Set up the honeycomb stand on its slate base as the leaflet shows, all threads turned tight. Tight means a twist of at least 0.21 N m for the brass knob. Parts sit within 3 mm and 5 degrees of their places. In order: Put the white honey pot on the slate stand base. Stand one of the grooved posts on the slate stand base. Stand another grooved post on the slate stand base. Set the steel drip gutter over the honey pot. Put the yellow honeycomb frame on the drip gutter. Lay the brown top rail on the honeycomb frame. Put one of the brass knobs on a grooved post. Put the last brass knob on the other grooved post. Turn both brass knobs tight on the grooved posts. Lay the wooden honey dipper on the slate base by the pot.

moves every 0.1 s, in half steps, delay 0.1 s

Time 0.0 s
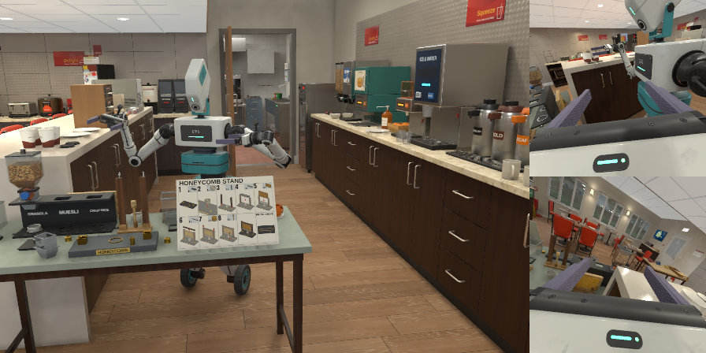C513 R267563845487507401405471510128e287629936 L441583827409507540540495591128e525619859

hold
R500496500 L500496500
R500482500e500484500 L500484500e500484500
R500466500e502466500 L500468500e500466500
R500456500e500456500 L500456500e500456500
R500450500e494450499 L500448500e501452496
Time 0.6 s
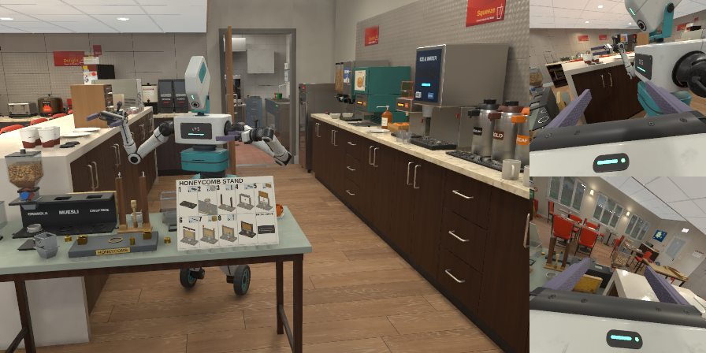C513 R267556845487507401405471510128e286622936 L441576827409507541540495591128e525613858

R500450500e494450499 L500450500e501454496
R500456500e498456500 L500456500e500458500
R500460500e502460502 L500460500e500460502
R500460500e502460500 L500460500e500460500
R500462500e502462500 L500460500e500460500
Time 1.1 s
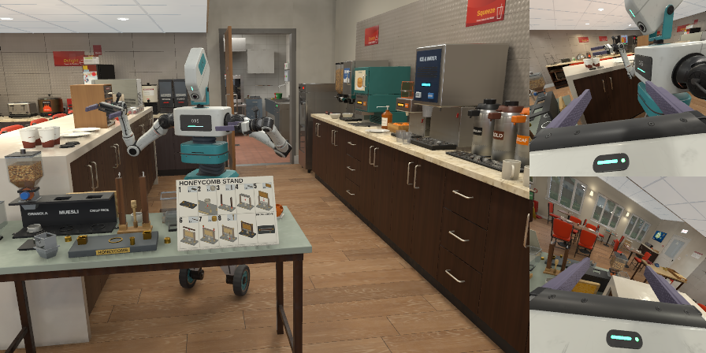C513 R267544845487507401405472510128e286609936 L441563827409507540540495591128e525600858

R500470500e506470501 L500470500e499466504
R500484500e510484500 L500486500e497478507
L500496500
hold
hold
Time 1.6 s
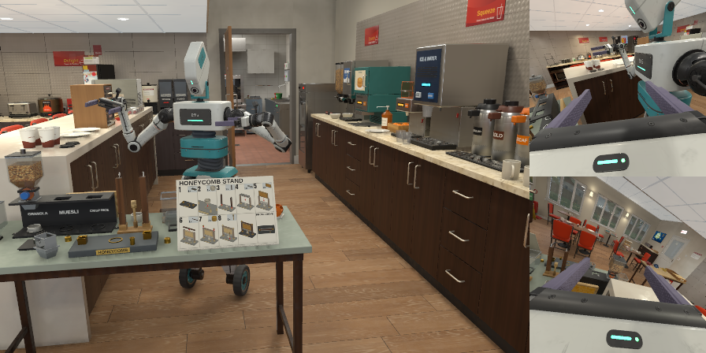C513 R267540845487507401405472510128e287605936 L441559827409507540540495591128e525595859

hold
L498490492
L494480481
L486464464
L482452451500498500500
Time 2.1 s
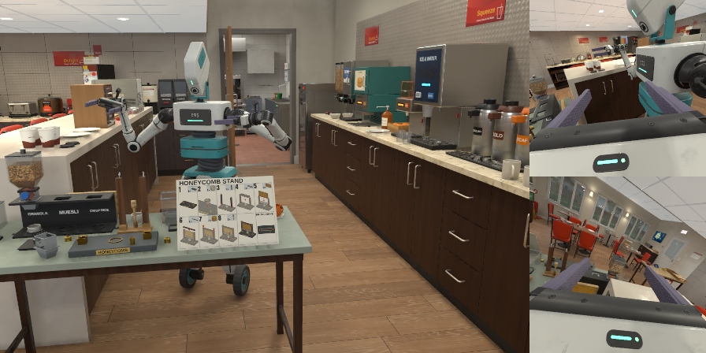C513 R267540845487507401405472510128e287605935 L440555823409507541541495591128e525590854

L481454449500492498500
L482462453497486495500
L482468455496478491500
L482470453495470487500
L482472451497466484500
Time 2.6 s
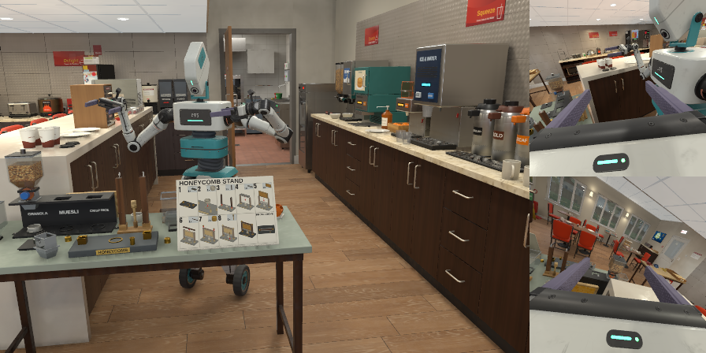C513 R267540844487507401405471510128e287605935 L435544809405515526525495597128e527577847

L483472446497466484500
L484474444497466486500
L486478442499464486500
L488480441499464484500
L490482441501466484500
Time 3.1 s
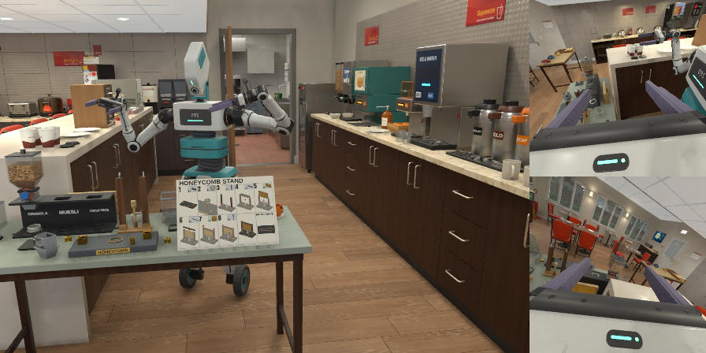C513 R267539845487507401405471510128e287605935 L431538794405530493492495600128e528567844

L493486438503466485500
L497490435503466485500
L501494436503466485500
L505500436503464485500
L509506437505464487500
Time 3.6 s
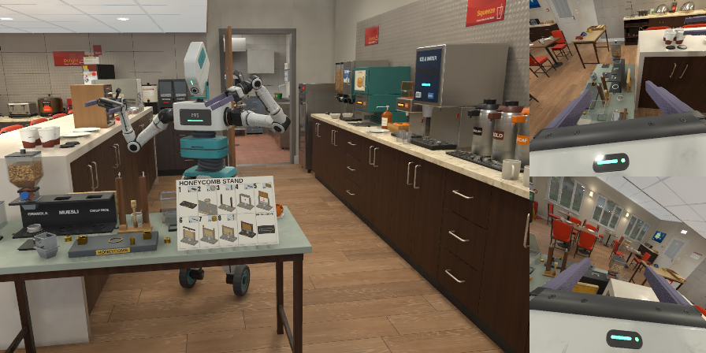C513 R267540845487507401405472510128e287605936 L430536776418545465459496591128e521562834

L516510438505466487500
L520516441507466486500
L525520444508466488500
L530524447508466488500
L533526450510464490500
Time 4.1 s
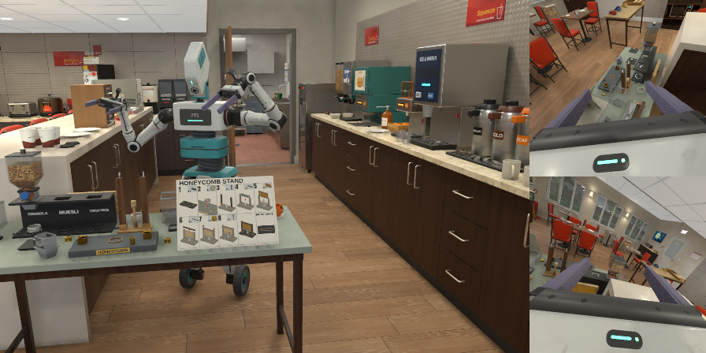C513 R267540845487507401405471510128e287605936 L436540760439557445432496573128e516558828

L535528454510464490500
L538532457510466490500
L541534463511466492500
R500500500 L544534466511464492500
L547534468511464494500
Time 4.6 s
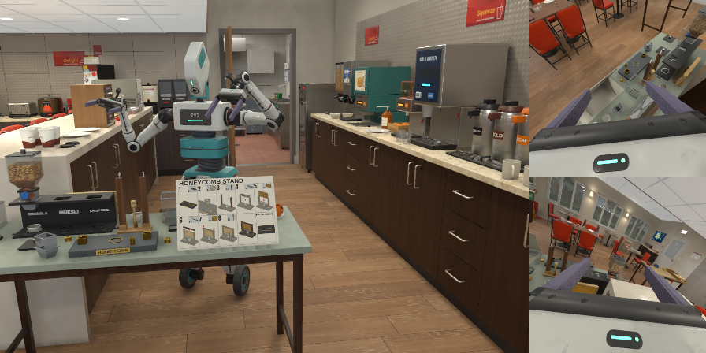C513 R268539845487507401405471510128e287605935 L447549748465568435411497545128e513556825

L547534470511466494500
L548536474513466495500
L548536476513464495500
L549536478511466496500
L551536479512466498500
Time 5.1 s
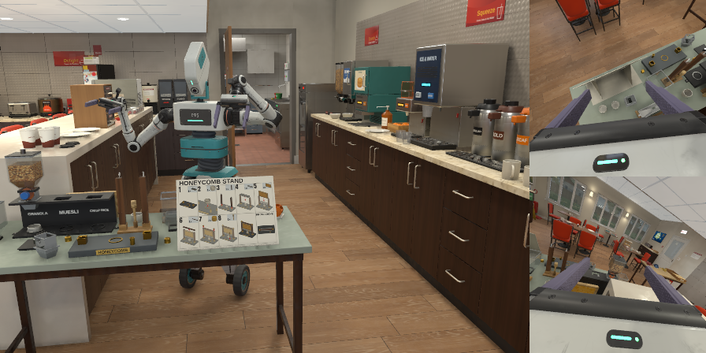C513 R267540845487507401405472510128e287605935 L461559741490577437401498513128e510556823

L552536483512464500500
L552534485512464500500
L552534485512464500500
L552534487512464500500
L551536490513466502500
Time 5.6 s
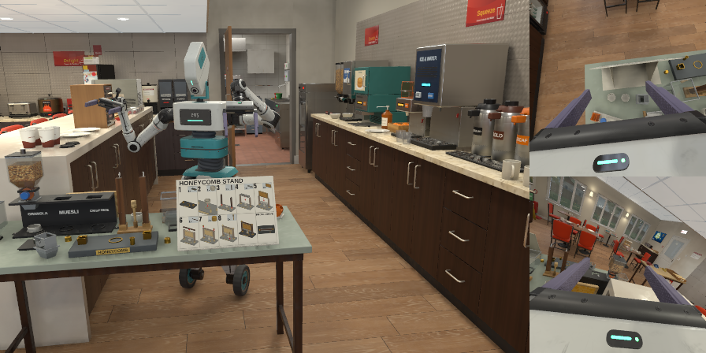C513 R267540845487507401405472510128e287605935 L476569737511584447403498478128e507556821

L551534490511466502500
L553534489511464502500
L551534491511464504500
L551532491509464504500
L554530493509464504500
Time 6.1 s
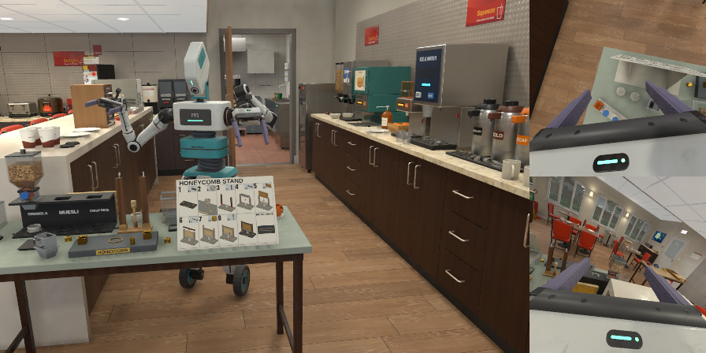C513 R267540845487507401405472510128e287605935 L490579734523590462416499446128e503556818

L552532493509466506500
L549530492507466507500
L545526491505468505500
L540522494505472505500
L528518496505480503500
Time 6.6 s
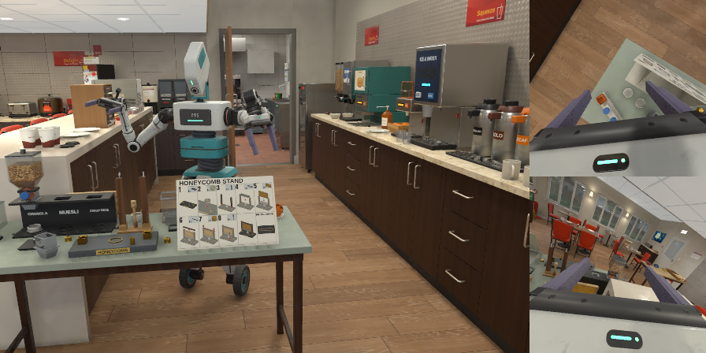C513 R267540845487507401405472510128e287605935 L503587732527594478437500422128e497554815

L518510496502488502500
hold
L502500500
hold
hold
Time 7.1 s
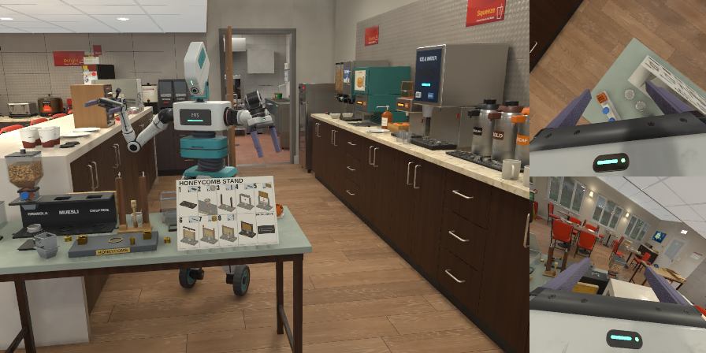C513 R267540845487507401405472510128e287605935 L505588732527594480441500419128e495553814

hold
B507500494
B520500483
B533499470
R495504495 L494506493 B544498460
L495502497 B553498453
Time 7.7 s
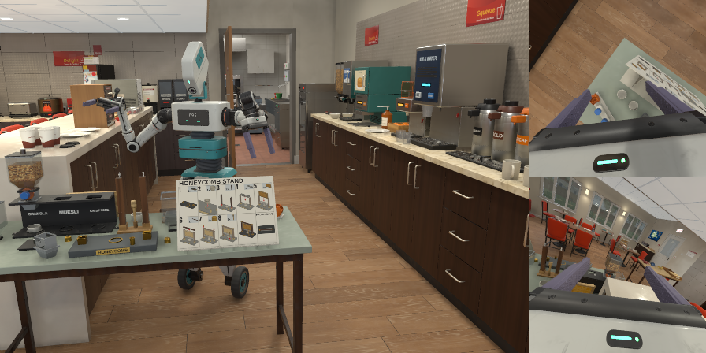C513 R260539844481507402406471517128e285605933 L490588716526594478436500423128e482553795

R498502501 B558498449
L497500499 B560497448
B558497449
B553497453
B544498460
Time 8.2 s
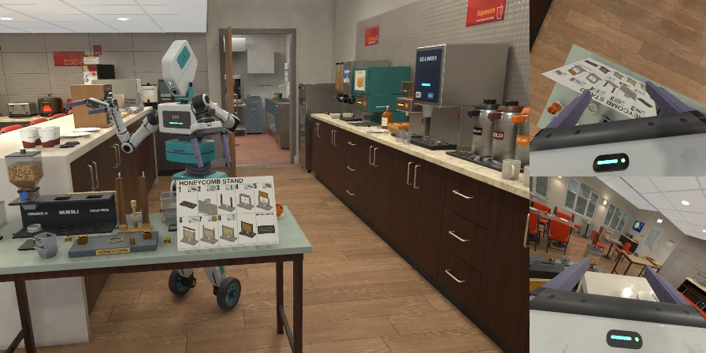C513 R237540845462507408411472535128e279605927 L437588674521594474422500437128e445553753

B534499469
L504498503 B521500481
R503498501 L505498501 B508500493
L508498502
hold
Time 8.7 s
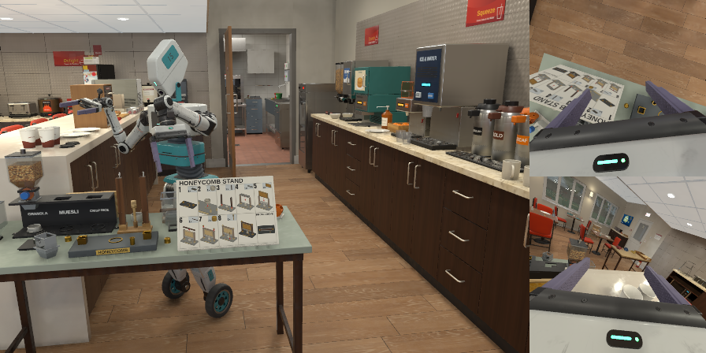C513 R227540846455507411414472542128e276605925 L413588660520594472417501444128e432553741

hold
hold
R499500498
hold
hold
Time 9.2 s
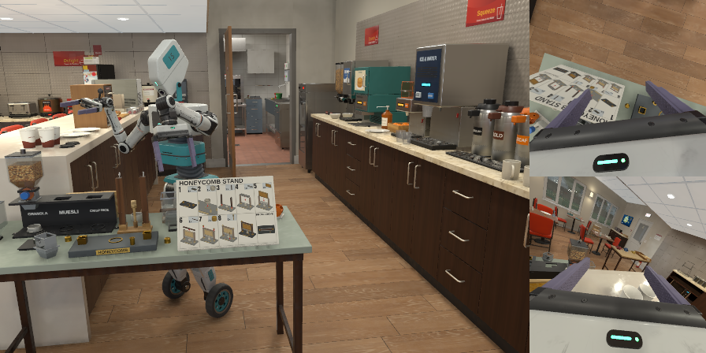C513 R227540847455507411414472542128e276605926 L414588660519594472417500444128e432553741

hold
L494506506500504500500
L487512517499510498500
L474518534497516499500
L461522552497524499500
L455520569497532499500
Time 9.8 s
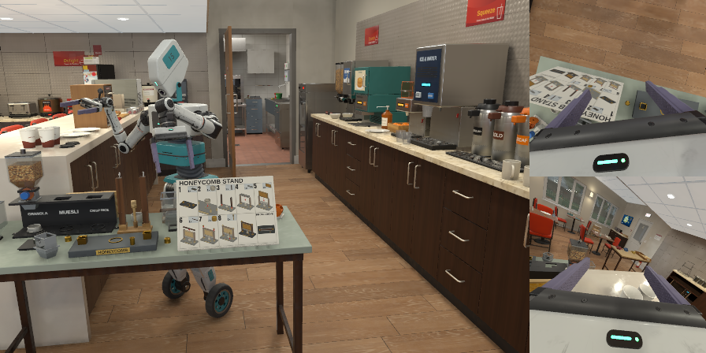C513 R227540846455507411414471542128e276605926 L408592667516593468411500454128e440560742

L451516581497536499493
L450508587497536499500
L448502588499536498487
L451496588499536498500e533498512
L452494590497536499494e531490512
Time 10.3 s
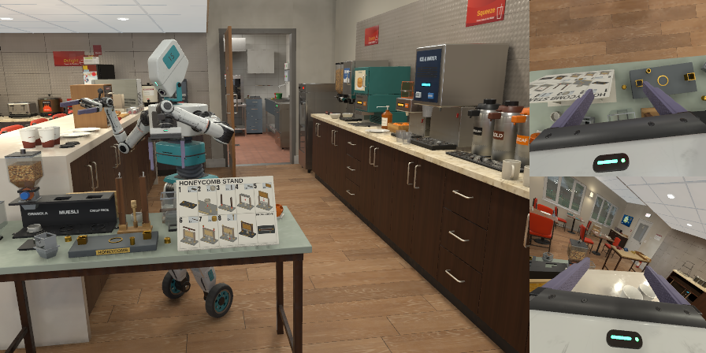C513 R227540846455507411414472542128e276605926 L395593691505591460401500487115e453564746

L452492590498536501500e519492507
L452492590498536501493
L451494588498538501500
L449498589498538501493
L449508589498536501500
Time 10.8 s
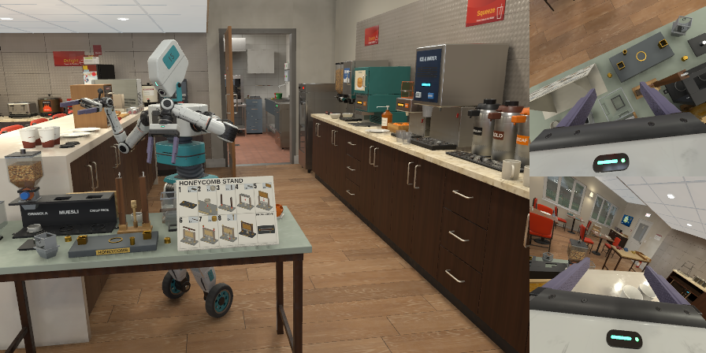C513 R227540846455507411414472542128e276605926 L381592716490590457403500522095e456563748

L447518586497536502494
L444532581497538502500
L444544574498538501494
L445558564499536503500
L447570556498536504500
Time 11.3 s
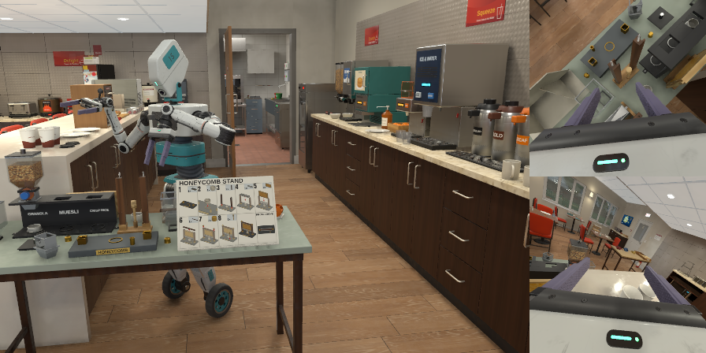C513 R227540846455507411414472542128e276605926 L366602737474588460416500555083e452568747

L450578545498536504500
L453582534498538504500
L456588527498538504500e514528512
L459592520498536504500
L461592512499536505500
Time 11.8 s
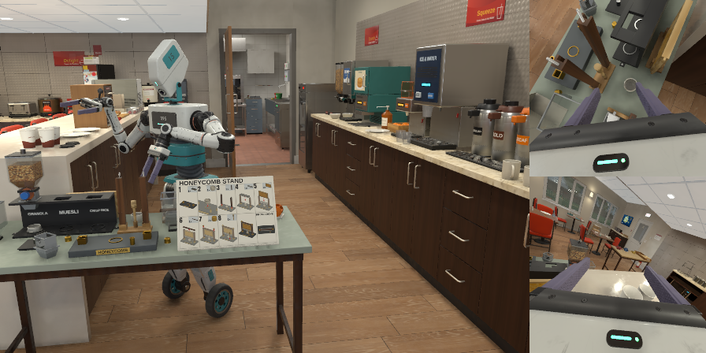C513 R227540847455507411414472542128e276605926 L353626746459586469440500580083e453578749

L461594509499536505500
L465594505496536505500
L467590504497534507500
L474576499499528505500
L482560497499522503500
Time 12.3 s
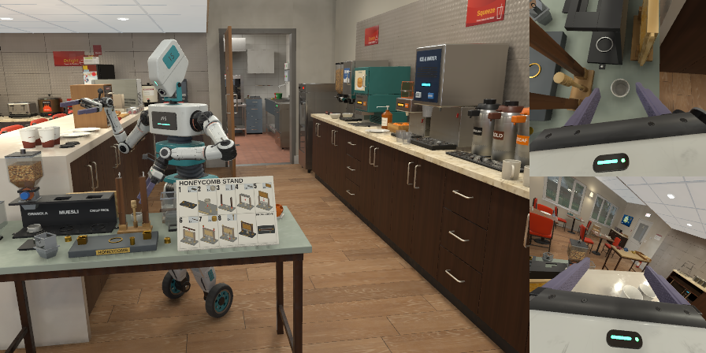C513 R227540846455507411414472542128e276605926 L344650748447583483469500595083e454586752

L487540498498514501500
L492520498498508501500
L497512499500504500500
L500508500
hold
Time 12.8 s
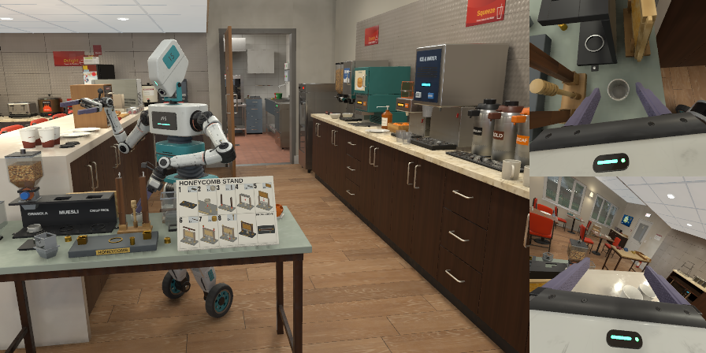C513 R227540846455507411414471542128e276605926 L342657748446583487477500597083e452588753

L499500498
hold
hold
L497506499501502502500
L495516499e496500498
L493528500
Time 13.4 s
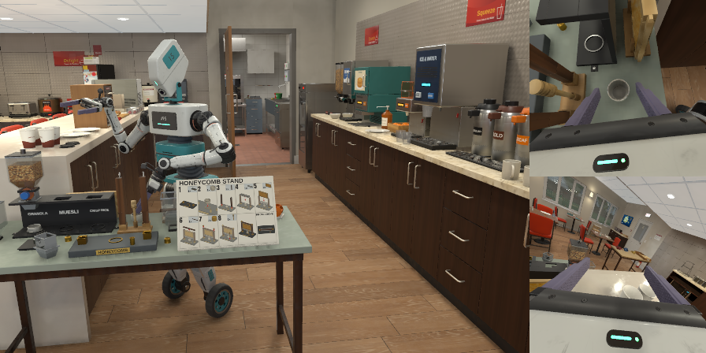C513 R227540846455507411414472542128e276605926 L341659748445583488478500598083e452589753

L489536497
L487538498
L490532499
L493524497
L496518498
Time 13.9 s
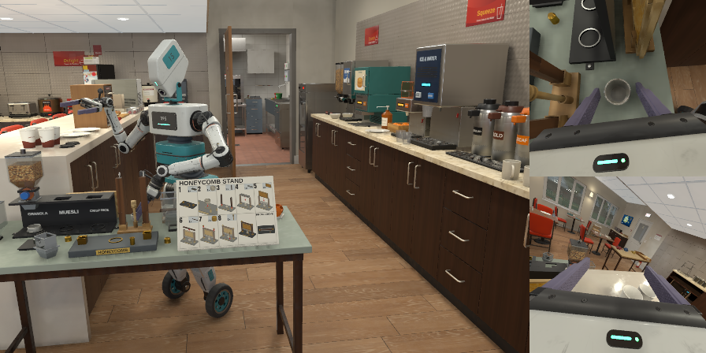C513 R227540846455507411414472542128e276605926 L338668747445583488478500598083e448593753

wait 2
L500500500
L500500500500500500460
L500500500500500500460
L500500500500500500460
hold
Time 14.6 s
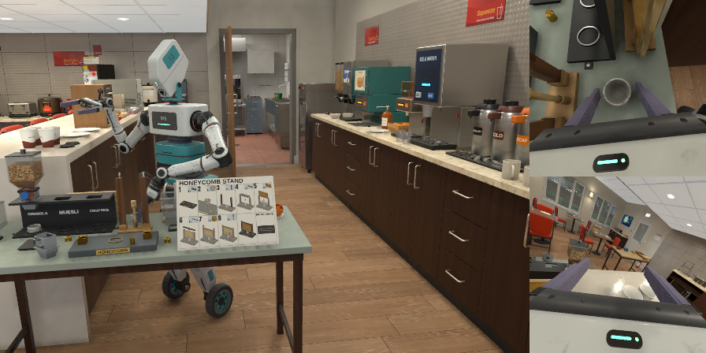C513 R227540846455507411414471542128e276605926 L338669748445583488478500598076e448594754

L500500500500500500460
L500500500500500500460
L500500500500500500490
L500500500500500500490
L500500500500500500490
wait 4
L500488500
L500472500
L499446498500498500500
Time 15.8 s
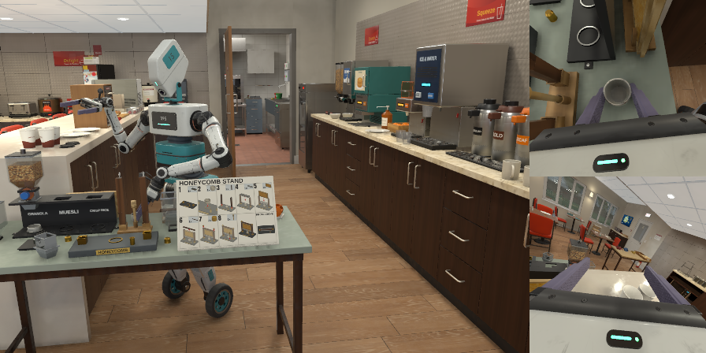C513 R227540846455507411414472542128e276605926 L338667748445583488478500598057e448593753

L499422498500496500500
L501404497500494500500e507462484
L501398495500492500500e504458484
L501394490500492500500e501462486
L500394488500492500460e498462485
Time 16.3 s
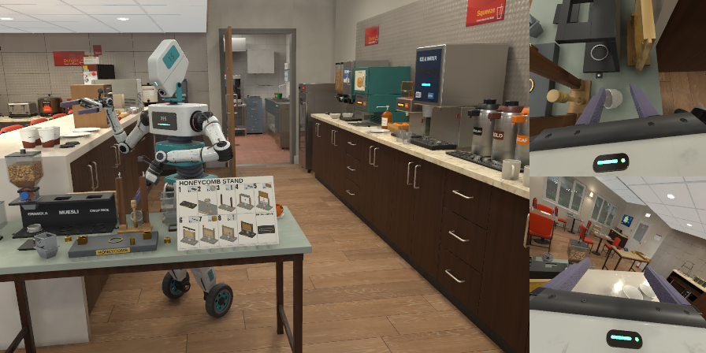C513 R227539846455507411414472542128e276605925 L338643746446583485472500596047e450583750

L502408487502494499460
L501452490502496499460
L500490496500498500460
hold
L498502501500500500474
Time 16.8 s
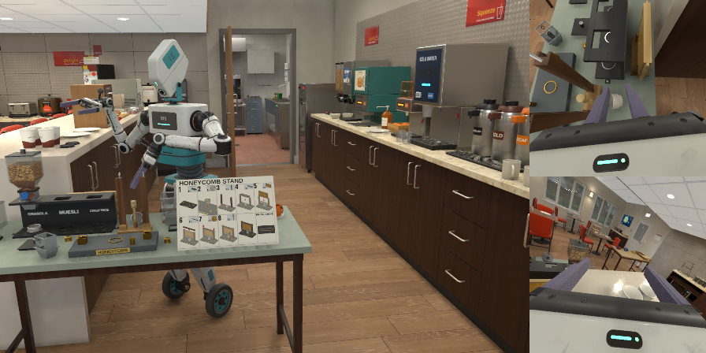C513 R227540846455507411414471542128e276605926 L338628744447583483468499595016e449579748

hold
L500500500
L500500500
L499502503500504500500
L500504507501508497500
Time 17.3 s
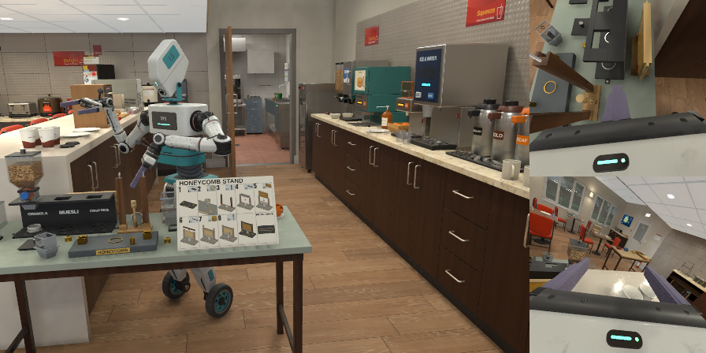C513 R227540846455507411414472542128e276605926 L338628745446583483470499595000e449579748

L501508513501516495500
L501510518501524495500
L502512522502530492500
L503516524501532490510
L503518524501534490508
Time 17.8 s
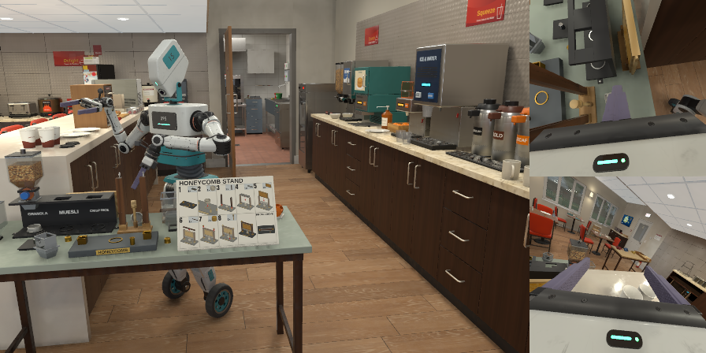C513 R227540846455507411414471542128e276605926 L339631750450586496492500600000e447578747

L502520522501534490518
L502522515498534489500
L502524508498534489523
L501526502498534489500
L502526496498534489509
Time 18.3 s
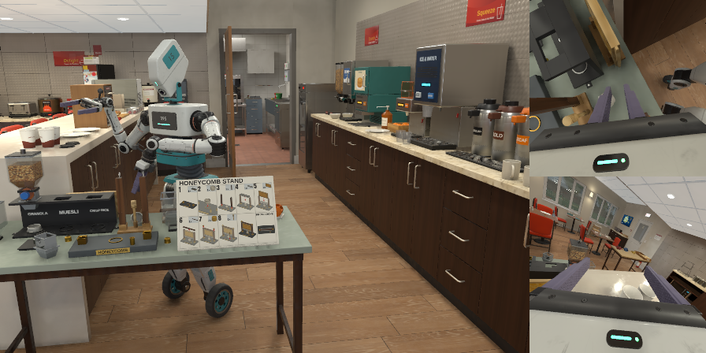C513 R227540846455507411414472542128e276605926 L339637753460591511525500597029e441579746

L502522492497534490500
L502520487495534491508
L504520484494534490500
L504520484494534490507
L504520484493534492500
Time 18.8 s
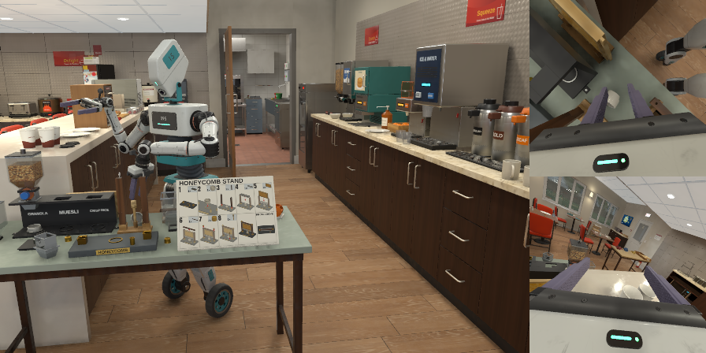C513 R227540846455507411414472542128e276605926 L340643750474595518556499583053e433580744

L504520484493534492508
L505518481493534492500
L505518481493534492508
L506518480491534494500
L505516478490534495509
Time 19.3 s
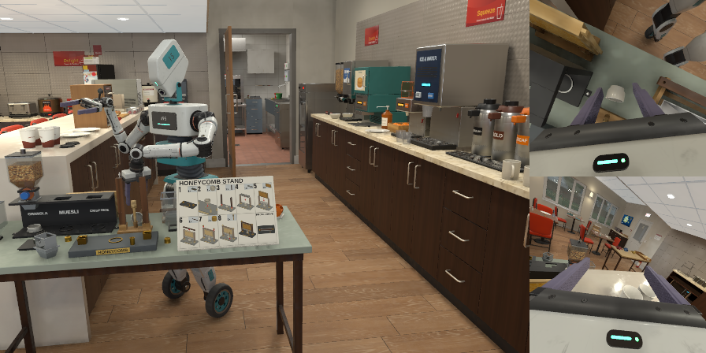C513 R227540846455507411414472542128e276605926 L342649745487597518580499560069e425580744

L504516479490534495500
L505518481490532495500
L504514484493528497500
L506512487495522499500
L505512490495512499500
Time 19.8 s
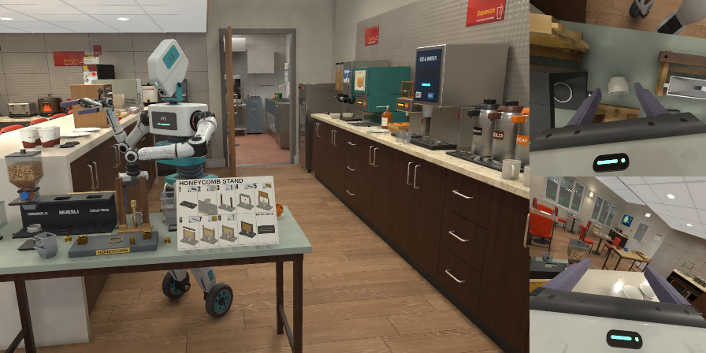C513 R227540846455507411414472542128e276605926 L343653740495599514594500535078e420580744

L503512489497506499500
L500510493
L501508497
L502506499
L500504500
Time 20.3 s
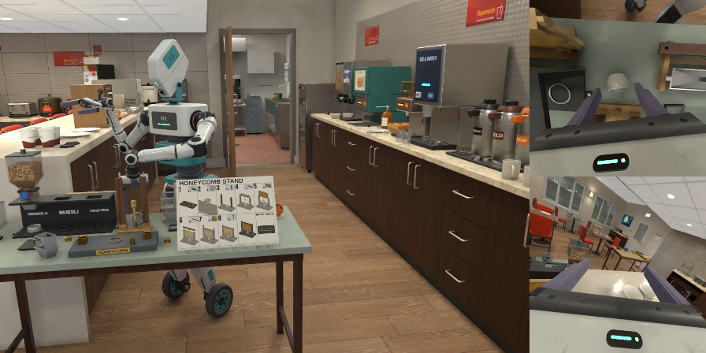C513 R227540846455507411414472542128e276605926 L343655738495599513594500533078e420580744

hold
hold
hold
L500506500
L498516501
L499530503
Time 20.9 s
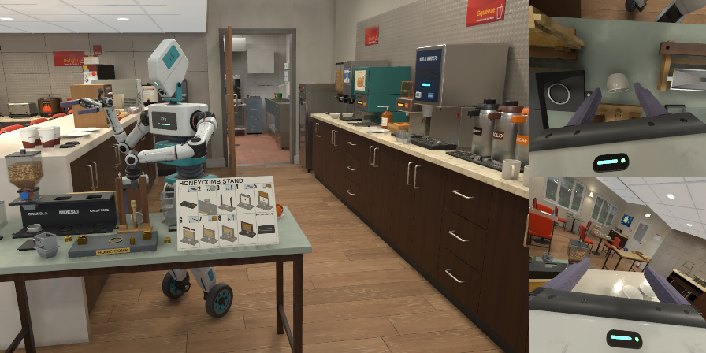C513 R227540846455507411414472542128e276605926 L343657738495599513594500533078e419581744

L499540503
L499540503
L499534503
L498526501
L498518501
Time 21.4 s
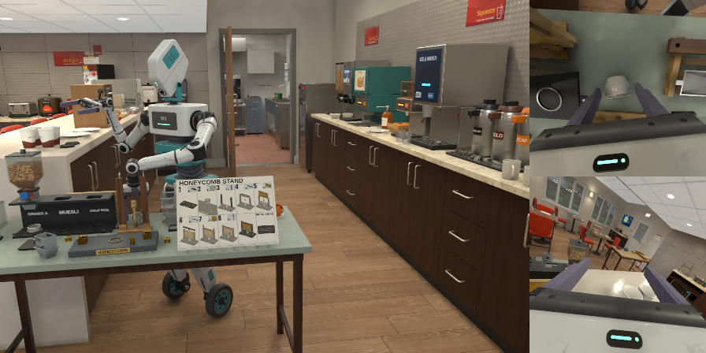C513 R227540846455507411414472542128e276605926 L343667739496599513594500533078e418585746

hold
L500502500
L502500499500500500460
L502500499500500500460
L500500500500500500460
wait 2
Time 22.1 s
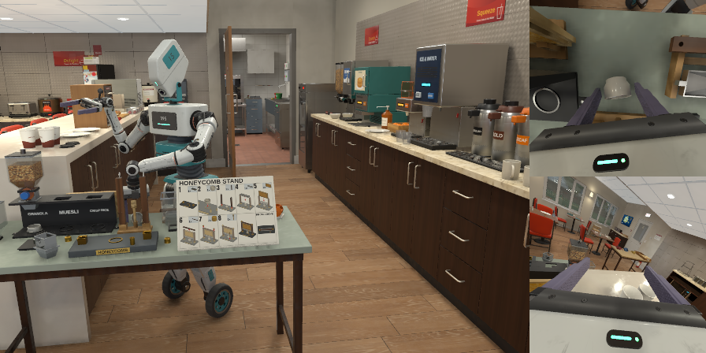C513 R227540846455507411414471542128e276605926 L343668739496599513594500533067e418586746

L500500500500500500460
L500500500500500500490
L500500500500500500490
L500500500500500500490
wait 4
L500492500497500499500
L500484500492502498500
L500482500485504498500
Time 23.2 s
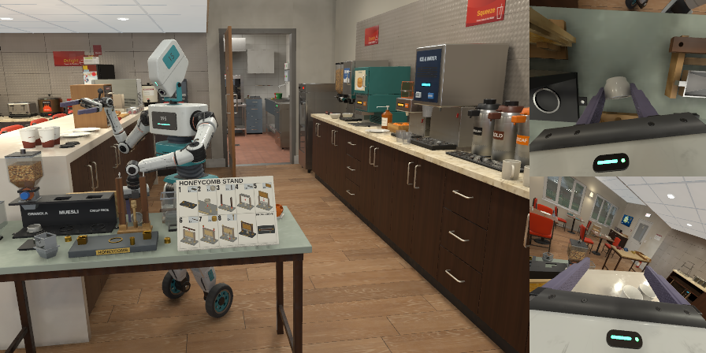C513 R227540846455507411414472542128e276605926 L343667739496599511595500533056e418585745

L501486502479504496500
L501490502473504493500
L499492503469506491500
L499494503467508492500
L500494500465508493500
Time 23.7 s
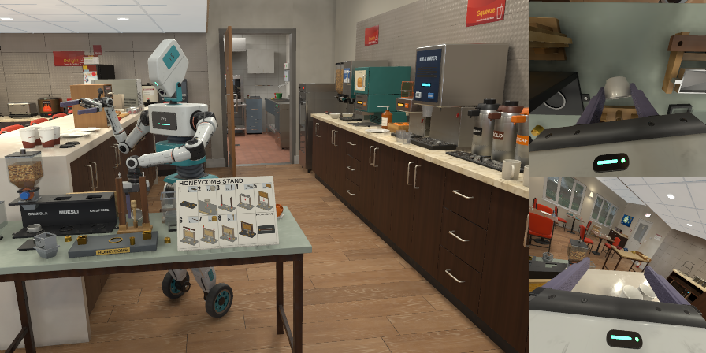C513 R227540846455507411414472542128e276605926 L343664739501599486596502527056e415583745

L499494503465506493500
L499494503465506493500
L499496503467508492500
L499498503467506492500
L499500503465506493500e458504512
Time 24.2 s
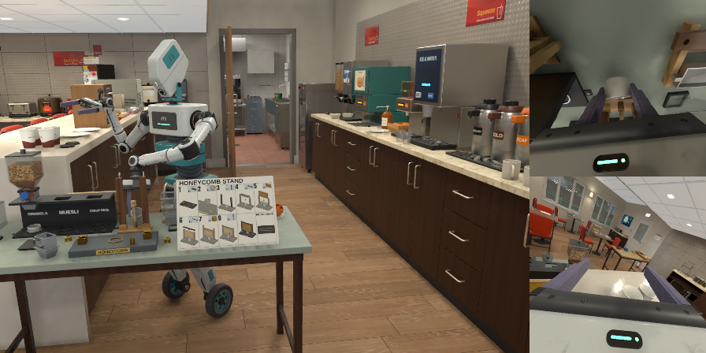C513 R227540846455507411414472542128e276605926 L343663740506589454598504520056e406584747

L499502505465508493500e452498513
L498502504466506495500e447496516
L499502503465506493500e442496521
L500502504467506492500e438498526
L499502505468506494500e439500530
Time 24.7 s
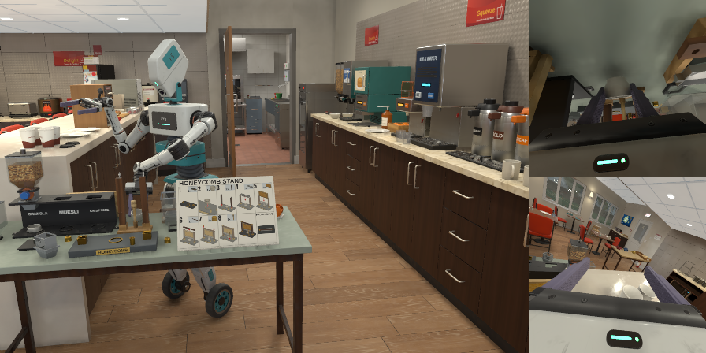C513 R227540846455507411414471542128e276605926 L343663741507568427599503512056e391583752

L499504505473506493500e444502532
L498506504478504495500e453504531
L499512503486502497500e466506525
L499516503492502498500e478504518
L501514502
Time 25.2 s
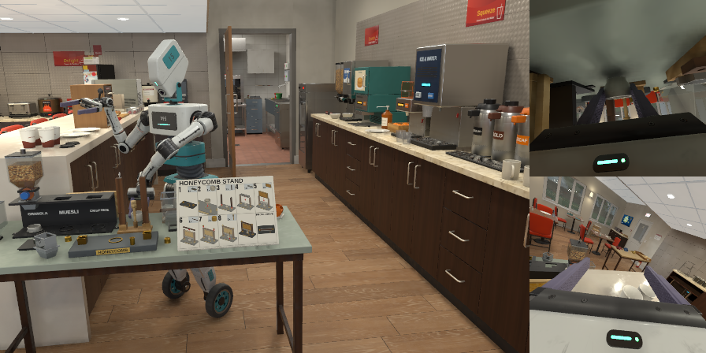C513 R227540846455507411414472542128e276605926 L342665742506550414600500507056e380584760

L501510502
L500506500
hold
hold
L500502500
L500504500500500500526
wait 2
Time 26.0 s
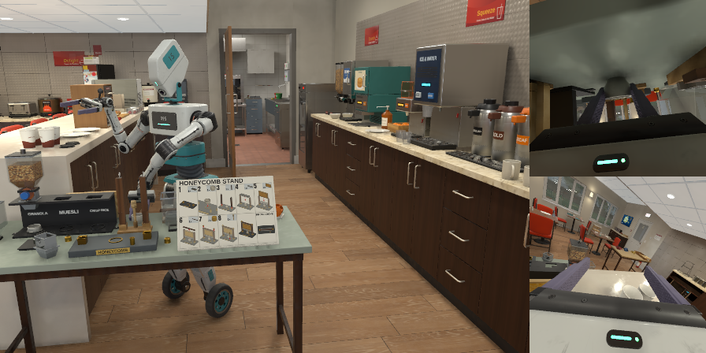C513 R227540847455507411414472542128e276605926 L342667742506550413600500507056e379585760

hold
hold
hold
hold
hold
L500490507
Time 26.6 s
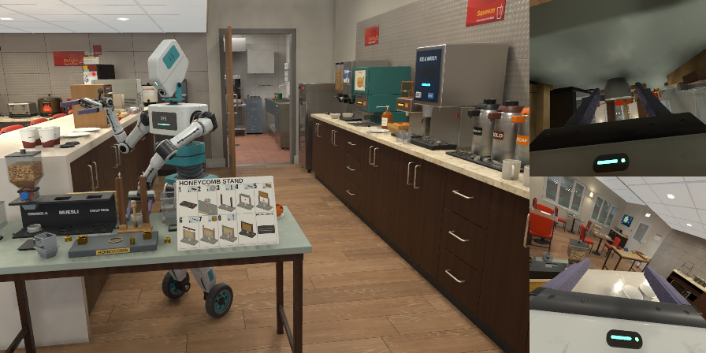C513 R227540846455507411414472542128e276605926 L342668742506550414600500507082e379585760

L499478514
L498464520
L498456524e479462501
L500466519503496501500e479466504
L501482513507490500500
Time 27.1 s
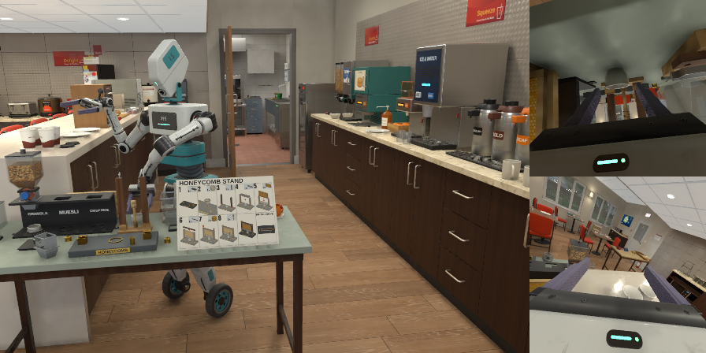C513 R227540847455507411414472542128e276605926 L342659747507551414600501508082e376579760

L503488512515484502500
L506484513519478505500
L507482515521476504500e504470488
L504482518524474504500e501466490
L504480518523472507500e510466485
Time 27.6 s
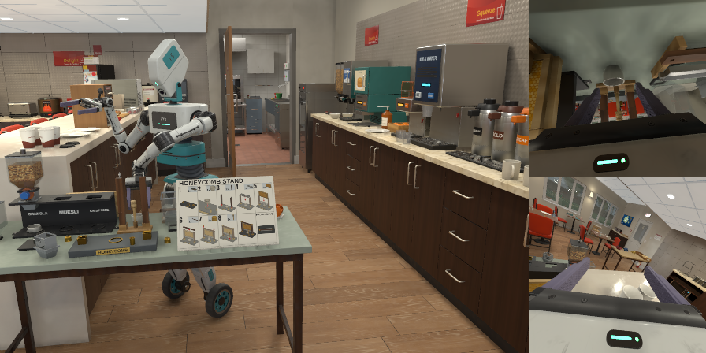C513 R227540847455507411414472542128e276605925 L343654752521566428596501528082e378572757

L506480517524472509500e513460483
L506480517524474509500e517468482
L505480516523474512500
L507480515522472513500
L507480512522472513500
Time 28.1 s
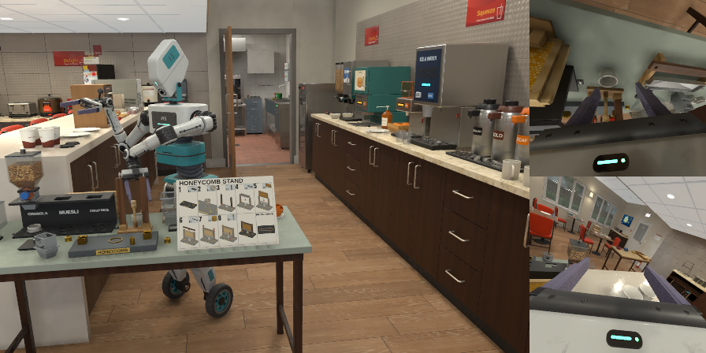C513 R227540846455507411414471542128e276605925 L345648756529582451585501552082e384566752

L506480510520474514500
L507478508519474516500
L509480504519474516500
L511482498518472517500
L511486495518472517500
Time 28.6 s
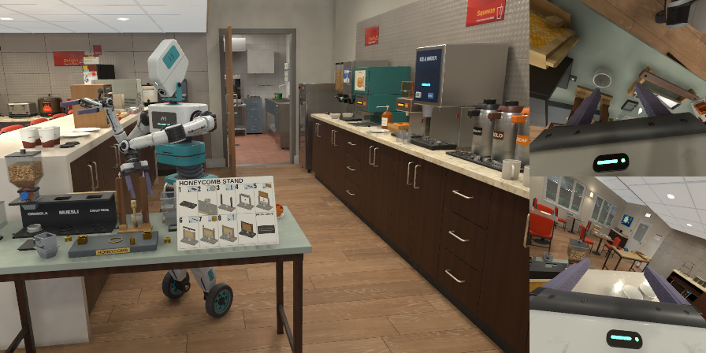C513 R227540846455507411414472542128e276605925 L347643758525594475568501573082e397563745

L510488494516474518500
L511490491514474519500
L512494488514474519500
L510498485514474522500
L508502483512474523500e570518495
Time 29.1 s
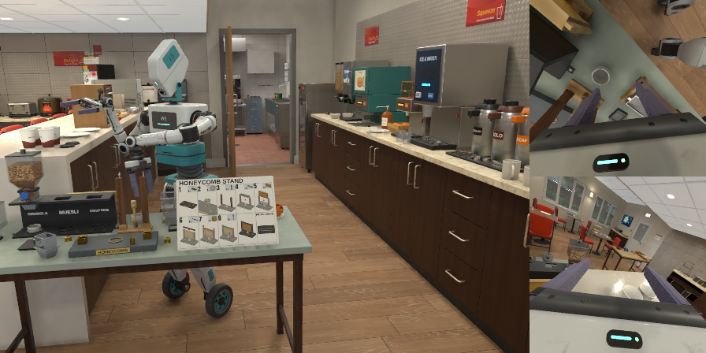C513 R227540846455507411414472542128e276605925 L350640755510599494547501588082e416564741

L507508484511474522500
L503512482509472523500
L500516484507472524500
L496518486507474524500
L494520487506474525500
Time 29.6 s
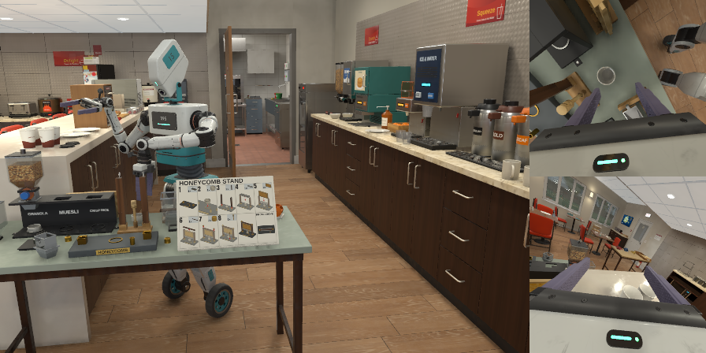C513 R227540846455507411414472542128e276605926 L350644750488599502523501597082e433569742

L491522489504474526500
L489524490504474526500
L489524490501474525500
L488524491499472526500
L486524492499472526500
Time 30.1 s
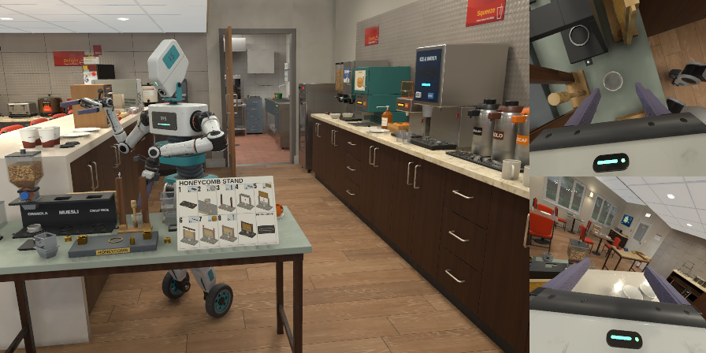C513 R227540846455507411414472542128e276605926 L347650747464593498496501600082e446574746

L488524491498474524500
L488522491496476524500
L490518495496478521500
L492514495498482515500
L495510496497488511500
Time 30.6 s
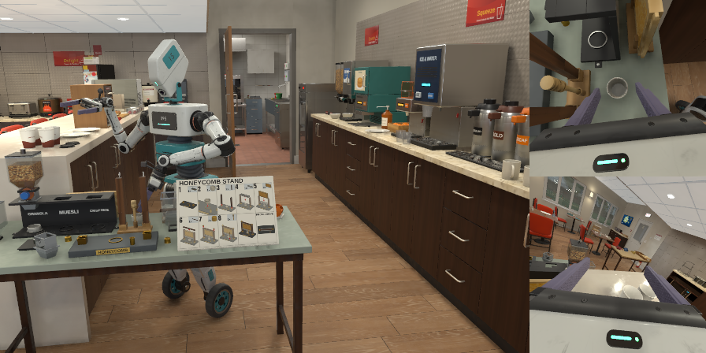C513 R227540846455507411414472542128e276605926 L344656745447584486474500597082e452580750

L496506498497494507500
L499504498499498503500
L497502499499498503500
hold
hold
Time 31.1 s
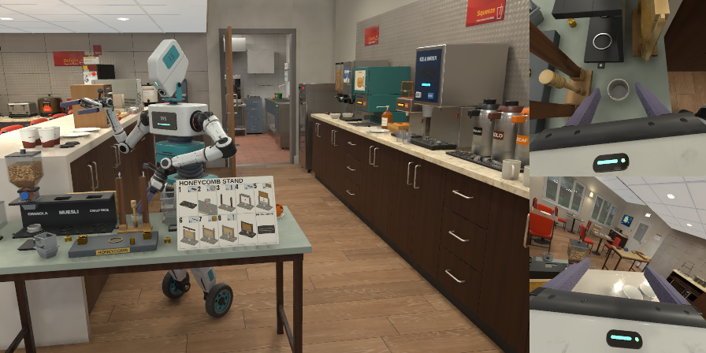C513 R227540846455507411414471542128e276605926 L344657745445581483471500596082e453582750

hold
L500506500
L496516498502500499500
L492530498
L489538497
L488538496
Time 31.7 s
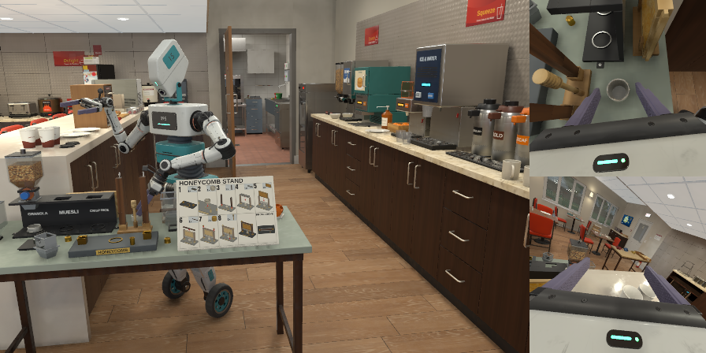C513 R227540846455507411414472542128e276605926 L342662745445582483471500596082e450585751

L489532497
L492524498e485506498
L496516498e489502497
L499508498
hold
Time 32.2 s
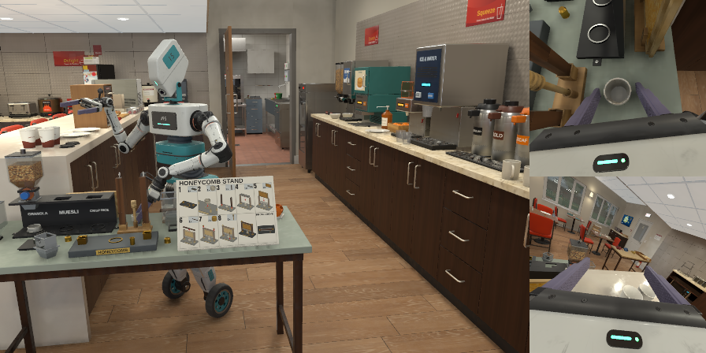C513 R227540846455507411414472542128e276605926 L340669744445582483471500596082e448587750

hold
L500500500500500500460
L500500500500500500460
L500500500500500500460
hold
L500500500500500500460
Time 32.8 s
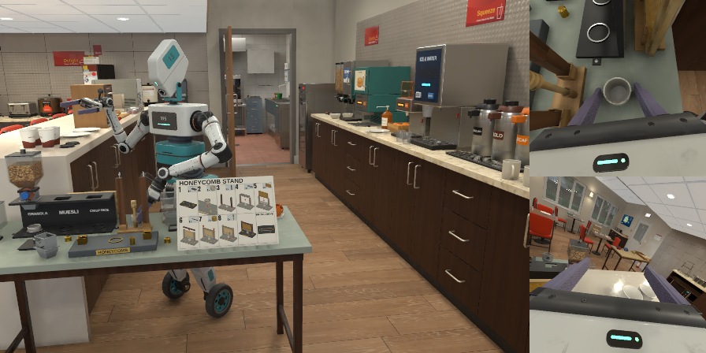C513 R227540846455507411414472542128e276605926 L340669744445582483471500596058e448587750

L500500500500500500490
L500500500500500500490
L500500500500500500490
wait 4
L500488500
L500472500
L499446498500498500500
L498424497500496500500
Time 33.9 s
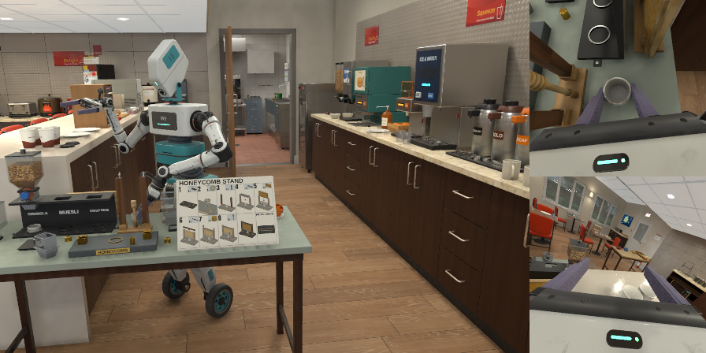C513 R227540846455507411414472542128e276605926 L340665744445582483471500596058e449585750

L500408496502494499500
L500398496502494499500
L500394493500494500500e503454489
L500394488500494500500
L500396484500492500500
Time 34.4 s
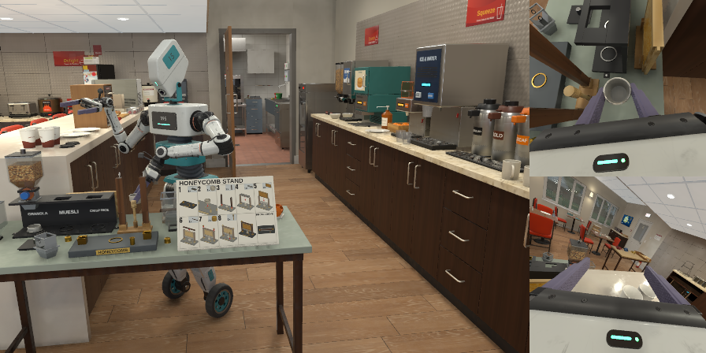C513 R227540846455507411414472542128e276605925 L340637742446582480465500594058e451574747

L499396482500492500500
L500396477500492500500
L501398471500494500500
L500402462500494500500e493460492
L500406451500492500500e489460493
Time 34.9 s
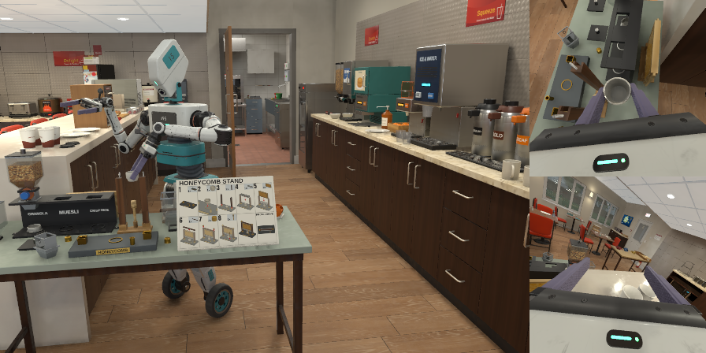C513 R227540846455507411414471542128e276605926 L340609736448582477459499591058e449563745

L501418436499492498500
L504436425499492498500
L504460411498492501500
L504484402498492501500
L503510400498492501500
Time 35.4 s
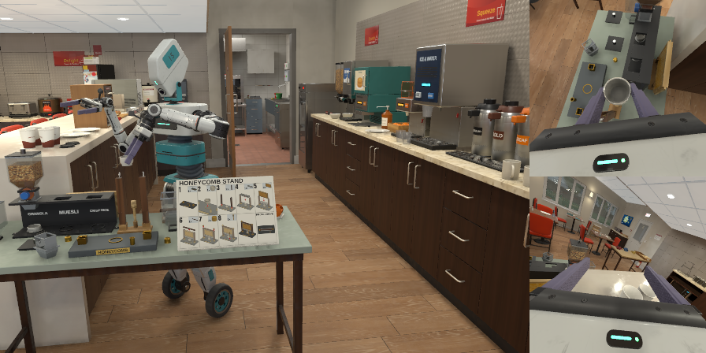C513 R227540847455507411414472542128e277605925 L341591715450583473452500588058e445558744

L503530400498492501500
L502548403498492501500
L499558407498492501500
L497568415498492501500
L499574421497492499500
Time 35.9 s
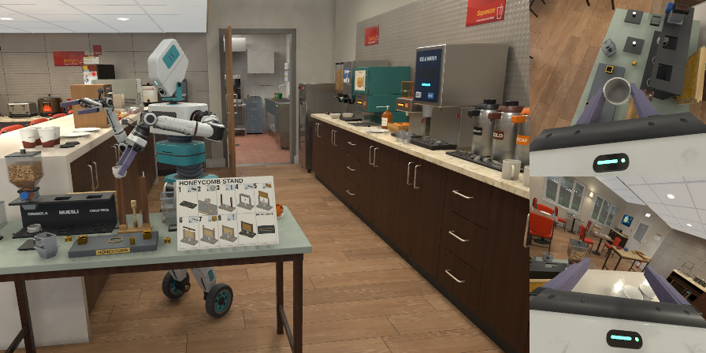C513 R227540846455507411414472542128e277605925 L341602689452582470446499584058e438563742

L497582429497492499500
L495590438497492499500
L496596447498492501500
L496600455498492501500
L496604467497492499500
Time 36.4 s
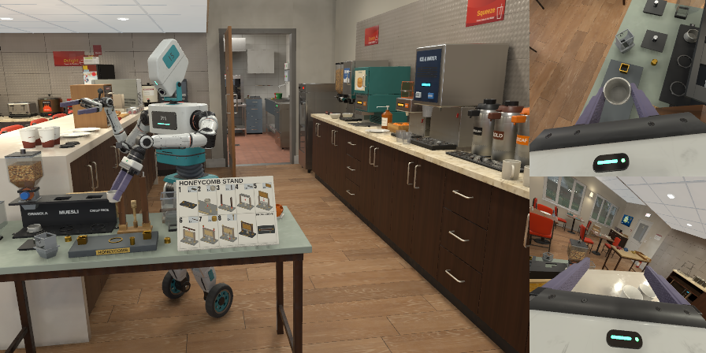C513 R227540846455507411414472542128e277605925 L340626671454582467441499580058e428573742

L497604476497492499500
L499600487500492500500
L500592493500494500500
L500572496497496499500
L499548498
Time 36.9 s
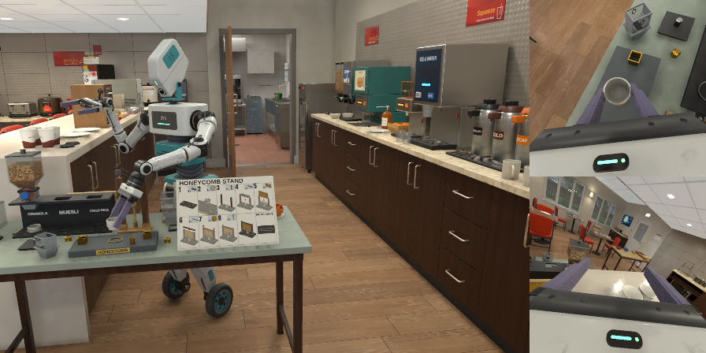C513 R227540846455507411414471542128e277605925 L340653666456582464436500576058e419583745

L501526502500498500500
L499514503
L500508500
hold
hold
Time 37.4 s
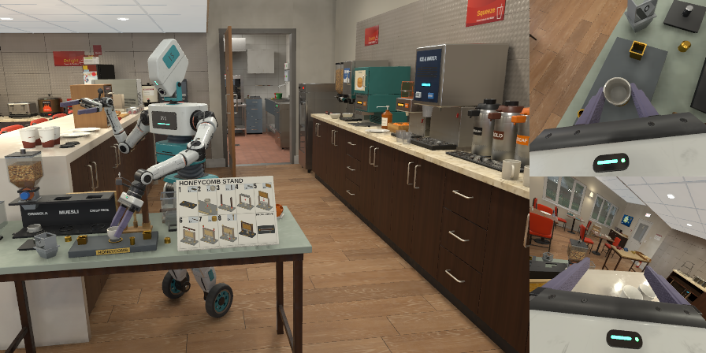C513 R227540846455507411414471542128e277605925 L340658666457582463435500576058e418585746

hold
L501504502
L502510503
L501514502
L500512500
L498510501
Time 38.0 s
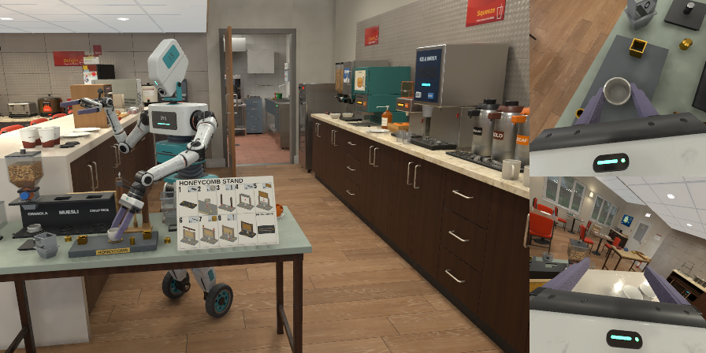C513 R227540846455507411414472542128e277605925 L340661666457582463435500576058e417586746

L500508500
hold
L501502502
hold
hold
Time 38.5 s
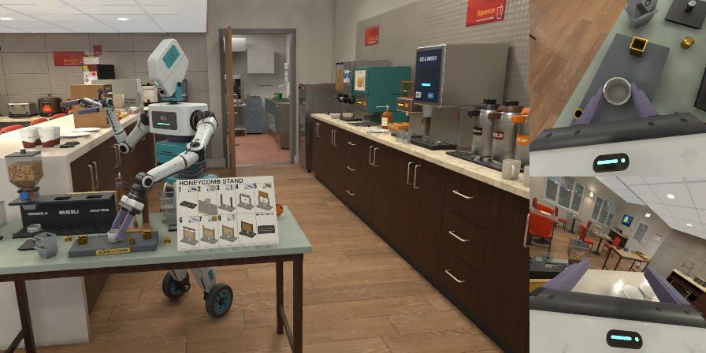C513 R227540846455507411414472542128e277605925 L340662666457582463435500576058e417586746

L500502500500500500523
hold
hold
hold
hold
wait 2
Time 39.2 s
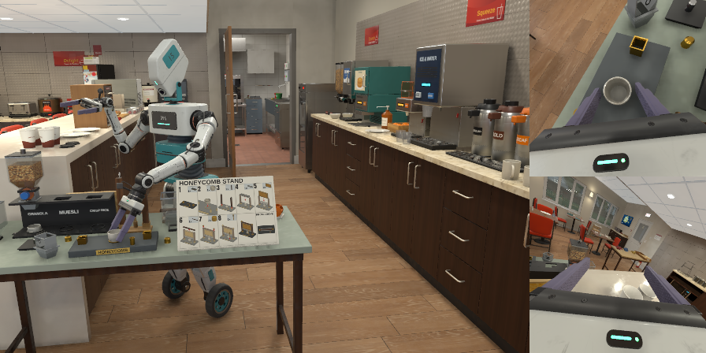C513 R227540846455507411414472542128e277605925 L340662667457582463435500576081e417586746

hold
L502490503
L506476506
L512456509
L514438512500502500500
L513424518500508500500
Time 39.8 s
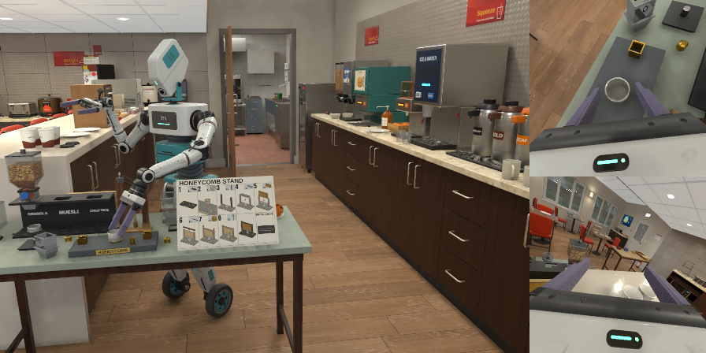C513 R227540846455507411414471542128e277605925 L342653668456582462435500576081e425582745

L508416525503514501497e545460489
L503410531503520501500
L500408538500522500500
L497406542500522500500
L498406546502522499487
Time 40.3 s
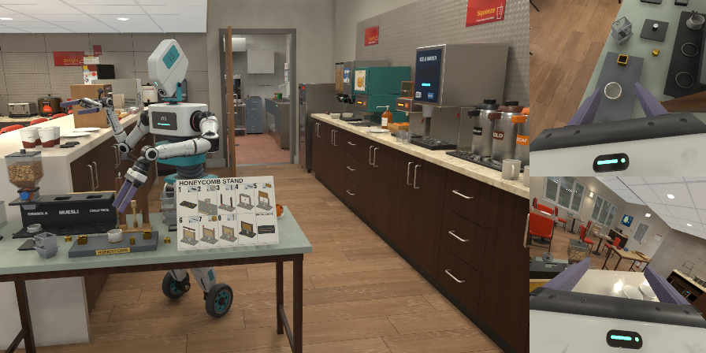C513 R227540846455507411414471542128e276605925 L343628678451582470449500586078e437572743

L497408549503524501500
L497412553501524502492
L494416560500522500500
L494422567502522499488
L492430575502522499500
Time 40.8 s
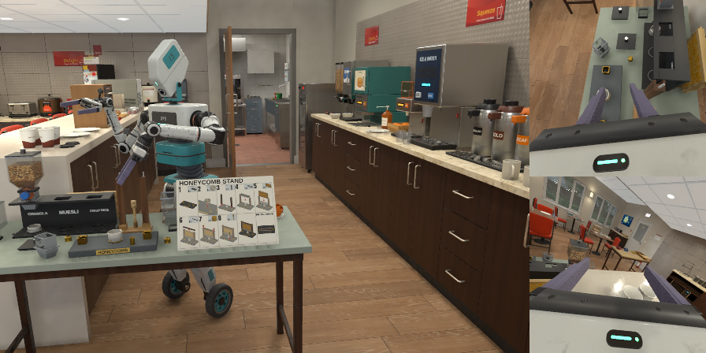C513 R227540846455507411414472542128e276605925 L342604694445582482469500595045e442564743

L489444579500522500494
L488466573500520500500
L490490560503516501500
L490508541503510501500
L490516522500508500500
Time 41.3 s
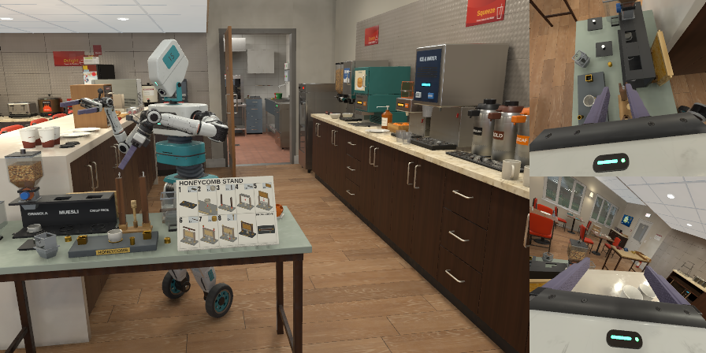C513 R227540846455507411414472542128e276605925 L340596711443582491484500599039e445563744

L494516509
L498510504
L498506501
L497502499500502500500
hold
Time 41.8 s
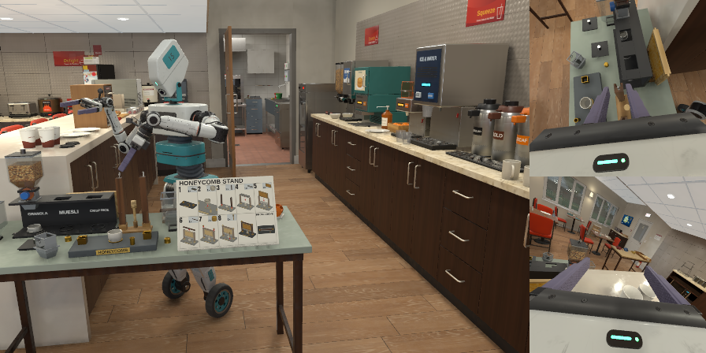C513 R227540846455507411414472542128e276605925 L338599713443582492487500599039e444564744

L500500500
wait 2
L497510499
L493522500
L485542498
L480560498503498501500e490518499
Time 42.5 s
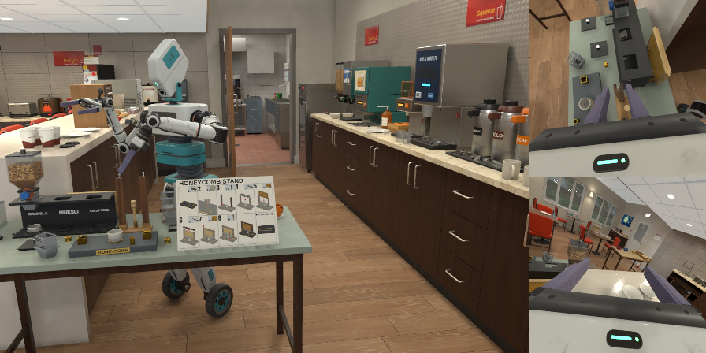C513 R227540846455507411414472542128e276605925 L337602712443582493487500599039e443565743

L477572497e487518498
L477574497
L480564498
L483550499
L487536498
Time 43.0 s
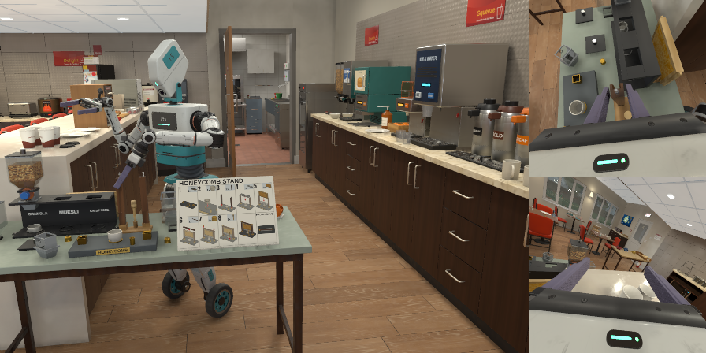C513 R227540846455507411414472542128e276605926 L331620712443582493487499599039e439571743

L495524499
L497510499
hold
hold
L500500500500500500462
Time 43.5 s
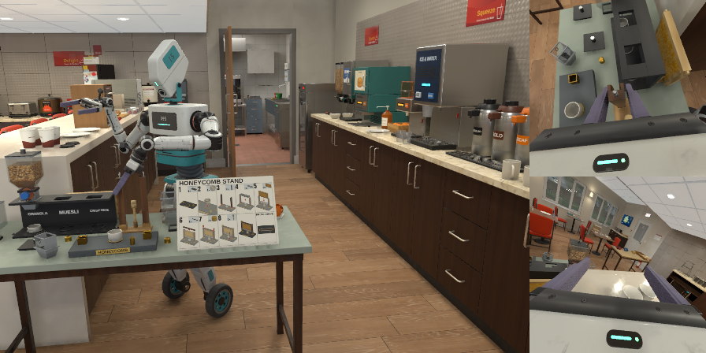C513 R227540846455507411414472542128e276605926 L330625712443582493487499599039e439573743

hold
hold
hold
hold
L499500503500500500500
hold
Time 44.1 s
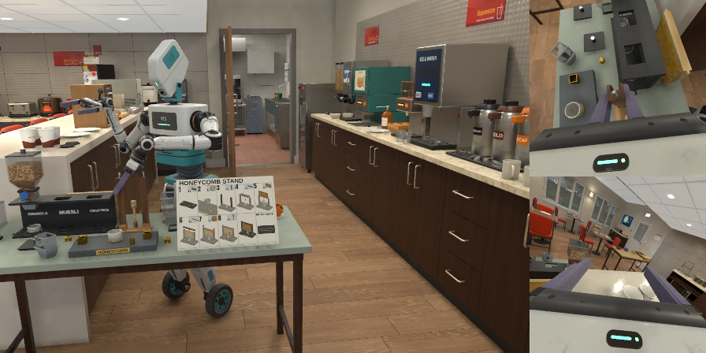C513 R227540846455507411414472542128e276605926 L330625712443582493487499599026e439573743

L500500500
hold
hold
hold
L500488500
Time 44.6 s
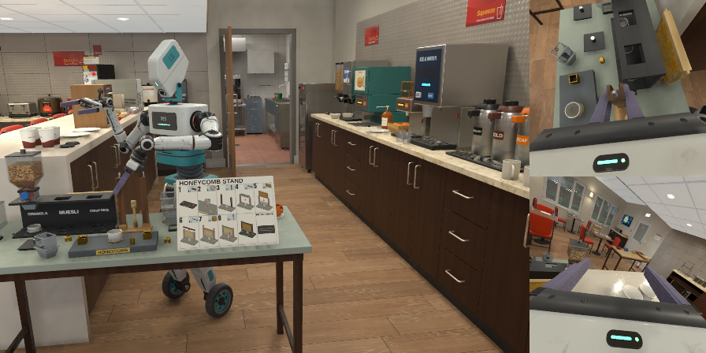C513 R227540846455507411414472542128e276605926 L330625712443582493487499599026e439573743

L500474500
L500456500
L500446500
L503456493
L510472482
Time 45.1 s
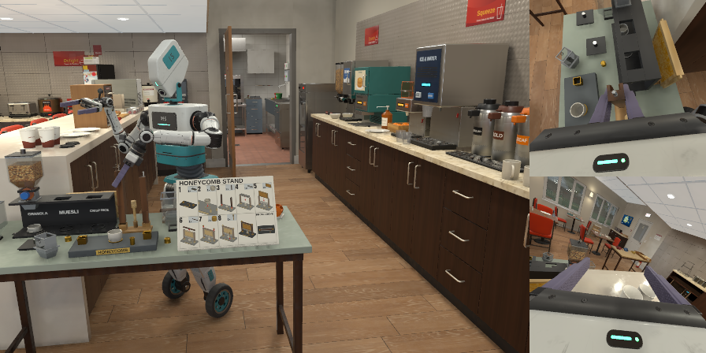C513 R227540847455507411414472542128e276605926 L330614711443582493487499599026e438569743

L525480461500498500500
L541480440
L557482428500498500500
L568484423498496501500
L576486425497496499500
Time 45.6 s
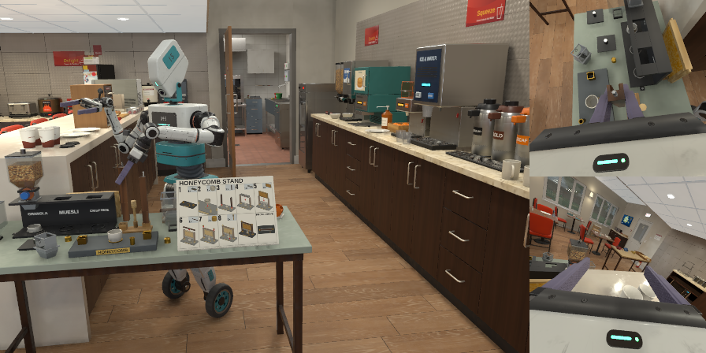C513 R227540846455507411414472542128e276605926 L343609695443582492485499599026e442567743

L580490428499496498500
L581492430500496500500
L581496432
L569498444499498498500
L551504457499496498500
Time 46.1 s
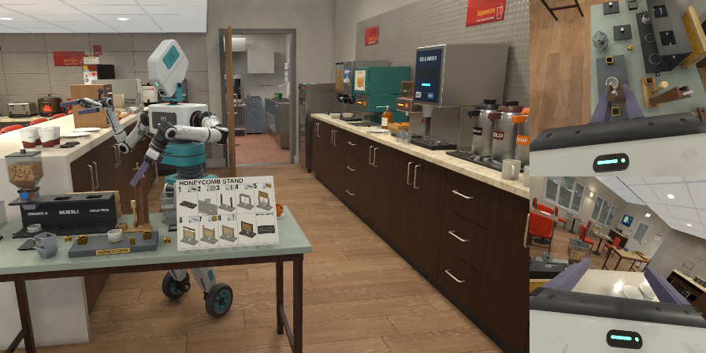C513 R227540846455507411414471542128e276605926 L365608676443582490482499598026e445565744

L528510473
L513516487
L504516495
L500512500
L498508501
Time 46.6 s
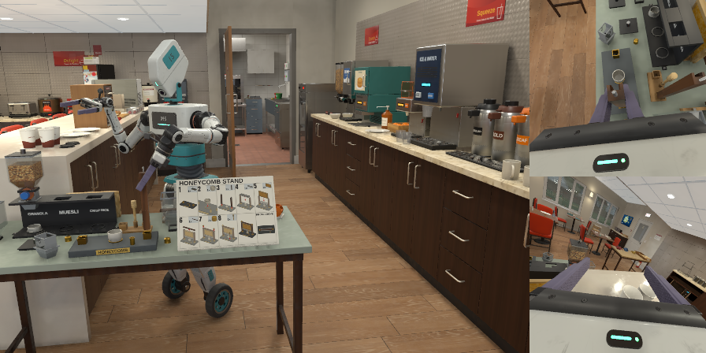C513 R227540846455507411414472542128e276605926 L369611673444582489481500598026e445566744

L500504500
hold
hold
L498506501
L498512501
L499516503
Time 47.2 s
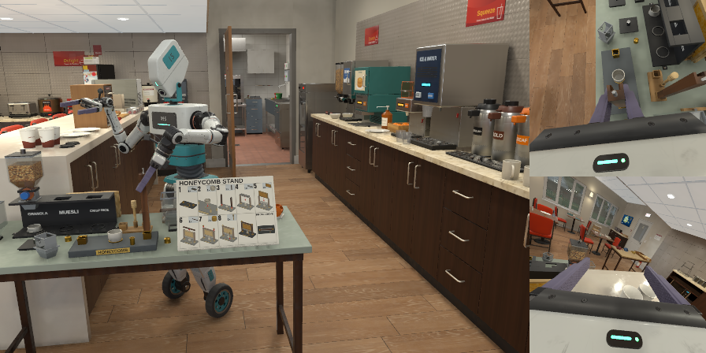C513 R227540846455507411414472542128e276605926 L368613673444582489481500598026e445567744

L501518502
L500522500
L500524500
L500522500
L500518500
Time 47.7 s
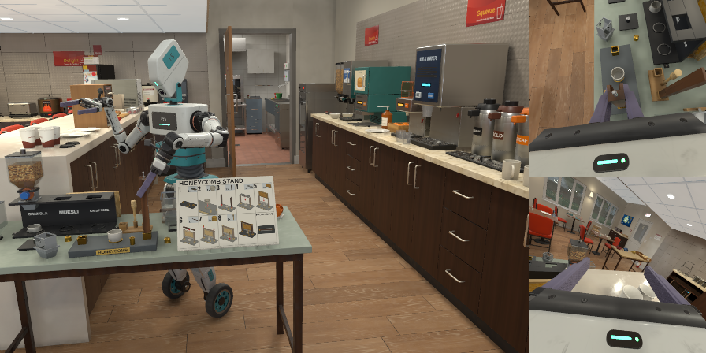C513 R227540846455507411414472542128e276605926 L368619673444582489481500598026e445569744

L500512500
L500508500
hold
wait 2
L500504500500500500524
hold
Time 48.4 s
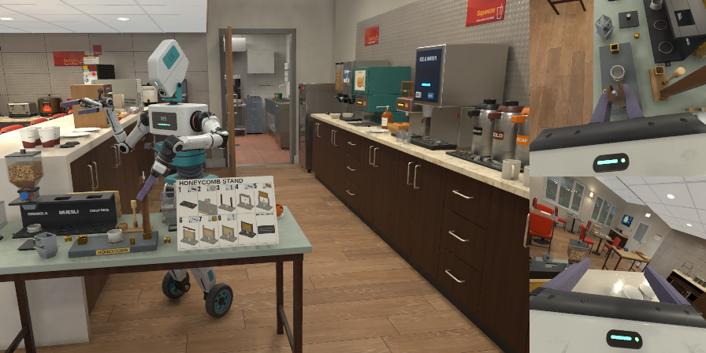C513 R227540847455507411414472542128e276605926 L368621673444582489481500598026e445570744

hold
hold
hold
hold
hold
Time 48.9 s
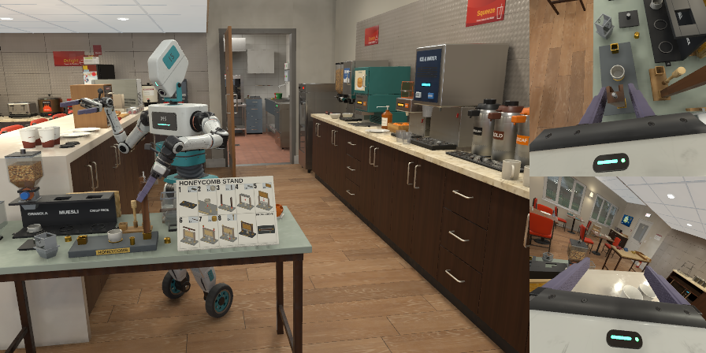C513 R227540847455507411414472542128e276605926 L368622673444582489481500598050e445570745

hold
hold
hold
hold
hold
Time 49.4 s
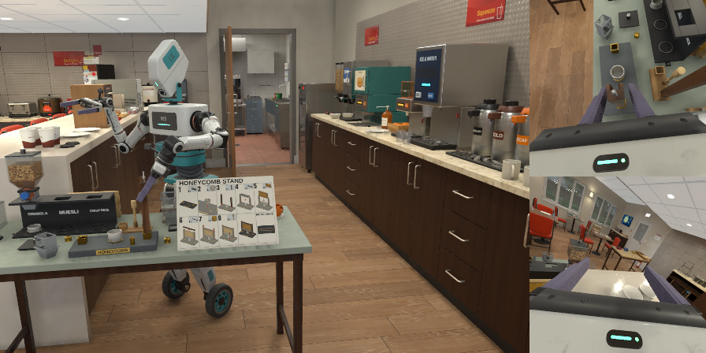C513 R227540846455507411414472542128e276605926 L368622673444582489481500598050e445570745

hold
hold
hold
hold
hold
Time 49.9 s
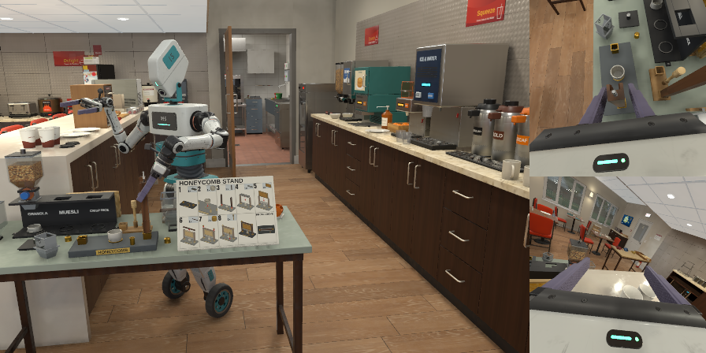C513 R227540846455507411414471542128e276605926 L368622673444582489481500598050e445570745

hold
hold
hold
hold
hold
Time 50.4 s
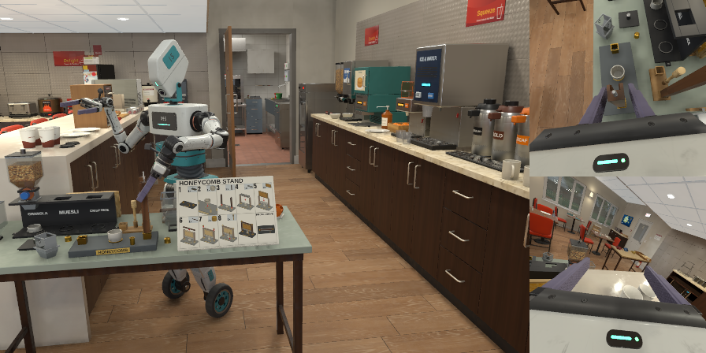C513 R227540846455507411414472542128e276605926 L368622673444582489481500598050e445570745

R500500493500496500500 L503490501
R499500482499492498500 L508474502
R499498468501484497500 L515452502
R500498453500476496500 L521436504
R498498443501472495500 L524426504
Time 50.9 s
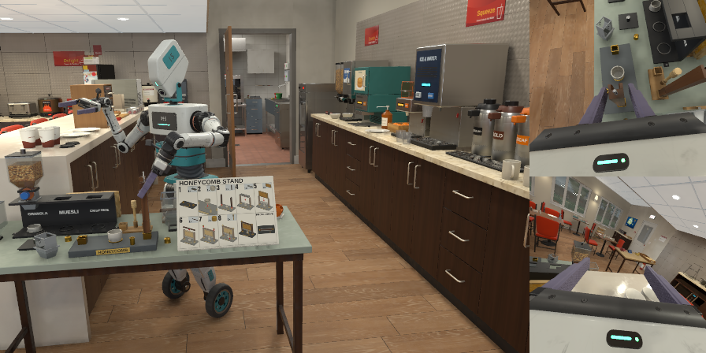C513 R227539841463508407410473533128e273602925 L371614673444582489481500598050e448567745

R499498433503468493500 L522422505
R502496431503466493500 L514424503
R507498430508466493500 L503428501
R513498433512468493500 L497446499
R519496439515472493500 L500468500
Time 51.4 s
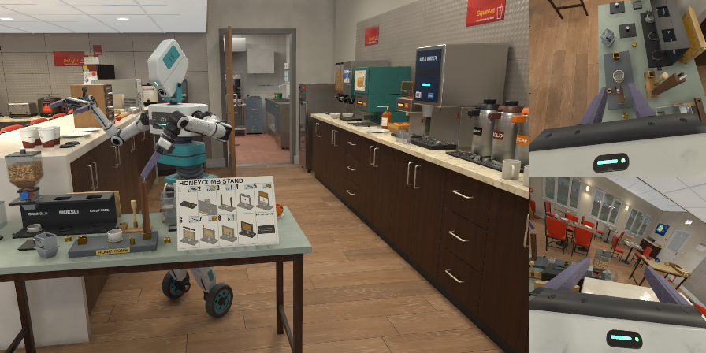C513 R228539822495515401402479502128e262585924 L374593674444582489481500598050e447559744

R525494457514478496500 L500486500
R526494473512484497500
R526496477512486497500e486456488
R529496482515484498500e479478461
R540496485519482500500e474486446
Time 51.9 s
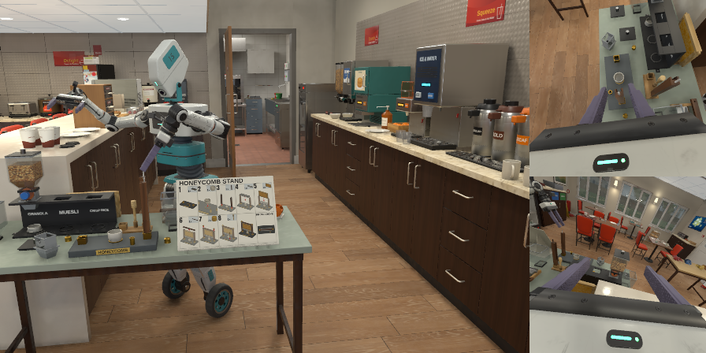C513 R235538812514528405403484481128e256568921 L374590674444582489481500598050e447558744

R548494490523480500500 Le504498500
R551494495527480502500
R553492498528482504500
R551494499529482506500
R547494500529482506500
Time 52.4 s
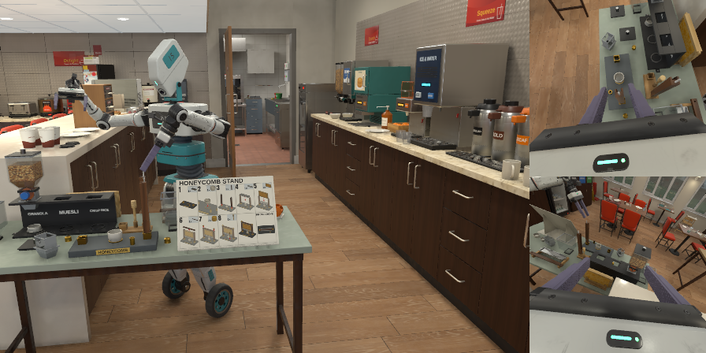C513 R248536811530550419409490460128e250562902 L374590674444582489481500598050e447558744

R543494497530484507500 L500500500
R541496494531484509500e499444444
R539496491530484510500e503436447
R532494487528486511500e508440448
R526494484525488510500e512442455
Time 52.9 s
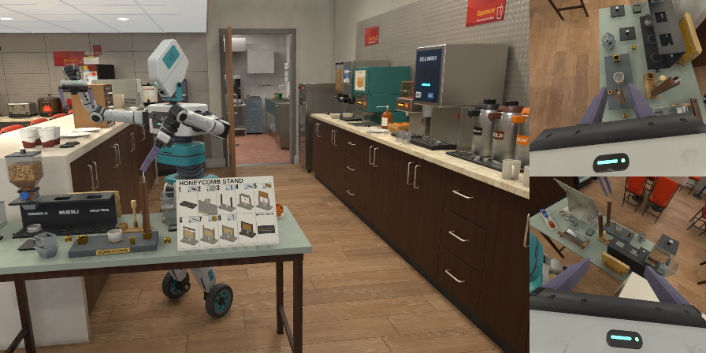C513 R259535809536573442417497444128e250546886 L374590674444582489481500598050e447558744

R518496487520490509500e512450467
R511498491513492506500e510464482
R506498494508496505500e508476493
hold
hold
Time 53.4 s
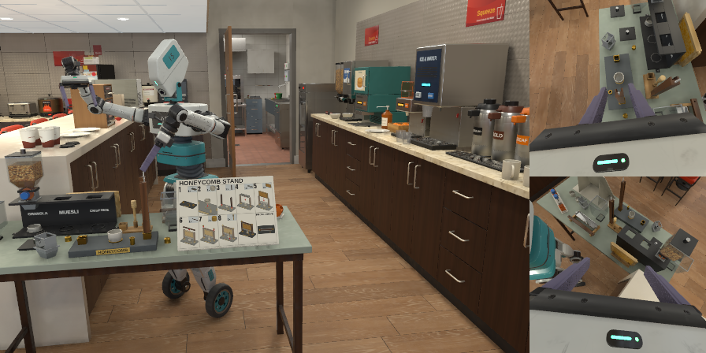C513 R263534806534583456421500438128e253537880 L374590674444582489481500598050e447558744

hold
B502500502
B510500514
B522501531
R499504491 L501504495 B534501547
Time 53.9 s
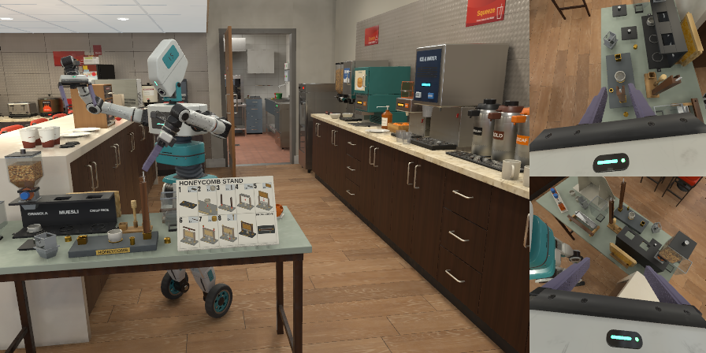C513 R263534798536583457424499435128e249537871 L381590671444582486476500597050e450558743

L502506495 B541502555
L502502499 B542502556
B535502548
B524501533
L499498503 B510500515
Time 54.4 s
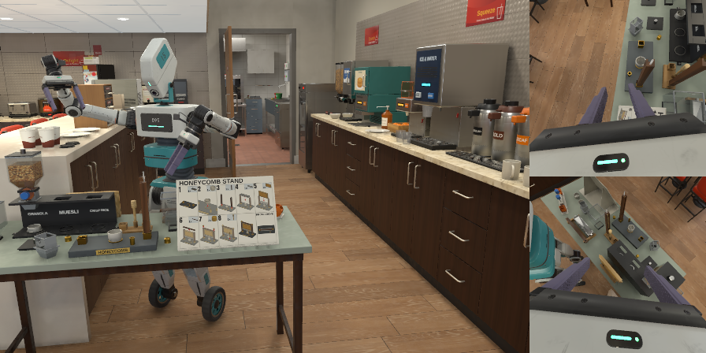C513 R268535758544583466438501422128e240537829 L407591656448582477459500591050e461558741

R499496509 L497496503 B501500507
B498500513
B499500526
R504502493 B500500538
L504502499 B500500549
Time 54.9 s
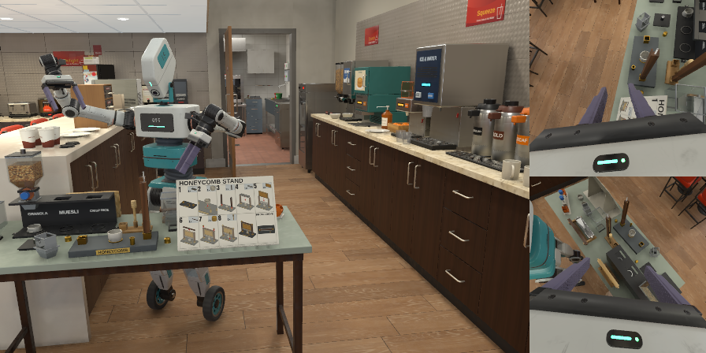C513 R274534751546583469444500417128e242537818 L421590659450582472452500587050e468558748

B500500557
L502500502 B500500564
B501500569
R502500500 L502500500 B501500573
B500500575
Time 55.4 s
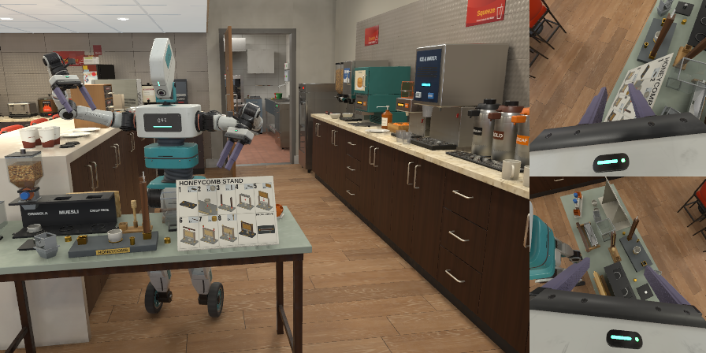C513 R301534729553583482467500406128e252537787 L466590678458582461431500573050e489558776

B500500575
L500500502 B500500573
B500500570
B500500565
B500500558
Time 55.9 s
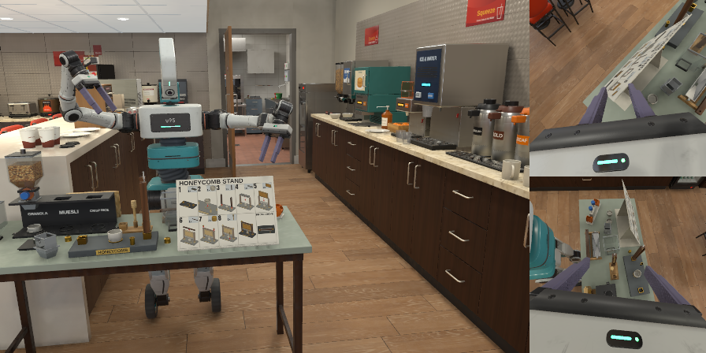C513 R335534715556583497494500400128e272537756 L508590711471582451414500551050e503558812

L498500499 B500500549
R498500499 B500500539
L499500497 B500500528
L499500497 B500500517
R496500500 L497498497 B499500508
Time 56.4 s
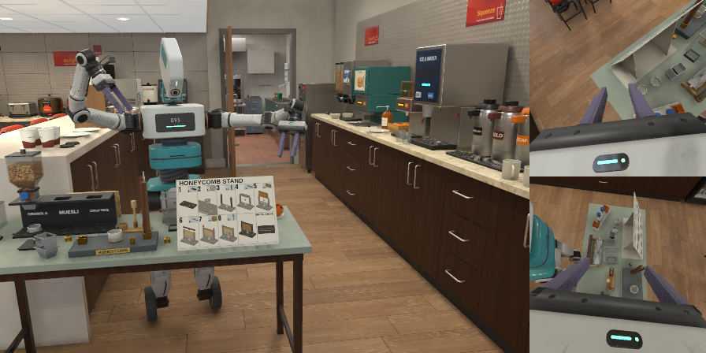C513 R353534711555583504508500400128e285537744 L524590731478582447408500539050e506558830

B493500509
B486500517
L500498504 B485500520
B492500512
hold
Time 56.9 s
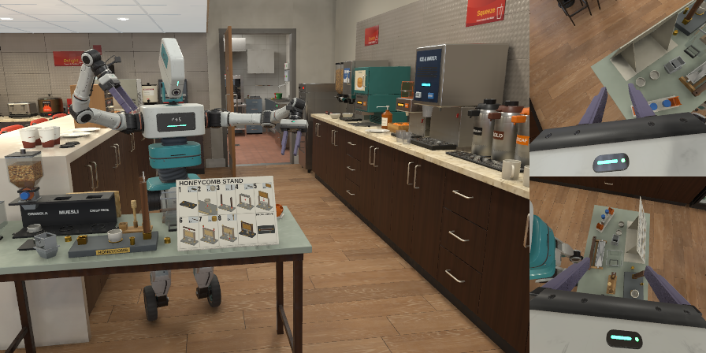C513 R357534717555583507513500401128e288537744 L528590744481582446406500534050e505558842

hold
hold
hold
hold
hold
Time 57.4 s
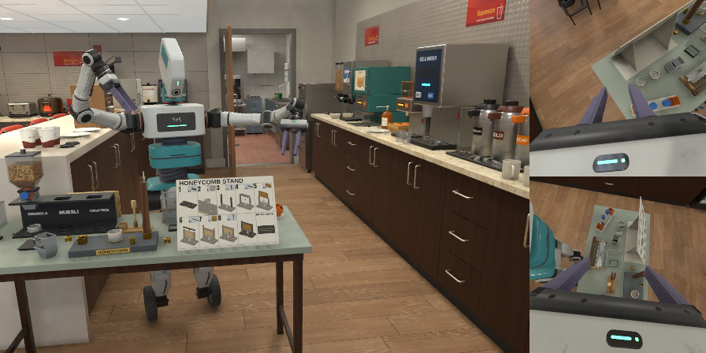C513 R357534715555583507513500401128e288537744 L528590743480582446406500534050e505558841

hold
hold
R501510503
R504524505e481510506
R505544507e463512514
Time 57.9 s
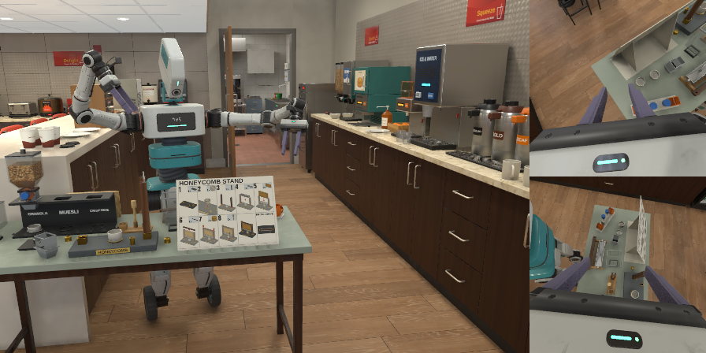C513 R358537716555583507513500401128e286538745 L528590743480582446406500534050e505558841

R507560513e455524517
R508580515e452536518
R509592514500500500486
R505596512
R503596511501498498469
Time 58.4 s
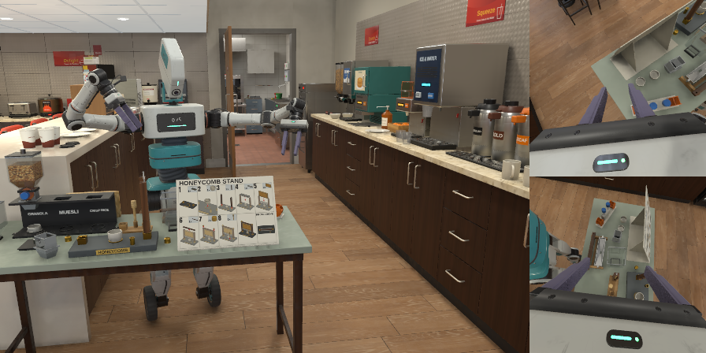C513 R360559719555583507512500401128e273548750 L527590743480582446406500534050e505558841

R497598505
R492598498500500500460
R488596489500500500460
R487592482500500500464
R490580481
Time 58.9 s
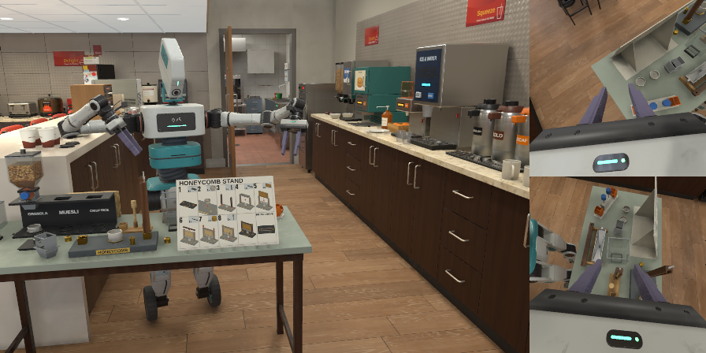C513 R357586718556583507513500401056e265558756 L527590743480582446406500534050e505558841

R495566484
R501546489
R503530495
R504518497e501494498
R503508499e500492500
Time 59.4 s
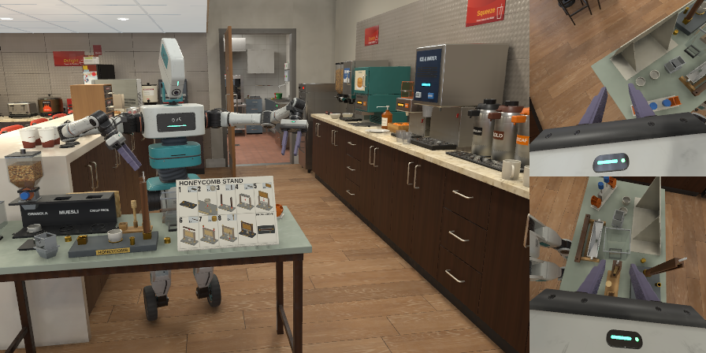C513 R358599715555583507513500401057e264561757 L527590743480582446406500534050e505558841

R501502498500500500500e500498500
R500502500e500500500
Re500502500
hold
hold
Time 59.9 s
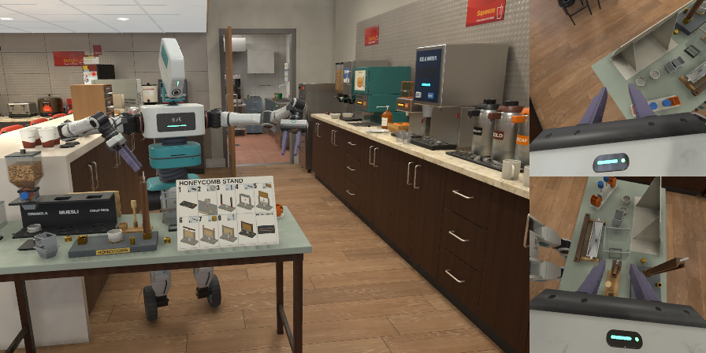C513 R358599715555583507513500401057e264561757 L528590743480582446406500534050e505558841

hold
R502510501
R506524501
R512542502
R516558504
R520570504
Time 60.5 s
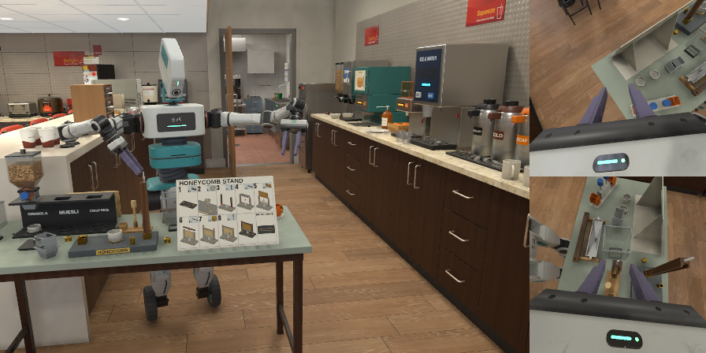C513 R360606716555583507513500401057e264563757 L527590743480582446406500534050e505558841

R523572503
R519564503
R514550503
R511534501
R506522501
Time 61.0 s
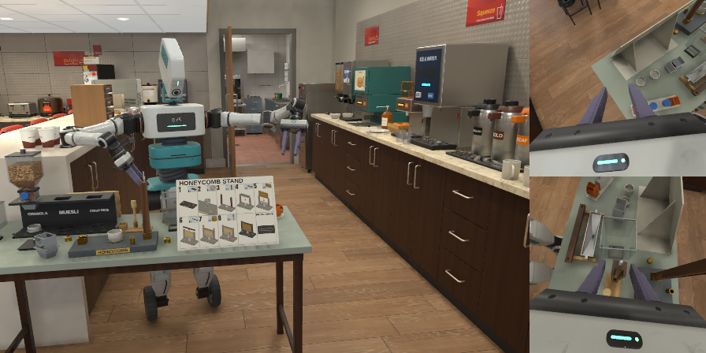C513 R365623717555583508513500401057e266568755 L527590743480582446406500534050e505558841

R503512499
hold
hold
R500498500500500500460
R500498500500500500460
R500500500500500500460
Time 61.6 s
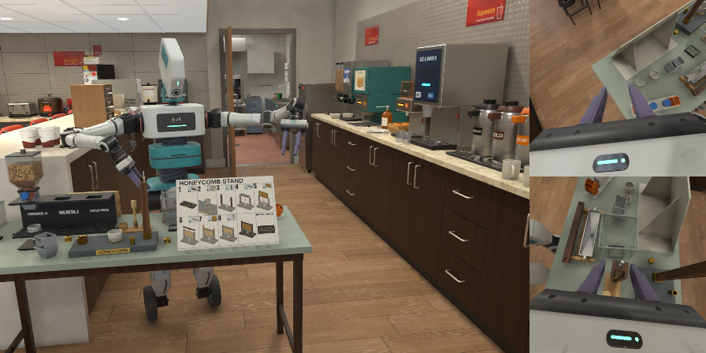C513 R365625716555583507513500401056e267569755 L527590743480582446406500534050e505558841

R500500500500500500460
R499500502500500500474
hold
R500500500
hold
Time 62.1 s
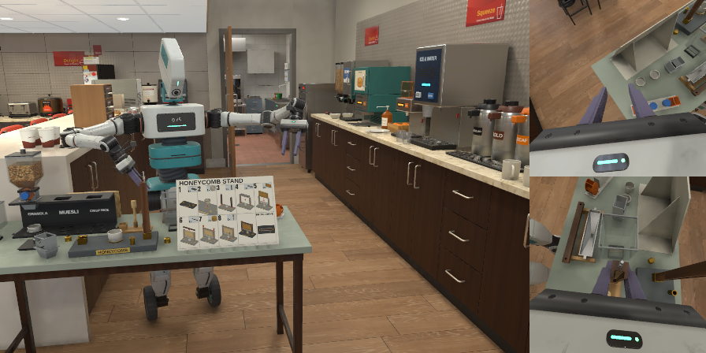C513 R365625716556583507513500401026e267569755 L527590743480582446406500534050e505558841

hold
R500488500
R500474500
R500458500
R500450500
R501458498500504500500
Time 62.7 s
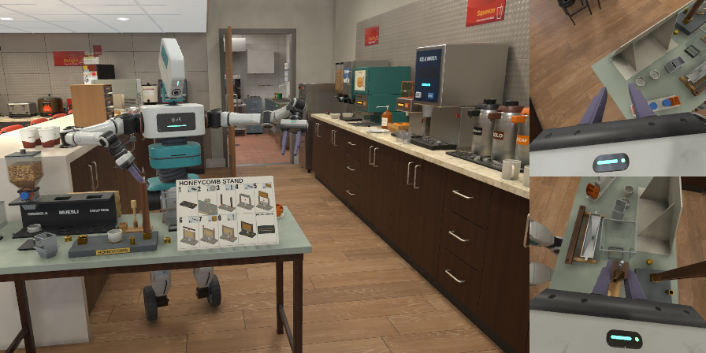C513 R365617716555583507513500401026e267567755 L527590743480582446406500534050e505558841

R500474496500510500500
R496484486500520500500
R491484479501528498500
R486484470500534500500
R484486467500536500500
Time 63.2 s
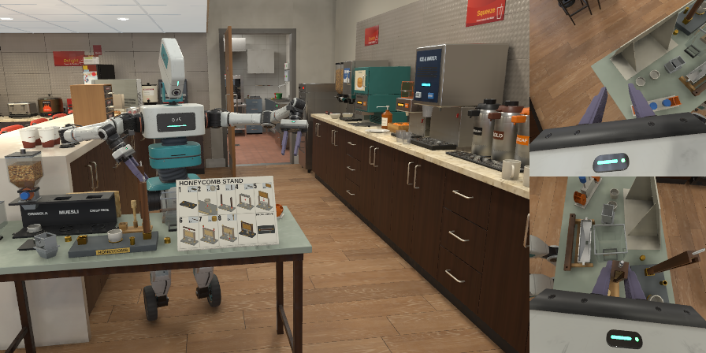C513 R363611712556583496492500400026e264564757 L527590743480582446406500534050e505558841

R482488466500538500500
R479490466500538500500
R478490468498538499500
R477490467498538499500
R477490467500538500500
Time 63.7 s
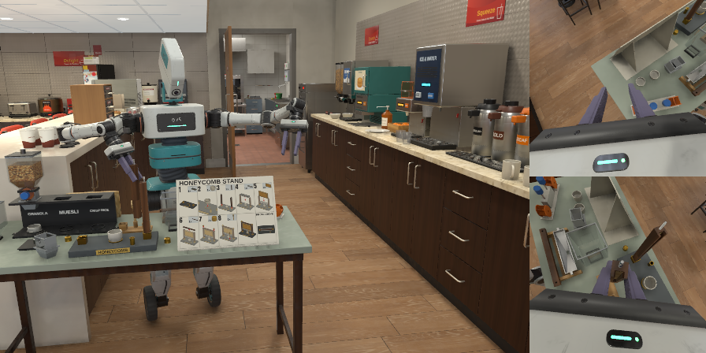C513 R357608703551583475456500410026e261563760 L527590743480582446406500534050e505558841

R477490467500538500500e496488503
R474490468500538500500
R474490468500538500500
R473492470500538500500
R473492470500538500500
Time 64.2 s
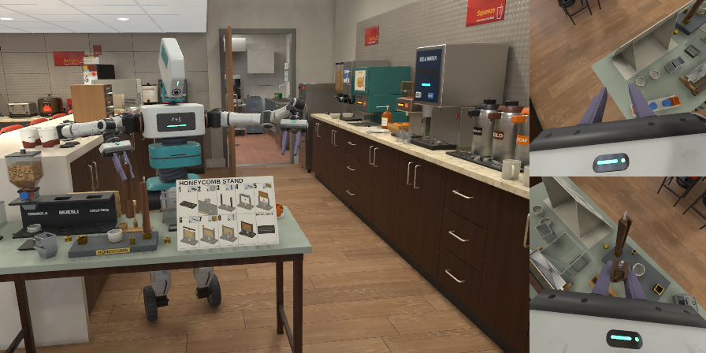C513 R350606694538583459427500432026e261561760 L527590743480582446406500534050e505558841

R473492470500538500500
R473490470500538500500
R470490471499538502500
R469492473499538502500
R468494474500538500500
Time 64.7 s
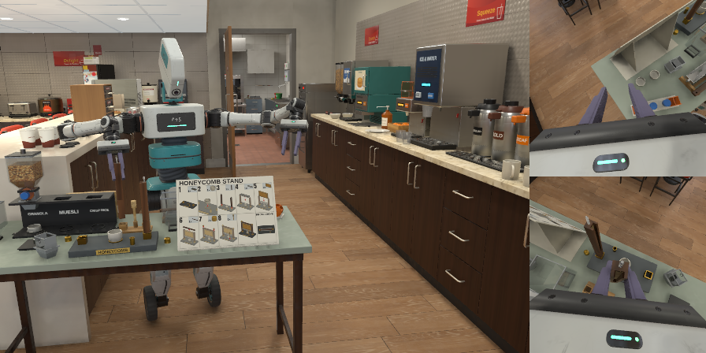C513 R342603685521583448407499463026e264561757 L527590743480582446406500534050e505558841

R468494474500536500500
R470492475500536500500
R470492475500538500500
R468492474500538500500
R467494476499538502500
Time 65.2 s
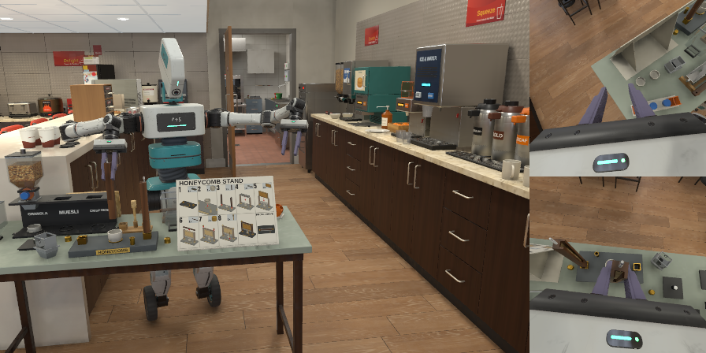C513 R333602678501583444400500498026e269561753 L528590743480582446406500534050e505558841

R469494477499538502500e524492481
R469494477500538500500
R469492477500538500500
R468496479500538500500
R468496479497538501500
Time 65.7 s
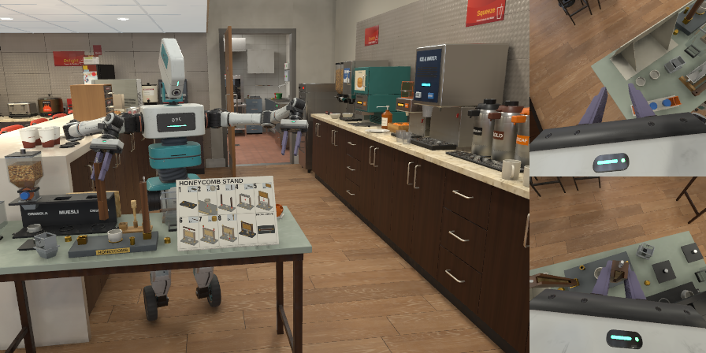C513 R325600672480583448406499535026e276560747 L528590743480582446406500534050e505558841

R467496481499536502500
R467496481500536500500
R470498480500538500500
R470500480500538500500
R470502480500538500500
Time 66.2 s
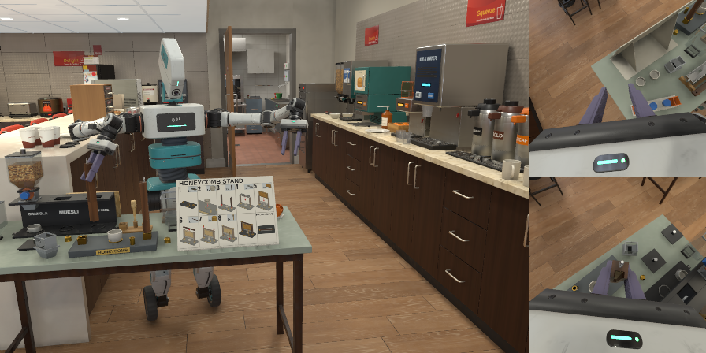C513 R316600666463583459425499566026e285559742 L527590743480582446406500534050e505558841

R469504481497538501500
R471506482497536501500
R473510483500536500500
R476514485500538500500
R481520490499538502500
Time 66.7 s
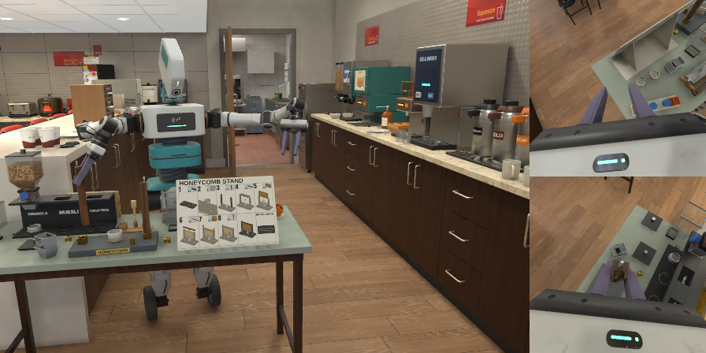C513 R308602661450583475454499589026e297559738 L527590743480582446406500534050e505558841

R484526492499536502500
R488526496500532500500
R494522499498526499500
R497520501498516499500
R499518502500508500500
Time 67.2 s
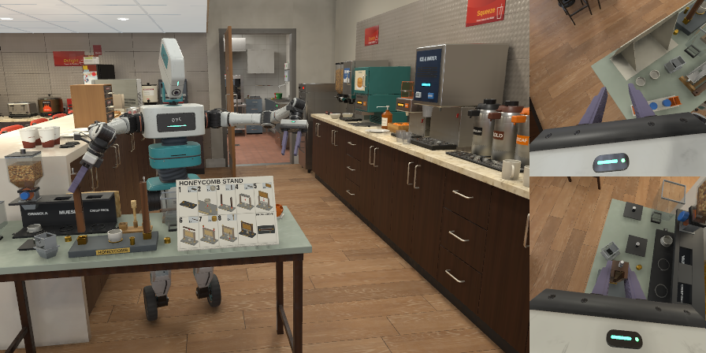C513 R305609660445583489480500598026e310560736 L528590743480582446406500534050e505558841

R500514500
R500510500
R500506500
R500504500
hold
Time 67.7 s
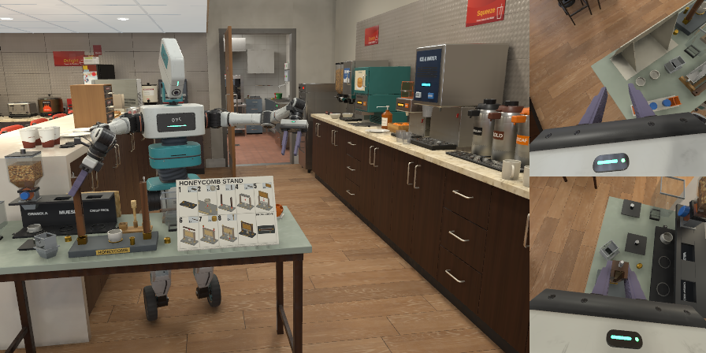C513 R305612660445583490481499598026e311561736 L527590743480582446406500534050e505558841

hold
hold
R499506502
R499512502498500499500
R499516502
R500516500
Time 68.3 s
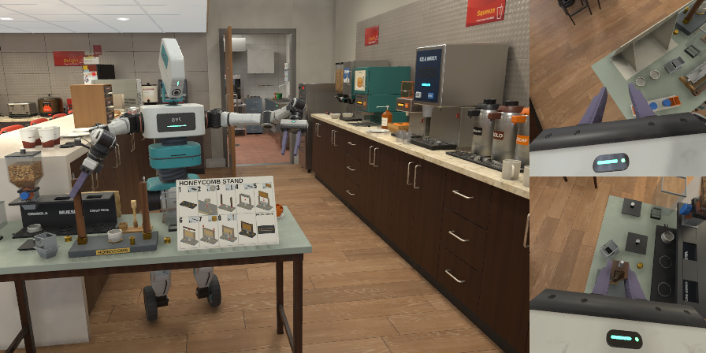C513 R305614661445583489481500598026e310562736 L527590743480582446406500534050e505558841

R500520500
R500524500
R500522500
R500516500
R500512500
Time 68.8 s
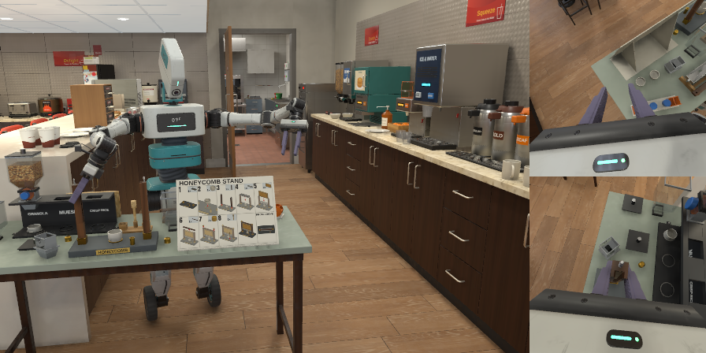C513 R305620661445583489481500598026e310565736 L527590743480582446406500534050e505558841

R500508500
R500504500
hold
hold
R500502500500500500524
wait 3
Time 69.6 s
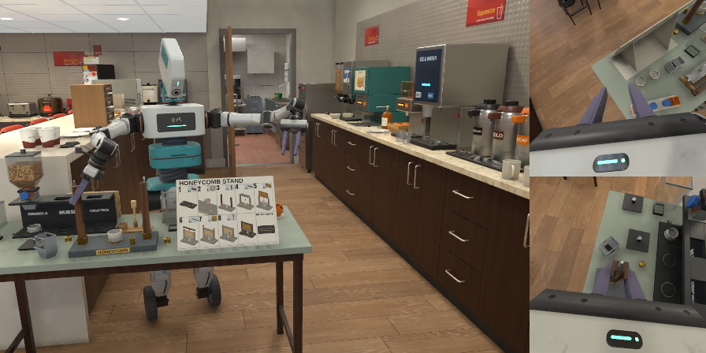C513 R305621661445583489481500598033e310565736 L527590743480582446406500534050e505558841

hold
hold
hold
hold
hold
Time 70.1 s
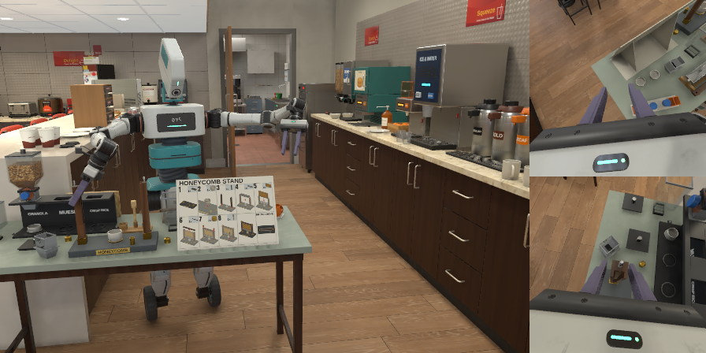C513 R305621661445583489481500598050e310565736 L527590743480582446406500534050e505558841

R503490499 L490506502500502500500
R506476501 L476512503501506498500
R514454503 L455522504503512499500
R520434504 L436532505504516500500
R525424504 L419540507505518498500
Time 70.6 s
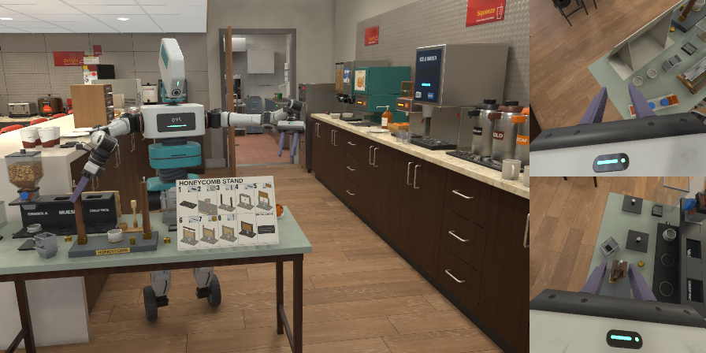C513 R307614661445583489481500598050e311561736 L520594743477583449408500540050e505561844

R522422505 L407544510504522497503
R512422504 L402544510504524497500
R502428501 L402542510505524498505
R500446500 L403540508505524498500
R500468500 L403542508505524498504
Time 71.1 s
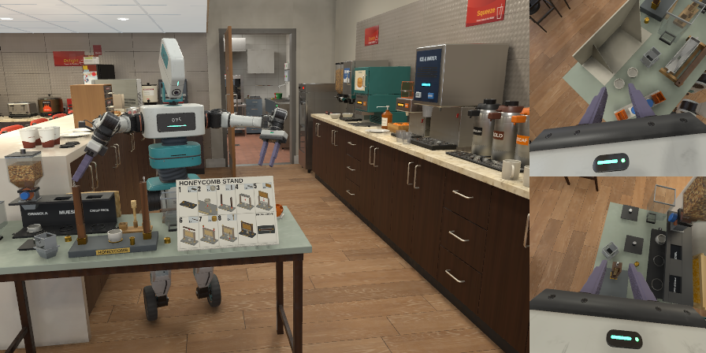C513 R311593662446583489481500598050e316551736 L494606746470586458419501558055e505565847

R498484499 L402540510504522497500
L402540510504522497503
R500500500 L402540510504524497500
L403540508504524497503e493508471
L405540509505522496500
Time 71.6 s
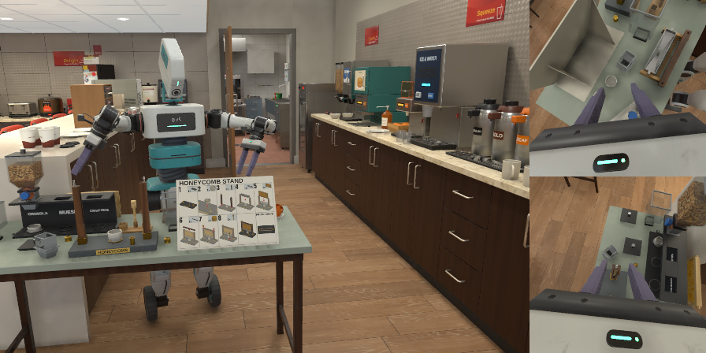C513 R310590662445583489481500598050e317549736 L467617748465588468434500575064e504569842

L405540509505522496503
L405542509504524497500
L405540509502524496503
L407542510503524495500
L407546510503522495504
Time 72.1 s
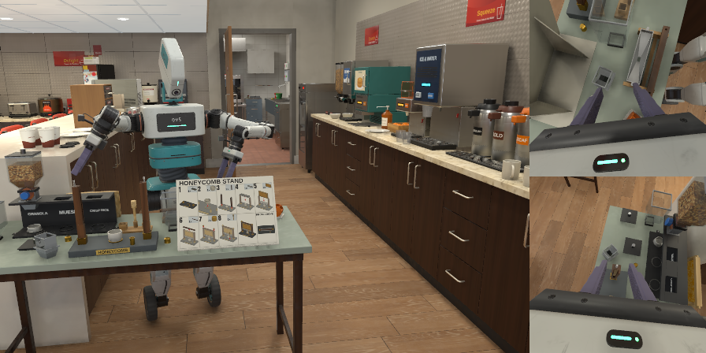C513 R311590662445583489481500598050e316549736 L440629751463591480452500588070e499574829

L408548508502522496500
L410550507502524496500
L415554507503524495500
L419558507500522496500
L432560505500520496500
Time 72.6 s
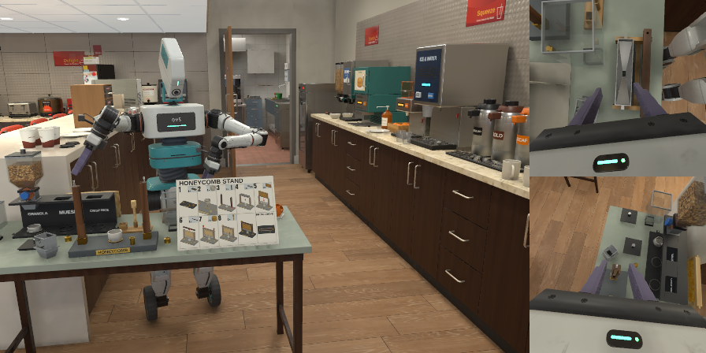C513 R310590662445583489481500598050e316549736 L415643753464593490473500596074e488582814

R500500500 L448558504500518496503
L467546503499512497500
L484532501500508500500
L494518499500504500500
L497510501
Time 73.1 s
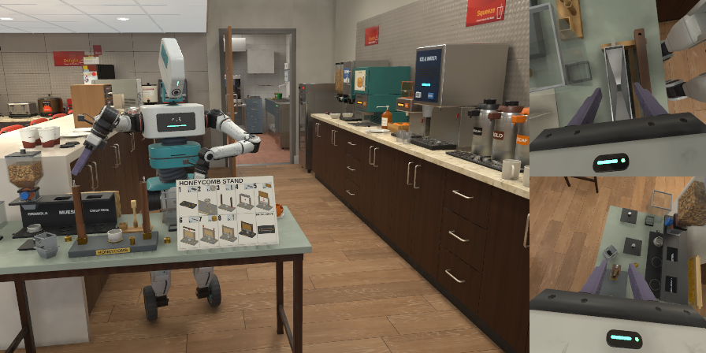C513 R310590662445583489481500598050e316549736 L404656754466594495486500599077e481588809

L499506502
L500502500500502500500
hold
hold
L500500500
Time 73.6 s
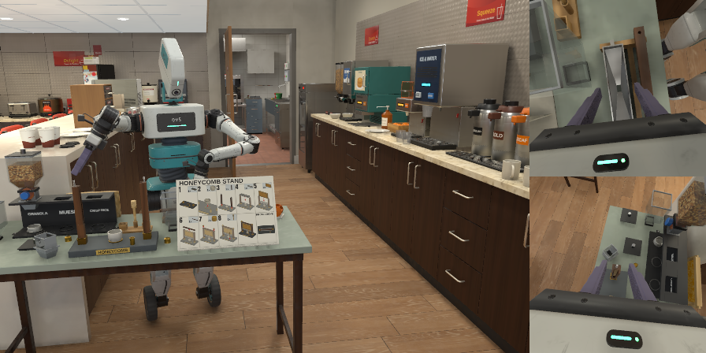C513 R310590662445583489481500598050e316549736 L404657754466594495487500599077e481588809

hold
L500502500
L497510501
L495522502
L493534501
L494542499
L494536499
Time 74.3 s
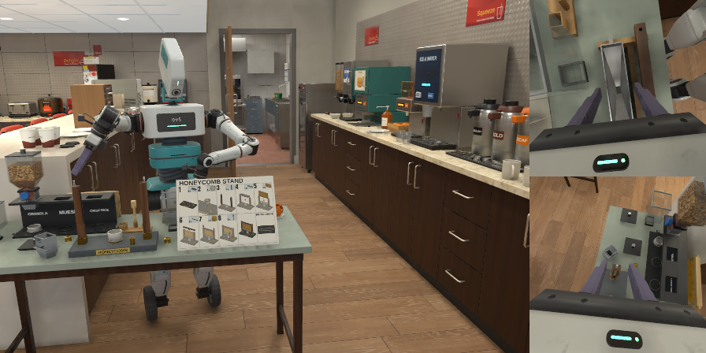C513 R310590662445583489481500598050e316549736 L403664754466594496487500599077e479591809

L496524500
L497512501
hold
hold
L500500500500498500460
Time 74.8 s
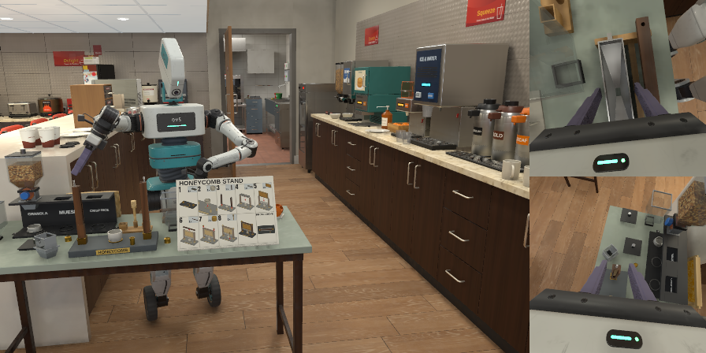C513 R310590662445583489481500598050e316549736 L402667754466594496487500599077e478593809

L500500500500498500460
L500500500500500500460
hold
hold
L500500500500500500460
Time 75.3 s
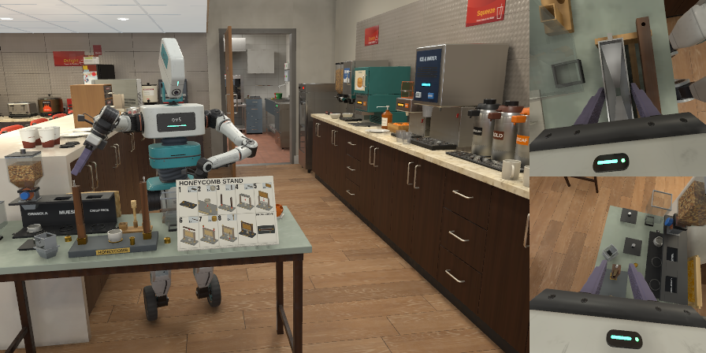C513 R310590662445583489481500598050e316549736 L402667754466594495486500599054e478593809

L500500500500500500490
L500500500500500500490
L500500500500500500490
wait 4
R503498504499496502500 L500488500
R507494508499490502500 L500476500
R511488517499484502500 L500460500
R516482526501476503500e443492506 L503448504500496500500
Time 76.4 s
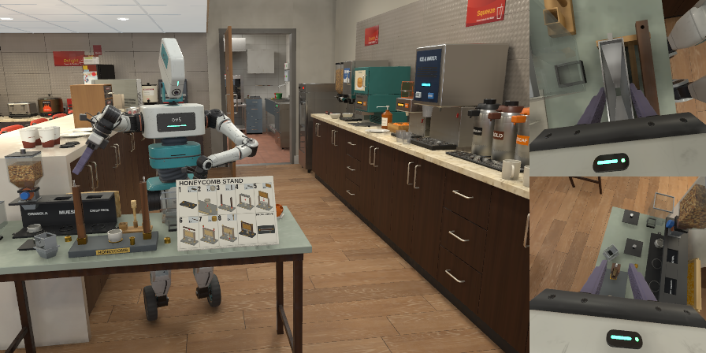C513 R312588664445582484474501597050e310550736 L402663754466594495486500599054e479591809

R519478533500470504500e434476513 L519438512500490500500
R522476539497466505500e435470516 L535436523500484500500
R523474542498464504500e441472518 L553434528500482500500
R524474540500464504500e450466521 L565432527502480501500
R525476538500464504500e459462522 L573432520502478501500
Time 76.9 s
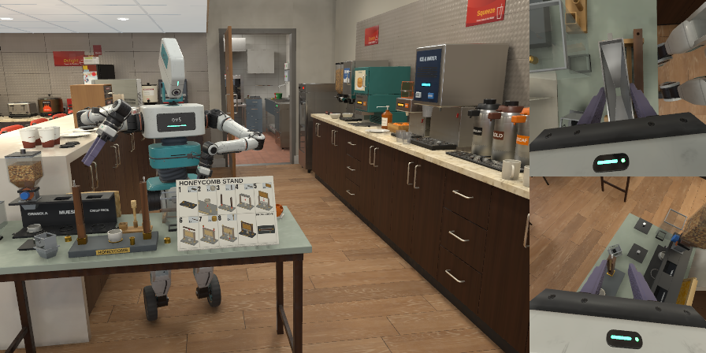C513 R318582674449579465444500583050e293543741 L413645760467594490471500596054e491582818

R527474539498466504500e460462524 L579436512502478501500
R527474539498466504500e464462526 L582440507500478500500
R528476537499464502500e465464527 L584442504500478500500
R527476539499464502500e466476525 L587446498501480498500
R527476539496466503500 L589448495501480498500
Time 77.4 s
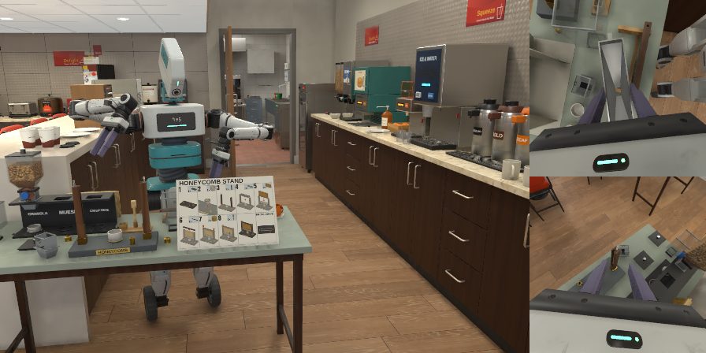C513 R326575685462576447419500559050e282534748 L437628761470594483452500588054e501572833

R529476540496464503500 L590450496500478500500
R529474540496464503500 L592450497500478500500
R529474540496466503500 L593454499501478498500
R529476540497466501500 L590456500501478498500
R529476540497464501500 L582462503500480500500e508478536
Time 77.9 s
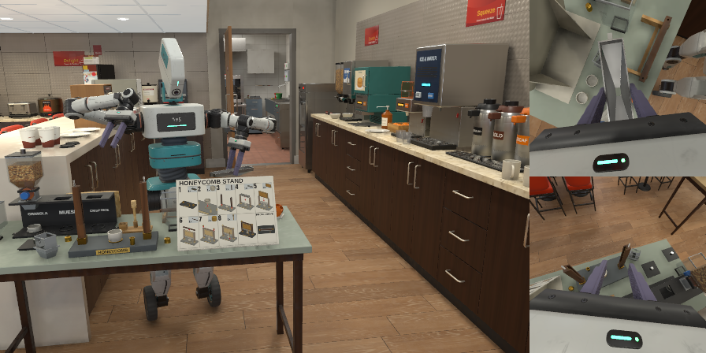C513 R334568696481573434404500528050e274534753 L462614761474594478434500575054e505566845

R530474541496464500500 L571468506500484500500e507480531
R530474541496464500500 L550478504500488500500e504484518
R530476543497464501500 L530488502501492498500e502494513
R530476543496464500500
R530476543496466500500
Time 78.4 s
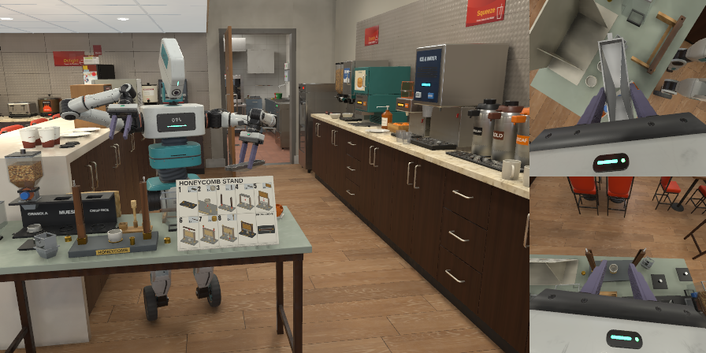C513 R342561708505569428400500493050e267535759 L474609762477594475427500568054e506562850

R527478539496468500500 L500500500
R523482533496472498500
R516488525498482499500
R510492515500488500500
R506496505
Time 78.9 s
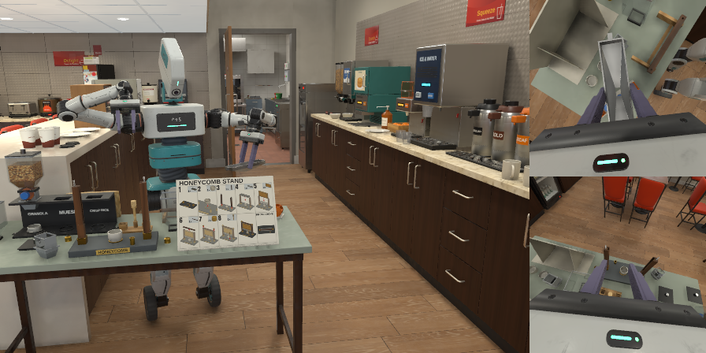C513 R348556716521567429404499471050e263536762 L474609762477594475427500568054e506562850

hold
hold
hold
B500500496
B499500488
B498500480
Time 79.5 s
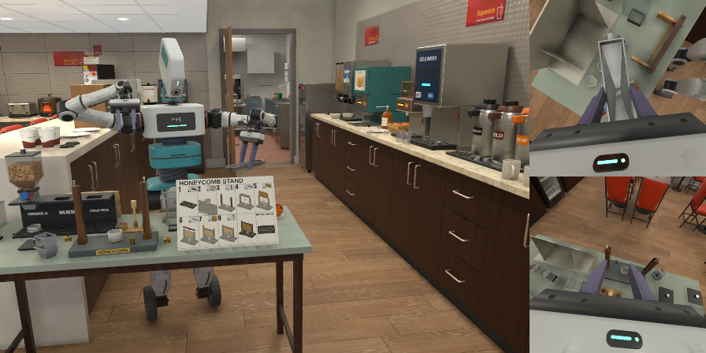C513 R346556717521567429404499472050e261536764 L473609760476594476428500570054e506562848

R497500501 L498498499 B498500472
R497500501 B498500464
L498500499 B497500456
B496500450
R497500501 B496500444
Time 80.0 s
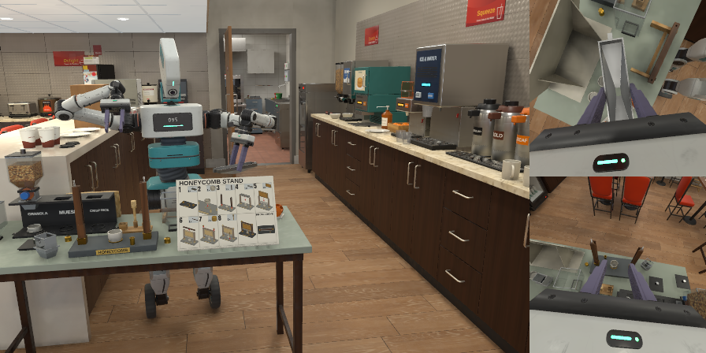C513 R326556723510567427401499486050e249537783 L458609747473594480439500580054e504562829

L500498500 B496500438
B495501433
L498498500 B495501429
B495500426
R500500502 B494500423
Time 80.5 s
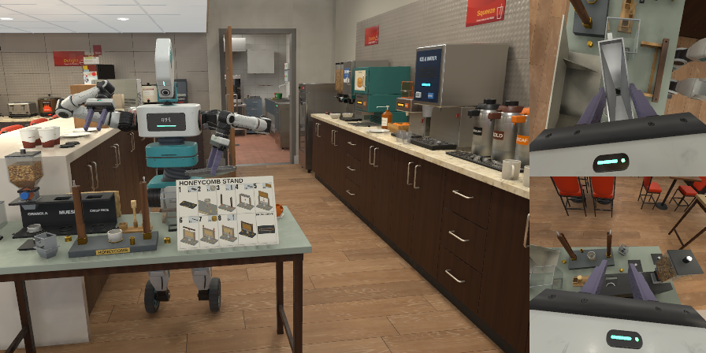C513 R294556741490567426401499513050e236537819 L428609730468594488462500593054e494562796

B494500421
B494501420
B494501420
B495500421
B495500423
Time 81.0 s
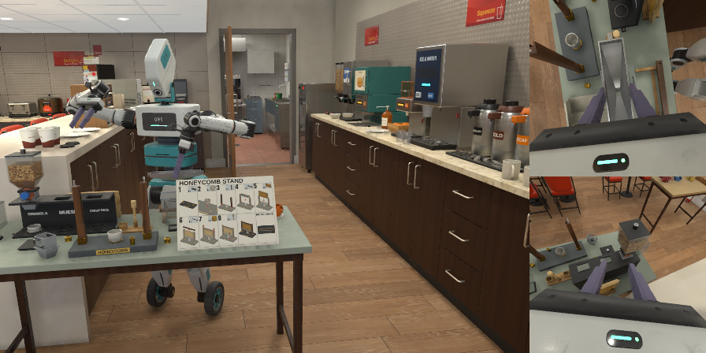C513 R264556773468567433409499542050e233537864 L388609720466594498493500600054e471562763

R498500501 B495501425
B495501428
L502500499499500503500 B495500432
B495500437
R500500500 B496500443
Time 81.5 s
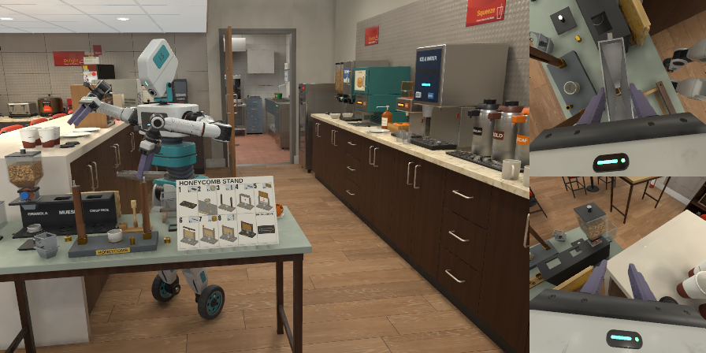C513 R247556806451567444424500565050e242537903 L352609722466594507520500598054e444563742

B496500449
R501500497 B497500455
B497500462
L502498499 B498500470
B499500478
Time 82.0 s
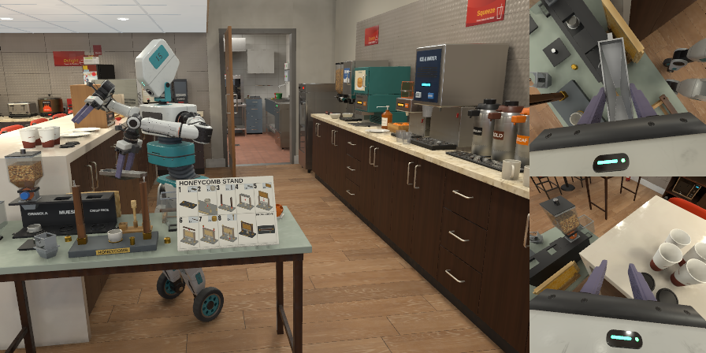C513 R241556828443567453436499577050e252537925 L331609728468594512536500593054e425562732

R500500497 B499500486
L503500500
R502500499
hold
hold
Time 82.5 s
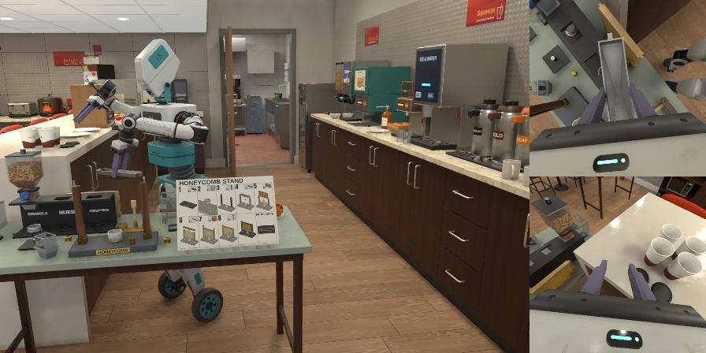C513 R241556831442567454438499578050e254536927 L329609730468594513538500592054e423562732

hold
hold
hold
L502496487500496500500
L505494472500492500500
L509488447500486500500
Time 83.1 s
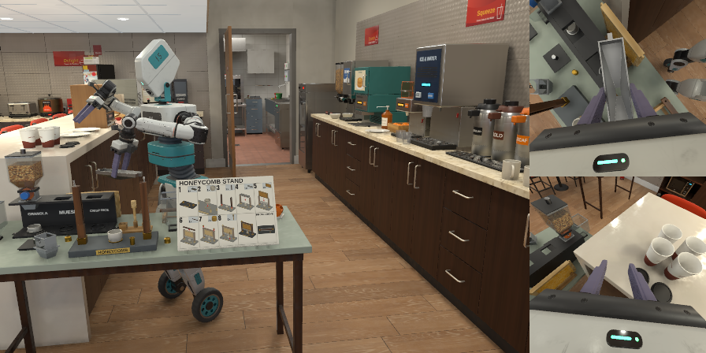C513 R241556831442567454438499578050e254536927 L329609727468594512535500594054e423562732

L513480424500482500500
L517474408500476500500
L518470399498472501500
L517468395497472500500
L518468393499474498500
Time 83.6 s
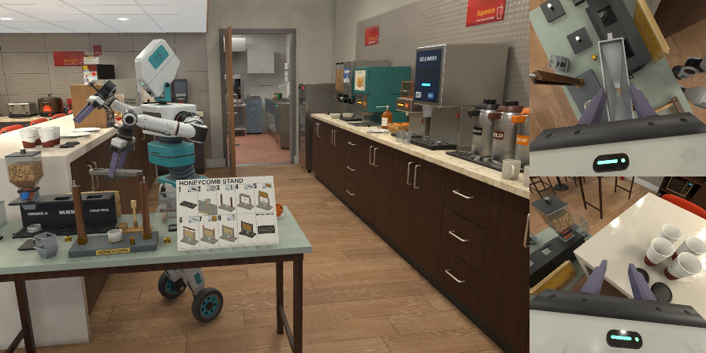C513 R241556831441567454438499578050e254536927 L334602701466594505513500599054e421560731

L520470395499472498500
L520472395497472500500
L518478399497474500500
L516488406497476500500
L513504430497480500500
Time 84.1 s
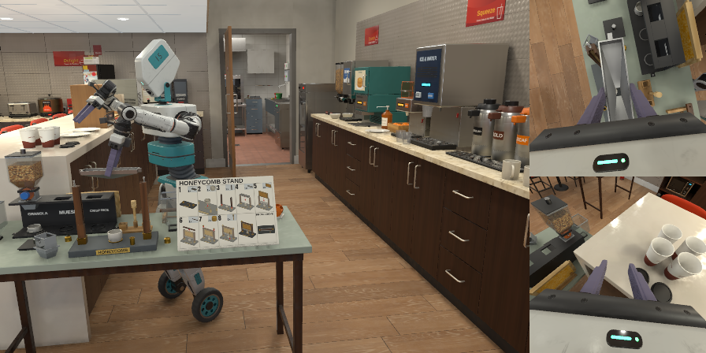C513 R241556831441567454438499579050e254536927 L339596673466594497489499599054e409556729

L509520455497484500500
L503532476
L502534493500496500500
L500526500
L500514500500500500500
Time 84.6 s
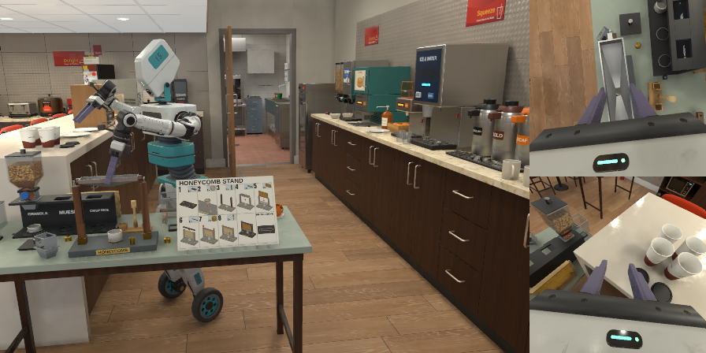C513 R241556831442567454438499578050e254536927 L340603667466594494481500598054e408558729

L500506500
hold
hold
hold
L498506501
L497514503
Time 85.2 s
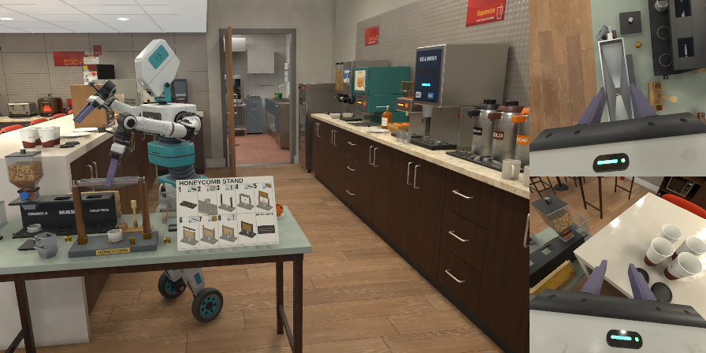C513 R241556831442567454438499579050e254536927 L340605667466594494481500598054e408559729

L500518503
L501520502
L498526501
L498536501
L500550500
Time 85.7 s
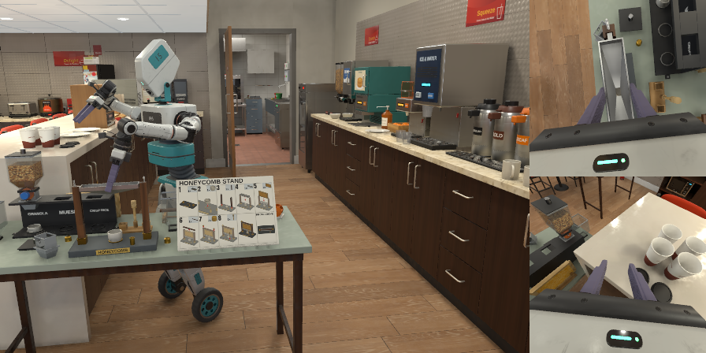C513 R241556831442567454438499578050e254536927 L340612668466594494481500598054e410562729

L502562499
L500568500
L500568500
L500568500
L500566500
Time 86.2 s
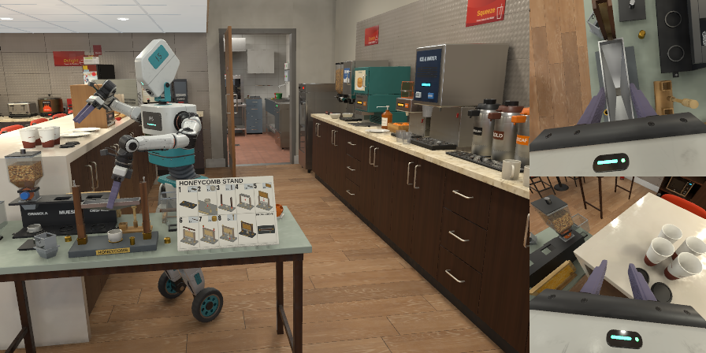C513 R241556831442567454438499578050e254536927 L340631668466594494481500598054e410569730

L500562500
L500556500
L500540500
L500526500
L500514500
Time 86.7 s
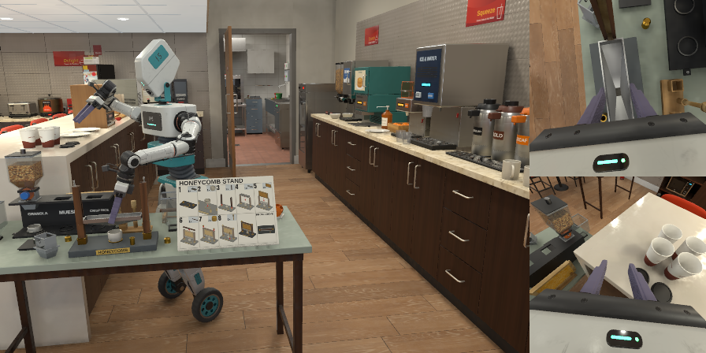C513 R241556831442567454438499578050e254536927 L340644667466594494481500598054e409574731

L500510500
L500504500
hold
hold
L500502500502500499518
hold
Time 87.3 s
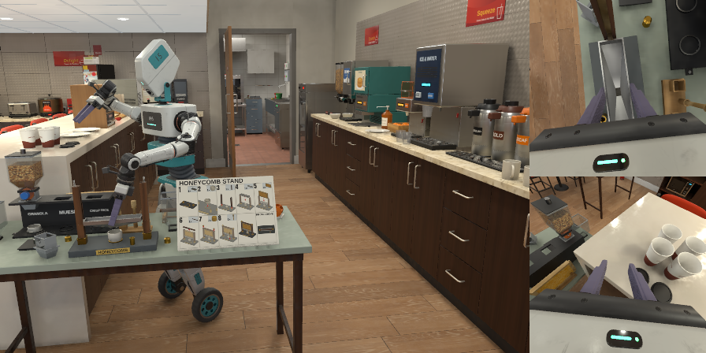C513 R241556831442567454438499579050e254536927 L340645668466594494481500598054e408575731

hold
hold
hold
hold
L500500500
hold
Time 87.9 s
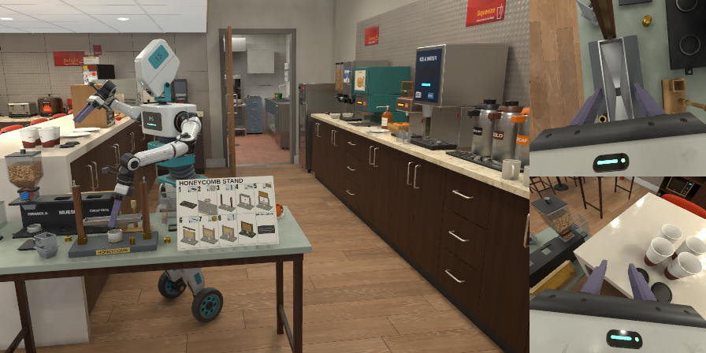C513 R241556831442567454438499579050e254536927 L340646667467594494481499598072e408575731

hold
L500490500
L500474500
L501454502498500501500
L498438504
L492434518500502503500
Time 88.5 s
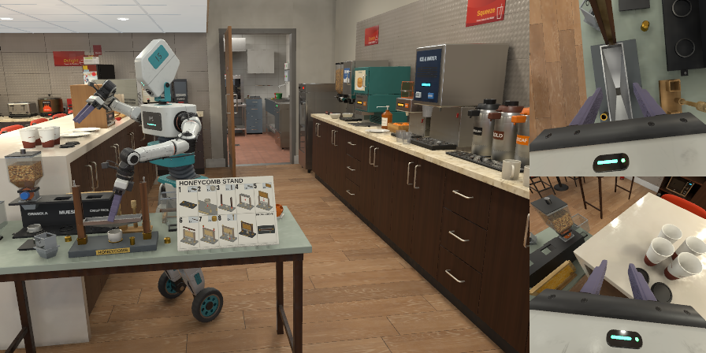C513 R241556831442567454438499578050e254536927 L340636668466594493481500598072e411571730

L479440534500502506500e528474499
L469448556500502506500
L461456577500502506496
L456466586500502506500
L453474589501502507493
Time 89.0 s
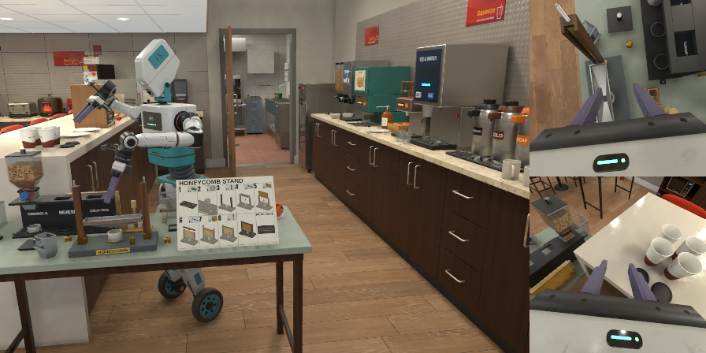C513 R241556831442567454438499579050e254536927 L331623685461592493482500598072e420567731

L452482590499502508500
L452486590499502508500
L452490590501502507500
L452492590501502507495
L450494592500502506500
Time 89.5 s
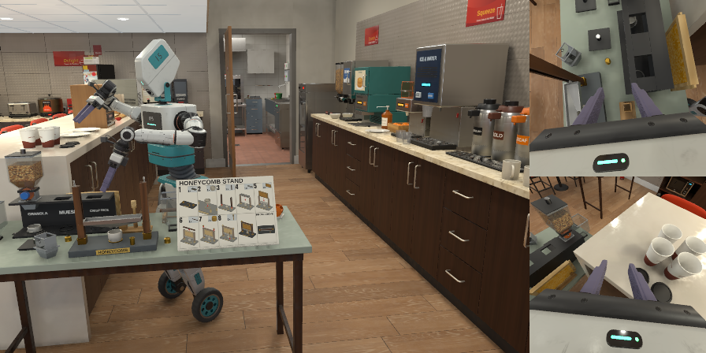C513 R241556831442567454438499579050e254536927 L318619710455589492484500599060e421567731

L450494592500502506500
L449498590501502507500
L449500590499502508495
L449504590498502507500e461508495
L450508589500502506497
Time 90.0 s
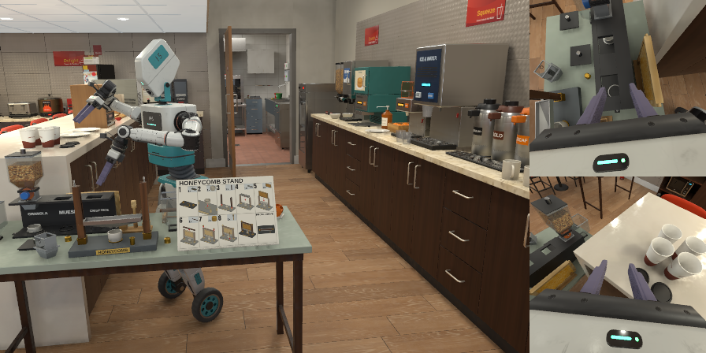C513 R241556831441567454438499579050e254536927 L303618735449586492485501599055e411570730

L448514586501502507500
L447522582499502508500
L452532569498502507500
L460538551500502506500
L471534528
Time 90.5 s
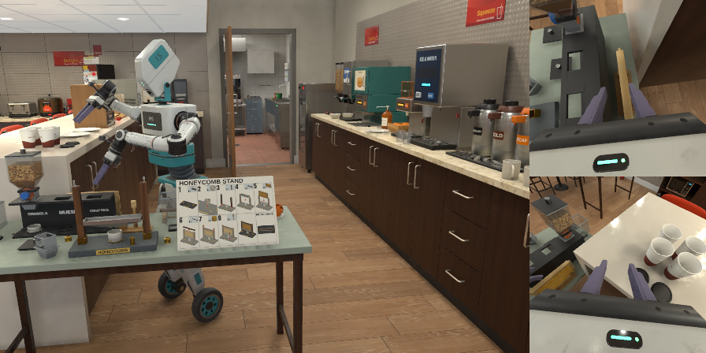C513 R241556831442567454438499579050e254536927 L290625756444582492486501599052e396577731

L484528512500502503500
L493518504
L497510500
L499504498
hold
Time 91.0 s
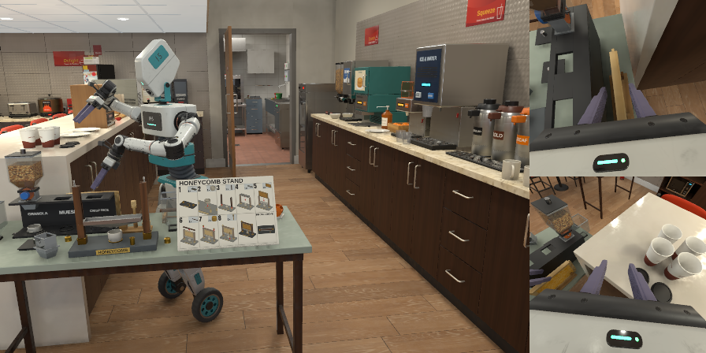C513 R241556831442567454438499578050e254537927 L287630757443582492487501599052e395580732

hold
L494510500
L490522498500498500500
L487534498
L486538499e491512505
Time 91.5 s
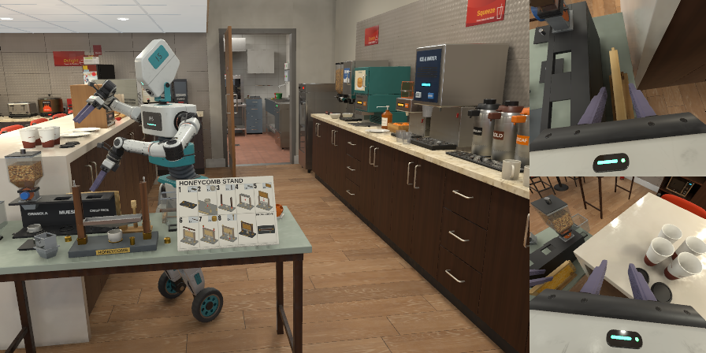C513 R241556831442567454438499579050e254537927 L285635757443582492487501599052e393582733

L487534498
L492524499501500502500
L497514500
hold
hold
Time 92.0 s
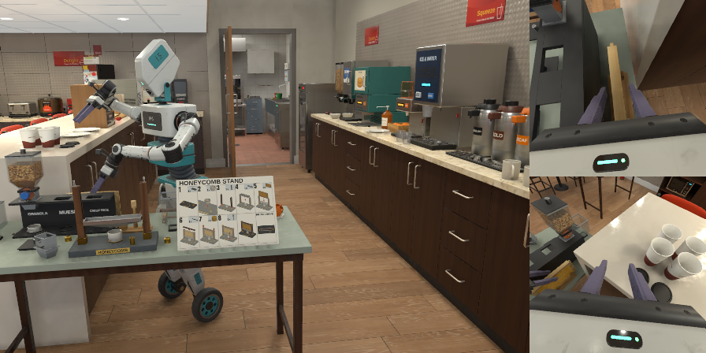C513 R241556831442567454438499578050e254536927 L284640757443581492487500599052e392584734

L502498499500500500460
L502498499500500500460
L500500500500500500460
L500500500500500500460
hold
hold
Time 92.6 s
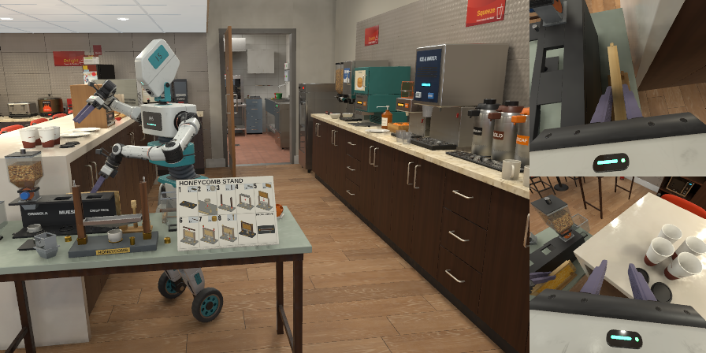C513 R241556831442567454438499579050e254536927 L284640756443581492487500599024e392584734

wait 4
L500488500
L500474500
L497444500500500500500
L497420503
L498402501
L502396496
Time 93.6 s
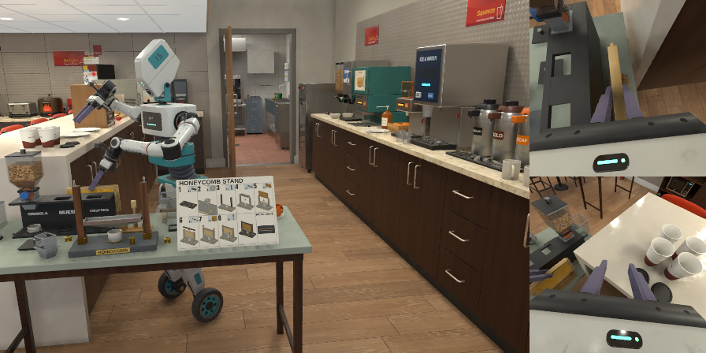C513 R241556831442567454438499579050e254536927 L284628757444582493486500599024e390577732

L505392488e501450489
L510392484500498503500e502446490
L516394476e509452492
L521400466e517454493
L527406455e526456493
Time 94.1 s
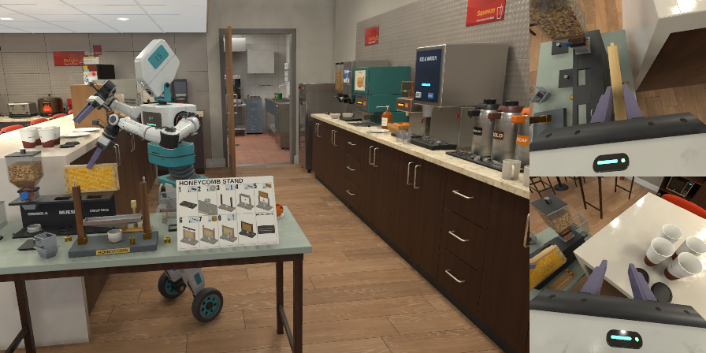C513 R241556831442567454438499578050e254537927 L287599752444582493486499599024e392564730

L530410447497498503500
L537418439
L543428433500498503500
L547436427
L550444421498498501500
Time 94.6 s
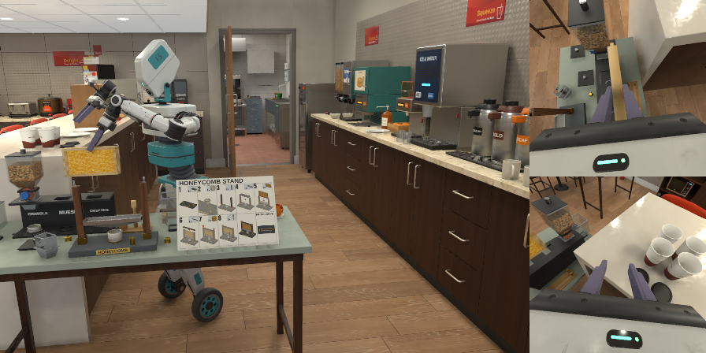C513 R241556831442567454438499578050e254537927 L297577735443582492485499599024e402556729

L552450420
L551454418498496501500
L554460416
L555466414
L555470414
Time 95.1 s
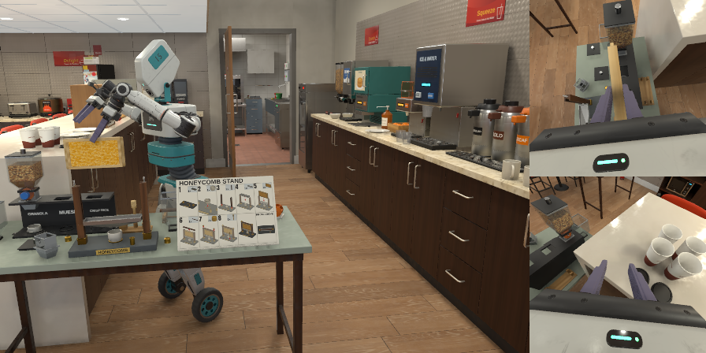C513 R241556831442567454438499578050e254537927 L311565712443582491484500599024e411553729

L557472413
L557476413500498500500
L557480413500496500500
L555484411
L557490413
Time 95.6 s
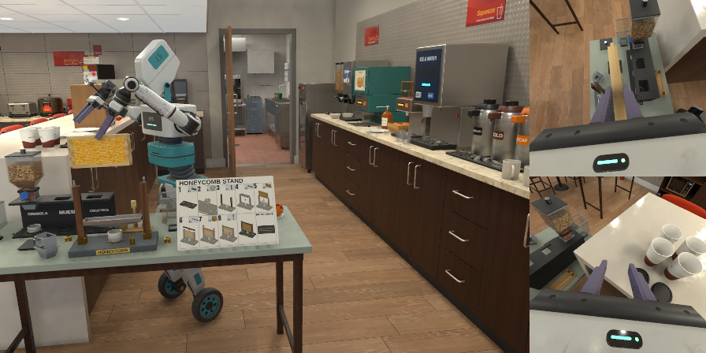C513 R241556831442567454438499578050e254537927 L327560688444582491483499598024e412550730

L552502417
L547514427
L533526447497496500500
L520538469
L509540486
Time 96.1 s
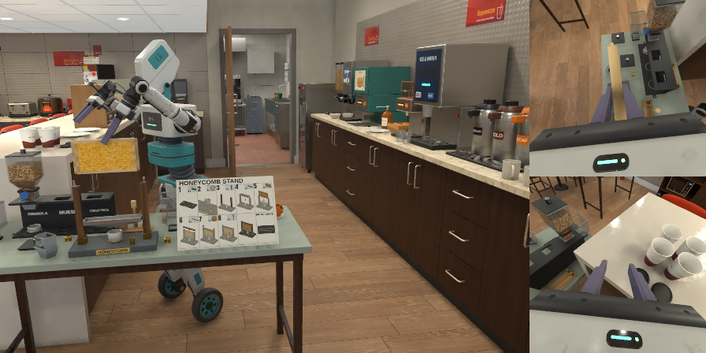C513 R241556831442567454438499578050e254537927 L340564668444582489481500598024e412549730

L502534499
L500520503
L501508502
L500502503
hold
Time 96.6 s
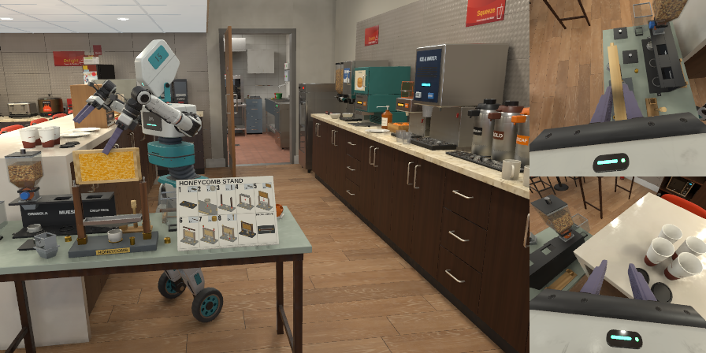C513 R241556831442567454438499578050e254537927 L340572667444582489481500598024e414553730

hold
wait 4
L500494503
hold
L501494502
hold
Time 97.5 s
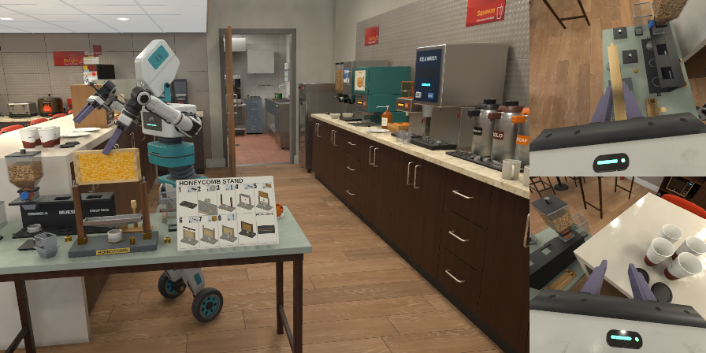C513 R241556831442567454438499578050e254537927 L340572667444582489481500598024e414553730

L501496502
L501502502501500502500
L501508502503500503500
L503514500
L501516502
L503518503
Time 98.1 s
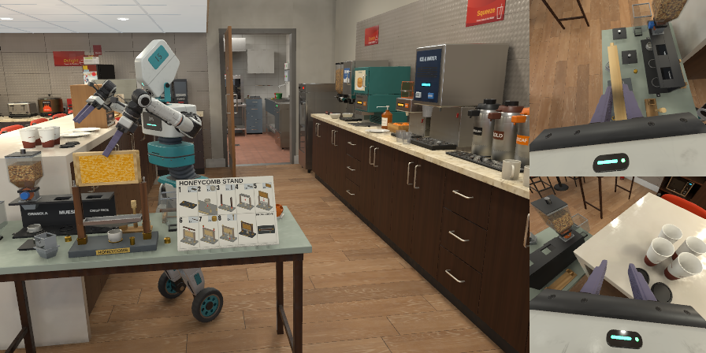C513 R241556831442567454438499578050e254537927 L340575667443582490481499598024e416555730

L501522502
L501536502
L501548502
L501558502
L500560503e520518504
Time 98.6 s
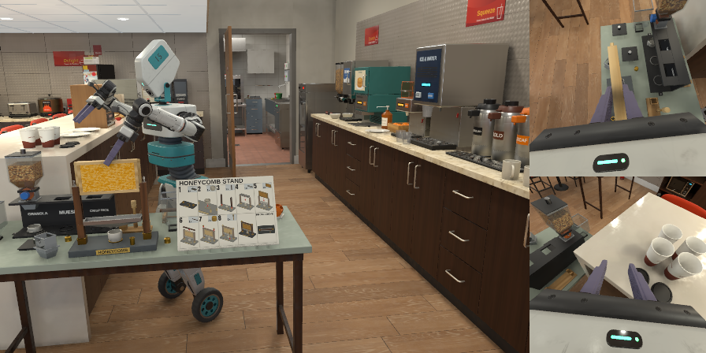C513 R241556831442567454438499578050e254537927 L340586667443581490481499598024e420560731

L501562502e518518505
L501562502500502500500e517518507
L501558502
L501548502
L500534503
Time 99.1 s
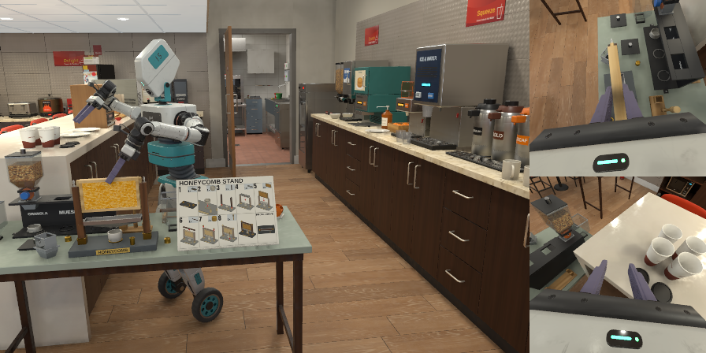C513 R241556831442567454438499579050e254537927 L340604667443581490482499598024e424565732

L501520502
L501510502
L501506502
hold
hold
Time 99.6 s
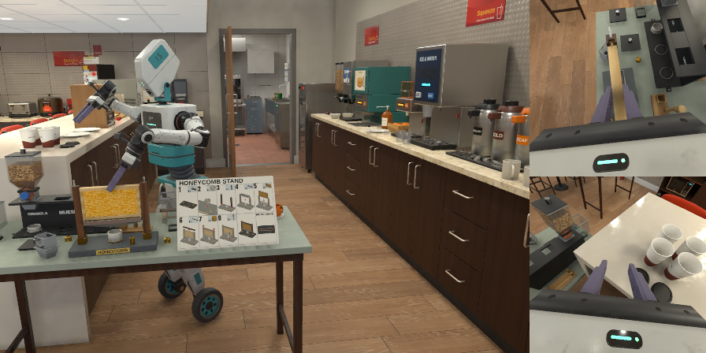C513 R241556831442567454438499579050e254536927 L340610667443582490482499598024e425567732

L501500502500500500522
hold
hold
hold
L500502500
hold
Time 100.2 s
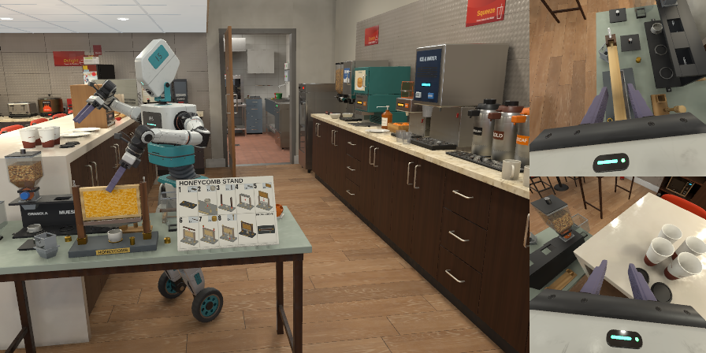C513 R241556831442567454438499578050e254536927 L340610668443582490482499598046e425567732

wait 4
L500502500
hold
hold
L502488499
L502474499
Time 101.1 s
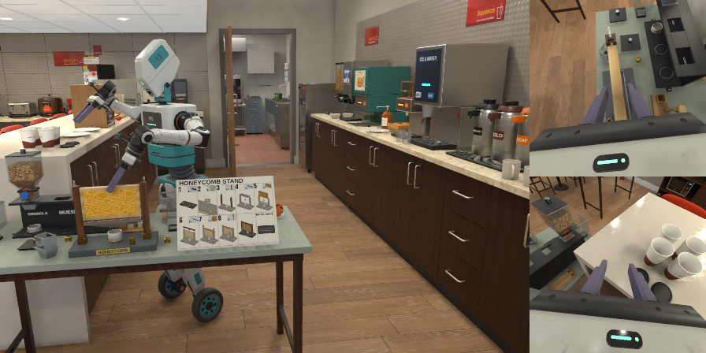C513 R241556831442567454438499579050e254536927 L340610668443582490482499598046e425566732

L503458500
L507446502
L525434504
L545428509
L553428509
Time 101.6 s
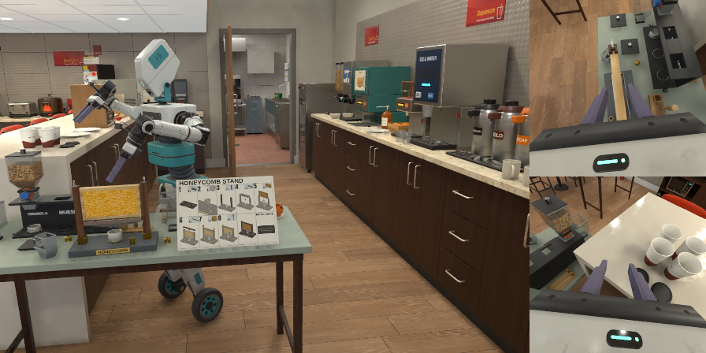C513 R241556831442567454438499579050e254536927 L344595668443582490481499598046e427562733

L550436509
L535454507
L521472503
L510488502
hold
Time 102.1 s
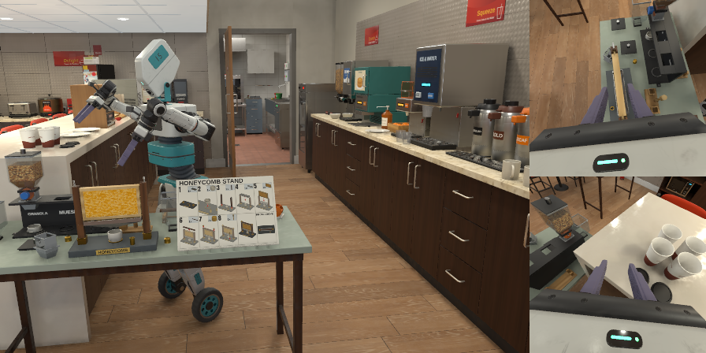C513 R241556831442567454438499578050e254536927 L354582670443581490481499598046e431558734

hold
hold
B500500502
B499500507
B497500514
B495500522
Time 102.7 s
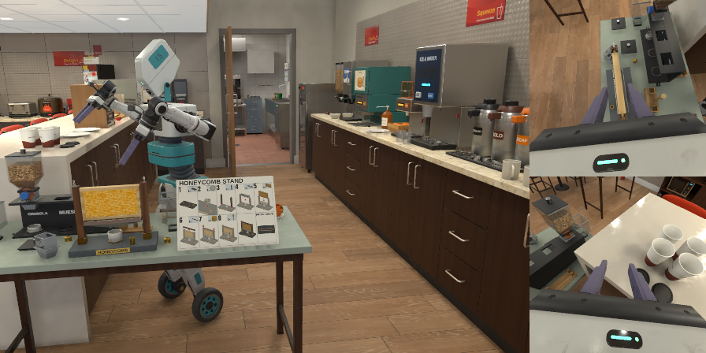C513 R242556830442567454437499578050e253536925 L357582670443582489480499598046e434558735

L503500500 B493500529
R502500499 B492500536
L503500500 B491500543
B489499549
B488499555
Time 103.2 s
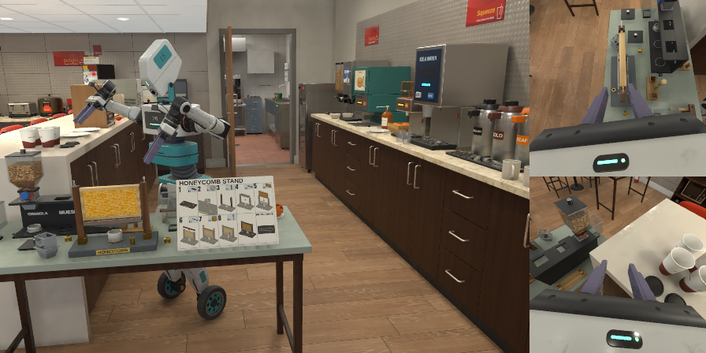C513 R250556815449567446427499568050e247536910 L387582673445582482467499594046e455558750

R500498500 B487499560
L502500499 B486499565
R502500499 L502500499 B485499569
B484499572
L501498502500498500500 B483499575
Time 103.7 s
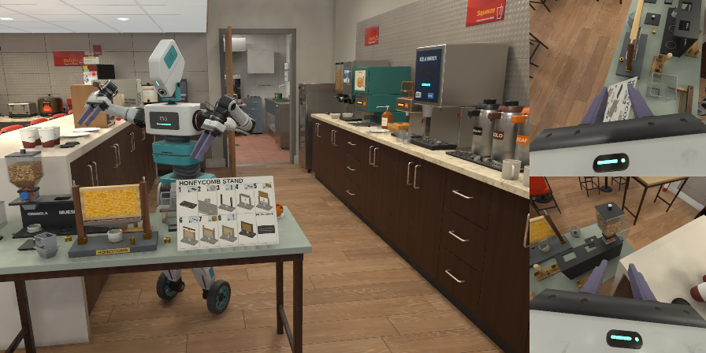C513 R270556792464567435412499548050e243536883 L437582689451582469445499583046e485558781

R500500500 B483499578
B483499580
B483499581
B482498582
B482498581
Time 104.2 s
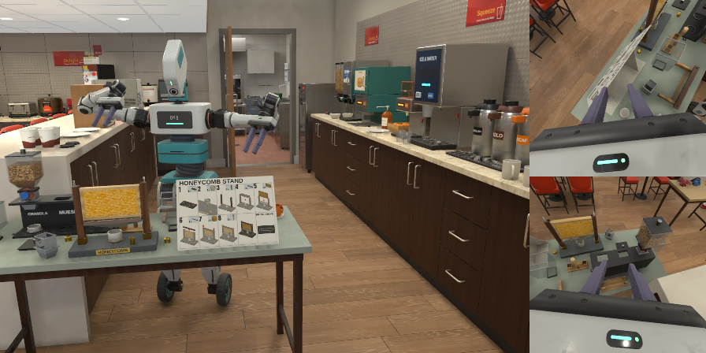C513 R301556772485567427402499519050e248536850 L492582725463582455421499562046e510558828

B483499580
L500500500 B483499578
B483499575
B484499572
B485499569
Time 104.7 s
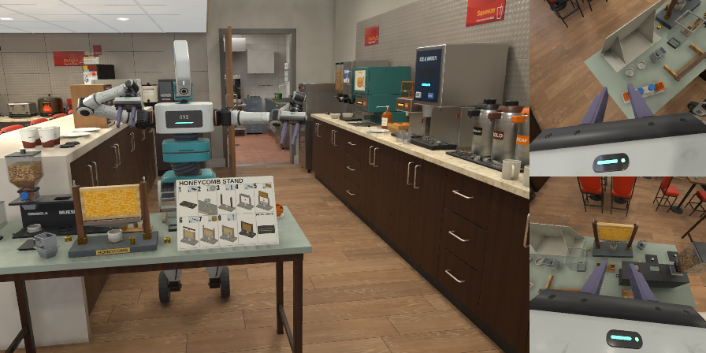C513 R336556763508567426401499489050e262536821 L533582775479581446406499535046e518558878

B486499565
B487499559
L499500497 B489499554
B490500548
R498500499 B491500542
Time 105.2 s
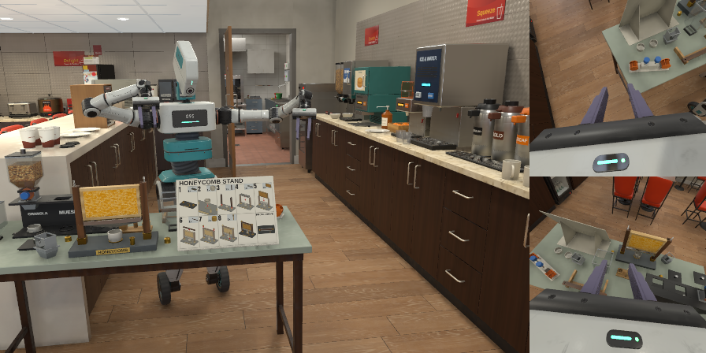C513 R364556763525567430406499466050e278536803 L552582820492581443401499512046e515558915

B492500536
L498500499 B494500529
L498500499500502500500 B495500521
R498502499 L500502497 B497500514
L498500496
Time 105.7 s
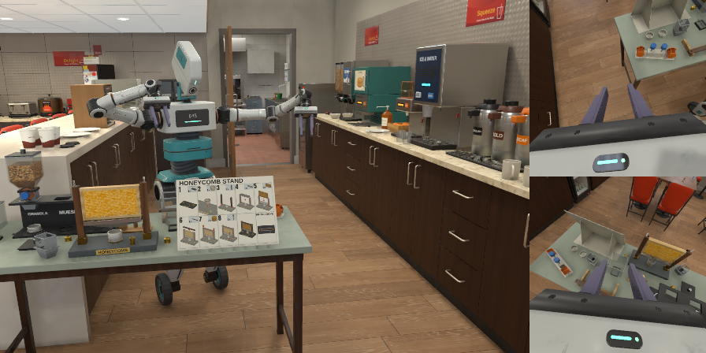C513 R377556765533567433411499455050e286536797 L558582844498581442400499502046e511558932

R498500499
hold
hold
hold
R504510498500496500500
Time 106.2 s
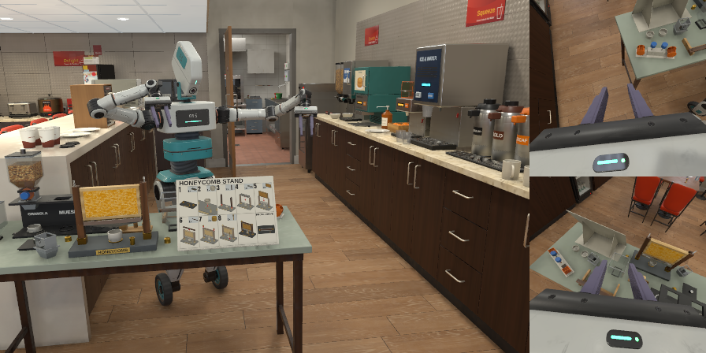C513 R378556765533567434411499455050e286537797 L558582845498581442400499501046e511558932

R508524496502492501500
R515544494503484502500
R523562490503476502500
R528580489504470501500
R530592490506466502500
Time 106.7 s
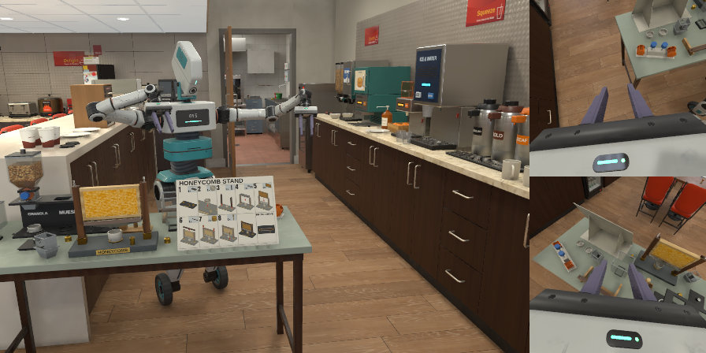C513 R382568763541569441419499442050e282545798 L558582845498581442400499501046e511558932

R528596493505466504500
R525596497504466505500
R522598501504464505500
R521598506505464504500
R516598509505466504500e494514505
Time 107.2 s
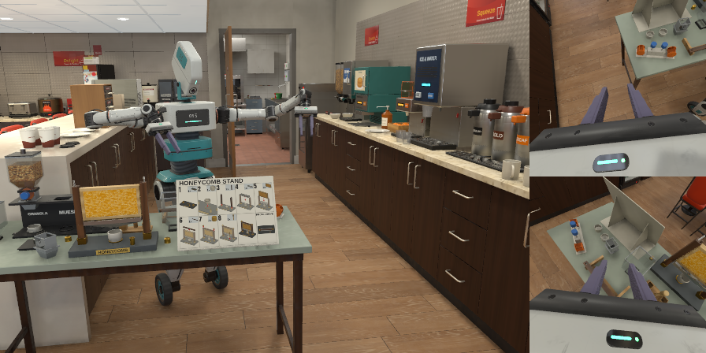C513 R389595763555574461442499418050e278554800 L558582845498581442400499501046e511558932

R513598512502466504500
R513596515501464506500
R511598518502464507500
R511598518504466505500
R512598517502466507500
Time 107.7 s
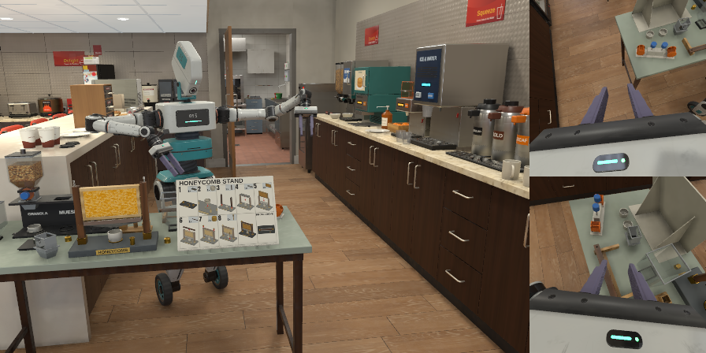C513 R393623767561577483473500404050e281558797 L558582845498581442400499501046e511558932

R513598515501464506500e539516469
R515596517501466506500e544518468
R516586512498470506500e546518470
R516572509498472506500
R511552506499480504500
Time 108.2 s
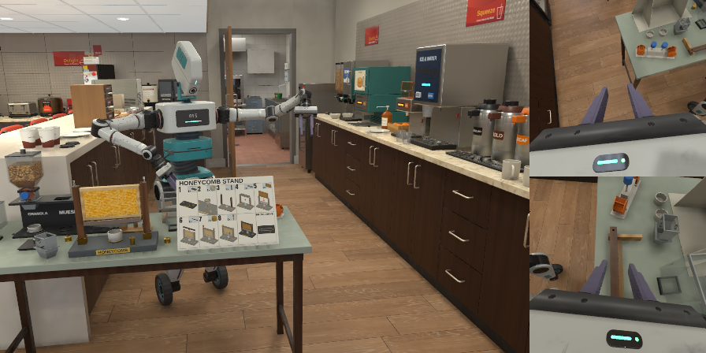C513 R397648771559581502504500400050e293563788 L558582845498581442400499501046e511558932

R508532503500488503500
R504518501500494500500
R502510501500496500500
hold
R500502500
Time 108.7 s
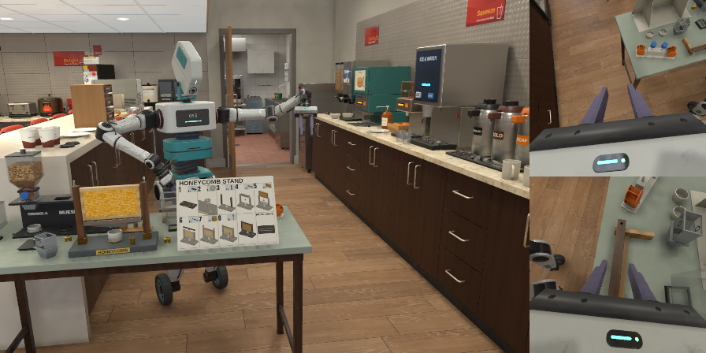C513 R399656771557582508514500401050e297566787 L558582845498581442400499501046e511558932

hold
hold
hold
R503510502
R508520503
R510532503
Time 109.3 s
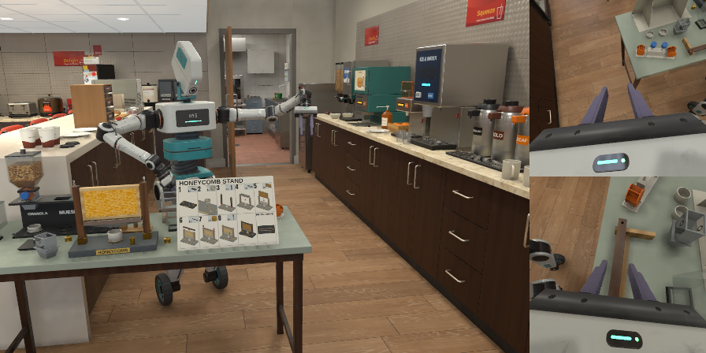C513 R399658772557582508513500401050e298567786 L558582845498581442400499501046e511558932

R513538503
R510534503
R507524500
R503512500
hold
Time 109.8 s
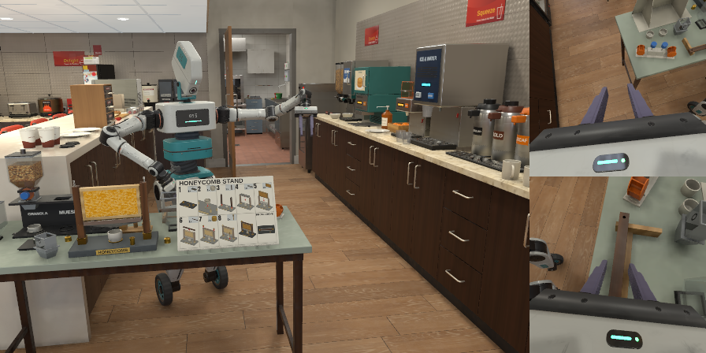C513 R402666772557582508513500401050e302571785 L558582845498581442400499501046e511558932

R500500500
R500500500499500502460
R500500500499500502460
R500500500500500500460
R500500500
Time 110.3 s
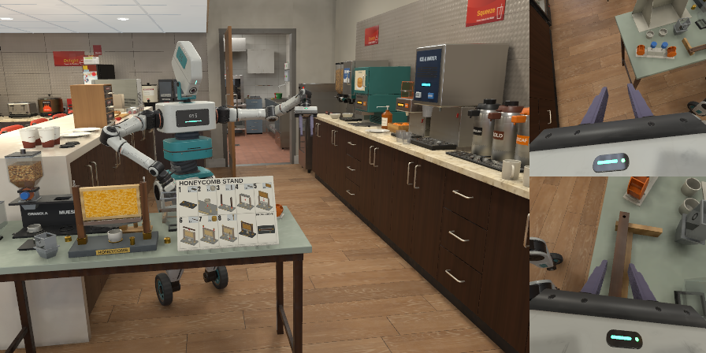C513 R402666772557582508513500401027e303570785 L558582845498581442400499501046e511558932

R500500500500500500473
R500500500
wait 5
R500488500 L488500499
R500474500 L475500496
R504452501500498500500 L453500492
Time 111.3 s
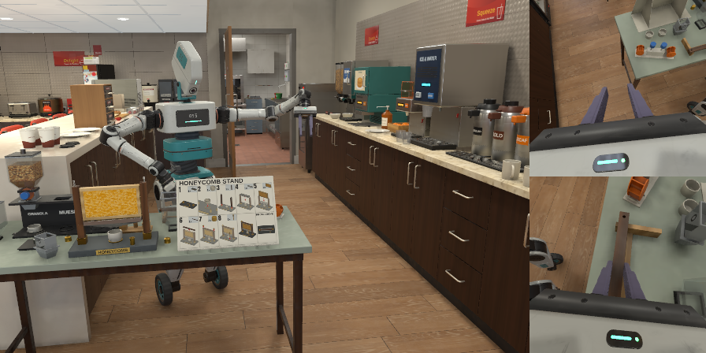C513 R402663772557582507513500401025e302569785 L555582844498582442400499501046e510559933

R511432506500496500500 L431500488
R524416511500496500500 L415500480
R538410516500494500500e512460491 L406498471
R550412520500494500500 L403500466
R553416523500494500500 L401500468
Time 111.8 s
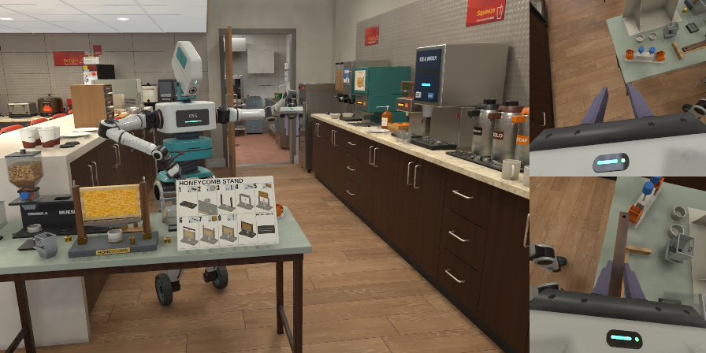C513 R410641776556582510518500402025e303560784 L532582838499582442400499501046e509559940

R556418525501494498500 L400498476500502500500
R559418525501494498500 L398500488
R559420525500494500500 L399500501500500500500
R561420526500494500500e551464489 L402500510
R562420527500494500500e554462491 L409500517
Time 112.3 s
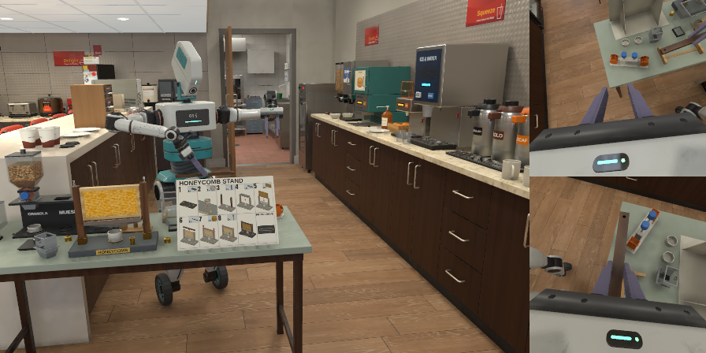C513 R426618783555582513523500403025e315551780 L504582835500582442400501501046e508558943

R562422524498494499500e556460495 L424500517
R562422524501494498500 L448500513
R562420524501494498500 L468500509
R561422526 L485500503
R561422526498496499500
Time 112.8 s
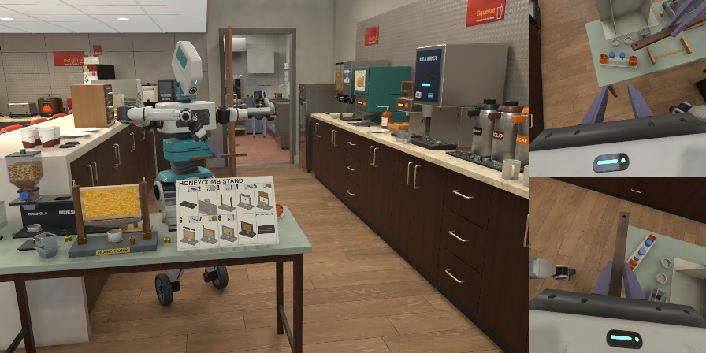C513 R443596790555582516528500404025e331541780 L491582838500582442400500501046e508558944

R561420526498494499500
R559422525500494500500
R551428522501494498500
R544438518
R532456511498498499500
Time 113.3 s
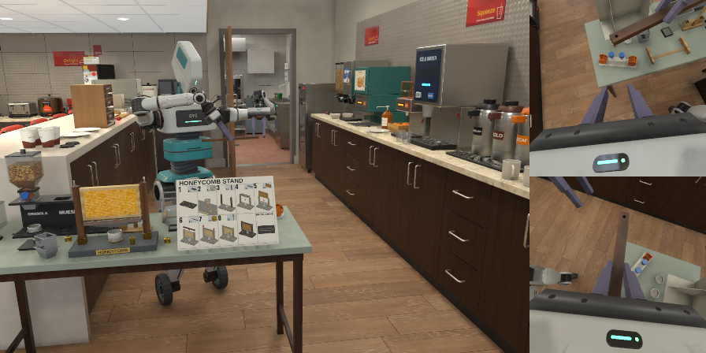C513 R458575796554582519533500406025e348532784 L491582838499582442400500501046e508558944

R518474506
R508488503
R502496501
hold
hold
hold
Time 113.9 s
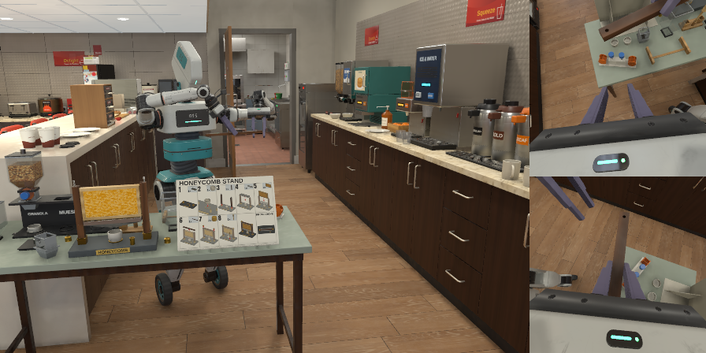C513 R461572797554582519534499406025e351531785 L491582838499582442400500501046e508558944

B501500503
B504500510
B507500517
B509500523
R502500501502498501500 B511500530
L500500503 B514501537
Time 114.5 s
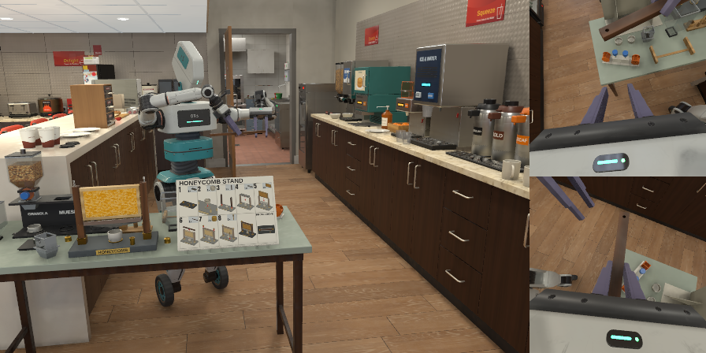C513 R468572800553582522539499408025e361531781 L496582843503582442400500495046e506558950

R501500501500500500500 B516501543
B518501548
B520501553
R500500500 B522501558
B524501563
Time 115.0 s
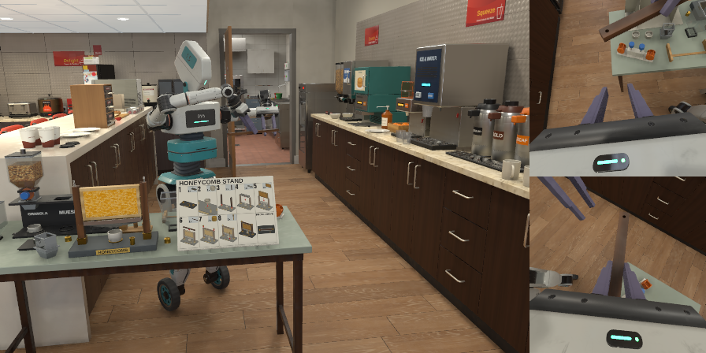C513 R491572811547582532556500417025e391531772 L510582858513582444403500477046e500558966

B526501568
B527502572
L501500502 B528502574
B529502576
B530502579
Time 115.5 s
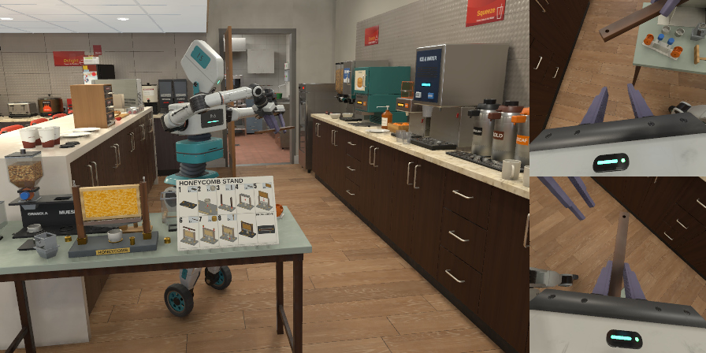C513 R520572834537582543577500436025e436531769 L526582885528582450413500451046e486558986

B530502581
R501500502 B531503582
B531503582
B531502582
B530502581
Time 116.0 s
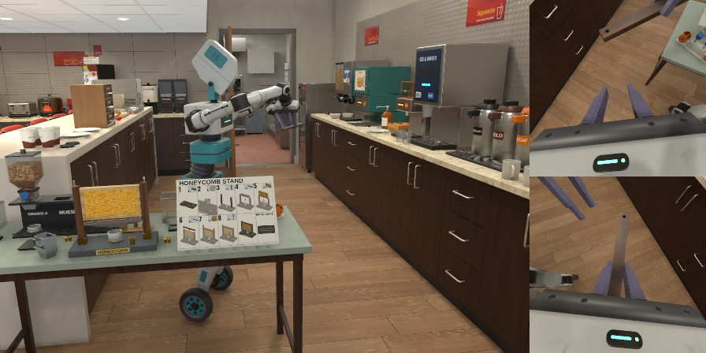C513 R544572869521582553593500463025e485531781 L534582919542582461432500426046e464558999

R500498500 B530502579
B529502577
B528502575
B527502572
B526502569
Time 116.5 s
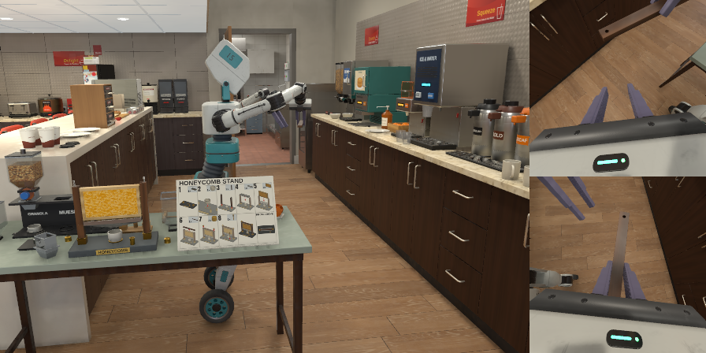C513 R556572908504582557600500492025e525531806 L531582953552582475457500410046e439558999

B525501565
B523501560
B521501555
R499498497 B519501550
L500500500 B517501544
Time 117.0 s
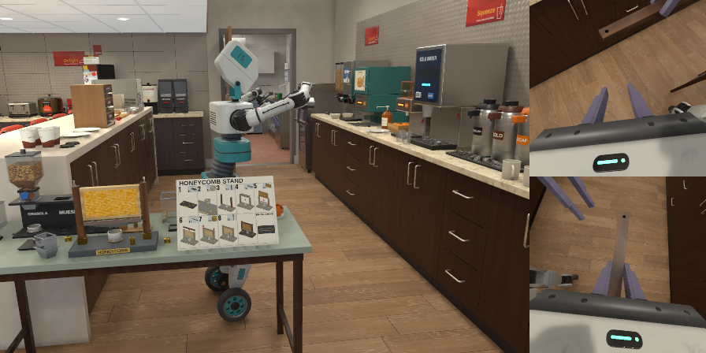C513 R557572940491582556599500516025e549531832 L522582978557582488480500402046e420558999

L501500498 B514501538
B512500532
B510500526
R501500498 B507500519
L501500498 B504500512
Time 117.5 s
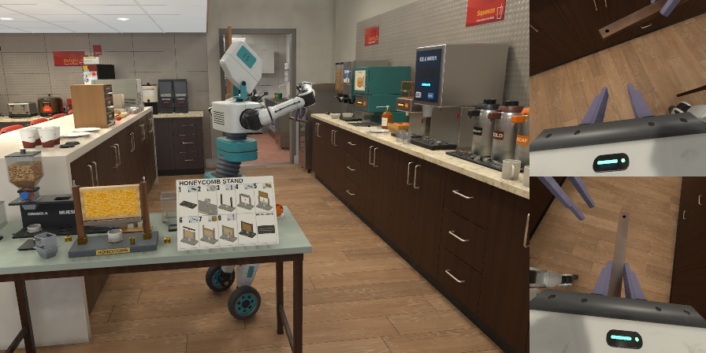C513 R554572957484582555596500529025e559531848 L515582990558582496493500400046e410558999

Re498494496 B502500505
R501498498 B502500499
R501498498 B506500493
B511500487
B516500481
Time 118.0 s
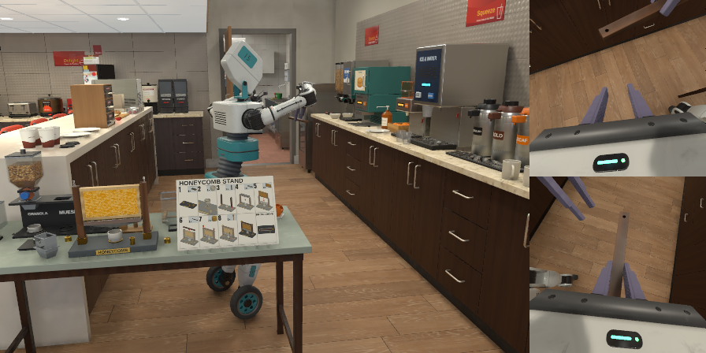C513 R556572958484582555596500529025e561530847 L516582991558582496493500400046e414558999

B521500476
R501502498 L503500499 B525499471
R503502499 B530499465
B534499460
R503500499 B538498455
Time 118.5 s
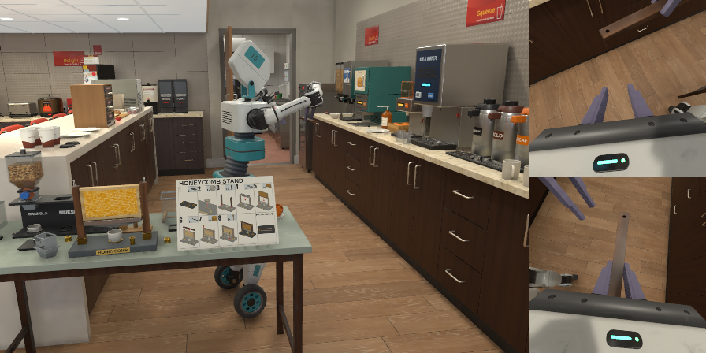C513 R577572952490582556598500518025e570530840 L541582989557582489482500402046e445558999

B542498450
L502500496 B546498446
B549497442
B553497438
B556497434
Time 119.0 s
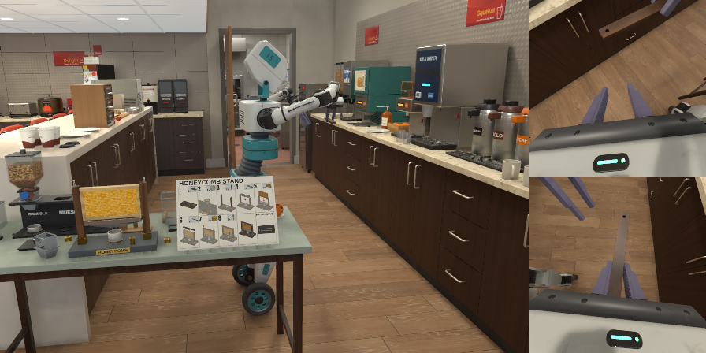C513 R612572934502582557600500497025e583530825 L585582977553582478462500408046e501558999

B558496430
R500500498 B561495427
B564495425
L502500498 B565496423
B567495421
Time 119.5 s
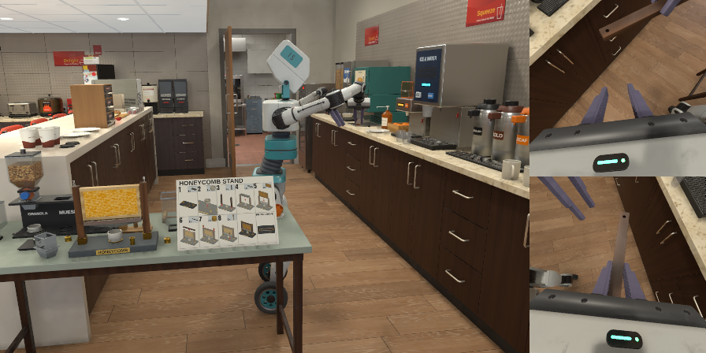C513 R653572898518582554595500469025e595530802 L639582947545582464437500422046e574558999

B568495419
R500500498500502500500 B569495417
B570495417
B570494417
R499500498 B570494417
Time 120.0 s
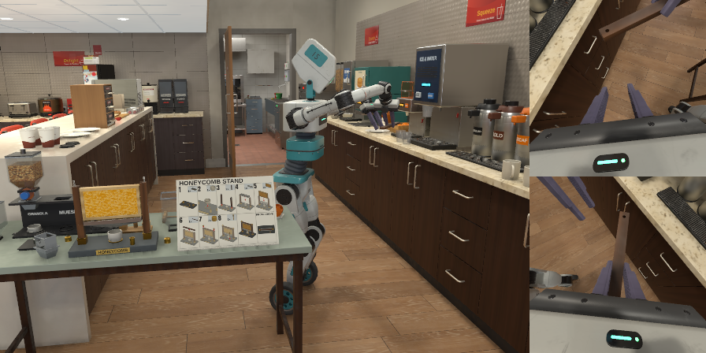C513 R685572847534582546580500440025e599530773 L687582897531582452416500446046e650558990

B570495417
B569495418
B568495419
B567495421
B565495423
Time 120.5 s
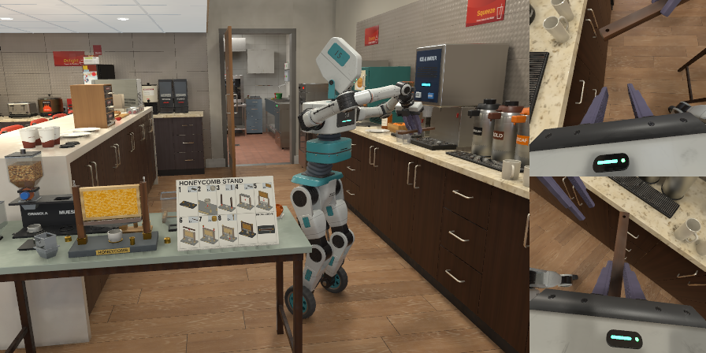C513 R698572787547582532557500418025e594530744 L717582834514582444403500475046e711558934

B563495425
B561496427
B558496431
B555497434
B552497438
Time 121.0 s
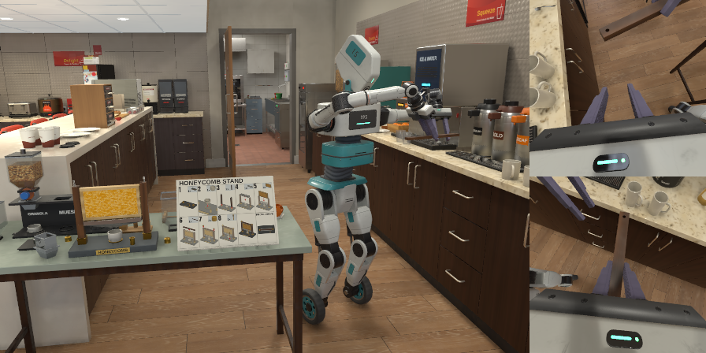C513 R694572733554582518532500405025e582530722 L726582773498582443400500503046e747558872

B549498442
B546498446
B542498450
B538498455
R501498503 B533499461
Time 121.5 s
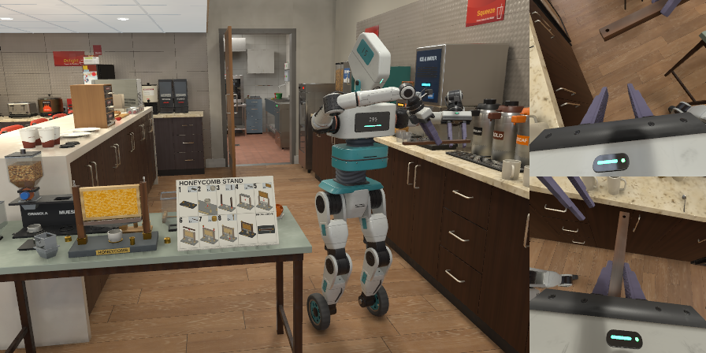C513 R681572694557582506511500401025e570530708 L720582727486582444403500524046e762558821

L501498503 B529499466
B524499471
B520500476
L499500502 B515500482
R501500503500498500500 L501500503 B511500488
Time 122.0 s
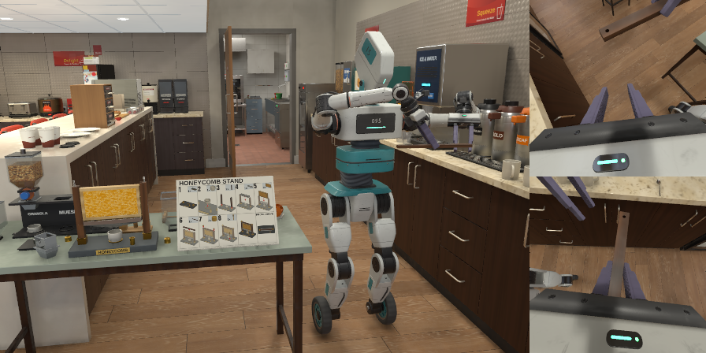C513 R671572674557582499499500400025e563530701 L713582702479582446406500535046e766558794

R501500502 B506500493
hold
B503500499
B509500498
L501502498 B514500495
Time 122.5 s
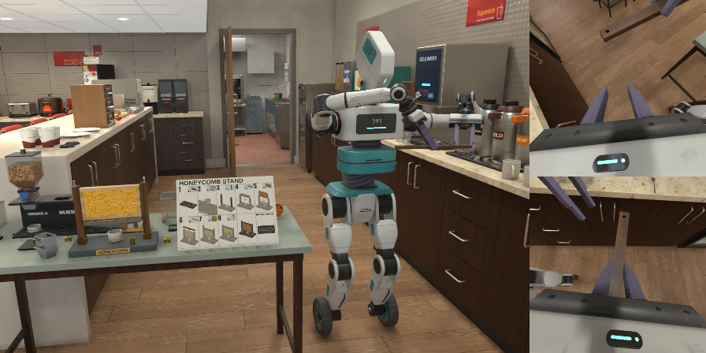C513 R669572671557582499498500400025e563530699 L712582699478582446407500537046e766558789

B519500493
B524500492
B528500491
B532500489
B537499487
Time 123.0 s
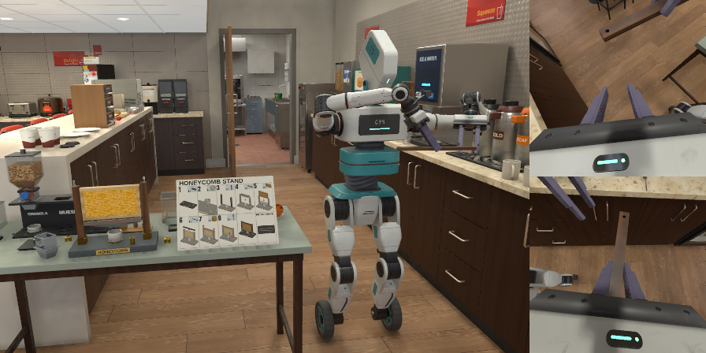C513 R668572657557582497495500400025e562530688 L712582683477582447408500540046e768558771

B541499486
B544499485
B548499484
B552499483
B555500481
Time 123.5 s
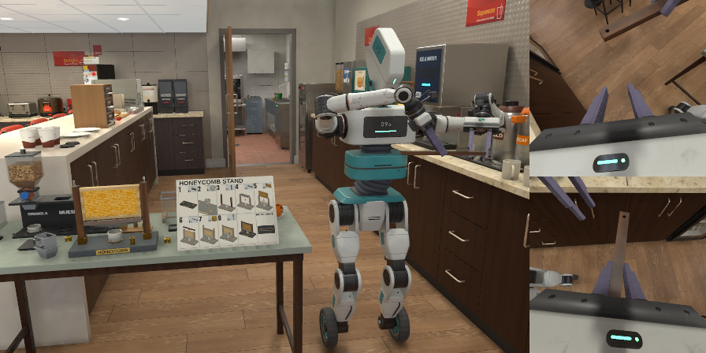C513 R663572631557582494489500401025e559530666 L709582654474582449411500545046e771558737

B558499480
B561499479
B563499478
R498500498 B565499478
B568498477
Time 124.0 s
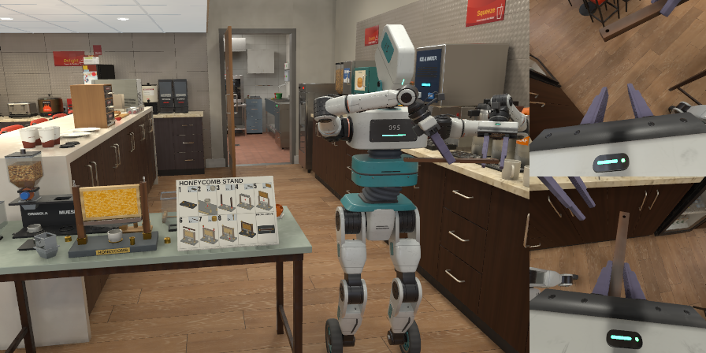C513 R655572595556582489481500402025e554530638 L702582614470582451415500552046e770558691

B570498476
B571498476
B571499476
B572499476
B573498475
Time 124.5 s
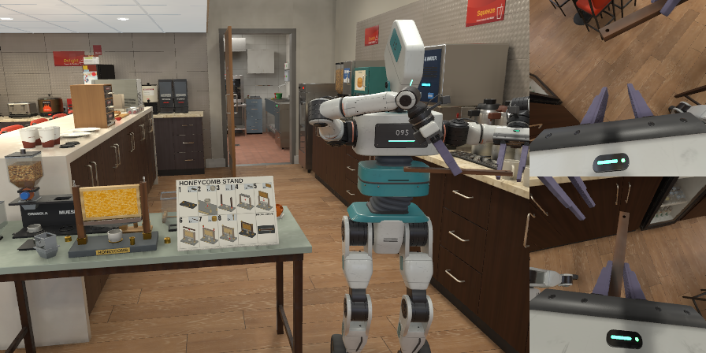C513 R641572554555582484472500404025e545530606 L690582569465582454420500560046e765558639

B573498475
B572498475
B572498476
B571499476
B570499476
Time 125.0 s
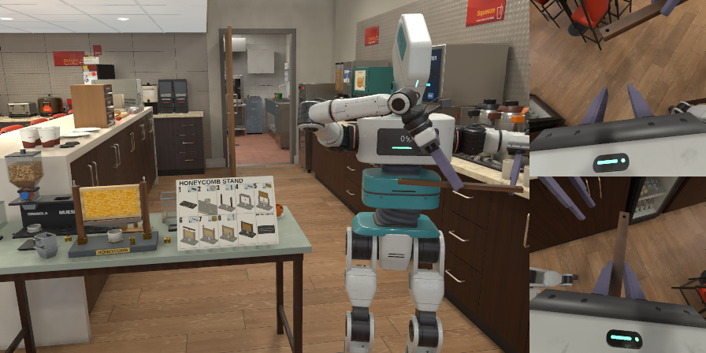C513 R624572513553582479463500407025e533530575 L674582524461582458426500567046e755558586

B568498476
B566498477
B564499478
B562499479
B559499480
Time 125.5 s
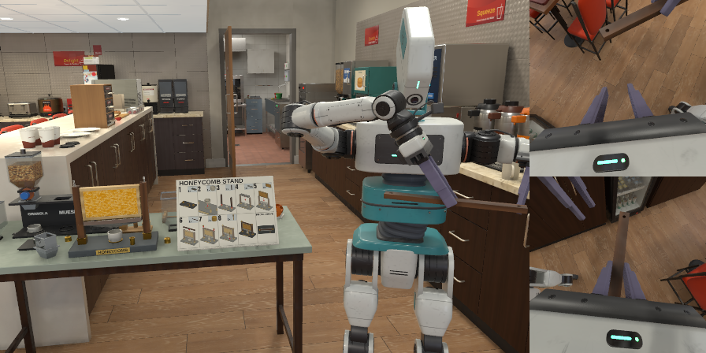C513 R604572478551582474455500411025e519530548 L654582484457582461433500574046e742558539

B556499481
R500498502 B553499482
B550499483
B546500484
B542500486
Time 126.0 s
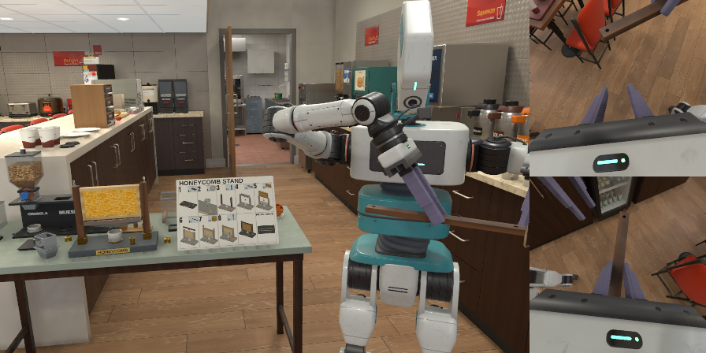C513 R586572450549582471449500414025e506530527 L637582453455582464438500578046e728558503

B538499487
B534499489
B530500490
B525500491
B520500493
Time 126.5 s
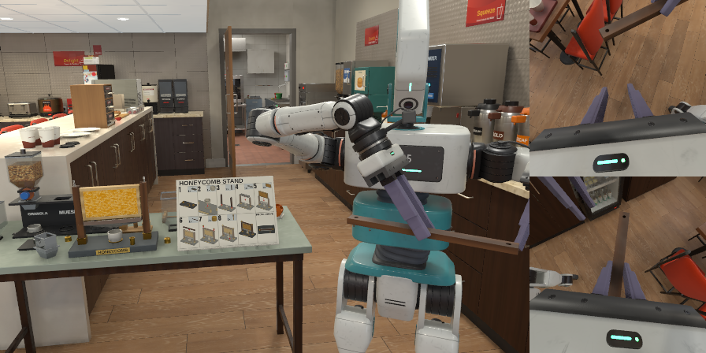C513 R573572433548582468445500417025e498530515 L624582433453582467442500581046e718558481

B515500495
B511500496
B506500498
B503500499
B503500497
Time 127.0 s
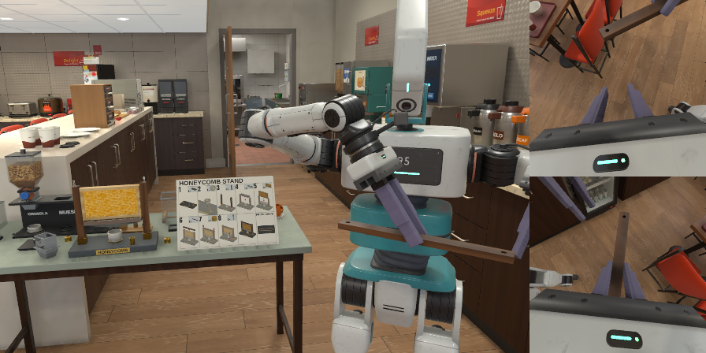C513 R568572428547582468444500417025e495530511 L619582427453582467443500582046e715558474

B506500492
B509500487
B513500482
B517500478
B520499474
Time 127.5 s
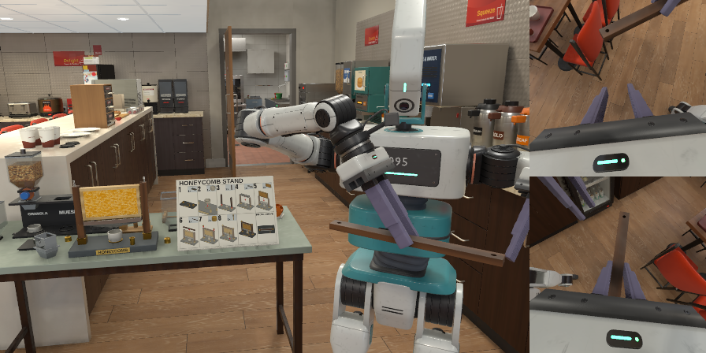C513 R561572425545582465440500420025e491530512 L612582422451582469447500585046e708558463

L497500499 B523499469
B527499464
R498500501 B530499460
B532499457
B535499453
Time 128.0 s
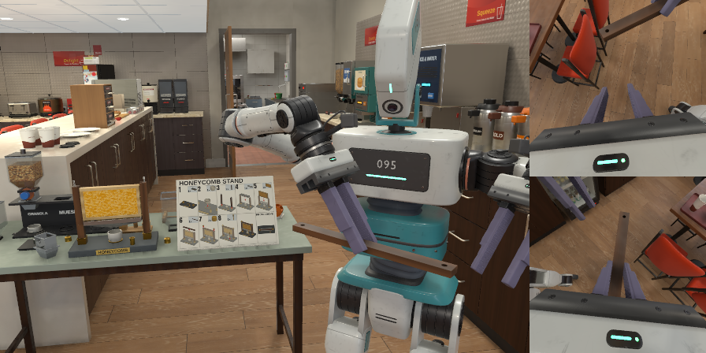C513 R537572419540582460429500429025e478530515 L587582409447582476459500591046e687558435

B538498449
B541498445
B543498441
B546497438
R498500501 L498500501 B548497435
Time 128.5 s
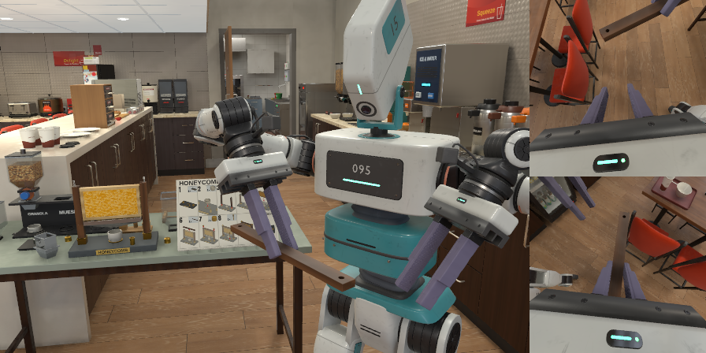C513 R499572416531582452416500446025e461530522 L546582396444582488479500598046e647558399

B550497432
B553497430
B555496427
R500500500500502500500 B556496425
R499500502 B557496423
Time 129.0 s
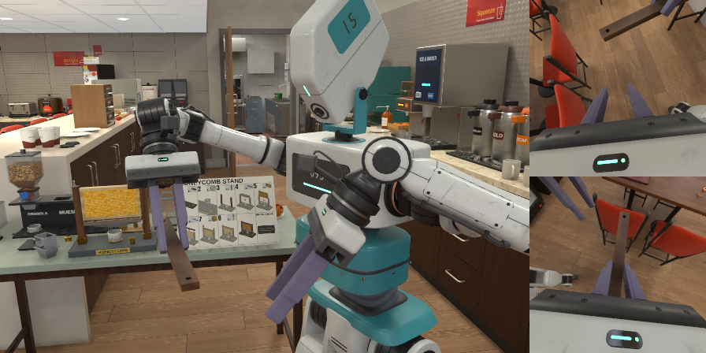C513 R450572424517582445404500471025e442530537 L489582392443582504506500600046e587558367

B558496421
B560495419
B561495418
B561495417
B562495417
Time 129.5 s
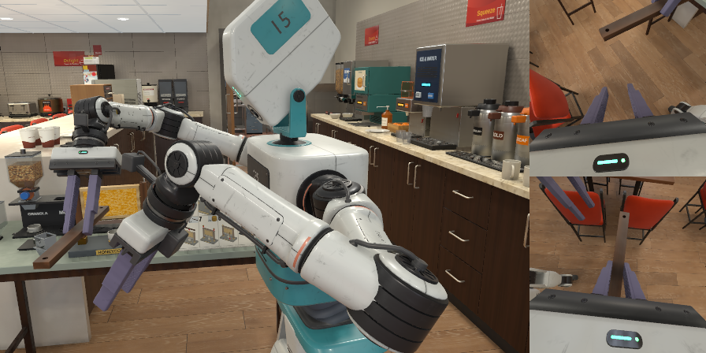C513 R399572449499582443400500502025e427530559 L426582406447582521537500593046e511558352

B562495416
B563495415
R500500502 B563495415
B562495416
B561495417
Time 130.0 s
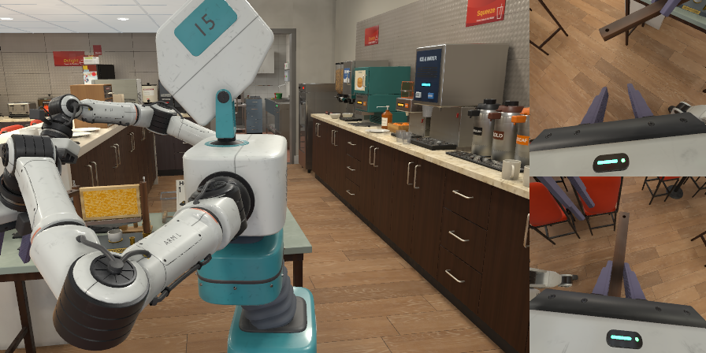C513 R357572491480582446406500535025e419530586 L369582442457582538565500576046e431558363

B561496417
B561496418
B560496420
B559496421
B557496423
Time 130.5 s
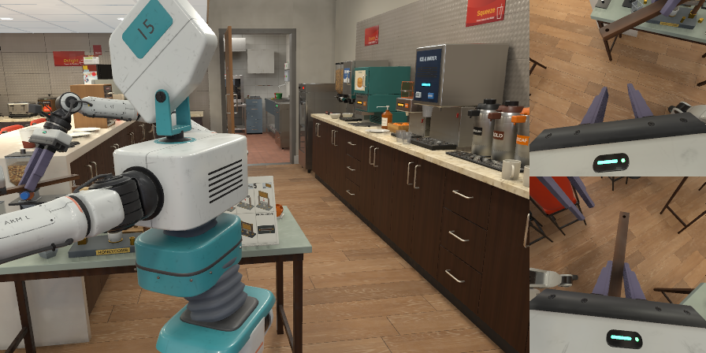C513 R331572543464582455422500562025e419530613 L327582492471582549586500552046e361558397

B556496425
B554496427
B552496429
B550497432
B548497435
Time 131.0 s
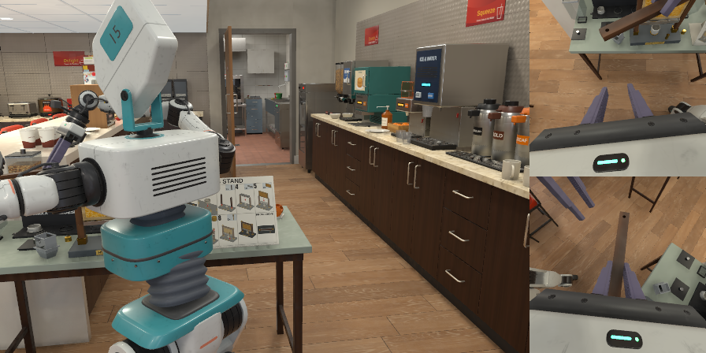C513 R323572594453582467443500582025e427530636 L305582546486582556597500525046e312558445

B546497438
B544498442
B541498445
B538498448
B535499452
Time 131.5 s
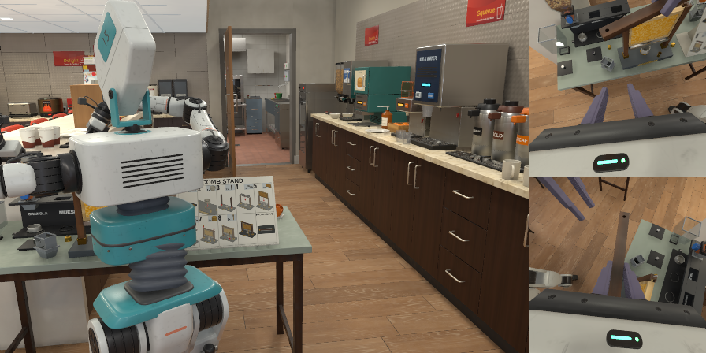C513 R327572635447582479463500593025e438530652 L298582593499582557600500502046e283558492

B532499457
B529499461
R499500497 B526499465
B523499469
L499500497 B520500473
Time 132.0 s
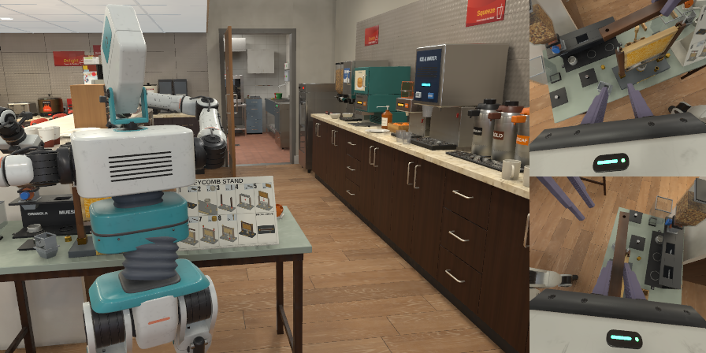C513 R335572662444582488478500598025e447530661 L300582625508582557599500487046e270558525

B517500478
R498498499 B513500483
R498498499500498500500 L499498497 B510500487
R499498497 L499498497 B506500491
hold
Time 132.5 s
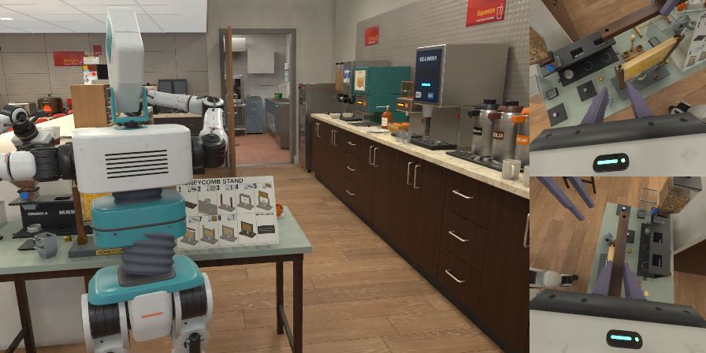C513 R340572674444582491484500599025e451530664 L303582639512582556598500480046e266558540

hold
hold
hold
hold
R500510496
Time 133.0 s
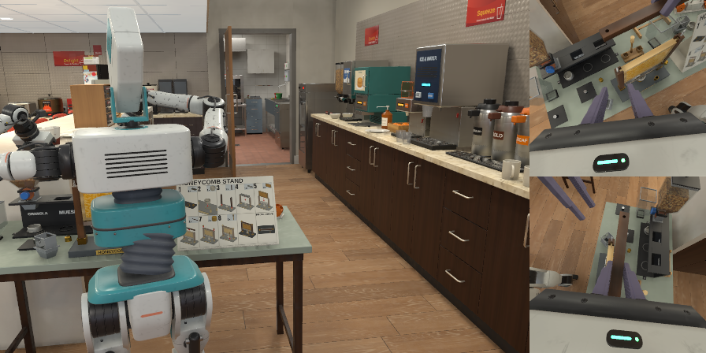C513 R340572674444582491485500599025e451530664 L303582640512582556598500479046e266558540

R501522489
R500542482500498500500
R502560474500496500500
R502570474502496501500
R502570479502496501500
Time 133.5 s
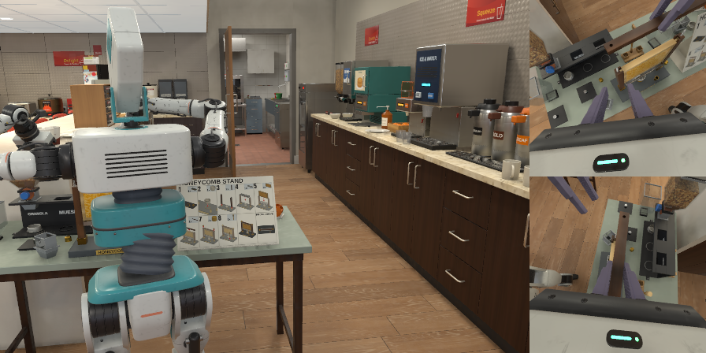C513 R340583670444582491483499599025e453535666 L303582640512582556598500479046e266558540

R500556487
R500538496
R500522500
R502510501
R500504500
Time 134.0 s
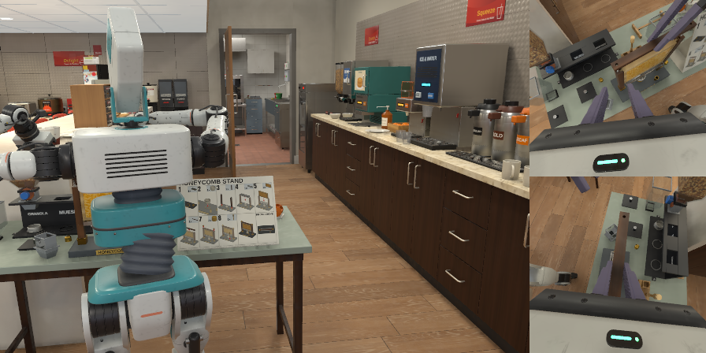C513 R340595667444582490481499598025e453539667 L303582640512582556598500479046e266558540

R500502500
hold
R500500500
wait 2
R500508500
R499516502
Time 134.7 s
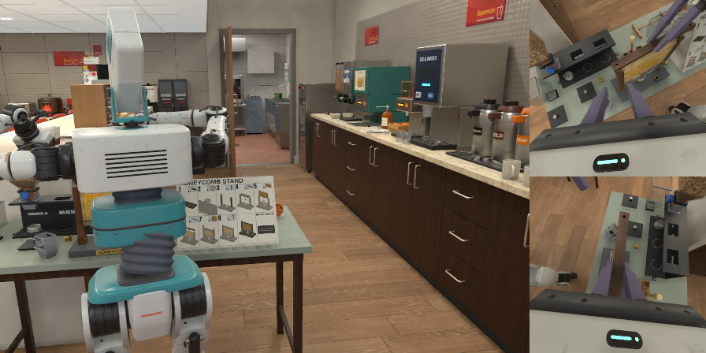C513 R340595667444582490481499598025e453540667 L303582640512582556598500479046e266558540

R499520502
R500520500
R500522500
R500522500
R500518500
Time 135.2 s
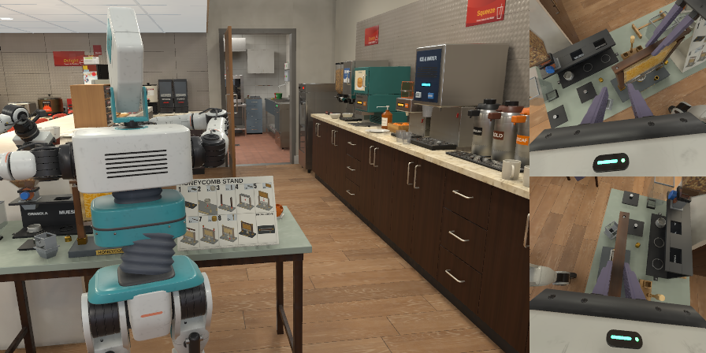C513 R340601668444582490481499598025e453543668 L303582640512582556598500479046e266558540

R500512500
hold
hold
R500502500500500500521
hold
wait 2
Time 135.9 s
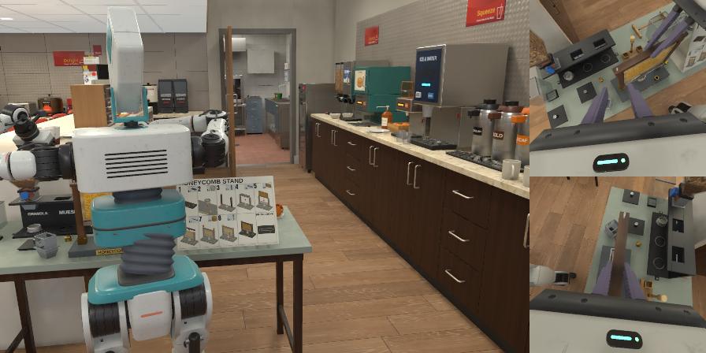C513 R340603667444582490481499598025e453543668 L303582640512582556598500479046e266558540

hold
hold
hold
hold
R504490502 L497510505
R508476502 L493522510
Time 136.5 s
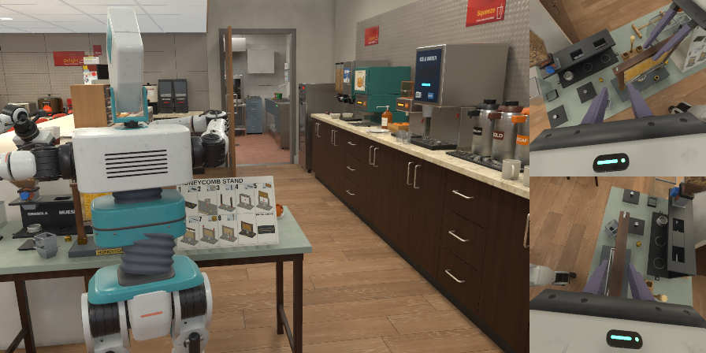C513 R341603668444582490481499598046e453543668 L302583640512582556598500479046e266558540

R514456503e516474494 L486540520500502500500
R522438504 L475554532
R537426507 L461560543500502500500
R549422509 L448562552500502500503
R551430509 L442558559500502500500
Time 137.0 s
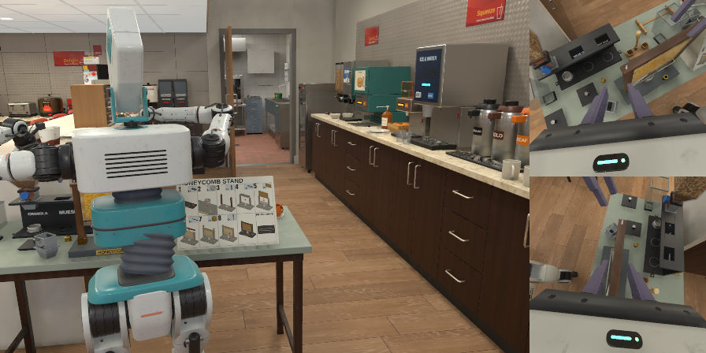C513 R349585669443582491482499598046e462536666 L294597650513582556597499478046e266562543

R546442507 L442556560502502501505
R531460504 L445560562502502501500
R518476504 L457568561500502500505
R507490504 L469576558501502503500
L479582552501502503500
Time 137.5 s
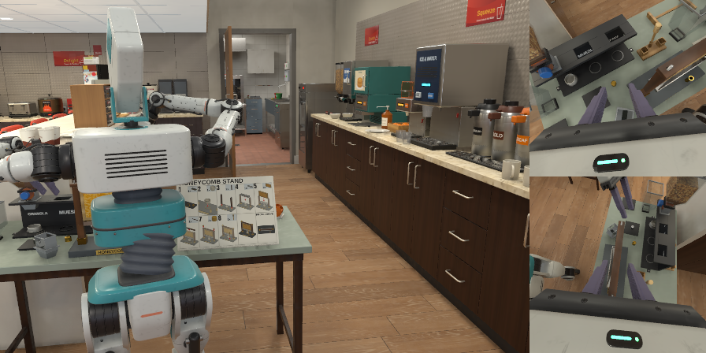C513 R357576671444582490481499598046e468533664 L281616667515582555597500475052e266570555

L488588548502502501500
L494590544502502501500
L500592540e515532538
L504592538500502500500
L504590533
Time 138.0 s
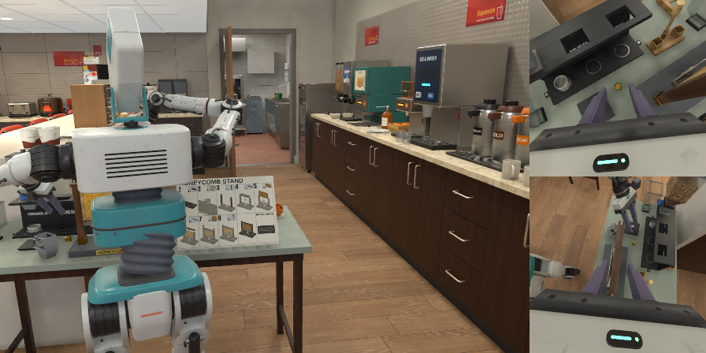C513 R357576670444582490481499598046e468533664 L279641679516582555596499472052e270580567

L506586529502502501500
L505566522
L504546515
L502528510499500502500
L502516505
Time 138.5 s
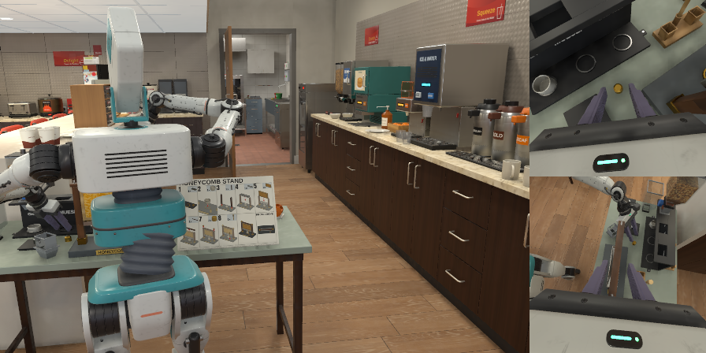C513 R357576670444582490481499598046e468533664 L281658684517582555596500471052e275588574

L501508503
hold
L499502502
hold
hold
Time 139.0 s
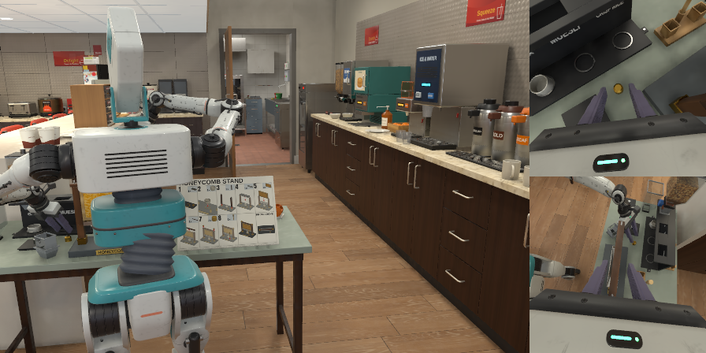C513 R357576670444582490481499598046e468533664 L281659685516582555596500471052e276588574

hold
L501508503501502498500
L503522508
L505536512
L505542513
L504536511
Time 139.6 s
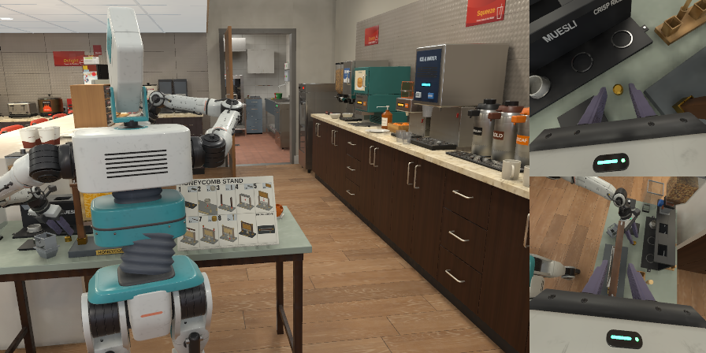C513 R357576670444582490481499598046e468533664 L281665686518582555595499470052e279592578

L503524508
L500512504
hold
hold
L500500500500500500460
L500500500500500500460
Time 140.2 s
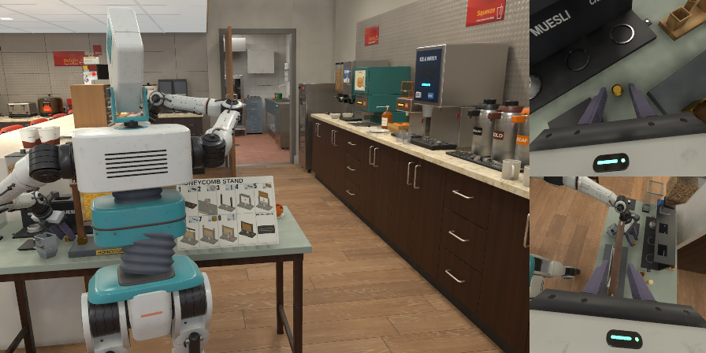C513 R357576670444582490481499598046e468533664 L282670688518582555595499470052e281593580

L500500500500500500460
L500500500500500500460
L500500500500500500474
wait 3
L500488500
L500472500
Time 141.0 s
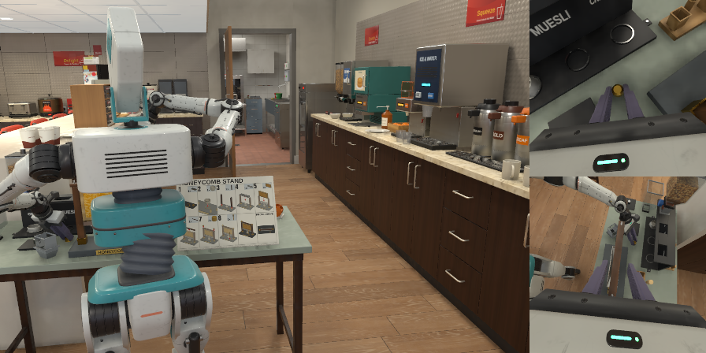C513 R357576670444582490481499598046e468533664 L282670688518582555595499470026e280593579

L499446502500498500500
L499424502
L498408504500498500500
L499398506500496500500
L505394504500496500500
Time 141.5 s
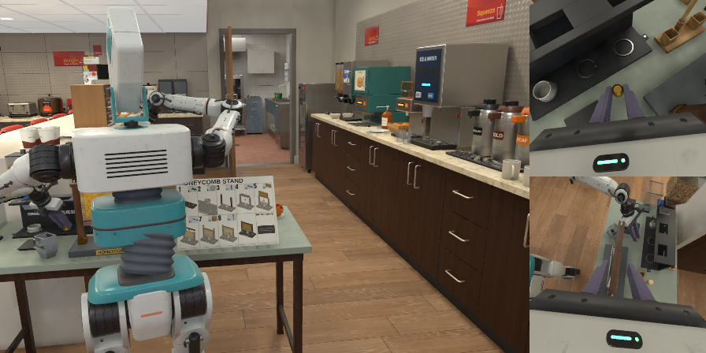C513 R357576670444582490481499598046e468533664 L281651689516582555596500472026e275584577

L511394501500496500500
L519396494501496498500
L527398486501496498500
L531404477500496500500
L537408469500496500500
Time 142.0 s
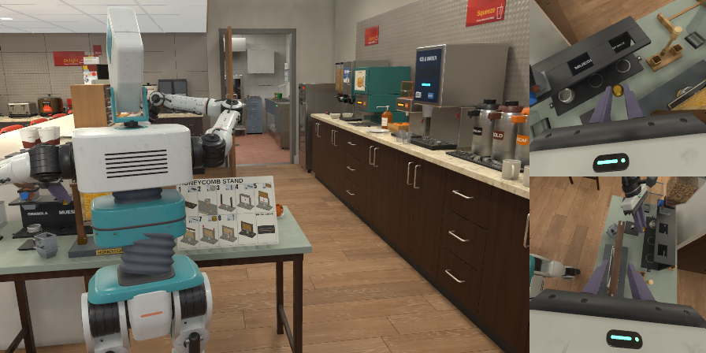C513 R357576670444582490481499598046e468533664 L286621687514581556597500477026e271574574

L543410463498496499500
L545414458498496499500
L548420452e489462481
L549426446500498500500e491466478
L549434441498496499500
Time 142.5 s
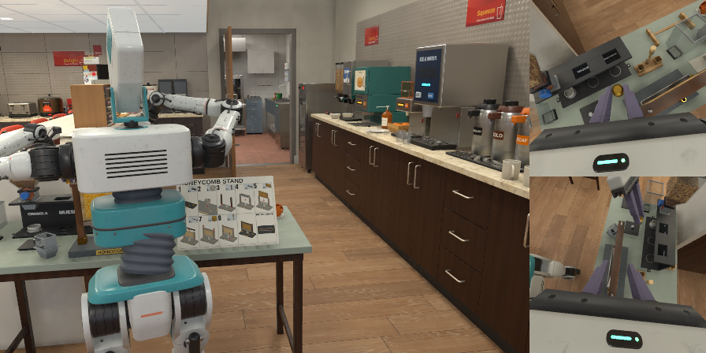C513 R357576670444582490481499598046e468533664 L298598675511582557598500480026e268565568

L546448442499496497500
L535472450
L526492461500500500500
L516512477
L507524490498498499500
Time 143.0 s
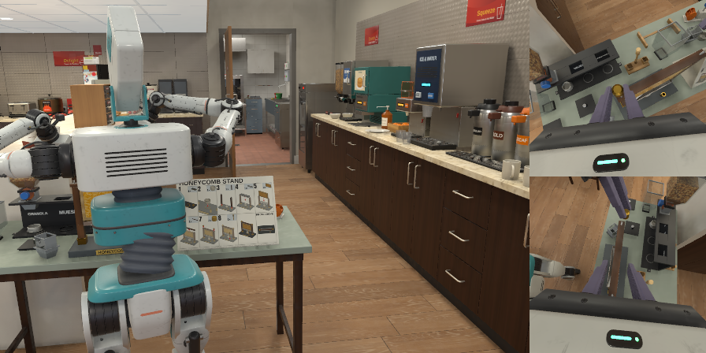C513 R357576670444582490481499598046e468532664 L308588662509581557599501483026e266562563

L501524498
L499514502
L500508500
hold
hold
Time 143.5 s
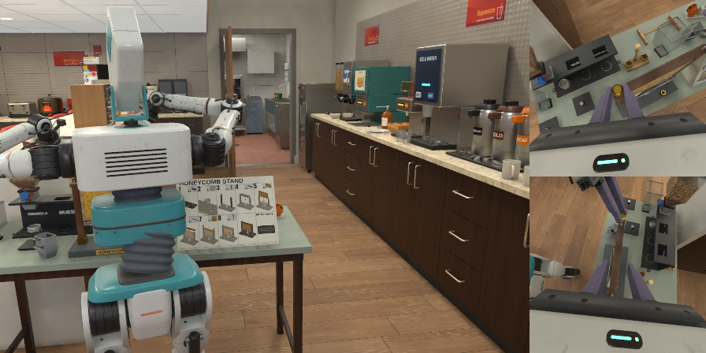C513 R357576670444582490481499598046e468532664 L308593661509582557599500484026e266563562

hold
L499506502
L498512504
L498516504
L499514502
L500512500
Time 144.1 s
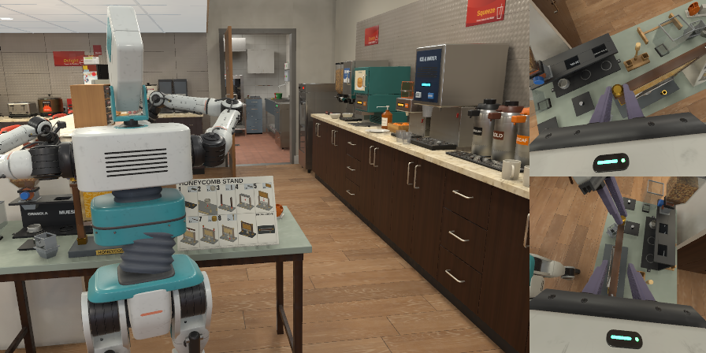C513 R357576670444582490481499598046e468532664 L308596662509582557599500484026e266564561

L500508500
L500504500
hold
hold
L500502500500500500522
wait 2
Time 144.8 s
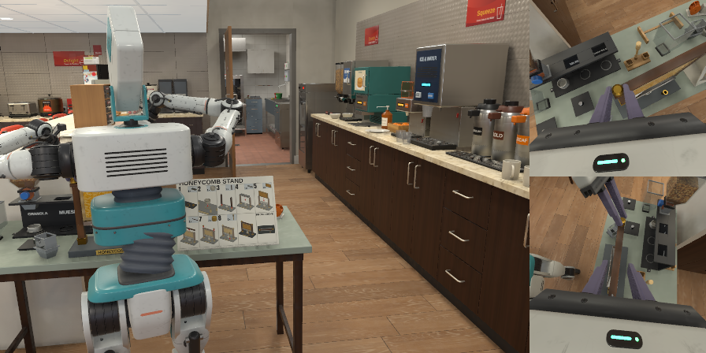C513 R357576670444582490481499598046e468532664 L308597662509582557599500484026e266564561

hold
hold
hold
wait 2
R510506503 L499490497
R520514505 L499476493
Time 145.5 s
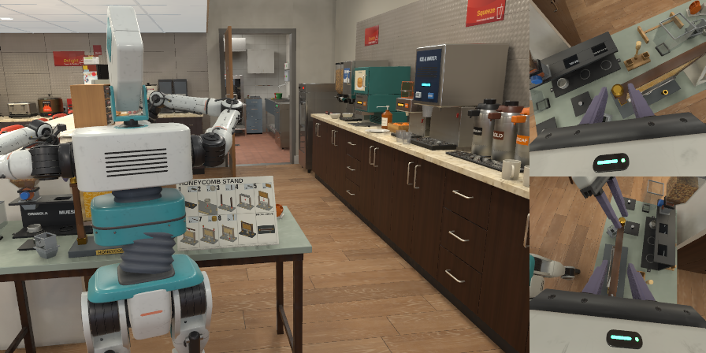C513 R357576671444582490481499598046e469533664 L308597661509582557599500484048e266564561

R528518507498504499500 L500464487
R533520510499510497500 L497458479
R538520510501518498500 L489460459
R541518507501526498500 L482464440
R548516506499532497500 L481470429
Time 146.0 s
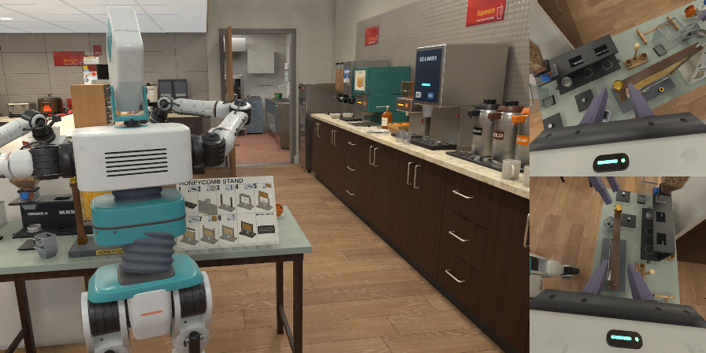C513 R367582673444583498495499600046e479534662 L306586652509582557599500484048e265560553

R552516503500536496497 L481474429
R554520495500536496500e544484473 L485482448
R548522488499536497500 L493488470
R540528482499536497500 L497496488
R531536477499536497500
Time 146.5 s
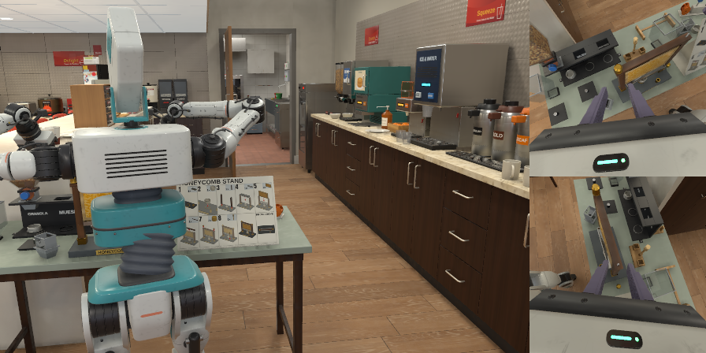C513 R381587671448584516529499596043e490531656 L303581640509581557599500484048e266558541

R523544476498538499500 L498502499
R516548477498538499500
R511552481500536500500
R508554484500536500497
R508556488500538500500e450496520
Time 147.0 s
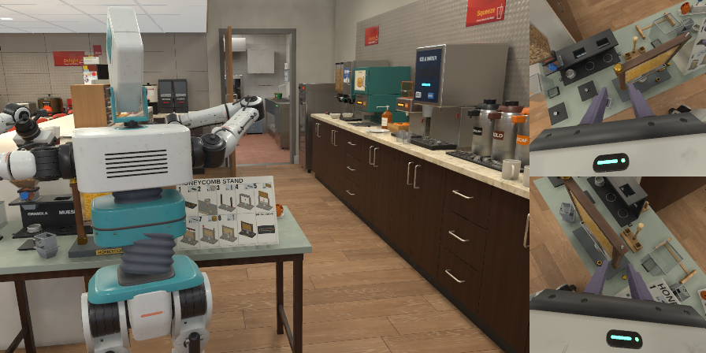C513 R385601665457584533560499580043e486530658 L303581640509582557599500484048e266558540

R506558492501538503500e445500522
R506558496503538504500
R506558496503538504500
R505558498505536504500
R505556503505536504500
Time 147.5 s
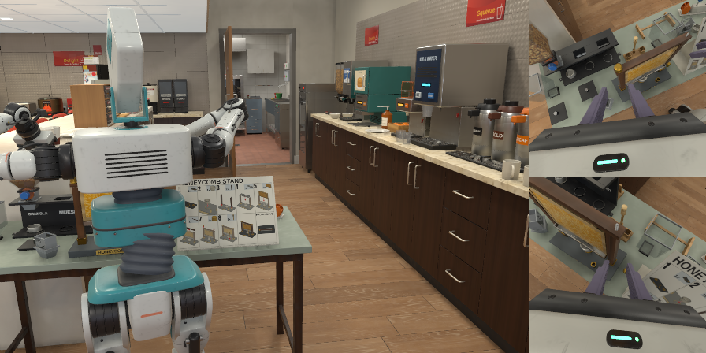C513 R387617664470582549584499554040e468535665 L303581640509582557599500484048e266558541

R506556505507536504500e423542520
R508558506507536504500e422544513
R509556509507536504500 Le500496500
R510556512508536502500
R509556513510536503500
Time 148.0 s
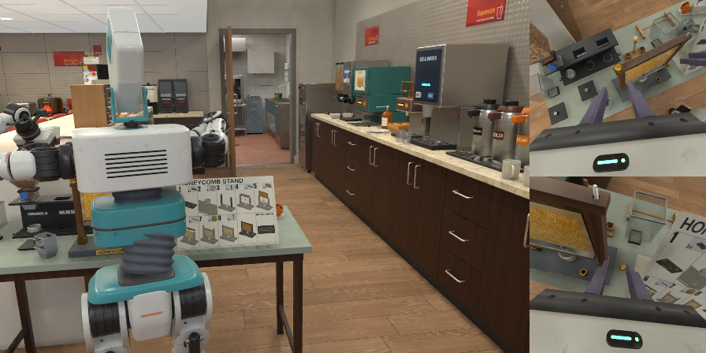C513 R389633666487577562598500521040e448548669 L303581640509582557599500484048e266558540

R509556513511536501500
R509552513511534501500
R508552515509532500500
R510550516507528499500
R508548515507522499500e474542489
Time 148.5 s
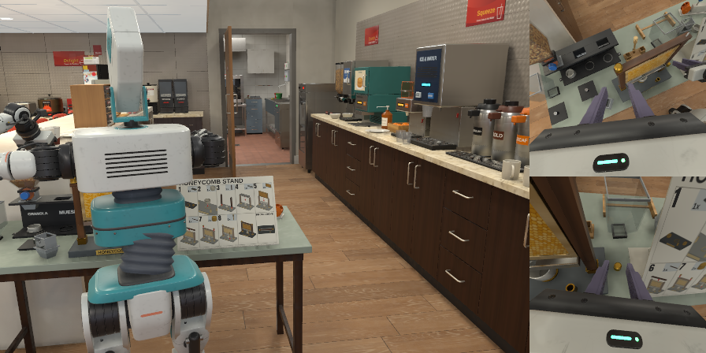C513 R391648670508571570599499489040e436565667 L302582640509582557599500484048e266558540

R506548516e486528493
R503544517
R503532512
R501518507499500502500
R501510503
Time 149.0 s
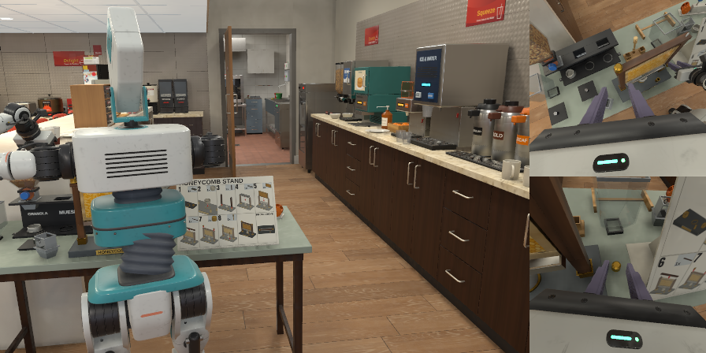C513 R392658674511570571599500485040e434570665 L303581640509582557599500484048e266558540

R499506502
hold
R500500500
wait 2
R500506504
R501512507
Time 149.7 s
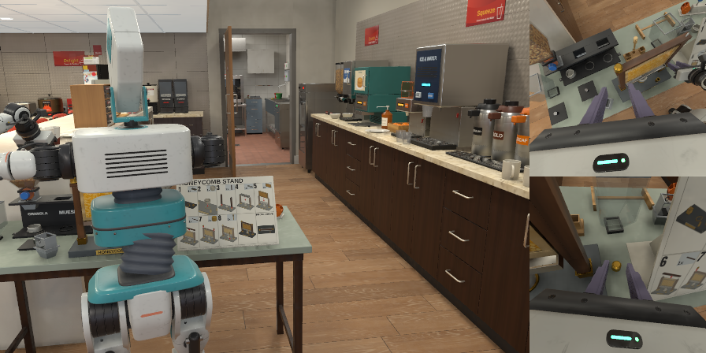C513 R392659674511570571599500485040e434571665 L303582640509582557599500484048e266558540

R501524512501500498500
R501532516503502499500
R501534516
R502530514
R502522510
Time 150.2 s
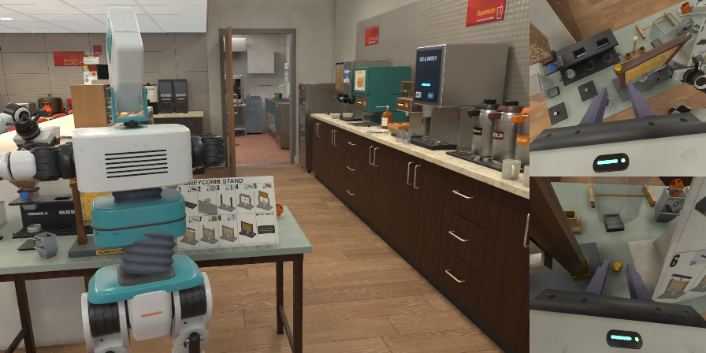C513 R393667678512569571599500484040e434576664 L302582640509582557599500484048e266558540

R502514505
R501508503
hold
hold
R500500500500500500460
hold
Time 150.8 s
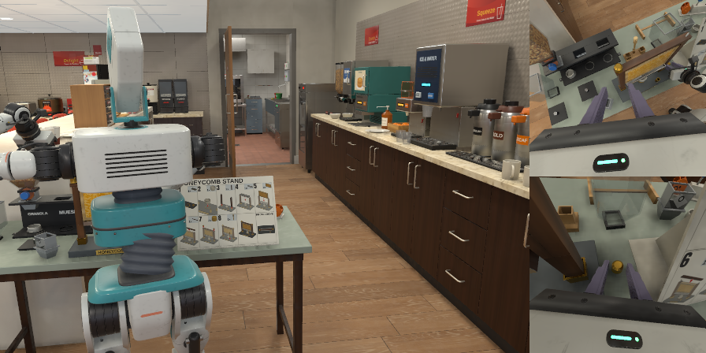C513 R393669679512569571599500484040e435577664 L303582640509582557599500484048e266558540

hold
hold
hold
hold
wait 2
R500488500
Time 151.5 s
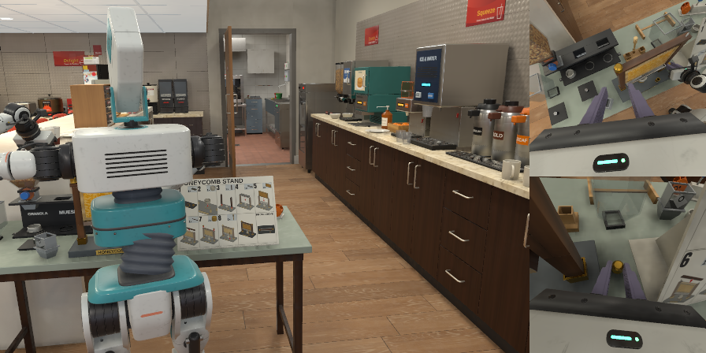C513 R393669679512569571599500484026e435577664 L303582640509582557599500484048e266558540

R498474499500498500500
R497454496500496500500e508464511
R495434491498490499500e511444514
R493416488498480499500e521428517
R489406486498472499500 Le499498502
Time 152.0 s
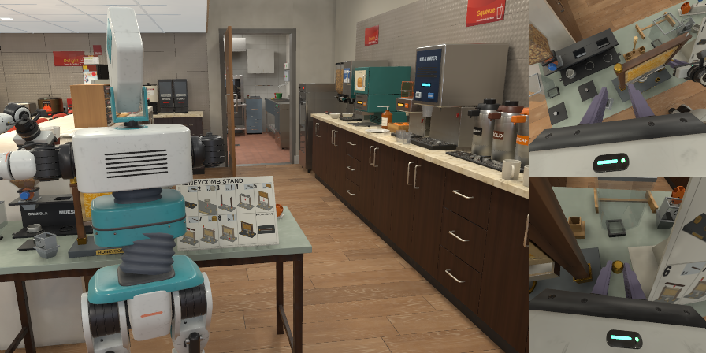C513 R392654677505570571600500493026e438565667 L302582640509582557599500484048e266558541

R490400493498466499500
R491400500497464501500
R494402508497466501500
R494400517498466499500e588412488
R494400522498466499500e596414476
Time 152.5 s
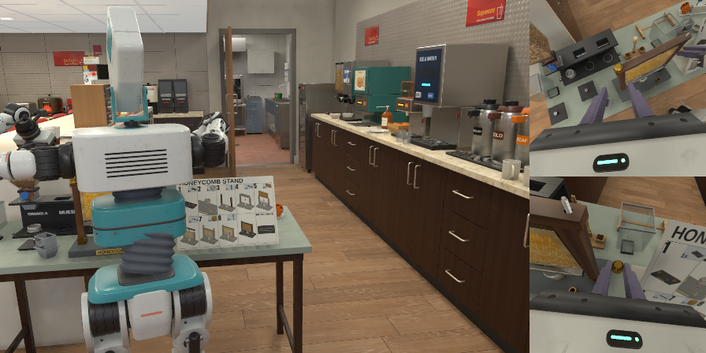C513 R390627678481572567596500527026e457540667 L303582640509582557599500484048e266558540

R495400524498468499500e601426467
R495402524500468500500e600440460
R493406519502466501500e593454456
R484412506502464501500e576466459
R474424489502464501500e552474466 L500500500
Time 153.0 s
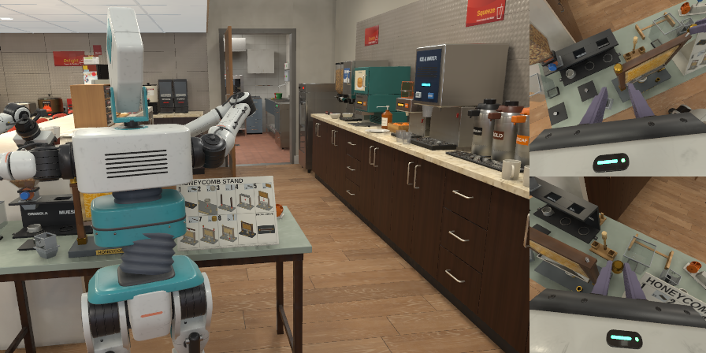C513 R387600683461572557583501556026e483525657 L303581640509582557599500484048e266558540

R461440474504466502500e525480477
R453454464504468502500e503484488
R454470466504474502500e492488498
R462488473503482504500e487496505
R477506484501490503500e490502506
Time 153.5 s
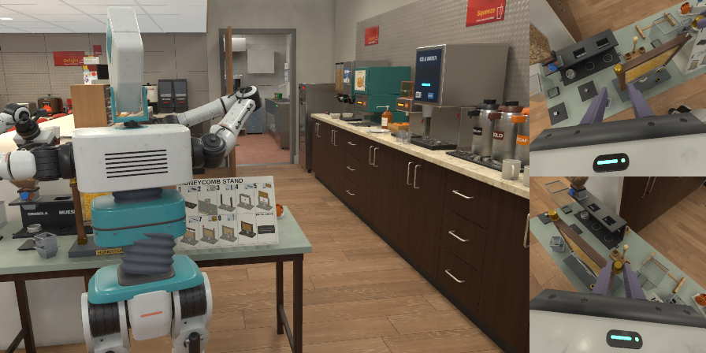C513 R376589675445569547565500576026e484520654 L303581640509582557599500484048e266558541

R490516493
R498516499500498500500
R500512500
R500506500
R500504500
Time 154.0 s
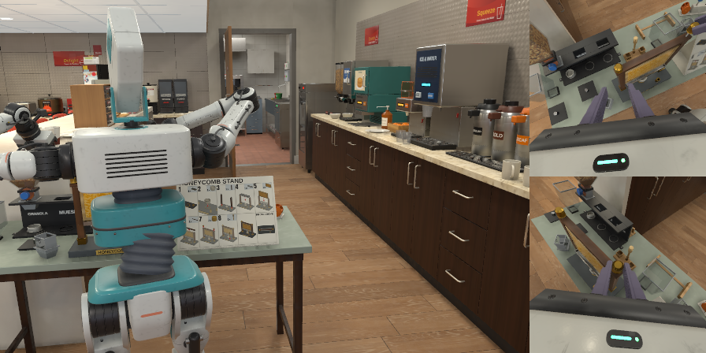C513 R375592674444569545563500578026e483522655 L303581640509582557599500484048e266558541

hold
hold
hold
R500506500
R500512500
R500514500501500503500
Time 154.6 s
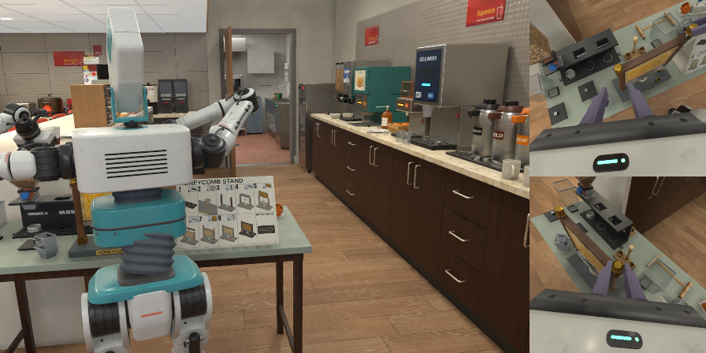C513 R375594674444569545563500578026e482523656 L303581640509582557599500484048e266558541

R500514500
R502512501500500500500
R500508500
R500504500
R500502500
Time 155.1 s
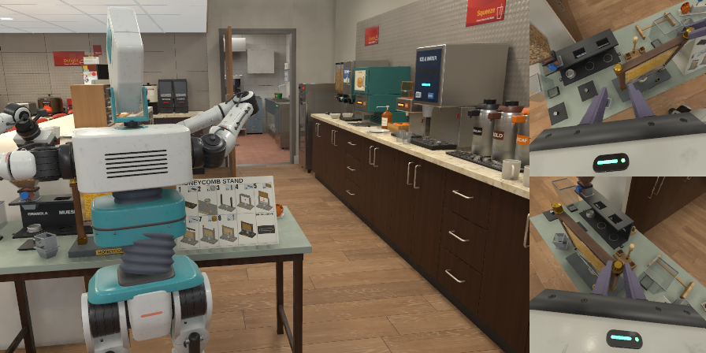C513 R375597674443569546563500578026e482525657 L303581640509582557599500484048e266558541

hold
hold
R500502500500500500522
hold
hold
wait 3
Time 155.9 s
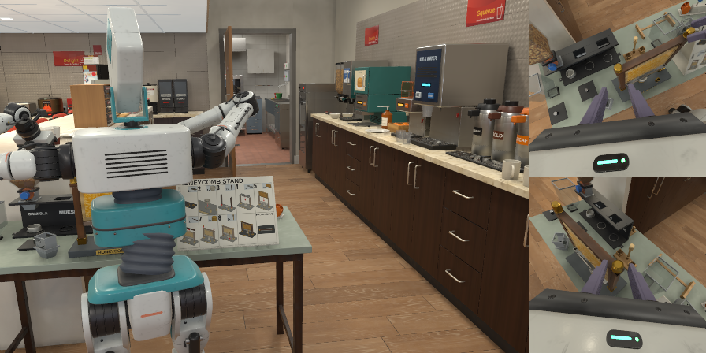C513 R375597674443569546563500578048e482526657 L303581640509582557599500484048e266558541

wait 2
R504488497 L500500504495500502500
R508476493 L502498510490500502500
R511470492e515478483 L505496518483500503500e497494565
R511468492498500499500 L506496523476500504500
R509478495495500493500 L509494531471500506500
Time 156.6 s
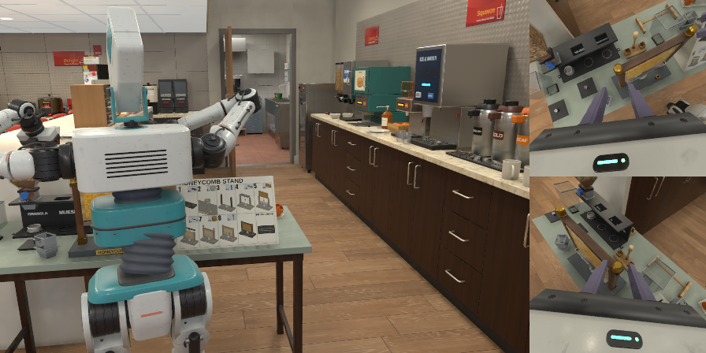C513 R377591672444569545563500578048e485522654 L303581643508588546599500484048e265557555

R506490496490500488500 L511494537466500506500
R501496498486500482500 L511492537463500507500e532458612
R497496496481500475500e461468494 L511492537463500507500e538442594
R493494496478500472500 L511498537465500507500e545438585
R489496499476500471500 L510510538468500507500e548448575
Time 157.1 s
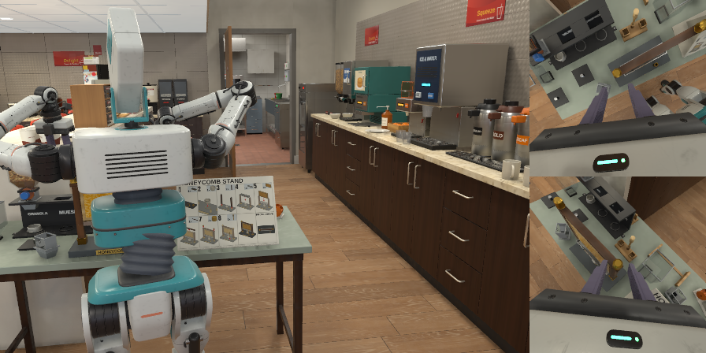C513 R377588672459584534563500577048e478514652 L307579654503599513599500483048e275545584

R490502502476500472500 L507534537477500506500e539464552
R491502505476500472500 L505552531487500505500e524484529
R493504505476500471500 L504546520e511494514
R492504507476500471500 L503532512500500500500e503498504
R496506507477500473500 L502518505
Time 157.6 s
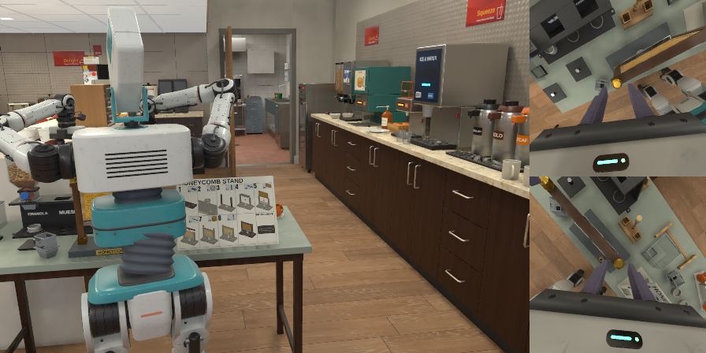C513 R374589673484598512563500578048e459514656 L308589661499600499599501483048e281540593

R499506506483500476500 L501510503
R503506504488500483500
R502506501492500489500
R502504501495502493500 L500500500
R502502501
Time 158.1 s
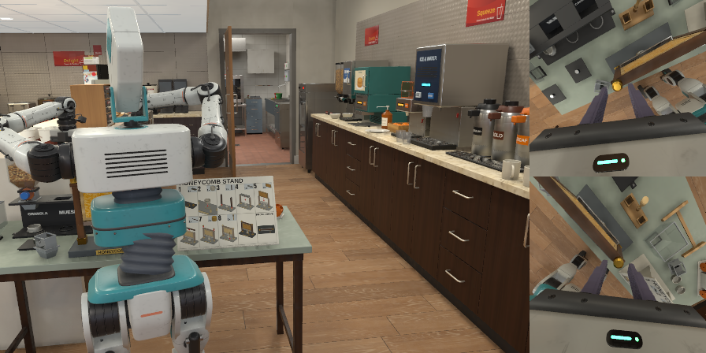C513 R374591673500600500563500577048e448517658 L308591661499600500599501483048e281540593

hold
R502500501500500500500
hold
hold
R497508501 L500510500
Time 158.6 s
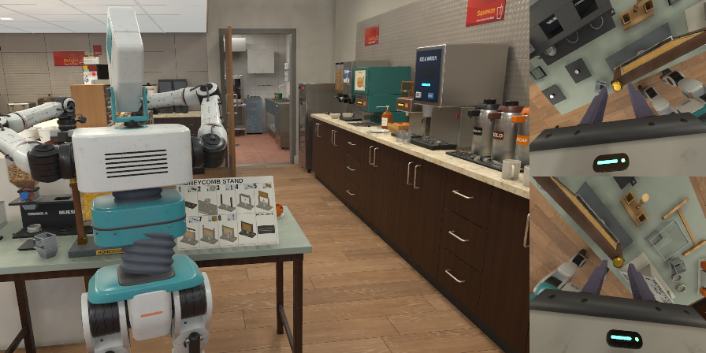C513 R375591674500600500563500577048e448517658 L308591661499600500599501483048e281540593

R499516502 L500520500
R499520502 L499524502499500497500
R499518502500494500500 L498522504499492497500
R500514500500458500500 L499514502500458500500
R500506500500420500497 L500506500500422500497
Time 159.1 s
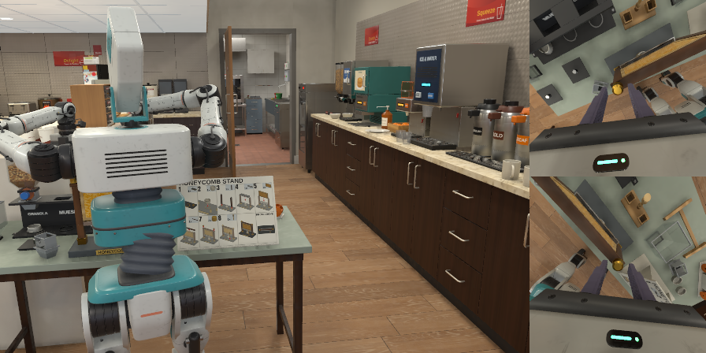C513 R374595674500600500552500585048e448520659 L308596661500600499600500497048e280543593

R502504501500404500500 L500504500500406500500
R500504500500402500500e500518509 L500504500500404500500
R500504500500402500500 L500504500500404500500
R500502500500402500500 L500504500500404500495e500490496
R500504500500402500500 L500504500500404500500
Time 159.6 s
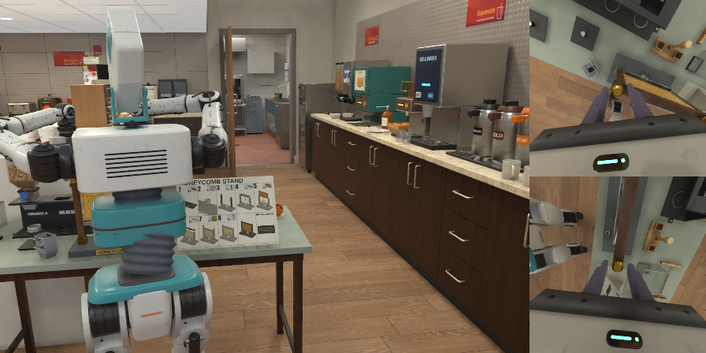C513 R374596674500600500462500593045e449526662 L308597661501600500563500578043e280542592

R500504500500402500497 L502502501500404500500
R500506500500402500500e499514506 L500504500500404500500
R500504500501402498500 L500504500498404499497
R500504500501402498500 L501504498498404499500
R498504499498402499500 L500504500499404502500
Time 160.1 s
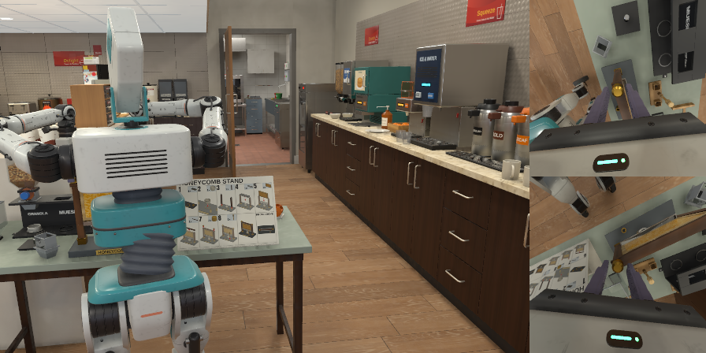C513 R374597674500600501403500523042e449531664 L308598661501600500476500597040e280541592

R500504500498402499500 L500504500499404502500
R500504500500402500497 L502504501500410500500
R500506500500402500500e503510504 L500502500500444500500
R500504500500402500500
R500504500500402500500
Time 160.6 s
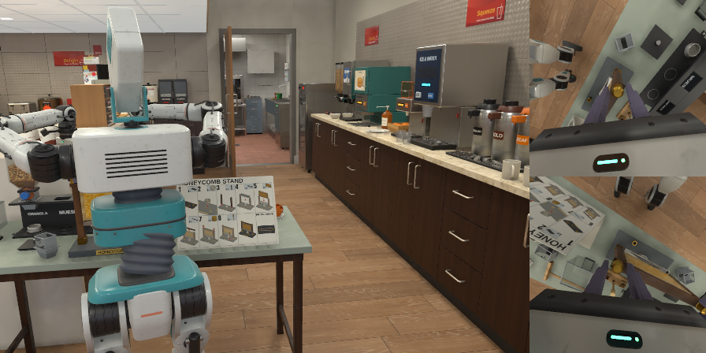C513 R374598674500600500424500435040e449535666 L308599661500600500424500565040e280540592

R500504500500408500500
R500502500500444500500
R500500500500482500500
hold
hold
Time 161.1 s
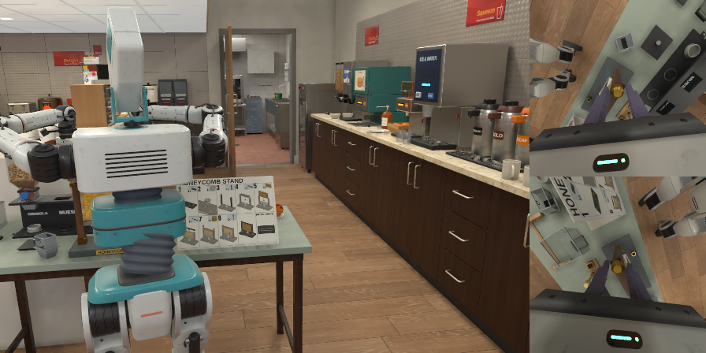C513 R374599674500600500459500409039e449538666 L308599661500600500424500565040e280540592

hold
hold
R500500500500500500461 L500500500500500500461
hold
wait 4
R500500500500524500500 L500500500500524500500
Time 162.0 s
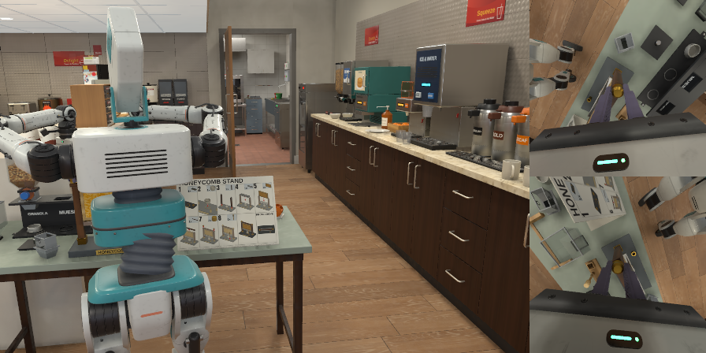C513 R374599674500600500459500409026e449537666 L308599661500600500424500565026e280540592

R500500500500568500500 L500500500500568500500
R500500500500598500500e500482496 L500500500501598498500e500502500
R500500500500606500500 L500500500501606498500
R500500500500606500500 L500500500500606500500
R500500500500606500500 L500500500500606500500
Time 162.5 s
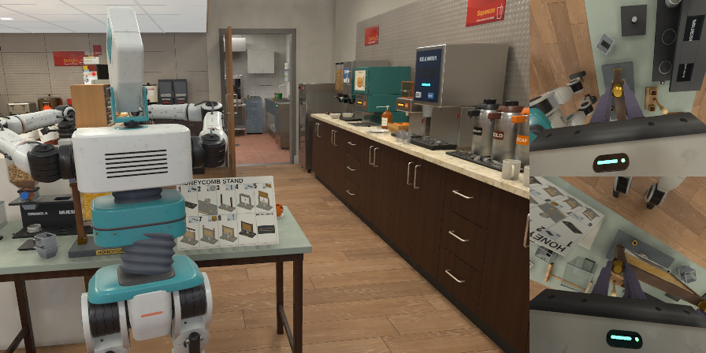C513 R374599674500600500404500471026e449534665 L308599661501600500499500600026e280541592

R500500500500608500500e499482493 L500500500500608500500
R500500500500608500500 L500500500500608500500
R500500500500606500500 L500500500500606500500
R500500500500606500500 L500500500500606500500
R500500500500608500500e497478492 L500500500500608500500e498500499
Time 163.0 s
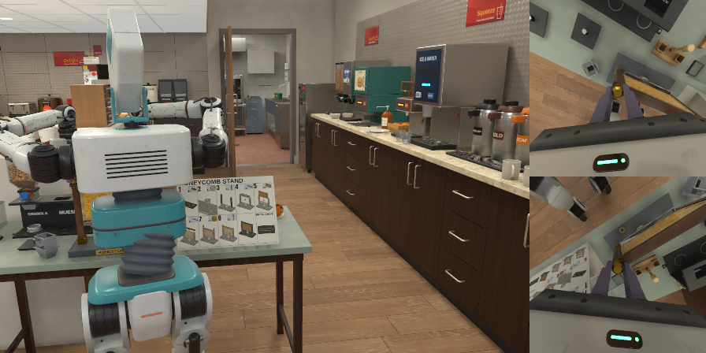C513 R374599674500600500426500567026e449530664 L308599661500600499585500552026e280544593

R500500500500608500500 L500500500500608500500
R500500500500606500500 L500500500501606498500
R500500500500606500500 L500500500501606498500
R500500500500608500500 L500500500501608498500
R500500500500608500500e495474487 L500500500501608498500
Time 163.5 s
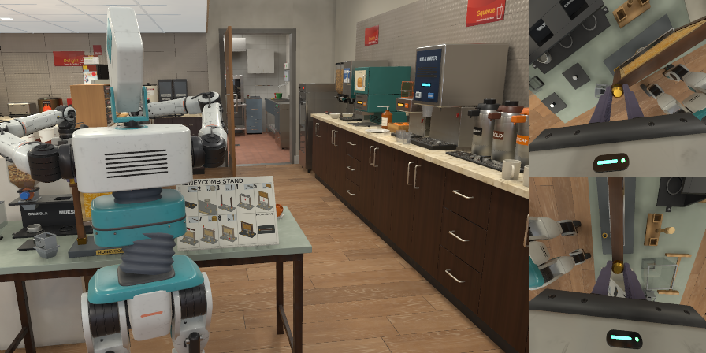C513 R374599674500600500519500598026e448525662 L308599661500600500589499454026e280545593

R500500500500606500500 L500500500500606500500
R500500500501606498500 L501500498500606500500
R500500500501608498500 L500500500500608500500
R500500500502608501500 L500500500500608500500e500500500
R500500500502606501500 L500500500500608500500
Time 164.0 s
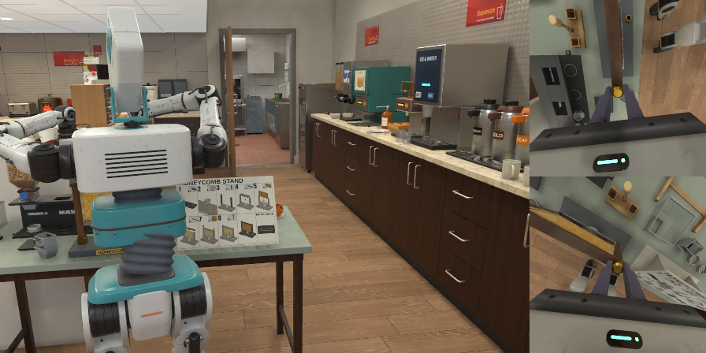C513 R374599674500600500594500534026e447518658 L308599661500600500506500400026e280546593

R500500500500606500500e487472480 L500500500500608500500
R500500500500606500500 L500500500500606500500
R500500500501608498500 L500500500500606500500
R500500500500608500500 L500500500500608500500
R500500500500606500500 L500500500500608500500
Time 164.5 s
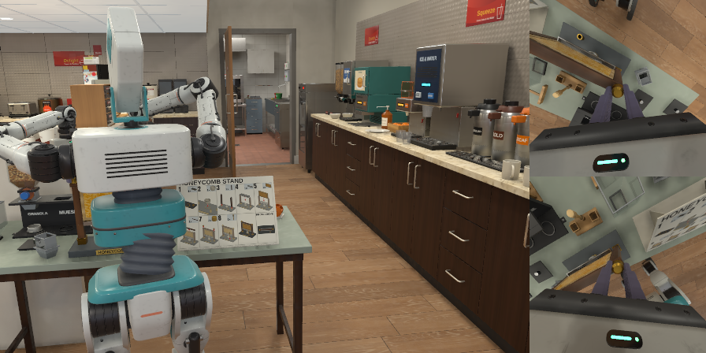C513 R374599674500600500578500437026e443511653 L308599661500600500418500443026e280548593

R500500500500606500500e492490489 L500500500500606500500
R500500500500608500500 L500500500500606500500e499498497
R502500501500582500512 L500500500500582500512
R500500500501538498500 L500500500500540500500
hold
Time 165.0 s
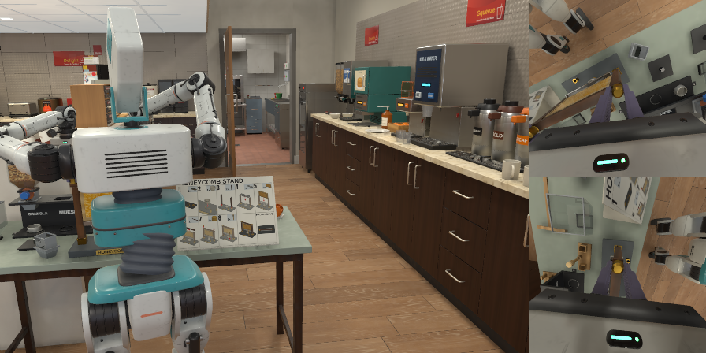C513 R374599674500600500510500401026e441508649 L308599661500600500402500518034e280548594

R500500500500500500500
hold
hold
hold
hold
R502500501500454500500 L500500500500454500500
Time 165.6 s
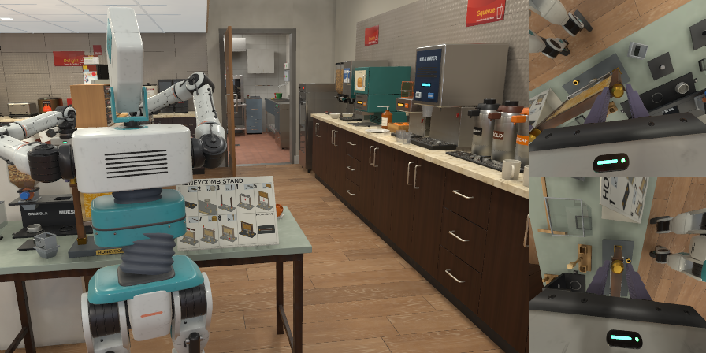C513 R374599674500600500510500401038e441508649 L308599661500600500402500518038e280548594

R500500500500408500500 L500500500500408500500
R500502500500394500500 L500500500500394500500
R500502500500394500500 L500500500500394500500
R500500500500394500500 L500500500500394500500
R500500500500394500500 L500500500500392500500e502492501
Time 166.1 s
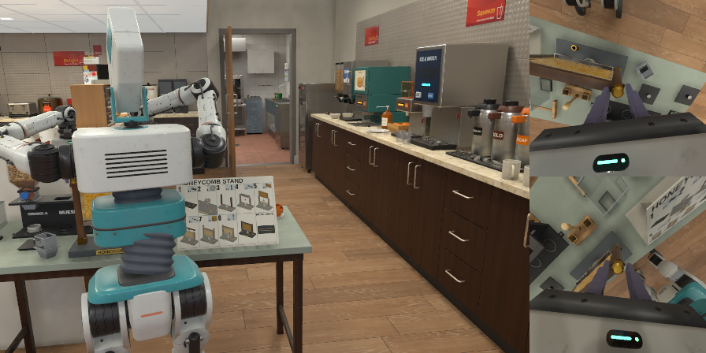C513 R374599674500600500587500452038e445514655 L308599661500600500428500430038e280548594

R500500500500394500500 L500500500500392500500
R500500500500394500500 L500500500501394498500
R500500500500394500500 L500500500501394498500
R500500500500392500500e503518512 L500500500498392499500
R500500500500392500500 L500500500498392499500
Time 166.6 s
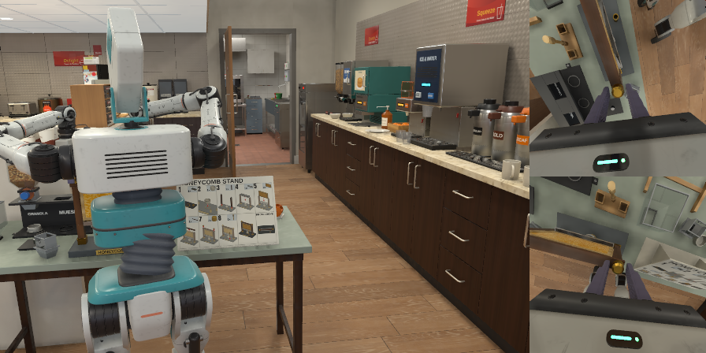C513 R375599674500600500587500550038e447521660 L308599661501600500523499403038e280546593

R500500500500394500500 L500500500500394500500
R500500500500394500500 L500500500499394502500e500490496
R500500500500394500500 L500500500500394500500
R500500500498394499500 L500500500500394500500
R500500500498392499500e499516506 L500500500500392500500
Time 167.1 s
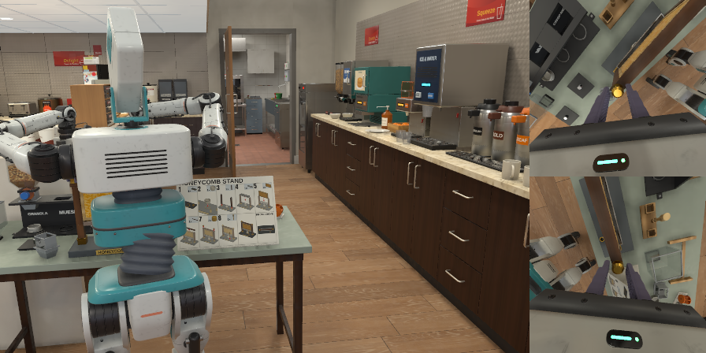C513 R375599674500600500502500600038e449528663 L308599661501600500595499469038e280545593

R499502502500392500500 L500500500500392500500
R500500500500394500500 L500500500500394500500
R500500500500394500500 L500500500500394500500
R500500500500394500500 L500500500498392499500e501490498
R500500500500394500500 L500500500498392499500
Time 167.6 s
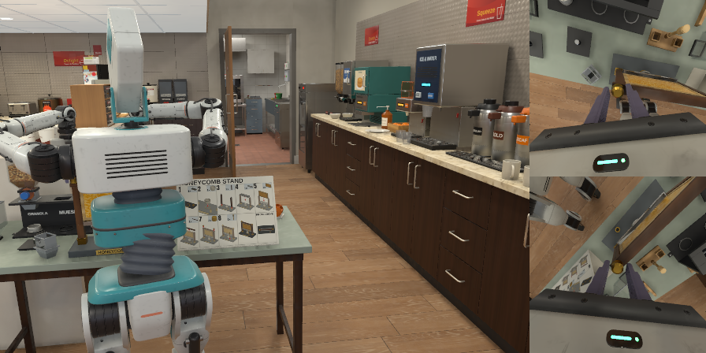C513 R374599674500600500416500554038e449532665 L308599661501600500575500566038e280543592

R500500500500392500500 L500500500499394502500
R500502500500392500500e498510504 L500500500499394502500
R500500500500394500500 L500500500500394500500
R500500500500394500500 L500500500500394500500
R500500500501394498500 L500500500500392500500
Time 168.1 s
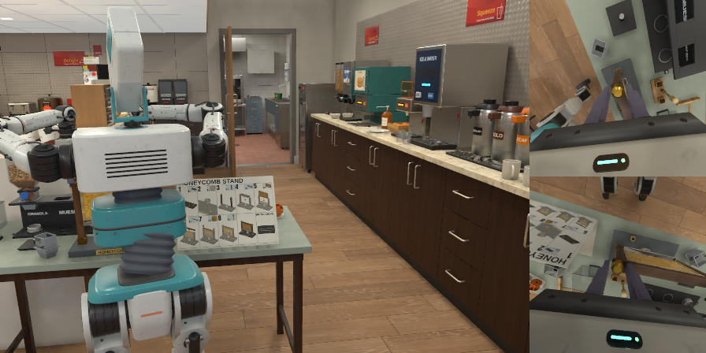C513 R374599674500600500411500455038e449536666 L308599661500600500483500599038e280541592

R500500500500394500500 L500500500500392500500e502486496
R500500500500400500500 L500500500498400499500
R500500500500438500500 L500498500498440499500
L500500500500480500500
hold
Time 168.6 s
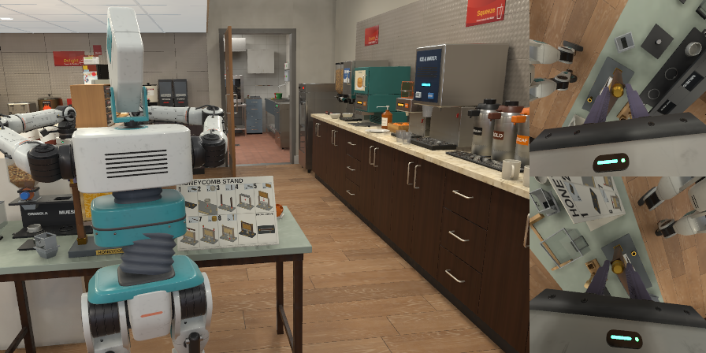C513 R374599674500600500459500409038e449539667 L308599661501600500424501565038e280539592

R500500500501500498462 L500500500500500500462
hold
R500500500500500500500
hold
hold
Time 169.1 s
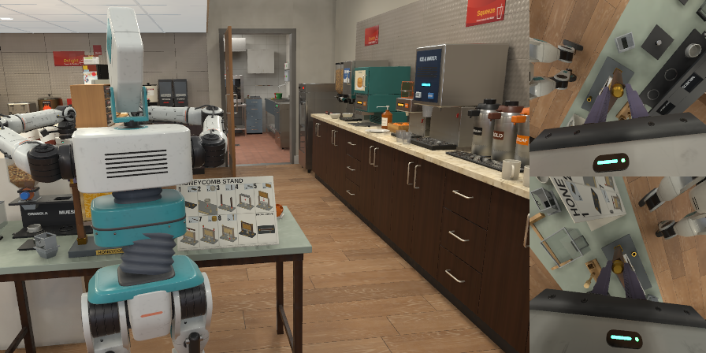C513 R374599674500600500459500409026e448539667 L308599661501600500424501565026e280539592

hold
R500500500500508500500 L500500500500508500500
R500500500500546500500e502488496 L500500500500546500500
R500500500500586500500 L500500500500586500500
R500500500500604500500 L500500500500604500500
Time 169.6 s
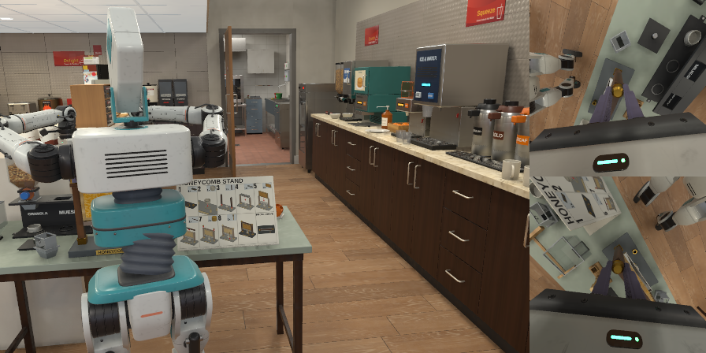C513 R374599674501600500431500428026e449537666 L308599661501600499450501587026e280540592

R500500500500606500500 L500500500500606500500
R500500500502606501500 L500500500502606501500
R500500500502606501500e503482495 L500500500503608499500
R500500500500608500500 L500500500501608498500
R500500500500608500500 L500500500500606500500
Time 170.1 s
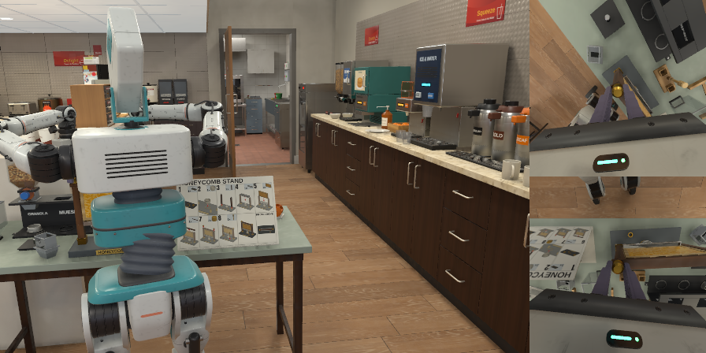C513 R374599674501600500402501522026e449534665 L308599661501600500549500587026e280543593

R500500500500606500500 L500500500500606500500e500500500
R500500500502606501500 L500500500501608498500
R500500500502608501500e502478492 L500500500501608498500
R500500500500608500500 L500500500501608498500
R500500500500606500500 L500500500501608498500
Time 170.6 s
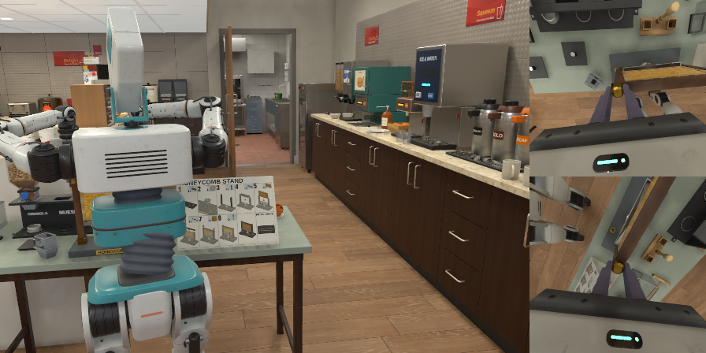C513 R375599674501600500469500595026e449529664 L308599661500600499600500503026e280544593

R500500500502606501500 L500500500501606498500
R500500500502608501500e498476490 L500500500501606498500
R499500502500608500500 L500500500500606500500
R499500502500606500500 L500500500500608500500
R500500500502606501500 L502500501500608500500
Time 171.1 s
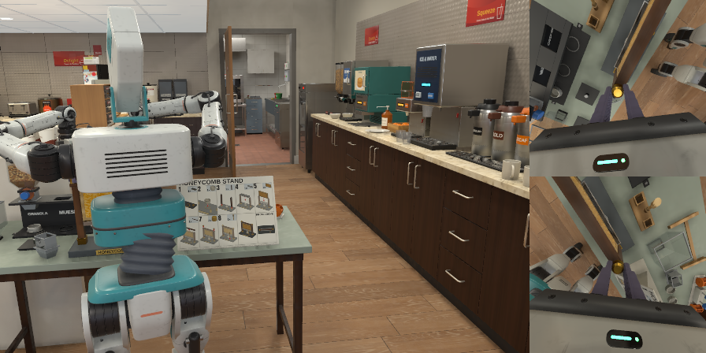C513 R374599674500600499565500576026e448524661 L308599661500600500554500416026e280546593

R500500500503608499500e494474486 L500500500500606500500
R500500500501608498500 L500500500501606498500
R500500500500606500500 L500500500501608498500e499498497
R500500500500606500500 L500500500500608500500
R500500500500608500500e487472480 L500500500500608500500
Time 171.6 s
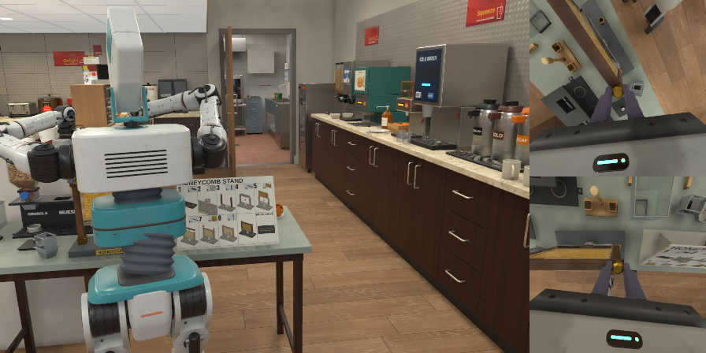C513 R374599674500600500599500484026e446518658 L308599661501600500456500410026e280547593

R500500500500608500500 L500500500500608500500
R500500500501606498500 L500500500502606501500
R500500500501606498500 L500500500502606501500
R502500501500606500500 L500500500500608500500
R502500501500600500512 L500500500500600500512
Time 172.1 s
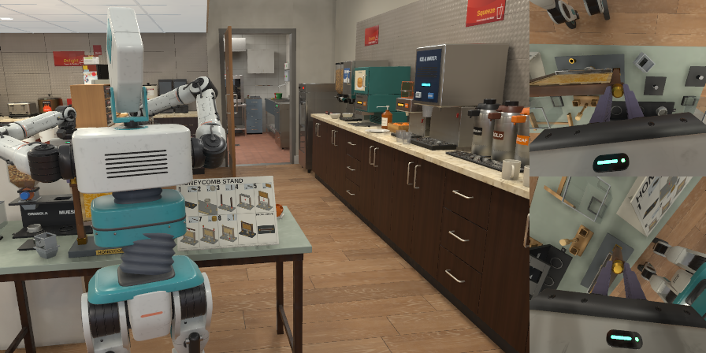C513 R374599674500600500537500407026e443510652 L308600661500600500400500491026e280548594

R500500500500562500500 L500500500500560500500
L500500500500520500500
R500500500500502500500
hold
hold
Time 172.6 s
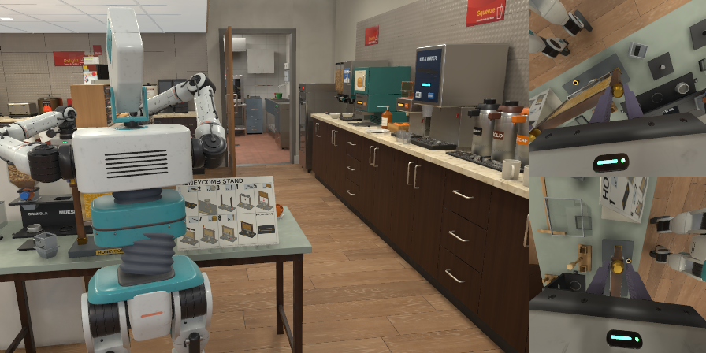C513 R374599674500600500510500401038e442509650 L308600661500600500402500518026e280549594

hold
hold
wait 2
R500500500500454500500 L500500500500456500500
R500500500500408500500 L500500500500410500500
R500500500500394500500 L500500500500394500500e498490495
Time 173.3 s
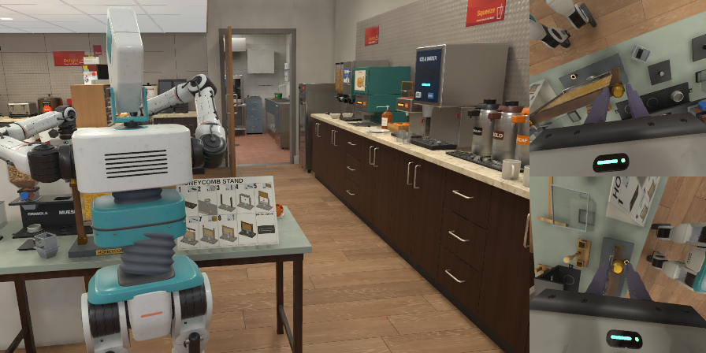C513 R374599674500600500544500410038e443511653 L308600661500600500401500485038e280549594

R500500500500394500500 L500500500500392500500
R500500500500394500500 L500500500500392500500
R500500500500394500500 L500500500498394499500
R500500500500394500500e507518512 L500500500500394500500
R500500500500394500500 L500500500500392500500
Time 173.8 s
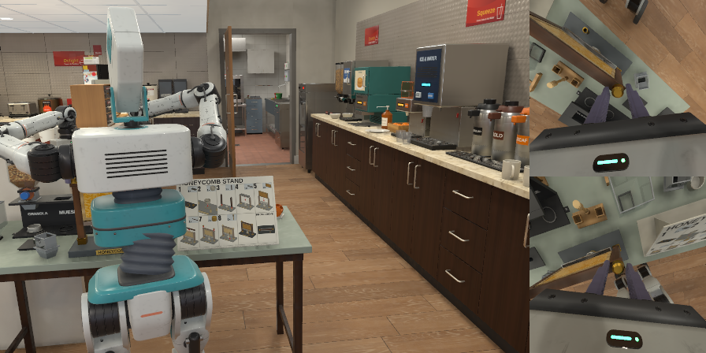C513 R374599674500600500600500490038e446518658 L308600661500600499462499407038e280547593

R500500500500394500500 L500500500500392500500
R500502500500392500500 L500500500500394500500
R500500500500392500500 L500500500500394500500
R500500500500394500500 L500500500500394500500e500488496
R500500500500394500500e503516508 L500500500500392500500
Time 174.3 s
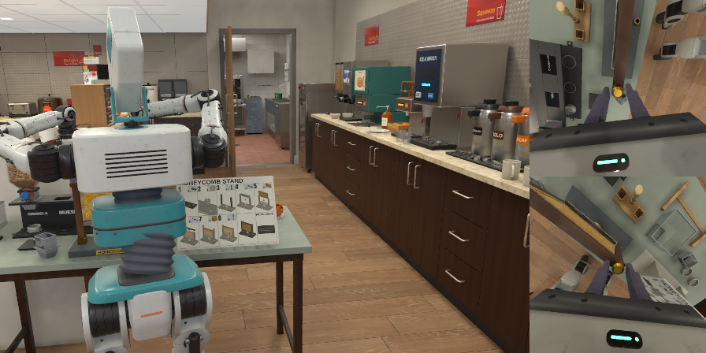C513 R374599674500600500560500580038e448525662 L308600661500600499560499420038e280545593

R500500500500394500500 L500498500500392500500
R500500500500394500500 L500500500500394500500
R500500500498392499500 L500500500500394500500
R500500500498392499500 L500500500500394500500
R500500500500394500500e502514505 L500500500500392500500
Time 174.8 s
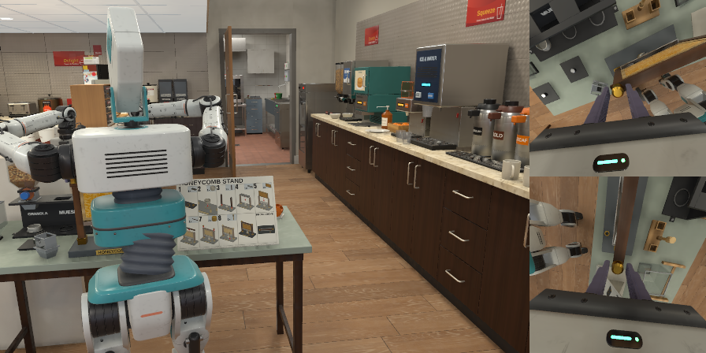C513 R374599674500600500462500592038e449530664 L308600661501600500600499510038e280544593

R500500500500394500500 L500500500500392500500
R500500500500394500500 L500500500500394500500
R500500500500394500500 L500500500500394500500
R500502500500392500500e498512504 L500500500498392499500
R500500500500392500500 L500500500498392499500e503488499
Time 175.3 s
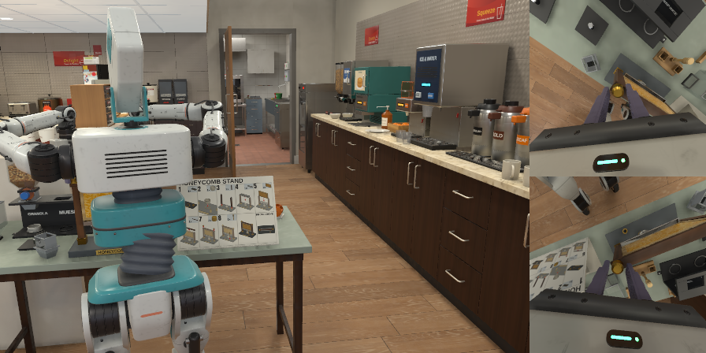C513 R375600674500600500401500515038e449534665 L308600661501600500542500591038e280543592

R500500500500394500500 L500500500499394502500
R500500500500394500500 L500498500499394502500
R500500500501392498500 L500500500500394500500
R500500500501392498500 L500500500500394500500
R500500500498402499500 L500500500500400500500
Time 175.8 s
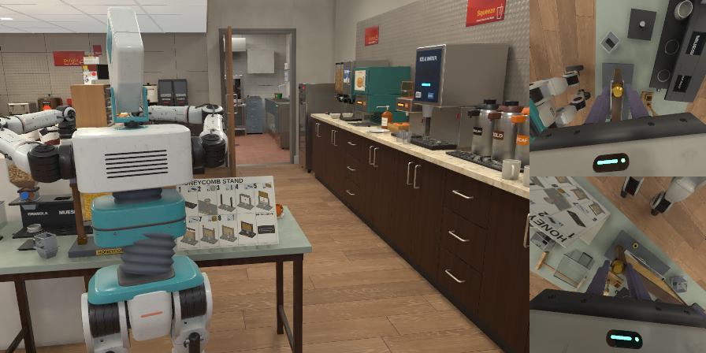C513 R374599674500600500436501423038e449539667 L308600661500600500445500583038e280540592

R500500500500440500500 L502500501500438500500
R500502500500478500500 L500500500498480499500
Re501492498
R500500500500502500462 L500502500500500500462
hold
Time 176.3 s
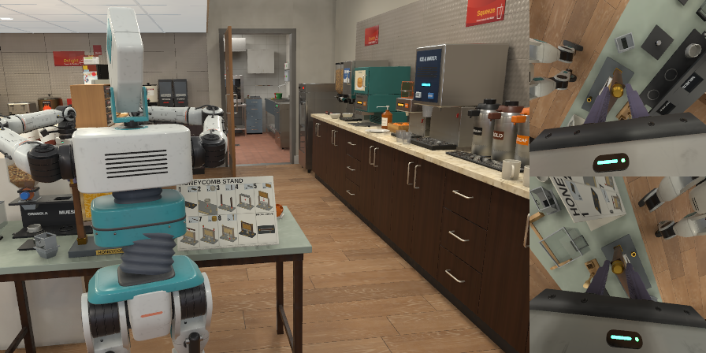C513 R374599674500600500459500409038e449539667 L308600661501600500424501565038e280540592

L501500498
hold
hold
hold
R500500500500508500500 L500500500500508500500
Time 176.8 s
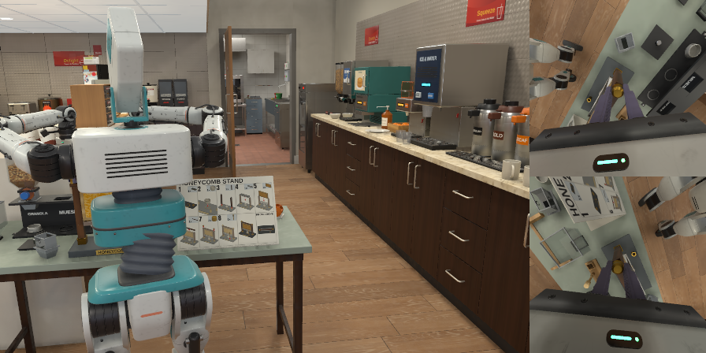C513 R374599674500600500459500409026e449539667 L308600661500600500424500565026e280540592

R500500500500546500500 L500500500500546500500
R500500500500586500500 L500500500500586500500
R500500500500602500500 L500500500500604500500
R500500500500606500500 L500500500500606500500e500502500
R500500500500608500500 L500500500501606498500
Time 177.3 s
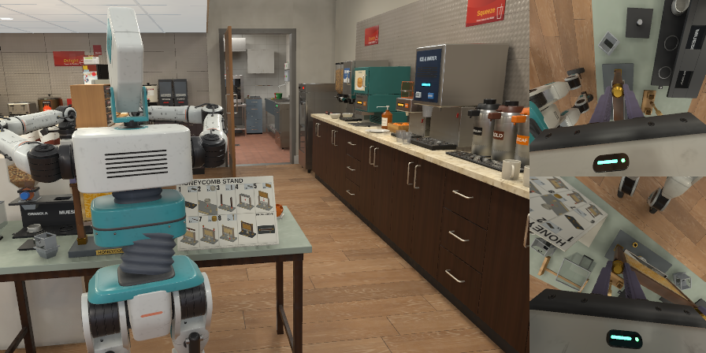C513 R374600674500600500408500461026e449537666 L308600661500600500489500599026e280541592

R500500500500608500500e500484496 L500500500501608498500
R500500500500606500500 L500500500500608500500
R500500500502606501500 L500500500500606500500
R500500500500608500500e499480493 L500500500500606500500
R500500500500608500500 L500500500501608498500
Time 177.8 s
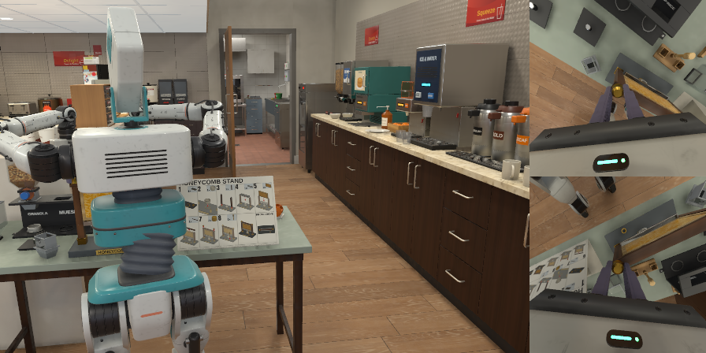C513 R374600674500600500419500559026e449532665 L308600661500600499579500561026e280543593

R500500500500606500500 L500500500501608498500
R500500500500606500500 L500500500501606498500
R500500500500608500500 L500500500501606498500
R500500500501606498500e495478491 L500500500501608498500e499500497
R500500500501606498500 L502500501501608498500
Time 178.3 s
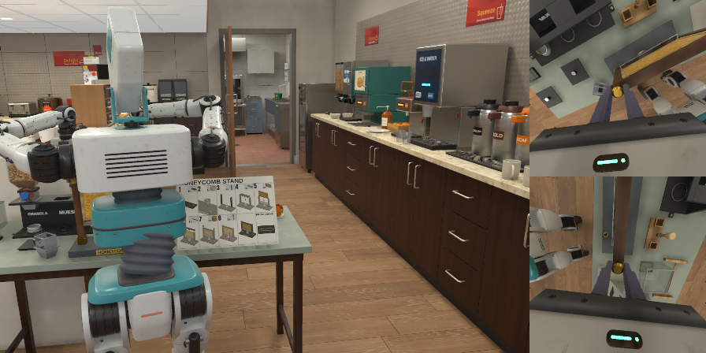C513 R374600674500600500509500600026e448528663 L308600661500600500593500463026e280545593

R500500500502608501500 L500500500501608498500
R500500500502608501500 L500500500501608498500
R500500500500606500500e495476487 L500500500500606500500
R500500500500606500500 L500500500500606500500
R500500500501608498500 L500500500500606500500
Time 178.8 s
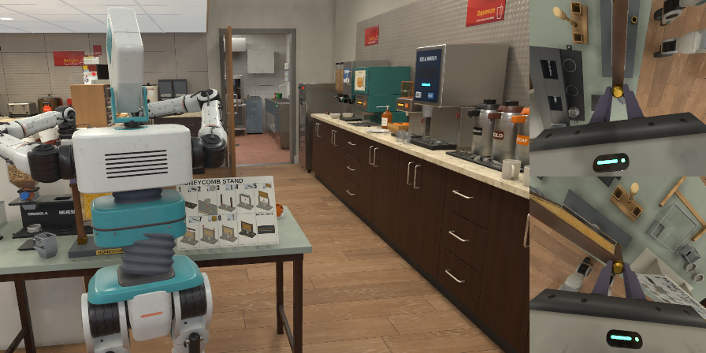C513 R374600674500600500590500544026e448522660 L308600661501600500517500401026e280547593

R500500500501608498500 L500500500500608500500
R500500500500606500500 L500500500500608500500e500498500
R500500500500606500500 L500500500500606500500
R500500500501608498500 L500500500500606500500
R500500500501608498500e486472478 L500500500500608500500
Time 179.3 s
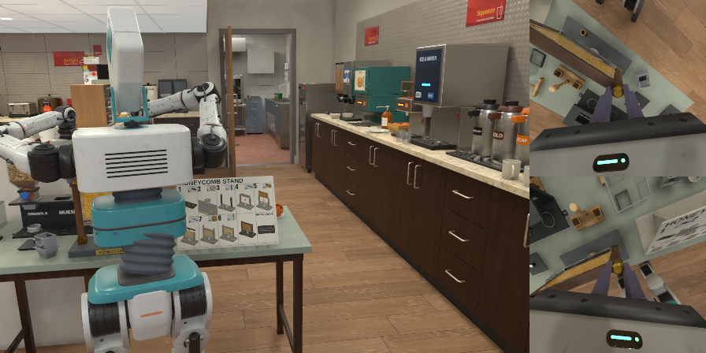C513 R374600674500600500584500445026e445516656 L308600661500600500424500435026e280547593

R500500500501606498500 L500500500500608500500
R500500500500606500500 L500500500500608500500
R500500500500600500512 L500500500500600500512
R500500500500562500500 L500500500500560500500
L500500500500520500500
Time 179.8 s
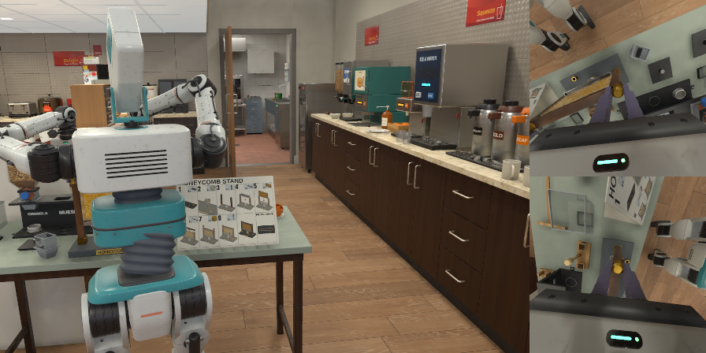C513 R374600674500600500511500401026e442510651 L308600661500600500401500517026e280549594

hold
hold
hold
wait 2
R500500500500454500500 L500500500500454500500
R500500500500410500500 L500500500500410500500
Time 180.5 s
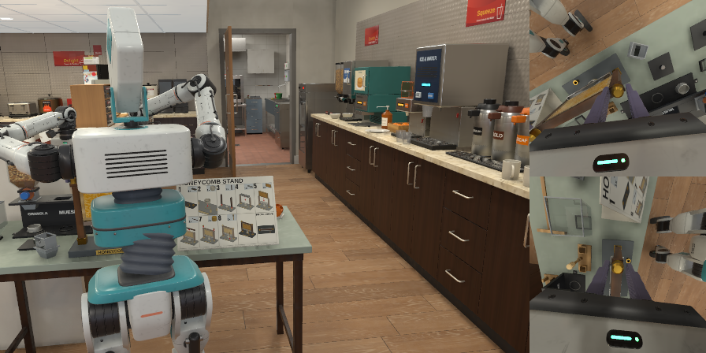C513 R374600674500600500515500401038e443511652 L308600661500600500401500513038e280549594

R502500501500396500500 L500500500500396500500e498490495
R502500501500394500500 L500500500500392500500
R500500500500392500500 L500498500500392500500
R500500500500392500500 L500500500500394500500
R500500500500394500500e505518512 L500500500500394500500
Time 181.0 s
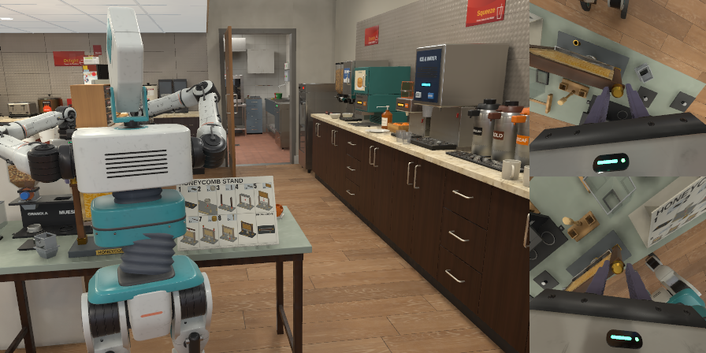C513 R374600674500600500592500461038e446518658 L308600661500600500436500423038e280547593

R500500500500394500500 L500500500500392500500
R500500500500394500500 L500500500501392498500
R499500502500394500500 L500500500501394498500
R500500500500392500500 L500500500498394499500e501490498
R500500500500392500500 L500500500498392499500
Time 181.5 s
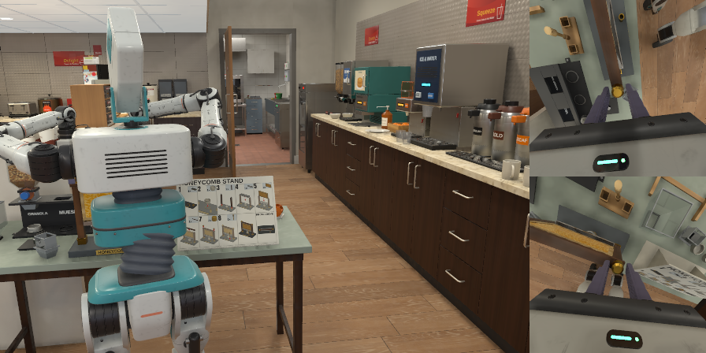C513 R374600674500600500581500558038e448524661 L308600661501600500533500405038e280546593

R500502500500394500500 L502500501500392500500
R500502500500394500500e503516508 L500500500499394502500
R500500500500394500500 L500500500499394502500
R500500500498394499500 L500500500500394500500
R500500500498392499500 L500500500500394500500
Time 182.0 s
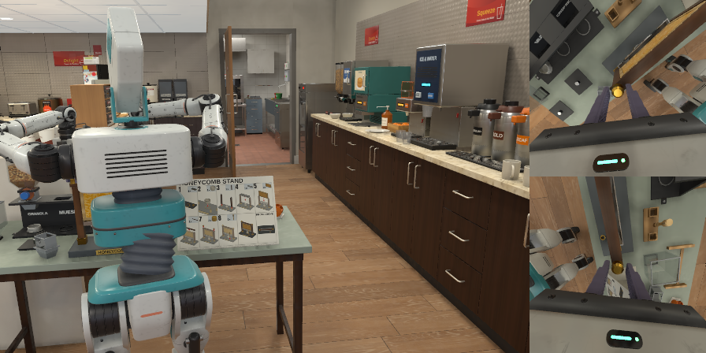C513 R374600674500600500492500600038e449529664 L308600661500600499598500479038e280545593

R500500500500392500500 L500500500500392500500
R500500500500394500500e500512504 L500500500500392500500
R500500500500394500500 L501498498500394500500e501488498
R498500499500394500500 L500500500500394500500
R500500500500394500500 L500500500500392500500
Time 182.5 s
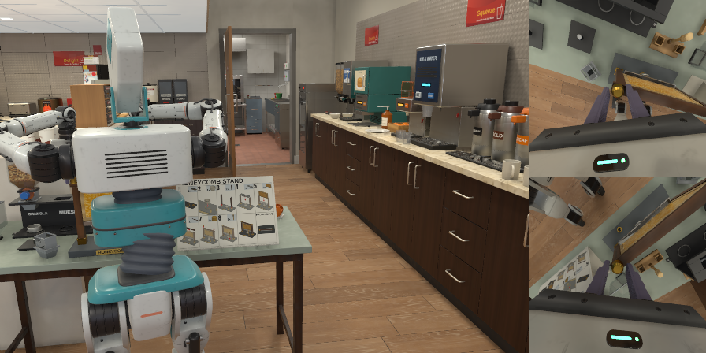C513 R374600674500600500411500545038e449534665 L308600661501600500568500573038e280543592

R500500500500392500500 L500500500498392499500
R500500500500392500500 L500500500498394499500
R502500501501394498500e499508502 L500500500499394502500
R500500500501394498500 L500500500499394502500
R500500500500392500500 L500500500500394500500e503486499
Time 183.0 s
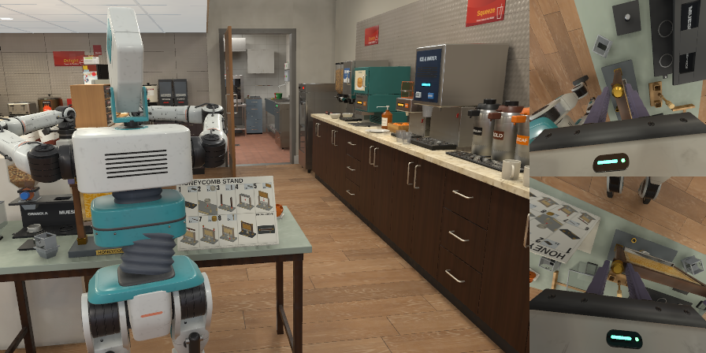C513 R374600674500600501416500446038e449538666 L308600661500600500473500596038e280542592

R500502500498400499500 L500500500500400500500
R500500500500440500500 L500500500500438500500
R500500500500480500500
R500500500 L500500500500496500500
R500500500500500500462 L500500500500500500462
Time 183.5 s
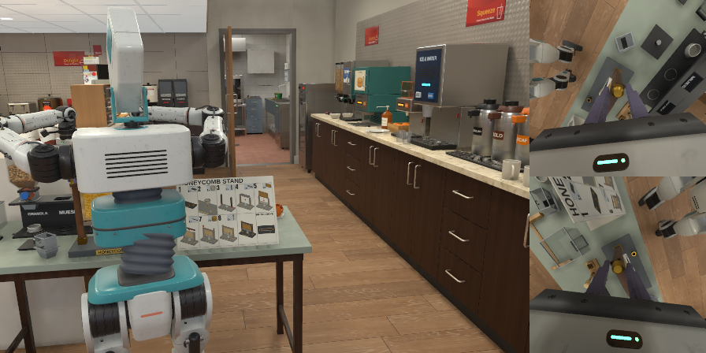C513 R374600674500600500459500409038e449540667 L308600661500600500424500565038e280540592

hold
hold
hold
hold
hold
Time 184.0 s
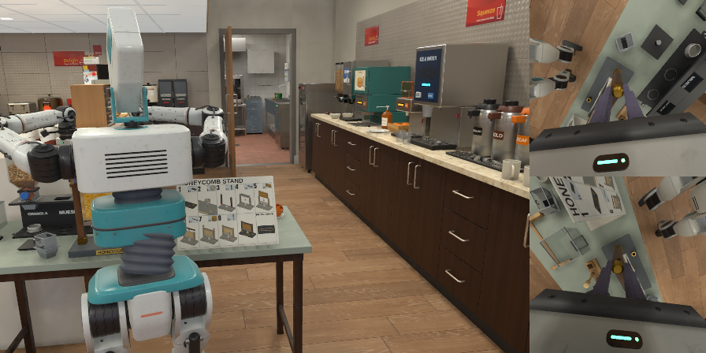C513 R374600674500600500459500409026e449540667 L308600661500600500424500565026e280540592

R500500500500508500500 L500500500500508500500
R500500500500546500500 L500500500500546500500
R500500500500586500500e499488497 L500500500500586500500
R500500500500604500500 L500500500500602500500
R500500500500606500500 L500500500500606500500
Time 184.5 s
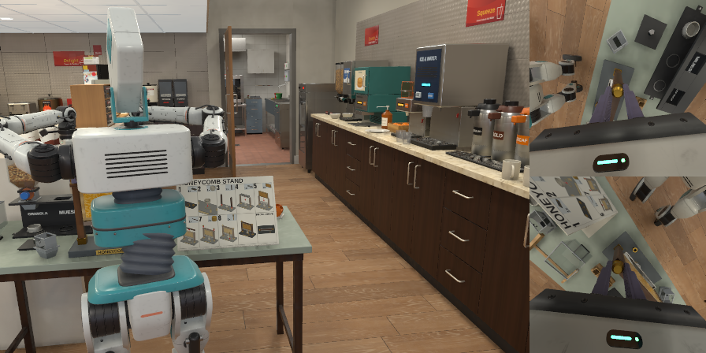C513 R374600674500600500424500435026e449538667 L308600661500600500460500591026e280541592

R500500500500606500500e498482495 L500500500500608500500
R500500500500608500500 L500500500500608500500
R500500500500608500500 L500500500500606500500
R500500500500606500500 L500500500500606500500
R500500500500606500500 L500500500500608500500
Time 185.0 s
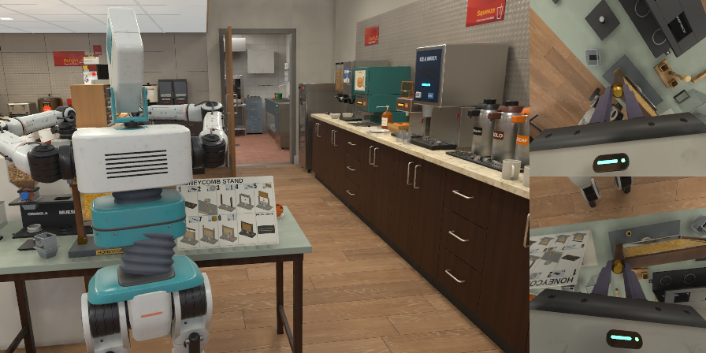C513 R374600674500600500405500532026e449534665 L308600661500600500557500582026e280544593

R500500500500608500500e499480493 L500500500500608500500e500500500
R500500500500608500500 L500500500500606500500
R500500500500606500500 L500500500500606500500
R500500500501606498500 L500500500500608500500
R498500499501608498500 L500500500500608500500
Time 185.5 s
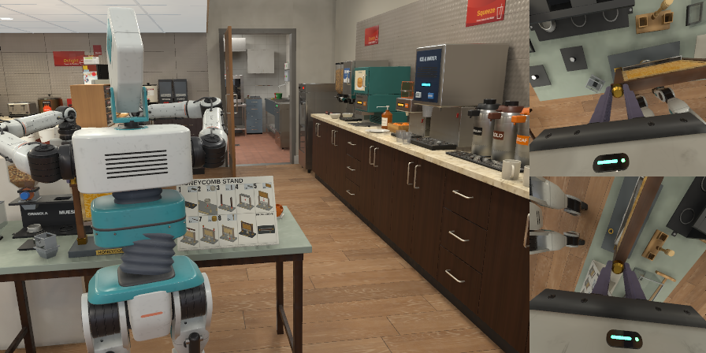C513 R375600674500600500478500598026e449529664 L308600661500600500600500493026e280545593

R500500500502608501500e498476490 L500500500501606498500
R500500500502606501500 L500500500501606498500
R500500500500606500500 L501500498500608500500
R500500500500608500500 L500500500500608500500
R500500500500608500500e495474488 L500500500500608500500e504498500
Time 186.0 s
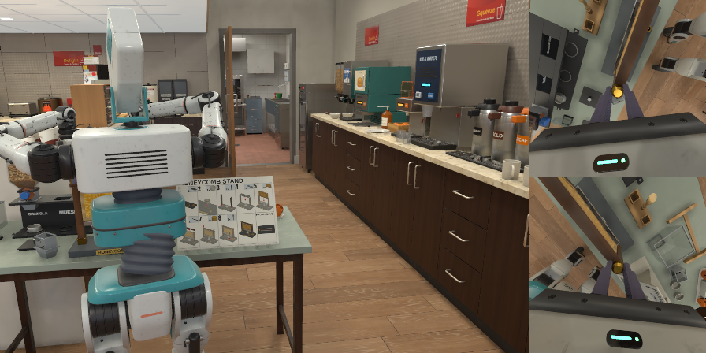C513 R374600674500600500572500569026e448524661 L308600661500600500545500411026e280547593

R500500500500606500500 L500500500500606500500
R500500500501606498500 L500500500500606500500
R500500500501608498500 L500500500500608500500
R500500500500608500500 L500500500500608500500
R500500500500606500500 L500500500500606500500
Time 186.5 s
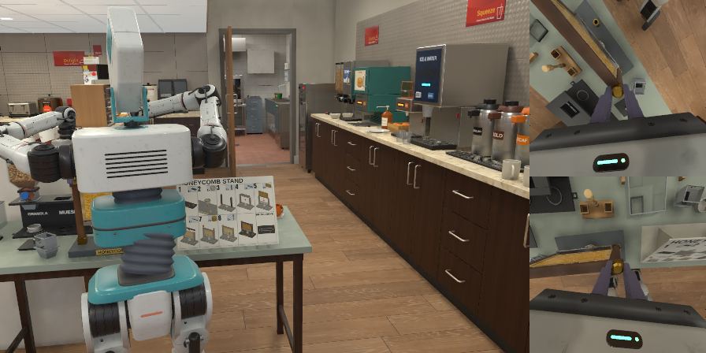C513 R374600674500600500596500473026e446518658 L308600661501600500447500415026e280548593

R500500500501606498500e488470479 L500500500500606500500
R500500500501608498500 L500500500500608500500
R500500500501608498500 L500500500501608498500
R502500501500598500512 L500500500501600498512
R502500501500560500500 L500500500500562500500
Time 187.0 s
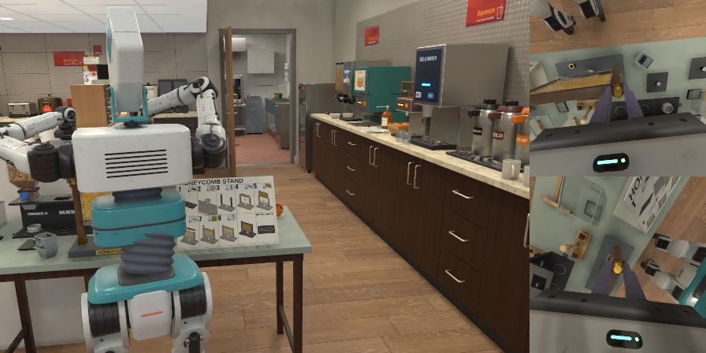C513 R374600674500600500528500404026e443510652 L308600661501600500400501501026e280549594

hold
R500500500500504500500
hold
hold
hold
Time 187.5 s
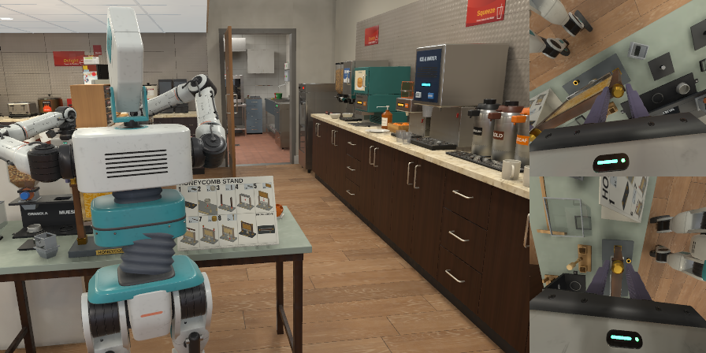C513 R374600674500600500510500400038e443510652 L308600661500600499402500518038e280549594

hold
R500500500501454498500 L500500500500456500500
R500500500500408500500 L500500500500410500500e498490495
R500500500500394500500 L500500500500394500500
R500500500500392500500 L500500500500392500500
R500500500500392500500 L500500500500392500500
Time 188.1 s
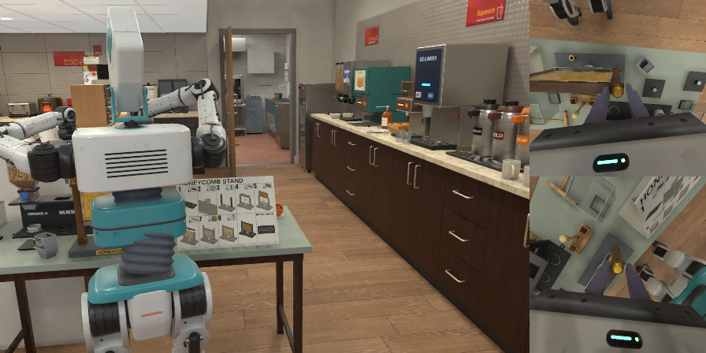C513 R374600674500600500576500435038e445515656 L308600661500600500416500446038e280548593

R500502500500394500500 L500500500500394500500
R500502500500394500500e507520512 L502500501500394500500
R500500500500394500500 L500500500500392500500
R500500500500394500500 L500500500500392500500
R500500500500394500500 L500500500500394500500
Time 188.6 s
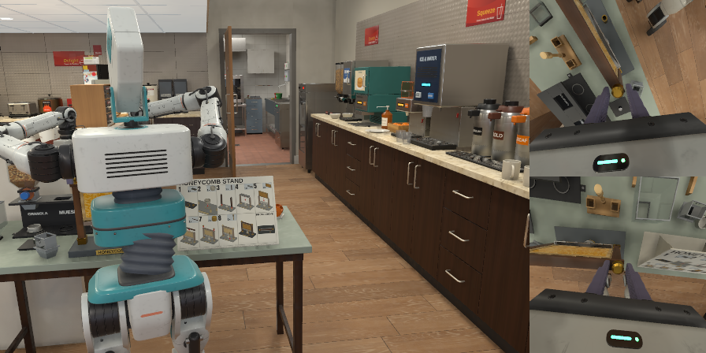C513 R374600674500600500595500531038e447522660 L308600661500600500503500400038e280547593

R500500500498392499500 L500500500500394500500e501490498
R500500500498392499500 L500500500500394500500
R500500500500394500500e503516508 L500500500500392500500
R500500500500394500500 L500500500501392498500
R500500500500394500500 L500500500500394500500
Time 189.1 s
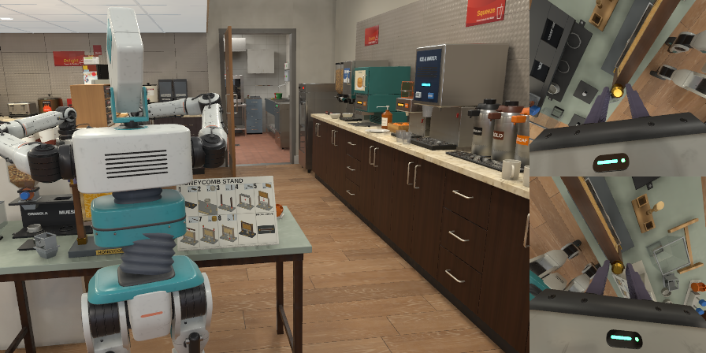C513 R375600674501600500522500597038e448528663 L308600661501600500587500451038e280545593

R499500502500394500500 L500500500498394499500
R500500500500392500500 L500500500500394500500
R500500500500392500500e502512505 L498500499500392500500
R501502498498394499500 L500500500500392500500
R499500497498394499500 L500500500500394500500
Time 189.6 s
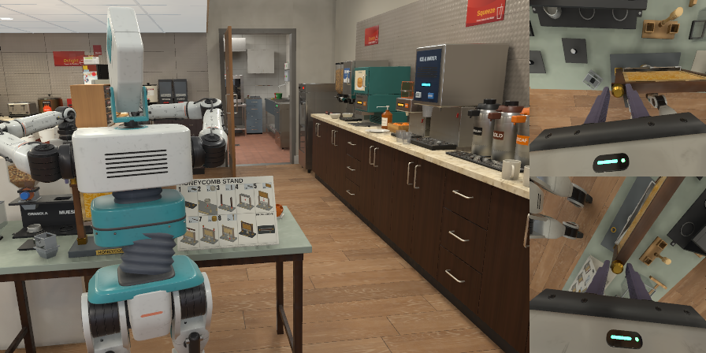C513 R374600674500600500428500570038e449532665 L308600661501600500587499549038e280544592

R500500500500394500500 L500500500500394500500e501490498
R499500502500394500500 L500498500498392499500
R500500500500392500500 L500498500498392499500
R500500500500392500500e499508502 L500502500499394502500
R500500500500394500500 L500500500499394502500
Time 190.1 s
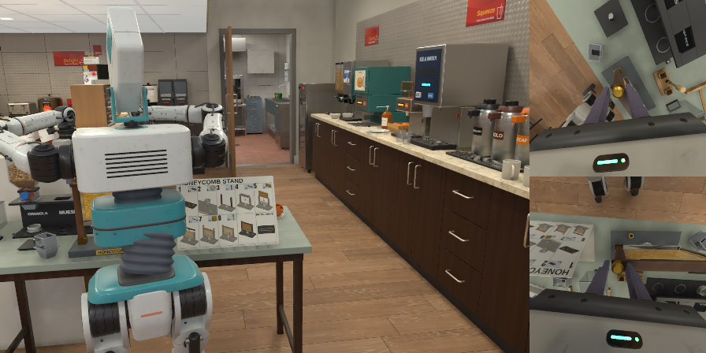C513 R374600674500600500403500474038e449537666 L308600661501600500503500600038e280542592

R500500500500394500500 L502498501500394500500e503486499
R500500500500392500500 L500500500500394500500
R500500500501400498500 L500502500500400500500
R500502500501440498500 L500500500498438499500
R500500500500480500500 L500500500498480499500
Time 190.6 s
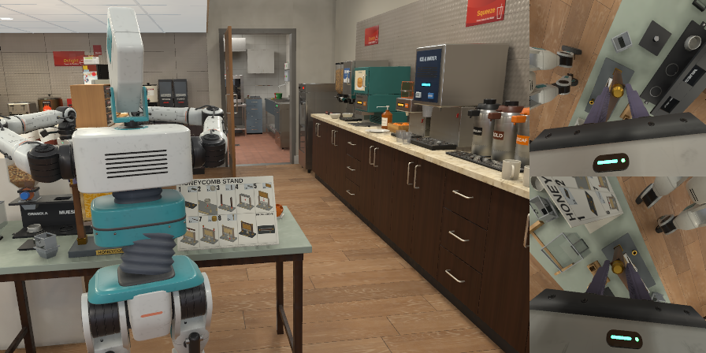C513 R374600674500600500458500409038e449540667 L308600661501600500425501566038e280540592

hold
R500500500500500500462 L501500498500500500462
hold
hold
hold
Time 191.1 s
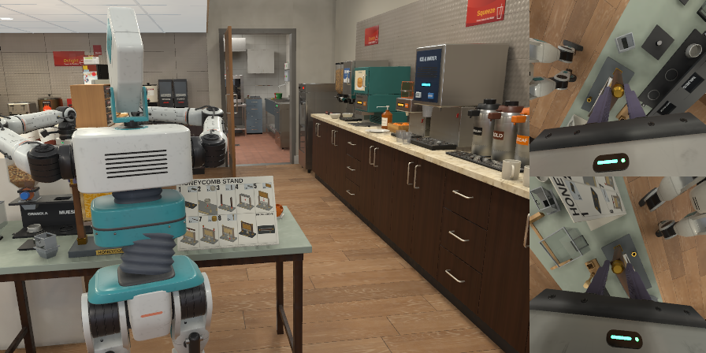C513 R374600674500600500459500409026e449540667 L308600661501600499424501565026e280540592

hold
hold
R500500500500508500500 L500500500500508500500
R500500500500540500500 L500500500500540500500
R500500500500576500500 L500500500500576500500
R500500500500592500500e502484496 L500500500500592500500
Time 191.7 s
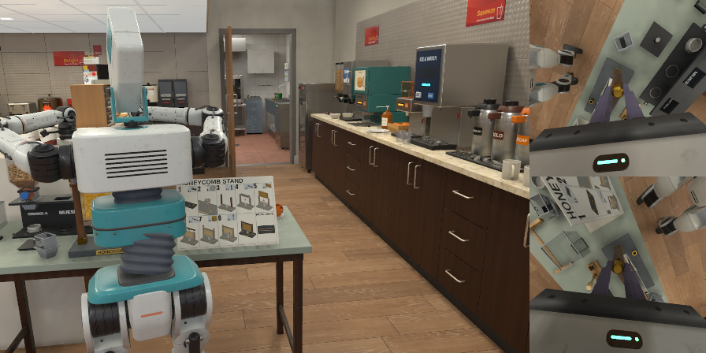C513 R374600674500600500441500420026e449539667 L308600661500600499440501580026e280541592

R500500500500594500500 L500500500501594498500
R500500500500594500500 L500500500501594498500
R500500500500594500500 L500500500500594500500
R500500500500596500500 L500500500502596501500
R500500500500596500500e501482494 L500500500502596501500
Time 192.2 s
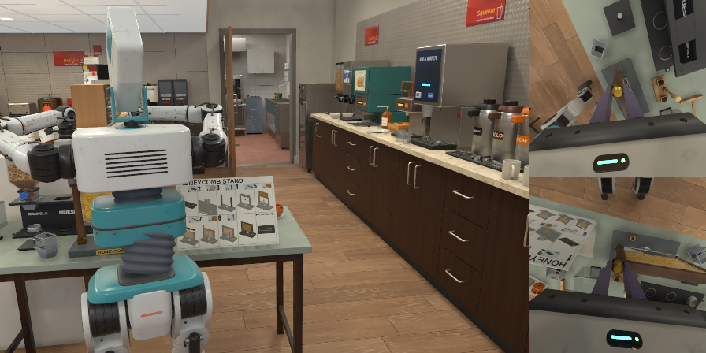C513 R374600674500600500400500497026e449536666 L308600661500600499526501597026e280543593

R500500500502594501500 L500500500501594498500
R500500500502594501500 L500500500501594498500e500500500
R500500500500594500500 L500500500500594500500
R500500500500594500500 L500500500500596500500
R500500500500596500500 L500500500501596498500
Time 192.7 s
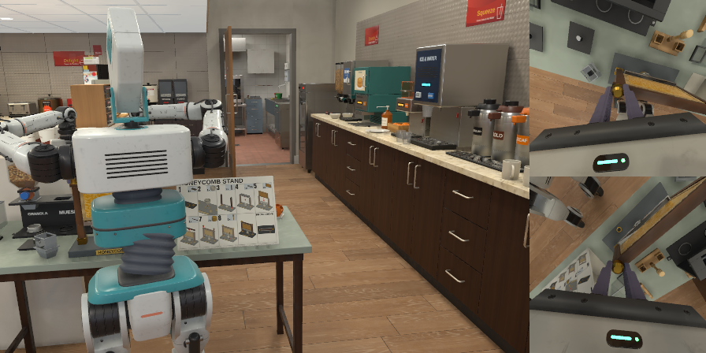C513 R375600674500600500436500577026e449532665 L308600661500600499592500539026e280544593

R498500499500596500500 L500500500501594498500
R500500500500596500500e499480493 L498500499500596500500
R500500500500590500500 L500500500501590498500
R500500500500560500500 L500500500501560498500
R500500500500530500500 L500500500500530500500
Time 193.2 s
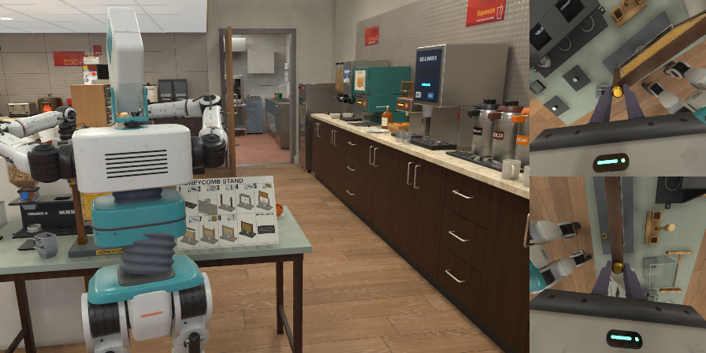C513 R375600674500600500516500599027e449528663 L308600661501600500590499457027e280546593

R500500500500516500500 L500500500500514500500
R500500500500512500500 L500500500500510500500
L500500500500508500500
hold
hold
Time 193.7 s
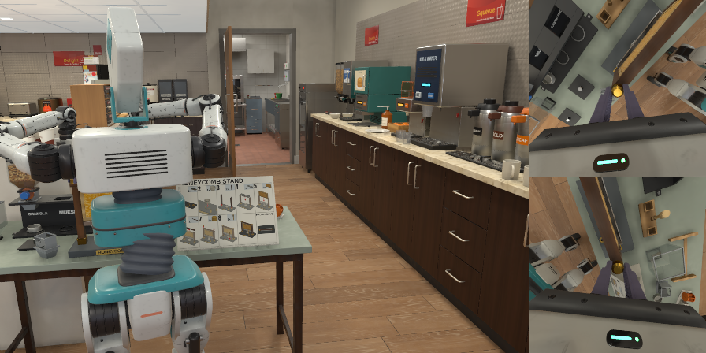C513 R374600674500600500527500596027e449528663 L308600661500600499584499446027e280546593

L500500500500506500500
L500500500500510500500
L500500500500508500500
hold
hold
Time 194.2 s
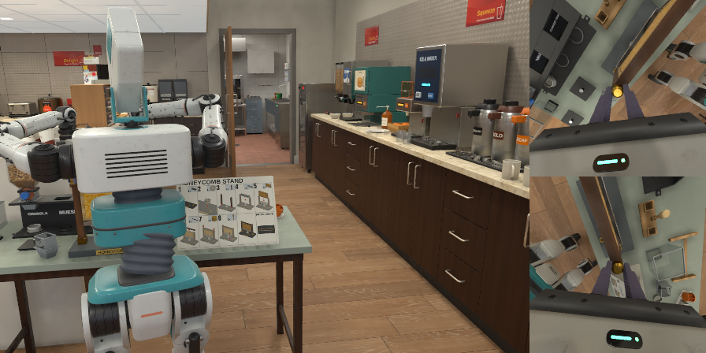C513 R374600674500600500527500596027e449528663 L308600661500600500582500442027e280546593

L500500500500514500500
L500500500501522498500
L500500500501516498500
L500500500500506500500
hold
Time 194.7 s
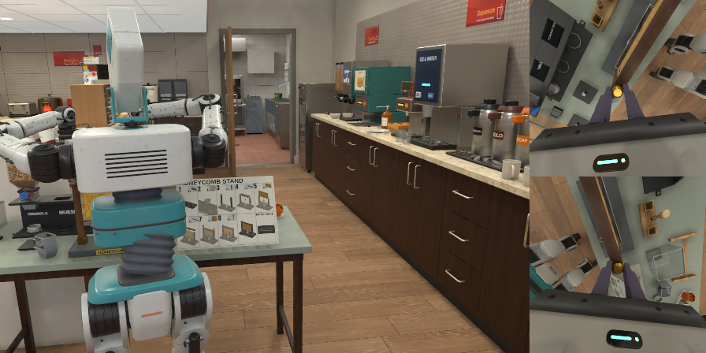C513 R374600674500600500527500596027e449528663 L308600661501600500575499434027e280546593

hold
L500500500500508500500
L500500500500514500500
L500500500500512500500
hold
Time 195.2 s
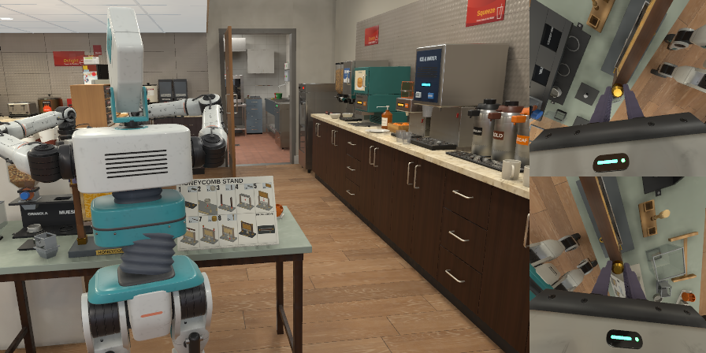C513 R374600674500600500527500596027e449528663 L308600661501600500570500429026e280546593

hold
R500500500500502500522 L500500500500500500522
hold
hold
hold
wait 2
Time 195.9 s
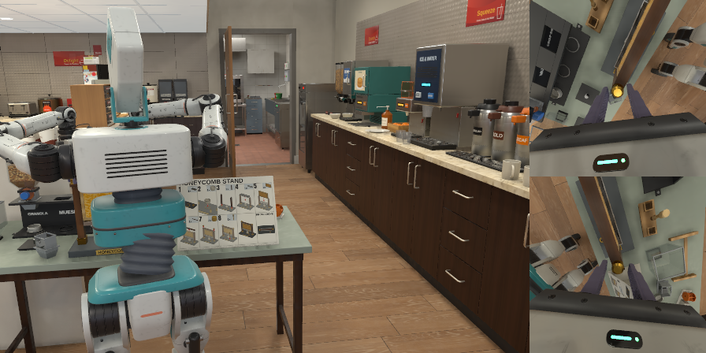C513 R375600674500600500528500596049e449528663 L308600661500600500570500429048e280546593

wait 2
L500500500500500500460
L500500500500500500460
L500500500500500500460
hold
L500500500500500500470
hold
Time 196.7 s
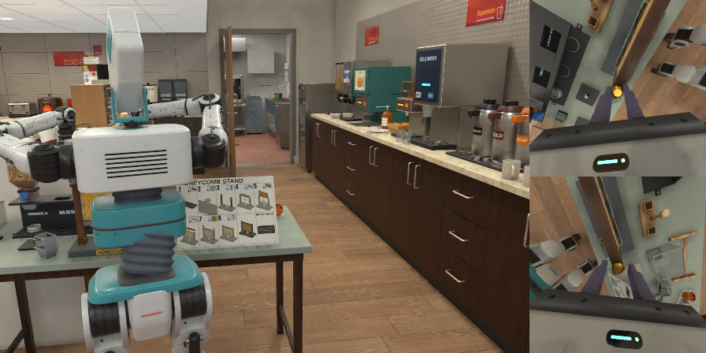C513 R374600674500600500528500596049e449528663 L308600661501600500570500429026e280546593

L500500500500524500500
L500500500500566500500
L500500500500580500500
L500500500500562500500
L500500500500538500500e499496497
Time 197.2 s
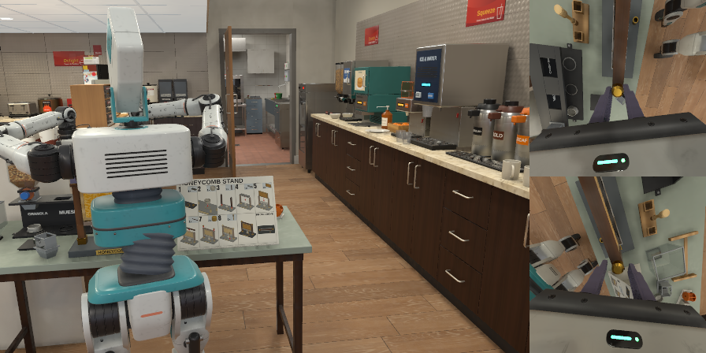C513 R374600674500600500528500596049e449528663 L308600661500600500530500404027e280547593

L500500500500524500500
L501500498500516500500
L501500498500514500500
L500500500500510500500
hold
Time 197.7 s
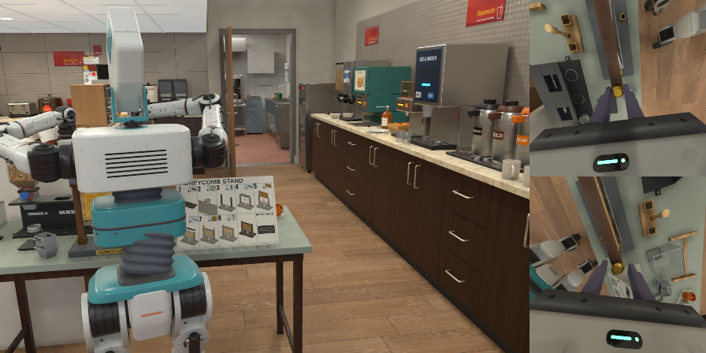C513 R374600674500600500528500596049e449527663 L308600661500600500515500401027e279547593

hold
L500500500500506500500
L500500500500510500500
L500500500500508500500
hold
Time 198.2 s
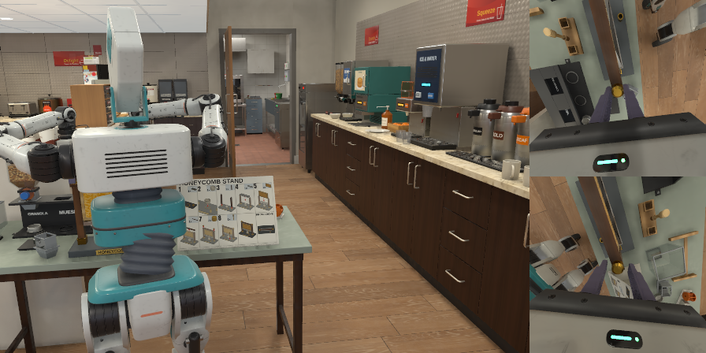C513 R374600674500600500528500596049e449527663 L308600661500600500510500401027e280547593

hold
L500500500500506500500
L500500500500510500500
hold
hold
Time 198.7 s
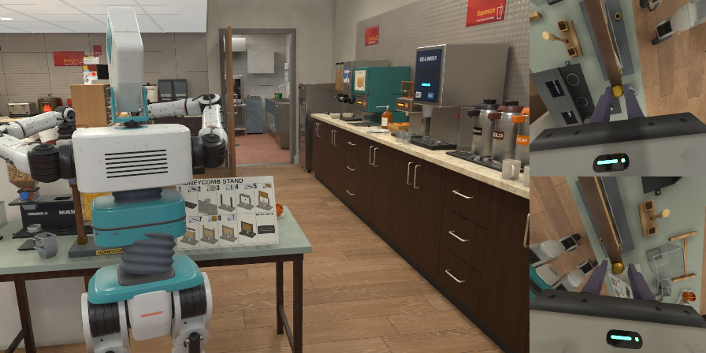C513 R374600674500600500528500596049e449527663 L308600661500600500506500400027e280547593

L503500499500502500521
hold
hold
hold
hold
hold
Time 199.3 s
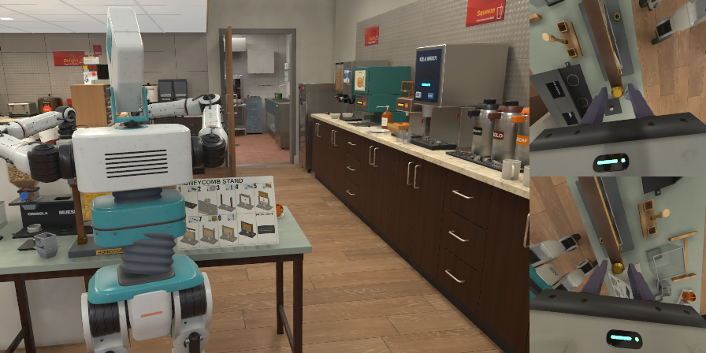C513 R374600674500600500528500596049e449527663 L308600661500600500505500400048e280547593

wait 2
R500488500 L500492500
R499472502 L498478499
R496456503501498503500 L500458500
R493448505502498505500 L500442500
R482460518502498510500 L500436500e513456502
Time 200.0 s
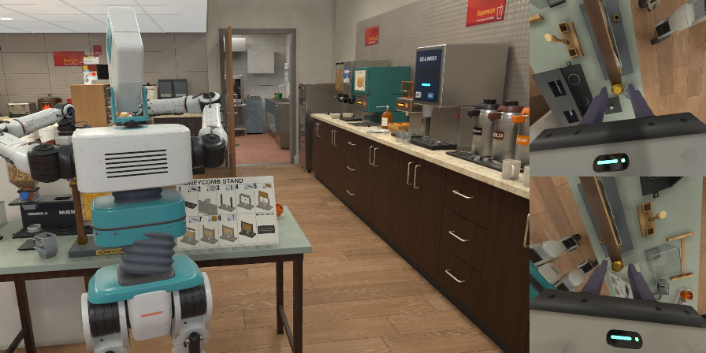C513 R374593674499600500527500596049e449524662 L308593661501600500505500400048e281543594

R472484535503496512500 L500438500e515450501
R462516555506494516500 L499454502e512464499
R456538572507494521500 L499472502e509476500
R458552582506494525500 L500488500
R463560584505494527500
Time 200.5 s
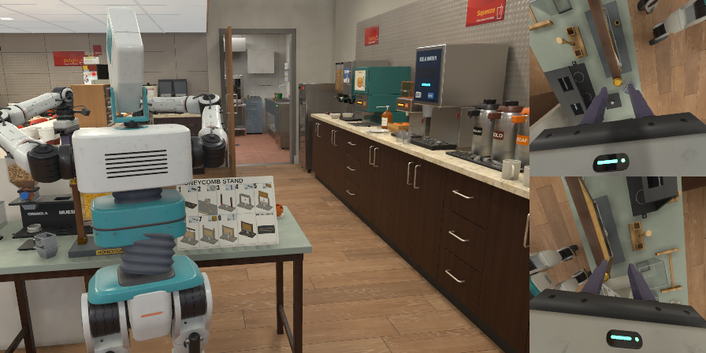C513 R364594688483599504523500597049e448532665 L308581661500600500505500400048e283534593

R469568583507494528500 L500500500
R469572581507494528500
R470576575507492528500
R469578567507494528500
R468580556506494525500
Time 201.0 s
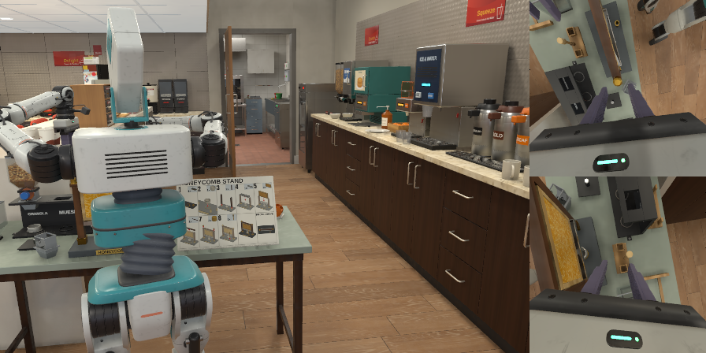C513 R356614710459591506516501599049e449551669 L308581661500600500505500400048e283534593

R469576541505494522500
R475560523505496518500
R482540509503498512500
R489522504503500508500
R495514502
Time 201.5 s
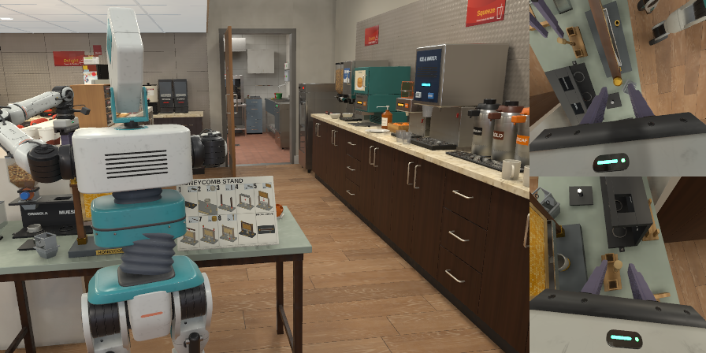C513 R349630718444583507512500599049e447564669 L308581661500600500505500400048e283534593

R497508501501500503500
hold
hold
hold
R497508501
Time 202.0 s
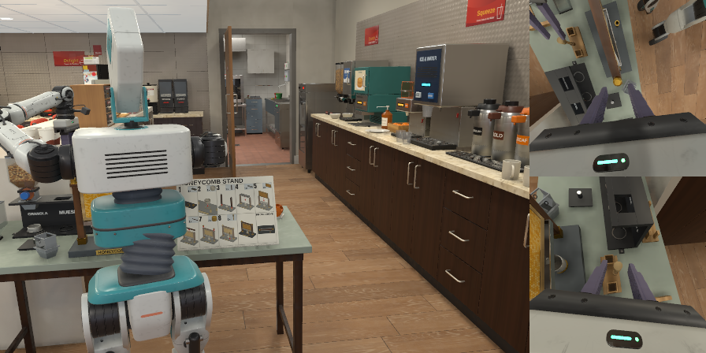C513 R349631718443582507512500599049e447565669 L308581661500600500505500400048e283534593

R496516503
R492530503498500499500
R488540503
R486540502
R489534504
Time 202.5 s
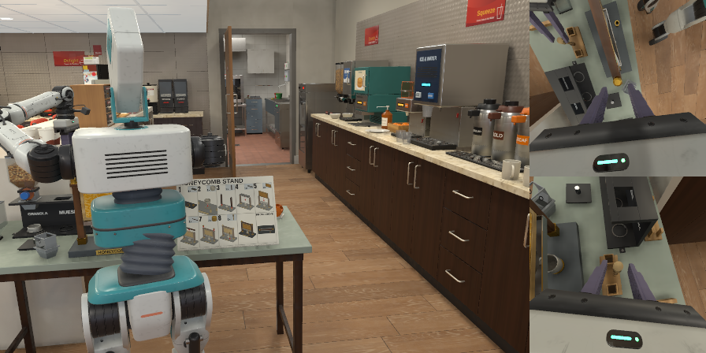C513 R346640719443582506512500599049e441570667 L308581661500600500505500400048e283534593

R493526501
R496518500
R497510501
hold
hold
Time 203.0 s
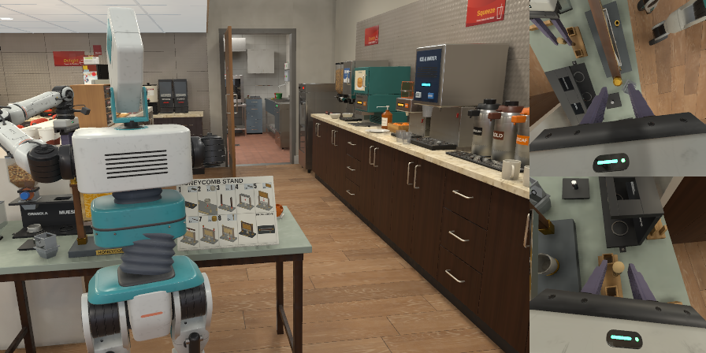C513 R345644719443582507512500599049e439573666 L308581661500600500505500400048e283534593

R500500500500500500460
R500500500500500500460
R500500500500500500460
hold
R500500500500500500460
R500500500500500500476
hold
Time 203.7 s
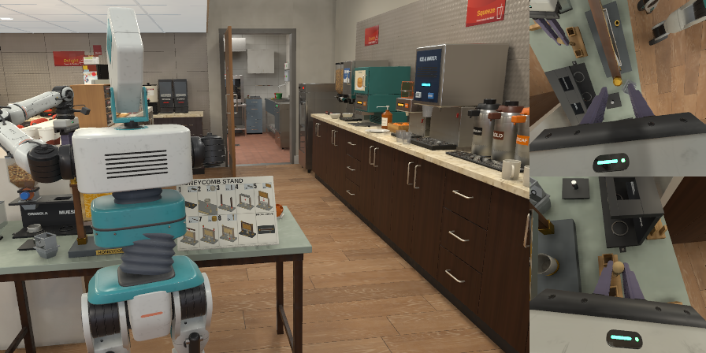C513 R345644719443582507512500599022e439573666 L308581661500600500505500400048e283534593

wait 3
R500486500
R500470500
R500448500
R501430498e516452508
R505412489500502500500
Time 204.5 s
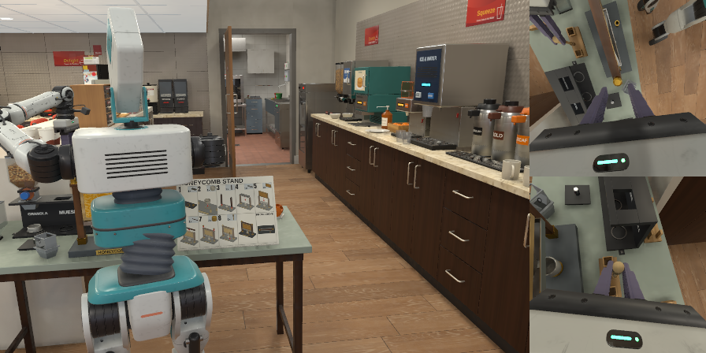C513 R345633719443582507512500599022e441566668 L308581661500600500505500400048e283534593

R511400481500504500500
R514398471498504499500
R516402463498506499500
R519406456500510500500
R522408451500510500500
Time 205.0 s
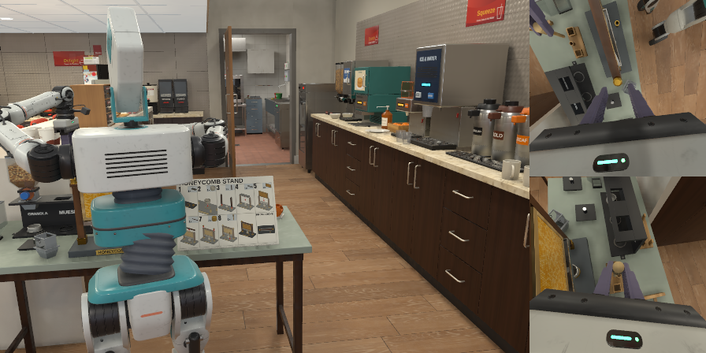C513 R349606710444582511519500598022e454548669 L308581661501600500505500400048e283534593

R522412446497512501500
R522416442497512501500
R522418437498512499500
R524422434498514499500
R524428427500516500500e531438473
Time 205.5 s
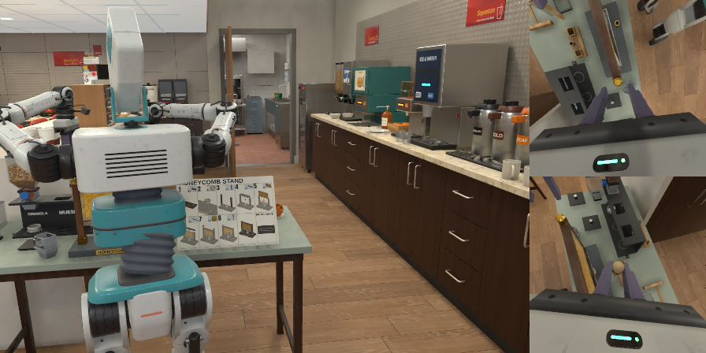C513 R355582694445582518531500595022e465532664 L308581661501600500505500400048e283534593

R524434423500516500500e528438469
R523446416498516499500
R522460413498516499500
R521484417498514499500
R517510424498512499500
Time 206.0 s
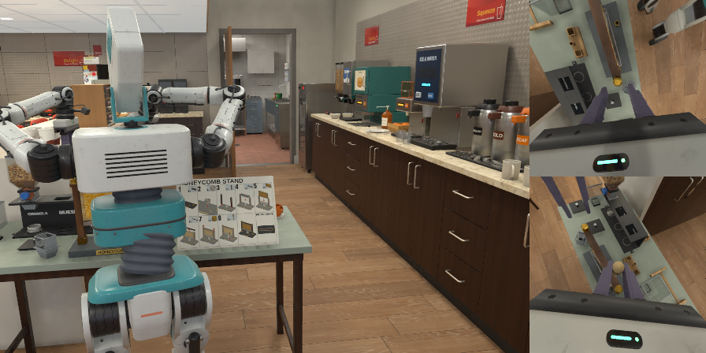C513 R362570670449582526545500589022e472518656 L308581661501600500505500400048e283534593

R511540436500512500500
R506566447500514500500
R502588463498516499500e466492501
R498600477498520499500
R495604487497526501500
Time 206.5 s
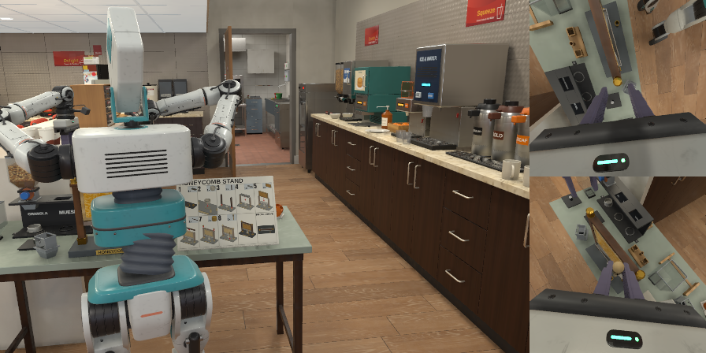C513 R364589658454582534558499581022e465515656 L308581661500600500505500400048e283534593

R494606495499530502500
R493606501500532500500
R494604504500534500500e406540514
R493596505500534500500
R493586505500532500500
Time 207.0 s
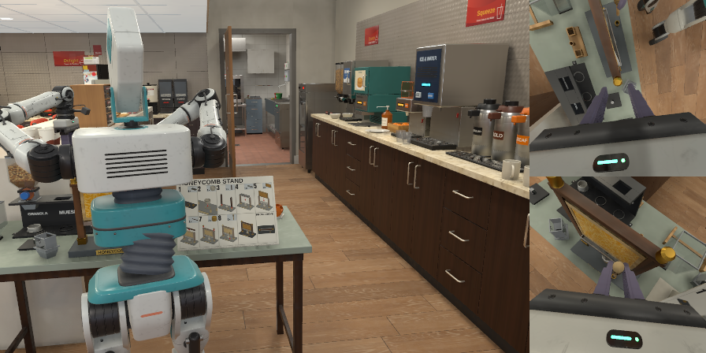C513 R362618658466582546580500560022e441526661 L308581661500600500505500400048e283534593

R496568503500520500500
R499546502500508500500
R502526501500504500500
R500514500
R500508500
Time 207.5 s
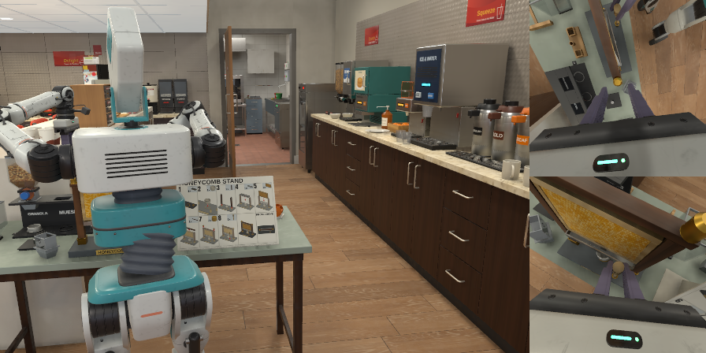C513 R361630658471582549586500551022e432535662 L308581661500600500505500400048e283534593

hold
hold
R500508500497500501500e500498500
R501514503
R501518503
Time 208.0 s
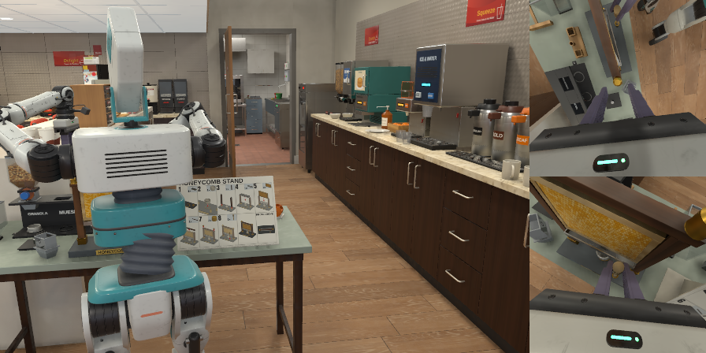C513 R361632659471582549586501551022e432535662 L308581661500600500505500400048e283534593

R500520500
R498522499
R500524500
R500524500
R500520500
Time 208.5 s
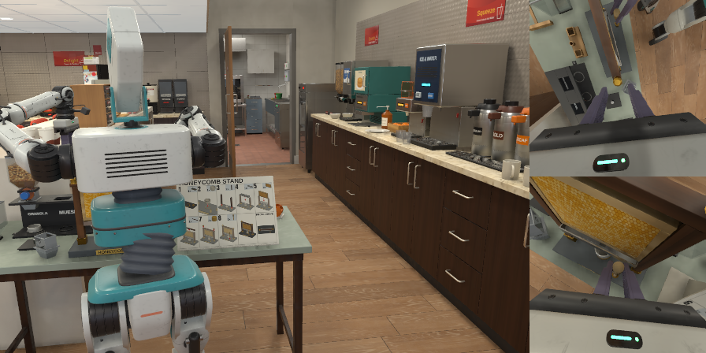C513 R361638659471582548586501551022e431540663 L308581661500600500505500400048e283534593

R500514500
R500510500
hold
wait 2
R500504500500500500518
hold
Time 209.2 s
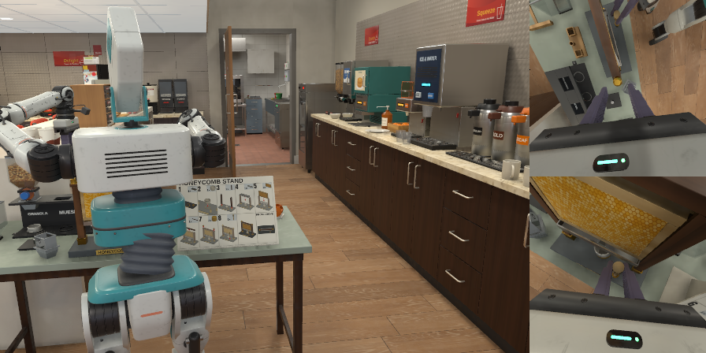C513 R361640659471582549586500551022e430542663 L308581661500600500505500400048e283534593

hold
hold
hold
hold
hold
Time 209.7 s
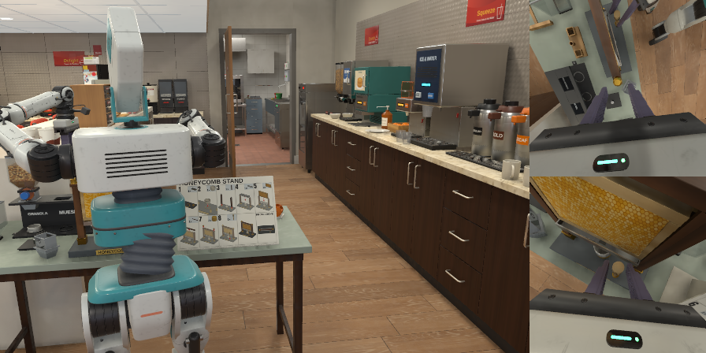C513 R361641659471582549586500551040e430542663 L308581661500600500505500400048e283534593

hold
R504490493 L492494498
R509476487e504478495 L479486492e497486488
R516458477e510464494 L461476485e494476477
R521446470e514458494 L445466480e493472470
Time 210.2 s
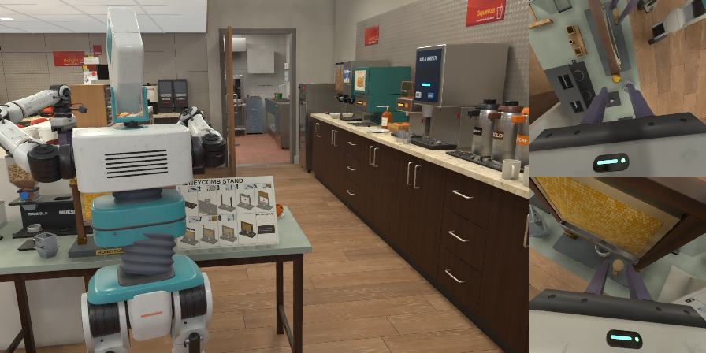C513 R363635656470582549586501551040e431538663 L303578660500600500505500400048e282531590

R528438476e528454493 L442462478e493472470
R536434486e543450494 L442462478e493480474
R544426506e569444496 L457472483e497486483
R551418523e595442493 L474484489e498488490
R555416534e609448487 L489492495
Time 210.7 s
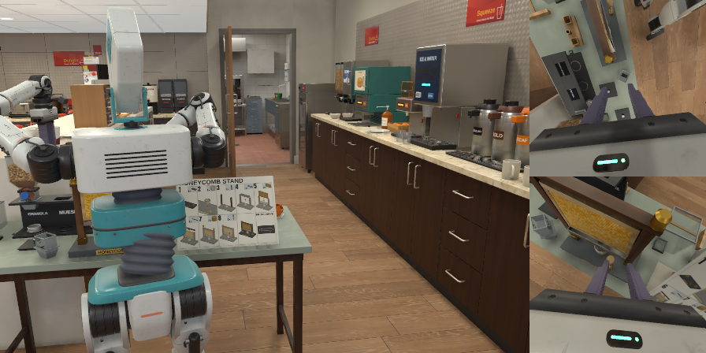C513 R374615655470582549586501551040e447523661 L290569655501600500505500400048e281526584

R554416540e614458480
R553418542e615470474
R554418540e612480468
R558416533e608488461
R559416525e600496460
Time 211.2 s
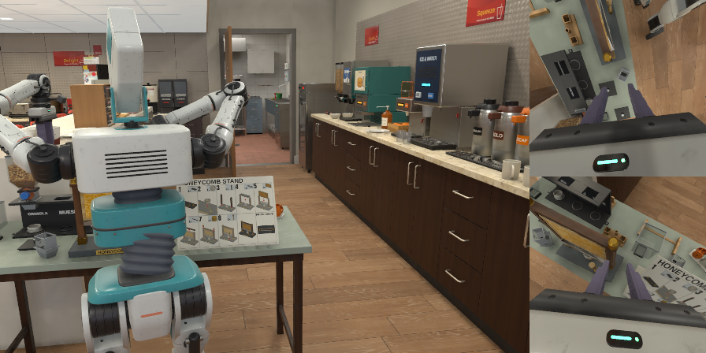C513 R389592665470582548586501551040e479516653 L290569655501600500505500400048e281526584

R557424515e584502461
R550436507e566504465
R537454502
R521472502
R510488503
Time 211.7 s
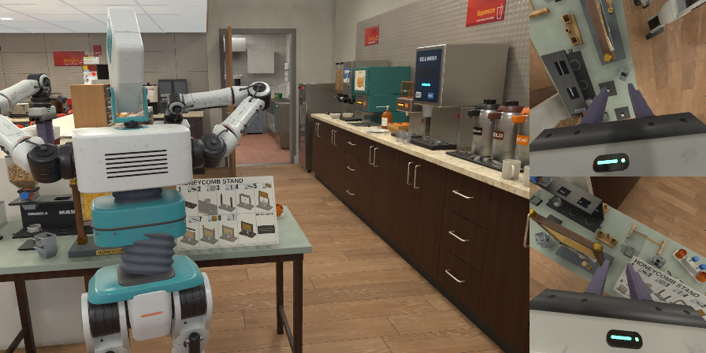C513 R401576667470582549586501551040e496517644 L290569654500600500505500400048e281526584

hold
R500500500
hold
hold
hold
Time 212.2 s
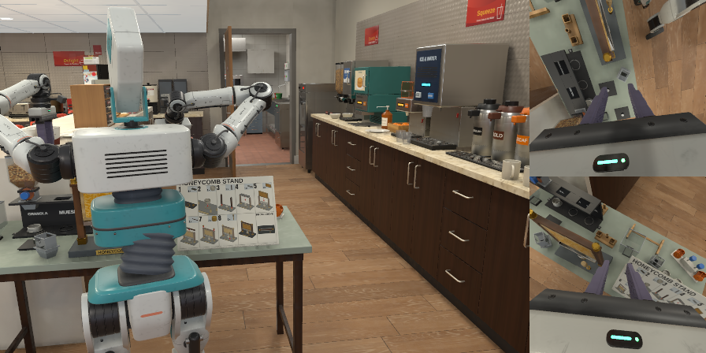C513 R402576667471582549586501551040e496517644 L290569654500600500505500400048e281526584

hold
hold
hold
hold
hold
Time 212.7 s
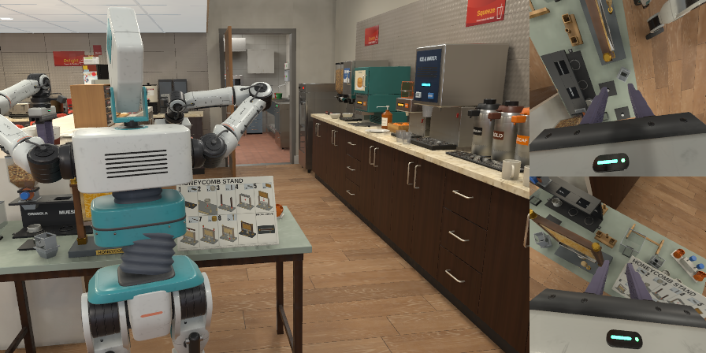C513 R402576667471582549586500551040e496517644 L290569654500600500505500400048e281526584

done
